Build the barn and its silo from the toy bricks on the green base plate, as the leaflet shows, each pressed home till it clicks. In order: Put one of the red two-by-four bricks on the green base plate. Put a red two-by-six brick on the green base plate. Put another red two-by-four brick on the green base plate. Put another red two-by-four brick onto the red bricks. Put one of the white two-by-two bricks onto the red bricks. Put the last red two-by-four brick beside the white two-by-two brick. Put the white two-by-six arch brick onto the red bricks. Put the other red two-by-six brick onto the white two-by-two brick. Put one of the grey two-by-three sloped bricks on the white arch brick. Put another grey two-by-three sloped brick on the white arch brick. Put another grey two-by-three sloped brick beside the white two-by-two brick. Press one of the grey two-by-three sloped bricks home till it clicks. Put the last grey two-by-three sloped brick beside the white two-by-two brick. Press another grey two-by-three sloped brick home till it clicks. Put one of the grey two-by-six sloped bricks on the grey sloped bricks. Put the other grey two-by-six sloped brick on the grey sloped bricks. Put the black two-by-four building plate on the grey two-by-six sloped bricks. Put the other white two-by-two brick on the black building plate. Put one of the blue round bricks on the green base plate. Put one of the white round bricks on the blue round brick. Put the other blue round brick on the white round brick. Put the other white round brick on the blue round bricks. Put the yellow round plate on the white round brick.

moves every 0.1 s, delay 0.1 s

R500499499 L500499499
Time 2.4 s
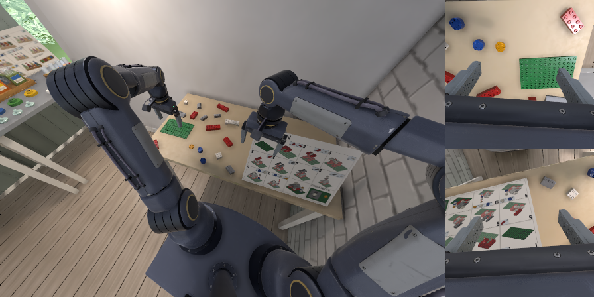C556 R532613322500600500411500546110e577543259 L435637377500600500411500546110e440545306

R500497499 L500497499
R501491498e500492500 L501491498e500492501
R501483498e500483500 L501482498e500483500
R501476498e500478500 L501475499e500478500
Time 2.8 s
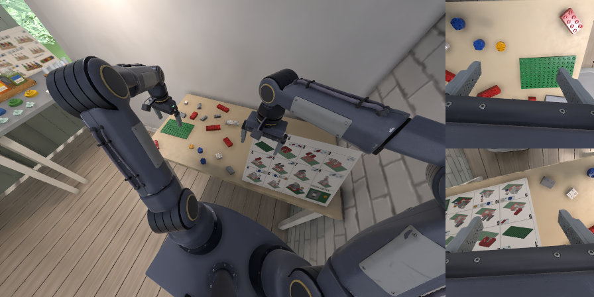C556 R532613322500600500411500546110e577543258 L435636377500600500411500546110e440544306

R500473499e500478500 L500473499e500478499
R500474499e500478500 L500474499e500478499
R500477498e500479500 L500476499e500478500
R501480498e500479501 L501478499e500479501
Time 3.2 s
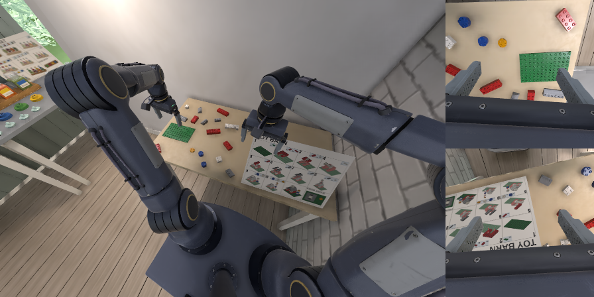C556 R532611322500600500411500546110e577543258 L435635377500600500411500546110e440544306

R501479499e500479501 L501478499e500479501
R501480499e500480501 L501480498e500480501
R500485499e500481502 L500485498e500481503
R500493498
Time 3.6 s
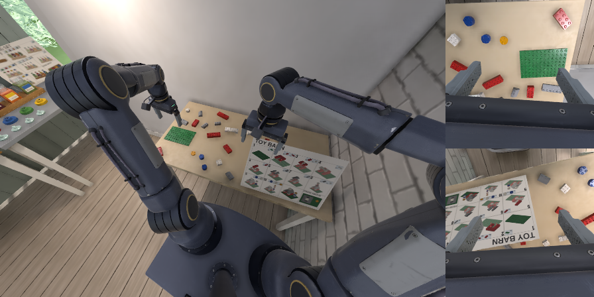C556 R532612322500600500411500546110e577544258 L435635377500600500411500546110e440545306

hold
hold
hold
hold
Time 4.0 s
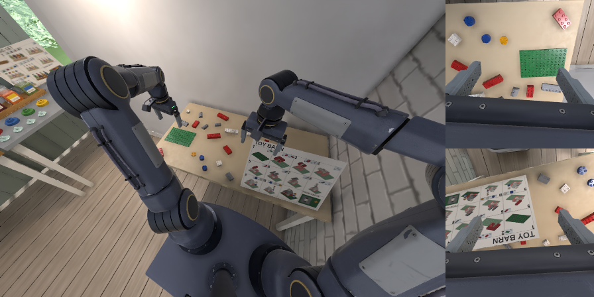C556 R532613322500600500411500546110e577543259 L435637377500600500411500546110e440545306

R507498491 L495507499500503500472
R516497483 L488517499500507500500
R525495473 L481528499500510500500
R532493465 L476535500501512500500
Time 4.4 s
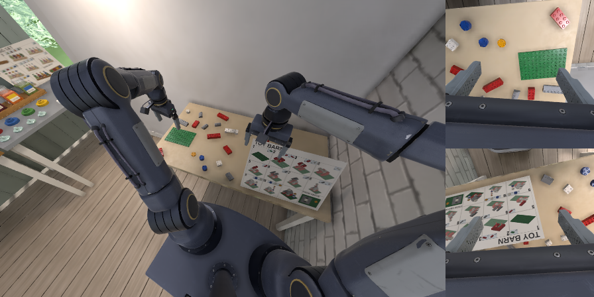C556 R538612316500600500411500546110e580541251 L431643378500600499415500553110e438547309

R537492460 L472540500501513500500
R537493459 L472540500501513500500
R538493459 L472541501501513501500
R539493459 L471542501501513501500
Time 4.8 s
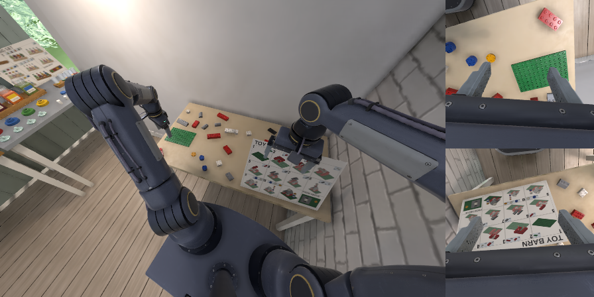C556 R553609300500600501411500546110e583537228 L418662379500600500427500569082e433555318

R538493459 L471541501500513500500
R538493458 L471542500500513500500
R539493458 L472542501501513501500
R538493460 L473541501501512501500
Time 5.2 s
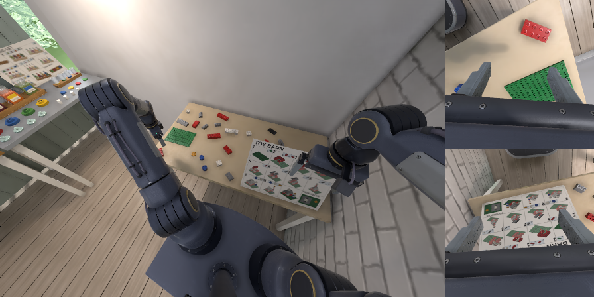C556 R569607283500600501411500546110e578537205 L406680379500600500442500581082e425567325

R537493460 L475543501501512500500
R536493461 L479543500501512500500
R529494469 L487535499500511500500
R521496477 L494525500500509501500
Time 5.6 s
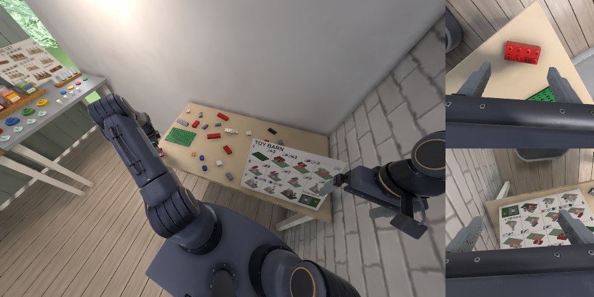C556 R583604268500600501411499546110e570540191 L398698380501600500457501590082e418582330

R511498488 L498512500501505501500
R505499495
R502500498500500500500
R501500499
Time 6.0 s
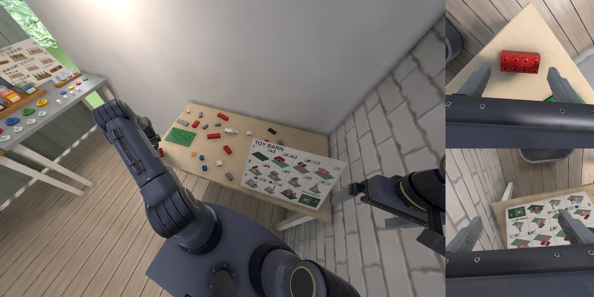C556 R586604265500600500411500546110e568540189 L397701380500600500461500592082e417584331

hold
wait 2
R501499498 L500498499
L500497498
hold
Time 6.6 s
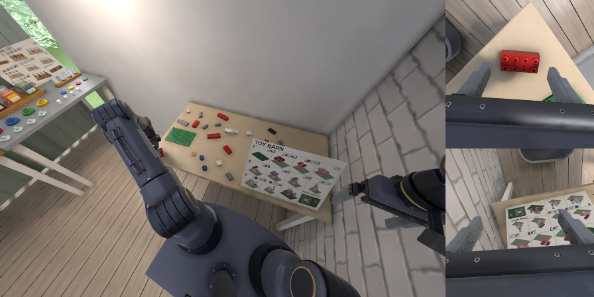C556 R586604265500600500411500546110e568540189 L397701380500600500461500592082e417584331

hold
hold
L501504500
L501510500
L500513499
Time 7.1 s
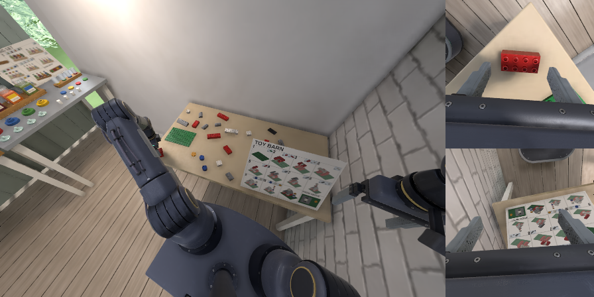C556 R586604265500600500411500546110e568540189 L397702380500600500461500592082e416586332

L500513499
L501512499
L500510499
L500506499
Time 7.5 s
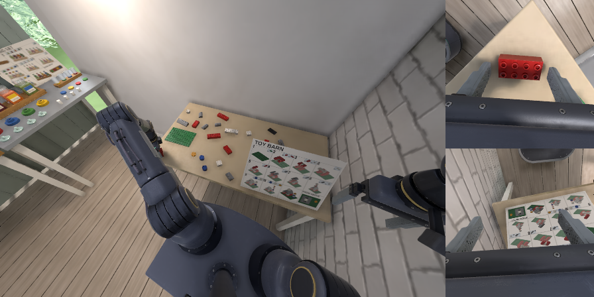C556 R586604265500600500411500546110e568540189 L397708380500600500461500592082e416590333

hold
L501500499
R501500498 L501499499500500500471
hold
hold
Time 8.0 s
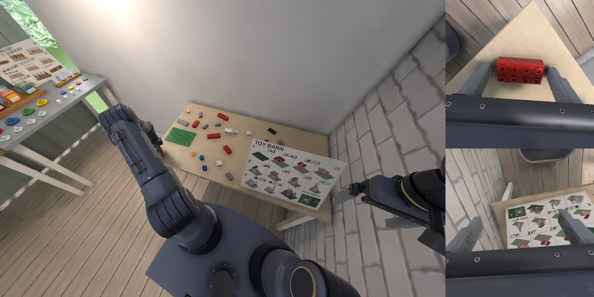C556 R586604265500600500411500546110e568540188 L397709380500600500461500592082e416591333

L500499499
hold
hold
hold
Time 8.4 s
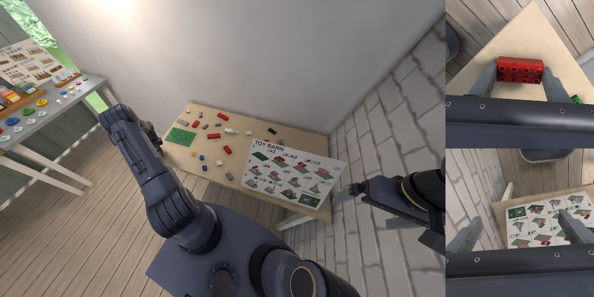C556 R586604265500600500411500546110e568540188 L397709380500600500461500592062e416591333

hold
L501490499
L504482502500501500500
L515479511500505500500
L527482519500510500500
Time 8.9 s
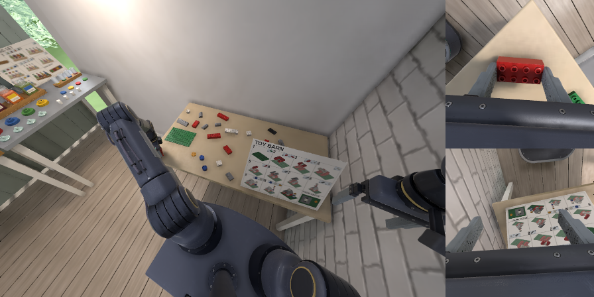C556 R586604265500600500411500546110e568540189 L398705381500600500462500593062e418587333

L535486526500514500500
L540490530500517500500
L543494531500518500500
L542494531500519500500
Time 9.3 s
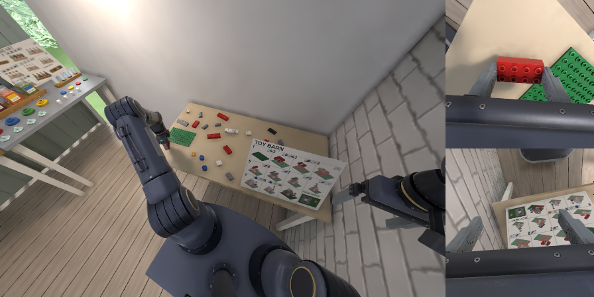C556 R586604265500600500411500546110e568540188 L411700391500600500480500598062e423586337

L543494531501519500500
L542495532501519500500
L541498531501519500500
L537503527500518500500
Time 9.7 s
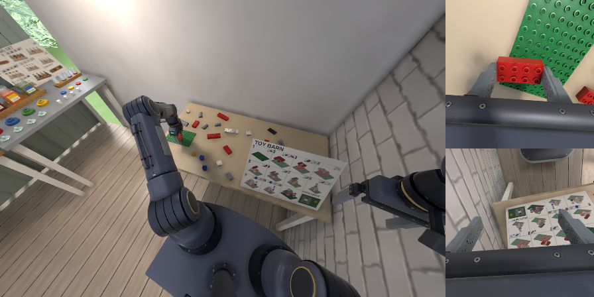C556 R586604265500600500411500546110e568540188 L431698407500600500512500599062e435593345

L526509518500515500500
L514514510501513500500
L505510504
hold
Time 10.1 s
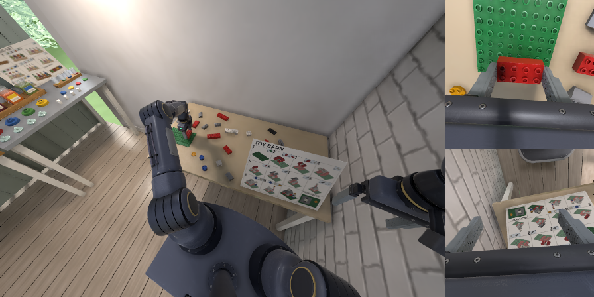C556 R586604264500600500411500546110e568540188 L441703413500600500532500595062e439600348

L500498499500500500500
hold
hold
L500504500
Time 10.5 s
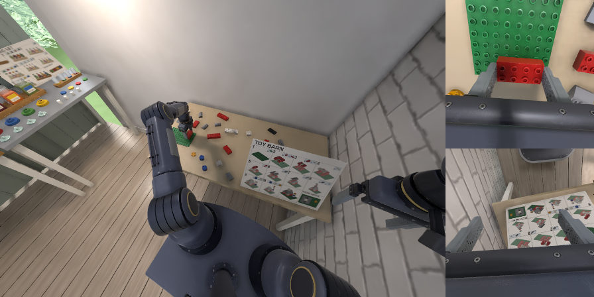C556 R586604265500600500411500546110e568540188 L441703414500600500533500594062e439601348

L500508500
L500508500
L500504500
L500502499
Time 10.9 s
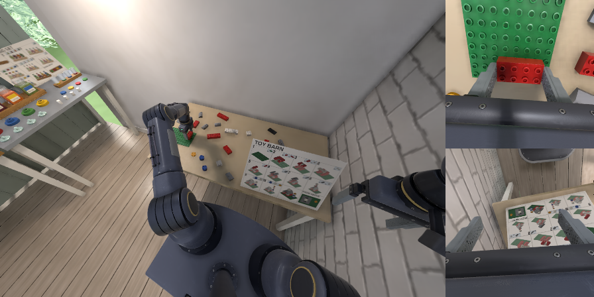C556 R586604265500600500411500546110e568540188 L441706414500600500533500595062e440603349

L500502499
L500502499
L500502499
L500505499
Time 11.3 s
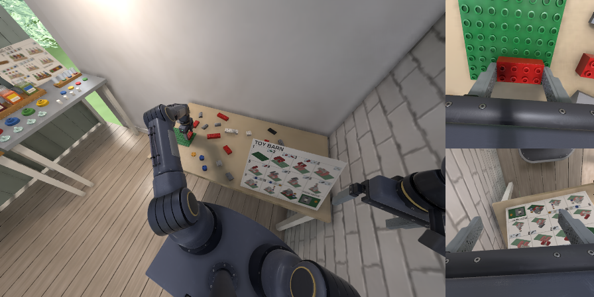C556 R586604265500600500411500546110e568540188 L441707414500600500533500595062e440604349

L500508499
L500511499
L500512498
L500512498
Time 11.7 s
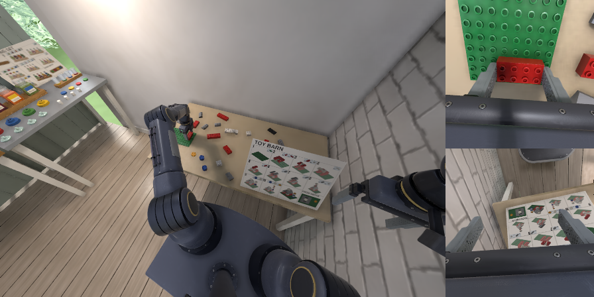C556 R586604265500600500411500546110e568540189 L441708415500600500533500595062e440606350

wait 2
L500505498
L500501498500500500510
L500500498
hold
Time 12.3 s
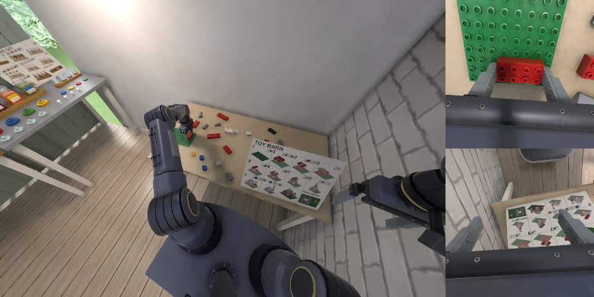C556 R586604265500600500411500546110e568540188 L441708414500600500533500595062e440605349

L500499499
hold
hold
hold
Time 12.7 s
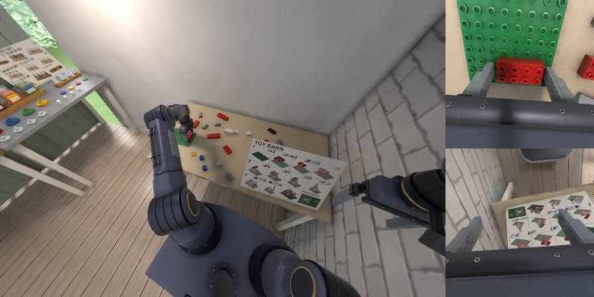C556 R586604265500600500411500546110e568540188 L441708414500600500533500595072e440605349

L500489499
L502480499
L511476499500497500500
L522478499500494500477
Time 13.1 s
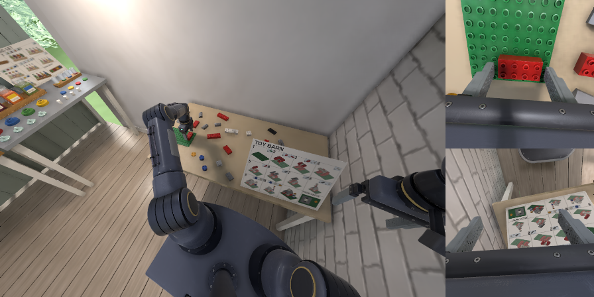C556 R586604265500600500411500546110e568540188 L442703414500600500532500595072e440600348

L533484500500491500500
L539491500500490500500
L543495500500489500500
L543496499500489500500
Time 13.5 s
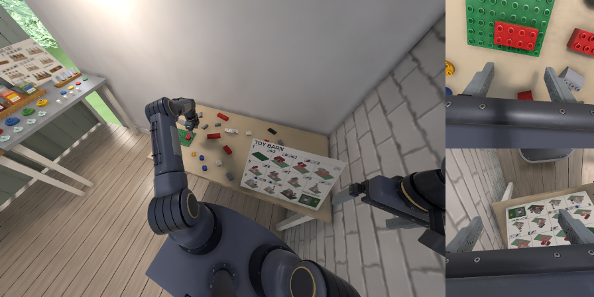C556 R586604265500600500411500546110e568540188 L454697414500600500521500598067e446596349

L544496499500489500500
L544497500500489500500
L542500500500489500500
L539504500500489499500
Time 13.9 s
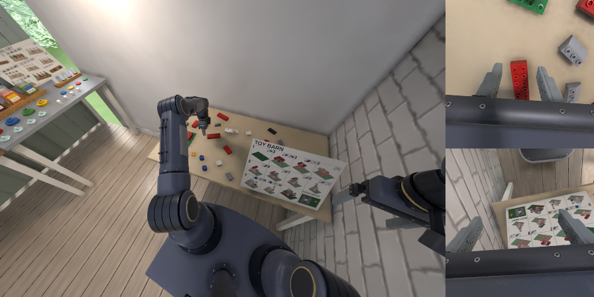C556 R586604265500600500411500546110e568540188 L472696414500600500505500600049e457594350

L528511499500490499500
L515515500500492500500
L505511499
hold
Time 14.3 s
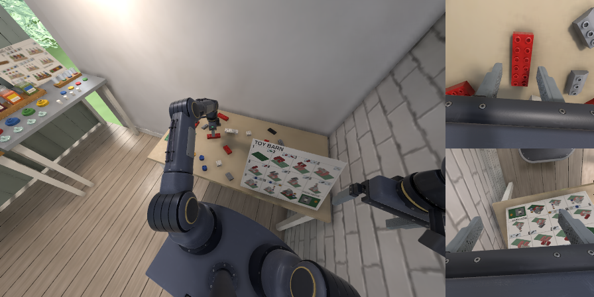C556 R586604264500600500411500546110e567540188 L484701415500600500490500599049e465600352

L499499499
hold
L500500500
L499504500
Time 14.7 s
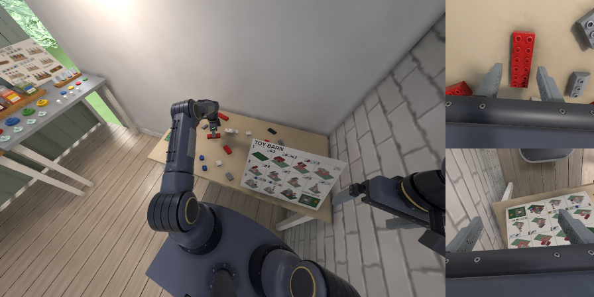C556 R586604264500600500411500546110e567540188 L484702415500600500490500599049e465600352

L498508501500499500500
L498511501
L499512500
L500511499
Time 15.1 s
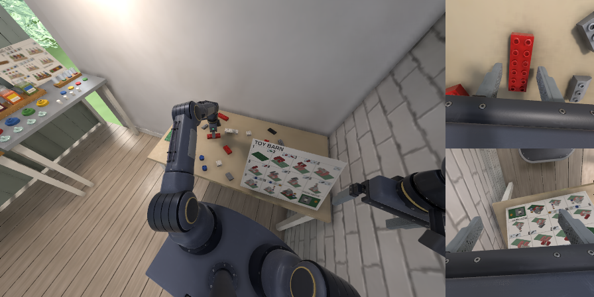C556 R586604264500600500411500546110e567540188 L484706415500600500489500599049e466604353

L500509499
L500505499
L500503499
hold
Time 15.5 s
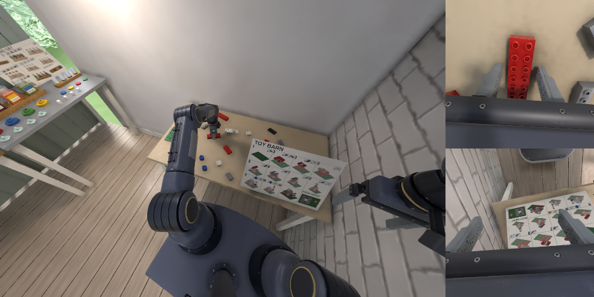C556 R586604264500600500411500546110e567540188 L484709415500600500489500599049e466606353

hold
L500499499500500500471
hold
hold
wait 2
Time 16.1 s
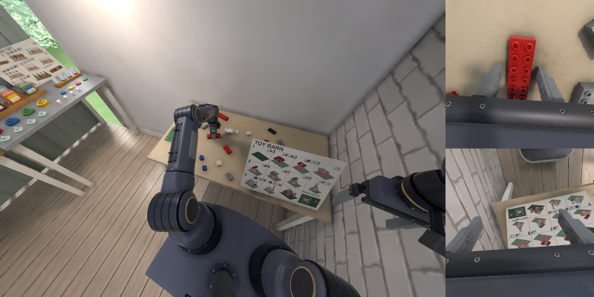C556 R586604264500600500411500546110e567540188 L484709415500600500489500599043e466606353

hold
hold
hold
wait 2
L498490499
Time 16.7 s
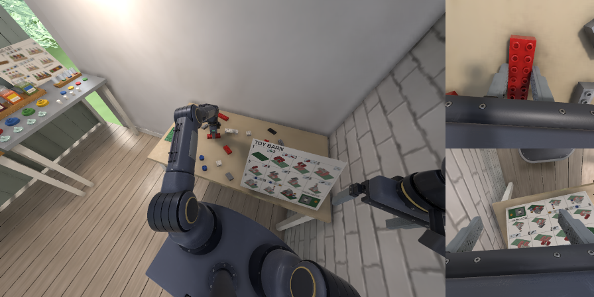C556 R586604264500600500411500546110e567540188 L484709415500600500489500599030e466606353

L495481498
L483476496501503500500
L470477493500505500500
L460480491500507500500
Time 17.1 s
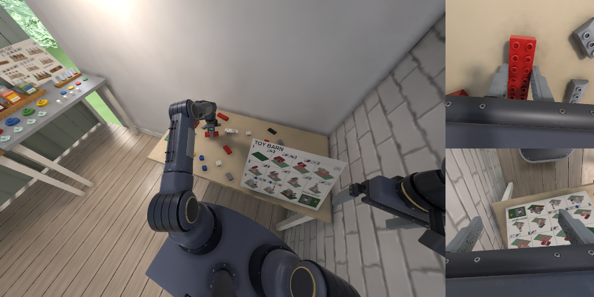C556 R586604264500600500411500546110e567540188 L479702414500600501492499600030e463600352

L456484490500509500500
L455486490500510500500
L455487490499509500500
L455487490499509500500
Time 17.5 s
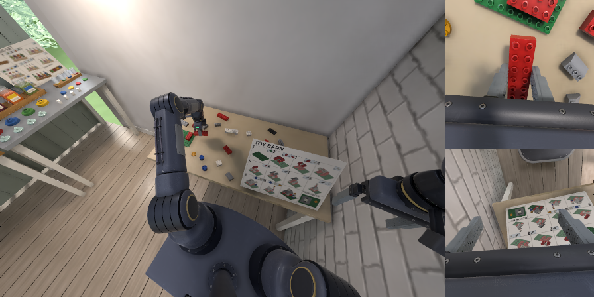C556 R586604265500600500411500546110e568540188 L458695410500600500506500600030e448590348

L453487490500509500500
L454488490500509500500
L455492490500510500500
L460504491500510500500
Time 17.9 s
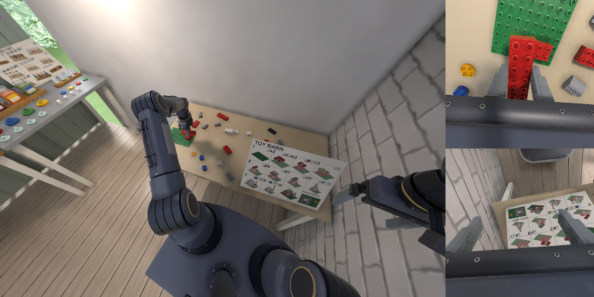C556 R586604265500600500411500546110e568540188 L441691407500600500518500598030e439586344

L470515493500509500500
L483521496500507500500
L492521498501506500500
L498513498501504500500
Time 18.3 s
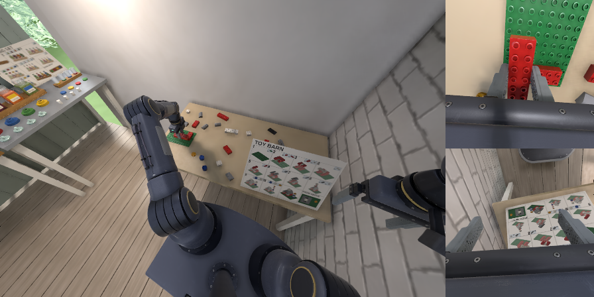C556 R586604265500600500411500546110e568540188 L430699405500600500531500595030e431592343

L500503499
hold
hold
L500503499
L499507500
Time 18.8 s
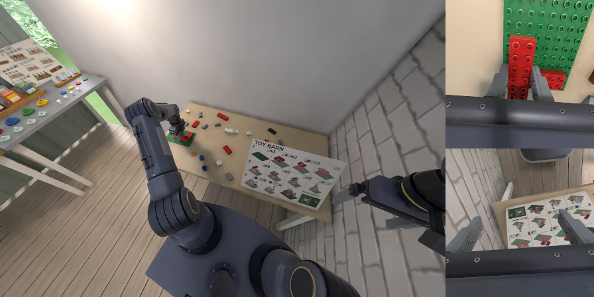C556 R586604265500600500411500546110e568540188 L430700405500600500533500595030e431593343

L499510500
L500510500
L500509500
L500507500
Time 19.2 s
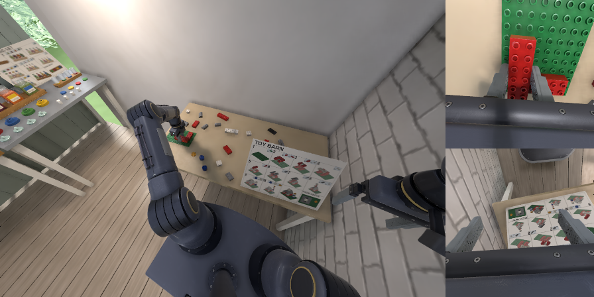C556 R586604265500600500411500546110e568540188 L429705405501600500533500595030e431597344

L500505500
L501503499
L500502499
L500502499
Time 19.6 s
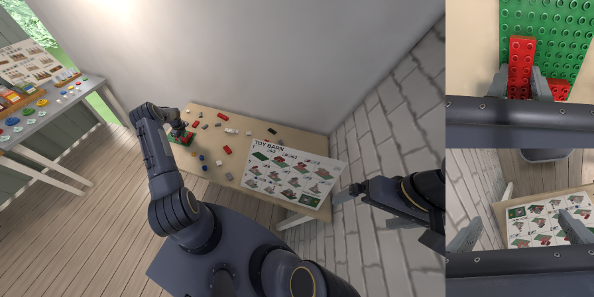C556 R586604265500600500411500546110e568540188 L429707406500600500533500595030e431598345

L500506499
L500511499
L500514499
L500517499
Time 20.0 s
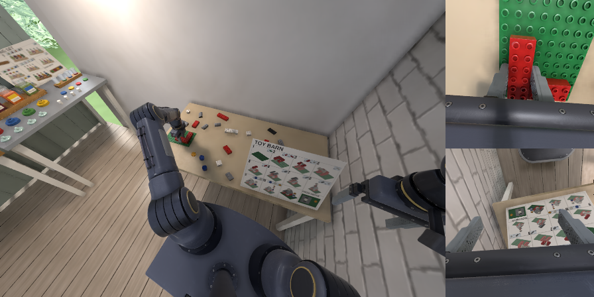C556 R586604265500600500411500546110e567540189 L429707407500600500533500595030e431600346

hold
hold
hold
L500506499
L501501499499499500510
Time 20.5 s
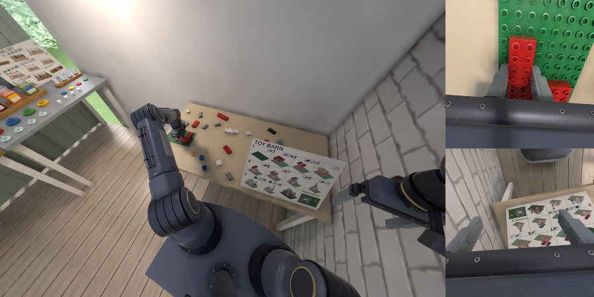C556 R586604265500600500411500546110e567540189 L429708407500600501533499595030e431600346

L501499499
L500499499500500500500
L500499498
hold
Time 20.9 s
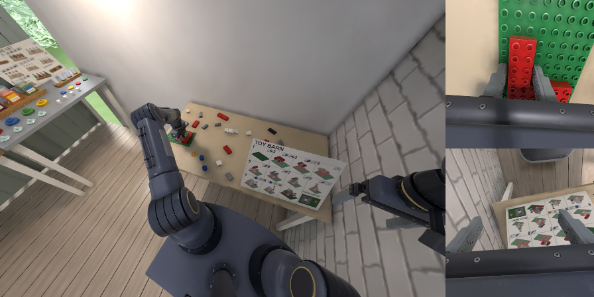C556 R586604265500600500411500546110e568540188 L429708406500600500532500595040e432600345

hold
hold
L500489499
L502480499500499500500
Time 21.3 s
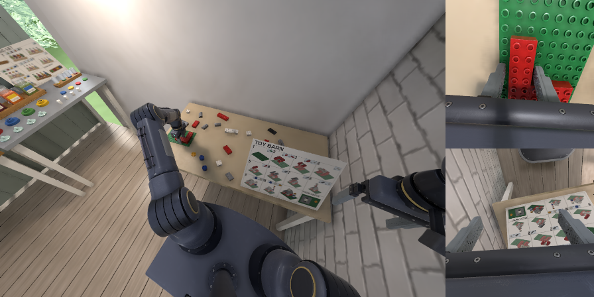C556 R586604265500600500411500546110e568540188 L429707405500600500532500595040e431599345

L512474497500495500500
L524475494500490500509
L536478493500486500500
L544480491500482500500
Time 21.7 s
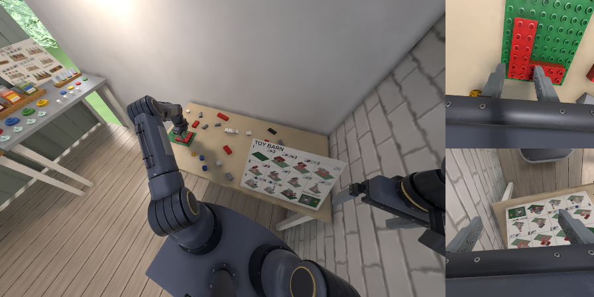C556 R586604265500600500411500546110e568540188 L439697404500600500519500598049e436588344

L547483490500481500500
L548485490500481500500
L548486490500482500500
L548487491500482500500
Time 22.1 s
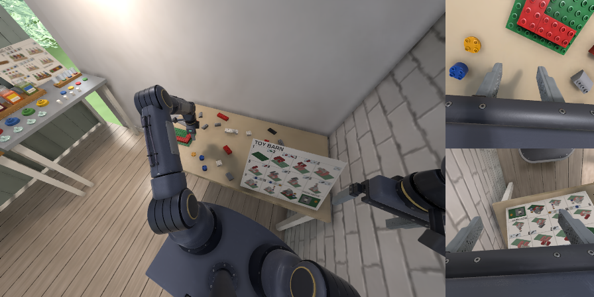C556 R586604265500600500411500546110e568540188 L459691400500600501492499600049e448579343

L547486491500482500500
L548487490499481500500
L548487490499481500500
L549487490500481500500
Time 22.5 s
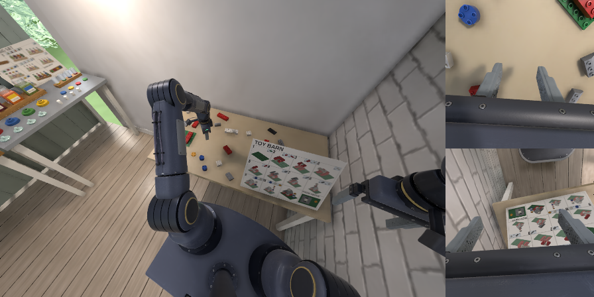C556 R586604265500600500411500546110e568540188 L479685396500600500465500594049e461573342

L548487489500481500500
L548487490500482499500
L548487491500482499500
L548487491500481500500
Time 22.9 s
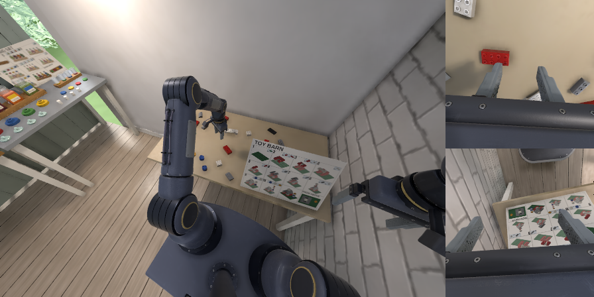C556 R586604265500600500411500546110e567540188 L497681393500600500444500583049e470570340

L549487490500481500500
L548487490500481500500
L548487490500481500500
L547487490500482500500
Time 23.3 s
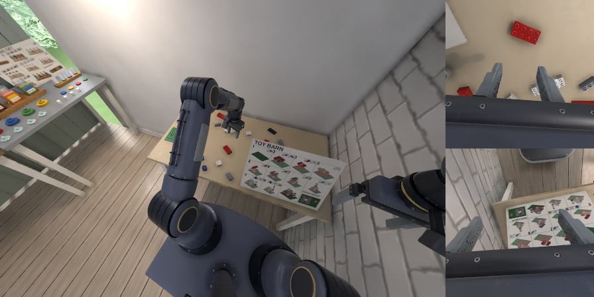C556 R586604265500600500411500546110e567540188 L520675388500600500421500561049e487569335

L548488490500482500500
L548488490500481500500
L548489490500481500500
L548490490500481500500
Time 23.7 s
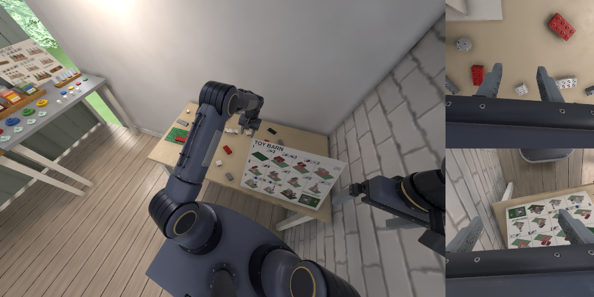C556 R586604265500600500411500546110e567540188 L541670384499600500407499537049e500571331

L547493491500482500500
L544496491501482499500
L535503492501484499500
L521508495500487500500
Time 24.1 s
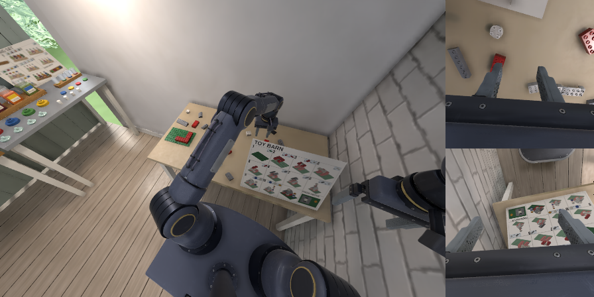C556 R586604265500600500411500546110e567540188 L558668381500600500401500514049e509576328

L509507498500493500500
hold
hold
hold
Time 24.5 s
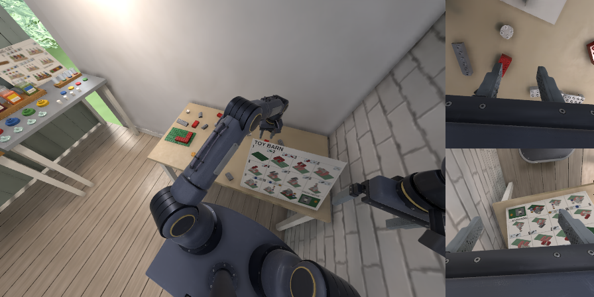C556 R586604264500600500411500546110e567540188 L562671380499600500400499505049e514580327

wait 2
L498499500
hold
L498500500
hold
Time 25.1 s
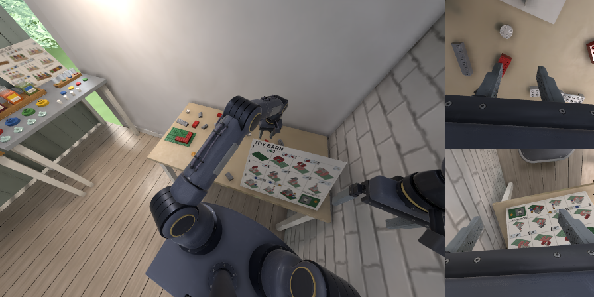C556 R586604265500600500411500546110e567540188 L561671380499600500400499506049e514580327

hold
hold
B501503498
B502511491
B505523480
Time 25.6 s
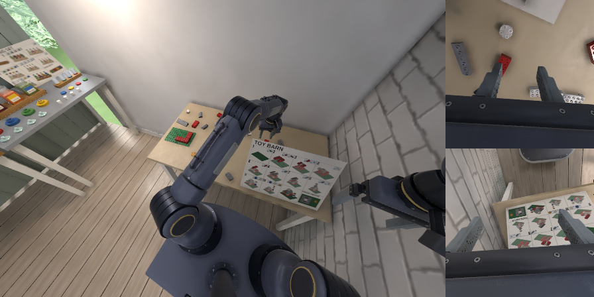C556 R586604265500600500411499546110e566540189 L561671381499600500400499506049e513580328

B508535470
B512545461
B514553455
B515558450
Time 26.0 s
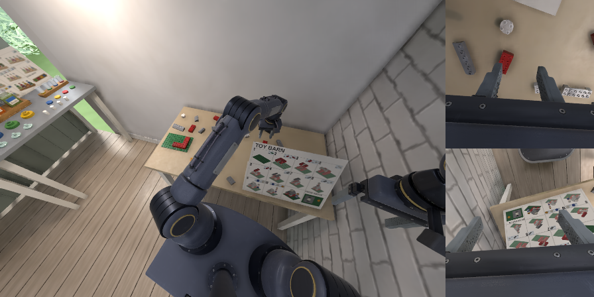C556 R586604265500600500411500546110e564540190 L561671381500600500400500506049e512580330

B516562446
B517564445
B516562447
B515558451
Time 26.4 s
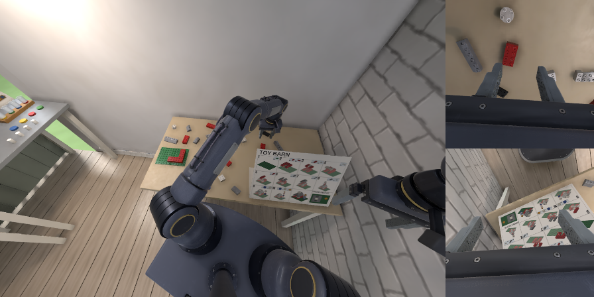C556 R586604265500600500411500546110e567540189 L561671381499600500400499506049e514580328

B514552455
B511544462
B508532472
B505521482
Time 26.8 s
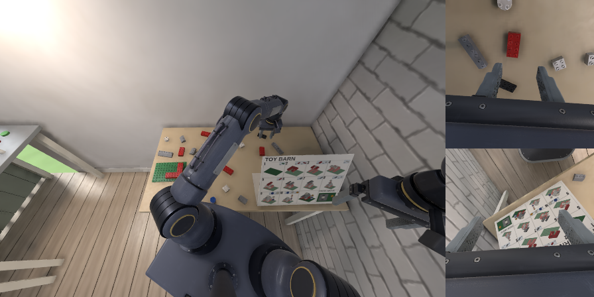C556 R586604264500600500411500546110e566540188 L562671380500600500400500506049e514580327

hold
hold
hold
hold
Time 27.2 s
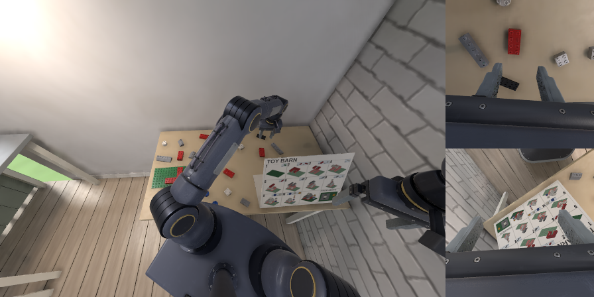C556 R586604264500600500411500546110e567540188 L561671380499600500400499506049e513580327

hold
hold
hold
hold
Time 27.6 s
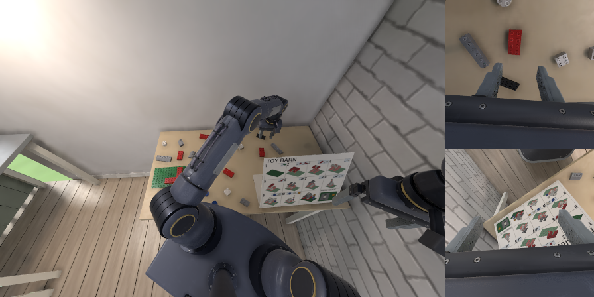C556 R586604265500600500411500546110e567540188 L561671380499600500400499506049e514580327

L500509499
L502521499
L504535498
L505544498500500499500
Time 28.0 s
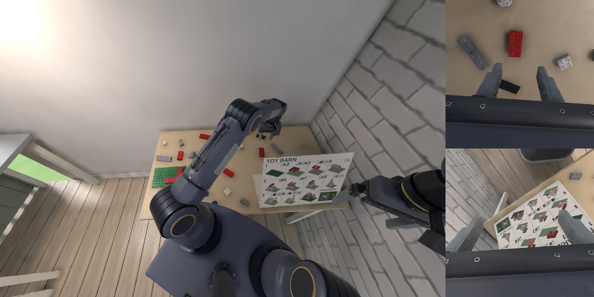C556 R586604265500600500411500546110e567540188 L562679380499600500400499506049e516585328

L504548498
L503546498
L502537498
L500527499
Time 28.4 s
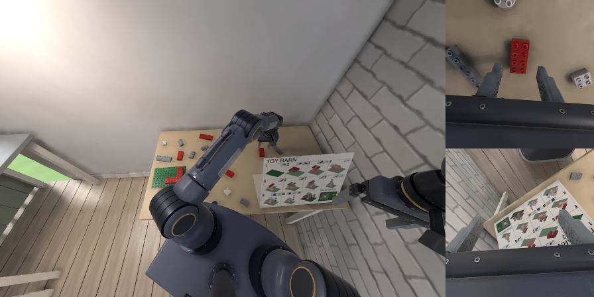C556 R586604264500600500411500546110e567540188 L564699379500600500400500506049e519598331

L499513500
hold
hold
L499499499
L499500499
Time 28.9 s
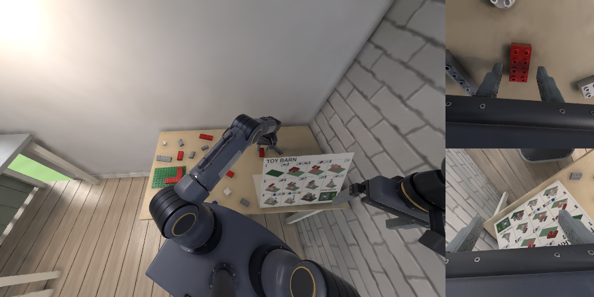C556 R586604264500600500411500546110e567540188 L564702380500600500400500506049e519600331

L499503500
L499507501
L499511500
L499512499
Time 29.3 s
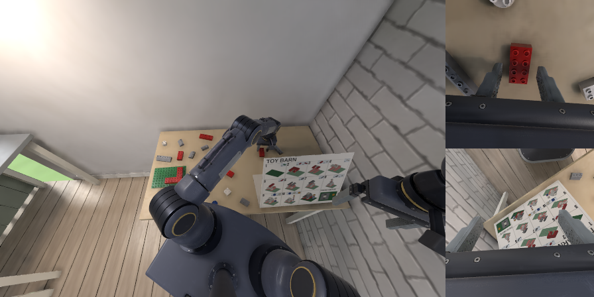C556 R586604264500600500411500546110e567540188 L564705380500600500400500506049e519603332

L499510500
L499508500
L499505499
L500502499
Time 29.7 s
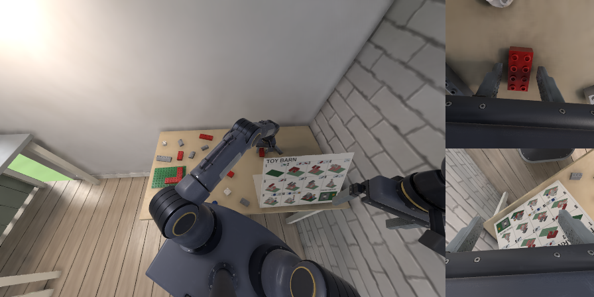C556 R586604264500600500411500546110e567540188 L564709380500600500400500506049e520606332

hold
hold
L499499500500500500471
hold
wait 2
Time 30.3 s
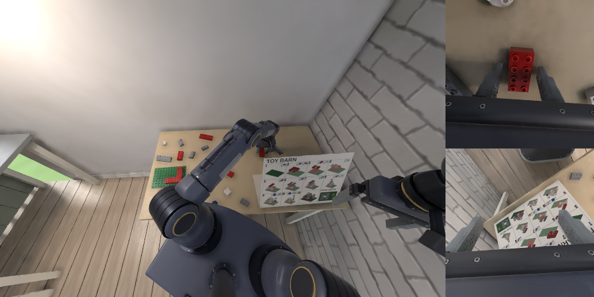C556 R586604264500600500411500546110e567540188 L564709380500600500400500506049e520607332

hold
L499499499
hold
hold
hold
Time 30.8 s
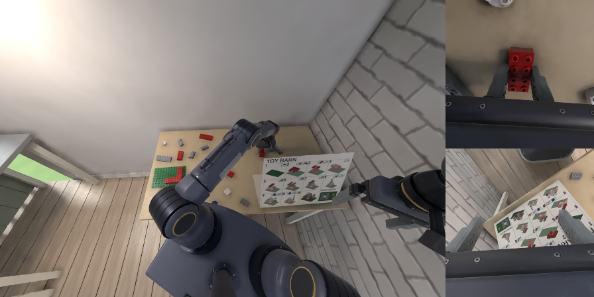C556 R586604264500600500411500546110e567540188 L564709380500600500400500506030e520607332

hold
L497491499
L492483498
L479481494
L464485490
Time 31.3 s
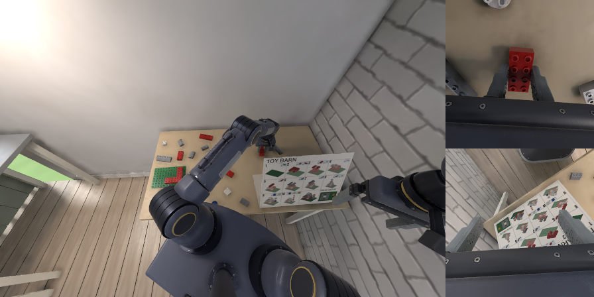C556 R586604264500600500411500546110e567540188 L560704379500600500400500506030e518598332

L454489488499499500500
L448491487
L447494486500498501500
L448495486
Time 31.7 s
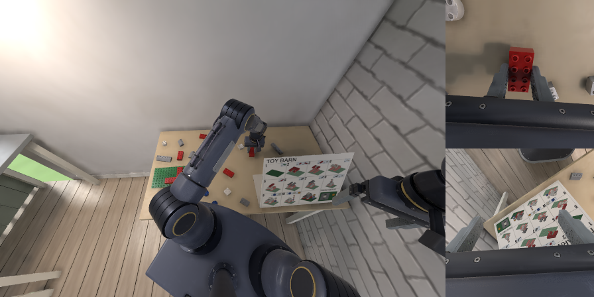C556 R586604264500600500411500546110e567540188 L540701374500600500400500504030e508583333

L449496486500499500500
L448496486499499500500
L447497485499498500500
L447497486
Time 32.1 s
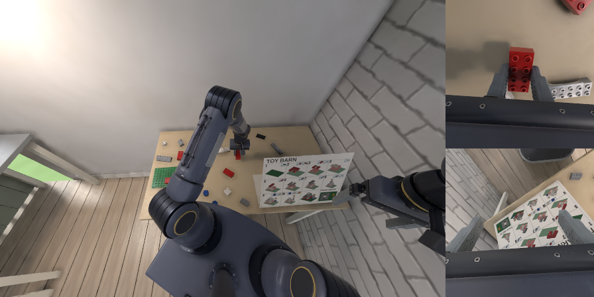C556 R586604265500600500411500546110e567540188 L518699368500600500400500502030e497573334

L448497486500499500500
L448496486500499500500
L448496485500498501500
L449497486
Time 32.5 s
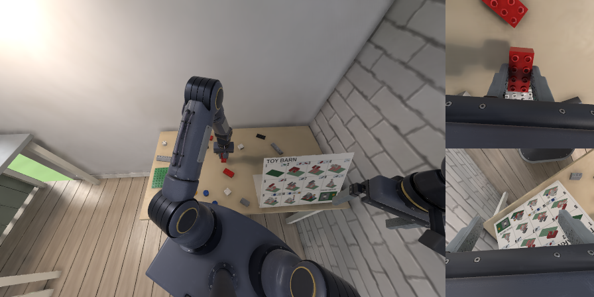C556 R586604265500600500411500546110e567540188 L496698362500600500400500500030e483567335

L448497486500499500500
L448497486500499500500
L448497485500498500500
L448497485
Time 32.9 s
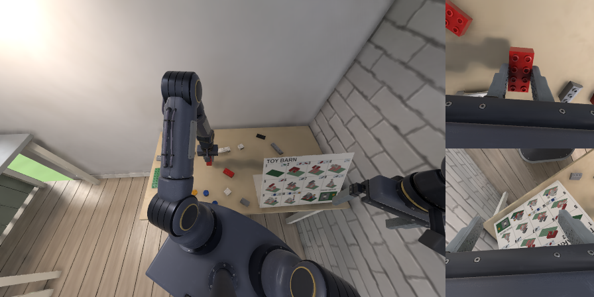C556 R586604265500600500411500546110e568540188 L474697357500600500400500498030e468563335

L449496486
L449497486500499501500
L449497486500498501500
L447498485
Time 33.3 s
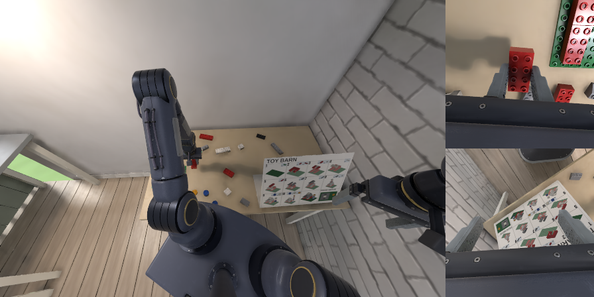C556 R586604265500600500411500546110e568540189 L452696351500600500400500496030e451561332

L449498486500499500500
L448500485500498500500
L450502486
L453505487500499500500
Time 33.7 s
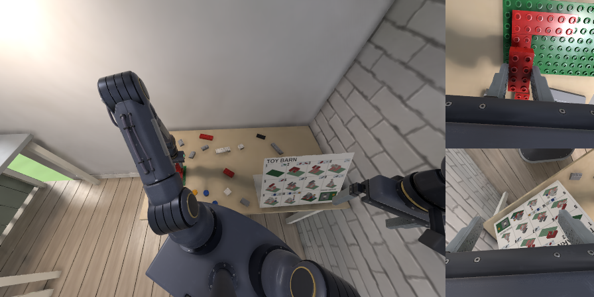C556 R586604265500600500411500546110e568540189 L430696345500600500400500494030e434562326

L464509490500499500500
L479512493
L491508497
hold
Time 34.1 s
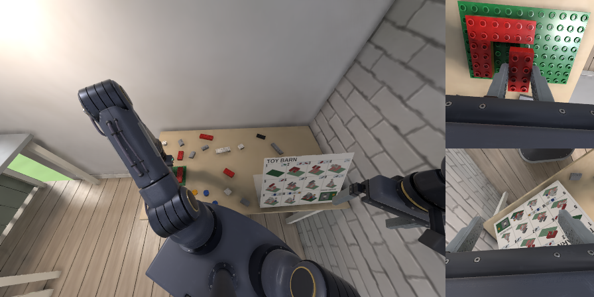C556 R586604265500600500411500546110e568540189 L420700342500600500400500493030e426565324

hold
L500499499
L500500499
L500502500500499500500
L501505500
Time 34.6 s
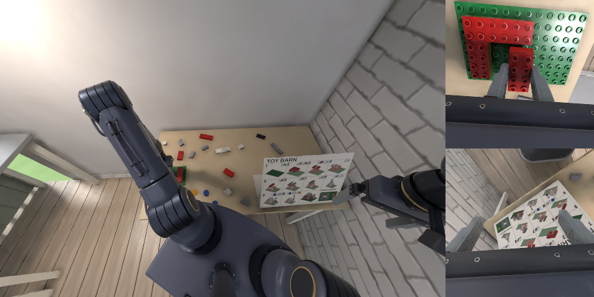C556 R586604265500600500411500546110e568540189 L419701343500600500400500493030e425566325

L501508499
L501510499
L500510499
L500508498
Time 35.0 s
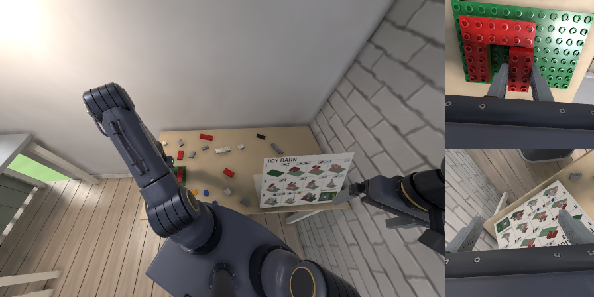C556 R586604265500600500411500546110e568540189 L420704343500600500400500492030e425569327

L500505498
L500503499
L500502499
L500503499
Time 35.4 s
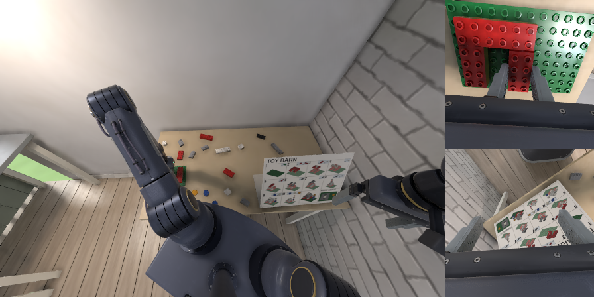C556 R586604265500600500411500546110e568540189 L420707342500600500400500492030e424571328

L501505499
L501509499
L501511499
L500511499
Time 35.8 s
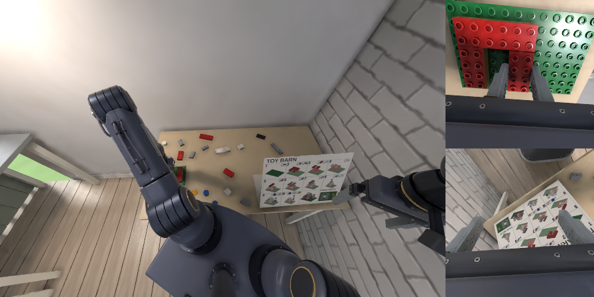C556 R586604265500600500411500546110e568540189 L419708343500600500400500492031e424572330

L500510499
hold
hold
L501505499
L501500499500500500510
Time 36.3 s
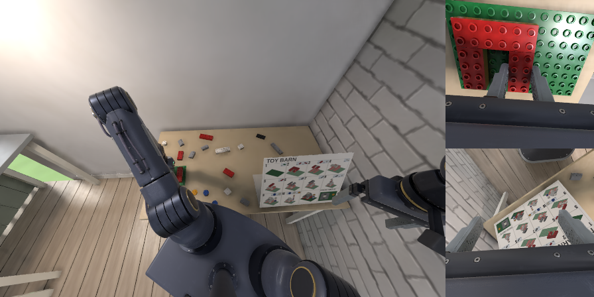C556 R586604265500600500411500546110e567540189 L419708343500600500400500492030e423573330

hold
hold
L500499499
hold
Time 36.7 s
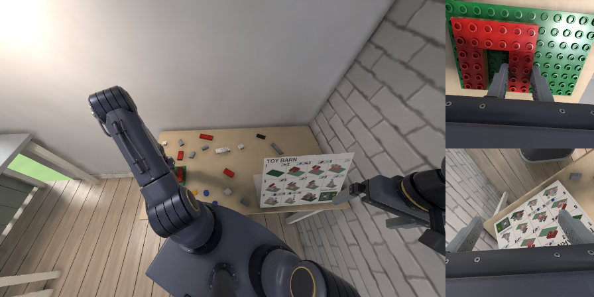C556 R586603265500600500411500546110e568540189 L420708342500600500400500492034e424572329

hold
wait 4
L501500499
hold
hold
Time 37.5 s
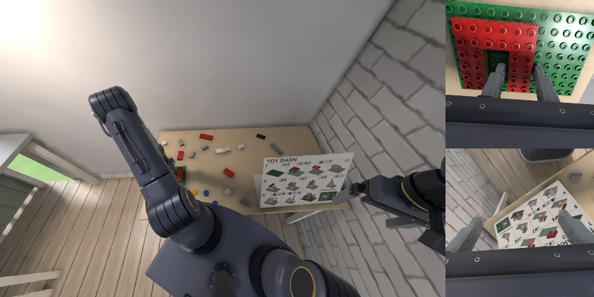C556 R586604265500600500411500546110e568540189 L420708342500600500400500492040e424572329

L501499499
hold
L500498499
L500490499
L502481499
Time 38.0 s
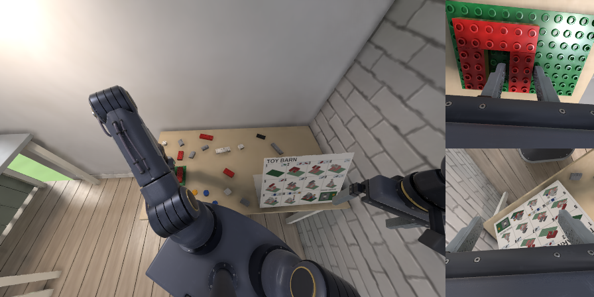C556 R586604265500600500411500546110e568540188 L420707342500600500400500492040e424571328

L513478499500497500500
L525479500500493500509
L537484500500490500500
L545488500500488500500
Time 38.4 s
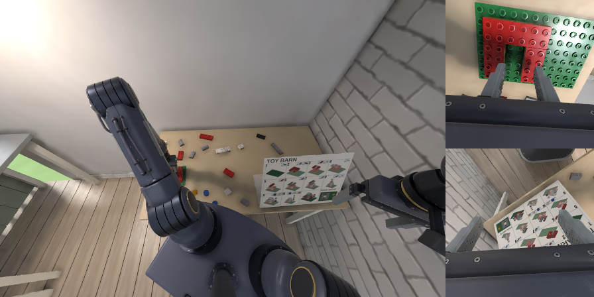C556 R586604265500600500411500546110e568540189 L427699342500600500401500485043e430564326

L549492500500487500500
L549494500500487500500
L549495499500487500500
L549495499500488499500
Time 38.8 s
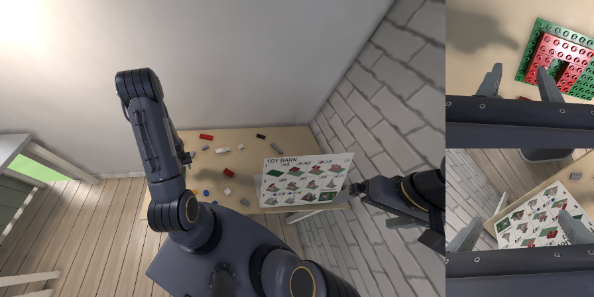C556 R586604265500600500411500546110e568540189 L450695342500600500407500465049e452559331

L549495500500488499500
L549495500500488500500
L549495500500487500500
L549495499500487500500
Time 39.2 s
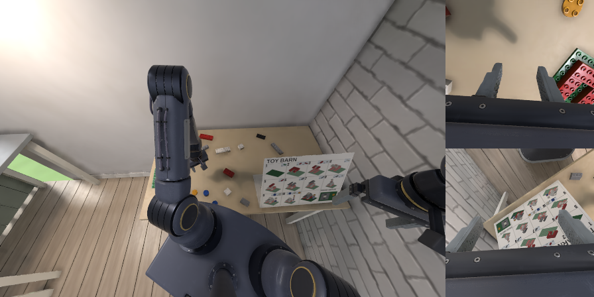C556 R586604265500600500411500546110e568540189 L471693343500600500415500448049e472558330

L550494499500487500500
L549495500500488500500
L549498500500488499500
L547502500500488499500
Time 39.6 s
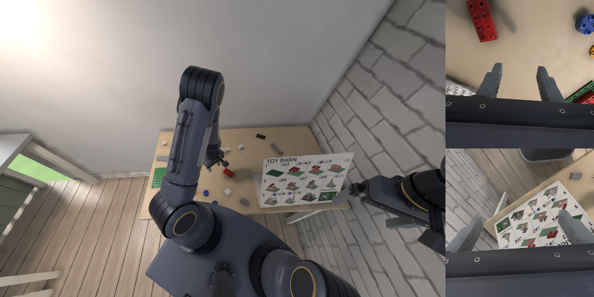C556 R586604265500600500411500546110e567540189 L493692343500600500426500433049e492557323

L543510500500487499500
L537519500500488500500
L525523499500489500500
L511521499500492499500
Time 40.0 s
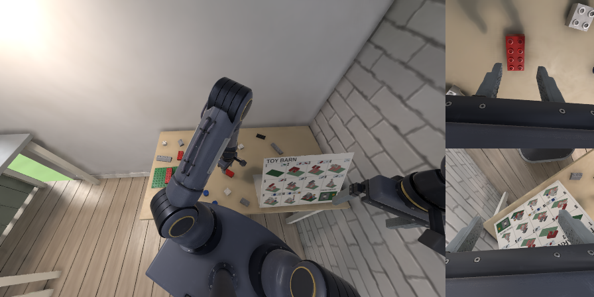C556 R586604265500600500411500546110e567540189 L508699343499600500439499421049e506565321

L502513499500495499500
hold
hold
L499499500
hold
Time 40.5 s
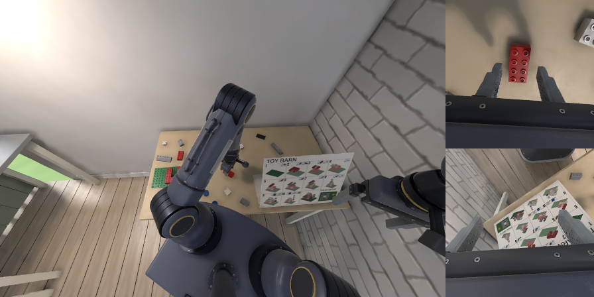C556 R586604265500600500411500546110e567540188 L509702342500600500443500418049e507568324

hold
hold
L499500500
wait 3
L499503500
L499508500
L499512500
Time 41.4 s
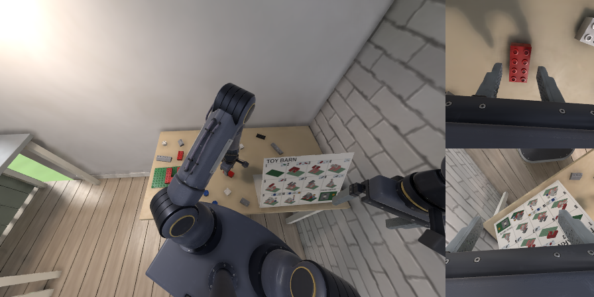C556 R586604265500600500411500546110e567540189 L509703343500600500443500418049e507569325

L499512500
L499510499
L500508499
L499506500
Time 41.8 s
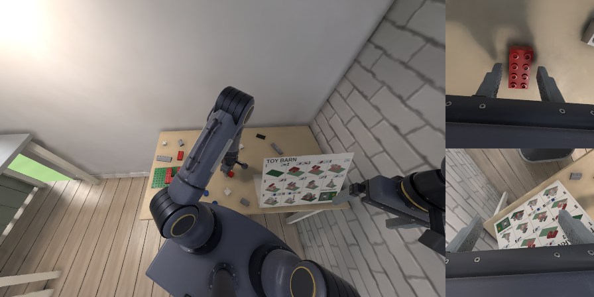C556 R586604265500600500411500546110e567540188 L509708343500600499443499418049e507573328

L499503500
hold
hold
L500499499501500500471
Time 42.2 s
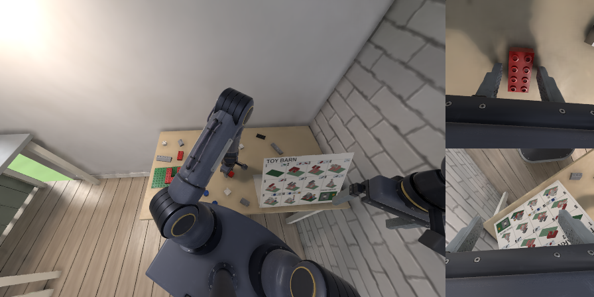C556 R586604265500600500411500546110e567540188 L509710343500600500443500418049e507574328

hold
hold
hold
hold
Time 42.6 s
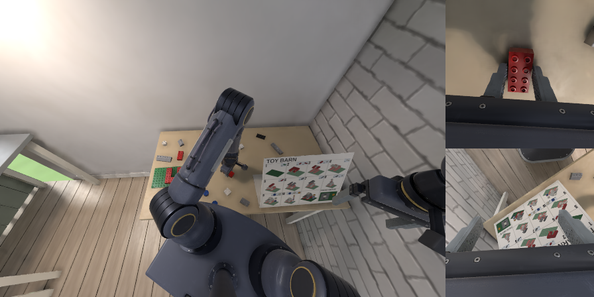C556 R586604265500600500411500546110e567540188 L509710343500600500443500418031e508574328

hold
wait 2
L498491499
L494483499
L481480497500504500500
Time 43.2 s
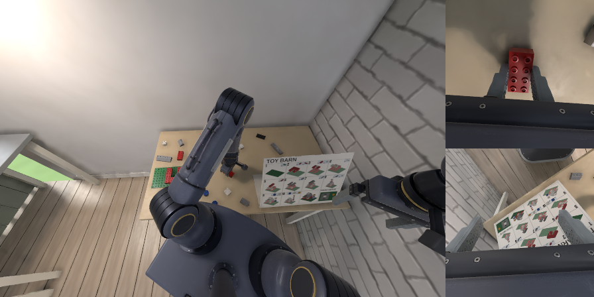C556 R586604265500600500411500546110e567540188 L508708343500600500443500418030e507573327

L467481496499509500500
L457486495499513500500
L453490495500515500500
L452493494500516500500
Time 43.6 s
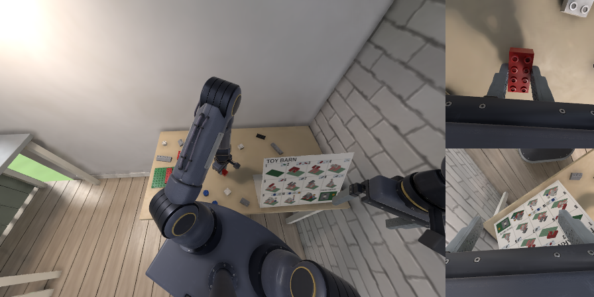C556 R586604265500600500411500546110e567540189 L494700341500600500432500427030e491564330

L451493494500516500500
L450493494500516500500
L452494494500516500500
L452494494500516501500
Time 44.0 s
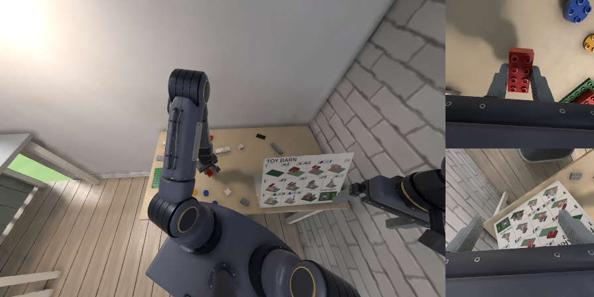C556 R586604265500600500411500546110e568540188 L474698339501600500416501445030e470561333

L452494494500516501500
L451494494500517500500
L452495494500516500500
L453498494500516501500
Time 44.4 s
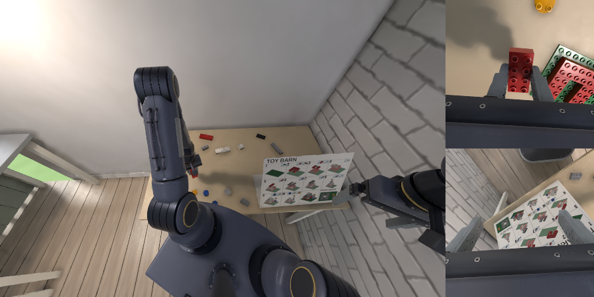C556 R586604265500600500411500546110e568540189 L456696337501600500406500465030e455559331

L455502494500516501500
L468509496500513500500
L480513497500511500500
L492509499
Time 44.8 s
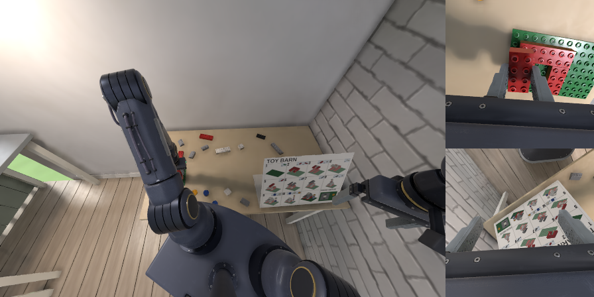C556 R586604265500600500411500546110e568540189 L437698336500600500401500488030e437562328

L499503499500502500500
hold
hold
L500499499
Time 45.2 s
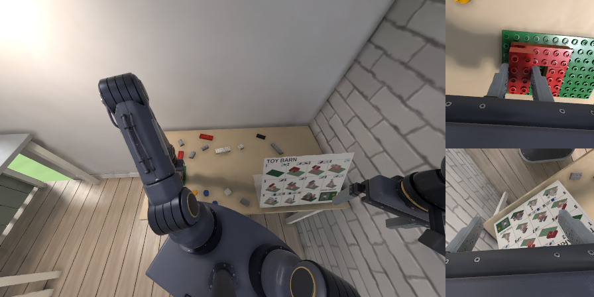C556 R586604265500600500411500546110e568540189 L436699335500600499400500492030e437563329

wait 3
L500499499
hold
hold
L501502499
L501504499
L500505500501501500500
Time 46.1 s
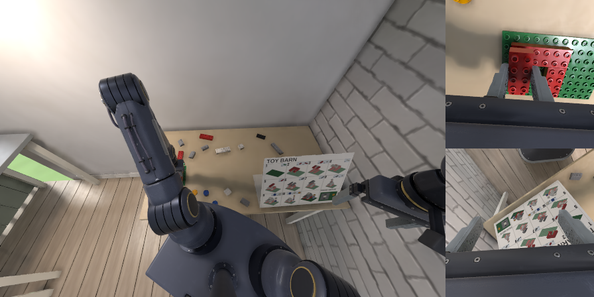C556 R586604265500600500411500546110e568540189 L436700335500600499400500492030e437564329

L500504500
L500503499500500500500
L500502499
L500502499
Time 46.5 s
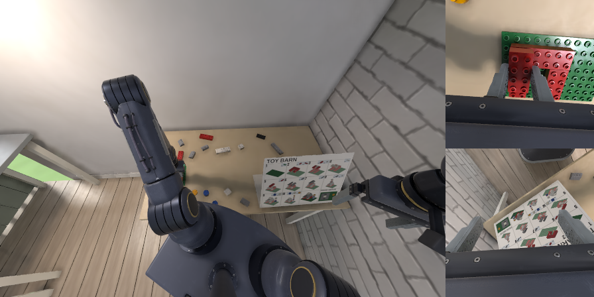C556 R586604265500600500411500546110e568540189 L436702335500600500400500493030e436565330

L500503499
L500505499
L500509499
L500511499
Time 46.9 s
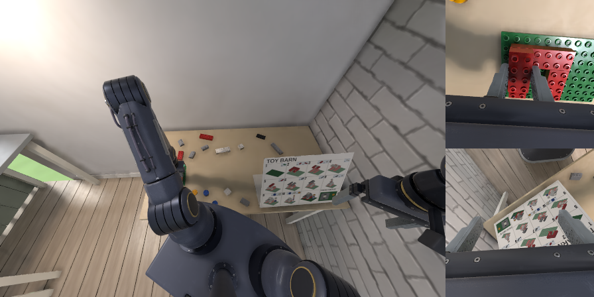C556 R586604265500600500411500546110e568540189 L436703336500600500400500493030e436566332

L500511499
hold
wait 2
L500504499
L500500499500500500510
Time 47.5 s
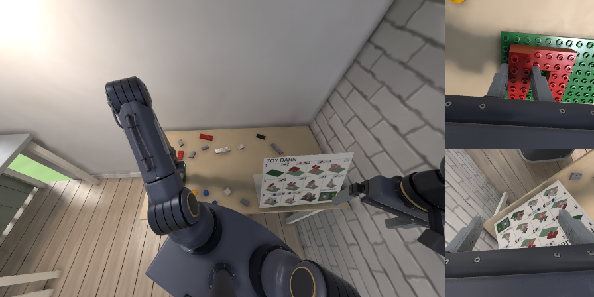C556 R586604265500600500411500546110e567540189 L436703336500600500400500493030e436567332

L500499499
hold
hold
hold
hold
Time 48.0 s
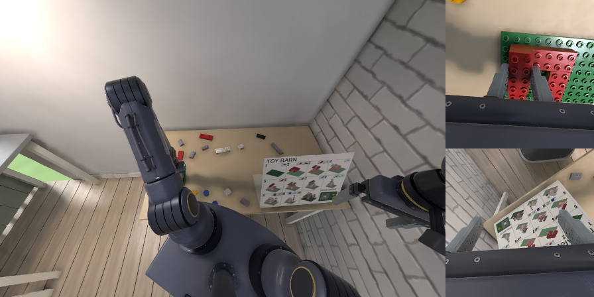C556 R586603265500600500411500546110e568540189 L436703335500600500400500493030e436566332

hold
hold
hold
hold
L500490499
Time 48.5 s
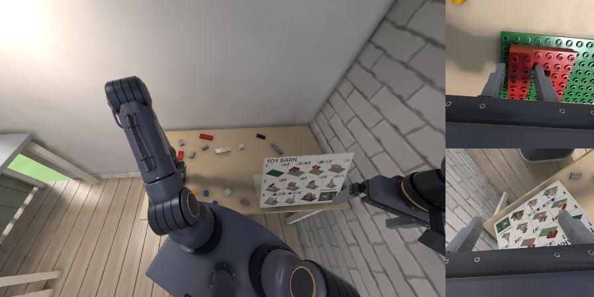C556 R586604265500600500411500546110e568540189 L436703335500600500400500493040e437566332

L501479500
L507470503500499500500
L516468508500497500509
L529474516500495500500
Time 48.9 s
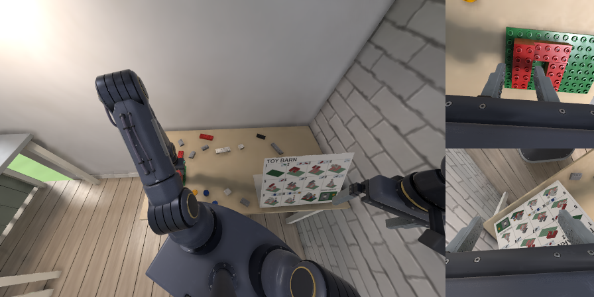C556 R586604265500600500411500546110e568540189 L439692337500600500400500491040e441556324

L540484523500495500500
L545493526500494500500
L547499527499494500500e534504512
L546503527500494500500
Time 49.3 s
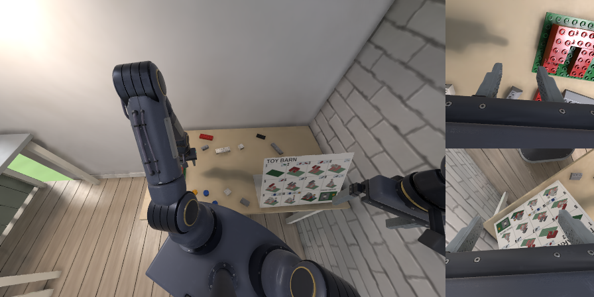C556 R586604265500600500411500546110e568540189 L457688348500600500402500482049e455554326

L547504527500494500500
L546504526500495500500
L546504527500495499500
L546505527501494499500
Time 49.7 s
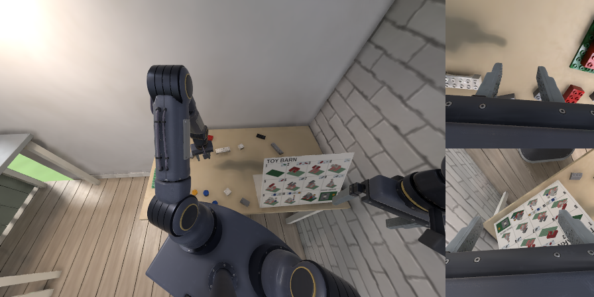C556 R586604265500600500411500546110e567540189 L477690360500600499403500474049e470559331

L546505526501494500500
L548504527500495500500
L547504527500495499500
L546504527501494499500
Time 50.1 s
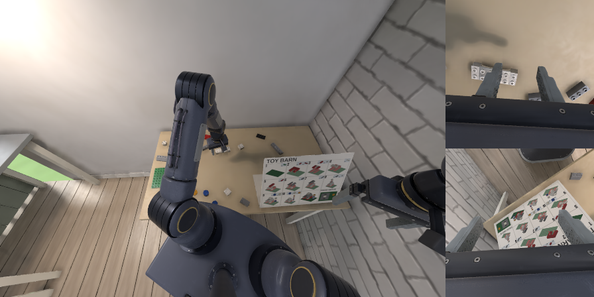C556 R586604265500600500411500546110e567540188 L498692371500600499406500466049e484566334

L545505526501494500500
L546505526500494500500
L545507526500495500500
L544509526501495499500
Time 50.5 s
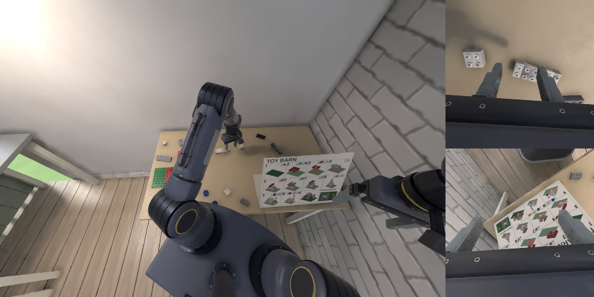C556 R586604265500600500411500546110e567540188 L518695383499600499409499458049e497577336

L540513524501494499500
L530515517501495500500
L516516509500496500500
L507510504
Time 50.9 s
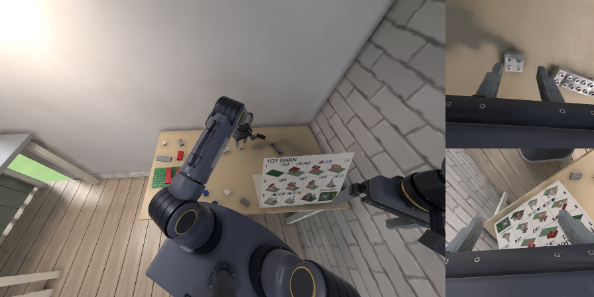C556 R586604264500600500411500546110e567540188 L531701390499600499413499451049e505590338

hold
hold
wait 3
L498500500
hold
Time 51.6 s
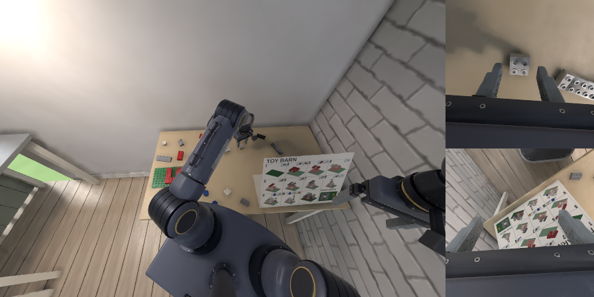C556 R586604264500600500411500546110e567540188 L531702390500600500413500451049e505591339

hold
hold
L499503500
L499507500500499500500
L499511500
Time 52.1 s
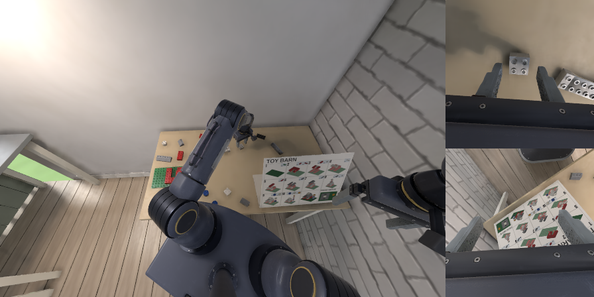C556 R586604265500600500411500546110e567540188 L531703391500600499413500451049e505592339

L500511500
L500510500
L500508499
L499505500
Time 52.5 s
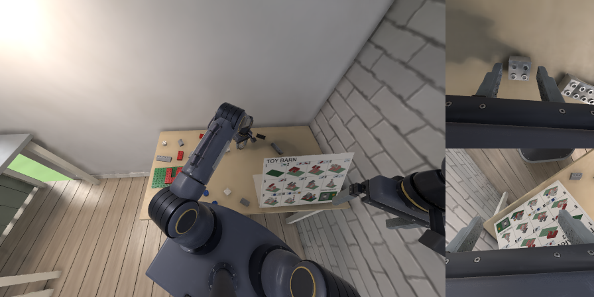C556 R586604264500600500411500546110e567540188 L531708391500600499413499450049e506596340

hold
hold
L500500499501500500471
hold
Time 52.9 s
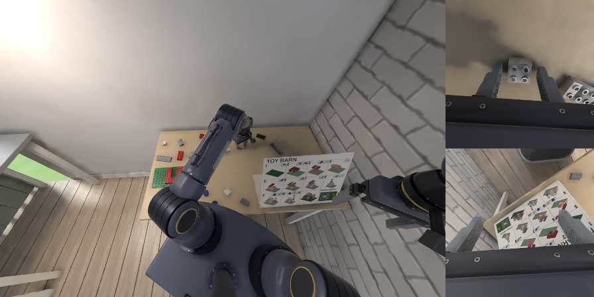C556 R586604264500600500411500546110e567540188 L531709391500600500413500450049e506596340

hold
hold
hold
hold
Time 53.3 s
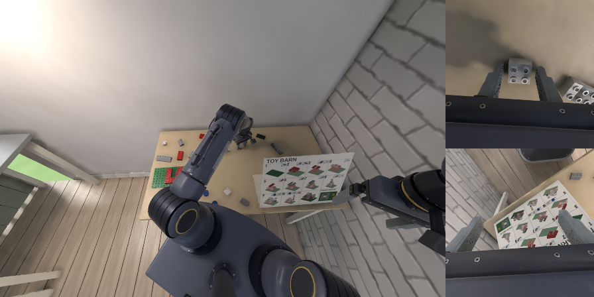C556 R586604264500600500411500546110e567540188 L531709391500600500413500450032e506596340

hold
hold
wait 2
L498491498
L494482496
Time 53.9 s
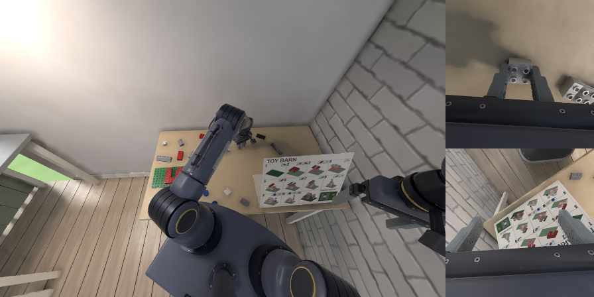C556 R586604264500600500411500546110e567540188 L531708391500600500413500450030e506595339

L482478490500496500500
L470481482499493500500
L461484476499490500500
L457487474500487500500
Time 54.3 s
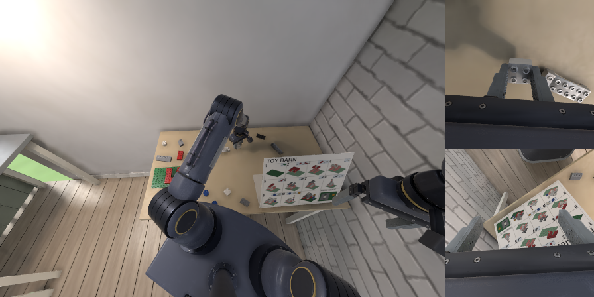C556 R586604264500600500411500546110e567540188 L522701386500600500417500444030e502586338

L456489473500486500500
L454490472500486500500
L453491473500487500500
L455491473499487500500
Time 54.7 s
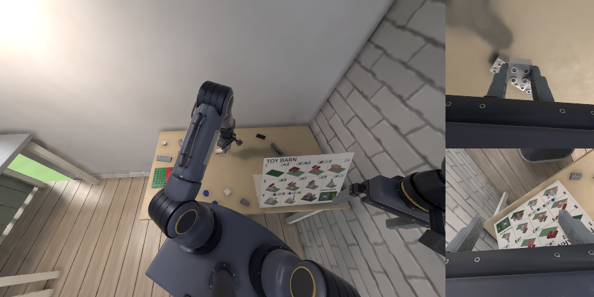C556 R586604265500600500411500546110e567540188 L501696373500600501431501427030e491570335

L455491473499487500500
L455491473500486500500
L455492473500486501500
L455492473500487501500
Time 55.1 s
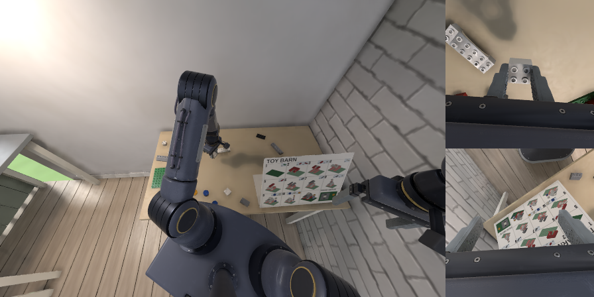C556 R586604265500600500411500546110e568540188 L482693362500600500447501415030e481562332

L455491473500487500500
L455491473500487500500
L455492473499487500500
L456492473499487500500
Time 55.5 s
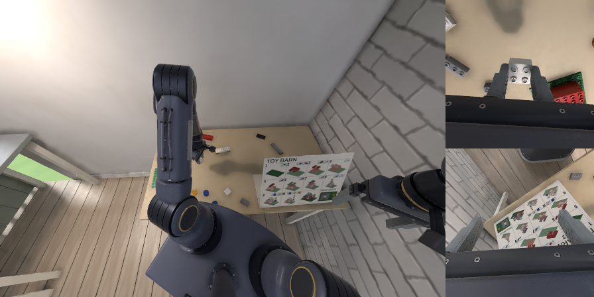C556 R586604265500600500411500546110e568540189 L462689351500600500465500406030e467556328

L456492473500487500500
L455493472500486500500
L455496472500486501500
L455499472500487501500
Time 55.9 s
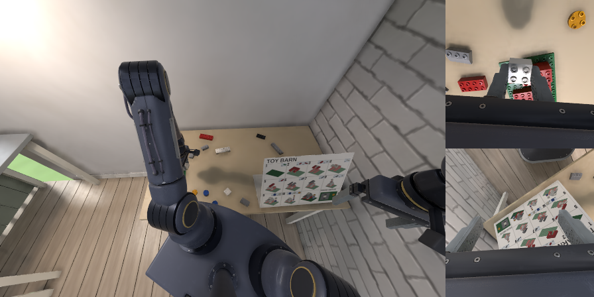C556 R586604265500600500411500546110e568540189 L444687340500600500484500401030e452552323

L458507475500487500500
L463515478500487500500
L476520485500488500500
L489520492500491500500
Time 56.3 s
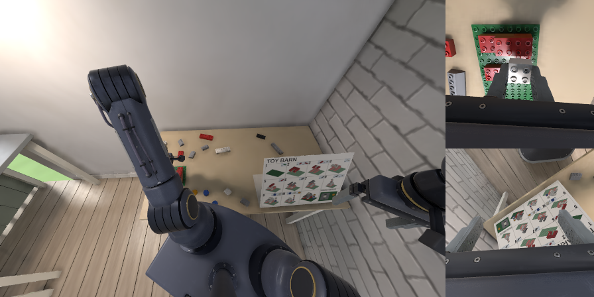C556 R586604265500600500411500546110e568540189 L429692331500600500503500400030e437556322

L497513497500495500500
L499504499
hold
hold
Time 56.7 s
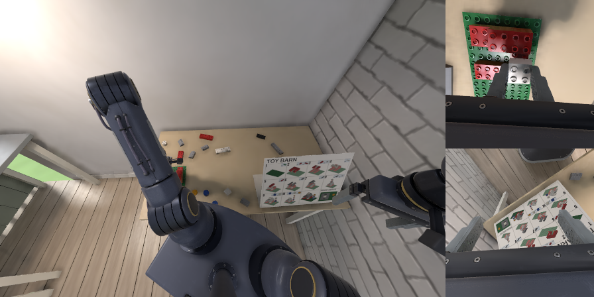C556 R586604265500600500411500546110e568540189 L428696330500600500507500400030e434559324

hold
hold
L501499500
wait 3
L501503499
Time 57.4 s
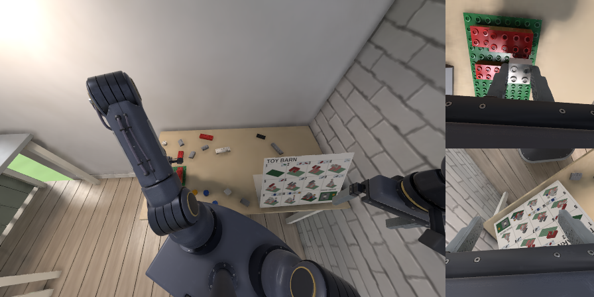C556 R586604265500600500411500546110e568540189 L428696331500600500507500400030e435559324

L501506500
L501509500
L501510500
L501509499
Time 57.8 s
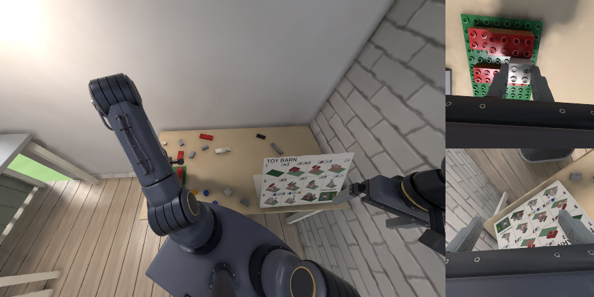C556 R586604265500600500411500546110e568540189 L428699331500600500507500400030e433563326

L501508499
L501505499
L501503500
L501502500
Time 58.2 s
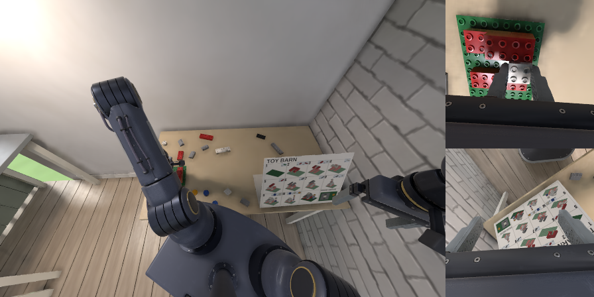C556 R586604265500600500411500546110e568540189 L429702331500600500507500400030e431565328

L500503499
L500505499
L500507499
L500508499
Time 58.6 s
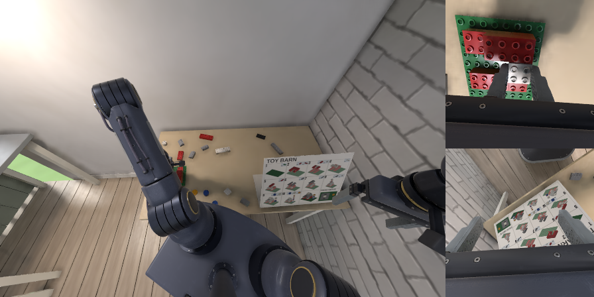C556 R586604265500600500411500546110e568540189 L429703331500600501507501400030e430566329

L500508499
hold
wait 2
L500504499
L500500499499500500510
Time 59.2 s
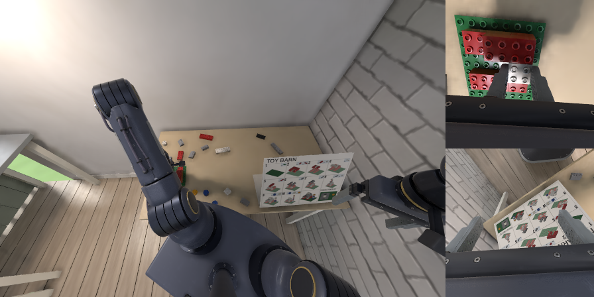C556 R586604265500600500411500546110e567540189 L429703331500600501507501400030e430566329

hold
hold
hold
hold
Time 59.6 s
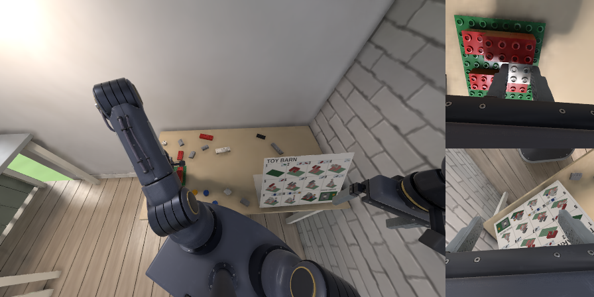C556 R586603265500600500411500546110e568540189 L429703331500600500507500400034e431566329

L500499499
hold
hold
hold
L500490500
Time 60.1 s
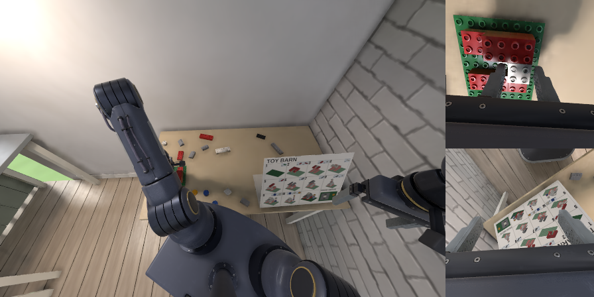C556 R586604265500600500411500546110e568540189 L429703331500600500507500400040e431566329

L500481501
L501478508
L501481519500501500540
L501488531500502500540
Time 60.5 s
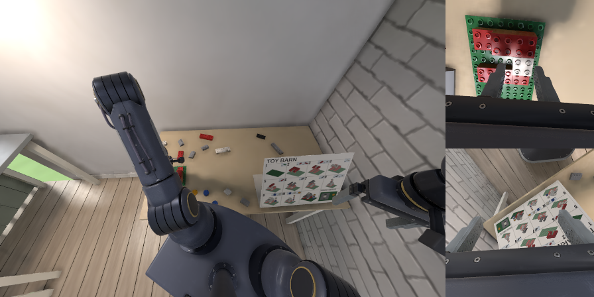C556 R586604265500600500411500546110e568540189 L429695335500600500507500400040e438559326

L502497538500502500540
L502501543500503500540
L502502543500503500530
L502502542
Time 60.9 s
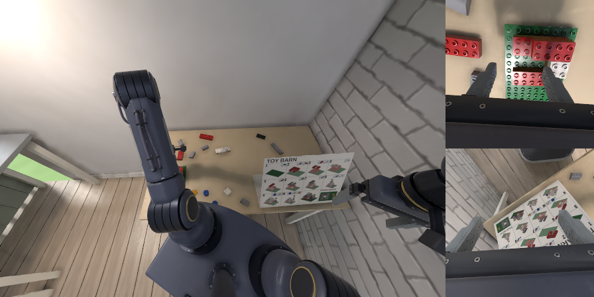C556 R586604265500600500411500546110e568540188 L430694350500600500504500400073e445561330

L502503543501502500500
L502506541501503500500e507518515
L502510538e505521516
L501514526500502500500e502520514
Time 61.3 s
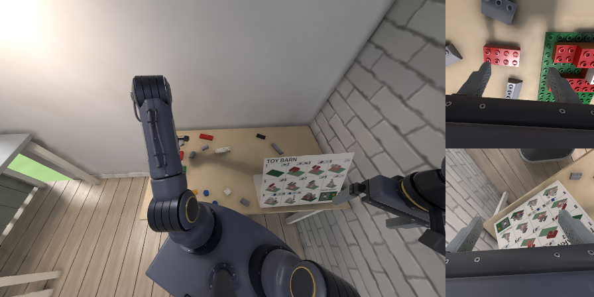C556 R586604265500600500411500546110e568540188 L431697370500600500500500400081e451570339

L501516514
L500511505
hold
L500500499
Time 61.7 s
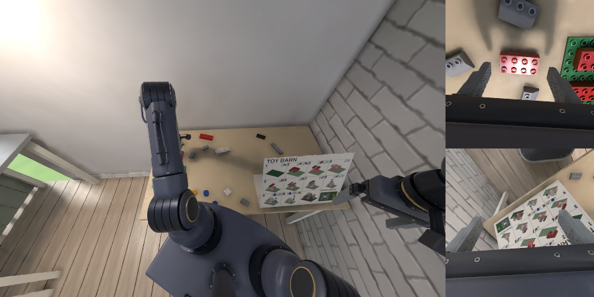C556 R586604265500600500411500546110e568540188 L431702374500600500499500400081e451575342

hold
hold
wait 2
L500498498
hold
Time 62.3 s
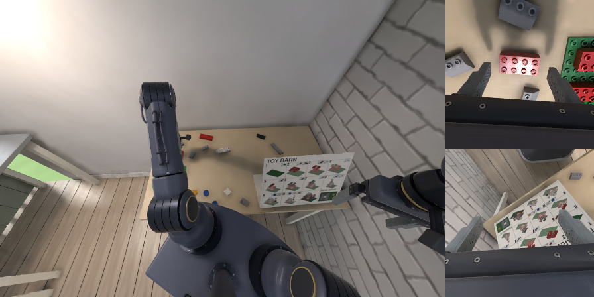C556 R586604265500600500411500546110e568540188 L431702374500600500499500400081e451575342

hold
hold
L499504499
L499508500
L500511500
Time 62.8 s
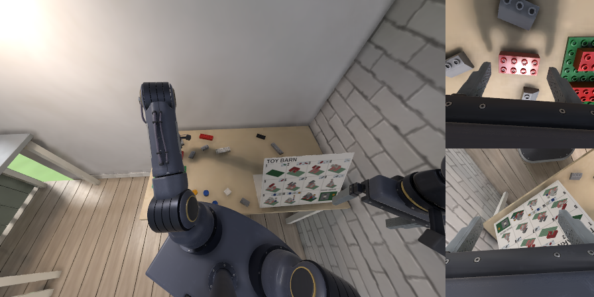C556 R586604265500600500411500546110e568540189 L431704374500600500499500400081e450575342

L500511500
L500510499
L500508499
L500505499
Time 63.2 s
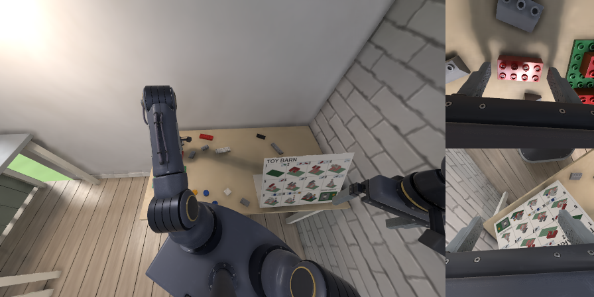C556 R586604265500600500411500546110e568540188 L431709374500600500499500400081e450580344

L500502499
hold
L500499499500500500471
hold
hold
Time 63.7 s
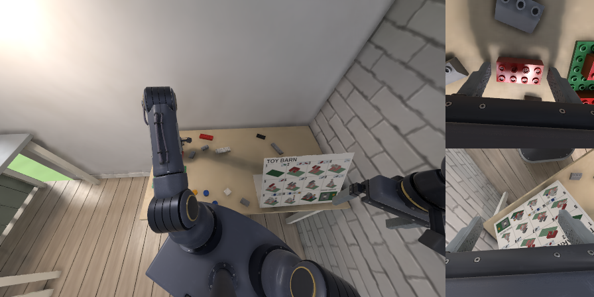C556 R586604265500600500411500546110e568540188 L431709374500600500499500400081e450581344

hold
hold
hold
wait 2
L500490498
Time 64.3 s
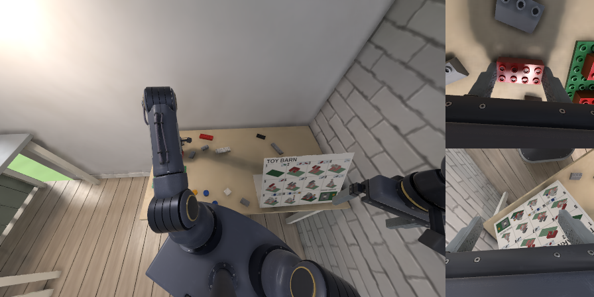C556 R586604265500600500411500546110e568540188 L431709374500600500499500400062e450581344

L499481494
L496475482500499500500
L492475468
L489478457500498500500
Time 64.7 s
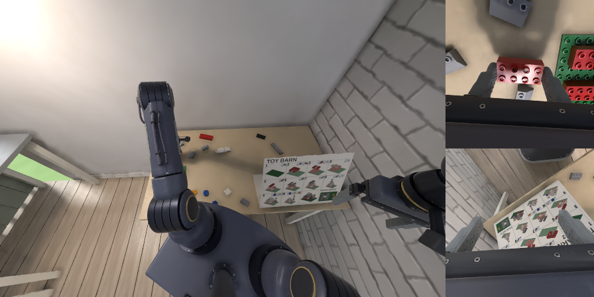C556 R586604265500600500411500546110e568540188 L429700367500600500499500400062e448571339

L487482451500497500500
L487484449500497500500
L488485451500497500500
L488489452500497500500
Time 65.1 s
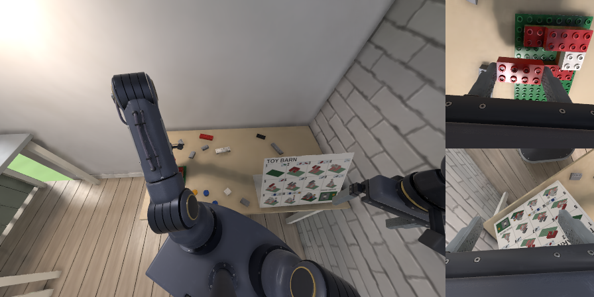C556 R586604265500600500411500546110e568540189 L424694347500600500504500400062e440561328

L489495457499497500500
L493504471499497500500
L497511485
L499510494
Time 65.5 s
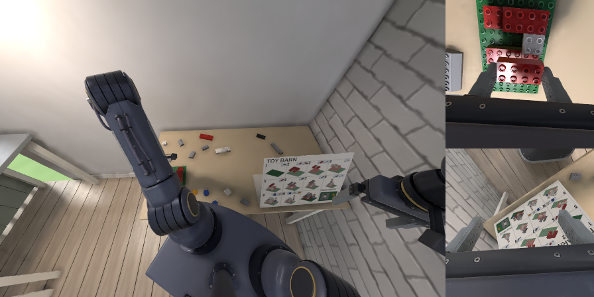C556 R586604265500600500411500546110e568540189 L420695334500600500507500400062e433560324

hold
hold
hold
L499502500500499500500
L499505501
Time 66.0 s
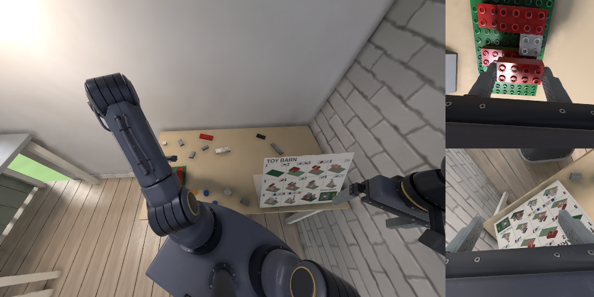C556 R586604265500600500411500546110e568540189 L420696334500600500508500400062e433560324

L499508501
L500510501
L501510500
L502508499
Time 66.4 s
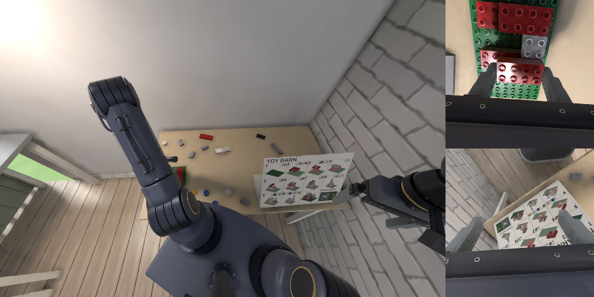C556 R586604265500600500411500546110e568540189 L420700334500600499508499400062e431564327

L501505499
L500503499
L500502499
L500502499
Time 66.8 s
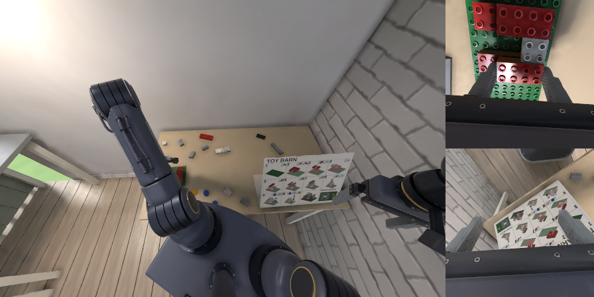C556 R586604265500600500411500546110e568540189 L420702334500600500508500400062e429566328

L500505499
L500509499
L500511499
L500511499500500500500
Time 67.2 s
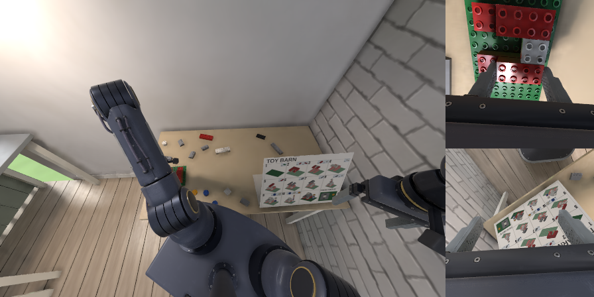C556 R586604265500600500411500546110e568540189 L420703335500600500508500400063e428567328

L500510499
hold
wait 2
L500504499
L500500499500500500510
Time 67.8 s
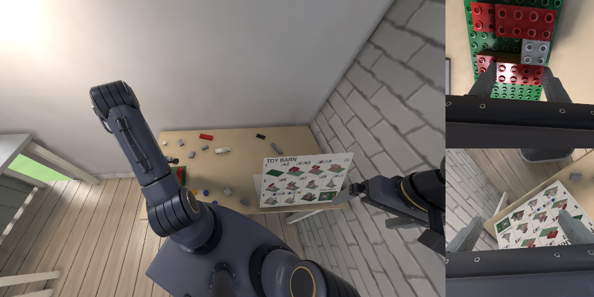C556 R586604265500600500411500546110e567540189 L420703335500600500508500400062e428567328

hold
L501499499
hold
hold
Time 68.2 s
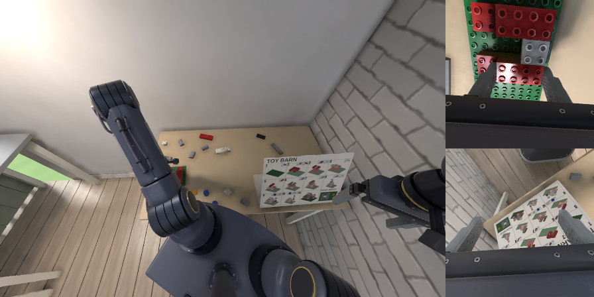C556 R586603265500600500411500546110e568540189 L421703334500600500508500400069e429567328

hold
hold
hold
L500490500
L500478500
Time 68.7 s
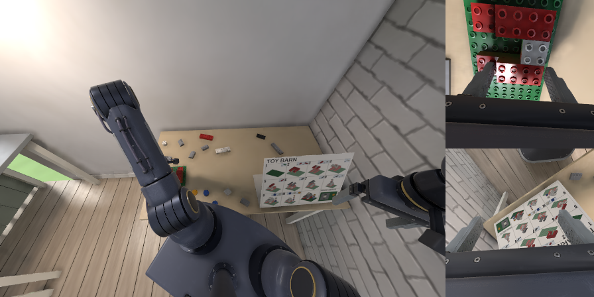C556 R586604265500600500411500546110e568540188 L421702334500600500508500400072e429566327

L500464499
L502454499500499500477
L504449500
L507449499499499500500
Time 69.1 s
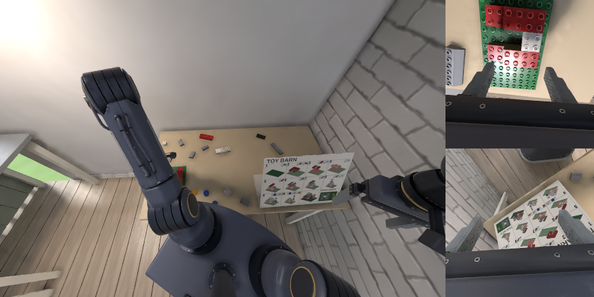C556 R586604265500600500411500546110e568540189 L421684335500600501509501400072e440551317

L512450500499498500500
L518451501e515470451
L527459502500499500500
L535468504500498500500
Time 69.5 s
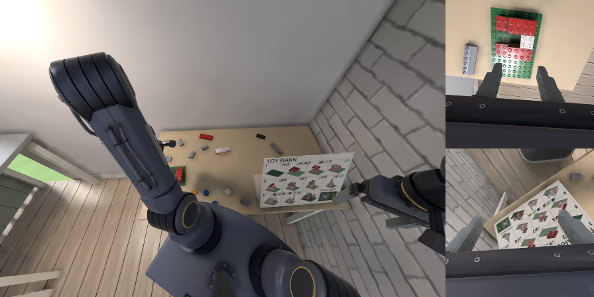C556 R586604265500600500411500546110e568540189 L429664335500600501511501401049e446539298

L543484508
L547499513499499500500
L547511516499499500500
L545518519500498500500
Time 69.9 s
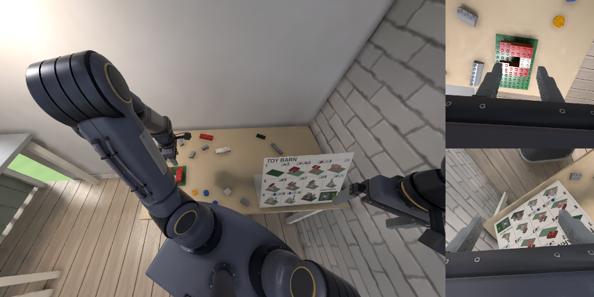C556 R586604265500600500411500546110e568540189 L448662340500600500513500401049e452538298

L542522522
L539524525
L536527527500499499500
L534527528501498499500
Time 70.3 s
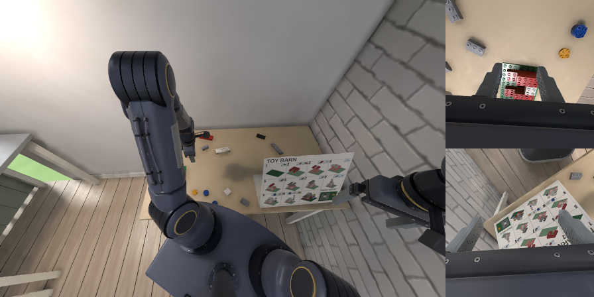C556 R586604265500600500411500546110e568540189 L462671349499600499514500401049e464542310

L533528529
L532527530501499500500
L531528530500498500500
L532528531
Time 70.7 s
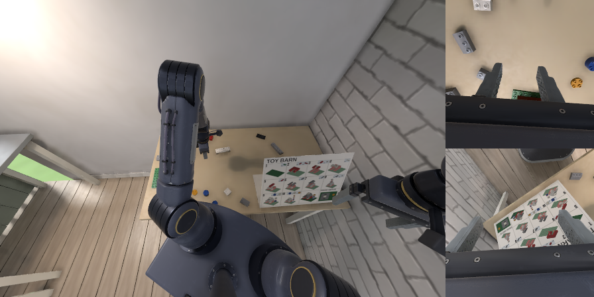C556 R586604265500600500411500546110e568540189 L478684363499600499517499402049e479556327

L532527531501499499500
L531525530501499499500
L532525530501499500500
L530523528501499500500
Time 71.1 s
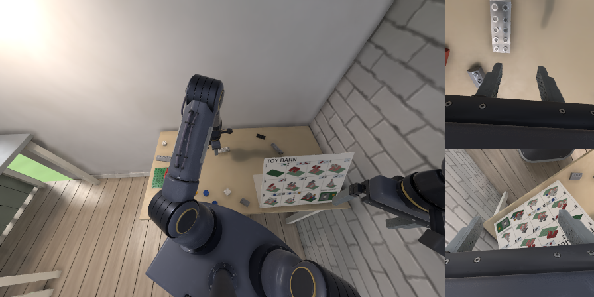C556 R586604265500600500411500546110e567540188 L492696376499600499519499402049e490570335

L526519523501499499500
L517513516
L509506508501499500500
hold
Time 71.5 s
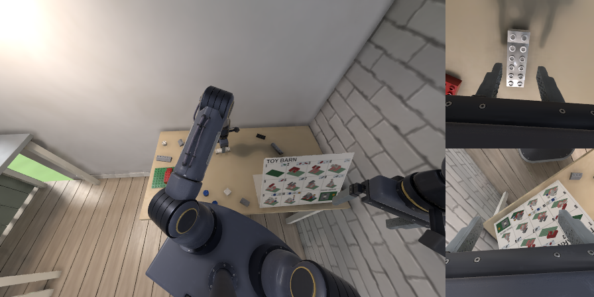C556 R586604264500600500411500546110e567540188 L500702383500600500521500402049e496579338

hold
hold
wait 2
L499500500
hold
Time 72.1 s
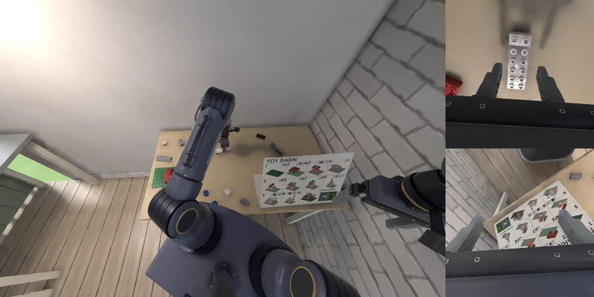C556 R586604265500600500411500546110e567540188 L500702383500600500521500402049e496579338

L499499500
L499499500
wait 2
L499503500
L499508501
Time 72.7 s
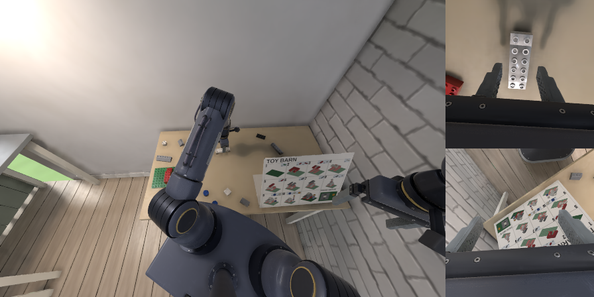C556 R586604265500600500411500546110e567540188 L500702384500600500521500402049e496579338

L499511501
L499512500
L499511499
L499508499
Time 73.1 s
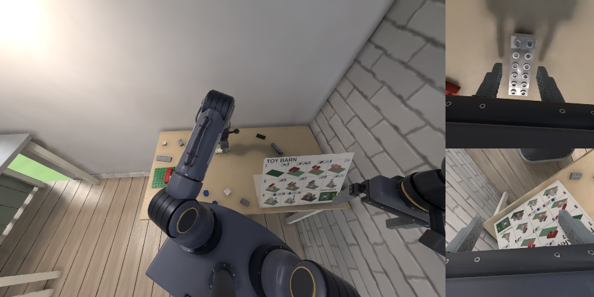C556 R586604265500600500411500546110e567540188 L500708384500600500521500402049e496584340

L500505499
hold
hold
L499500499500500500471
hold
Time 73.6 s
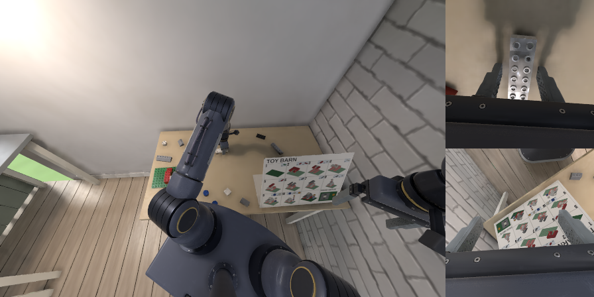C556 R586604265500600500411500546110e567540188 L500709384500600500521500402049e496585341

hold
L500499500
hold
hold
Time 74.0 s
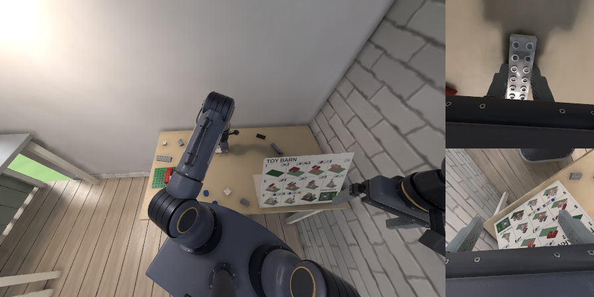C556 R586604265500600500411500546110e567540188 L500709384500600500521500402030e496585341

hold
hold
L498490498e494492499
L495482496e491484497
L482478491e486478495
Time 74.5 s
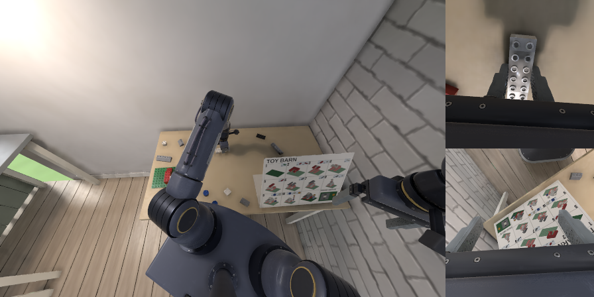C556 R586604264500600500411500546110e567540188 L499706383500600500521501402030e494582340

L469481484500501500500e480476495
L458484478500502500500e472476496
L453487475499503500500e468478496
L450490474
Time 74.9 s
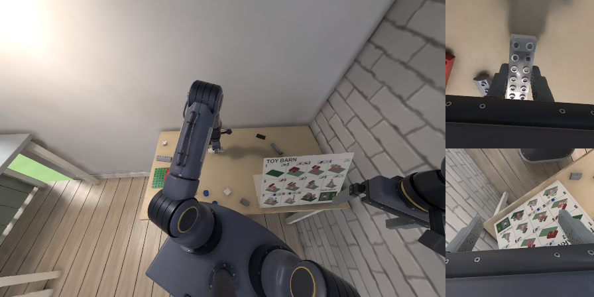C556 R586604265500600500411500546110e567540188 L483699375500600500518500402030e483571338

L452491475500502500500
L451491474500502500500
L452491474500503500500
L450491473
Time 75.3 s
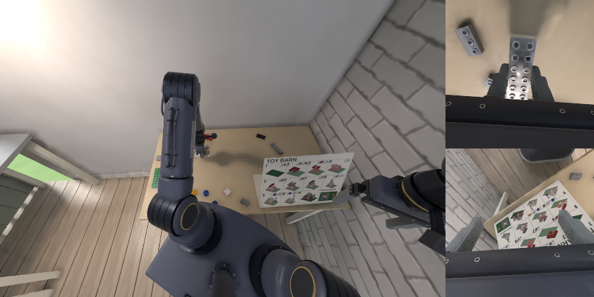C556 R586604265500600500411500546110e567540188 L462695365500600500515500401030e467564336

L452491474500502500500
L452492474499502500500
L452493474499503500500
L452496475
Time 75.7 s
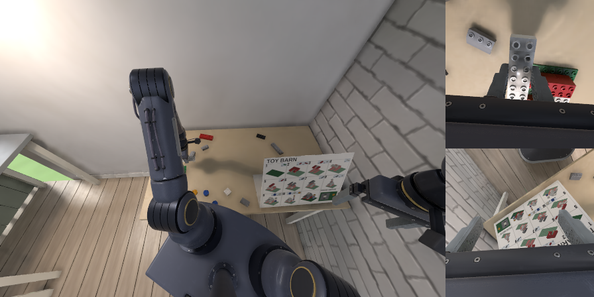C556 R586604265500600500411500546110e568540188 L444692356500600500512500401030e454560332

L457500477500502501500
L468507483500502501500
L482512490500502500500
L492509495
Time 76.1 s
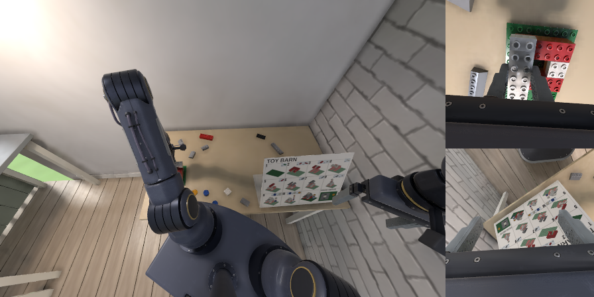C556 R586604265500600500411500546110e568540189 L428695347500600500508500400030e439561328

hold
hold
hold
hold
hold
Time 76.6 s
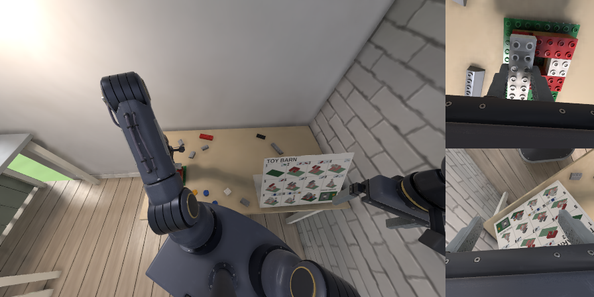C556 R586604265500600500411500546110e568540189 L427696347500600500508500400030e438562328

L501500499
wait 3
L499502500
L498505500
L499508500
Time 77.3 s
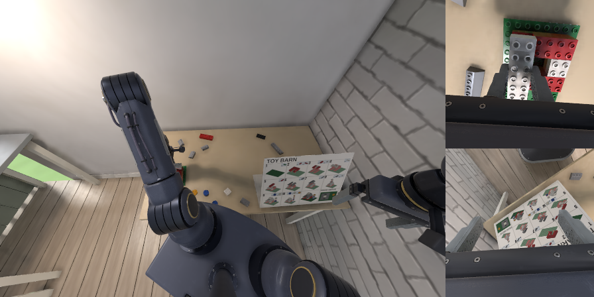C556 R586604265500600500411500546110e568540189 L427697347500600500508500400030e438563329

L500510499
L500510498
L500508498
L500505499
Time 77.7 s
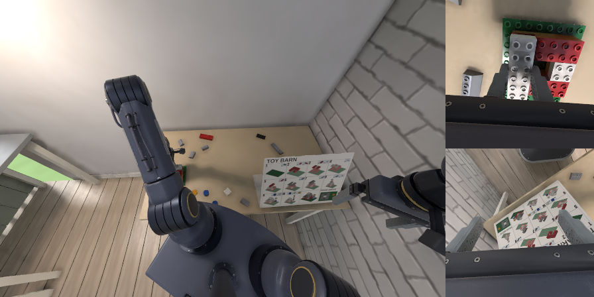C556 R586604265500600500411500546110e568540189 L427701347500600500508500400030e437566332

L500503499
L500502499
L500503499
L500505499
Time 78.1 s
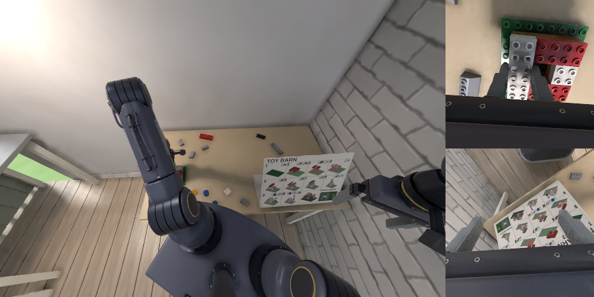C556 R586604265500600500411500546110e568540189 L427702347500600500508500400030e436567332

L500508499
L500510499
L500510499
hold
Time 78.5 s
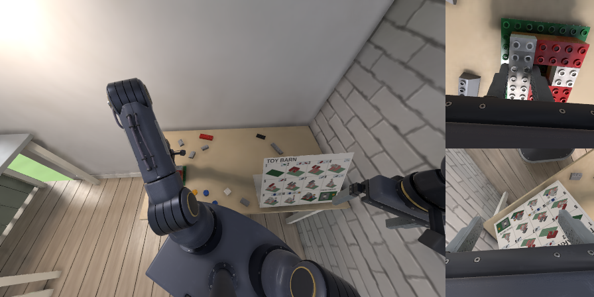C556 R586604265500600500411500546110e567540189 L427703347500600500508500400030e435568333

hold
hold
L500505499
L500500499500499500510
hold
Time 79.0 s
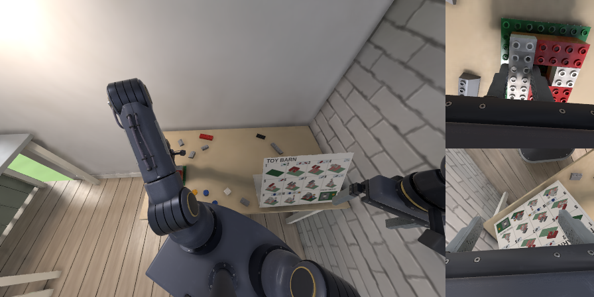C556 R586604265500600500411500546110e568540189 L427703347500600500508500400030e436568333

L501499499
hold
hold
hold
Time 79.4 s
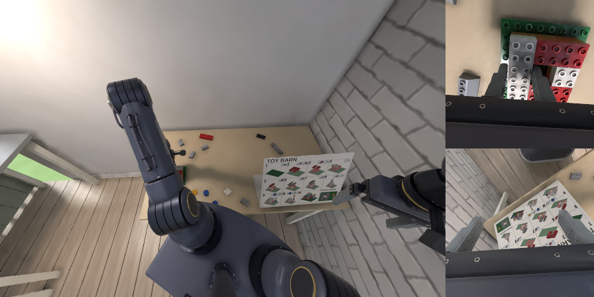C556 R586603265500600500411500546110e568540189 L427703347500600500509500400040e436568333

hold
hold
L500490499
L501481501500501500500
L506477509500502500500
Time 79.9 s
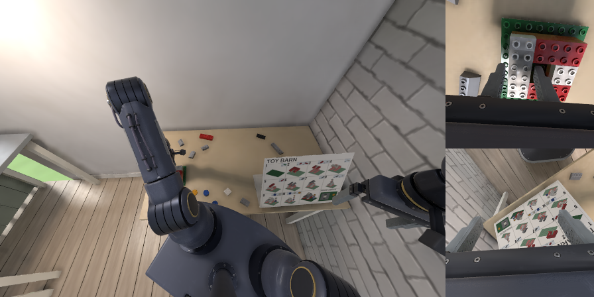C556 R586603265500600500411500546110e568540188 L428699347500600500508500400040e438565331

L512481518500503500509
L521488531500505500500
L527495540500506500500e523505512
L530499545500506500500
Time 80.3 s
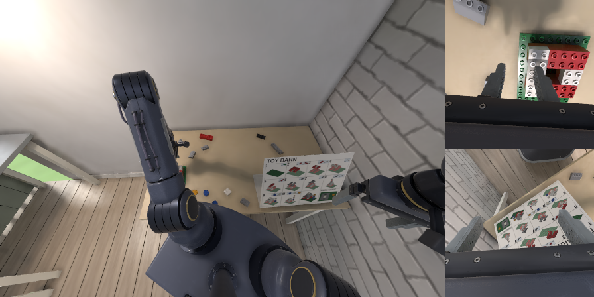C556 R586604265500600500411500546110e568540189 L436694360500600500502500400041e446563332

L531500546500506500500
L531501546500506500500
L531501546500506500500
L530501545501506500500
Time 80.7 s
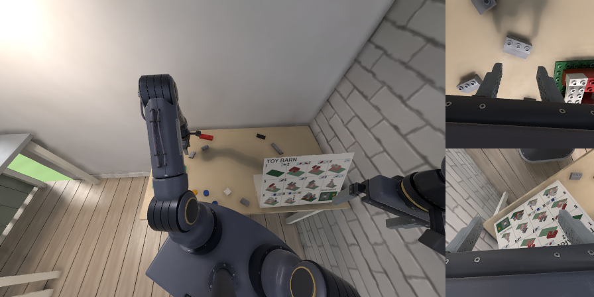C556 R586604265500600500411500546110e568540188 L449695379500600499493499400049e457569339

L530501545501507500500
L530502545501506500500
L531503546500506500500
L530506545500506500500
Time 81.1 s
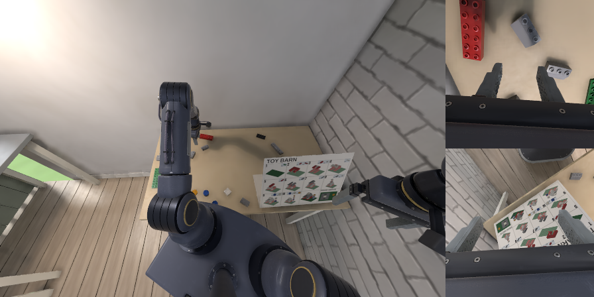C556 R586604265500600500411500546110e568540188 L462696399500600499484499401049e466580346

L527510541501506500500
L519514529501505499500
L511515516501504499500
L503510506501503500500
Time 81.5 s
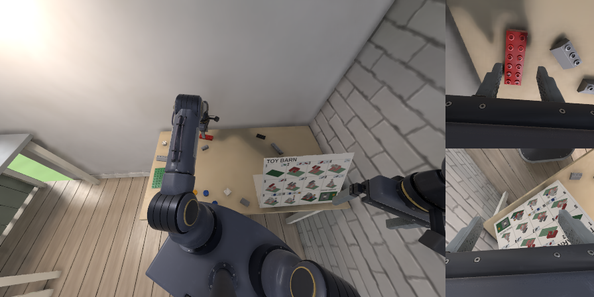C556 R586604264500600500411500546110e567540188 L471701412500600499476499403049e470594350

L501503501
hold
hold
L499503500
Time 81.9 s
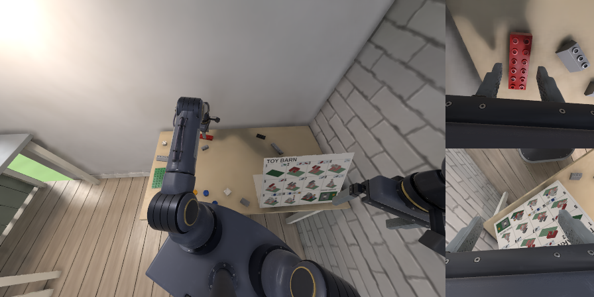C556 R586604264500600500411500546110e567540188 L471702413500600500475500403049e470595351

L499507501
L499511500
L500511499
L500510499
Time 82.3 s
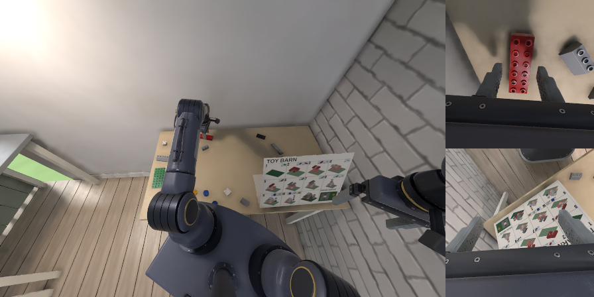C556 R586604264500600500411500546110e567540188 L471707413500600500475500403049e470599352

L500508499
L500505499
L500501500
hold
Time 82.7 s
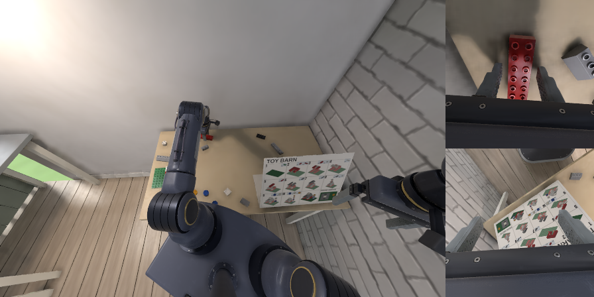C556 R586604264500600500411500546110e567540188 L471709413500600500475500403049e470601352

hold
L500499499500500500471
hold
hold
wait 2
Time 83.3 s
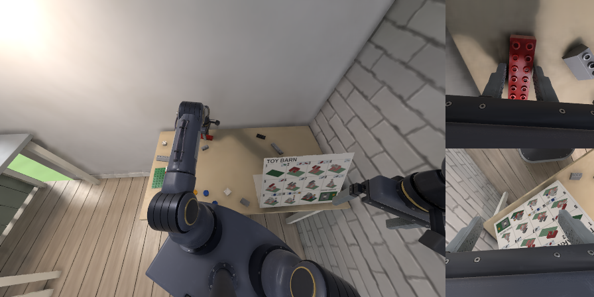C556 R586604264500600500411500546110e567540188 L471709413500600500475500403031e470601352

hold
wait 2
L499491498
L497482494
L491477484500504500500
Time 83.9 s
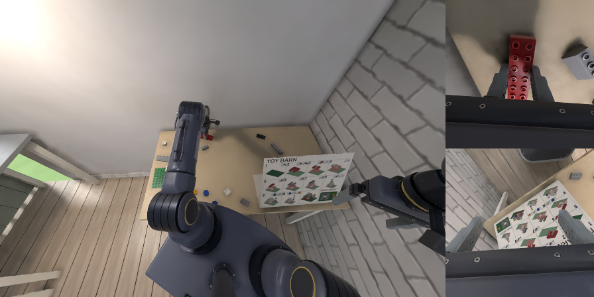C556 R586604264500600500411500546110e567540188 L471707413500600500475500403030e470597351

L485479472500510500500
L480481464500514500500
L478484460500517500500
L477487459499518500500e475468485
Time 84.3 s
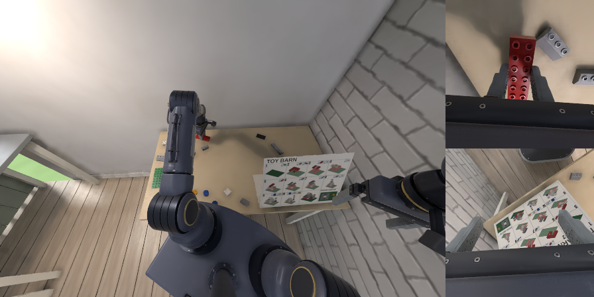C556 R586604264500600500411500546110e567540188 L464699401500600501460501408030e464581346

L477488459499518500500
L478489460499518500500
L478489460500518500500
L478489459500518500500
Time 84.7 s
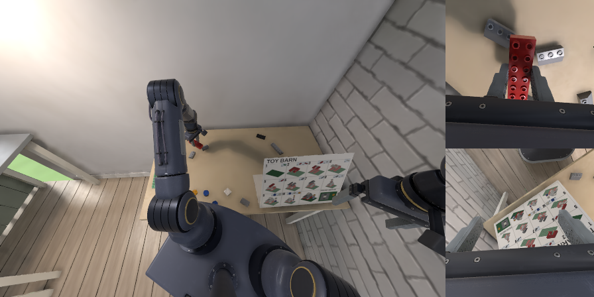C556 R586604265500600500411500546110e568540188 L454694384500600500437500423030e453569339

L478489459499517500500
L477488459499518500500
L477488460500518500500
L477489459500518500500
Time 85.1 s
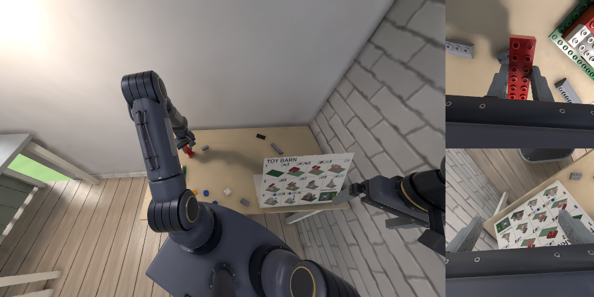C556 R586604265500600500411500546110e568540188 L446690369500600500421500439030e447563332

L478490459500518500500
L477492458499518500500
L477496459499517500500
L479505462500518500500
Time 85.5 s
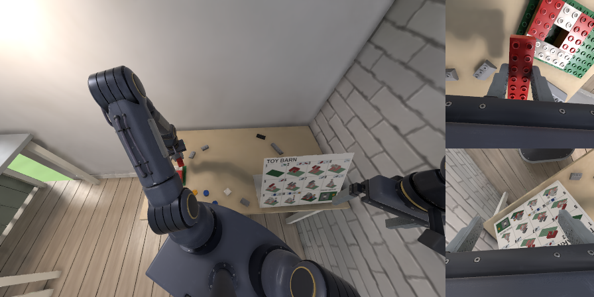C556 R586604265500600500411500546110e568540189 L435686350500600500406500465030e436555319

L483513468500518500500
L489519479500515500500
L495520490500512500500
L498513496
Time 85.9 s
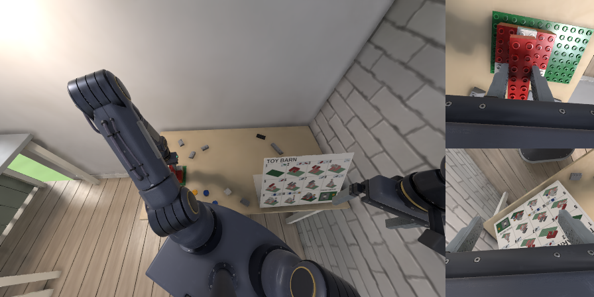C556 R586604265500600500411500546110e568540189 L429692339501600500401501489030e430559320

hold
hold
L501499499500500500500
hold
L500501500
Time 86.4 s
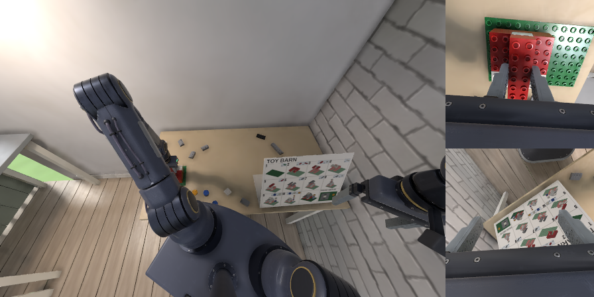C556 R586604265500600500411500546110e568540189 L428695338500600500400500492030e429560321

L500503501
L500504501
L500503500
L499503500
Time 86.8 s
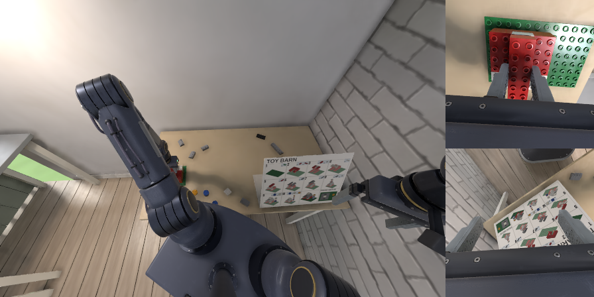C556 R586604265500600500411500546110e568540189 L428696339500600500400500492030e429561322

L500503499
L500502499
L500502499
L500505499
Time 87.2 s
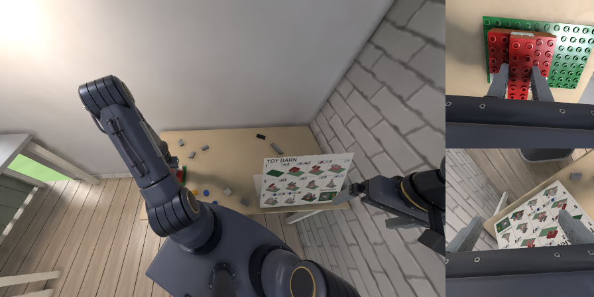C556 R586604265500600500411500546110e568540189 L428697339500600500400500492030e429562323

L500508499
L500510499
L500512499
hold
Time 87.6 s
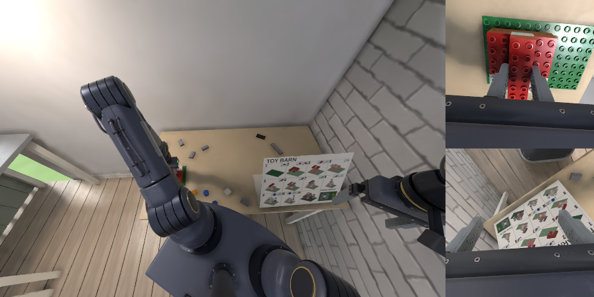C556 R586604265500600500411500546110e568540189 L428698339500600500400500492030e429563325

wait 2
L500505499
L500501499500500500510
L500500499
hold
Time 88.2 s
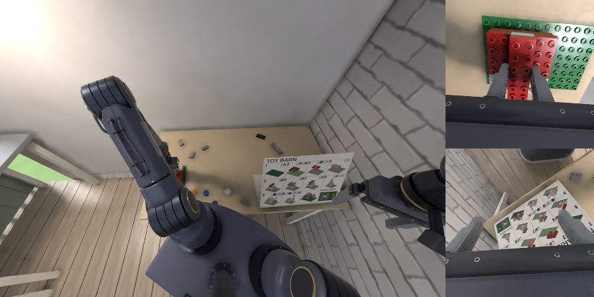C556 R586604265500600500411500546110e568540189 L428698339500600500400500492030e429563324

hold
hold
hold
hold
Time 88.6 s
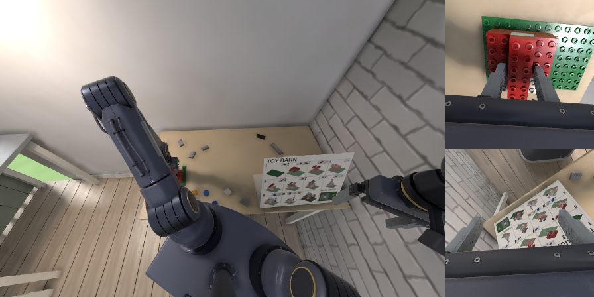C556 R586604265500600500411500546110e568540189 L428699339500600500400500492040e429563324

hold
L500490500
L501481501
L507479507500497500500
L514483516500494500525
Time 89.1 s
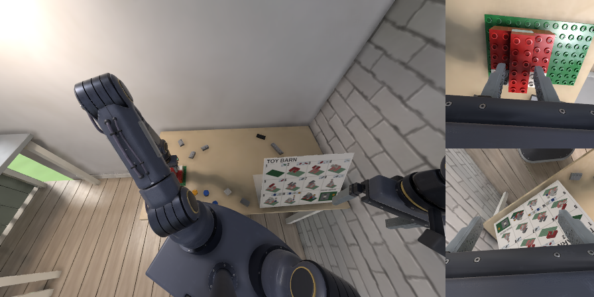C556 R586604265500600500411500546110e568540189 L429694340500600500400500492040e430560322

L523491529500492500500
L531499539500491500500
L534504542499491500500
L534505543500491500500e523514523
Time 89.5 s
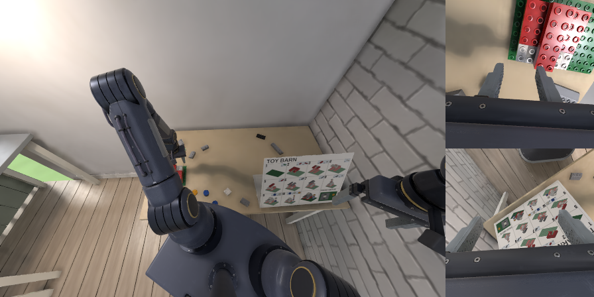C556 R586604265500600500411500546110e568540189 L441691355500600500402500478060e440559327

L535505544500490500500e523516522
L535505544500490500500
L535506544501490500500
L534507543501490500500
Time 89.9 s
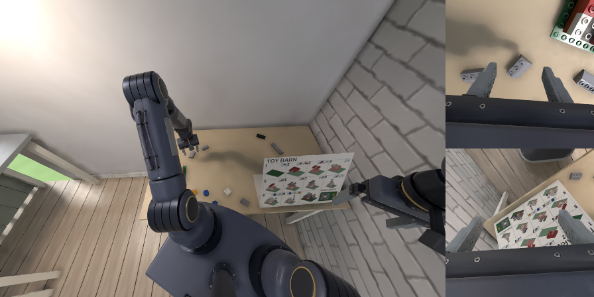C556 R586604265500600500411500546110e568540188 L456694374500600499407500464065e451567336

L533510541501490500500
L530513537501491500500
L521516526501492500500
L511517514500493500500
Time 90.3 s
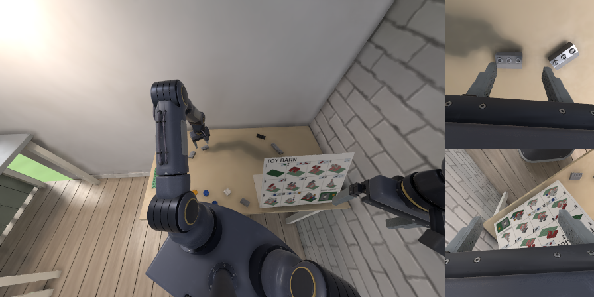C556 R586604265500600500411500546110e567540188 L468698389500600500412500453065e459574342

L503511504
L500504501501499499500
hold
hold
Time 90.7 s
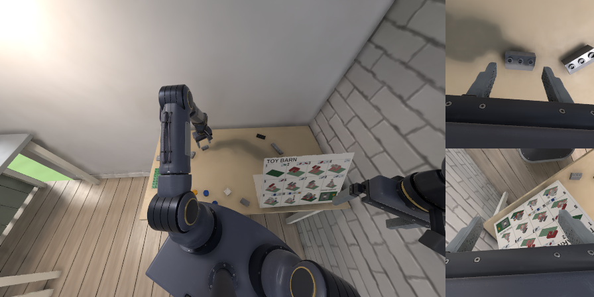C556 R586604264500600500411500546110e567540188 L469702391500600500414500448065e462580346

L500503499
L500508500
L499511500
L499512499
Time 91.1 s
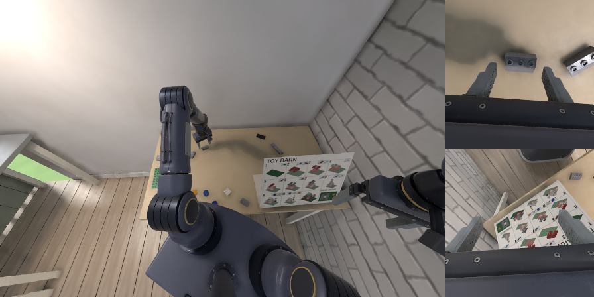C556 R586604265500600500411500546110e568540188 L469705391500600500414500449065e462582346

L500510499
L500508499
L500505500
hold
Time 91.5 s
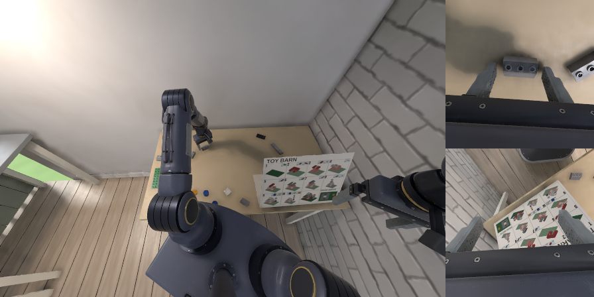C556 R586604265500600500411500546110e568540188 L469709391500600500414500448065e462585348

L500500499
L500499499500499500471
hold
hold
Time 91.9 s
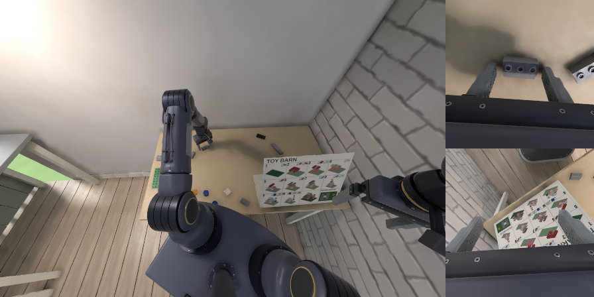C556 R586604265500600500411500546110e568540188 L469709391500600500415500448065e462586348

hold
hold
hold
hold
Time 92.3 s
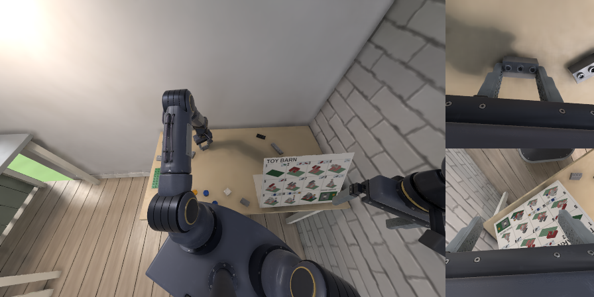C556 R586604265500600500411500546110e568540188 L469709391500600500415500448046e462586348

hold
L499492498
L499485497500501500500
L496482494500506500500
L494484491500511500500
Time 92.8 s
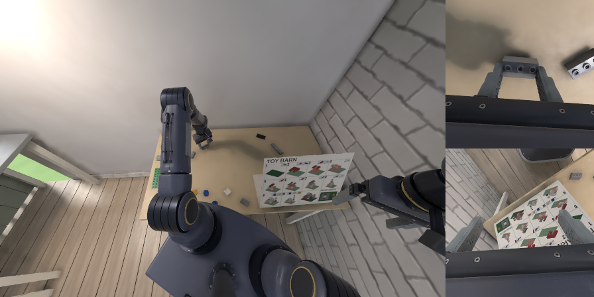C556 R586604265500600500411500546110e568540188 L469706391500600500414500449046e462583347

L491486488500515500500
L491488485500517500500
L490491484500519500500
L489492484500519500500
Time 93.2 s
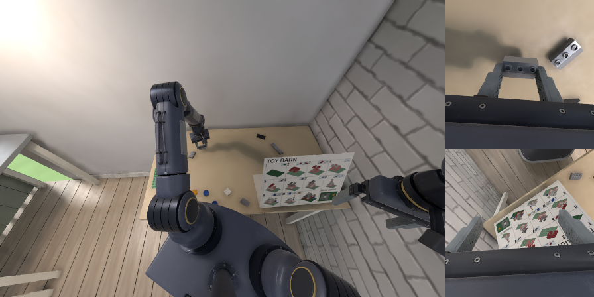C556 R586604265500600500411500546110e568540188 L465700385500600500404500474046e456575343

L489493485500519500500
L490493484500519500500
L489493483500519500500
L489493484500519500500
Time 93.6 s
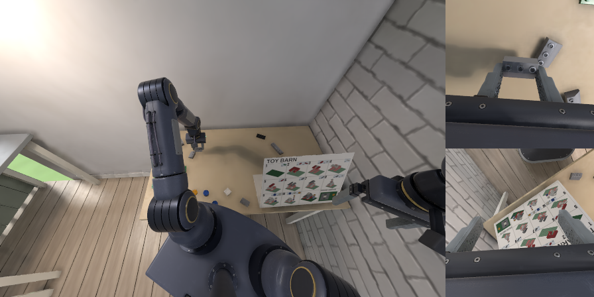C556 R586604265500600500411500546110e568540188 L461698379500600500400500498046e452572340

L489494484499519500500
L490494484500519500500
L489493483500519500500
L489493483500519500500
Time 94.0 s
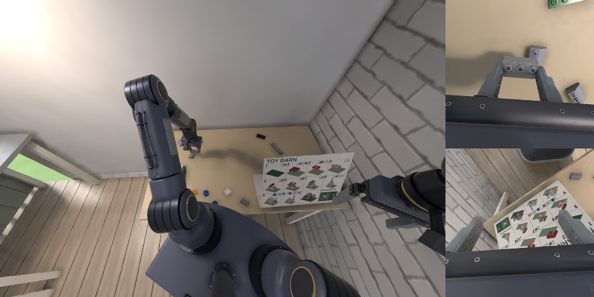C556 R586604265500600500411500546110e568540188 L456695372500600500404500529046e445568335

L489494484500519500500
L489494484500519500500
L490494483500519500500
L489493483500519500500
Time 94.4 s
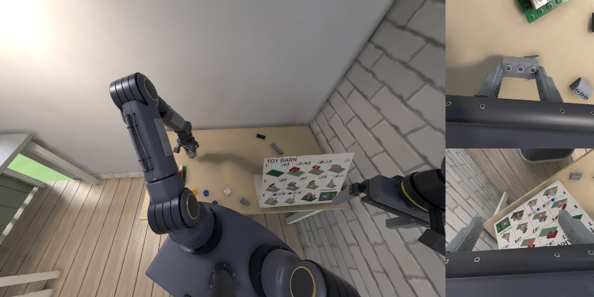C556 R586604265500600500411500546110e568540189 L451693365500600500416500555046e440564331

L489494483500519500500
L489493484500519500500
L490494484500519500500
L489494484500519500500
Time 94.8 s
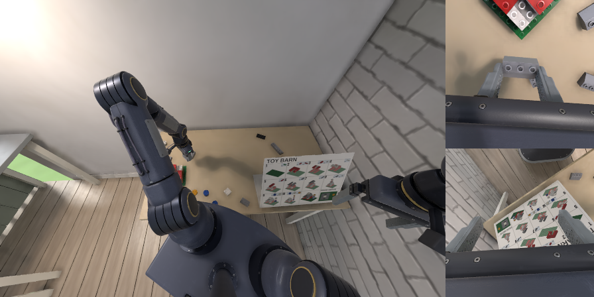C556 R586604265500600500411500546110e568540189 L447690359500600500436500577046e434561326

L489494483500519500500
L489494483500519500500
L489495484500519500500
L489497483500519500500
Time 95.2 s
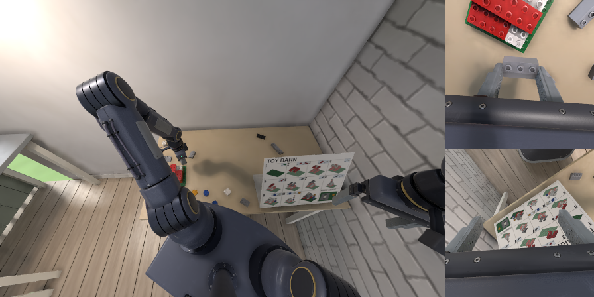C556 R586604265500600500411500546110e568540189 L442688352500600500460500591046e430559321

L489499483500519500500
L490502484500518500500
L492507487500516500500
L495510492500513500500
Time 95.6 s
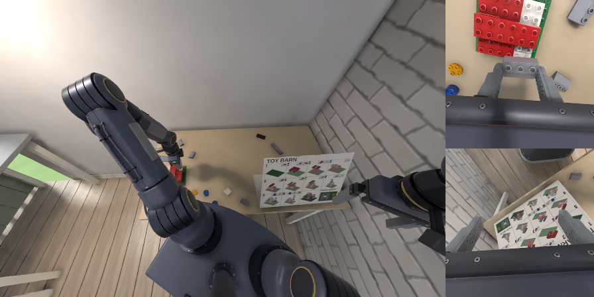C556 R586604265500600500411500546110e568540189 L438689346500600500483500599046e427558318

L498507496500507500500
hold
L500500499
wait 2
L499501500
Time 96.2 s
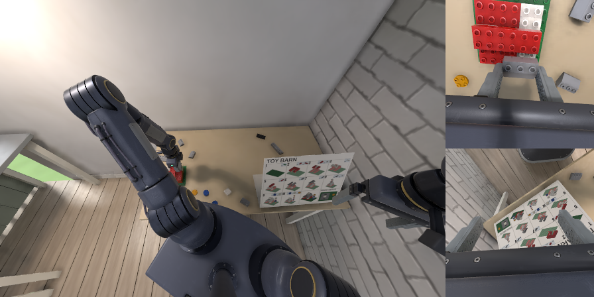C556 R586604265500600500411500546110e568540189 L437691345500600500492500600046e426560319

L499504501500501500500
L499508500
L499510499
L499509499
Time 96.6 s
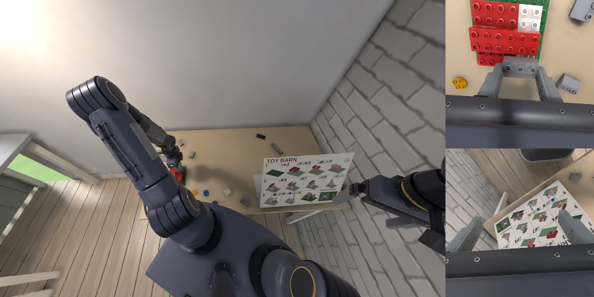C556 R586604265500600500411500546110e568540189 L436694345500600499492501600046e425562321

L499507500
L499505500e499505504
L500504500e499504503
L500503499e499503502
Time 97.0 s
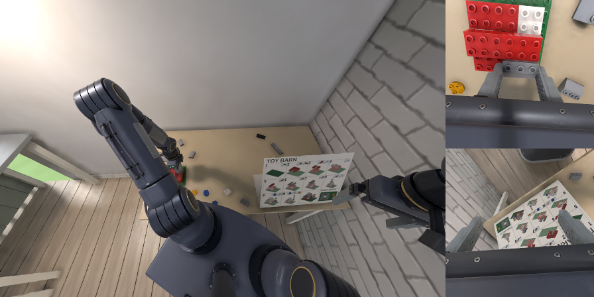C556 R586604265500600500411500546110e568540189 L436697345500600500492500600046e425564323

L500503499e500502503
L500505499e501504505
L500509499e502507508
L500511499e501508508
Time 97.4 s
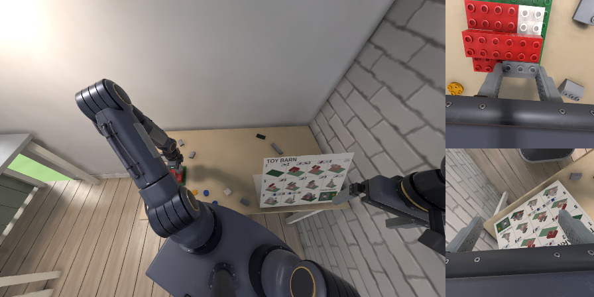C556 R586604265500600500411500546110e568540189 L436698346500600500492500600046e425565325

L500510499e501508507
L500510498500500500500e501508507
hold
hold
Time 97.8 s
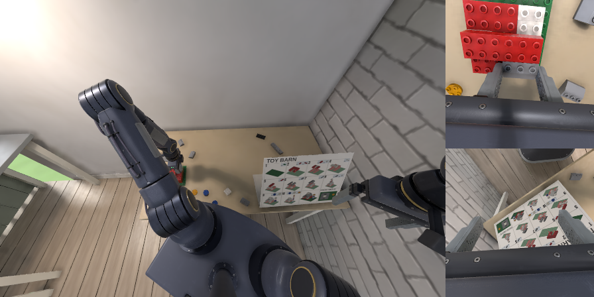C556 R586604265500600500411500546110e568540189 L436699346500600500492500600047e425566325

hold
L500504498
L500501498499500500510
L500500498
hold
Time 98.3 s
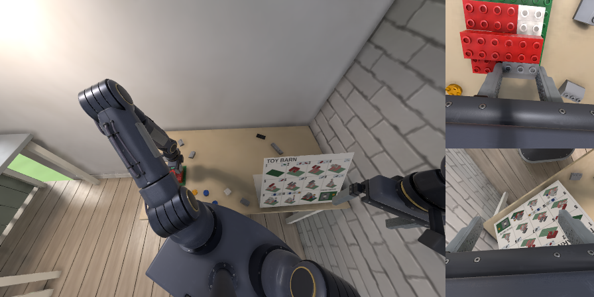C556 R586604265500600500411500546110e568540189 L436699346499600500492500600046e426565324

hold
hold
hold
hold
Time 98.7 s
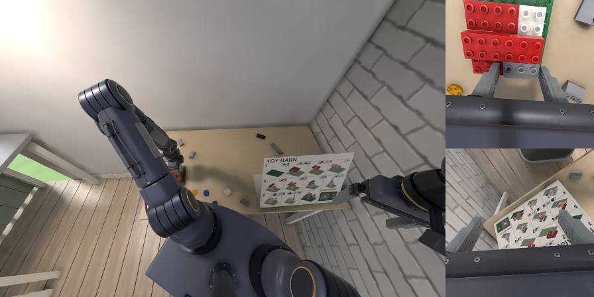C556 R586604265500600500411500546110e568540189 L436699345500600500492500600056e426566325

hold
L500489500
L500478501
L500469504500498500500
L499467511500495499509
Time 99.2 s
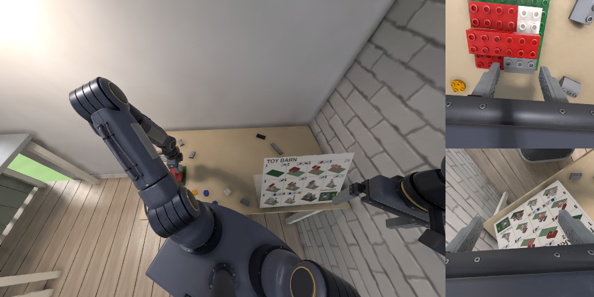C556 R586604265500600500411500546110e568540189 L436691346499600500491500600056e425560319

L496475525500493499500
L493489537500492500500
L492502545500491500500
L492510548500491500500
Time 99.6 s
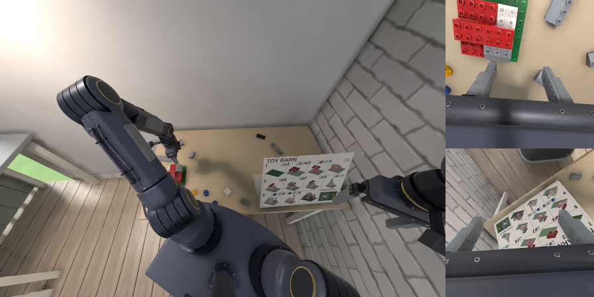C556 R586604265500600500411500546110e568540189 L434685361500600499480501598065e424561319

L492513548500491500500
L492513548501491500500
L492513548501492500500
L492513547501492501500
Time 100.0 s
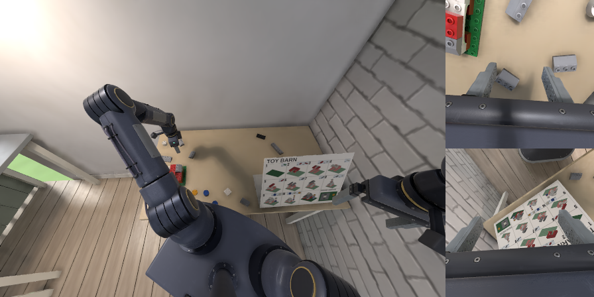C556 R586604265500600500411500546110e568540188 L430691381501600499467501594065e423574330

L492516546501491501500
L493520543501491500500
L495521528500493500500
L497518514501495501500
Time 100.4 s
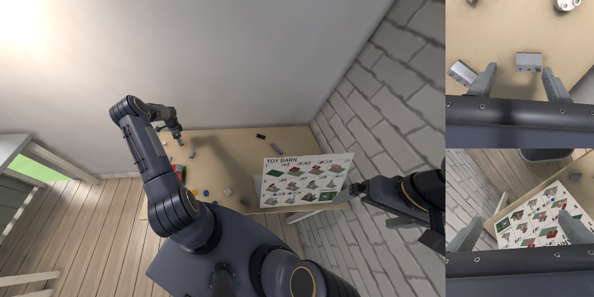C556 R586604265500600500411500546110e568540188 L428699399501600499456501590065e426590339

L499511505501497501500
hold
hold
hold
hold
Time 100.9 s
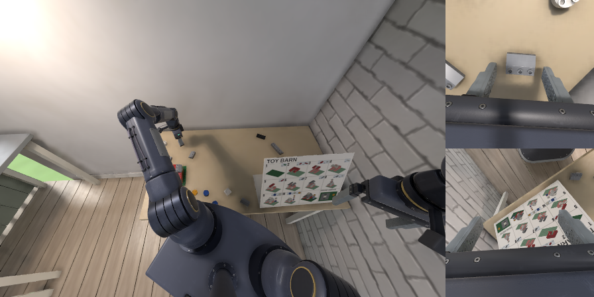C556 R586604265500600500411500546110e568540188 L427702400500600500454500589065e426593341

L499503500
L499508500
L499511499
L500512499
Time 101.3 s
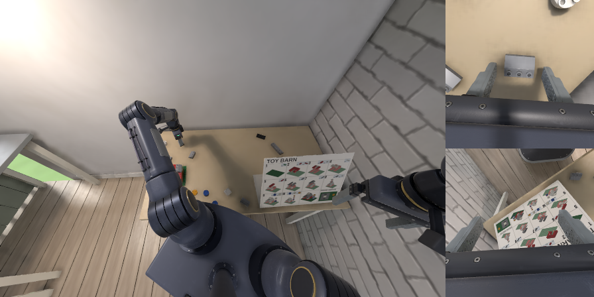C556 R586604265500600500411500546110e568540188 L427706400500600500454500589065e426595341

L500510499
L500508499
L500505499
L500502499
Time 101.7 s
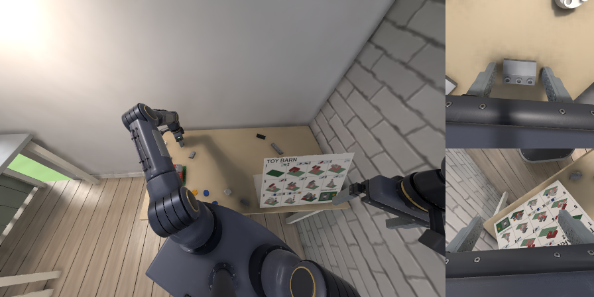C556 R586604265500600500411500546110e568540188 L427710401500600500454500589065e426598342

hold
L500499499500499500471
hold
hold
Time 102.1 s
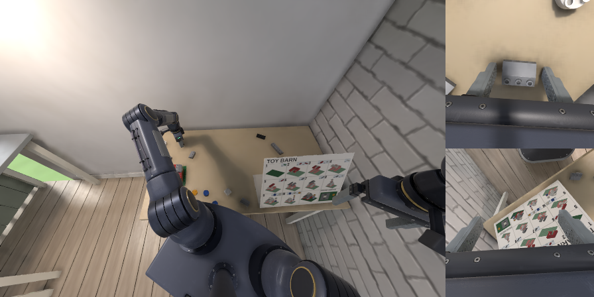C556 R586604265500600500411500546110e568540188 L427710401500600500453500588065e426599342

hold
hold
hold
hold
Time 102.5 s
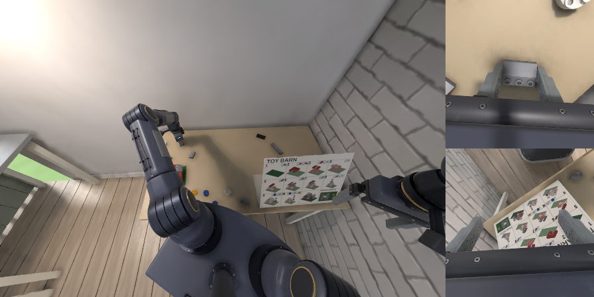C556 R586604265500600500411500546110e568540188 L427710401500600500453500588047e426599342

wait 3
L500490498
L500481494500501500500
L498475482500503500500e492473487
L496476469500505500500e488467481
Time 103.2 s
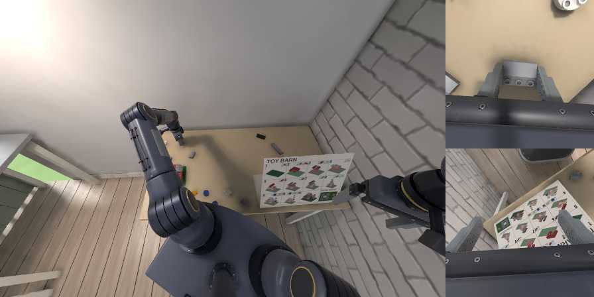C556 R586604265500600500411500546110e568540188 L427705399500600500454500589046e425592340

L495479461500507500500e487465477
L495483458500508500500
L495485455500508500500
L494485454500508499500
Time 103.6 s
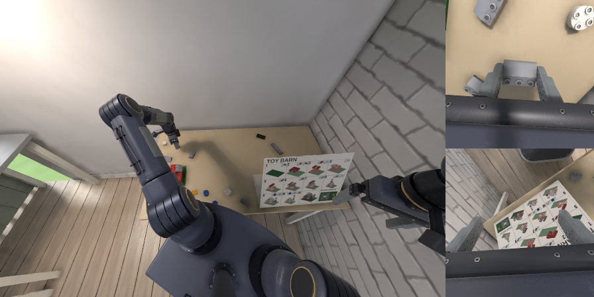C556 R586604265500600500411500546110e568540188 L425698385499600500462500592046e421581332

L494486455499509499500
L494486455499509500500
L495487456500508500500
L494487455500508500500
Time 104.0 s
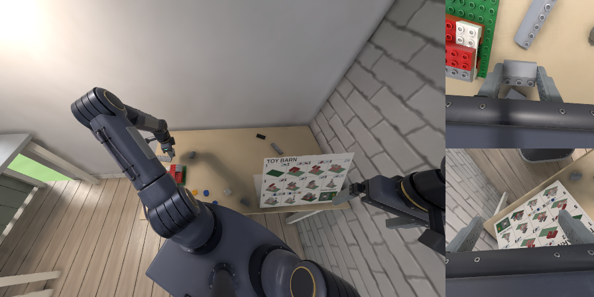C556 R586604265500600500411500546110e568540189 L422691364500600500475500597046e418566319

L494490456500509500500
L495495459500509500500
L497504470499507500500
L498511483499506500500
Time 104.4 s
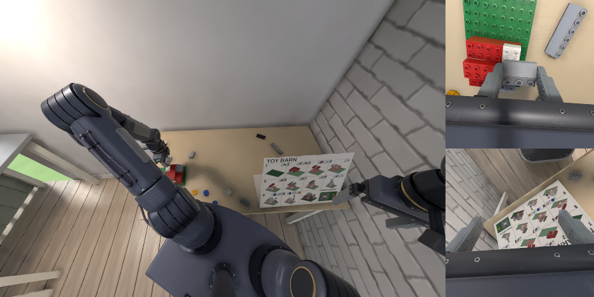C556 R586604265500600500411500546110e568540189 L419688347500600500488500599046e417560311

L499509493
hold
hold
hold
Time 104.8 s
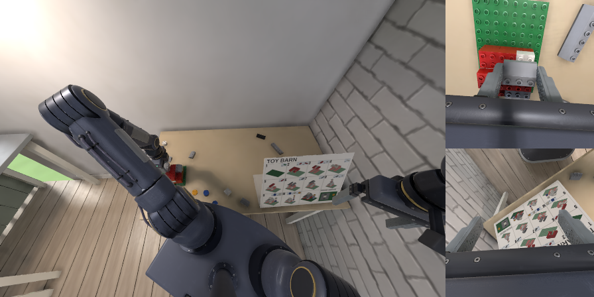C556 R586604265500600500411500546110e568540189 L419691344500600500492500600046e416561312

L499502500
L499505500
L500508500
L501510500
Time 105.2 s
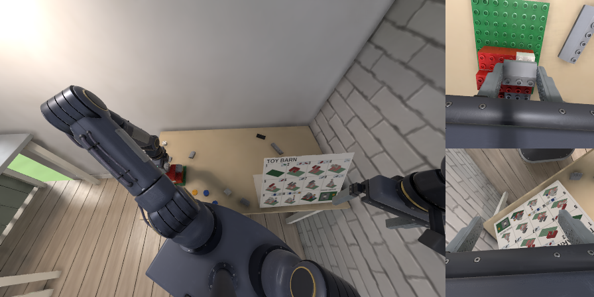C556 R586604265500600500411500546110e568540189 L418693344500600499492501600046e416563313

L501510500
L501507500
L501505499
L501503499
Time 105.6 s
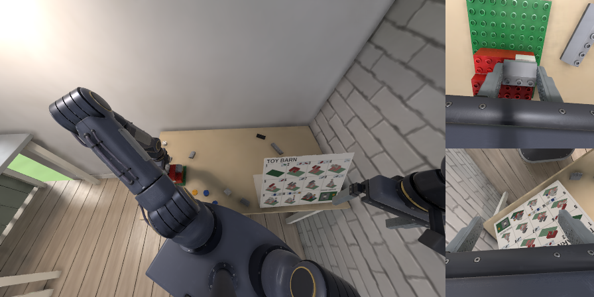C556 R586604265500600500411500546110e568540189 L419697344500600499492501600046e415566316

L500502499
L500503500
L500505499
L500508499
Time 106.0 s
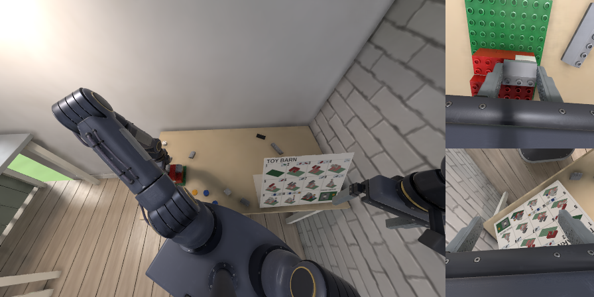C556 R586604265500600500411500546110e568540189 L419698344500600500492500600046e415566317

L500510499
L500510499
L500509499
hold
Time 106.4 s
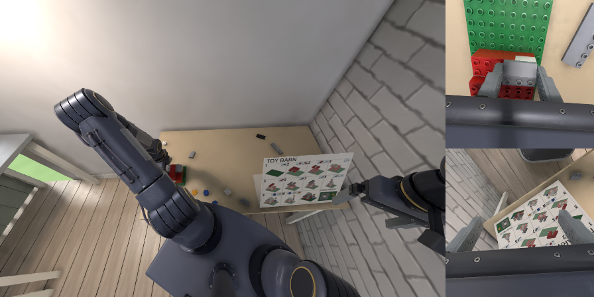C556 R586604265500600500411500546110e568540189 L419699345500600500492500600046e415567318

hold
L500505499
L500501499500501500510
L500500499
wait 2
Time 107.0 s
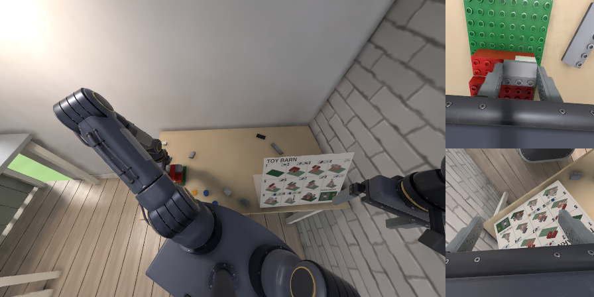C556 R586604265500600500411500546110e568540189 L419699344500600500492500600055e415567317

hold
hold
L500490499
L501481500500499500500
L505477504500494500500
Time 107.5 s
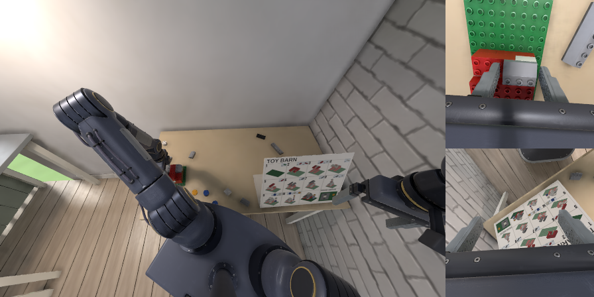C556 R586604265500600500411500546110e568540188 L419696344500600500493500600056e416564314

L511479509500489500471
L517486515500485500500
L520493519500482500500
L522498520500481500500
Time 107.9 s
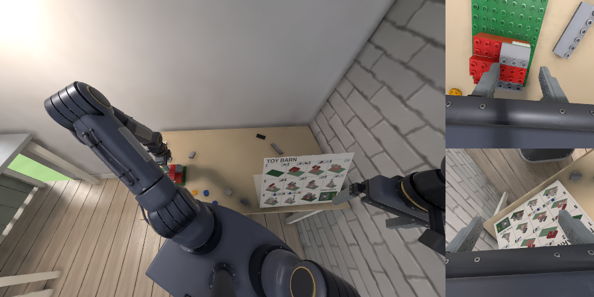C556 R586604265500600500411500546110e568540189 L424689349500600500475500597056e421560315

L522499520500480500500
L522500520500481500500
L522500520500481500500
L522500521501481500500
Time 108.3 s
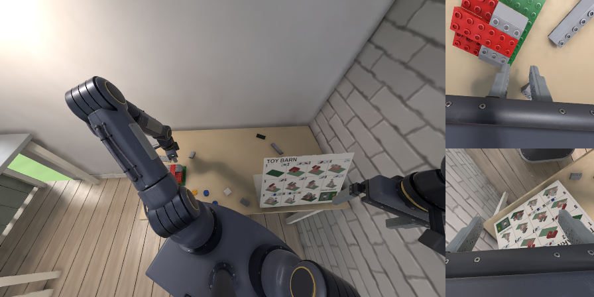C556 R586604265500600500411500546110e568540189 L433689358500600499449500586027e427562322

L522500520501480500500
L522501520500480500500e513507514
L522502520500481500500
L521505519500481500500
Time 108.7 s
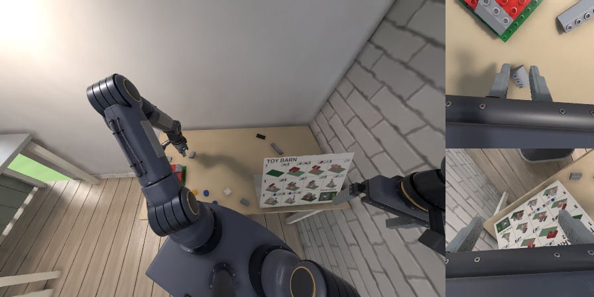C556 R586604265500600500411500546110e568540189 L443690367500600499426500568027e433564328

L520509518500481500500
L516516515500480500500
L511522511501481500500
L507524506501483500500
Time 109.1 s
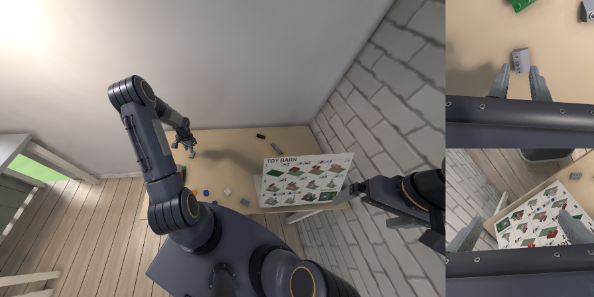C556 R586603265500600500411500546110e568540188 L450695374500600499410500544027e440570336

L503520502501487500500
L501512499500492500500
L500503499
hold
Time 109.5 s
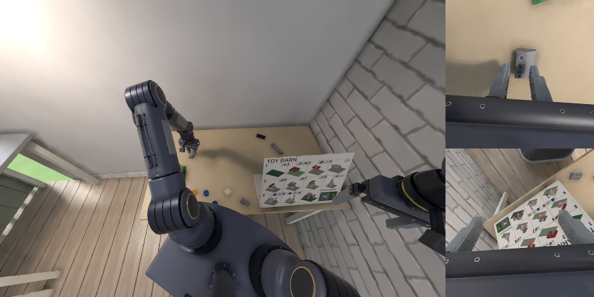C556 R586603265500600500411500546110e568540188 L451702375500600500404500529027e443574339

hold
L500501500501501500500
L499504500
L499506499500501500500
L499506499
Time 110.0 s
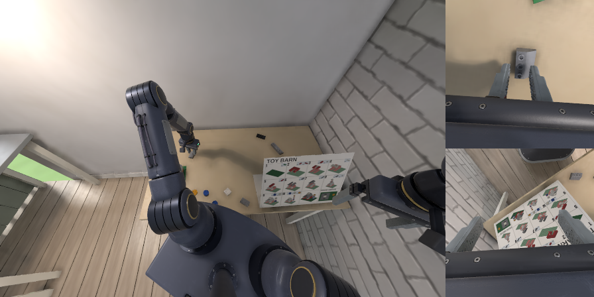C556 R586603265500600500411500546110e568540188 L451704375500600500404500529027e442576340

L500505499
L500504499
hold
hold
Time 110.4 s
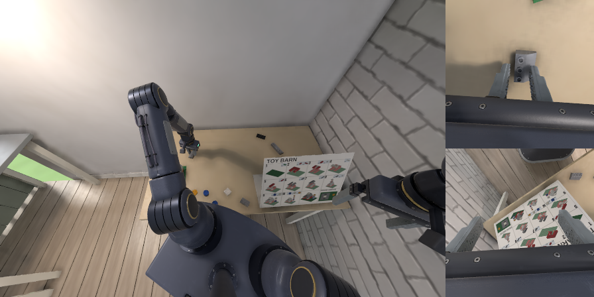C556 R586603265500600500411500546110e568540188 L451706375500600500405500530027e443577341

L500500499500500500472
hold
hold
hold
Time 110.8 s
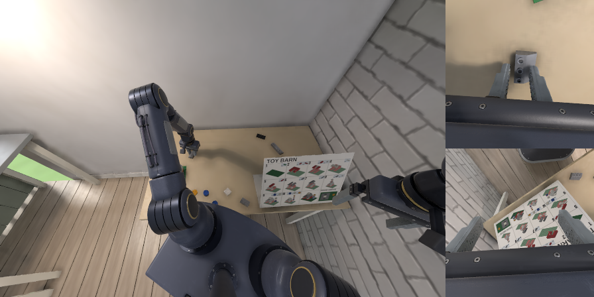C556 R586603265500600500411500546110e568540188 L451706375500600500405500530021e443578341

hold
hold
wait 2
L500489499
L499478497
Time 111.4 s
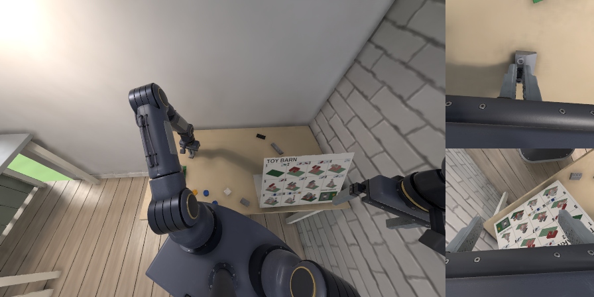C556 R586603265500600500411500546110e568540188 L451706375500600500405500530008e443576340

L495466491500498500500
L490461484500495500500
L483465474500493500500
L478473465500492500500
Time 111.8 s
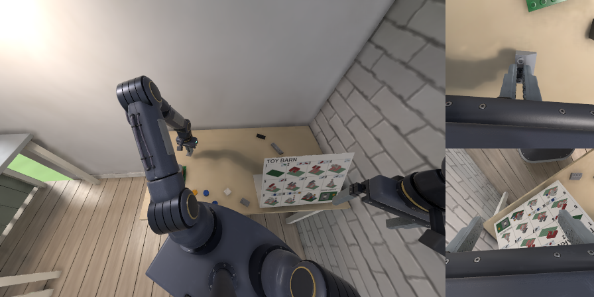C556 R586603265500600500411500546110e568540188 L448692371500600500403500525008e440564331

L474480460500492500500
L473483458500492500500
L473485458499492500500
L474485458499492500500
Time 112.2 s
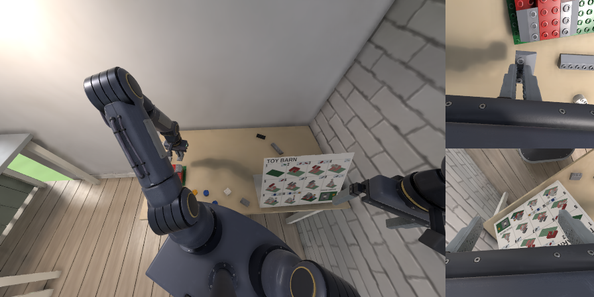C556 R586603265500600500411500546110e568540189 L437683354500600501401500514008e435554318

L473487458500492500500
L474490459500492500500
L478502464500492500500
L483514473500492500500
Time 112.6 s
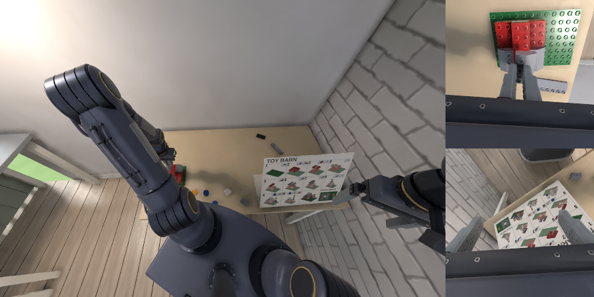C556 R586603265500600500411500546110e568540189 L426679337500600500400500502008e431548307

L490522484499493500500
L495522492499494500500
L499513498
L500504499
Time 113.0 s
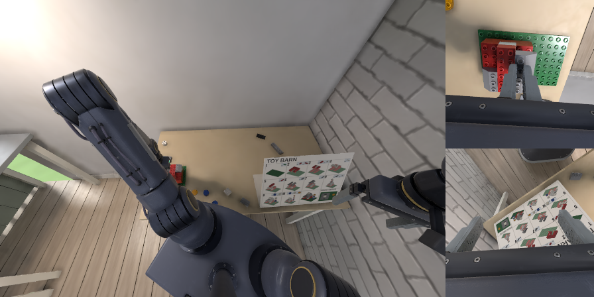C556 R586603265500600500411500546110e568540189 L422688331500600499400500492008e428553312

hold
hold
L500501500
L499504500500499500500
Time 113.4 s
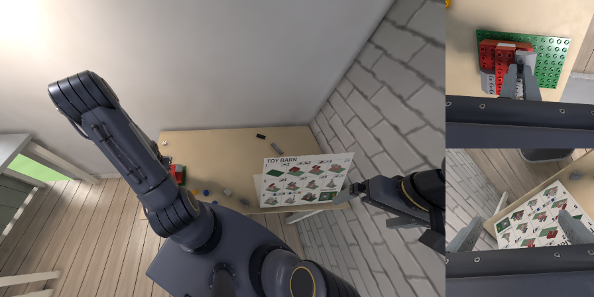C556 R586603265500600500411500546110e568540189 L422688331500600500400500492008e427554313

L499508500
L500510500
L502508501
L502505502
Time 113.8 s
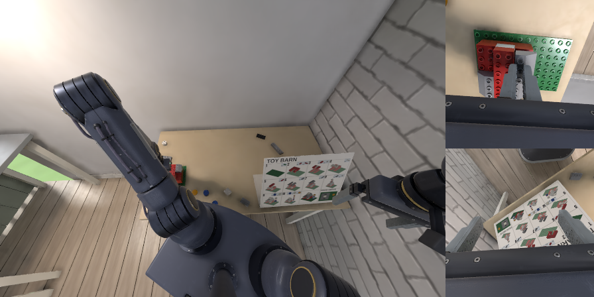C556 R586603265500600500411500546110e568540189 L422691332500600499400500491008e427556315

L502504501
L501504500
L500503499
L500502499
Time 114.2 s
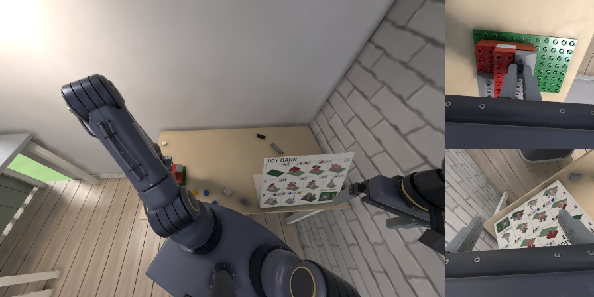C556 R586603265500600500411500546110e568540189 L423694332500600499400500491008e426558318

L500502499
L500503499
hold
hold
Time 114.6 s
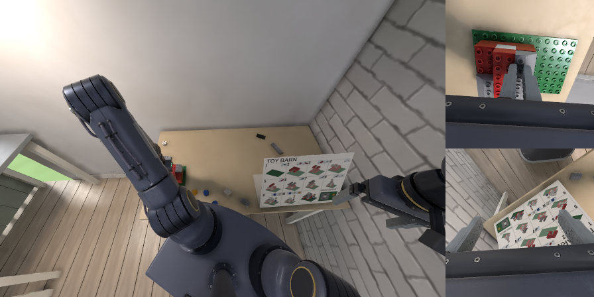C556 R586604265500600500411500546110e568540189 L422694332500600500400500492008e426559318

L500501499
L500500499500500500510
L500500499500500500507
hold
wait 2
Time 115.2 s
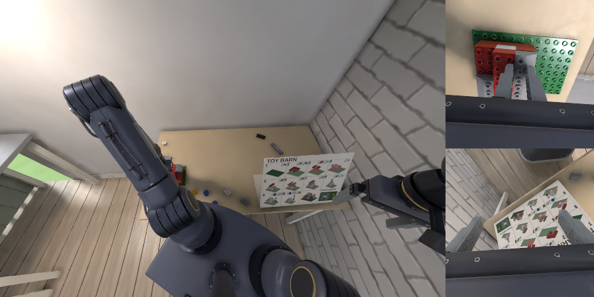C556 R586603265500600500411500546110e568540189 L423694332500600500400500492018e426559318

L500499500
hold
hold
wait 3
L500495499
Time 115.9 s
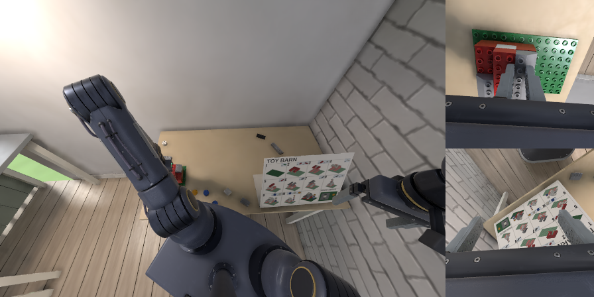C556 R586603265500600500411500546110e568540189 L423694332500600500400500492015e426559318

L499491499
L493492498
L487496498
L485500498
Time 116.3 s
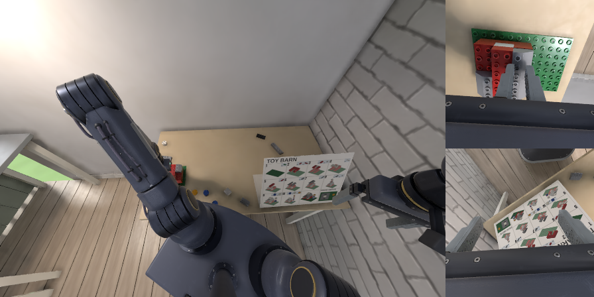C556 R586603265500600500411500546110e568540189 L420692332500600500400500492015e426557316

L488502499
L493504499
L498506499
L500506499
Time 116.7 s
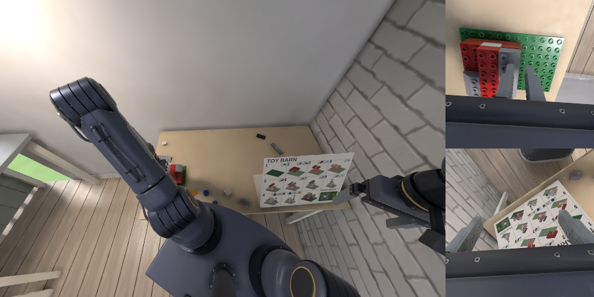C556 R586603265500600500411500546110e568540189 L416694332500600500400500492015e422559315

L500505500
L500506500
L500508499
L500511499
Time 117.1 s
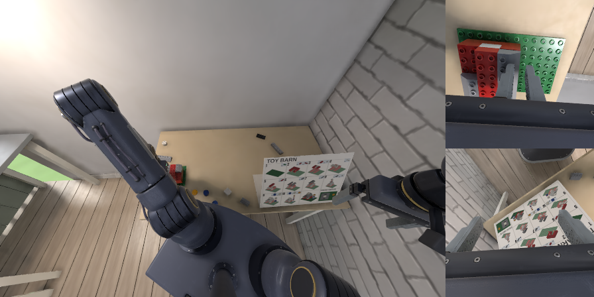C556 R586604265500600500411500546110e568540189 L416695332500600500400500492015e421561316

L500511499
hold
hold
hold
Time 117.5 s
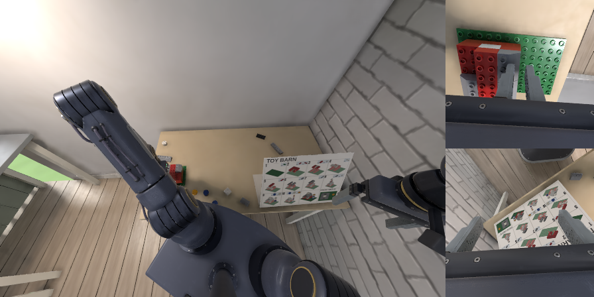C556 R586604265500600500411500546110e568540189 L416696332501600500400501492015e420561316

L500505499
L501499499
L503494500
L508489501
L523489503
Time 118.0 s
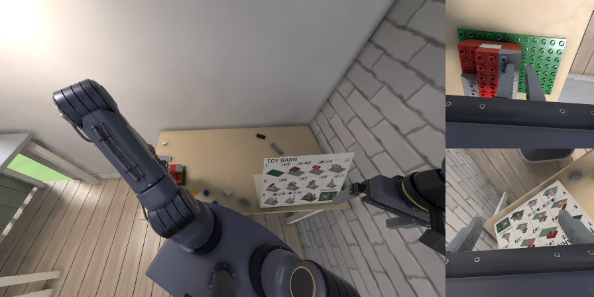C556 R586603265500600500411500546110e568540189 L417695332501600500400501492015e422560315

L539491505500500500512
L550493507500498500500
L552494508500494500500
L554496509500491500500
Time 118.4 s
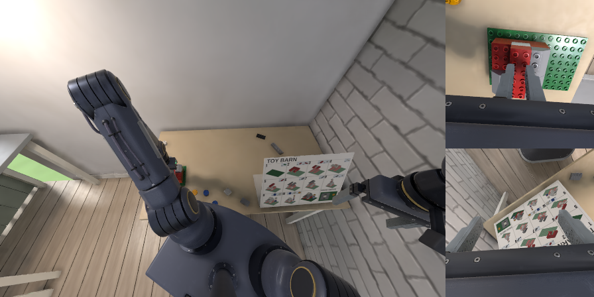C556 R586603265500600500411500546110e568540189 L434691334500600500401500489015e438555321

L554497509500489500500
L555500509500488500500
L555502509500488500500
L555504508501489500500
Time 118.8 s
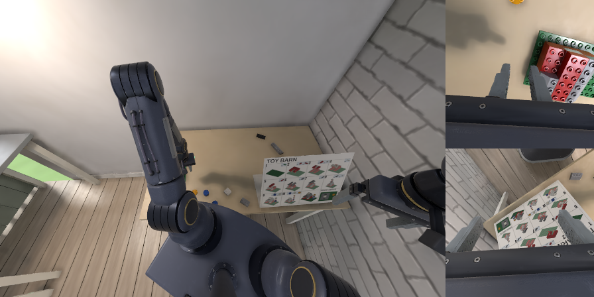C556 R586603265500600500411500546110e568540189 L457690338500600499404500473027e459555327

L555506506501489500500
L554508502500488499500
L553510498500488499500
L552510491500489499500
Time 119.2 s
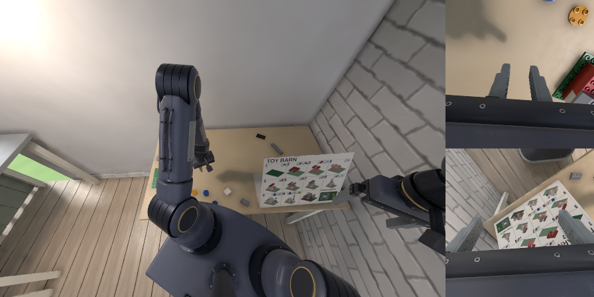C556 R586603265500600500411500546110e567540189 L480693340500600500410500456027e480558328

L551510483500489500500
L547509475500488500500
L544509470501488499500
L541508464501488499500
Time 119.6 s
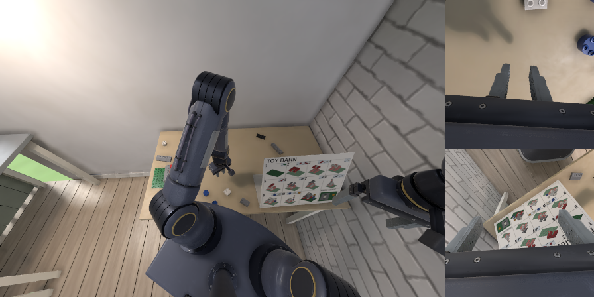C556 R586604265500600500411500546110e567540188 L498697334499600500418499443027e496561325

L537506461500489500500
L534505458500489500500
L533504457500488499500
L531504456500488499500
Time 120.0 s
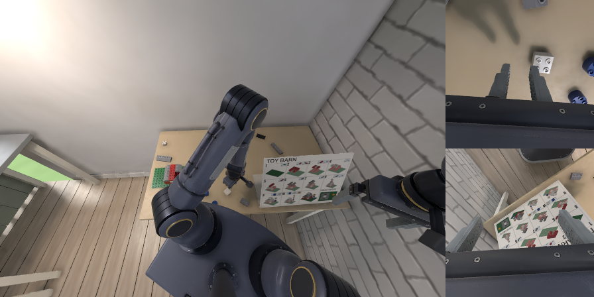C556 R586604265500600500411500546110e567540189 L517701315499600500430500428027e517564309

L528503458500489499500
L521502466500490500500
L514501475499492500500
L507501487
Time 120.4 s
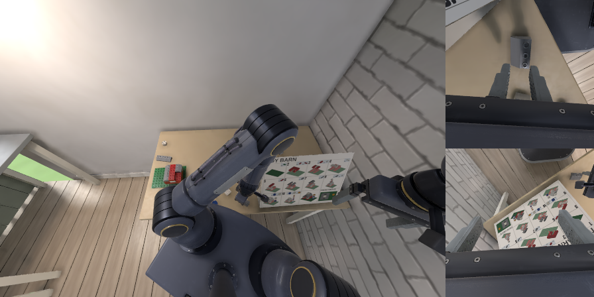C556 R586604265500600500411500546110e567540189 L527702300499600501443500418027e527565295

L502500496500499499500
hold
hold
hold
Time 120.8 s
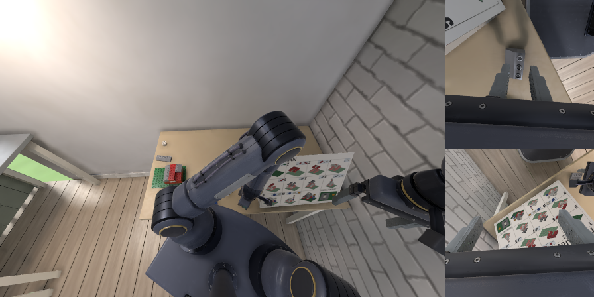C556 R586604265500600500411500546110e567540189 L529702298500600500445500417027e527565294

hold
L498500500
hold
hold
hold
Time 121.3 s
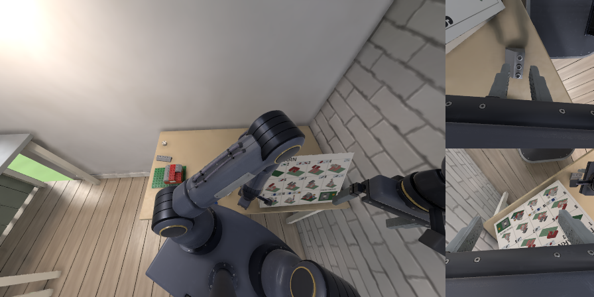C556 R586604265500600500411500546110e567540189 L528702298500600500444500417027e527565295

L498502501
L498504502
L498506502
L499507501
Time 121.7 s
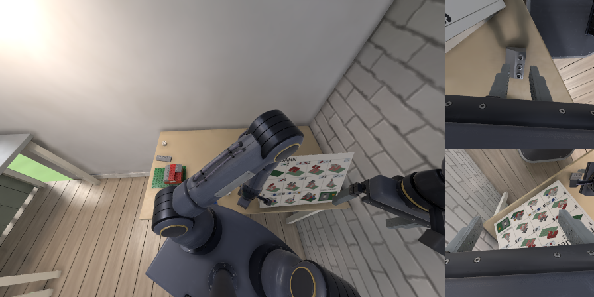C556 R586604265500600500411500546110e567540189 L528704299500600500444500417027e527567297

L499506500
L499505499
L499503499
hold
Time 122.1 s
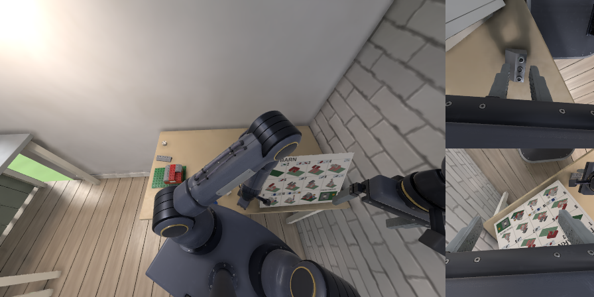C556 R586604265500600500411500546110e567540189 L528706299500600500444500417027e528569299

hold
L499500500500500500473
hold
hold
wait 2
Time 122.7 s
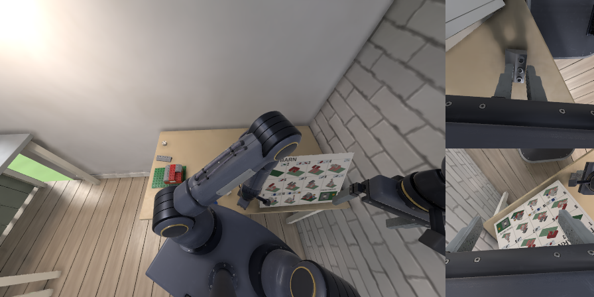C556 R586604265500600500411500546110e567540189 L528706299500600500444500417009e528570299

hold
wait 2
L497493503
L494486508
L486482519
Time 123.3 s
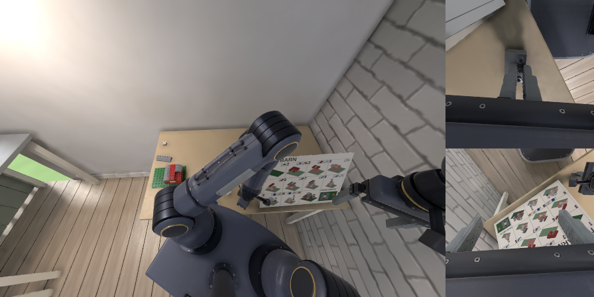C556 R586604265500600500411500546110e567540189 L527704300500600500444500417008e526567299

L477481530500501500500
L471480537500504500500
L466479539500508500500
L464480538500511500500
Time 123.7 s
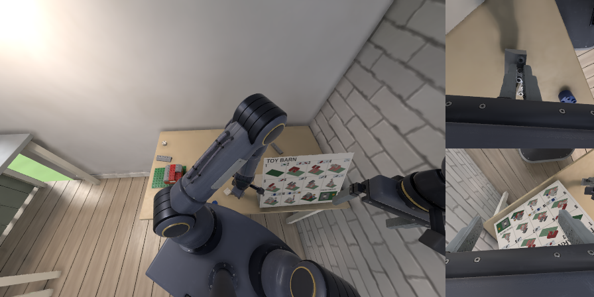C556 R586604265500600500411500546110e567540189 L520697311500600500442500418008e517561305

L461481536500513500500
L458482534500514501500e457485519
L456485530500515501500e457488517
L453487527501515500500
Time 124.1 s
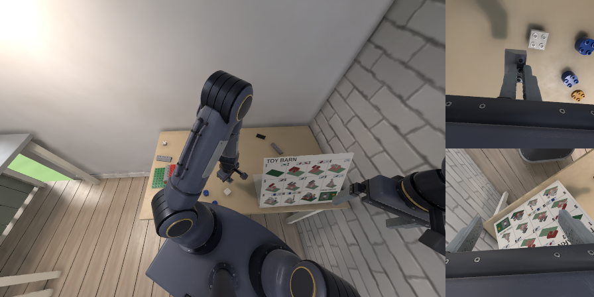C556 R586604265500600500411500546110e567540189 L502689328500600500426500432008e494552316

L449489522501515500500
L447491517500514500500
L447492513500514501500
L446492509500514501500
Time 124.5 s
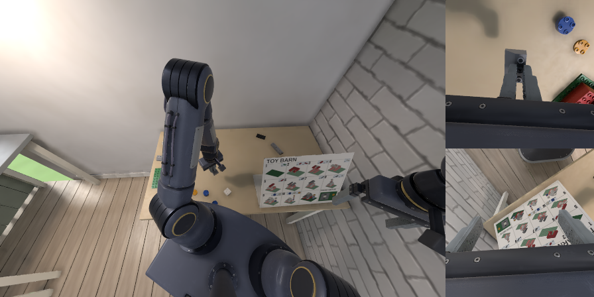C556 R586604265500600500411500546110e568540189 L480684337501600500413500450008e473549320

L446491504500514500500
L444490499500515500500
L444489494501515501500
L446490489500515501500
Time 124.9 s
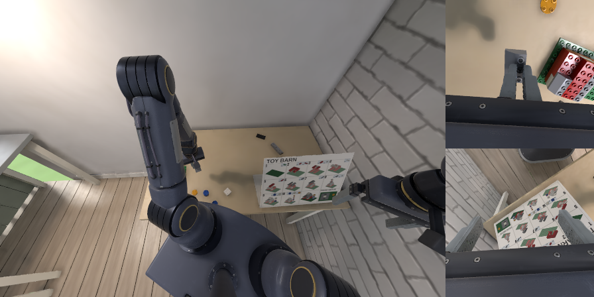C556 R586604265500600500411500546110e568540189 L457681339501600500405501470008e453546316

L450493486500514500500
L458505486500513500500
L469517488500510501500
L483524492500506501500
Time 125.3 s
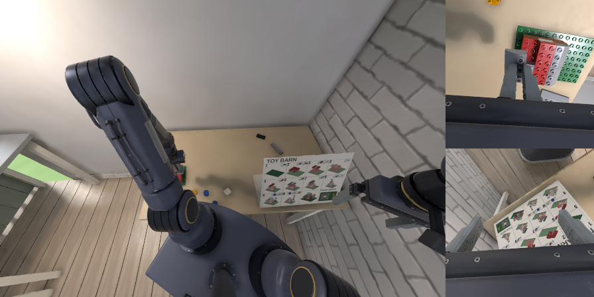C556 R586604265500600500411500546110e568540189 L438681334501600500401501489008e440548313

L494522496
L499513498
L500504500
hold
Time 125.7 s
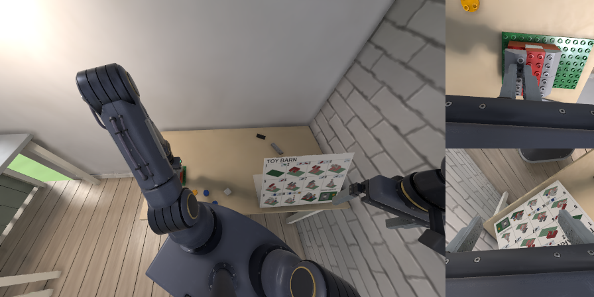C556 R586604265500600500411500546110e568540188 L435688332500600500400500493008e438553318

L500499499
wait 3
L501499499
hold
hold
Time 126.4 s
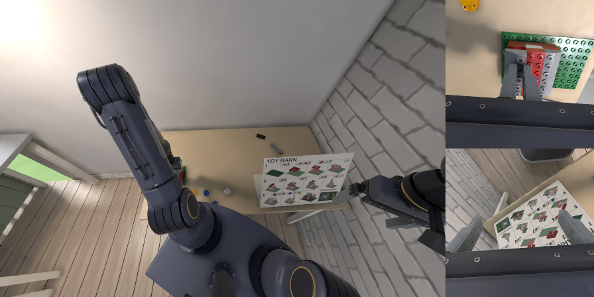C556 R586604265500600500411500546110e568540189 L435688332500600500400500492008e438552318

hold
L500502500
L501505501500499500500
L501508501
L500509500
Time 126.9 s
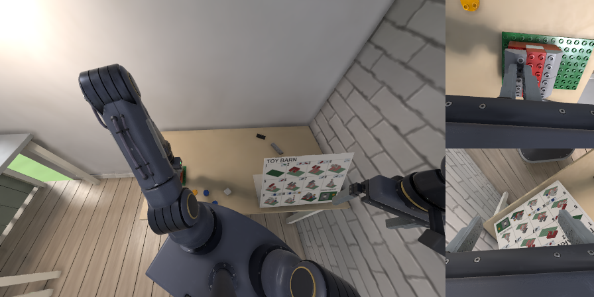C556 R586604265500600500411500546110e568540189 L435690333500600500400500492008e438554320

L498508500
L497506502
L498504501
L499503500
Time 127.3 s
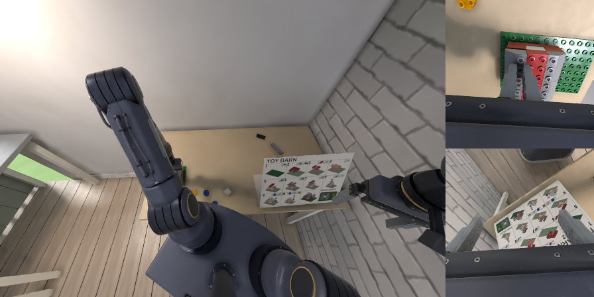C556 R586604265500600500411500546110e568540189 L435693333500600500400500492008e437557323

L500503499
L500503499
L500503499
L500502499
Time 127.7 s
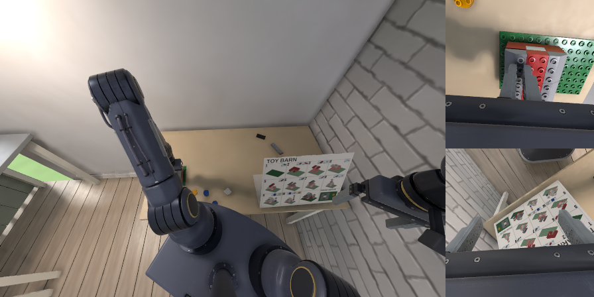C556 R586604265500600500411500546110e568540189 L434694333500600500400500492008e437558324

hold
L500501499
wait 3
L500500499500500500510
L500500499500500500507
hold
hold
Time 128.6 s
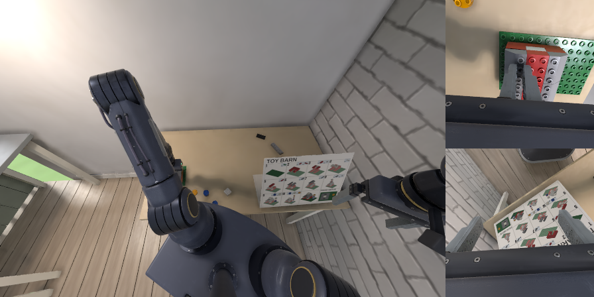C556 R586604265500600500411500546110e568540189 L434695333500600500400500492017e437558324

hold
hold
hold
hold
L500495500
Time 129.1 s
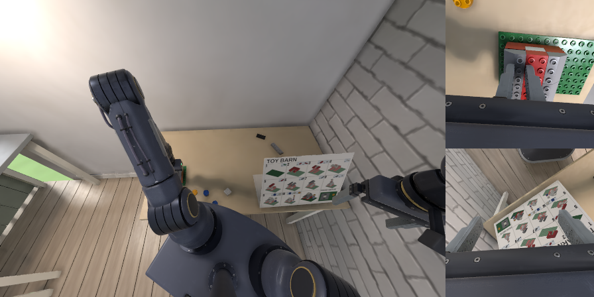C556 R586604265500600500411500546110e568540189 L434695333500600500400500492015e437558324

L501491500
L508492499
L514496499
L514499500
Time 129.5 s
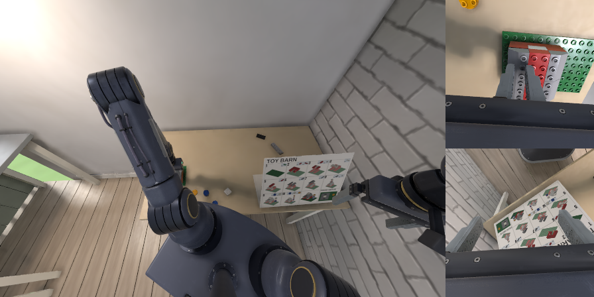C556 R586604265500600500411500546110e568540189 L437692334500600500400500492015e440556323

L512502500
L507504499
L503506499
L500506500
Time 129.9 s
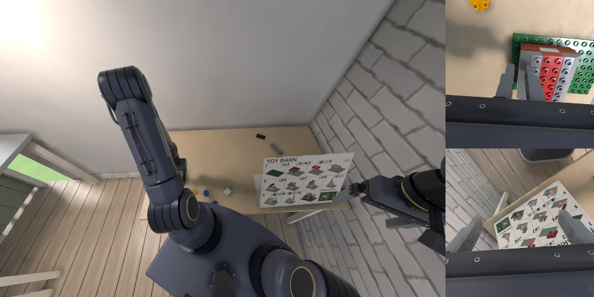C556 R586604265500600500411500546110e568540189 L441694334500600500400500492015e442557326

L500505500
L500506499
L500508499
L500511499
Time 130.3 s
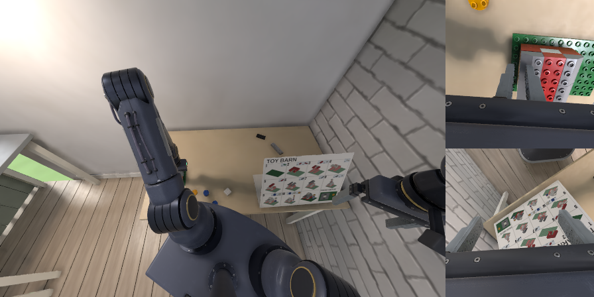C556 R586604265500600500411500546110e568540189 L440695334500600500400500492015e442559327

L500510499
L500510499
hold
hold
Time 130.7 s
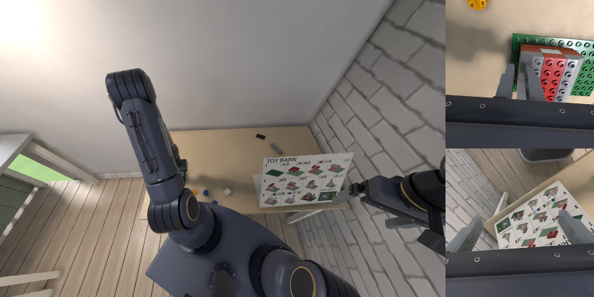C556 R586604265500600500411500546110e567540189 L440696334499600500400499492015e443560329

L500505499
L500499499
L499491499
L497483502
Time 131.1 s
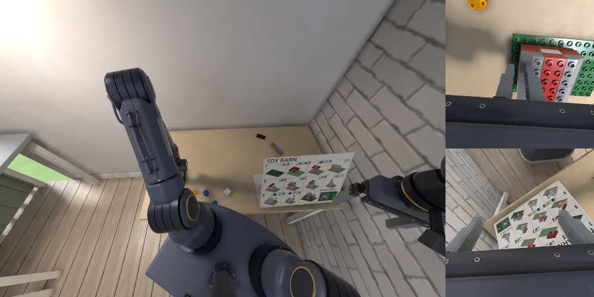C556 R586604265500600500411500546110e568540188 L440695334499600500400499492015e443558326

L488481511500502499500
L478486521500503499540
L468493529500504500540
L464498534500505500540
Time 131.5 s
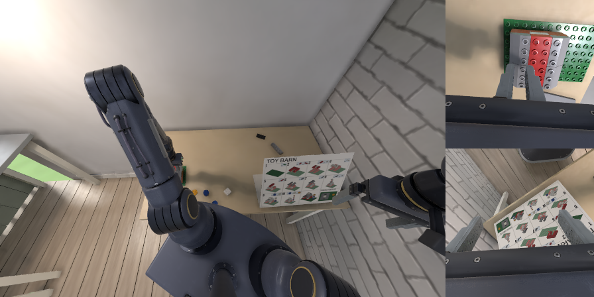C556 R586604265500600500411500546110e568540189 L432689342500600500400500496015e437555321

L463501536500506500540
L461502537500506500540
L462503536501506500540
L464506533501505500540
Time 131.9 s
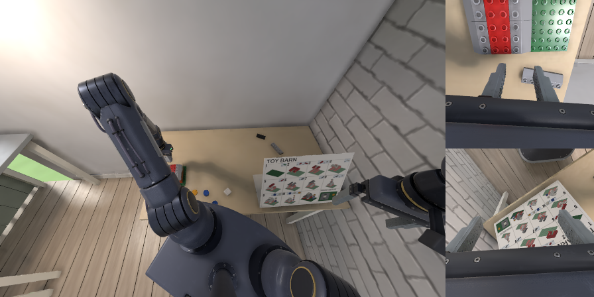C556 R586604265500600500411500546110e568540188 L416690358501600500400501504053e429562323

L469515529501505500540
L477525522500505500540
L487528512500505501540
L496523504501504501539
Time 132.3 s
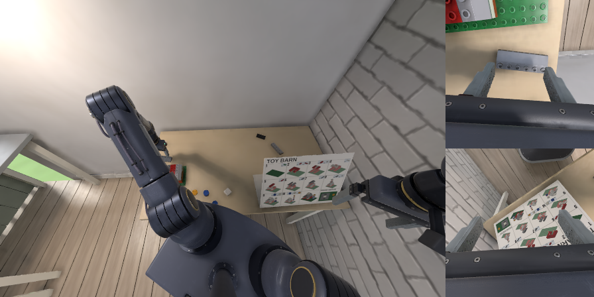C556 R586604265500600500411500546110e568540188 L406699367501600499401501512085e423574329

L499513500
L500504499
hold
hold
hold
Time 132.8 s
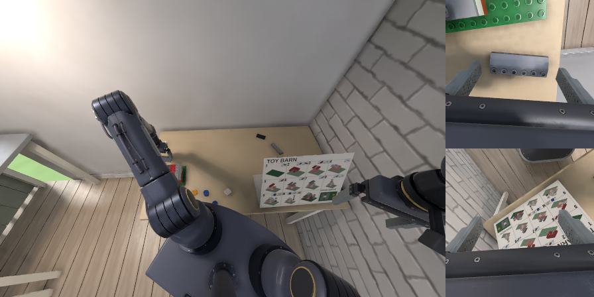C556 R586604265500600500411500546110e568540189 L405703368500600500401500513109e422577331

L501503500
L501508500
L501511499
L500512499
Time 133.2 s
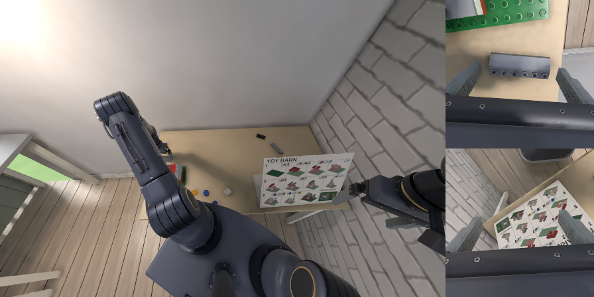C556 R586604265500600500411500546110e568540188 L406706368500600500401500513109e422579332

L500510499
L500508499
L500505499
hold
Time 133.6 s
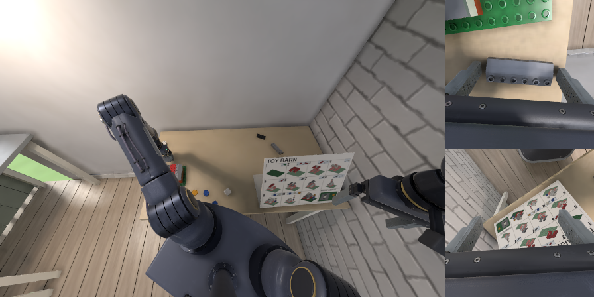C556 R586604265500600500411500546110e568540188 L405710368500600500401500513109e421582333

L500500499
L500500499500500500475
hold
L501499499
hold
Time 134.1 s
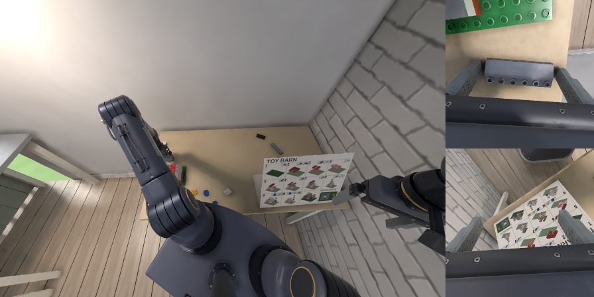C556 R586604265500600500411500546110e568540188 L405710368500600500401500513106e421583333

hold
hold
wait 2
L500490499
L500482499500501500500
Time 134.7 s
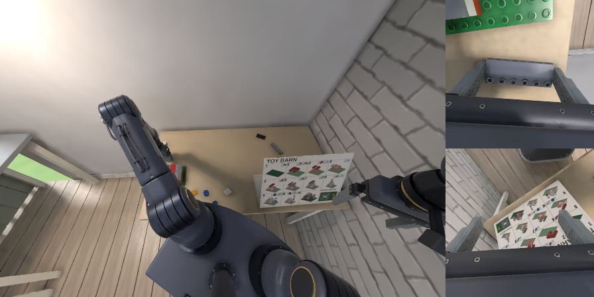C556 R586604265500600500411500546110e568540188 L406710368500600500401500513094e421582333

L501476499500506500500
L501474498500511500500
L501473497500515500500
L502473496500518500500
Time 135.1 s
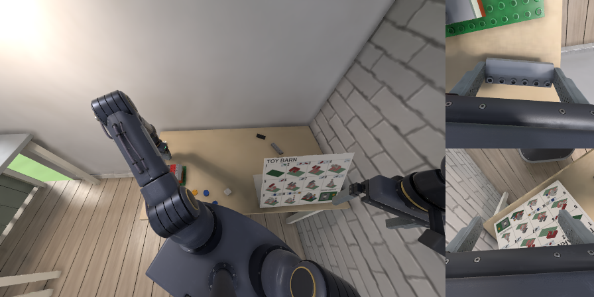C556 R586604265500600500411500546110e568540189 L406700368500600500403500524094e422574328

L503473495500519500500
L504474493500519500500
L507478489500519500500
L509481485500520500500
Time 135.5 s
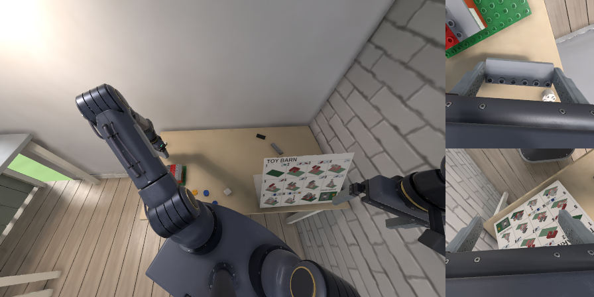C556 R586604265500600500411500546110e568540189 L407689366500600500414500550094e422565322

L511487481500520500500
L513493479500519500500
L514497477500519500500
L514499477500519500500
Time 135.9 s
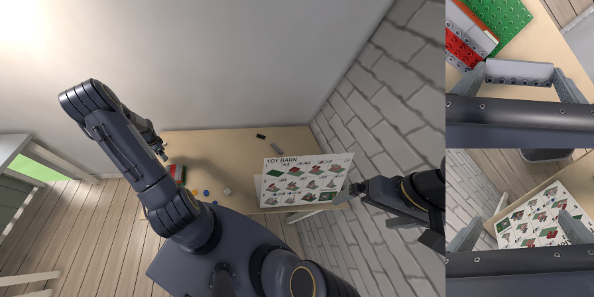C556 R586604265500600500411500546110e568540189 L412685358500600500432500573094e423559316

L514499477499519499500
L514498477499519499500
L514499476500520500500
L514500477500519500500
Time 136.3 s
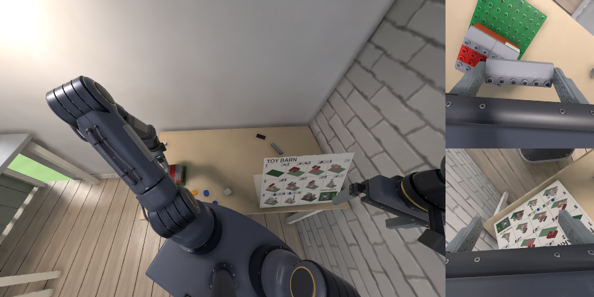C556 R586604265500600500411500546110e568540189 L418684348500600500455500590094e423556311

L514503478500519500500
L512507480500519500500
L509512485500517500500
L505515491500513500500
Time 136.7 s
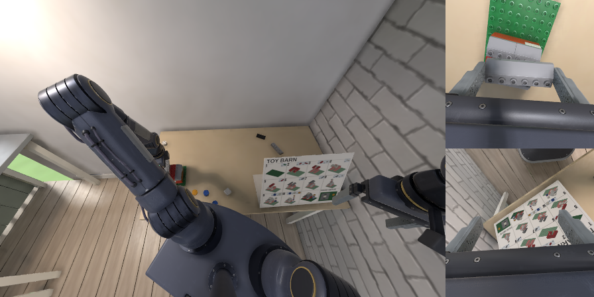C556 R586604265500600500411500546110e568540189 L423687339500600500483500598094e423556311

L503510496500507500500
L501503498
hold
L500499499500500500500
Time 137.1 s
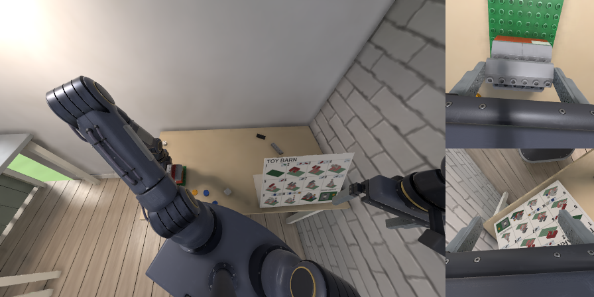C556 R586604265500600500411500546110e568540189 L424690338500600500492500600094e423557313

L500500500
L499502501
L499505501
L499505500
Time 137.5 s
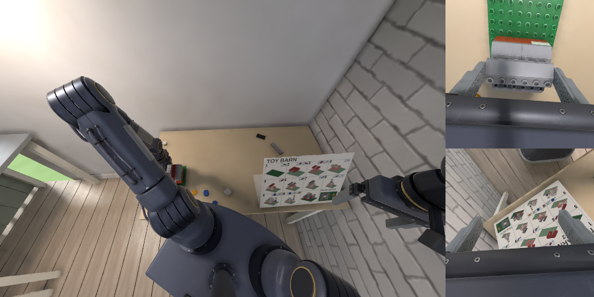C556 R586604265500600500411500546110e568540189 L424691338500600500492500600094e422558314

L500504500
L500503500
L501502499
L501502499
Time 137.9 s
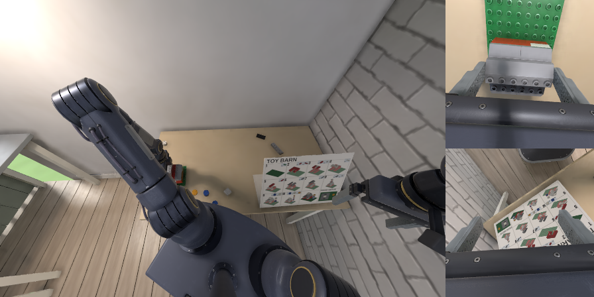C556 R586604265500600500411500546110e568540189 L423693338500600500492500600094e422560315

L500503499
L500507499
L500511499
L500514499
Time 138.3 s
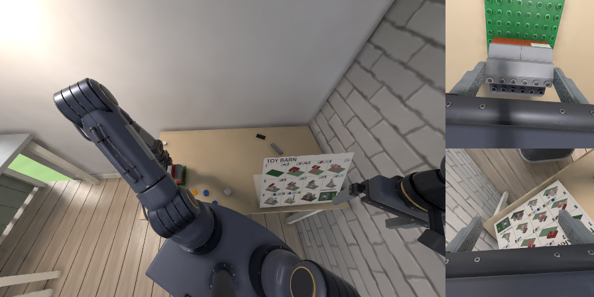C556 R586604265500600500411500546110e568540189 L423693339500600500492500600094e422560316

L500517499
hold
hold
hold
L500506499
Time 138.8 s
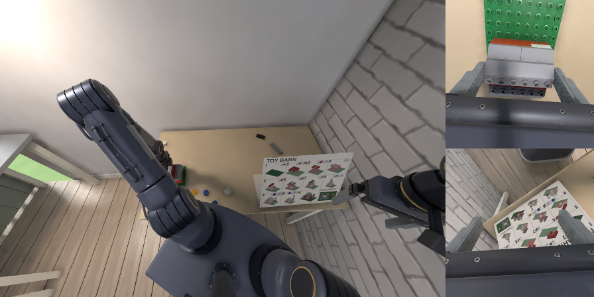C556 R586604265500600500411500546110e567540189 L423695339500600500492500600094e421561318

L500501499500500500510
L500500499
hold
hold
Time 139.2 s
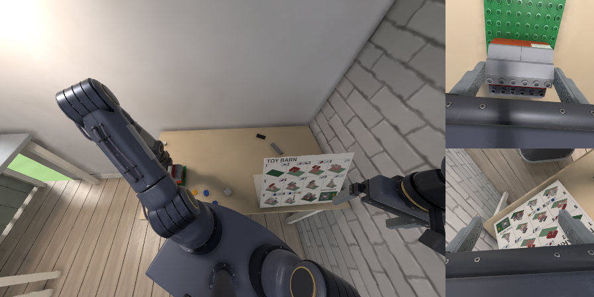C556 R586604265500600500411500546110e568540189 L424694338500600500492500600104e422560317

hold
hold
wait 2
L500490499
L502480500
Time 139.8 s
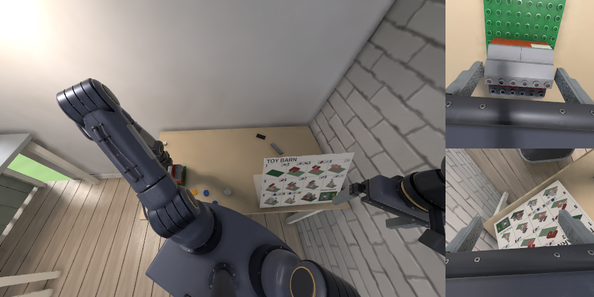C556 R586604265500600500411500546110e568540189 L424694338500600500492500600104e422560316

L510475503500499500500
L520477507500497500505
L533481512500495500500
L543485515500494500500
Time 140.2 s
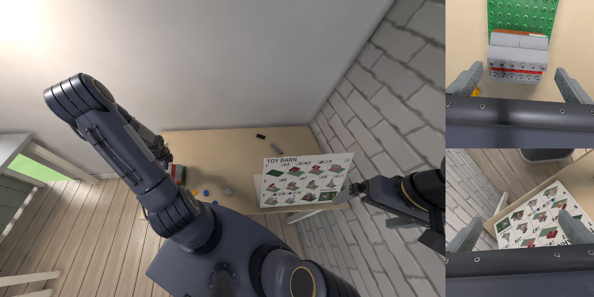C556 R586604265500600500411500546110e568540189 L430685341500600500489500599104e428553312

L547489516500493500500
L549490517500493499500
L550491518500493499500
L549492517500494500500
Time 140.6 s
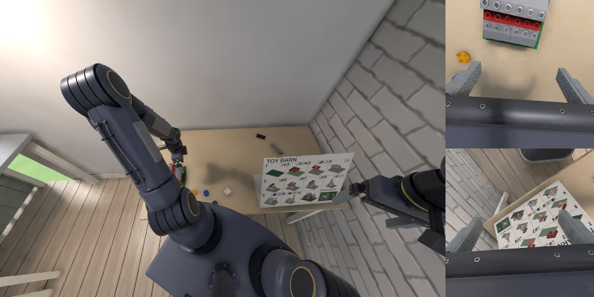C556 R586604265500600500411500546110e568540189 L450680348500600500479500598109e438551316

L549492517500494500500
L549492518500493500500
L550493518500493500500
L549493517500494499500
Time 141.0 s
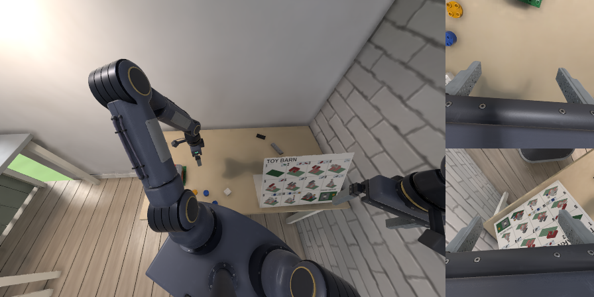C556 R586604265500600500411500546110e568540189 L471677355499600500469500595109e449552322

L549492517500494499500
L547492517501494500500
L548492517501493500500
L548492517500493500500
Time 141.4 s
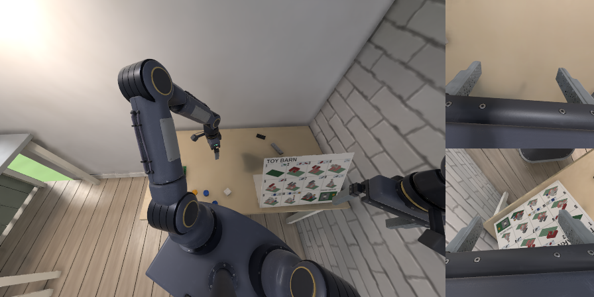C556 R586604265500600500411500546110e568540188 L489674362500600500462500592109e457554326

L549492517500494499500
L548492517500494499500
L548492517500493500500
L550493517501493500500
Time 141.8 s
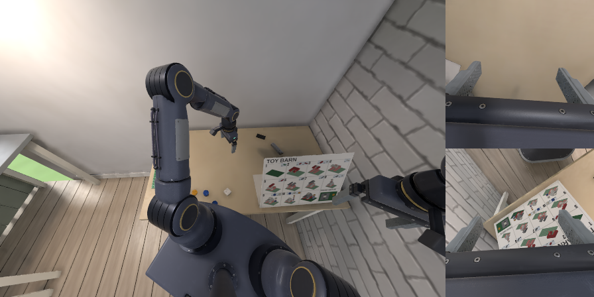C556 R586604265500600500411500546110e567540188 L509671369500600499453501588109e469558330

L549494517501494500500
L548495517500494499500
L548497517500494499500
L544501516501494500500
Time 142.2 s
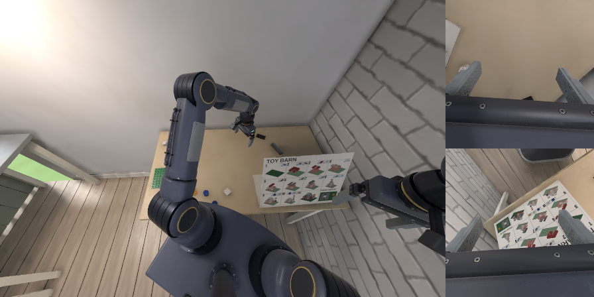C556 R586604265500600500411500546110e567540188 L533668378500600499443501582109e486568335

L533507512501494500500
L521511508501495500500
L508507503
hold
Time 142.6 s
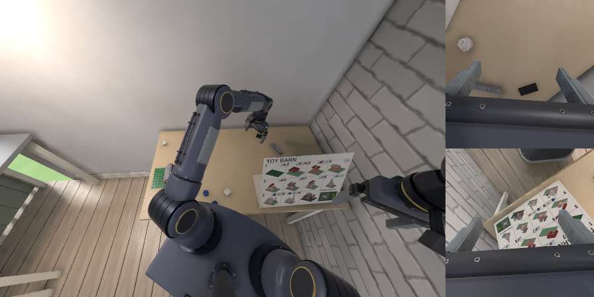C556 R586604265500600500411500546110e567540188 L545671382499600500437500578109e494575336

L499499499500500499500
hold
L499500500 B501500499
B509497490
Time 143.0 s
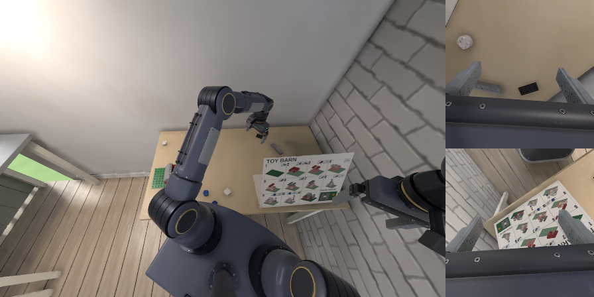C556 R586604264500600500411500546110e567540188 L546672383500600500437500578109e495575337

B523491475
B536484460
B544481452
B544481453
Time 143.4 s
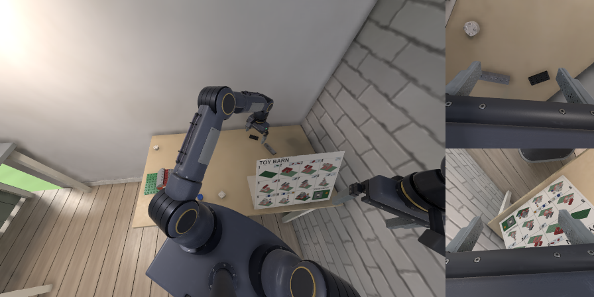C556 R586604265500600500411500546110e569540189 L547672383500600500437500578109e500576339

B536485461
B520492477
hold
L495497497
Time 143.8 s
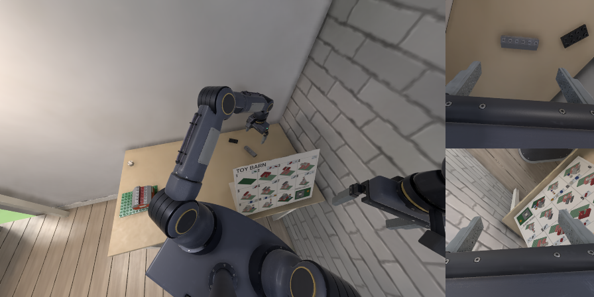C556 R585604264499600500411499546110e565541186 L545672382499600499437500578109e493575335

hold
hold
hold
hold
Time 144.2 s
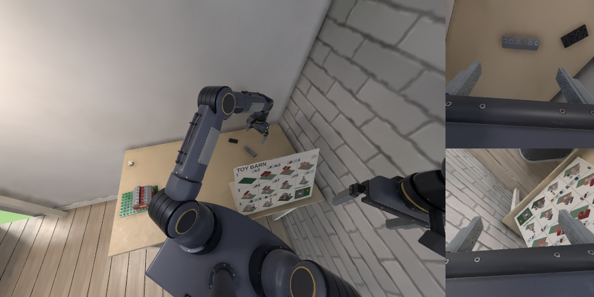C556 R586604265500600500411500546110e567540188 L546672383500600500437500578109e495576337

hold
L499509499
L499521500
L499534500
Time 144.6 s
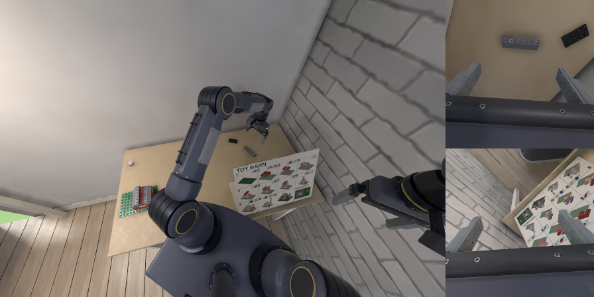C556 R586604265500600500411500546110e567540188 L546675383500600500437500578109e496578338

L499542500
L499547499
L499544500
L499537499
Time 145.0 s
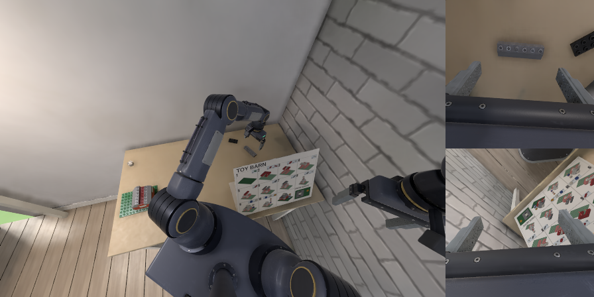C556 R586604265500600500411500546110e567540188 L546690383500600500437500578109e498586340

L499526499
L499513499
hold
hold
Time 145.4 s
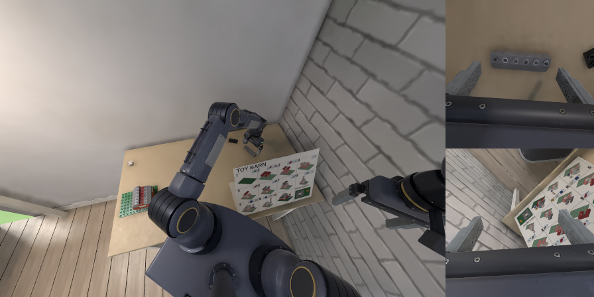C556 R586604264500600500411500546110e567540188 L546702383500600500437500578109e501594342

hold
L500504500
L500508501
L500512501
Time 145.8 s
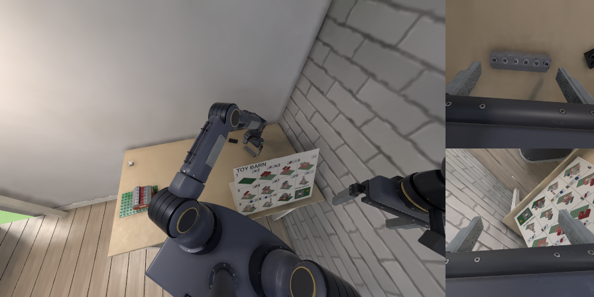C556 R586604264500600500411500546110e567540188 L546704383500600500437500578109e501596342

L500512500
L499511499
L499508499
L499505499
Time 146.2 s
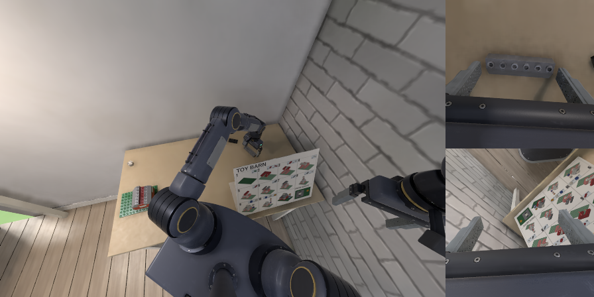C556 R586604264500600500411500546110e567540188 L546709383500600500437500578109e502599343

L499502500
hold
hold
L500499499500500500475
hold
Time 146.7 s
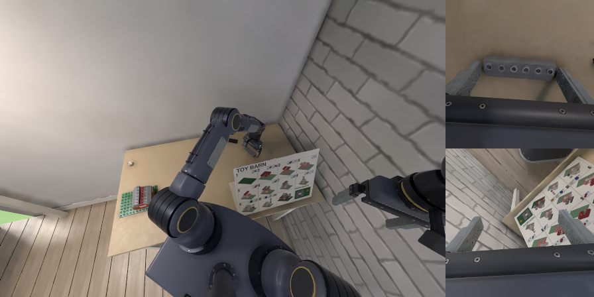C556 R586604264500600500411500546110e567540188 L546710383500600500437500578109e502600343

hold
hold
hold
hold
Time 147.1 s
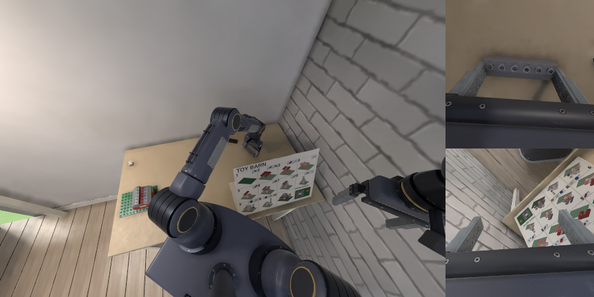C556 R586604264500600500411500546110e567540188 L546710383500600500437500578094e502600343

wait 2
L498494499
L494490498
L482489493
L468492486
L456493482500501500500
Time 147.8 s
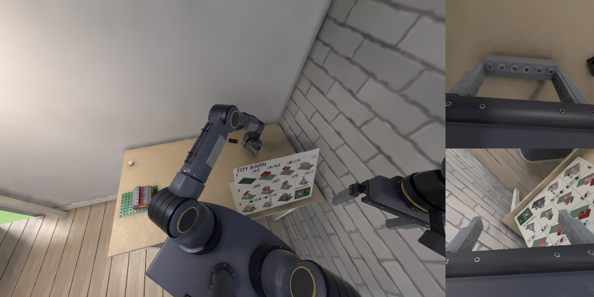C556 R586604264500600500411500546110e567540188 L541707381500600500437500578094e497592343

L450492479500503500500
L448492478500504500500
L448492478499504500500
L448493479499504500500
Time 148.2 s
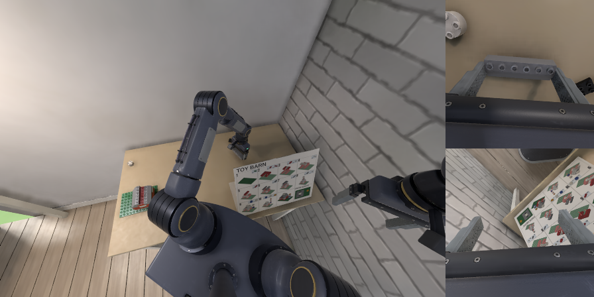C556 R586604264500600500411500546110e567540188 L520704373500600500440500580094e485579342

L447493478500505500500
L447493478500505501500
L448493478500504501500
L448494478500504500500
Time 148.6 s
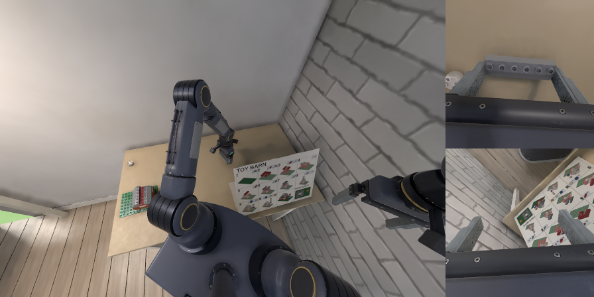C556 R586604265500600500411500546110e567540188 L501701365500600500446500584094e475572341

L448494477499505500500
L447494477499505500500
L448494478500504500500
L448494477500504500500
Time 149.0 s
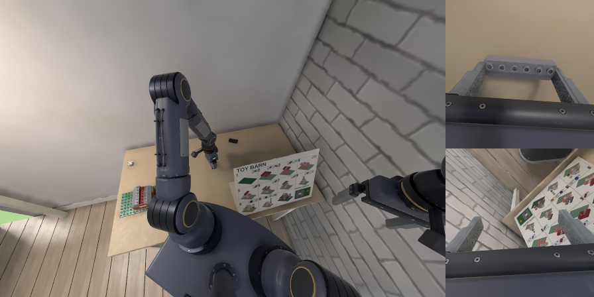C556 R586604265500600500411500546110e568540188 L476698355500600500452501588094e457565336

L449494477500505501500
L448494476500505501500
L448494476500505500500
L450494476500504500500
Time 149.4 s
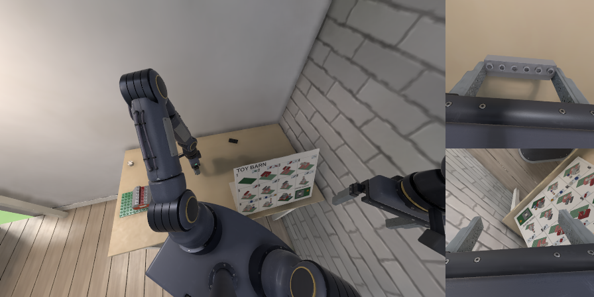C556 R586604265500600500411500546110e568540189 L454696345500600500458500591094e442561329

L450493475500504500500
L450493473500504500500
L451493473500504500500
L452493471500505501500
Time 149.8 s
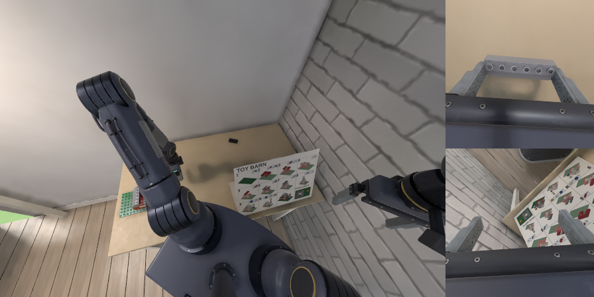C556 R586604265500600500411500546110e568540189 L435694336500600500463500593094e429559320

L453492470500505501500
L455491468500504500500
L455489465500504500500
L458489462500504500500
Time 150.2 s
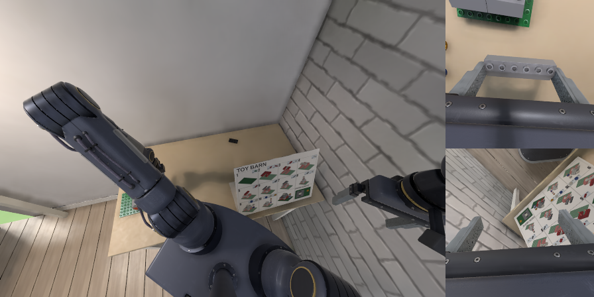C556 R586604265500600500411500546110e568540189 L416691324500600500470500595094e416556304

L465490463500503500500
L474493469
R501500500 L483496478
L492498488
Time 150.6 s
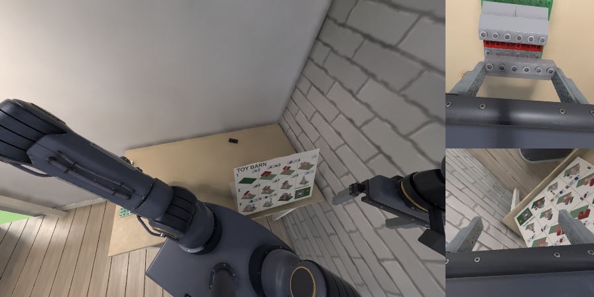C556 R586604265500600500411500546110e568540189 L400687309500600500474500597094e411553286

hold
L500500499
hold
hold
hold
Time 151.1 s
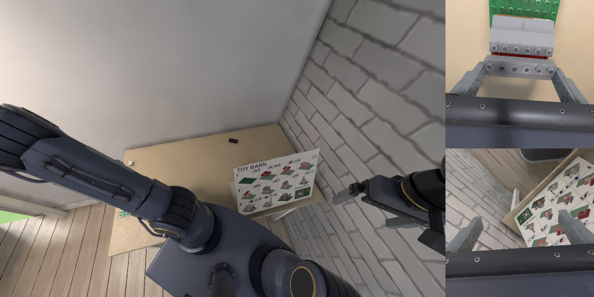C556 R586604265500600500411500546110e568540189 L398686307500600500474500597094e410553286

L501499500500501500500
L501500500
L501500500
hold
hold
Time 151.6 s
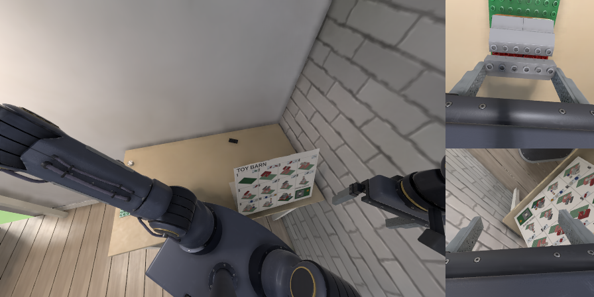C556 R586604265500600500411500546110e568540189 L398687307500600500475500597094e410554286

L501502500
L501505500
L500508500
L499509500
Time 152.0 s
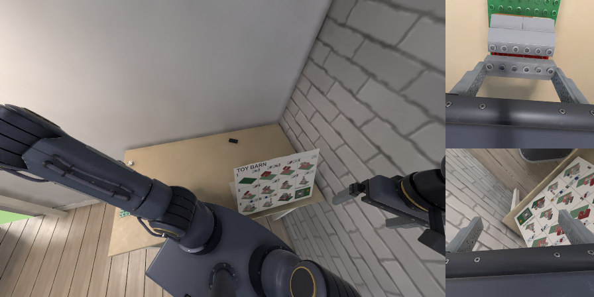C556 R586604265500600500411500546110e568540189 L398688307500600500475500597094e410554287

L500509500
L500508499
L500506499
L500503499
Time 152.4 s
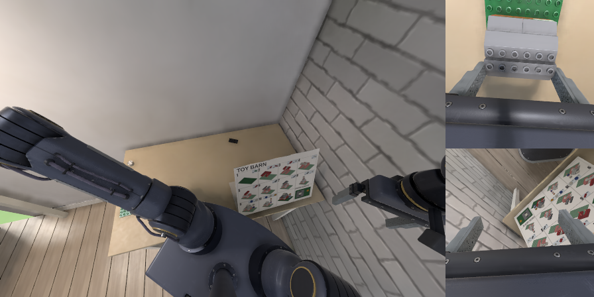C556 R586604265500600500411500546110e568540189 L398692307500600500475500597094e407558289

L500502500
L500503500
L500507500
L500511500
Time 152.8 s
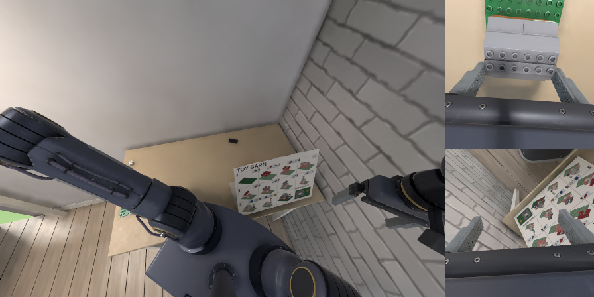C556 R586604265500600500411500546110e568540189 L398693307500600500475500597094e406559290

L500514500
L500516500
hold
hold
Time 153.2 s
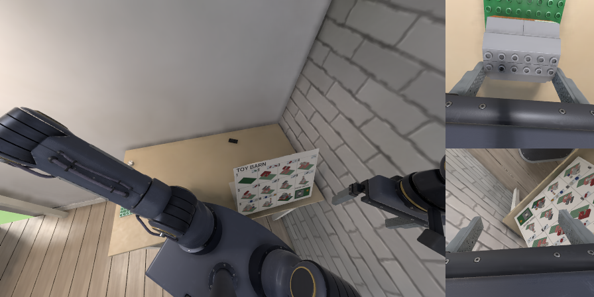C556 R586604265500600500411500546110e567540189 L397695307499600500475500597094e405560292

L501506500
L501501499500500499510
L501500499
hold
hold
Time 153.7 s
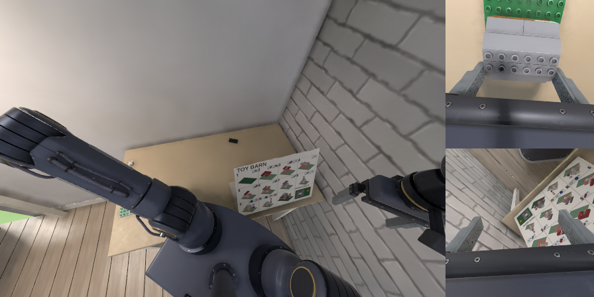C556 R586604265500600500411500546110e568540189 L398694307500600500475500597094e406559291

hold
hold
L500499500
hold
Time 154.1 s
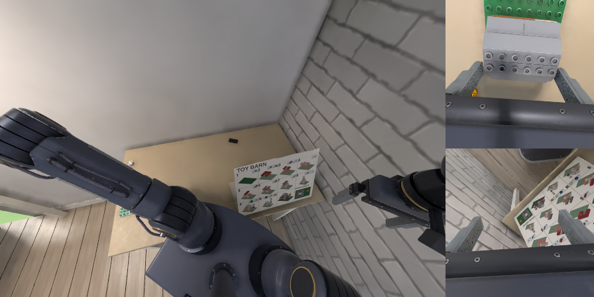C556 R586604265500600500411500546110e568540189 L398695307500600500475500597104e406560291

hold
L500490500
L501479501
L507471505500501500500
L515470511500502500460
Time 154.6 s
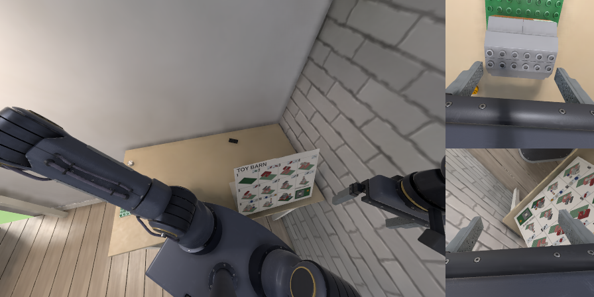C556 R586604265500600500411500546110e568540189 L398689307500600500475500597104e410554287

L527476521500504500460
L536486529500505500460
L541494534500505500500
L542499534500505500460
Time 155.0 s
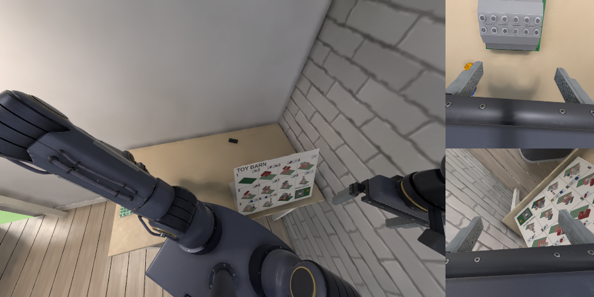C556 R586604265500600500411500546110e568540189 L410680317500600500480500598095e419549291

L543502534500505500462
L543504534500504499500e502509525
L542506534500504499500e501512527
L541506534501505500500e503513530
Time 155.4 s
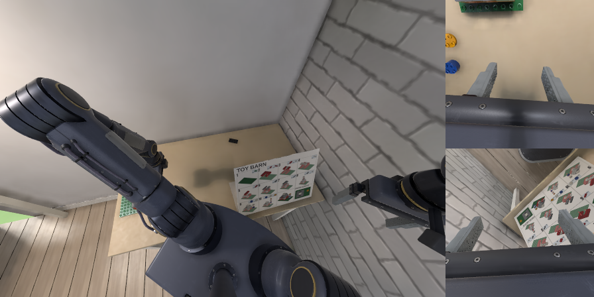C556 R586604265500600500411500546110e568540189 L428681331500600499487501599052e421552302

L542506534501505500500
L541506533500505500500
L542507534500505500500
L542506534500505500500
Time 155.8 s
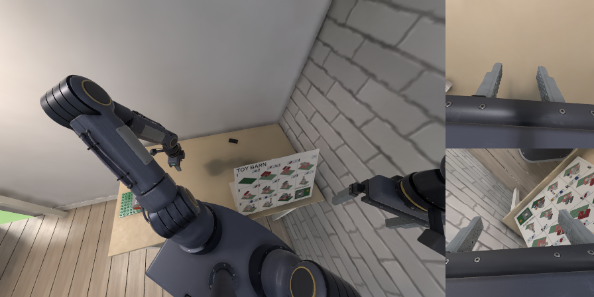C556 R586604265500600500411500546110e568540189 L444684344500600499494500600050e423557313

L542506534500504500500
L542506534501505499500
L542506533501505499500
L542506533501505500500
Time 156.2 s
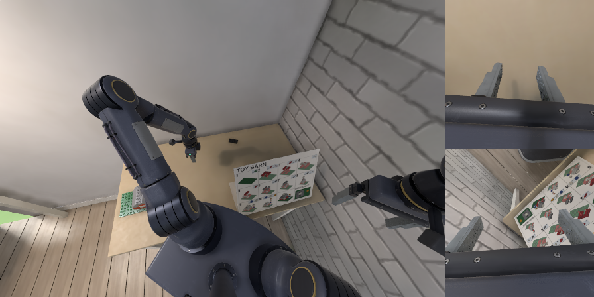C556 R586604265500600500411500546110e568540189 L464687361500600500502500600050e432567329

L542506533500505500500
L542506534500505500500e521526526
L541506534501505500500
L541506533501505500500
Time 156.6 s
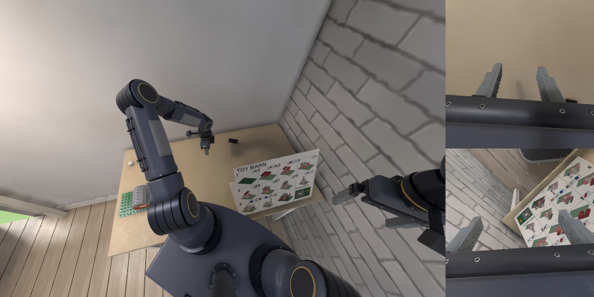C556 R586604265500600500411500546110e568540189 L482690375500600499509501600050e441577341

L541506533501505500500
L542507534501504500500
L542508534501504500500
L541509533500505499500
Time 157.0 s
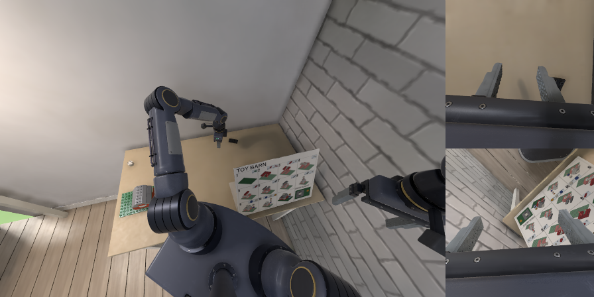C556 R586604265500600500411500546110e568540188 L497693388500600500515500599050e451586347

L538512531500505499500
L536514530501505500500
L527515522501504500500
L516515513501503500500
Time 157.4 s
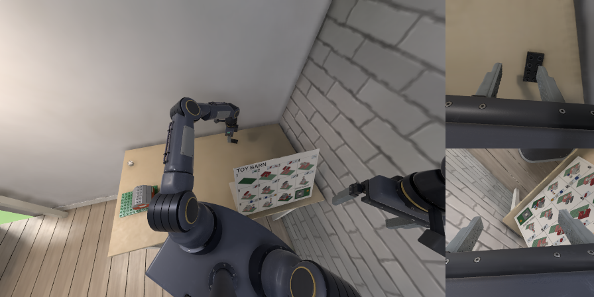C556 R586604265500600500411500546110e567540188 L516699403500600499523501597050e470604352

L506509505501502500500
L501503501
hold
hold
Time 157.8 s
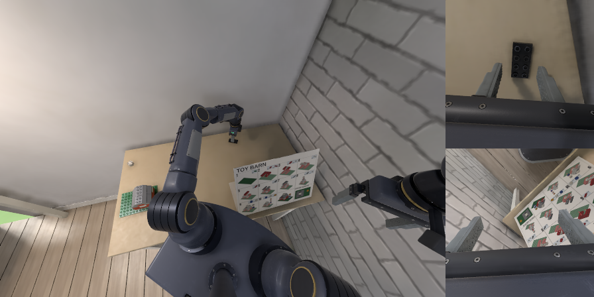C556 R586604265500600500411500546110e567540188 L518703405500600499525501597050e473608353

hold
hold
L499498499
hold
hold
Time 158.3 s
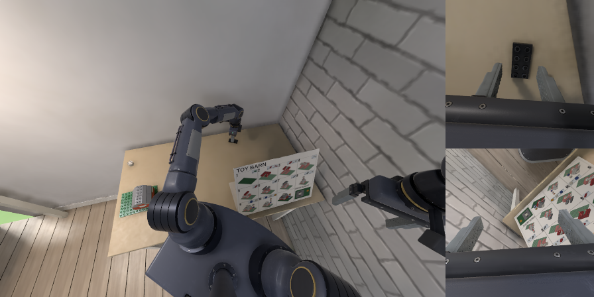C556 R586604265500600500411500546110e567540188 L518702405500600500525500597050e472607353

hold
L500504501
L500510501
L500514500
L500514500
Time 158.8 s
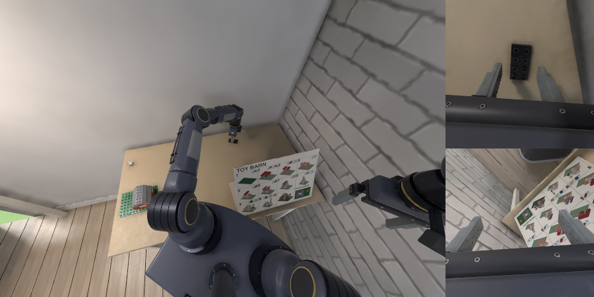C556 R586604265500600500411500546110e567540188 L518704405500600499525501597050e473609353

L500513500
L500510499
L500506499
L499502499e497505500
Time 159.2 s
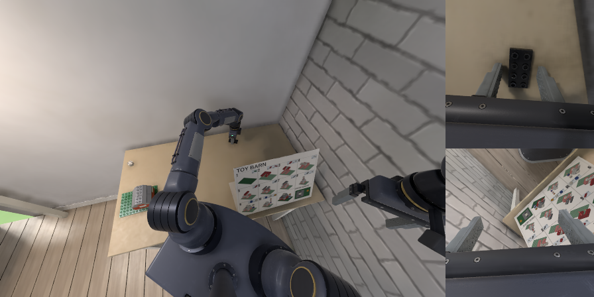C556 R586604265500600500411500546110e567540188 L518711405500600500525500597050e474614353

hold
L499500499
hold
L500500499500499500471
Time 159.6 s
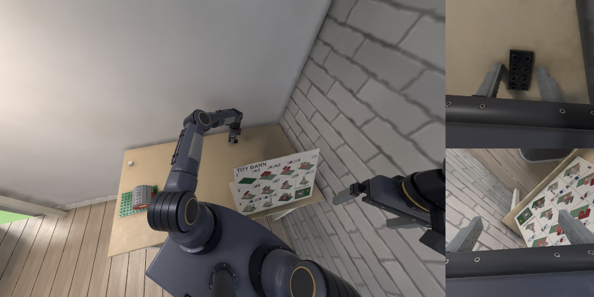C556 R586603265500600500411500546110e567540188 L518711405500600500525500597050e474614353

L500499499
hold
hold
hold
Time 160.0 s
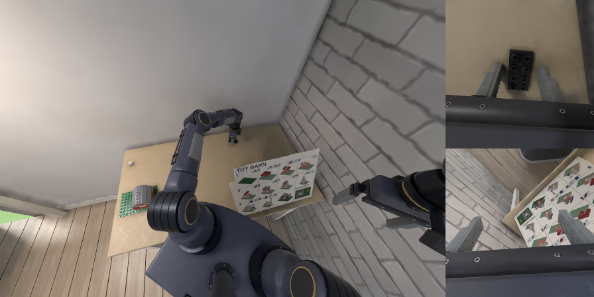C556 R586603265500600500411500546110e567540188 L518711405500600500524500597039e474614353

hold
hold
hold
L499490498
L496481495500501500500
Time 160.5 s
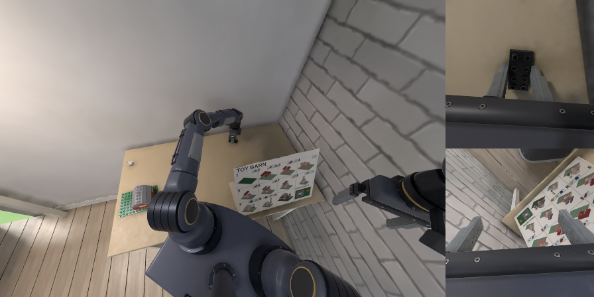C556 R586603265500600500411500546110e567540188 L518711405500600500524501597031e473613353

L485473487500504500500
L474471477500508500500
L466471470500511500500
L464474467499513500500
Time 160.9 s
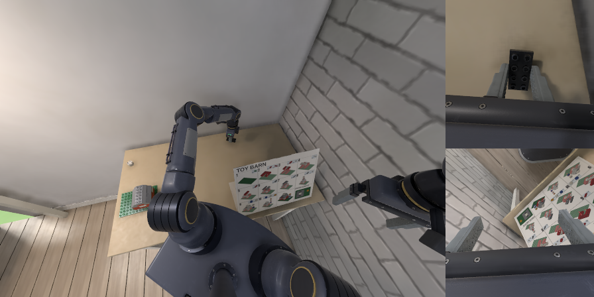C556 R586603265500600500411500546110e567540188 L513701400500600500530500595031e465602352

L462476466499514500500
L461476465499515500500e459466482
L462476464500515500500e461468479
L462477465500515500500
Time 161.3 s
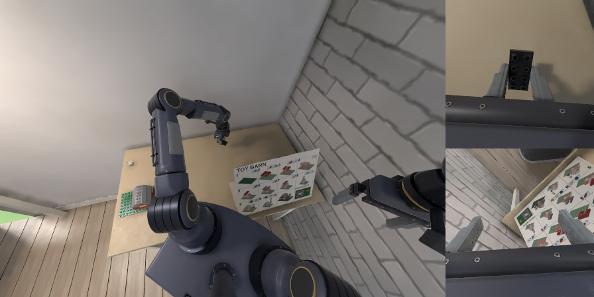C556 R586604265500600500411500546110e568540188 L495690385500600500551500586031e445582344

L461477464499515500500
L462477465499514500500
L463477466499514500500
L462477465499514500500
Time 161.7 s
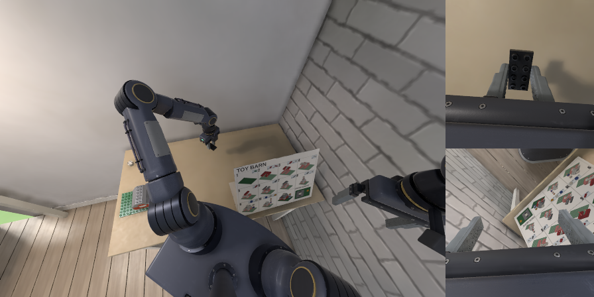C556 R586604265500600500411500546110e568540189 L479680370500600500568500573031e431568331

L462478465500514500500
L462479465500514500500
L463483466499514500500
L466488469499514500500
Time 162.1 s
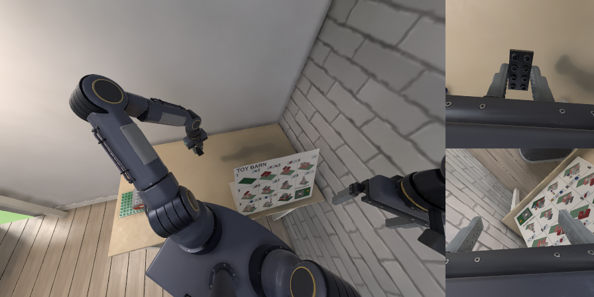C556 R586604265500600500411500546110e568540189 L462671356500600500582500557031e424556313

L475498477500512500500
L486506486500510500500
L494506493
L498502498e496503500
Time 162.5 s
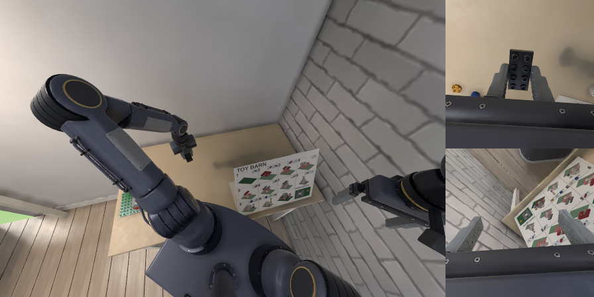C556 R586604265500600500411500546110e568540189 L454671348500600500590500544031e422553307

hold
hold
hold
B495502498
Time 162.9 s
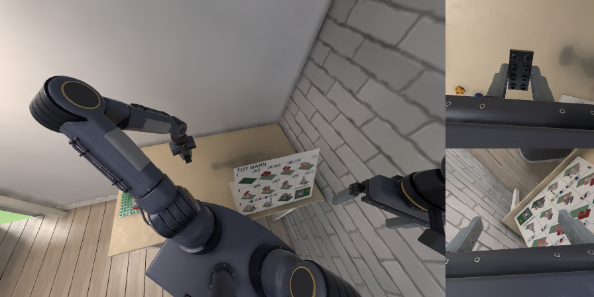C556 R586604265500600500411500546110e568540189 L453671348500600500590500543031e421554307

B487506496
B478511493
B469516491
B461520488
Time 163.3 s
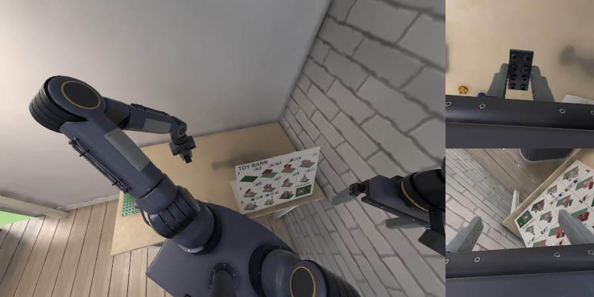C556 R586604264500600500411500546110e565540186 L453671347500600500590500543031e419554305

L499500499500501500500 B455523486
B449527484
L499500499500500500500 B444529483
B440531482
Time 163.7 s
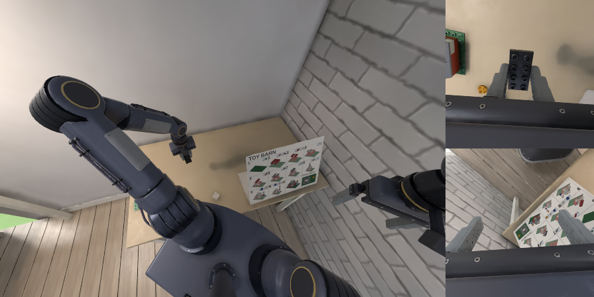C556 R586604265500600500411500546110e567540188 L453671347500600500591500542031e421554306

L499499499 B439531481
B438532480
B439532481
B442530483
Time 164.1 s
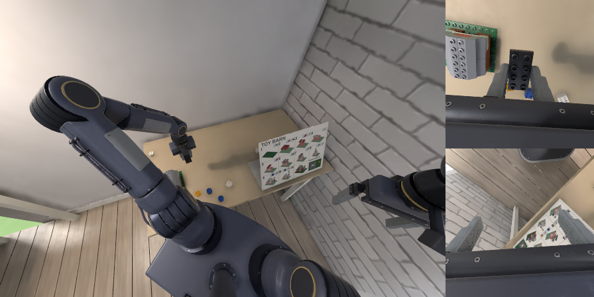C556 R586604265500600500411500546110e565540187 L453671348500600500591500543031e419554306

B444529483
B451525485
B458521487
B465518489
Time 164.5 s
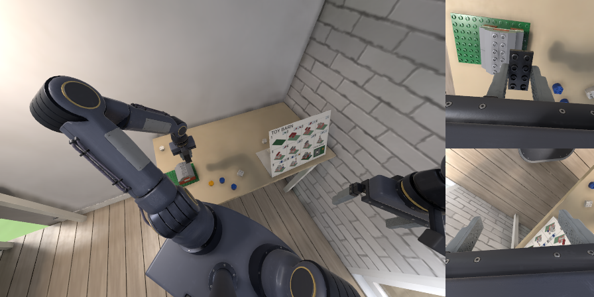C556 R586603265500600500411500546110e567540188 L453671348500600500591500543031e421554306

B473514491
B481509494
B491504497
hold
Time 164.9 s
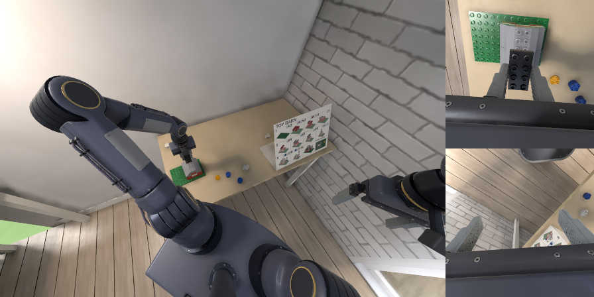C556 R586603265500600500411500546110e569540189 L453671348500600500591500542031e422554307

hold
hold
hold
L500508500
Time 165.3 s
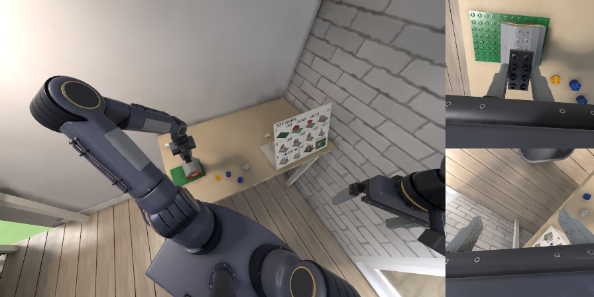C556 R586604265500600500411500546110e568540189 L453671347500600500591500543031e421554306

L501518501
L502524501
L502526501
L501525500
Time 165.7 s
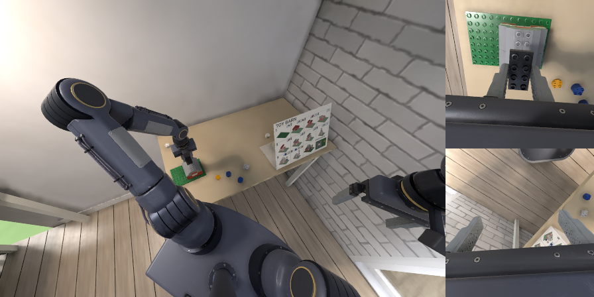C556 R586604265500600500411500546110e568540189 L453679348500600499590500543031e420560314

L500521499
L500512499
hold
hold
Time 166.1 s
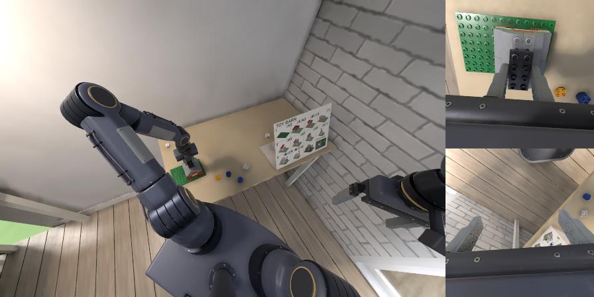C556 R586604265500600500411500546110e568540189 L454687348500600500591500542031e419564318

hold
L500502499500499500500
L501505499
L501505500
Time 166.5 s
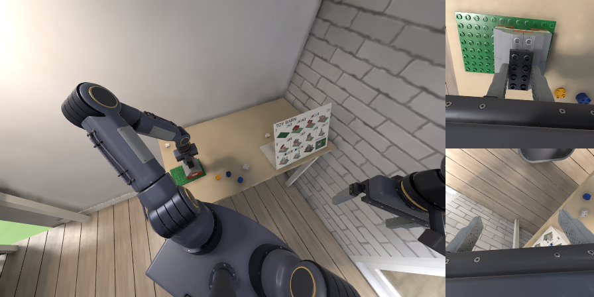C556 R586604265500600500411500546110e568540189 L454688348500600500590500543031e419565319

L500503500
L500502500
L500503499
L500503499
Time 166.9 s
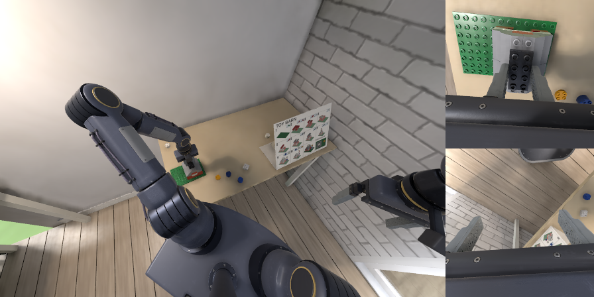C556 R586604265500600500411500546110e568540189 L454689349500600500590500543031e419566320

L500503499
L500506499
L500510499
L500512499
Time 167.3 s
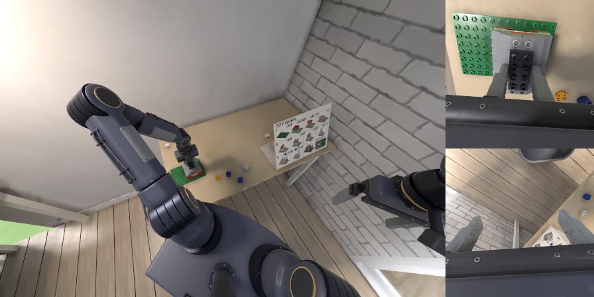C556 R586604265500600500411500546110e568540189 L454690349500600500590500543031e419567322

L500512499
hold
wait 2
L500504499
L500501499500500500510
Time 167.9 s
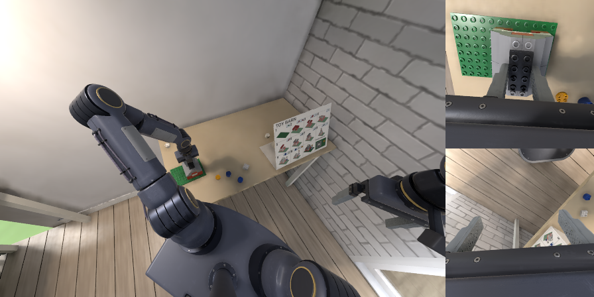C556 R586604265500600500411500546110e568540189 L454691349500600500590500543031e420567322

L500500499
hold
hold
L500499499
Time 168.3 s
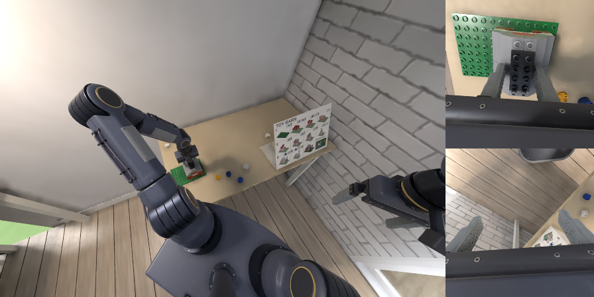C556 R586604265500600500411500546110e568540189 L454691348500600500590500543041e420567322

hold
hold
hold
L500491499
L503483500500499500500
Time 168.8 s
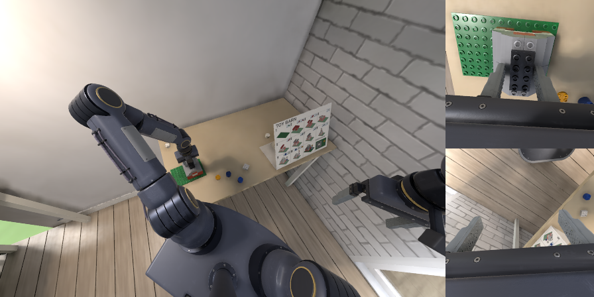C556 R586604265500600500411500546110e568540189 L454690348500600500590500543041e420566320

L515482500500497500500
L529486500500494500509
L542493501500492500500e516503516
L548499503500491500500
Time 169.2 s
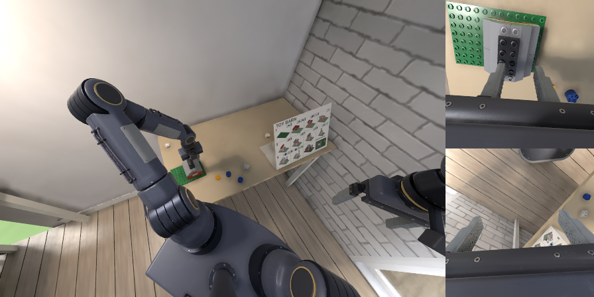C556 R586604265500600500411500546110e568540189 L464684349500600500587500550046e425564322

L551502503500490500500
L552503502500489500500
L553504502500489499500
L552504502500489499500
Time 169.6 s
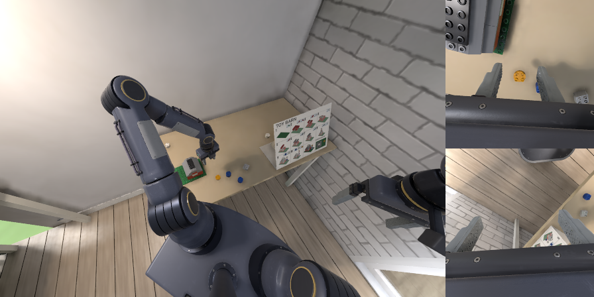C556 R586604265500600500411500546110e568540189 L486685350500600500578500563050e437568333

L552504502500490500500
L552504502500490500500
L552504502500490500500e537517518
L551505502500489500500
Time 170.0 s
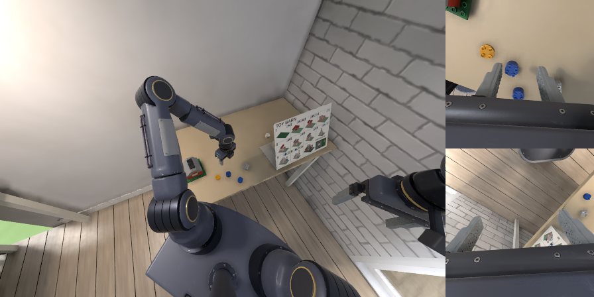C556 R586604265500600500411500546110e568540189 L509687351499600499567501574050e453575342

L550507502501489499500
L549510502501490499500
L543518502500490500500
L537526501500490500500
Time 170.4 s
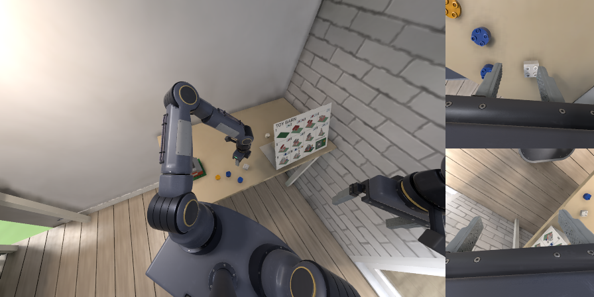C556 R586604265500600500411500546110e567540189 L529692352499600500555501584050e471582347

L523528501501491499500
L510523500501493499500
L502513500
hold
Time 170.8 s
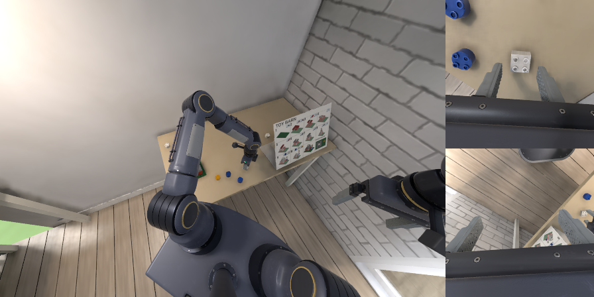C556 R586604265500600500411500546110e567540188 L536702352500600500546500589050e478589348

hold
L499499499500500500500
L499500499
L499503500
L498507500
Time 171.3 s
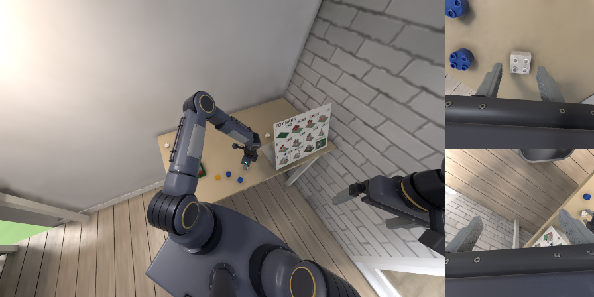C556 R586604265500600500411500546110e567540188 L536703352500600500546500589050e479590348

L498511500
L499512500e501511503
L500510500
L500507499
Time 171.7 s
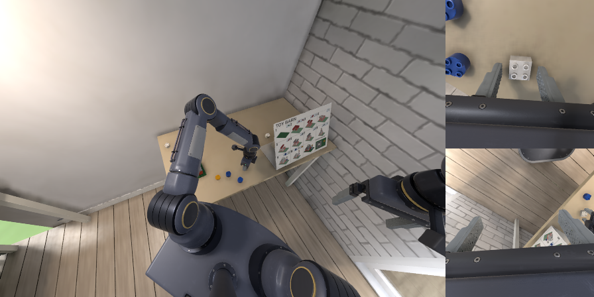C556 R586604265500600500411500546110e567540188 L535707353500600500546500589050e480593349

L499505499
hold
hold
L500500500500500500471
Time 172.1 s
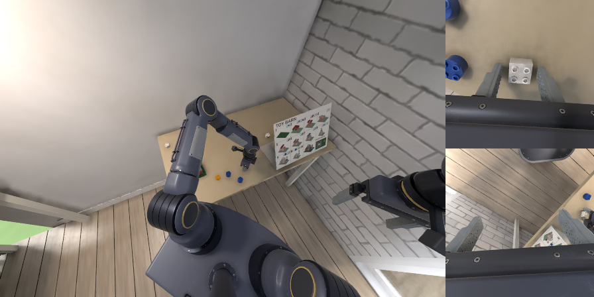C556 R586604265500600500411500546110e567540188 L535709353500600500546500589050e480595349

hold
hold
hold
L499499499
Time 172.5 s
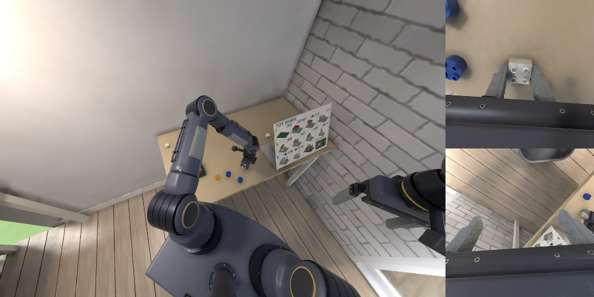C556 R586604265500600500411500546110e567540188 L535709353500600500546500589031e480595349

hold
hold
hold
L498490499
L494481499500499500500
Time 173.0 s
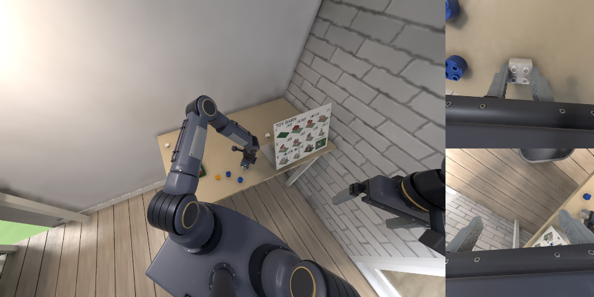C556 R586604265500600500411500546110e567540188 L535708353500600500546500589030e480594349

L482477498500496500500
L468477497500492500500
L458479497500488500500
L454481497500486500500
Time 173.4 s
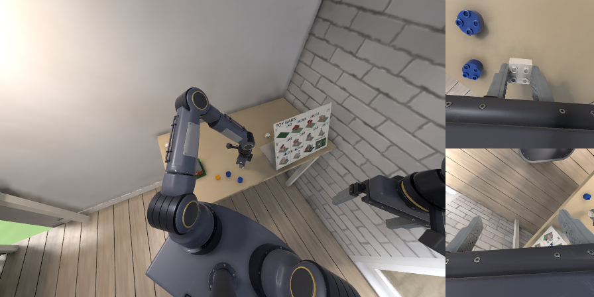C556 R586604265500600500411500546110e567540188 L524698352500600500536500593030e470583347

L453484496500485500500e463477490
L452485496500485500500
L453486496499485500500
L452485496499485500500
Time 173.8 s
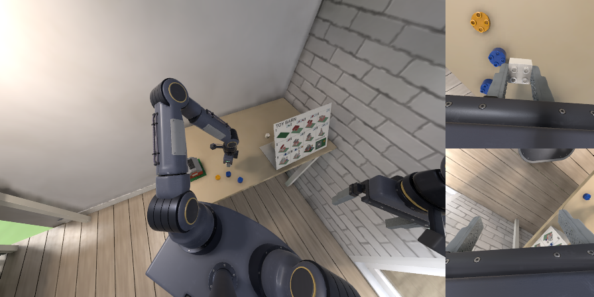C556 R586604265500600500411500546110e568540189 L504692351500600500515500599030e454573341

L453485496500486500500
L452485497500485500500
L453486497500485501500
L452486496500485501500
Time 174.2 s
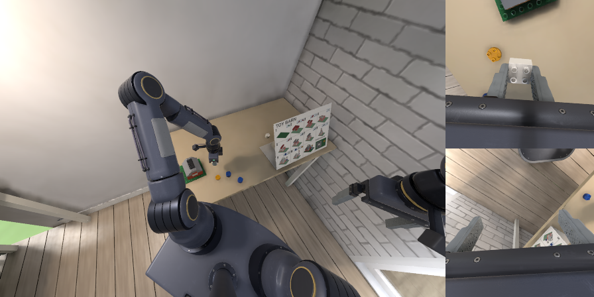C556 R586604265500600500411500546110e568540189 L484686350500600500493500600030e442564332

L452486496500485500500
L452487496500485500500
L453490496500485500500
L457494496500486500500
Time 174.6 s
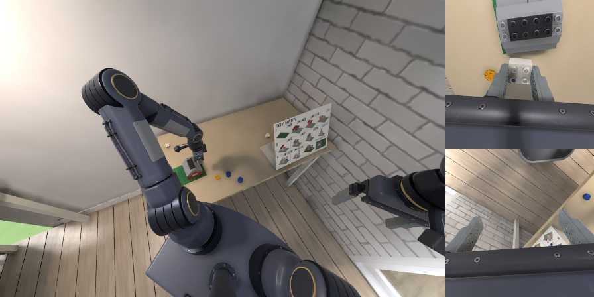C556 R586604265500600500411500546110e568540189 L466681349500600500474500596030e434558322

L467502497500487500500
L480509498500490501500
L491508499500494501500
hold
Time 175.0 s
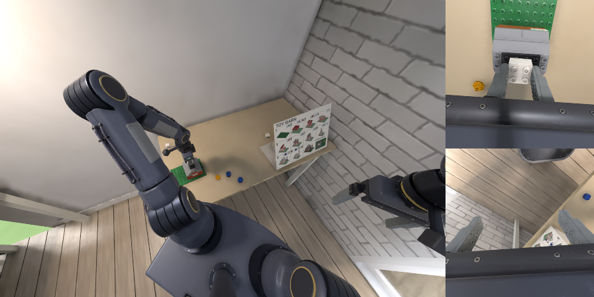C556 R586604265500600500411500546110e568540189 L454683348500600500457500590030e429557318

hold
hold
hold
L501502500e496504502
L501504500e497506504
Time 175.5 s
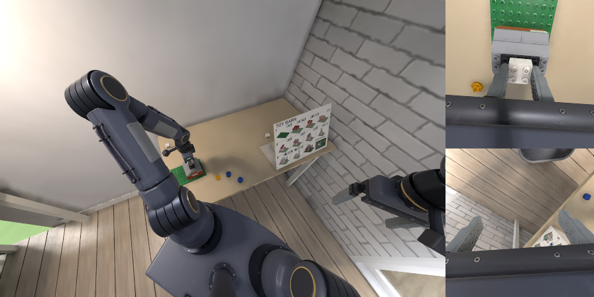C556 R586604265500600500411500546110e568540189 L454684348500600500457500590030e428557318

L501505500
L501504499
L500503499
L500502499
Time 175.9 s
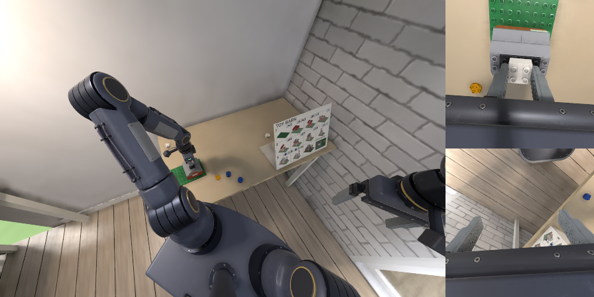C556 R586604265500600500411500546110e568540189 L454686348500600500457500590030e428559320

L500502499
L500503499
L500504499
L500507499
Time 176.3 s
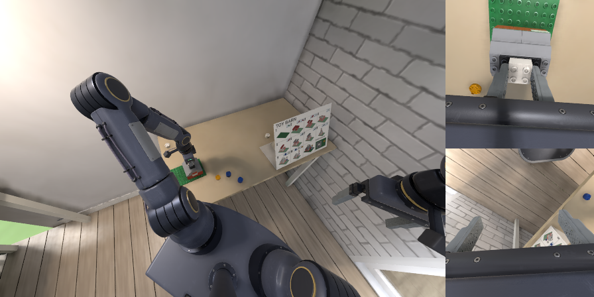C556 R586604265500600500411500546110e568540189 L454686348500600500457500590030e428559320

L500508499
L500507499
L500508499
hold
hold
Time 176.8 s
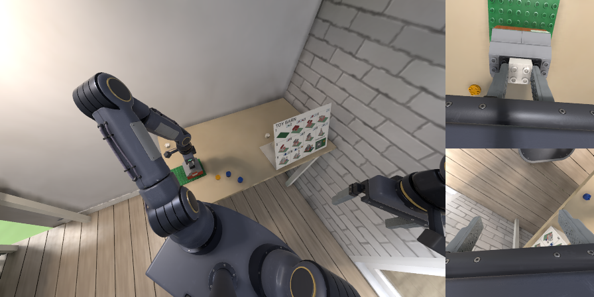C556 R586604265500600500411500546110e568540189 L454687349500600501457499590030e429560322

L500504499
L500500499499499499510
hold
L500500499500500500500
hold
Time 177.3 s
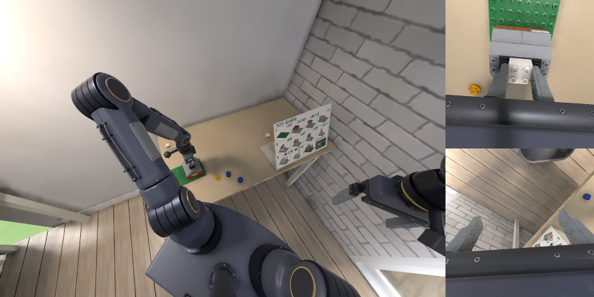C556 R586604265500600500411500546110e568540189 L454687348500600500456500590030e429560321

hold
hold
L500499499
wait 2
L500490499
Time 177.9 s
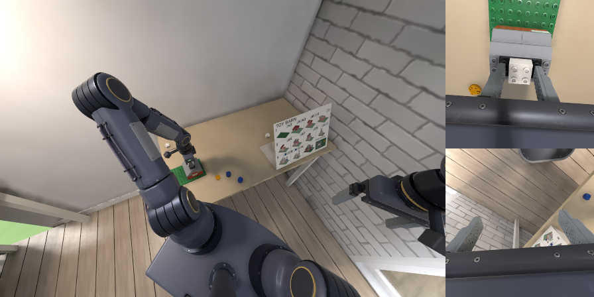C556 R586604265500600500411500546110e568540189 L454687348500600500456500590040e429560321

L502481499
L509479498
L520485496500501500509
L534495495
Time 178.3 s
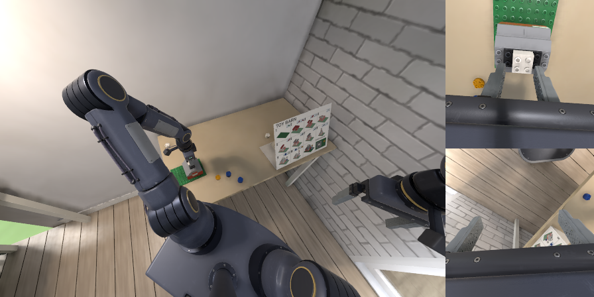C556 R586604265500600500411500546110e568540189 L457681348500600500457500590040e429556317

L545504494500501500500
L550509492
L550510492500501500500
L550510493e530513525
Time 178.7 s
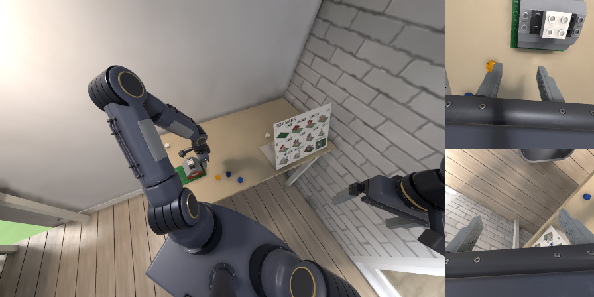C556 R586604265500600500411500546110e568540189 L478683345500600500458500591049e441558326

L549511493500501500500
L549513492
L548516492500501499500
L541523494500501499500
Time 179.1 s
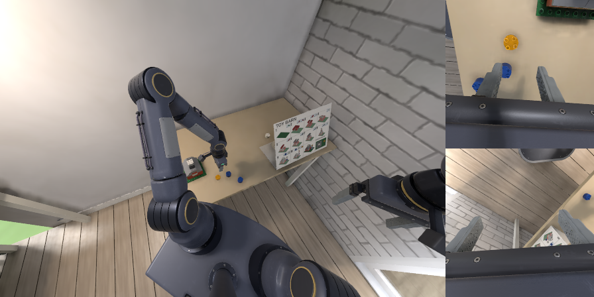C556 R586604265500600500411500546110e568540189 L499689342500600500459500591049e457565336

L530530496
L518531496500501500500
L507524498e517520511
L502513499501501499500e506511506
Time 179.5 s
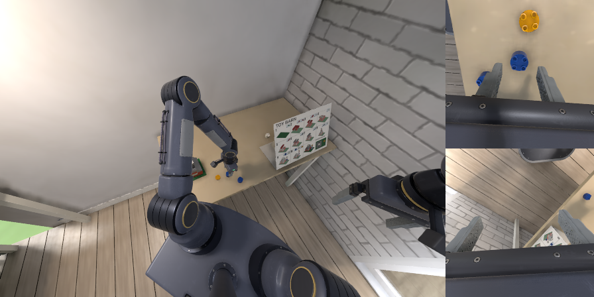C556 R586604265500600500411500546110e567540188 L508701340499600499460500592049e469574342

hold
hold
hold
L499504500
L499509500500501500500
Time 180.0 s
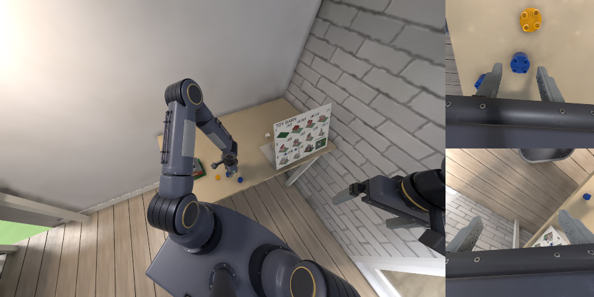C556 R586604265500600500411500546110e568540189 L508702341500600500461500592049e470576343

L499512499
L500512499
L500511499
L500509500
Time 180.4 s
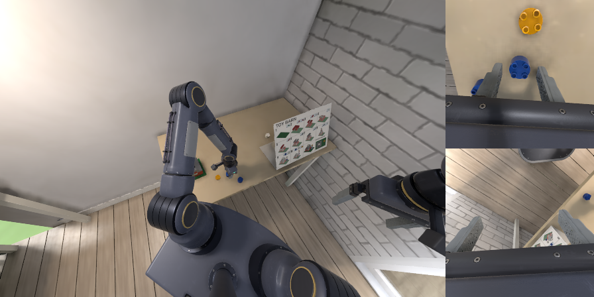C556 R586604265500600500411500546110e567540189 L508707340500600500461500592049e473579345

L499506500
hold
hold
L500500499500500500471
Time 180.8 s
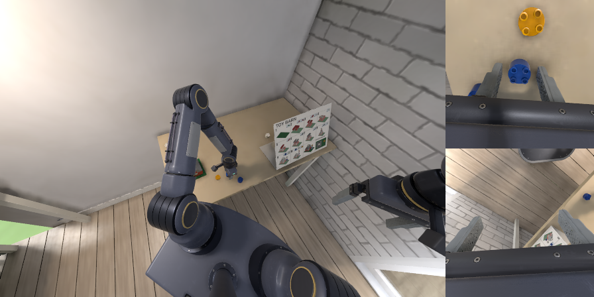C556 R586604265500600500411500546110e567540189 L508710341500600500461500592049e474581345

hold
hold
hold
hold
hold
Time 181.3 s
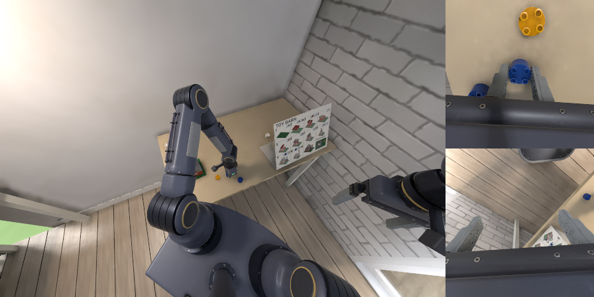C556 R586604265500600500411500546110e567540189 L508710341500600500461500592030e474581345

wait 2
L496491500
L491481502
L481471505
L470466506500499500500
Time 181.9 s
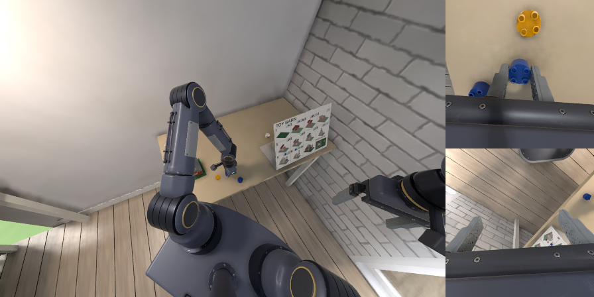C556 R586604265500600500411500546110e567540188 L506705341500600500461500592030e467575343

L463463507
L459462506500499500500
L456463504
L456467502499499500500
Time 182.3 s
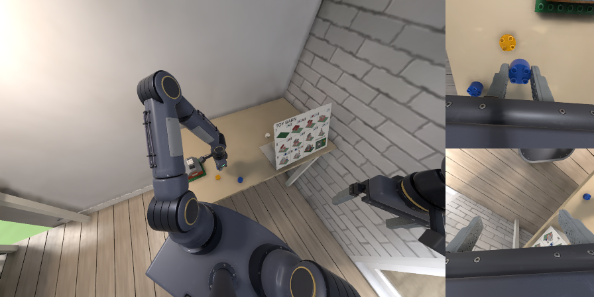C556 R586604265500600500411500546110e568540189 L490689345501600501460500592030e448562332

L453471499
L450474496500499501500
L449480492500499501500
L447485489500499500500
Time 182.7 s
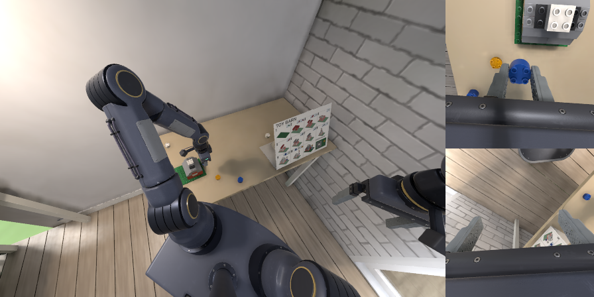C556 R586604265500600500411500546110e568540189 L470677344500600500459500591030e435552316

L446493485500499500500
L447500483500499500500
L449508482
L452517481500499501500
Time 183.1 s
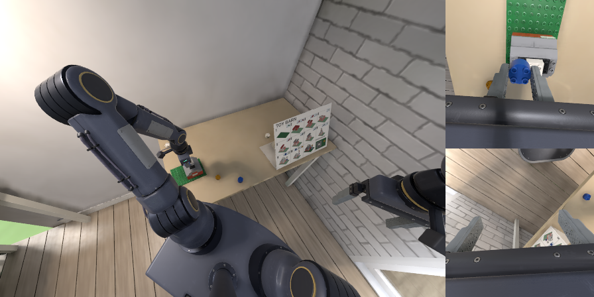C556 R586604265500600500411500546110e568540189 L450675339501600500458500591030e429548306

L460529484e480516508
L472538490e480525523
L486547496e489533539
L499548502e504536550
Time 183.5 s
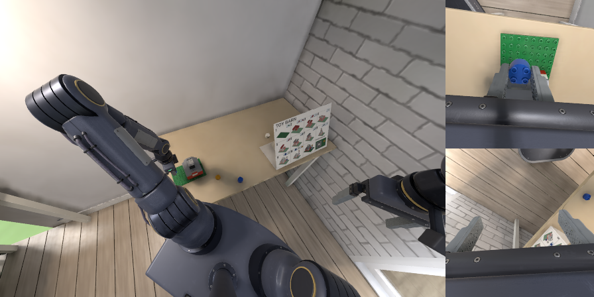C556 R586604265500600500411500546110e568540189 L432689333500600500457500590030e421559313

L506538504e515529545
L506525503e520520534
L504512501e514510519
Le506503507
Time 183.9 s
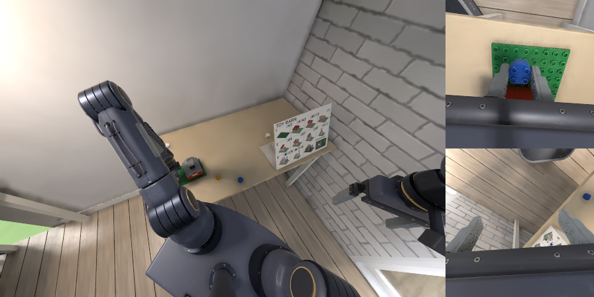C556 R586604265500600500411500546110e568540189 L434704334500600500457500590030e427568327

L499499500500500500500
Le500500500
L500500499
hold
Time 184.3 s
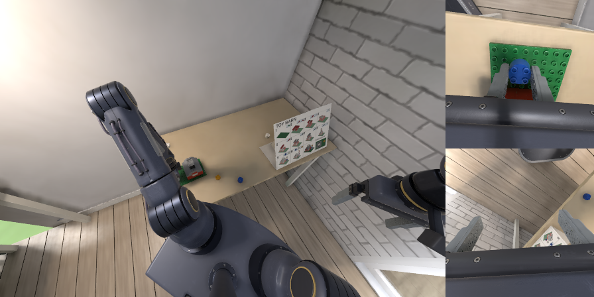C556 R586604265500600500411500546110e568540189 L434704334500600500457500590030e427568328

hold
L500499499
hold
L500501499
L501504500
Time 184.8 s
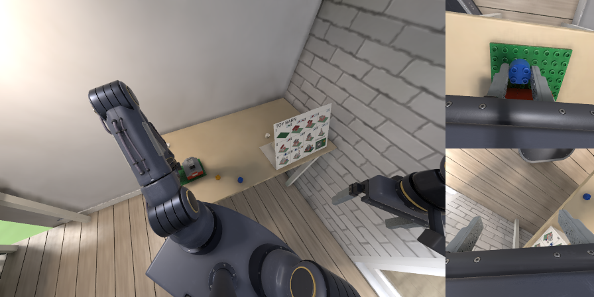C556 R586604265500600500411500546110e568540189 L434705334500600500457500590030e428568328

L501505500
L501504500
L500503499
L500503499
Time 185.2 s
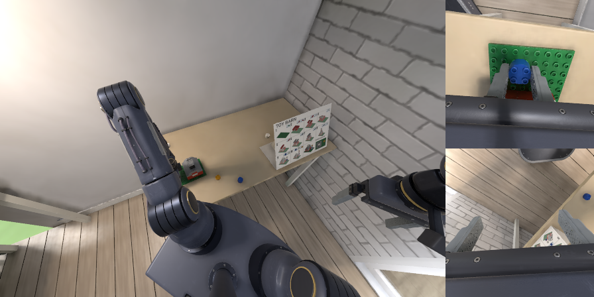C556 R586604265500600500411500546110e568540189 L434707334500600500457500590030e431570332

L500503499
L500502500
L500503499
L500506499
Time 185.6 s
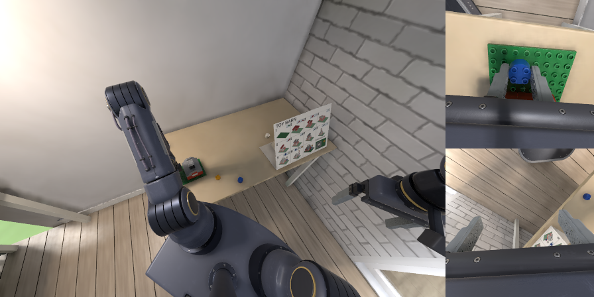C556 R586604265500600500411500546110e568540189 L434708334500600500457500590030e433571333

L500508500
L500507500
L500508500
hold
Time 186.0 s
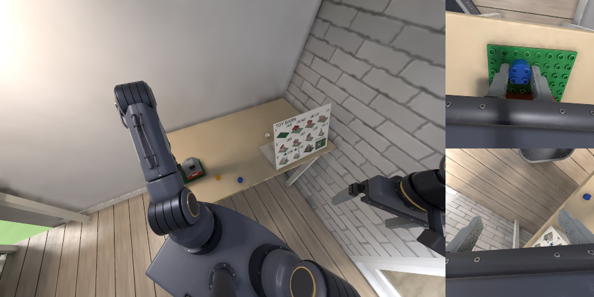C556 R586604265500600500411500546110e568540189 L434709335500600500457500590030e437572337

hold
hold
L500504499
L500501499500500499511
L500500499
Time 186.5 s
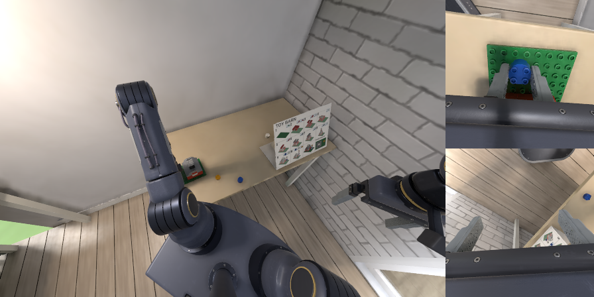C556 R586604265500600500411500546110e568540189 L434709334500600500457500590030e437572336

hold
hold
hold
hold
L500499500
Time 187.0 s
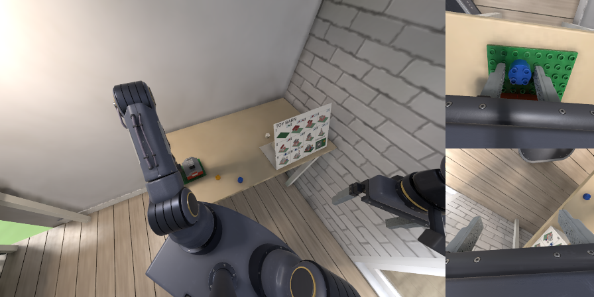C556 R586604265500600500411500546110e568540189 L434709334500600500457500590041e436572336

L501498500
L500490499e475491480
L500479500e461484465
L495469505
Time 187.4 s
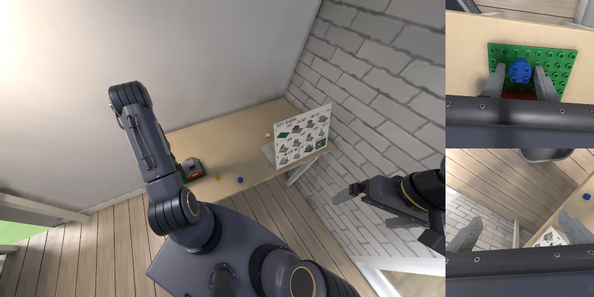C556 R586604265500600500411500546110e568540188 L434706334500600500457500590041e427568327

L493464512500500500509
L488471523
L485483534
L481494541
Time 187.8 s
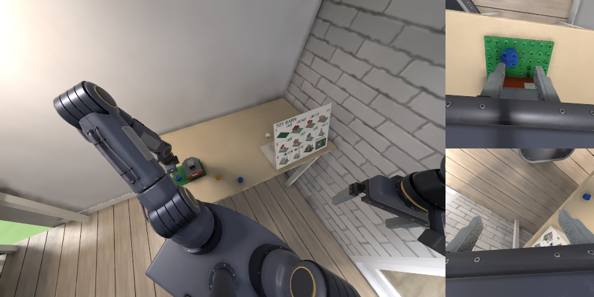C556 R586604265500600500411500546110e568540189 L430693342500600500457500590041e417563315

L479500544
L479503543500501500500
L478503544
L478503543
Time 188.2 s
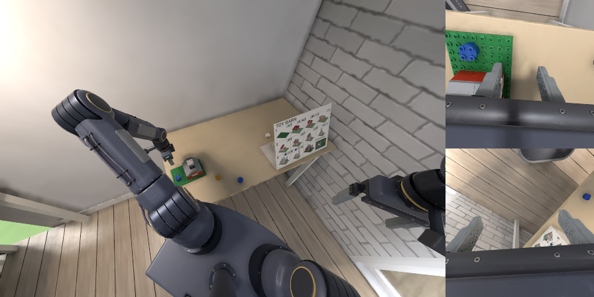C556 R586604265500600500411500546110e568540189 L422693361500600500458501591050e412571318

L479503543
L480503543
L479504544
L479508543
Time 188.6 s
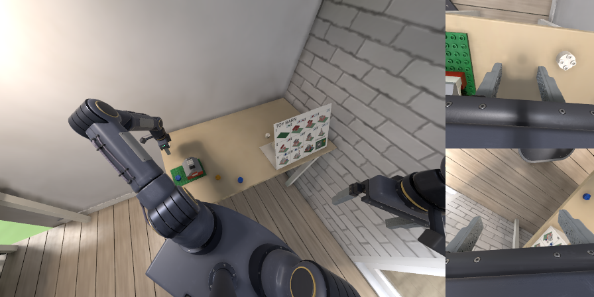C556 R586604265500600500411500546110e568540189 L414695377500600500458501591050e410580323

L481511538
L487515528
L492516516
L497510506
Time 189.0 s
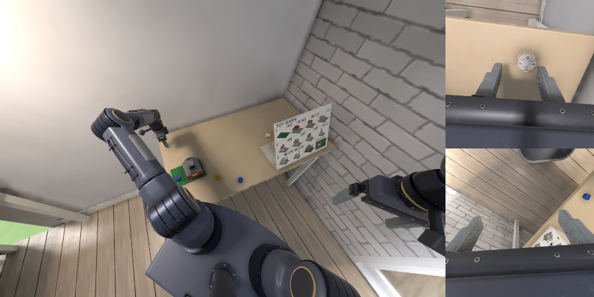C556 R586604265500600500411500546110e568540188 L406701394501600499458501591050e411596331

hold
L500499499
hold
hold
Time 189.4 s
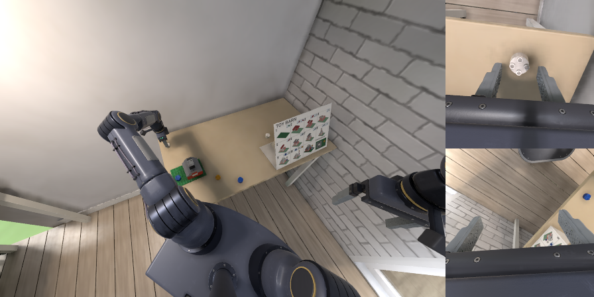C556 R586604265500600500411500546110e568540189 L405702395500600500458500591050e411597332

hold
L501499498
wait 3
L501503499500501500500
L501507499e498508500
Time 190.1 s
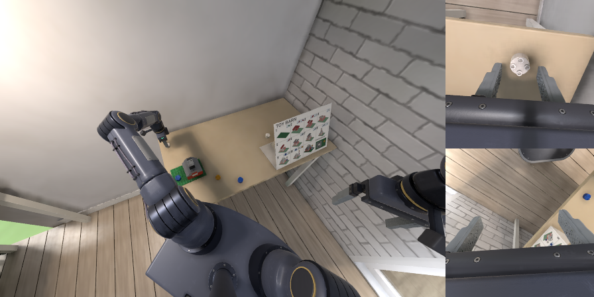C556 R586604265500600500411500546110e568540189 L406703394500600500458500591050e411598332

L501511499
L500511499
L500509500
L500508499
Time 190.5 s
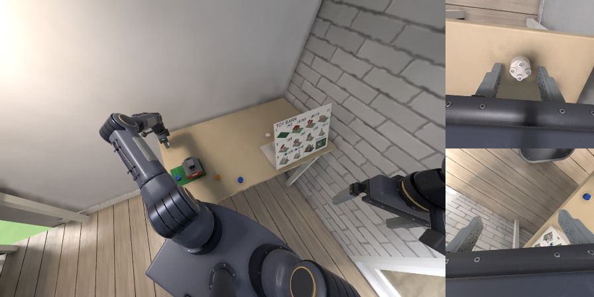C556 R586603265500600500411500546110e568540189 L406707394500600500458500591050e411601332

L500505499
hold
L501500499
L501499499500500500471
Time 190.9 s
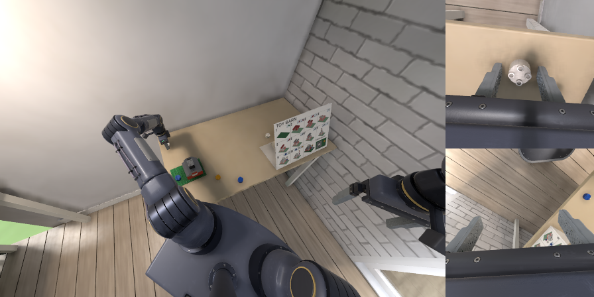C556 R586603265500600500411500546110e568540189 L406709395500600500458500591050e411603333

hold
hold
hold
hold
hold
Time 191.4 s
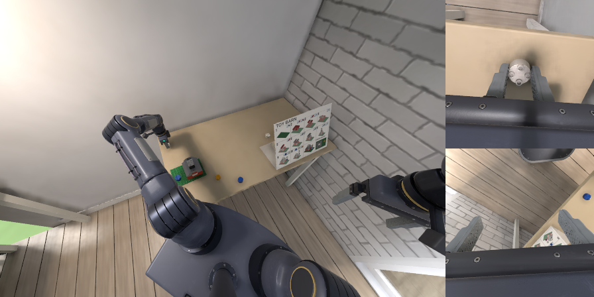C556 R586603265500600500411500546110e568540189 L406709395500600500458500591031e411603333

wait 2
L501490498
L502482494
L508478482500504500500
L515481469500509500500
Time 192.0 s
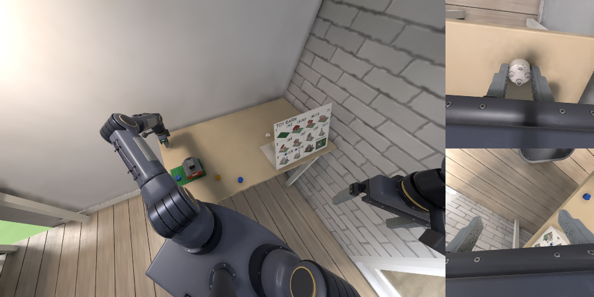C556 R586603265500600500411500546110e568540188 L406705393500600500459500591031e410596330

L520484459500513500500
L521489454500515500500
L522491453500516500500
L523492452500516499500e498473480
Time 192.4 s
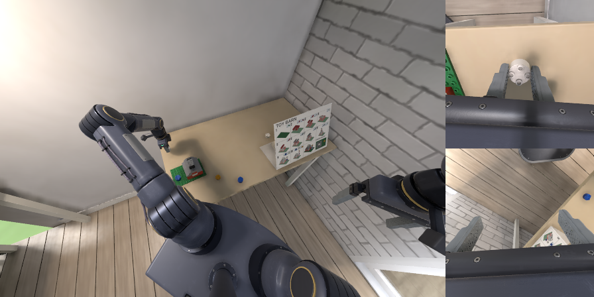C556 R586603265500600500411500546110e568540189 L413699378500600500475500597031e409584324

L524492451499517499500e500475481
L523493452499516500500e504476485
L523493451499516500500
L523493451500516500500
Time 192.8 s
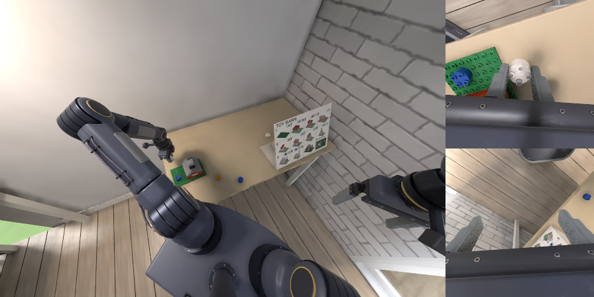C556 R586604265500600500411500546110e568540189 L424696356500600500502500600031e411570315

L522497453500517500500
L521502457500516500500
L515509469499514499500
L509513482499511499500
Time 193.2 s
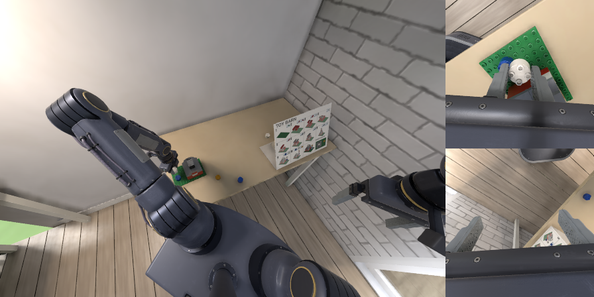C556 R586604265500600500411500546110e568540189 L433696337500600500525500597031e415565315

L504510493500506500500
L501503497
hold
hold
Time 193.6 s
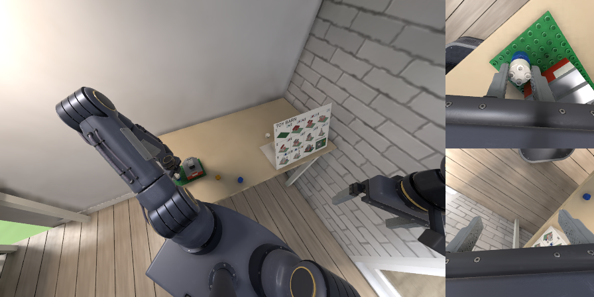C556 R586604265500600500411500546110e568540189 L434700334500600500533500594031e416566317

hold
hold
L500500501
L499500501
hold
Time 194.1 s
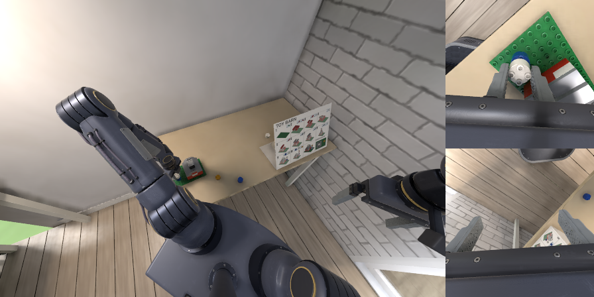C556 R586604265500600500411500546110e568540189 L434700334500600500533500595031e416567318

hold
hold
L501502500500501500500
L501504500
L501505500
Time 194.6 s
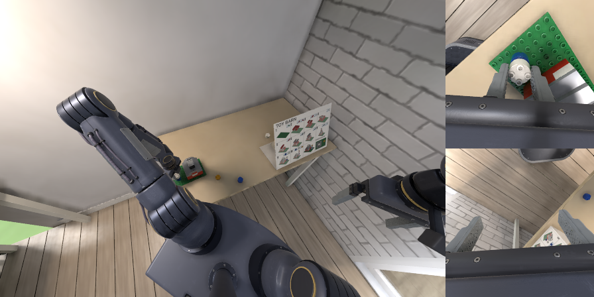C556 R586604265500600500411500546110e568540189 L434701334500600500533500594031e416568318

L500504499
L500503499
L500502499
L500502500
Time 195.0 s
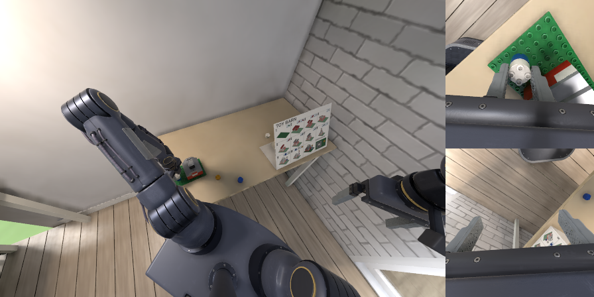C556 R586604265500600500411500546110e568540189 L434702334500600500533500594031e416569320

L500503499
L500505499
L500508499
L500508499
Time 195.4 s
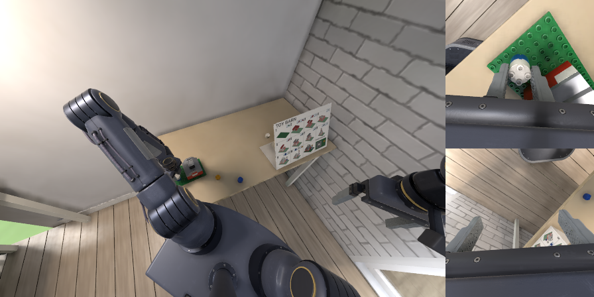C556 R586604265500600500411500546110e568540189 L434703335500600500533500594031e416570321

L500508499
L500509499
hold
hold
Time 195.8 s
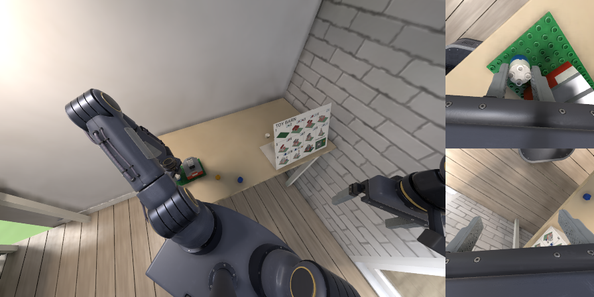C556 R586604265500600500411500546110e568540189 L434704335500600501534499594031e416570322

hold
L500504499
L500501499499500500510
L500500499
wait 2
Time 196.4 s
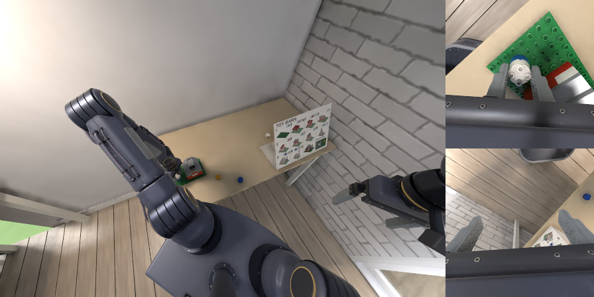C556 R586604265500600500411500546110e568540189 L434703334500600500534500594039e416570321

hold
hold
L500489500
L501477500
L504464503500498500500
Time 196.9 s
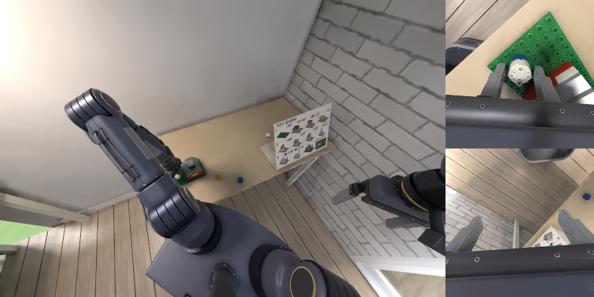C556 R586604265500600500411500546110e568540189 L434701334500600500533500594041e417566318

L510456506500496500509
L521455512500494500500e510472473
L532461518500493499500e513480485
L542474519500493499500e515491502
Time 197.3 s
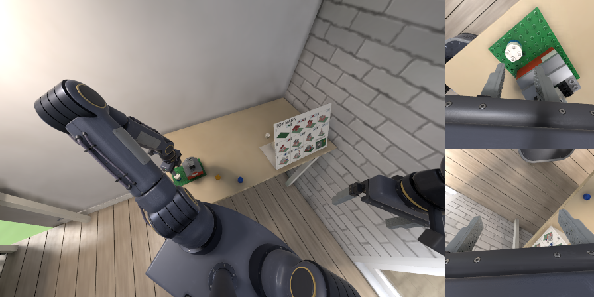C556 R586604265500600500411500546110e568540189 L439685338499600500528500596045e420556309

L550484518500492500500
L555496511500492500500
L555505502500492500500
L554512493500493500500
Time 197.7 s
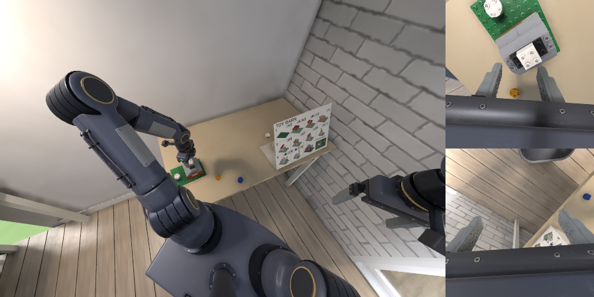C556 R586604265500600500411500546110e568540189 L461678344500600500516500599050e429556317

L552516488500493500500
L551518484500492499500
L551520482500492499500e538519534
L550520482500492500500e542521531
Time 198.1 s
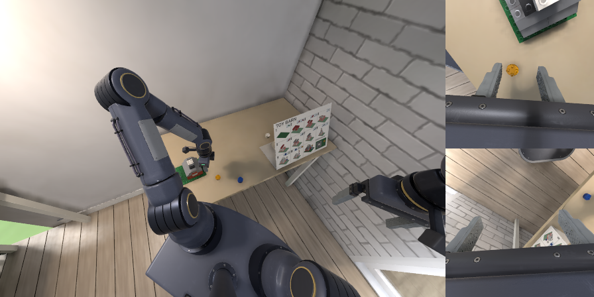C556 R586604265500600500411500546110e568540189 L484685339500600500505500600050e444562331

L550521483500492500500e547522528
L551520485501492500500e550523524
L552519489501492499500
L551518492500493499500
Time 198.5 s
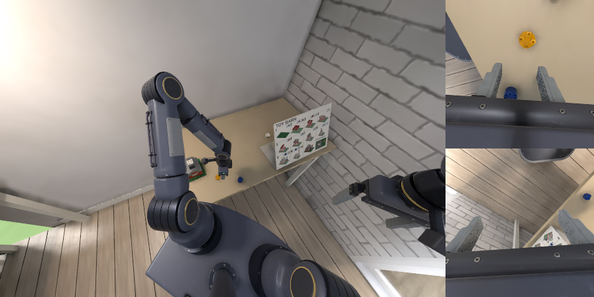C556 R586604265500600500411500546110e568540189 L505694333499600500494500600050e465572342

L548517495500495499500
L536514498500497500500
L525511500
L512505501
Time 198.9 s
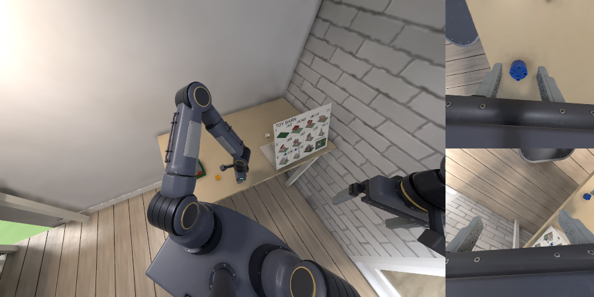C556 R586604265500600500411500546110e567540189 L523702331499600500487500599050e479581345

hold
L499500499
L499500499
hold
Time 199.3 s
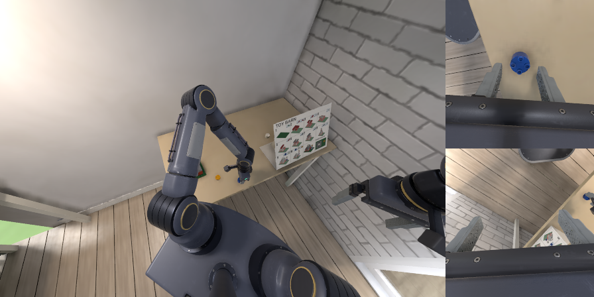C556 R586604265500600500411500546110e567540189 L525703331500600500487500599050e480582345

L499503500
L499508500500501500500
L499512499
L499512499
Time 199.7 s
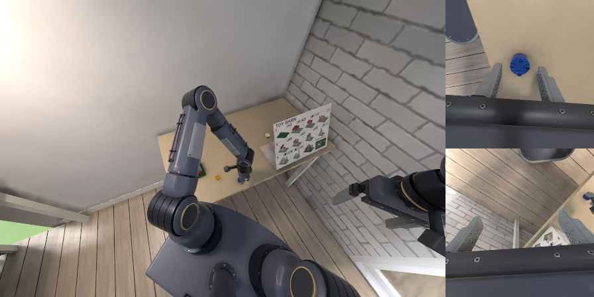C556 R586604265500600500411500546110e567540189 L525705331500600500488500599050e481584345

L499511500
L499508500
L499505499
L500503499
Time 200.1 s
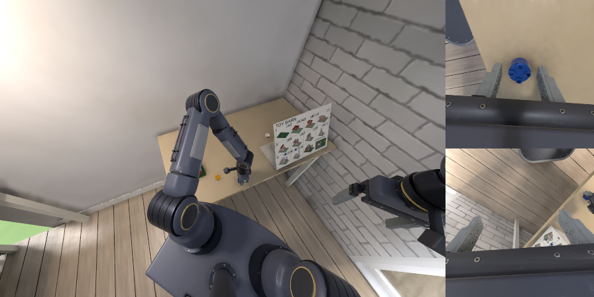C556 R586604265500600500411500546110e567540189 L525709331500600500488500599050e483587346

hold
hold
L499499500500500499471
hold
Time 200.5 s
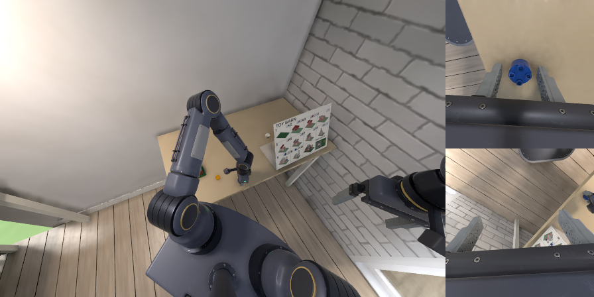C556 R586604265500600500411500546110e567540189 L525710331500600500488500599050e483587346

hold
hold
hold
hold
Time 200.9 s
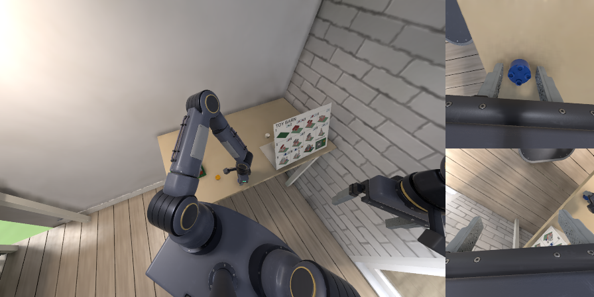C556 R586604265500600500411500546110e567540189 L525710331500600500488500599032e483587346

hold
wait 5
L499499498
hold
hold
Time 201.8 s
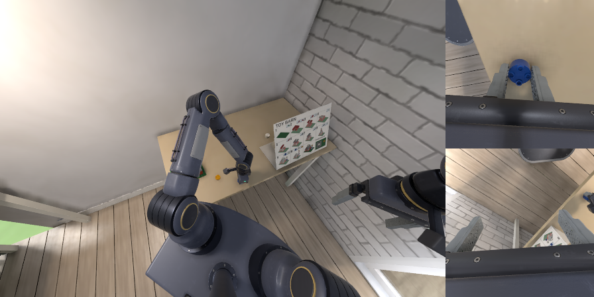C556 R586604265500600500411500546110e567540189 L525710331500600500488500599031e483587346

hold
L499490500
L498479501e488486497
L489468504e476477494
L479462509e465471491
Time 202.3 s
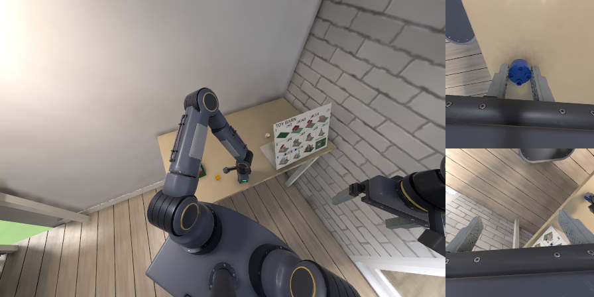C556 R586604265500600500411500546110e567540189 L524704331500600500488500599031e478581345

L468465514e457471489
L461473517e456477488
L455480517500502501500e453481487
L451484517500504501500e454484485
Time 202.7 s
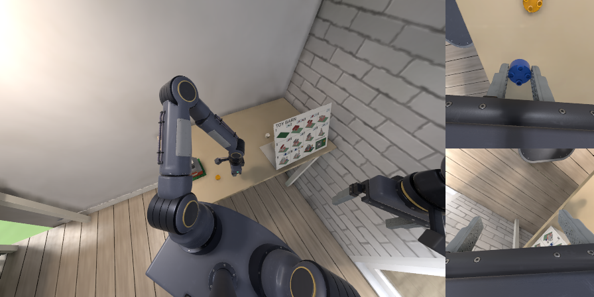C556 R586604265500600500411500546110e567540189 L513692337501600500488500599031e464572341

L450487514500506500500e456485483
L450488510500507500500e458485480
L449488505500507500500e461485475
L449488500500507500500e465484472
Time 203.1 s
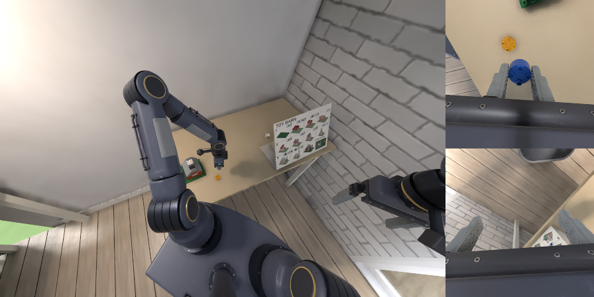C556 R586604265500600500411500546110e568540189 L489685344500600500498500600031e441563331

L449488495501508500500e469483469
L449488491500508501500e473482466
L449488488500507501500e477482462
L450487486500507500500
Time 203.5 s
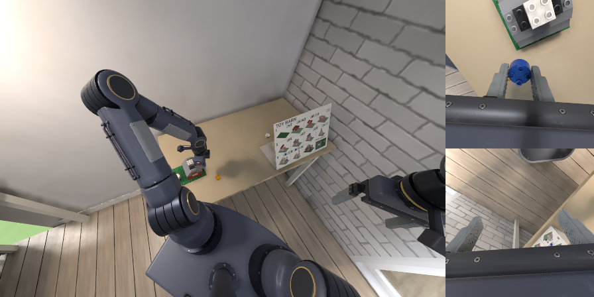C556 R586604265500600500411500546110e568540189 L468680342500600500508500600031e429556316

L450489486500507500500
L449492487500508500500
L453502489500508500500
L458514491500508501500
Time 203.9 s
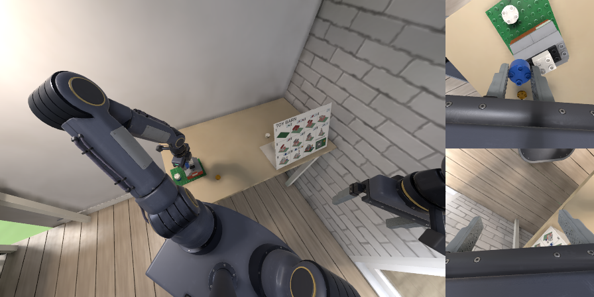C556 R586603265500600500411500546110e568540189 L449676337501600500517500598031e424551304

L469530493500507501500
L480539496500507500500
L490536497500507500500
L497526499500505501500
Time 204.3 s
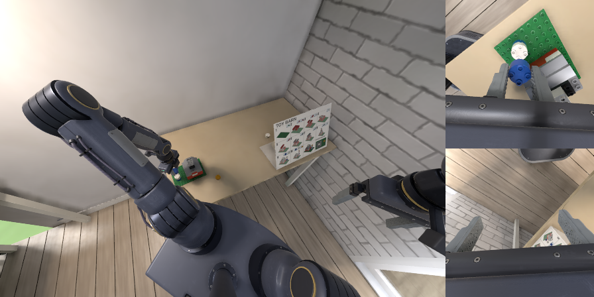C556 R586603265500600500411500546110e568540189 L434689334501600500529500596031e416560310

L500514499500503501500
hold
hold
hold
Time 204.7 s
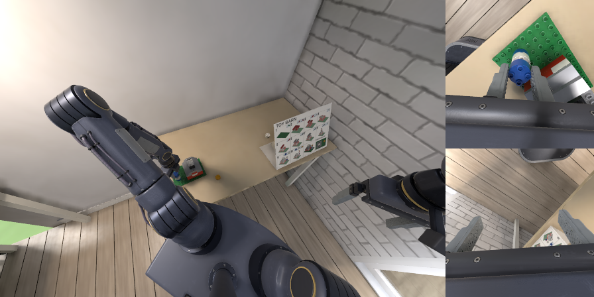C556 R586603265500600500411500546110e568540189 L434695334500600500533500594031e416563313

hold
L501502500
L501504501
L501505501
L500503500e496504502
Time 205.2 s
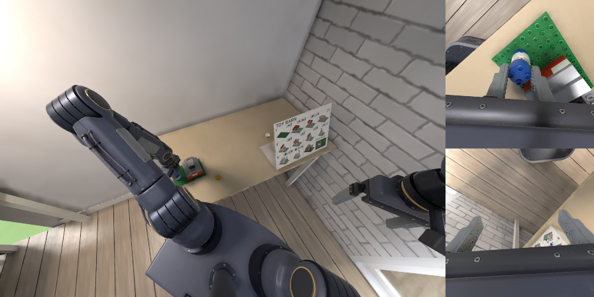C556 R586603265500600500411500546110e568540189 L434696334500600499533501594031e416564315

L500503500
L500503499
L500503499
L500502499
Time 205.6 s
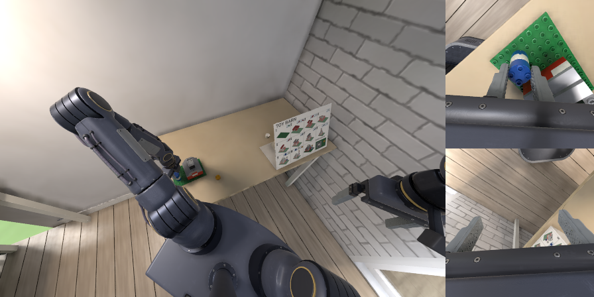C556 R586604265500600500411500546110e568540189 L434698334500600500533500594031e415566316

L500504499
L501507499
L500508499
L500507499
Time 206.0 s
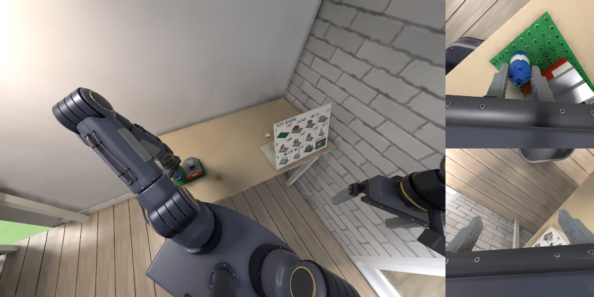C556 R586604265500600500411500546110e568540189 L434699335500600500533500594031e415567317

L500508499
hold
hold
L500504499
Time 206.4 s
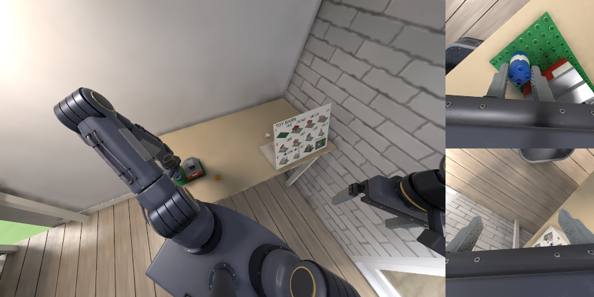C556 R586604265500600500411500546110e568540189 L434699335500600500533500594031e415567317

L500501499500500499510
L501500499
hold
hold
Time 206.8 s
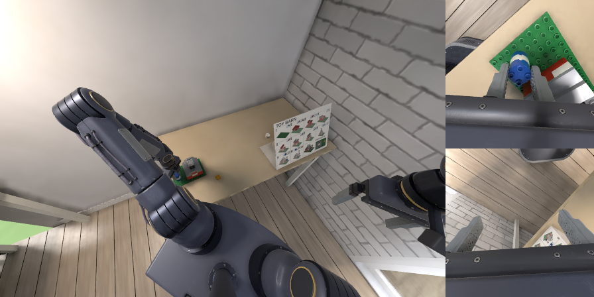C556 R586604265500600500411500546110e568540189 L434699334500600500533500594040e415566316

hold
hold
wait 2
L500489499
L501478500
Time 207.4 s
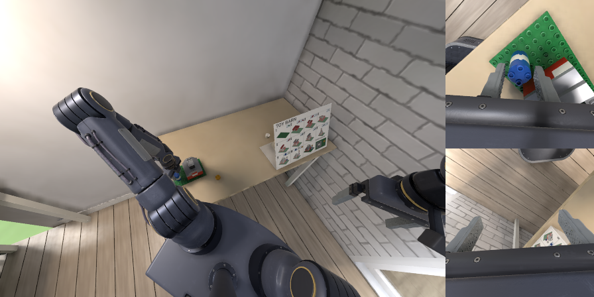C556 R586604265500600500411500546110e568540189 L434697334500600500533500594041e415565315

L505467505500501501500
L512462511500502500509
L522466519500504500500
L529474527500504500500
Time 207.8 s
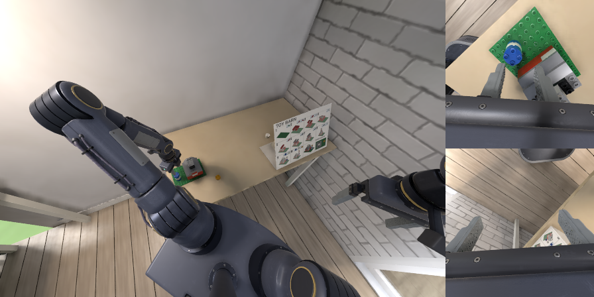C556 R586604265500600500411500546110e568540189 L438685338500600500535500594041e418557308

L534481533500504500500
L535486533500504500500
L536489533500504500500
L537490534500504499500e506514523
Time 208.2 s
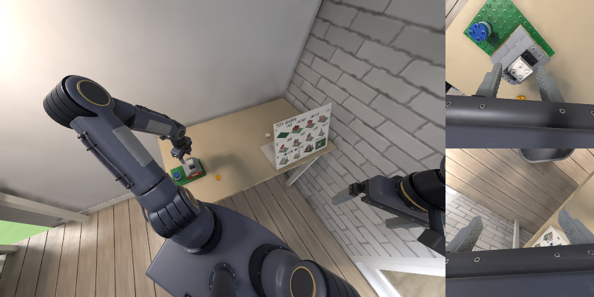C556 R586604265500600500411500546110e568540189 L454676353500600500541500591050e424557314

L536491534500504499500e507516524
L536491534500505500500e511516525
L536491534500505500500e514515526
L537491534501504500500e516516526
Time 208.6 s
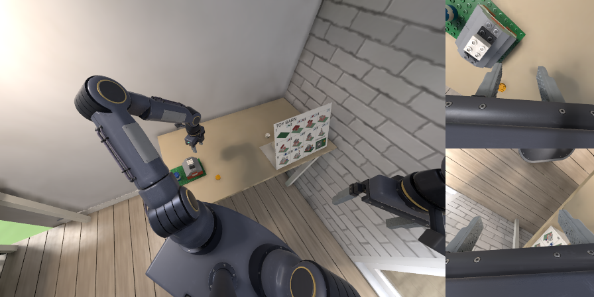C556 R586603265500600500411500546110e568540189 L470672368500600499547501588050e428564325

L536491533501504500500
L536491533500504500500
L535491533500504500500
L536492534501504500500
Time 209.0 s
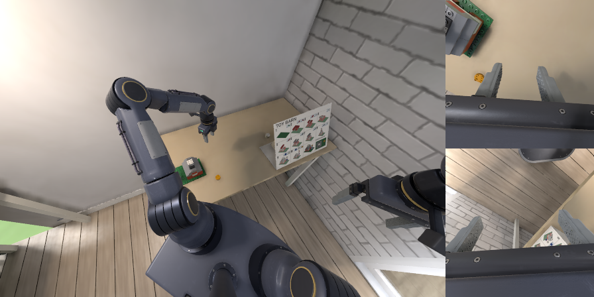C556 R586604265500600500411500546110e568540189 L485669382500600499552501585050e437571335

L536495533501504500500
L534500531501504500500
L524507522501503500500
L514511513501503500500
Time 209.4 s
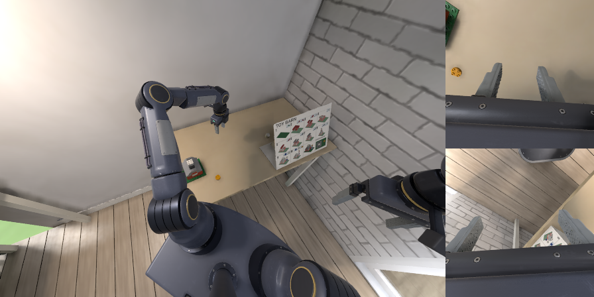C556 R586604265500600500411500546110e567540188 L499669395500600500557501582050e448580344

L505508505
L501502501
hold
hold
B502498500
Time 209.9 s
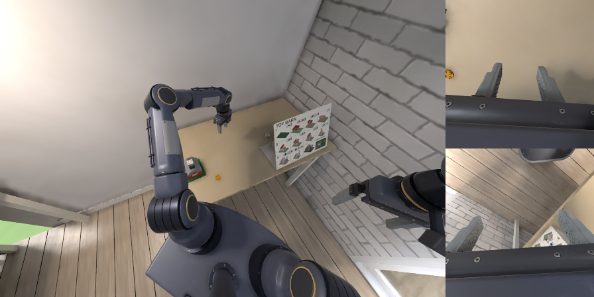C556 R586604265500600500411500546110e568540188 L500671397500600500558500581050e450582345

B506492500
B513484500
B521475501
B528466501
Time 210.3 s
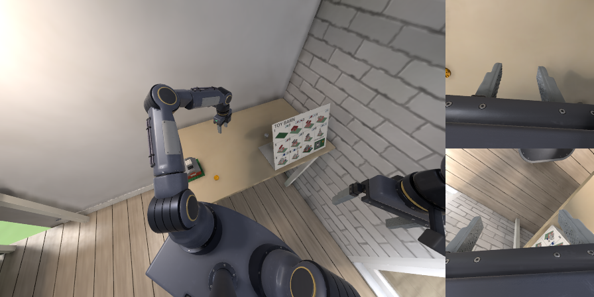C556 R587603265500600500411500546110e571540189 L501671397500600500558500581050e453582346

B533459501
B537455501
B540452501
B542449501
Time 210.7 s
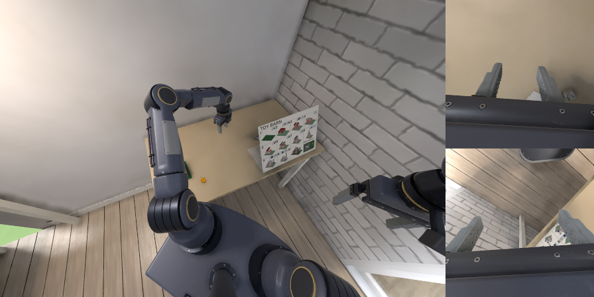C556 R586604265500600500411500546110e571540189 L500671397500600500558500581050e453582346

B543448501
B542449501
B541451501
B537456501
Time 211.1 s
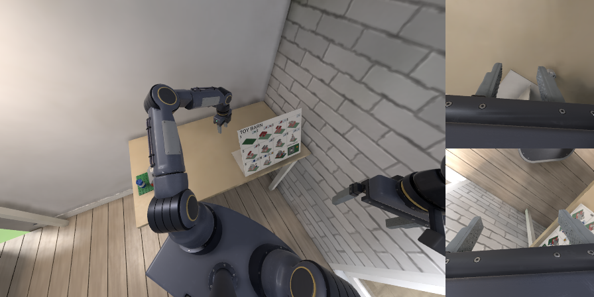C556 R586604265500600500411500546110e570540189 L500671397500600500558500581050e452582345

B534460501
B527467501
B521474500
B514483500
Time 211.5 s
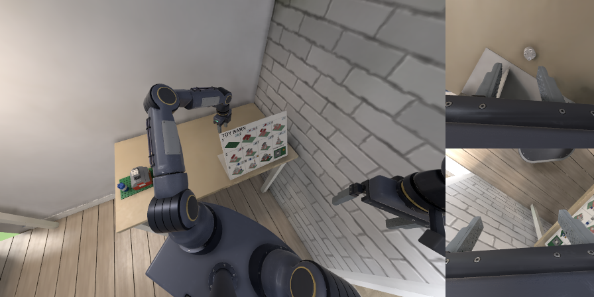C556 R586604264500600500411500546110e568540188 L500671396499600500558500581050e450582345

B506492500
hold
hold
hold
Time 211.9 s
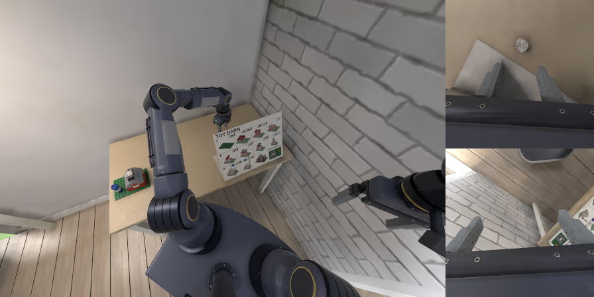C556 R586604264500600500411500546110e567540188 L500671396500600500558500581050e449582345

hold
hold
hold
hold
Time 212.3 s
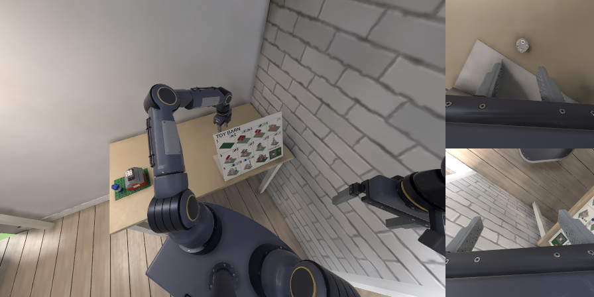C556 R586604265500600500411500546110e568540188 L500671397500600500558500581050e450582345

L500509499
L501521500
L502534500
L503541501
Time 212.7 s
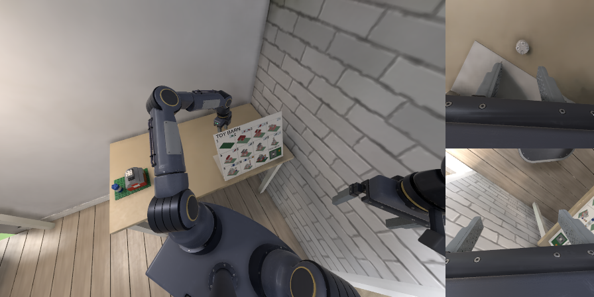C556 R586604265500600500411500546110e568540188 L500678397500600500558500581050e450584346

L503547500
L502547500
L501538500
L500525500
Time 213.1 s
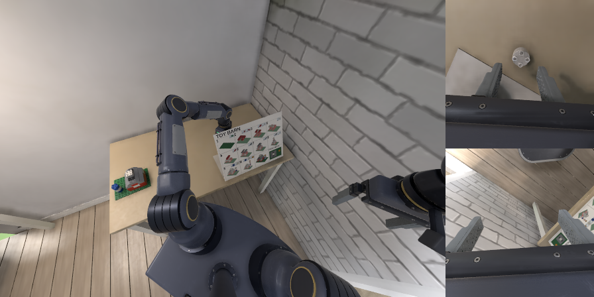C556 R586604265500600500411500546110e568540188 L501697397500600500558500581050e454595350

L500513499
hold
hold
hold
hold
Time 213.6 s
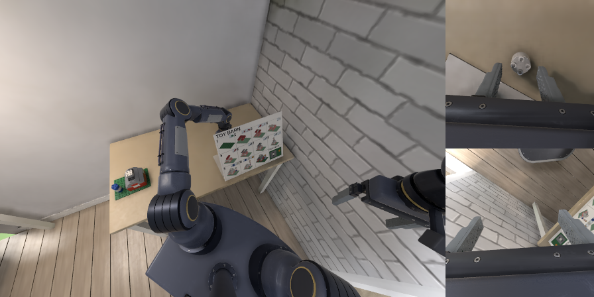C556 R586604265500600500411500546110e568540188 L502702397500600500558500581050e455600351

hold
L500503500
L500508501
L500511500e500514503
L500512499e499513502
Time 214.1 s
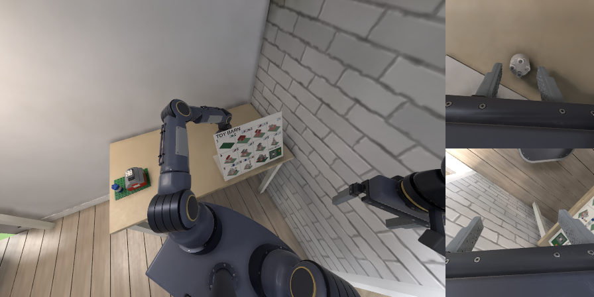C556 R586604265500600500411500546110e567540188 L502705398500600500558500581050e455603352

L499511499e501510502
L500508500e503508502
L500505499e502505501
L500502499e500502500
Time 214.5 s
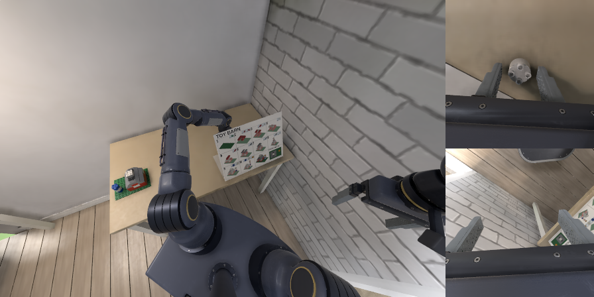C556 R586604265500600500411500546110e567540188 L502709398500600500558500581050e456606352

L500500499e501500500
hold
hold
L500499500500500500471
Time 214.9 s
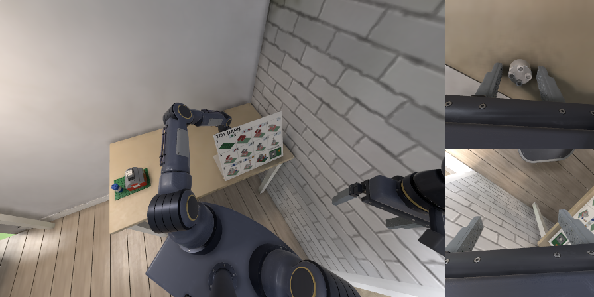C556 R586604265500600500411500546110e567540188 L502710398500600500558500581050e456606353

hold
L500499499
hold
hold
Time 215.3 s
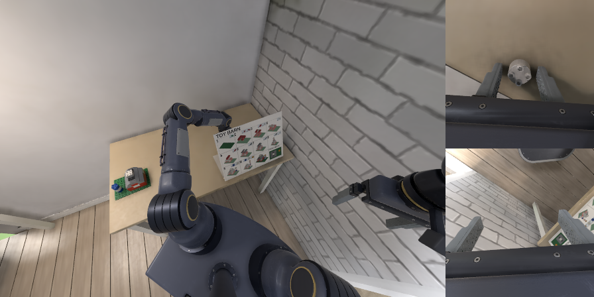C556 R586604265500600500411500546110e568540188 L502710398500600500558500581035e456606353

hold
hold
hold
L498490498
L493482495500499500500
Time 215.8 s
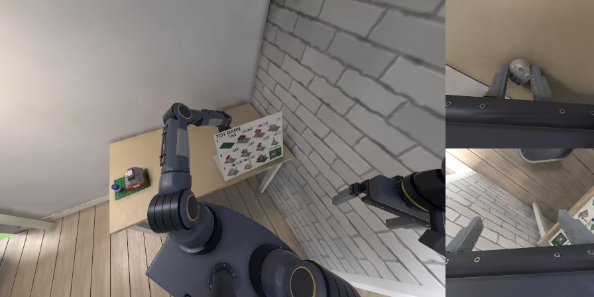C556 R586604265500600500411500546110e567540188 L501708397500600500558500581031e456605352

L480479488500496500500
L467480481500491500500
L457482476500487499500
L454484474499485499500
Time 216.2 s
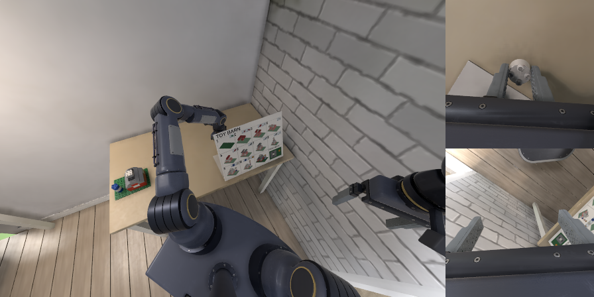C556 R586604265500600500411500546110e568540188 L489700391500600501549499587031e445592348

L453487473499484500500
L454488474499484500500
L452488473500484500500e470477477
L452488473500484500500
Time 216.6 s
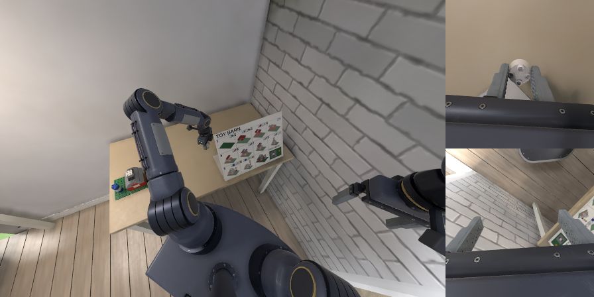C556 R586604265500600500411500546110e568540188 L469695380500600500527500596031e432581339

L453489473499484500500
L454489474499484500500
L454489474500484501500
L452489472500483501500
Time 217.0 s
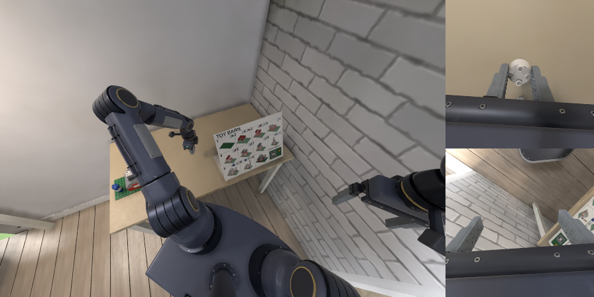C556 R586604265500600500411500546110e568540189 L449691369500600500503500600031e423571327

L453489472500483500500
L454489474500484500500
L453489473500484500500
L454489473499485500500
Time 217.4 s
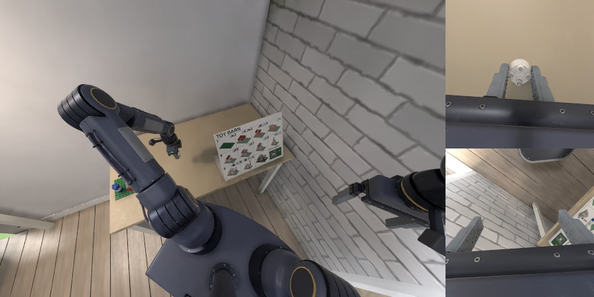C556 R586604265500600500411500546110e568540189 L429686358500600500478500598031e417563315

L454489474500484500500
L454489474500484500500
L453489473500484500500
L453489473500484500500e491494474
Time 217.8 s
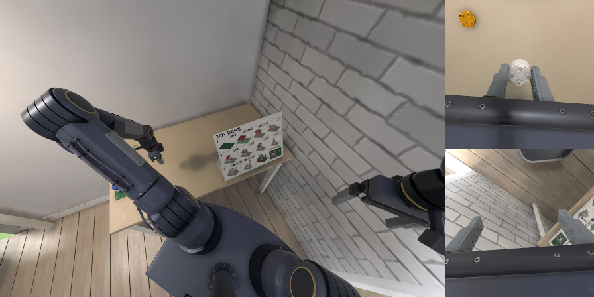C556 R586604265500600500411500546110e568540189 L411682349500600500458500591031e414560306

L454489474500484500500
L453489474500484500500
L454490474499484501500
L453491473499484501500
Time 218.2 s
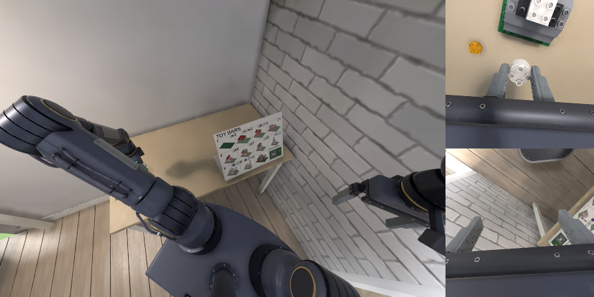C556 R586604265500600500411500546110e568540189 L391678338501600500438500579031e410557296

L453493473500484500500
L452496473500484500500
L454502474500484500500
L456508474500484501500
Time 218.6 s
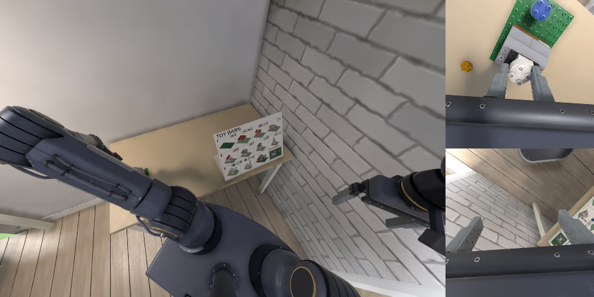C556 R586604265500600500411500546110e568540189 L371676327501600500421500562031e407558290

L460519477500483501500
L468528482500484501500
L482529490500486500500
L493524495500489500500
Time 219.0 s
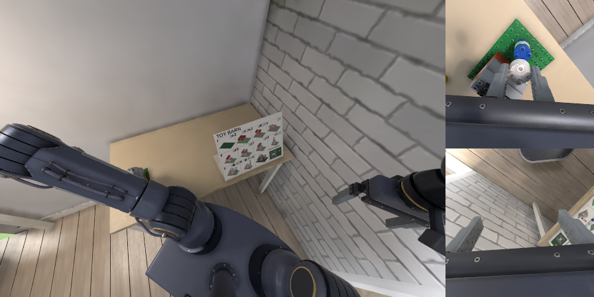C556 R586604265500600500411500546110e568540189 L356685318500600500409500541031e399567288

L499512499500494501500
L501503499
hold
hold
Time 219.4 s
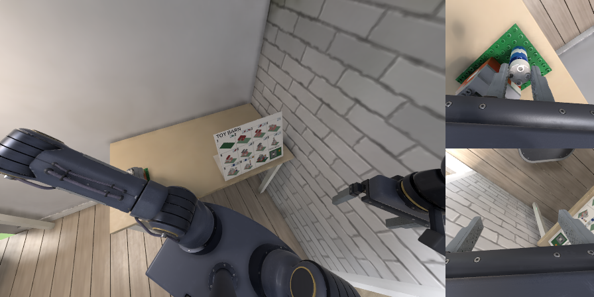C556 R586604265500600500411500546110e568540189 L355690318500600500406500534031e396571289

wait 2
L502499500
hold
L501498500
L501498500
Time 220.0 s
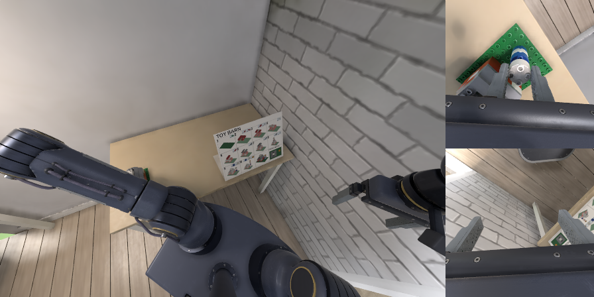C556 R586604265500600500411500546110e568540189 L355690318500600500406500534031e396571289

hold
hold
L500502500
L500504500500499500500e496505497
L501505499e496505497
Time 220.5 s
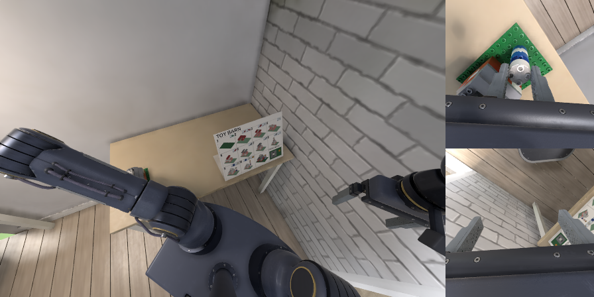C556 R586604265500600500411500546110e568540189 L355691318500600500406500534031e395572289

L501504499
L501503500
L501502500
L501502499
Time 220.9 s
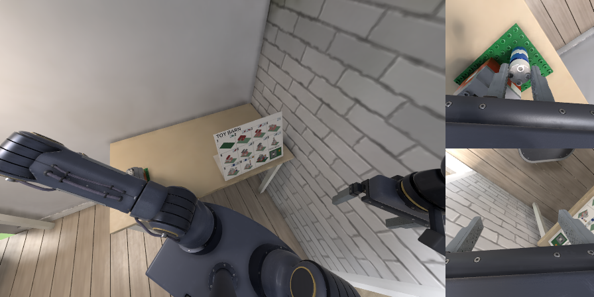C556 R586604265500600500411500546110e568540189 L355692318500600500406500533031e395573288

L501502499
L501504500
L501507499
L501508499
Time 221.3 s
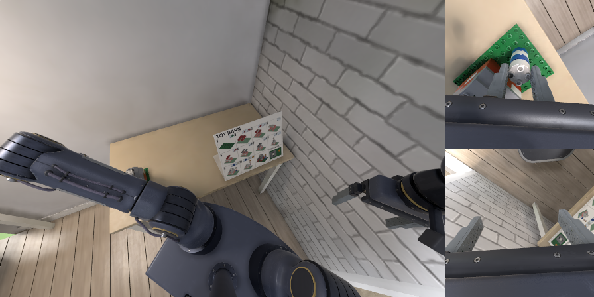C556 R586604265500600500411500546110e568540189 L355693318500600500406500533031e394574289

L501508499
hold
hold
L501503499
L501500499500500500510
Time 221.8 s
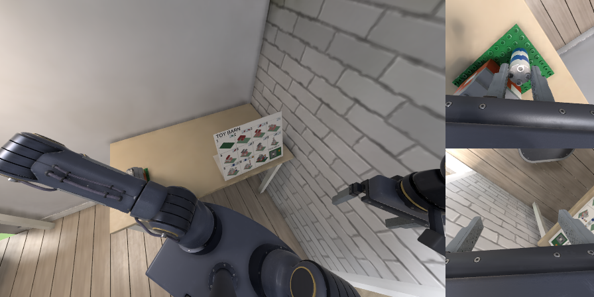C556 R586604265500600500411500546110e568540189 L354694318500600500406500533031e394574289

hold
hold
L501499500
hold
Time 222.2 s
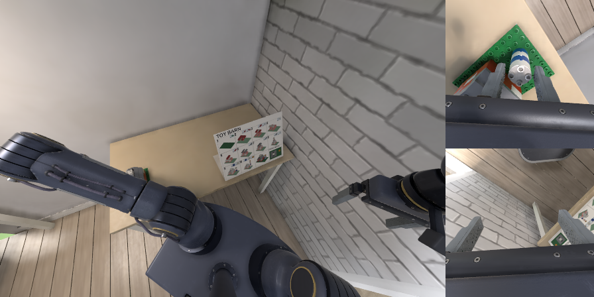C556 R586603265500600500411500546110e568540189 L355694318500600500406500534041e394574289

hold
hold
L501489499
L502478499
L507467500500503500500
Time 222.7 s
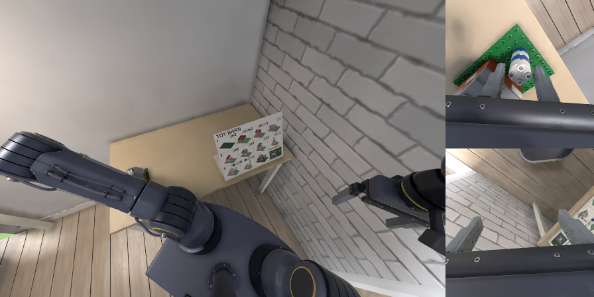C556 R586603265500600500411500546110e568540189 L355691318500600500406500533041e396571288

L515463500500506500509
L528470501500508500500
L541483500500510499500
L548495501500510499500
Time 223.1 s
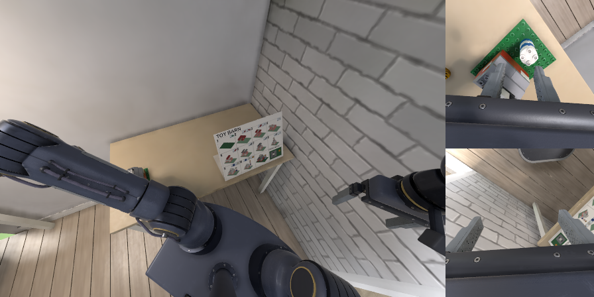C556 R586604265500600500411500546110e568540189 L363678318500600500409500542041e405559287

L551501501500510500500
L553504502500511500500
L552505502500511500500
L552505501500510499500
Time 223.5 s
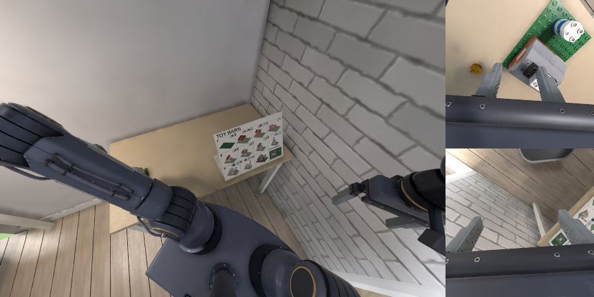C556 R586604265500600500411500546110e568540189 L382679319500600500416500554050e411554288

L551507501500510499500
L548514501500510500500
L543523501500511500500
L532535501500511500500
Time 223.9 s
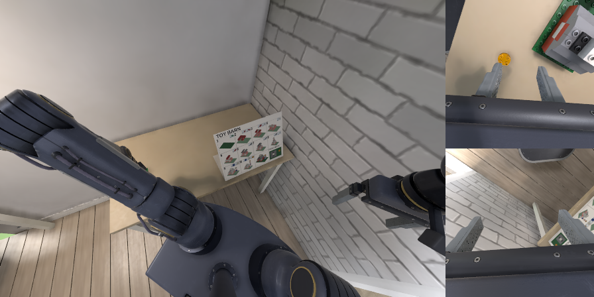C556 R586604265500600500411500546110e568540189 L406684319500600500426500568050e415553296

L519541501500510500500
L511537500500509499500
L504526499500507500500
L501514498
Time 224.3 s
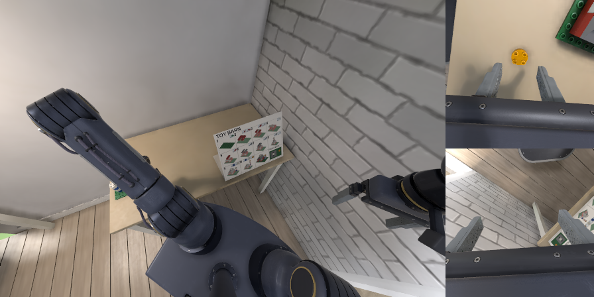C556 R586604265500600500411500546110e568540189 L413700319500600500437500578050e413564312

hold
hold
L500499500
hold
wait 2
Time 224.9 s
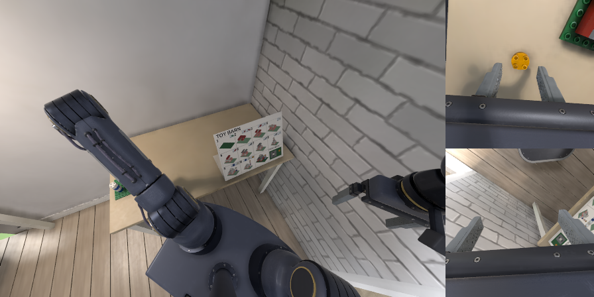C556 R586604265500600500411500546110e568540189 L413702320500600500438500579050e414565313

L500500500
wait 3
L499505499
L499510499500501500500
L500514500
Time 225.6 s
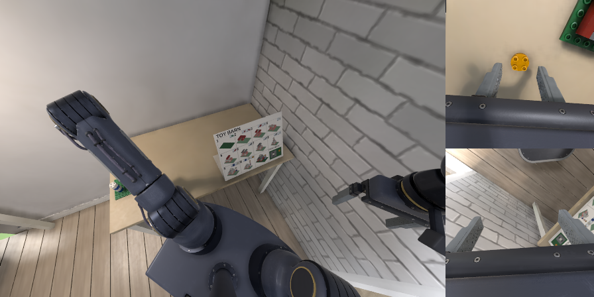C556 R586604265500600500411500546110e568540189 L413704320500600500439500579050e413568316

L500515500
L500513500
L500510499
L500506499
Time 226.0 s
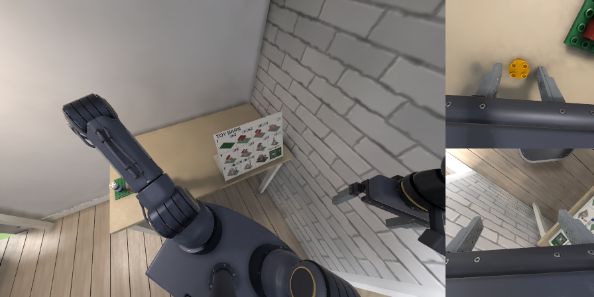C556 R586604265500600500411500546110e568540189 L413710320500600500439500579050e413573321

L501503499
hold
L500500499
hold
L500499500500500500471
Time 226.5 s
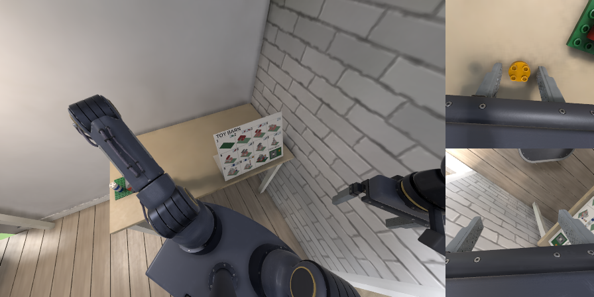C556 R586604265500600500411500546110e568540189 L413711320500600500439500579050e413574322

hold
hold
hold
hold
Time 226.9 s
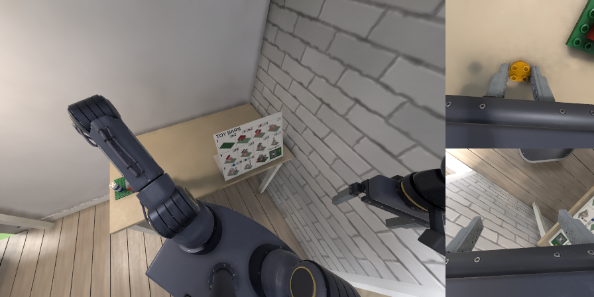C556 R586604265500600500411500546110e568540189 L413711320500600500439500579031e413574322

hold
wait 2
L500490499
L499478499
L492465499
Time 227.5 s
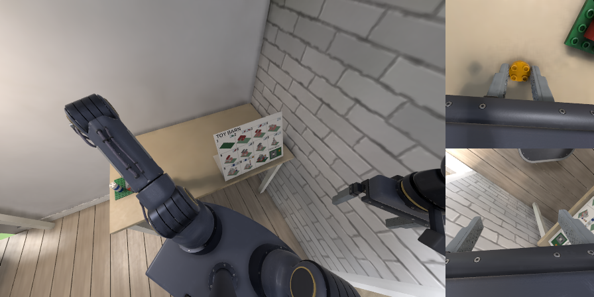C556 R586604265500600500411500546110e568540189 L413709320500600500439500579030e413573320

L482458499500502500500
L469460497500504500500
L459464497501504499500
L454470498501504499500
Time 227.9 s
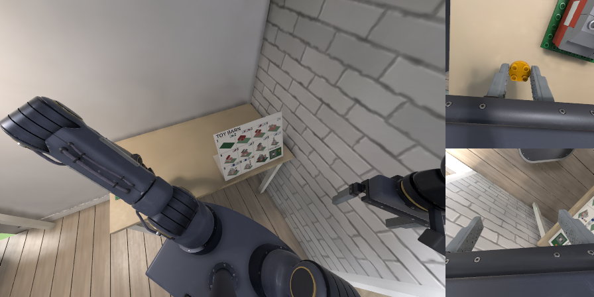C556 R586604265500600500411500546110e568540189 L401690319500600500442500582030e408558294

L452473499500504500500
L451475499500504500500
L451475498500504500500
L451476497500504500500e498500493
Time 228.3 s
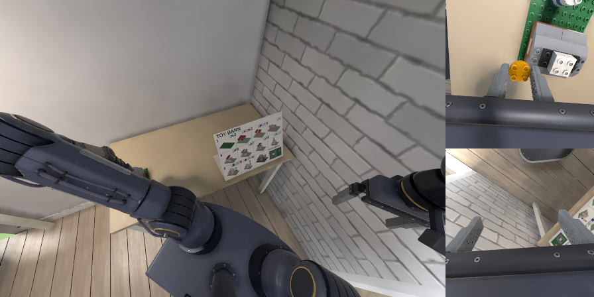C556 R586604265500600500411500546110e568540189 L380679319500600500447500585030e406557282

L451477498500505500500e498502499
L454485499500505501500
L460497498500504501500
L469515498500504500500
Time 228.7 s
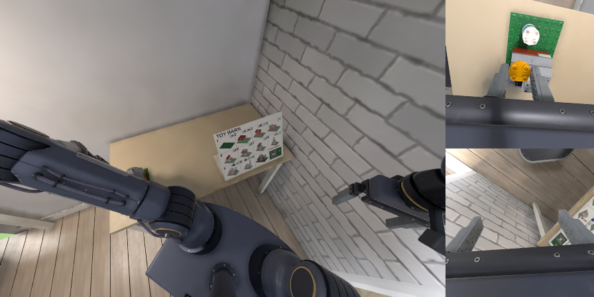C556 R586603265500600500411500546110e568540189 L360673318500600500453500588030e403560282

L480530499500504500500
L490533500500504501500
L497525500500503501500
L500513499
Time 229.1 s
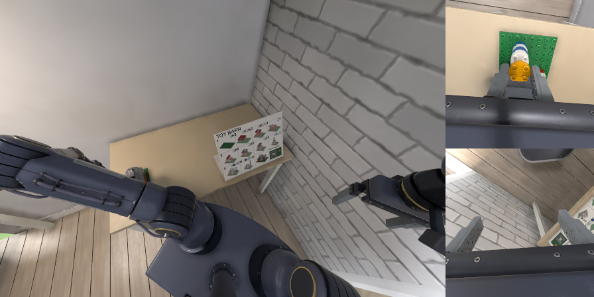C556 R586603265500600500411500546110e568540189 L355685318501600500458501591030e395570283

hold
hold
L501499500
L501500500
L501502500
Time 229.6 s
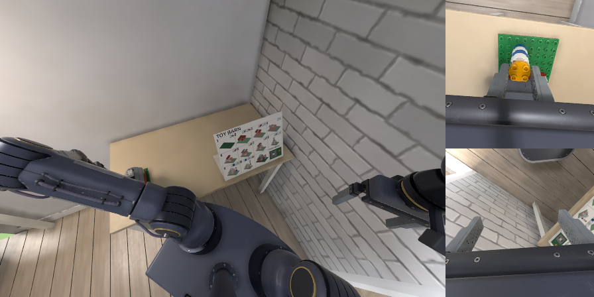C556 R586603265500600500411500546110e568540189 L354687318500600500458500591030e395571283

L502504500
L502505500
L501504500
L501503500
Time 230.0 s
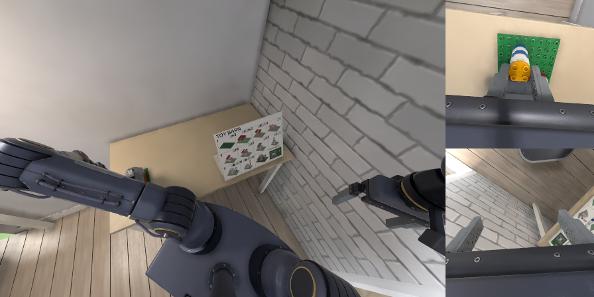C556 R586603265500600500411500546110e568540189 L355689318500600500458501591030e394572283

L501502499
L501502499
L501502499
L501505499
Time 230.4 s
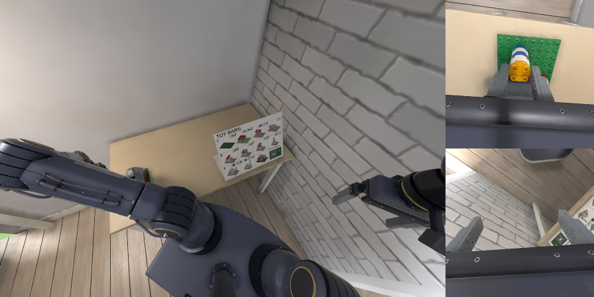C556 R586604265500600500411500546110e568540189 L355690318500600500458500591030e394573284

L501508499
L501509499
L501508499
hold
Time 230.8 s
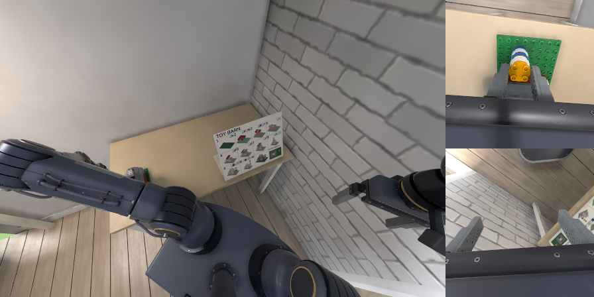C556 R586604265500600500411500546110e568540189 L354690319500600500458500591030e393573284

hold
L501504499
L501501499500500500510
L501500499
hold
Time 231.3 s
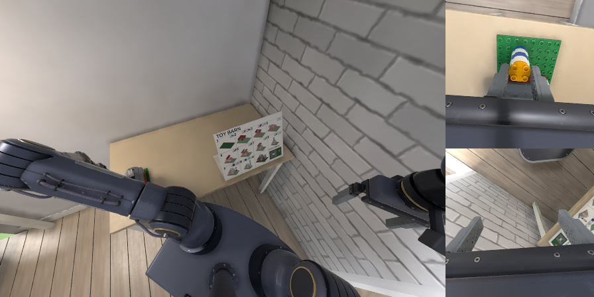C556 R586603265500600500411500546110e568540189 L355690318500600500458500591030e394573284

hold
hold
hold
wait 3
L501489500
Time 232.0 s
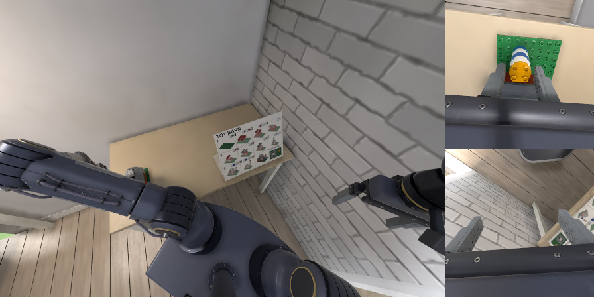C556 R586603265500600500411500546110e568540189 L355691318500600500458500591040e394573284

L501478500
L503469498
L507466496500500500519
L510464495
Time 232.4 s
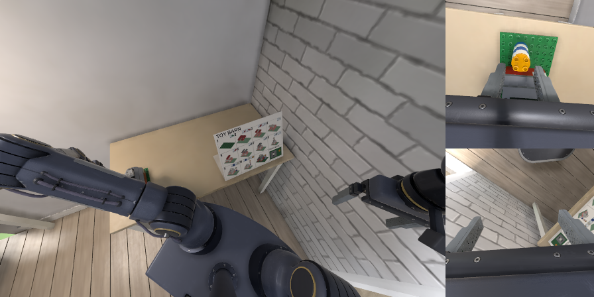C556 R586603265500600500411500546110e568540189 L356679318500600500458500591040e399565282

L511464494e522473499
L511464493e526473504
L512465494e528474506
L511469494e526479506
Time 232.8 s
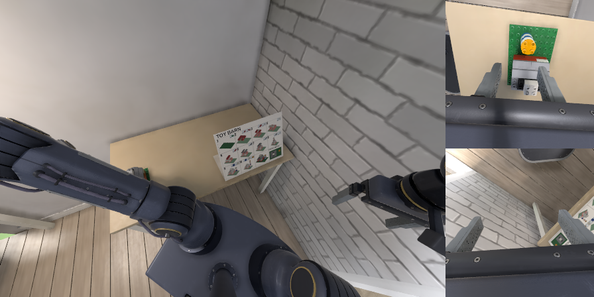C556 R586604265500600500411500546110e568540189 L360664315499600500458500591059e410554283

L510476494e521484505
L507492496e510493504
L505505497e501500504
hold
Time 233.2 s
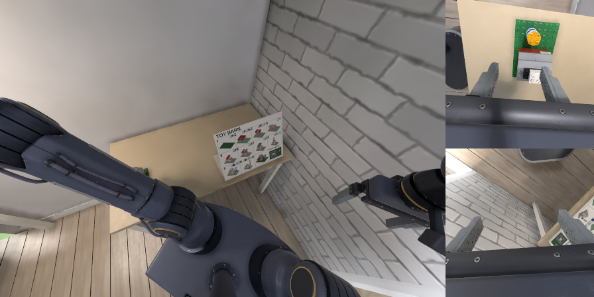C556 R586604265500600500411500546110e568540189 L363660313500600500458500591059e415550284

hold
L501500500
hold
hold
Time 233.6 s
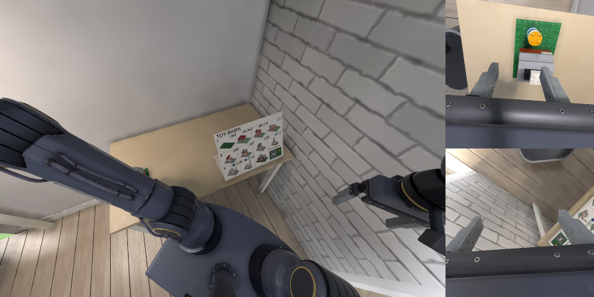C556 R586604265500600500411500546110e568540189 L364661313500600500458500591059e415550285

hold
hold
hold
hold
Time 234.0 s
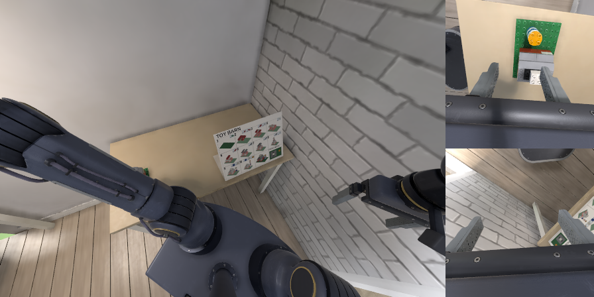C556 R586604265500600500411500546110e568540189 L364661313500600500458500591059e415550285

done
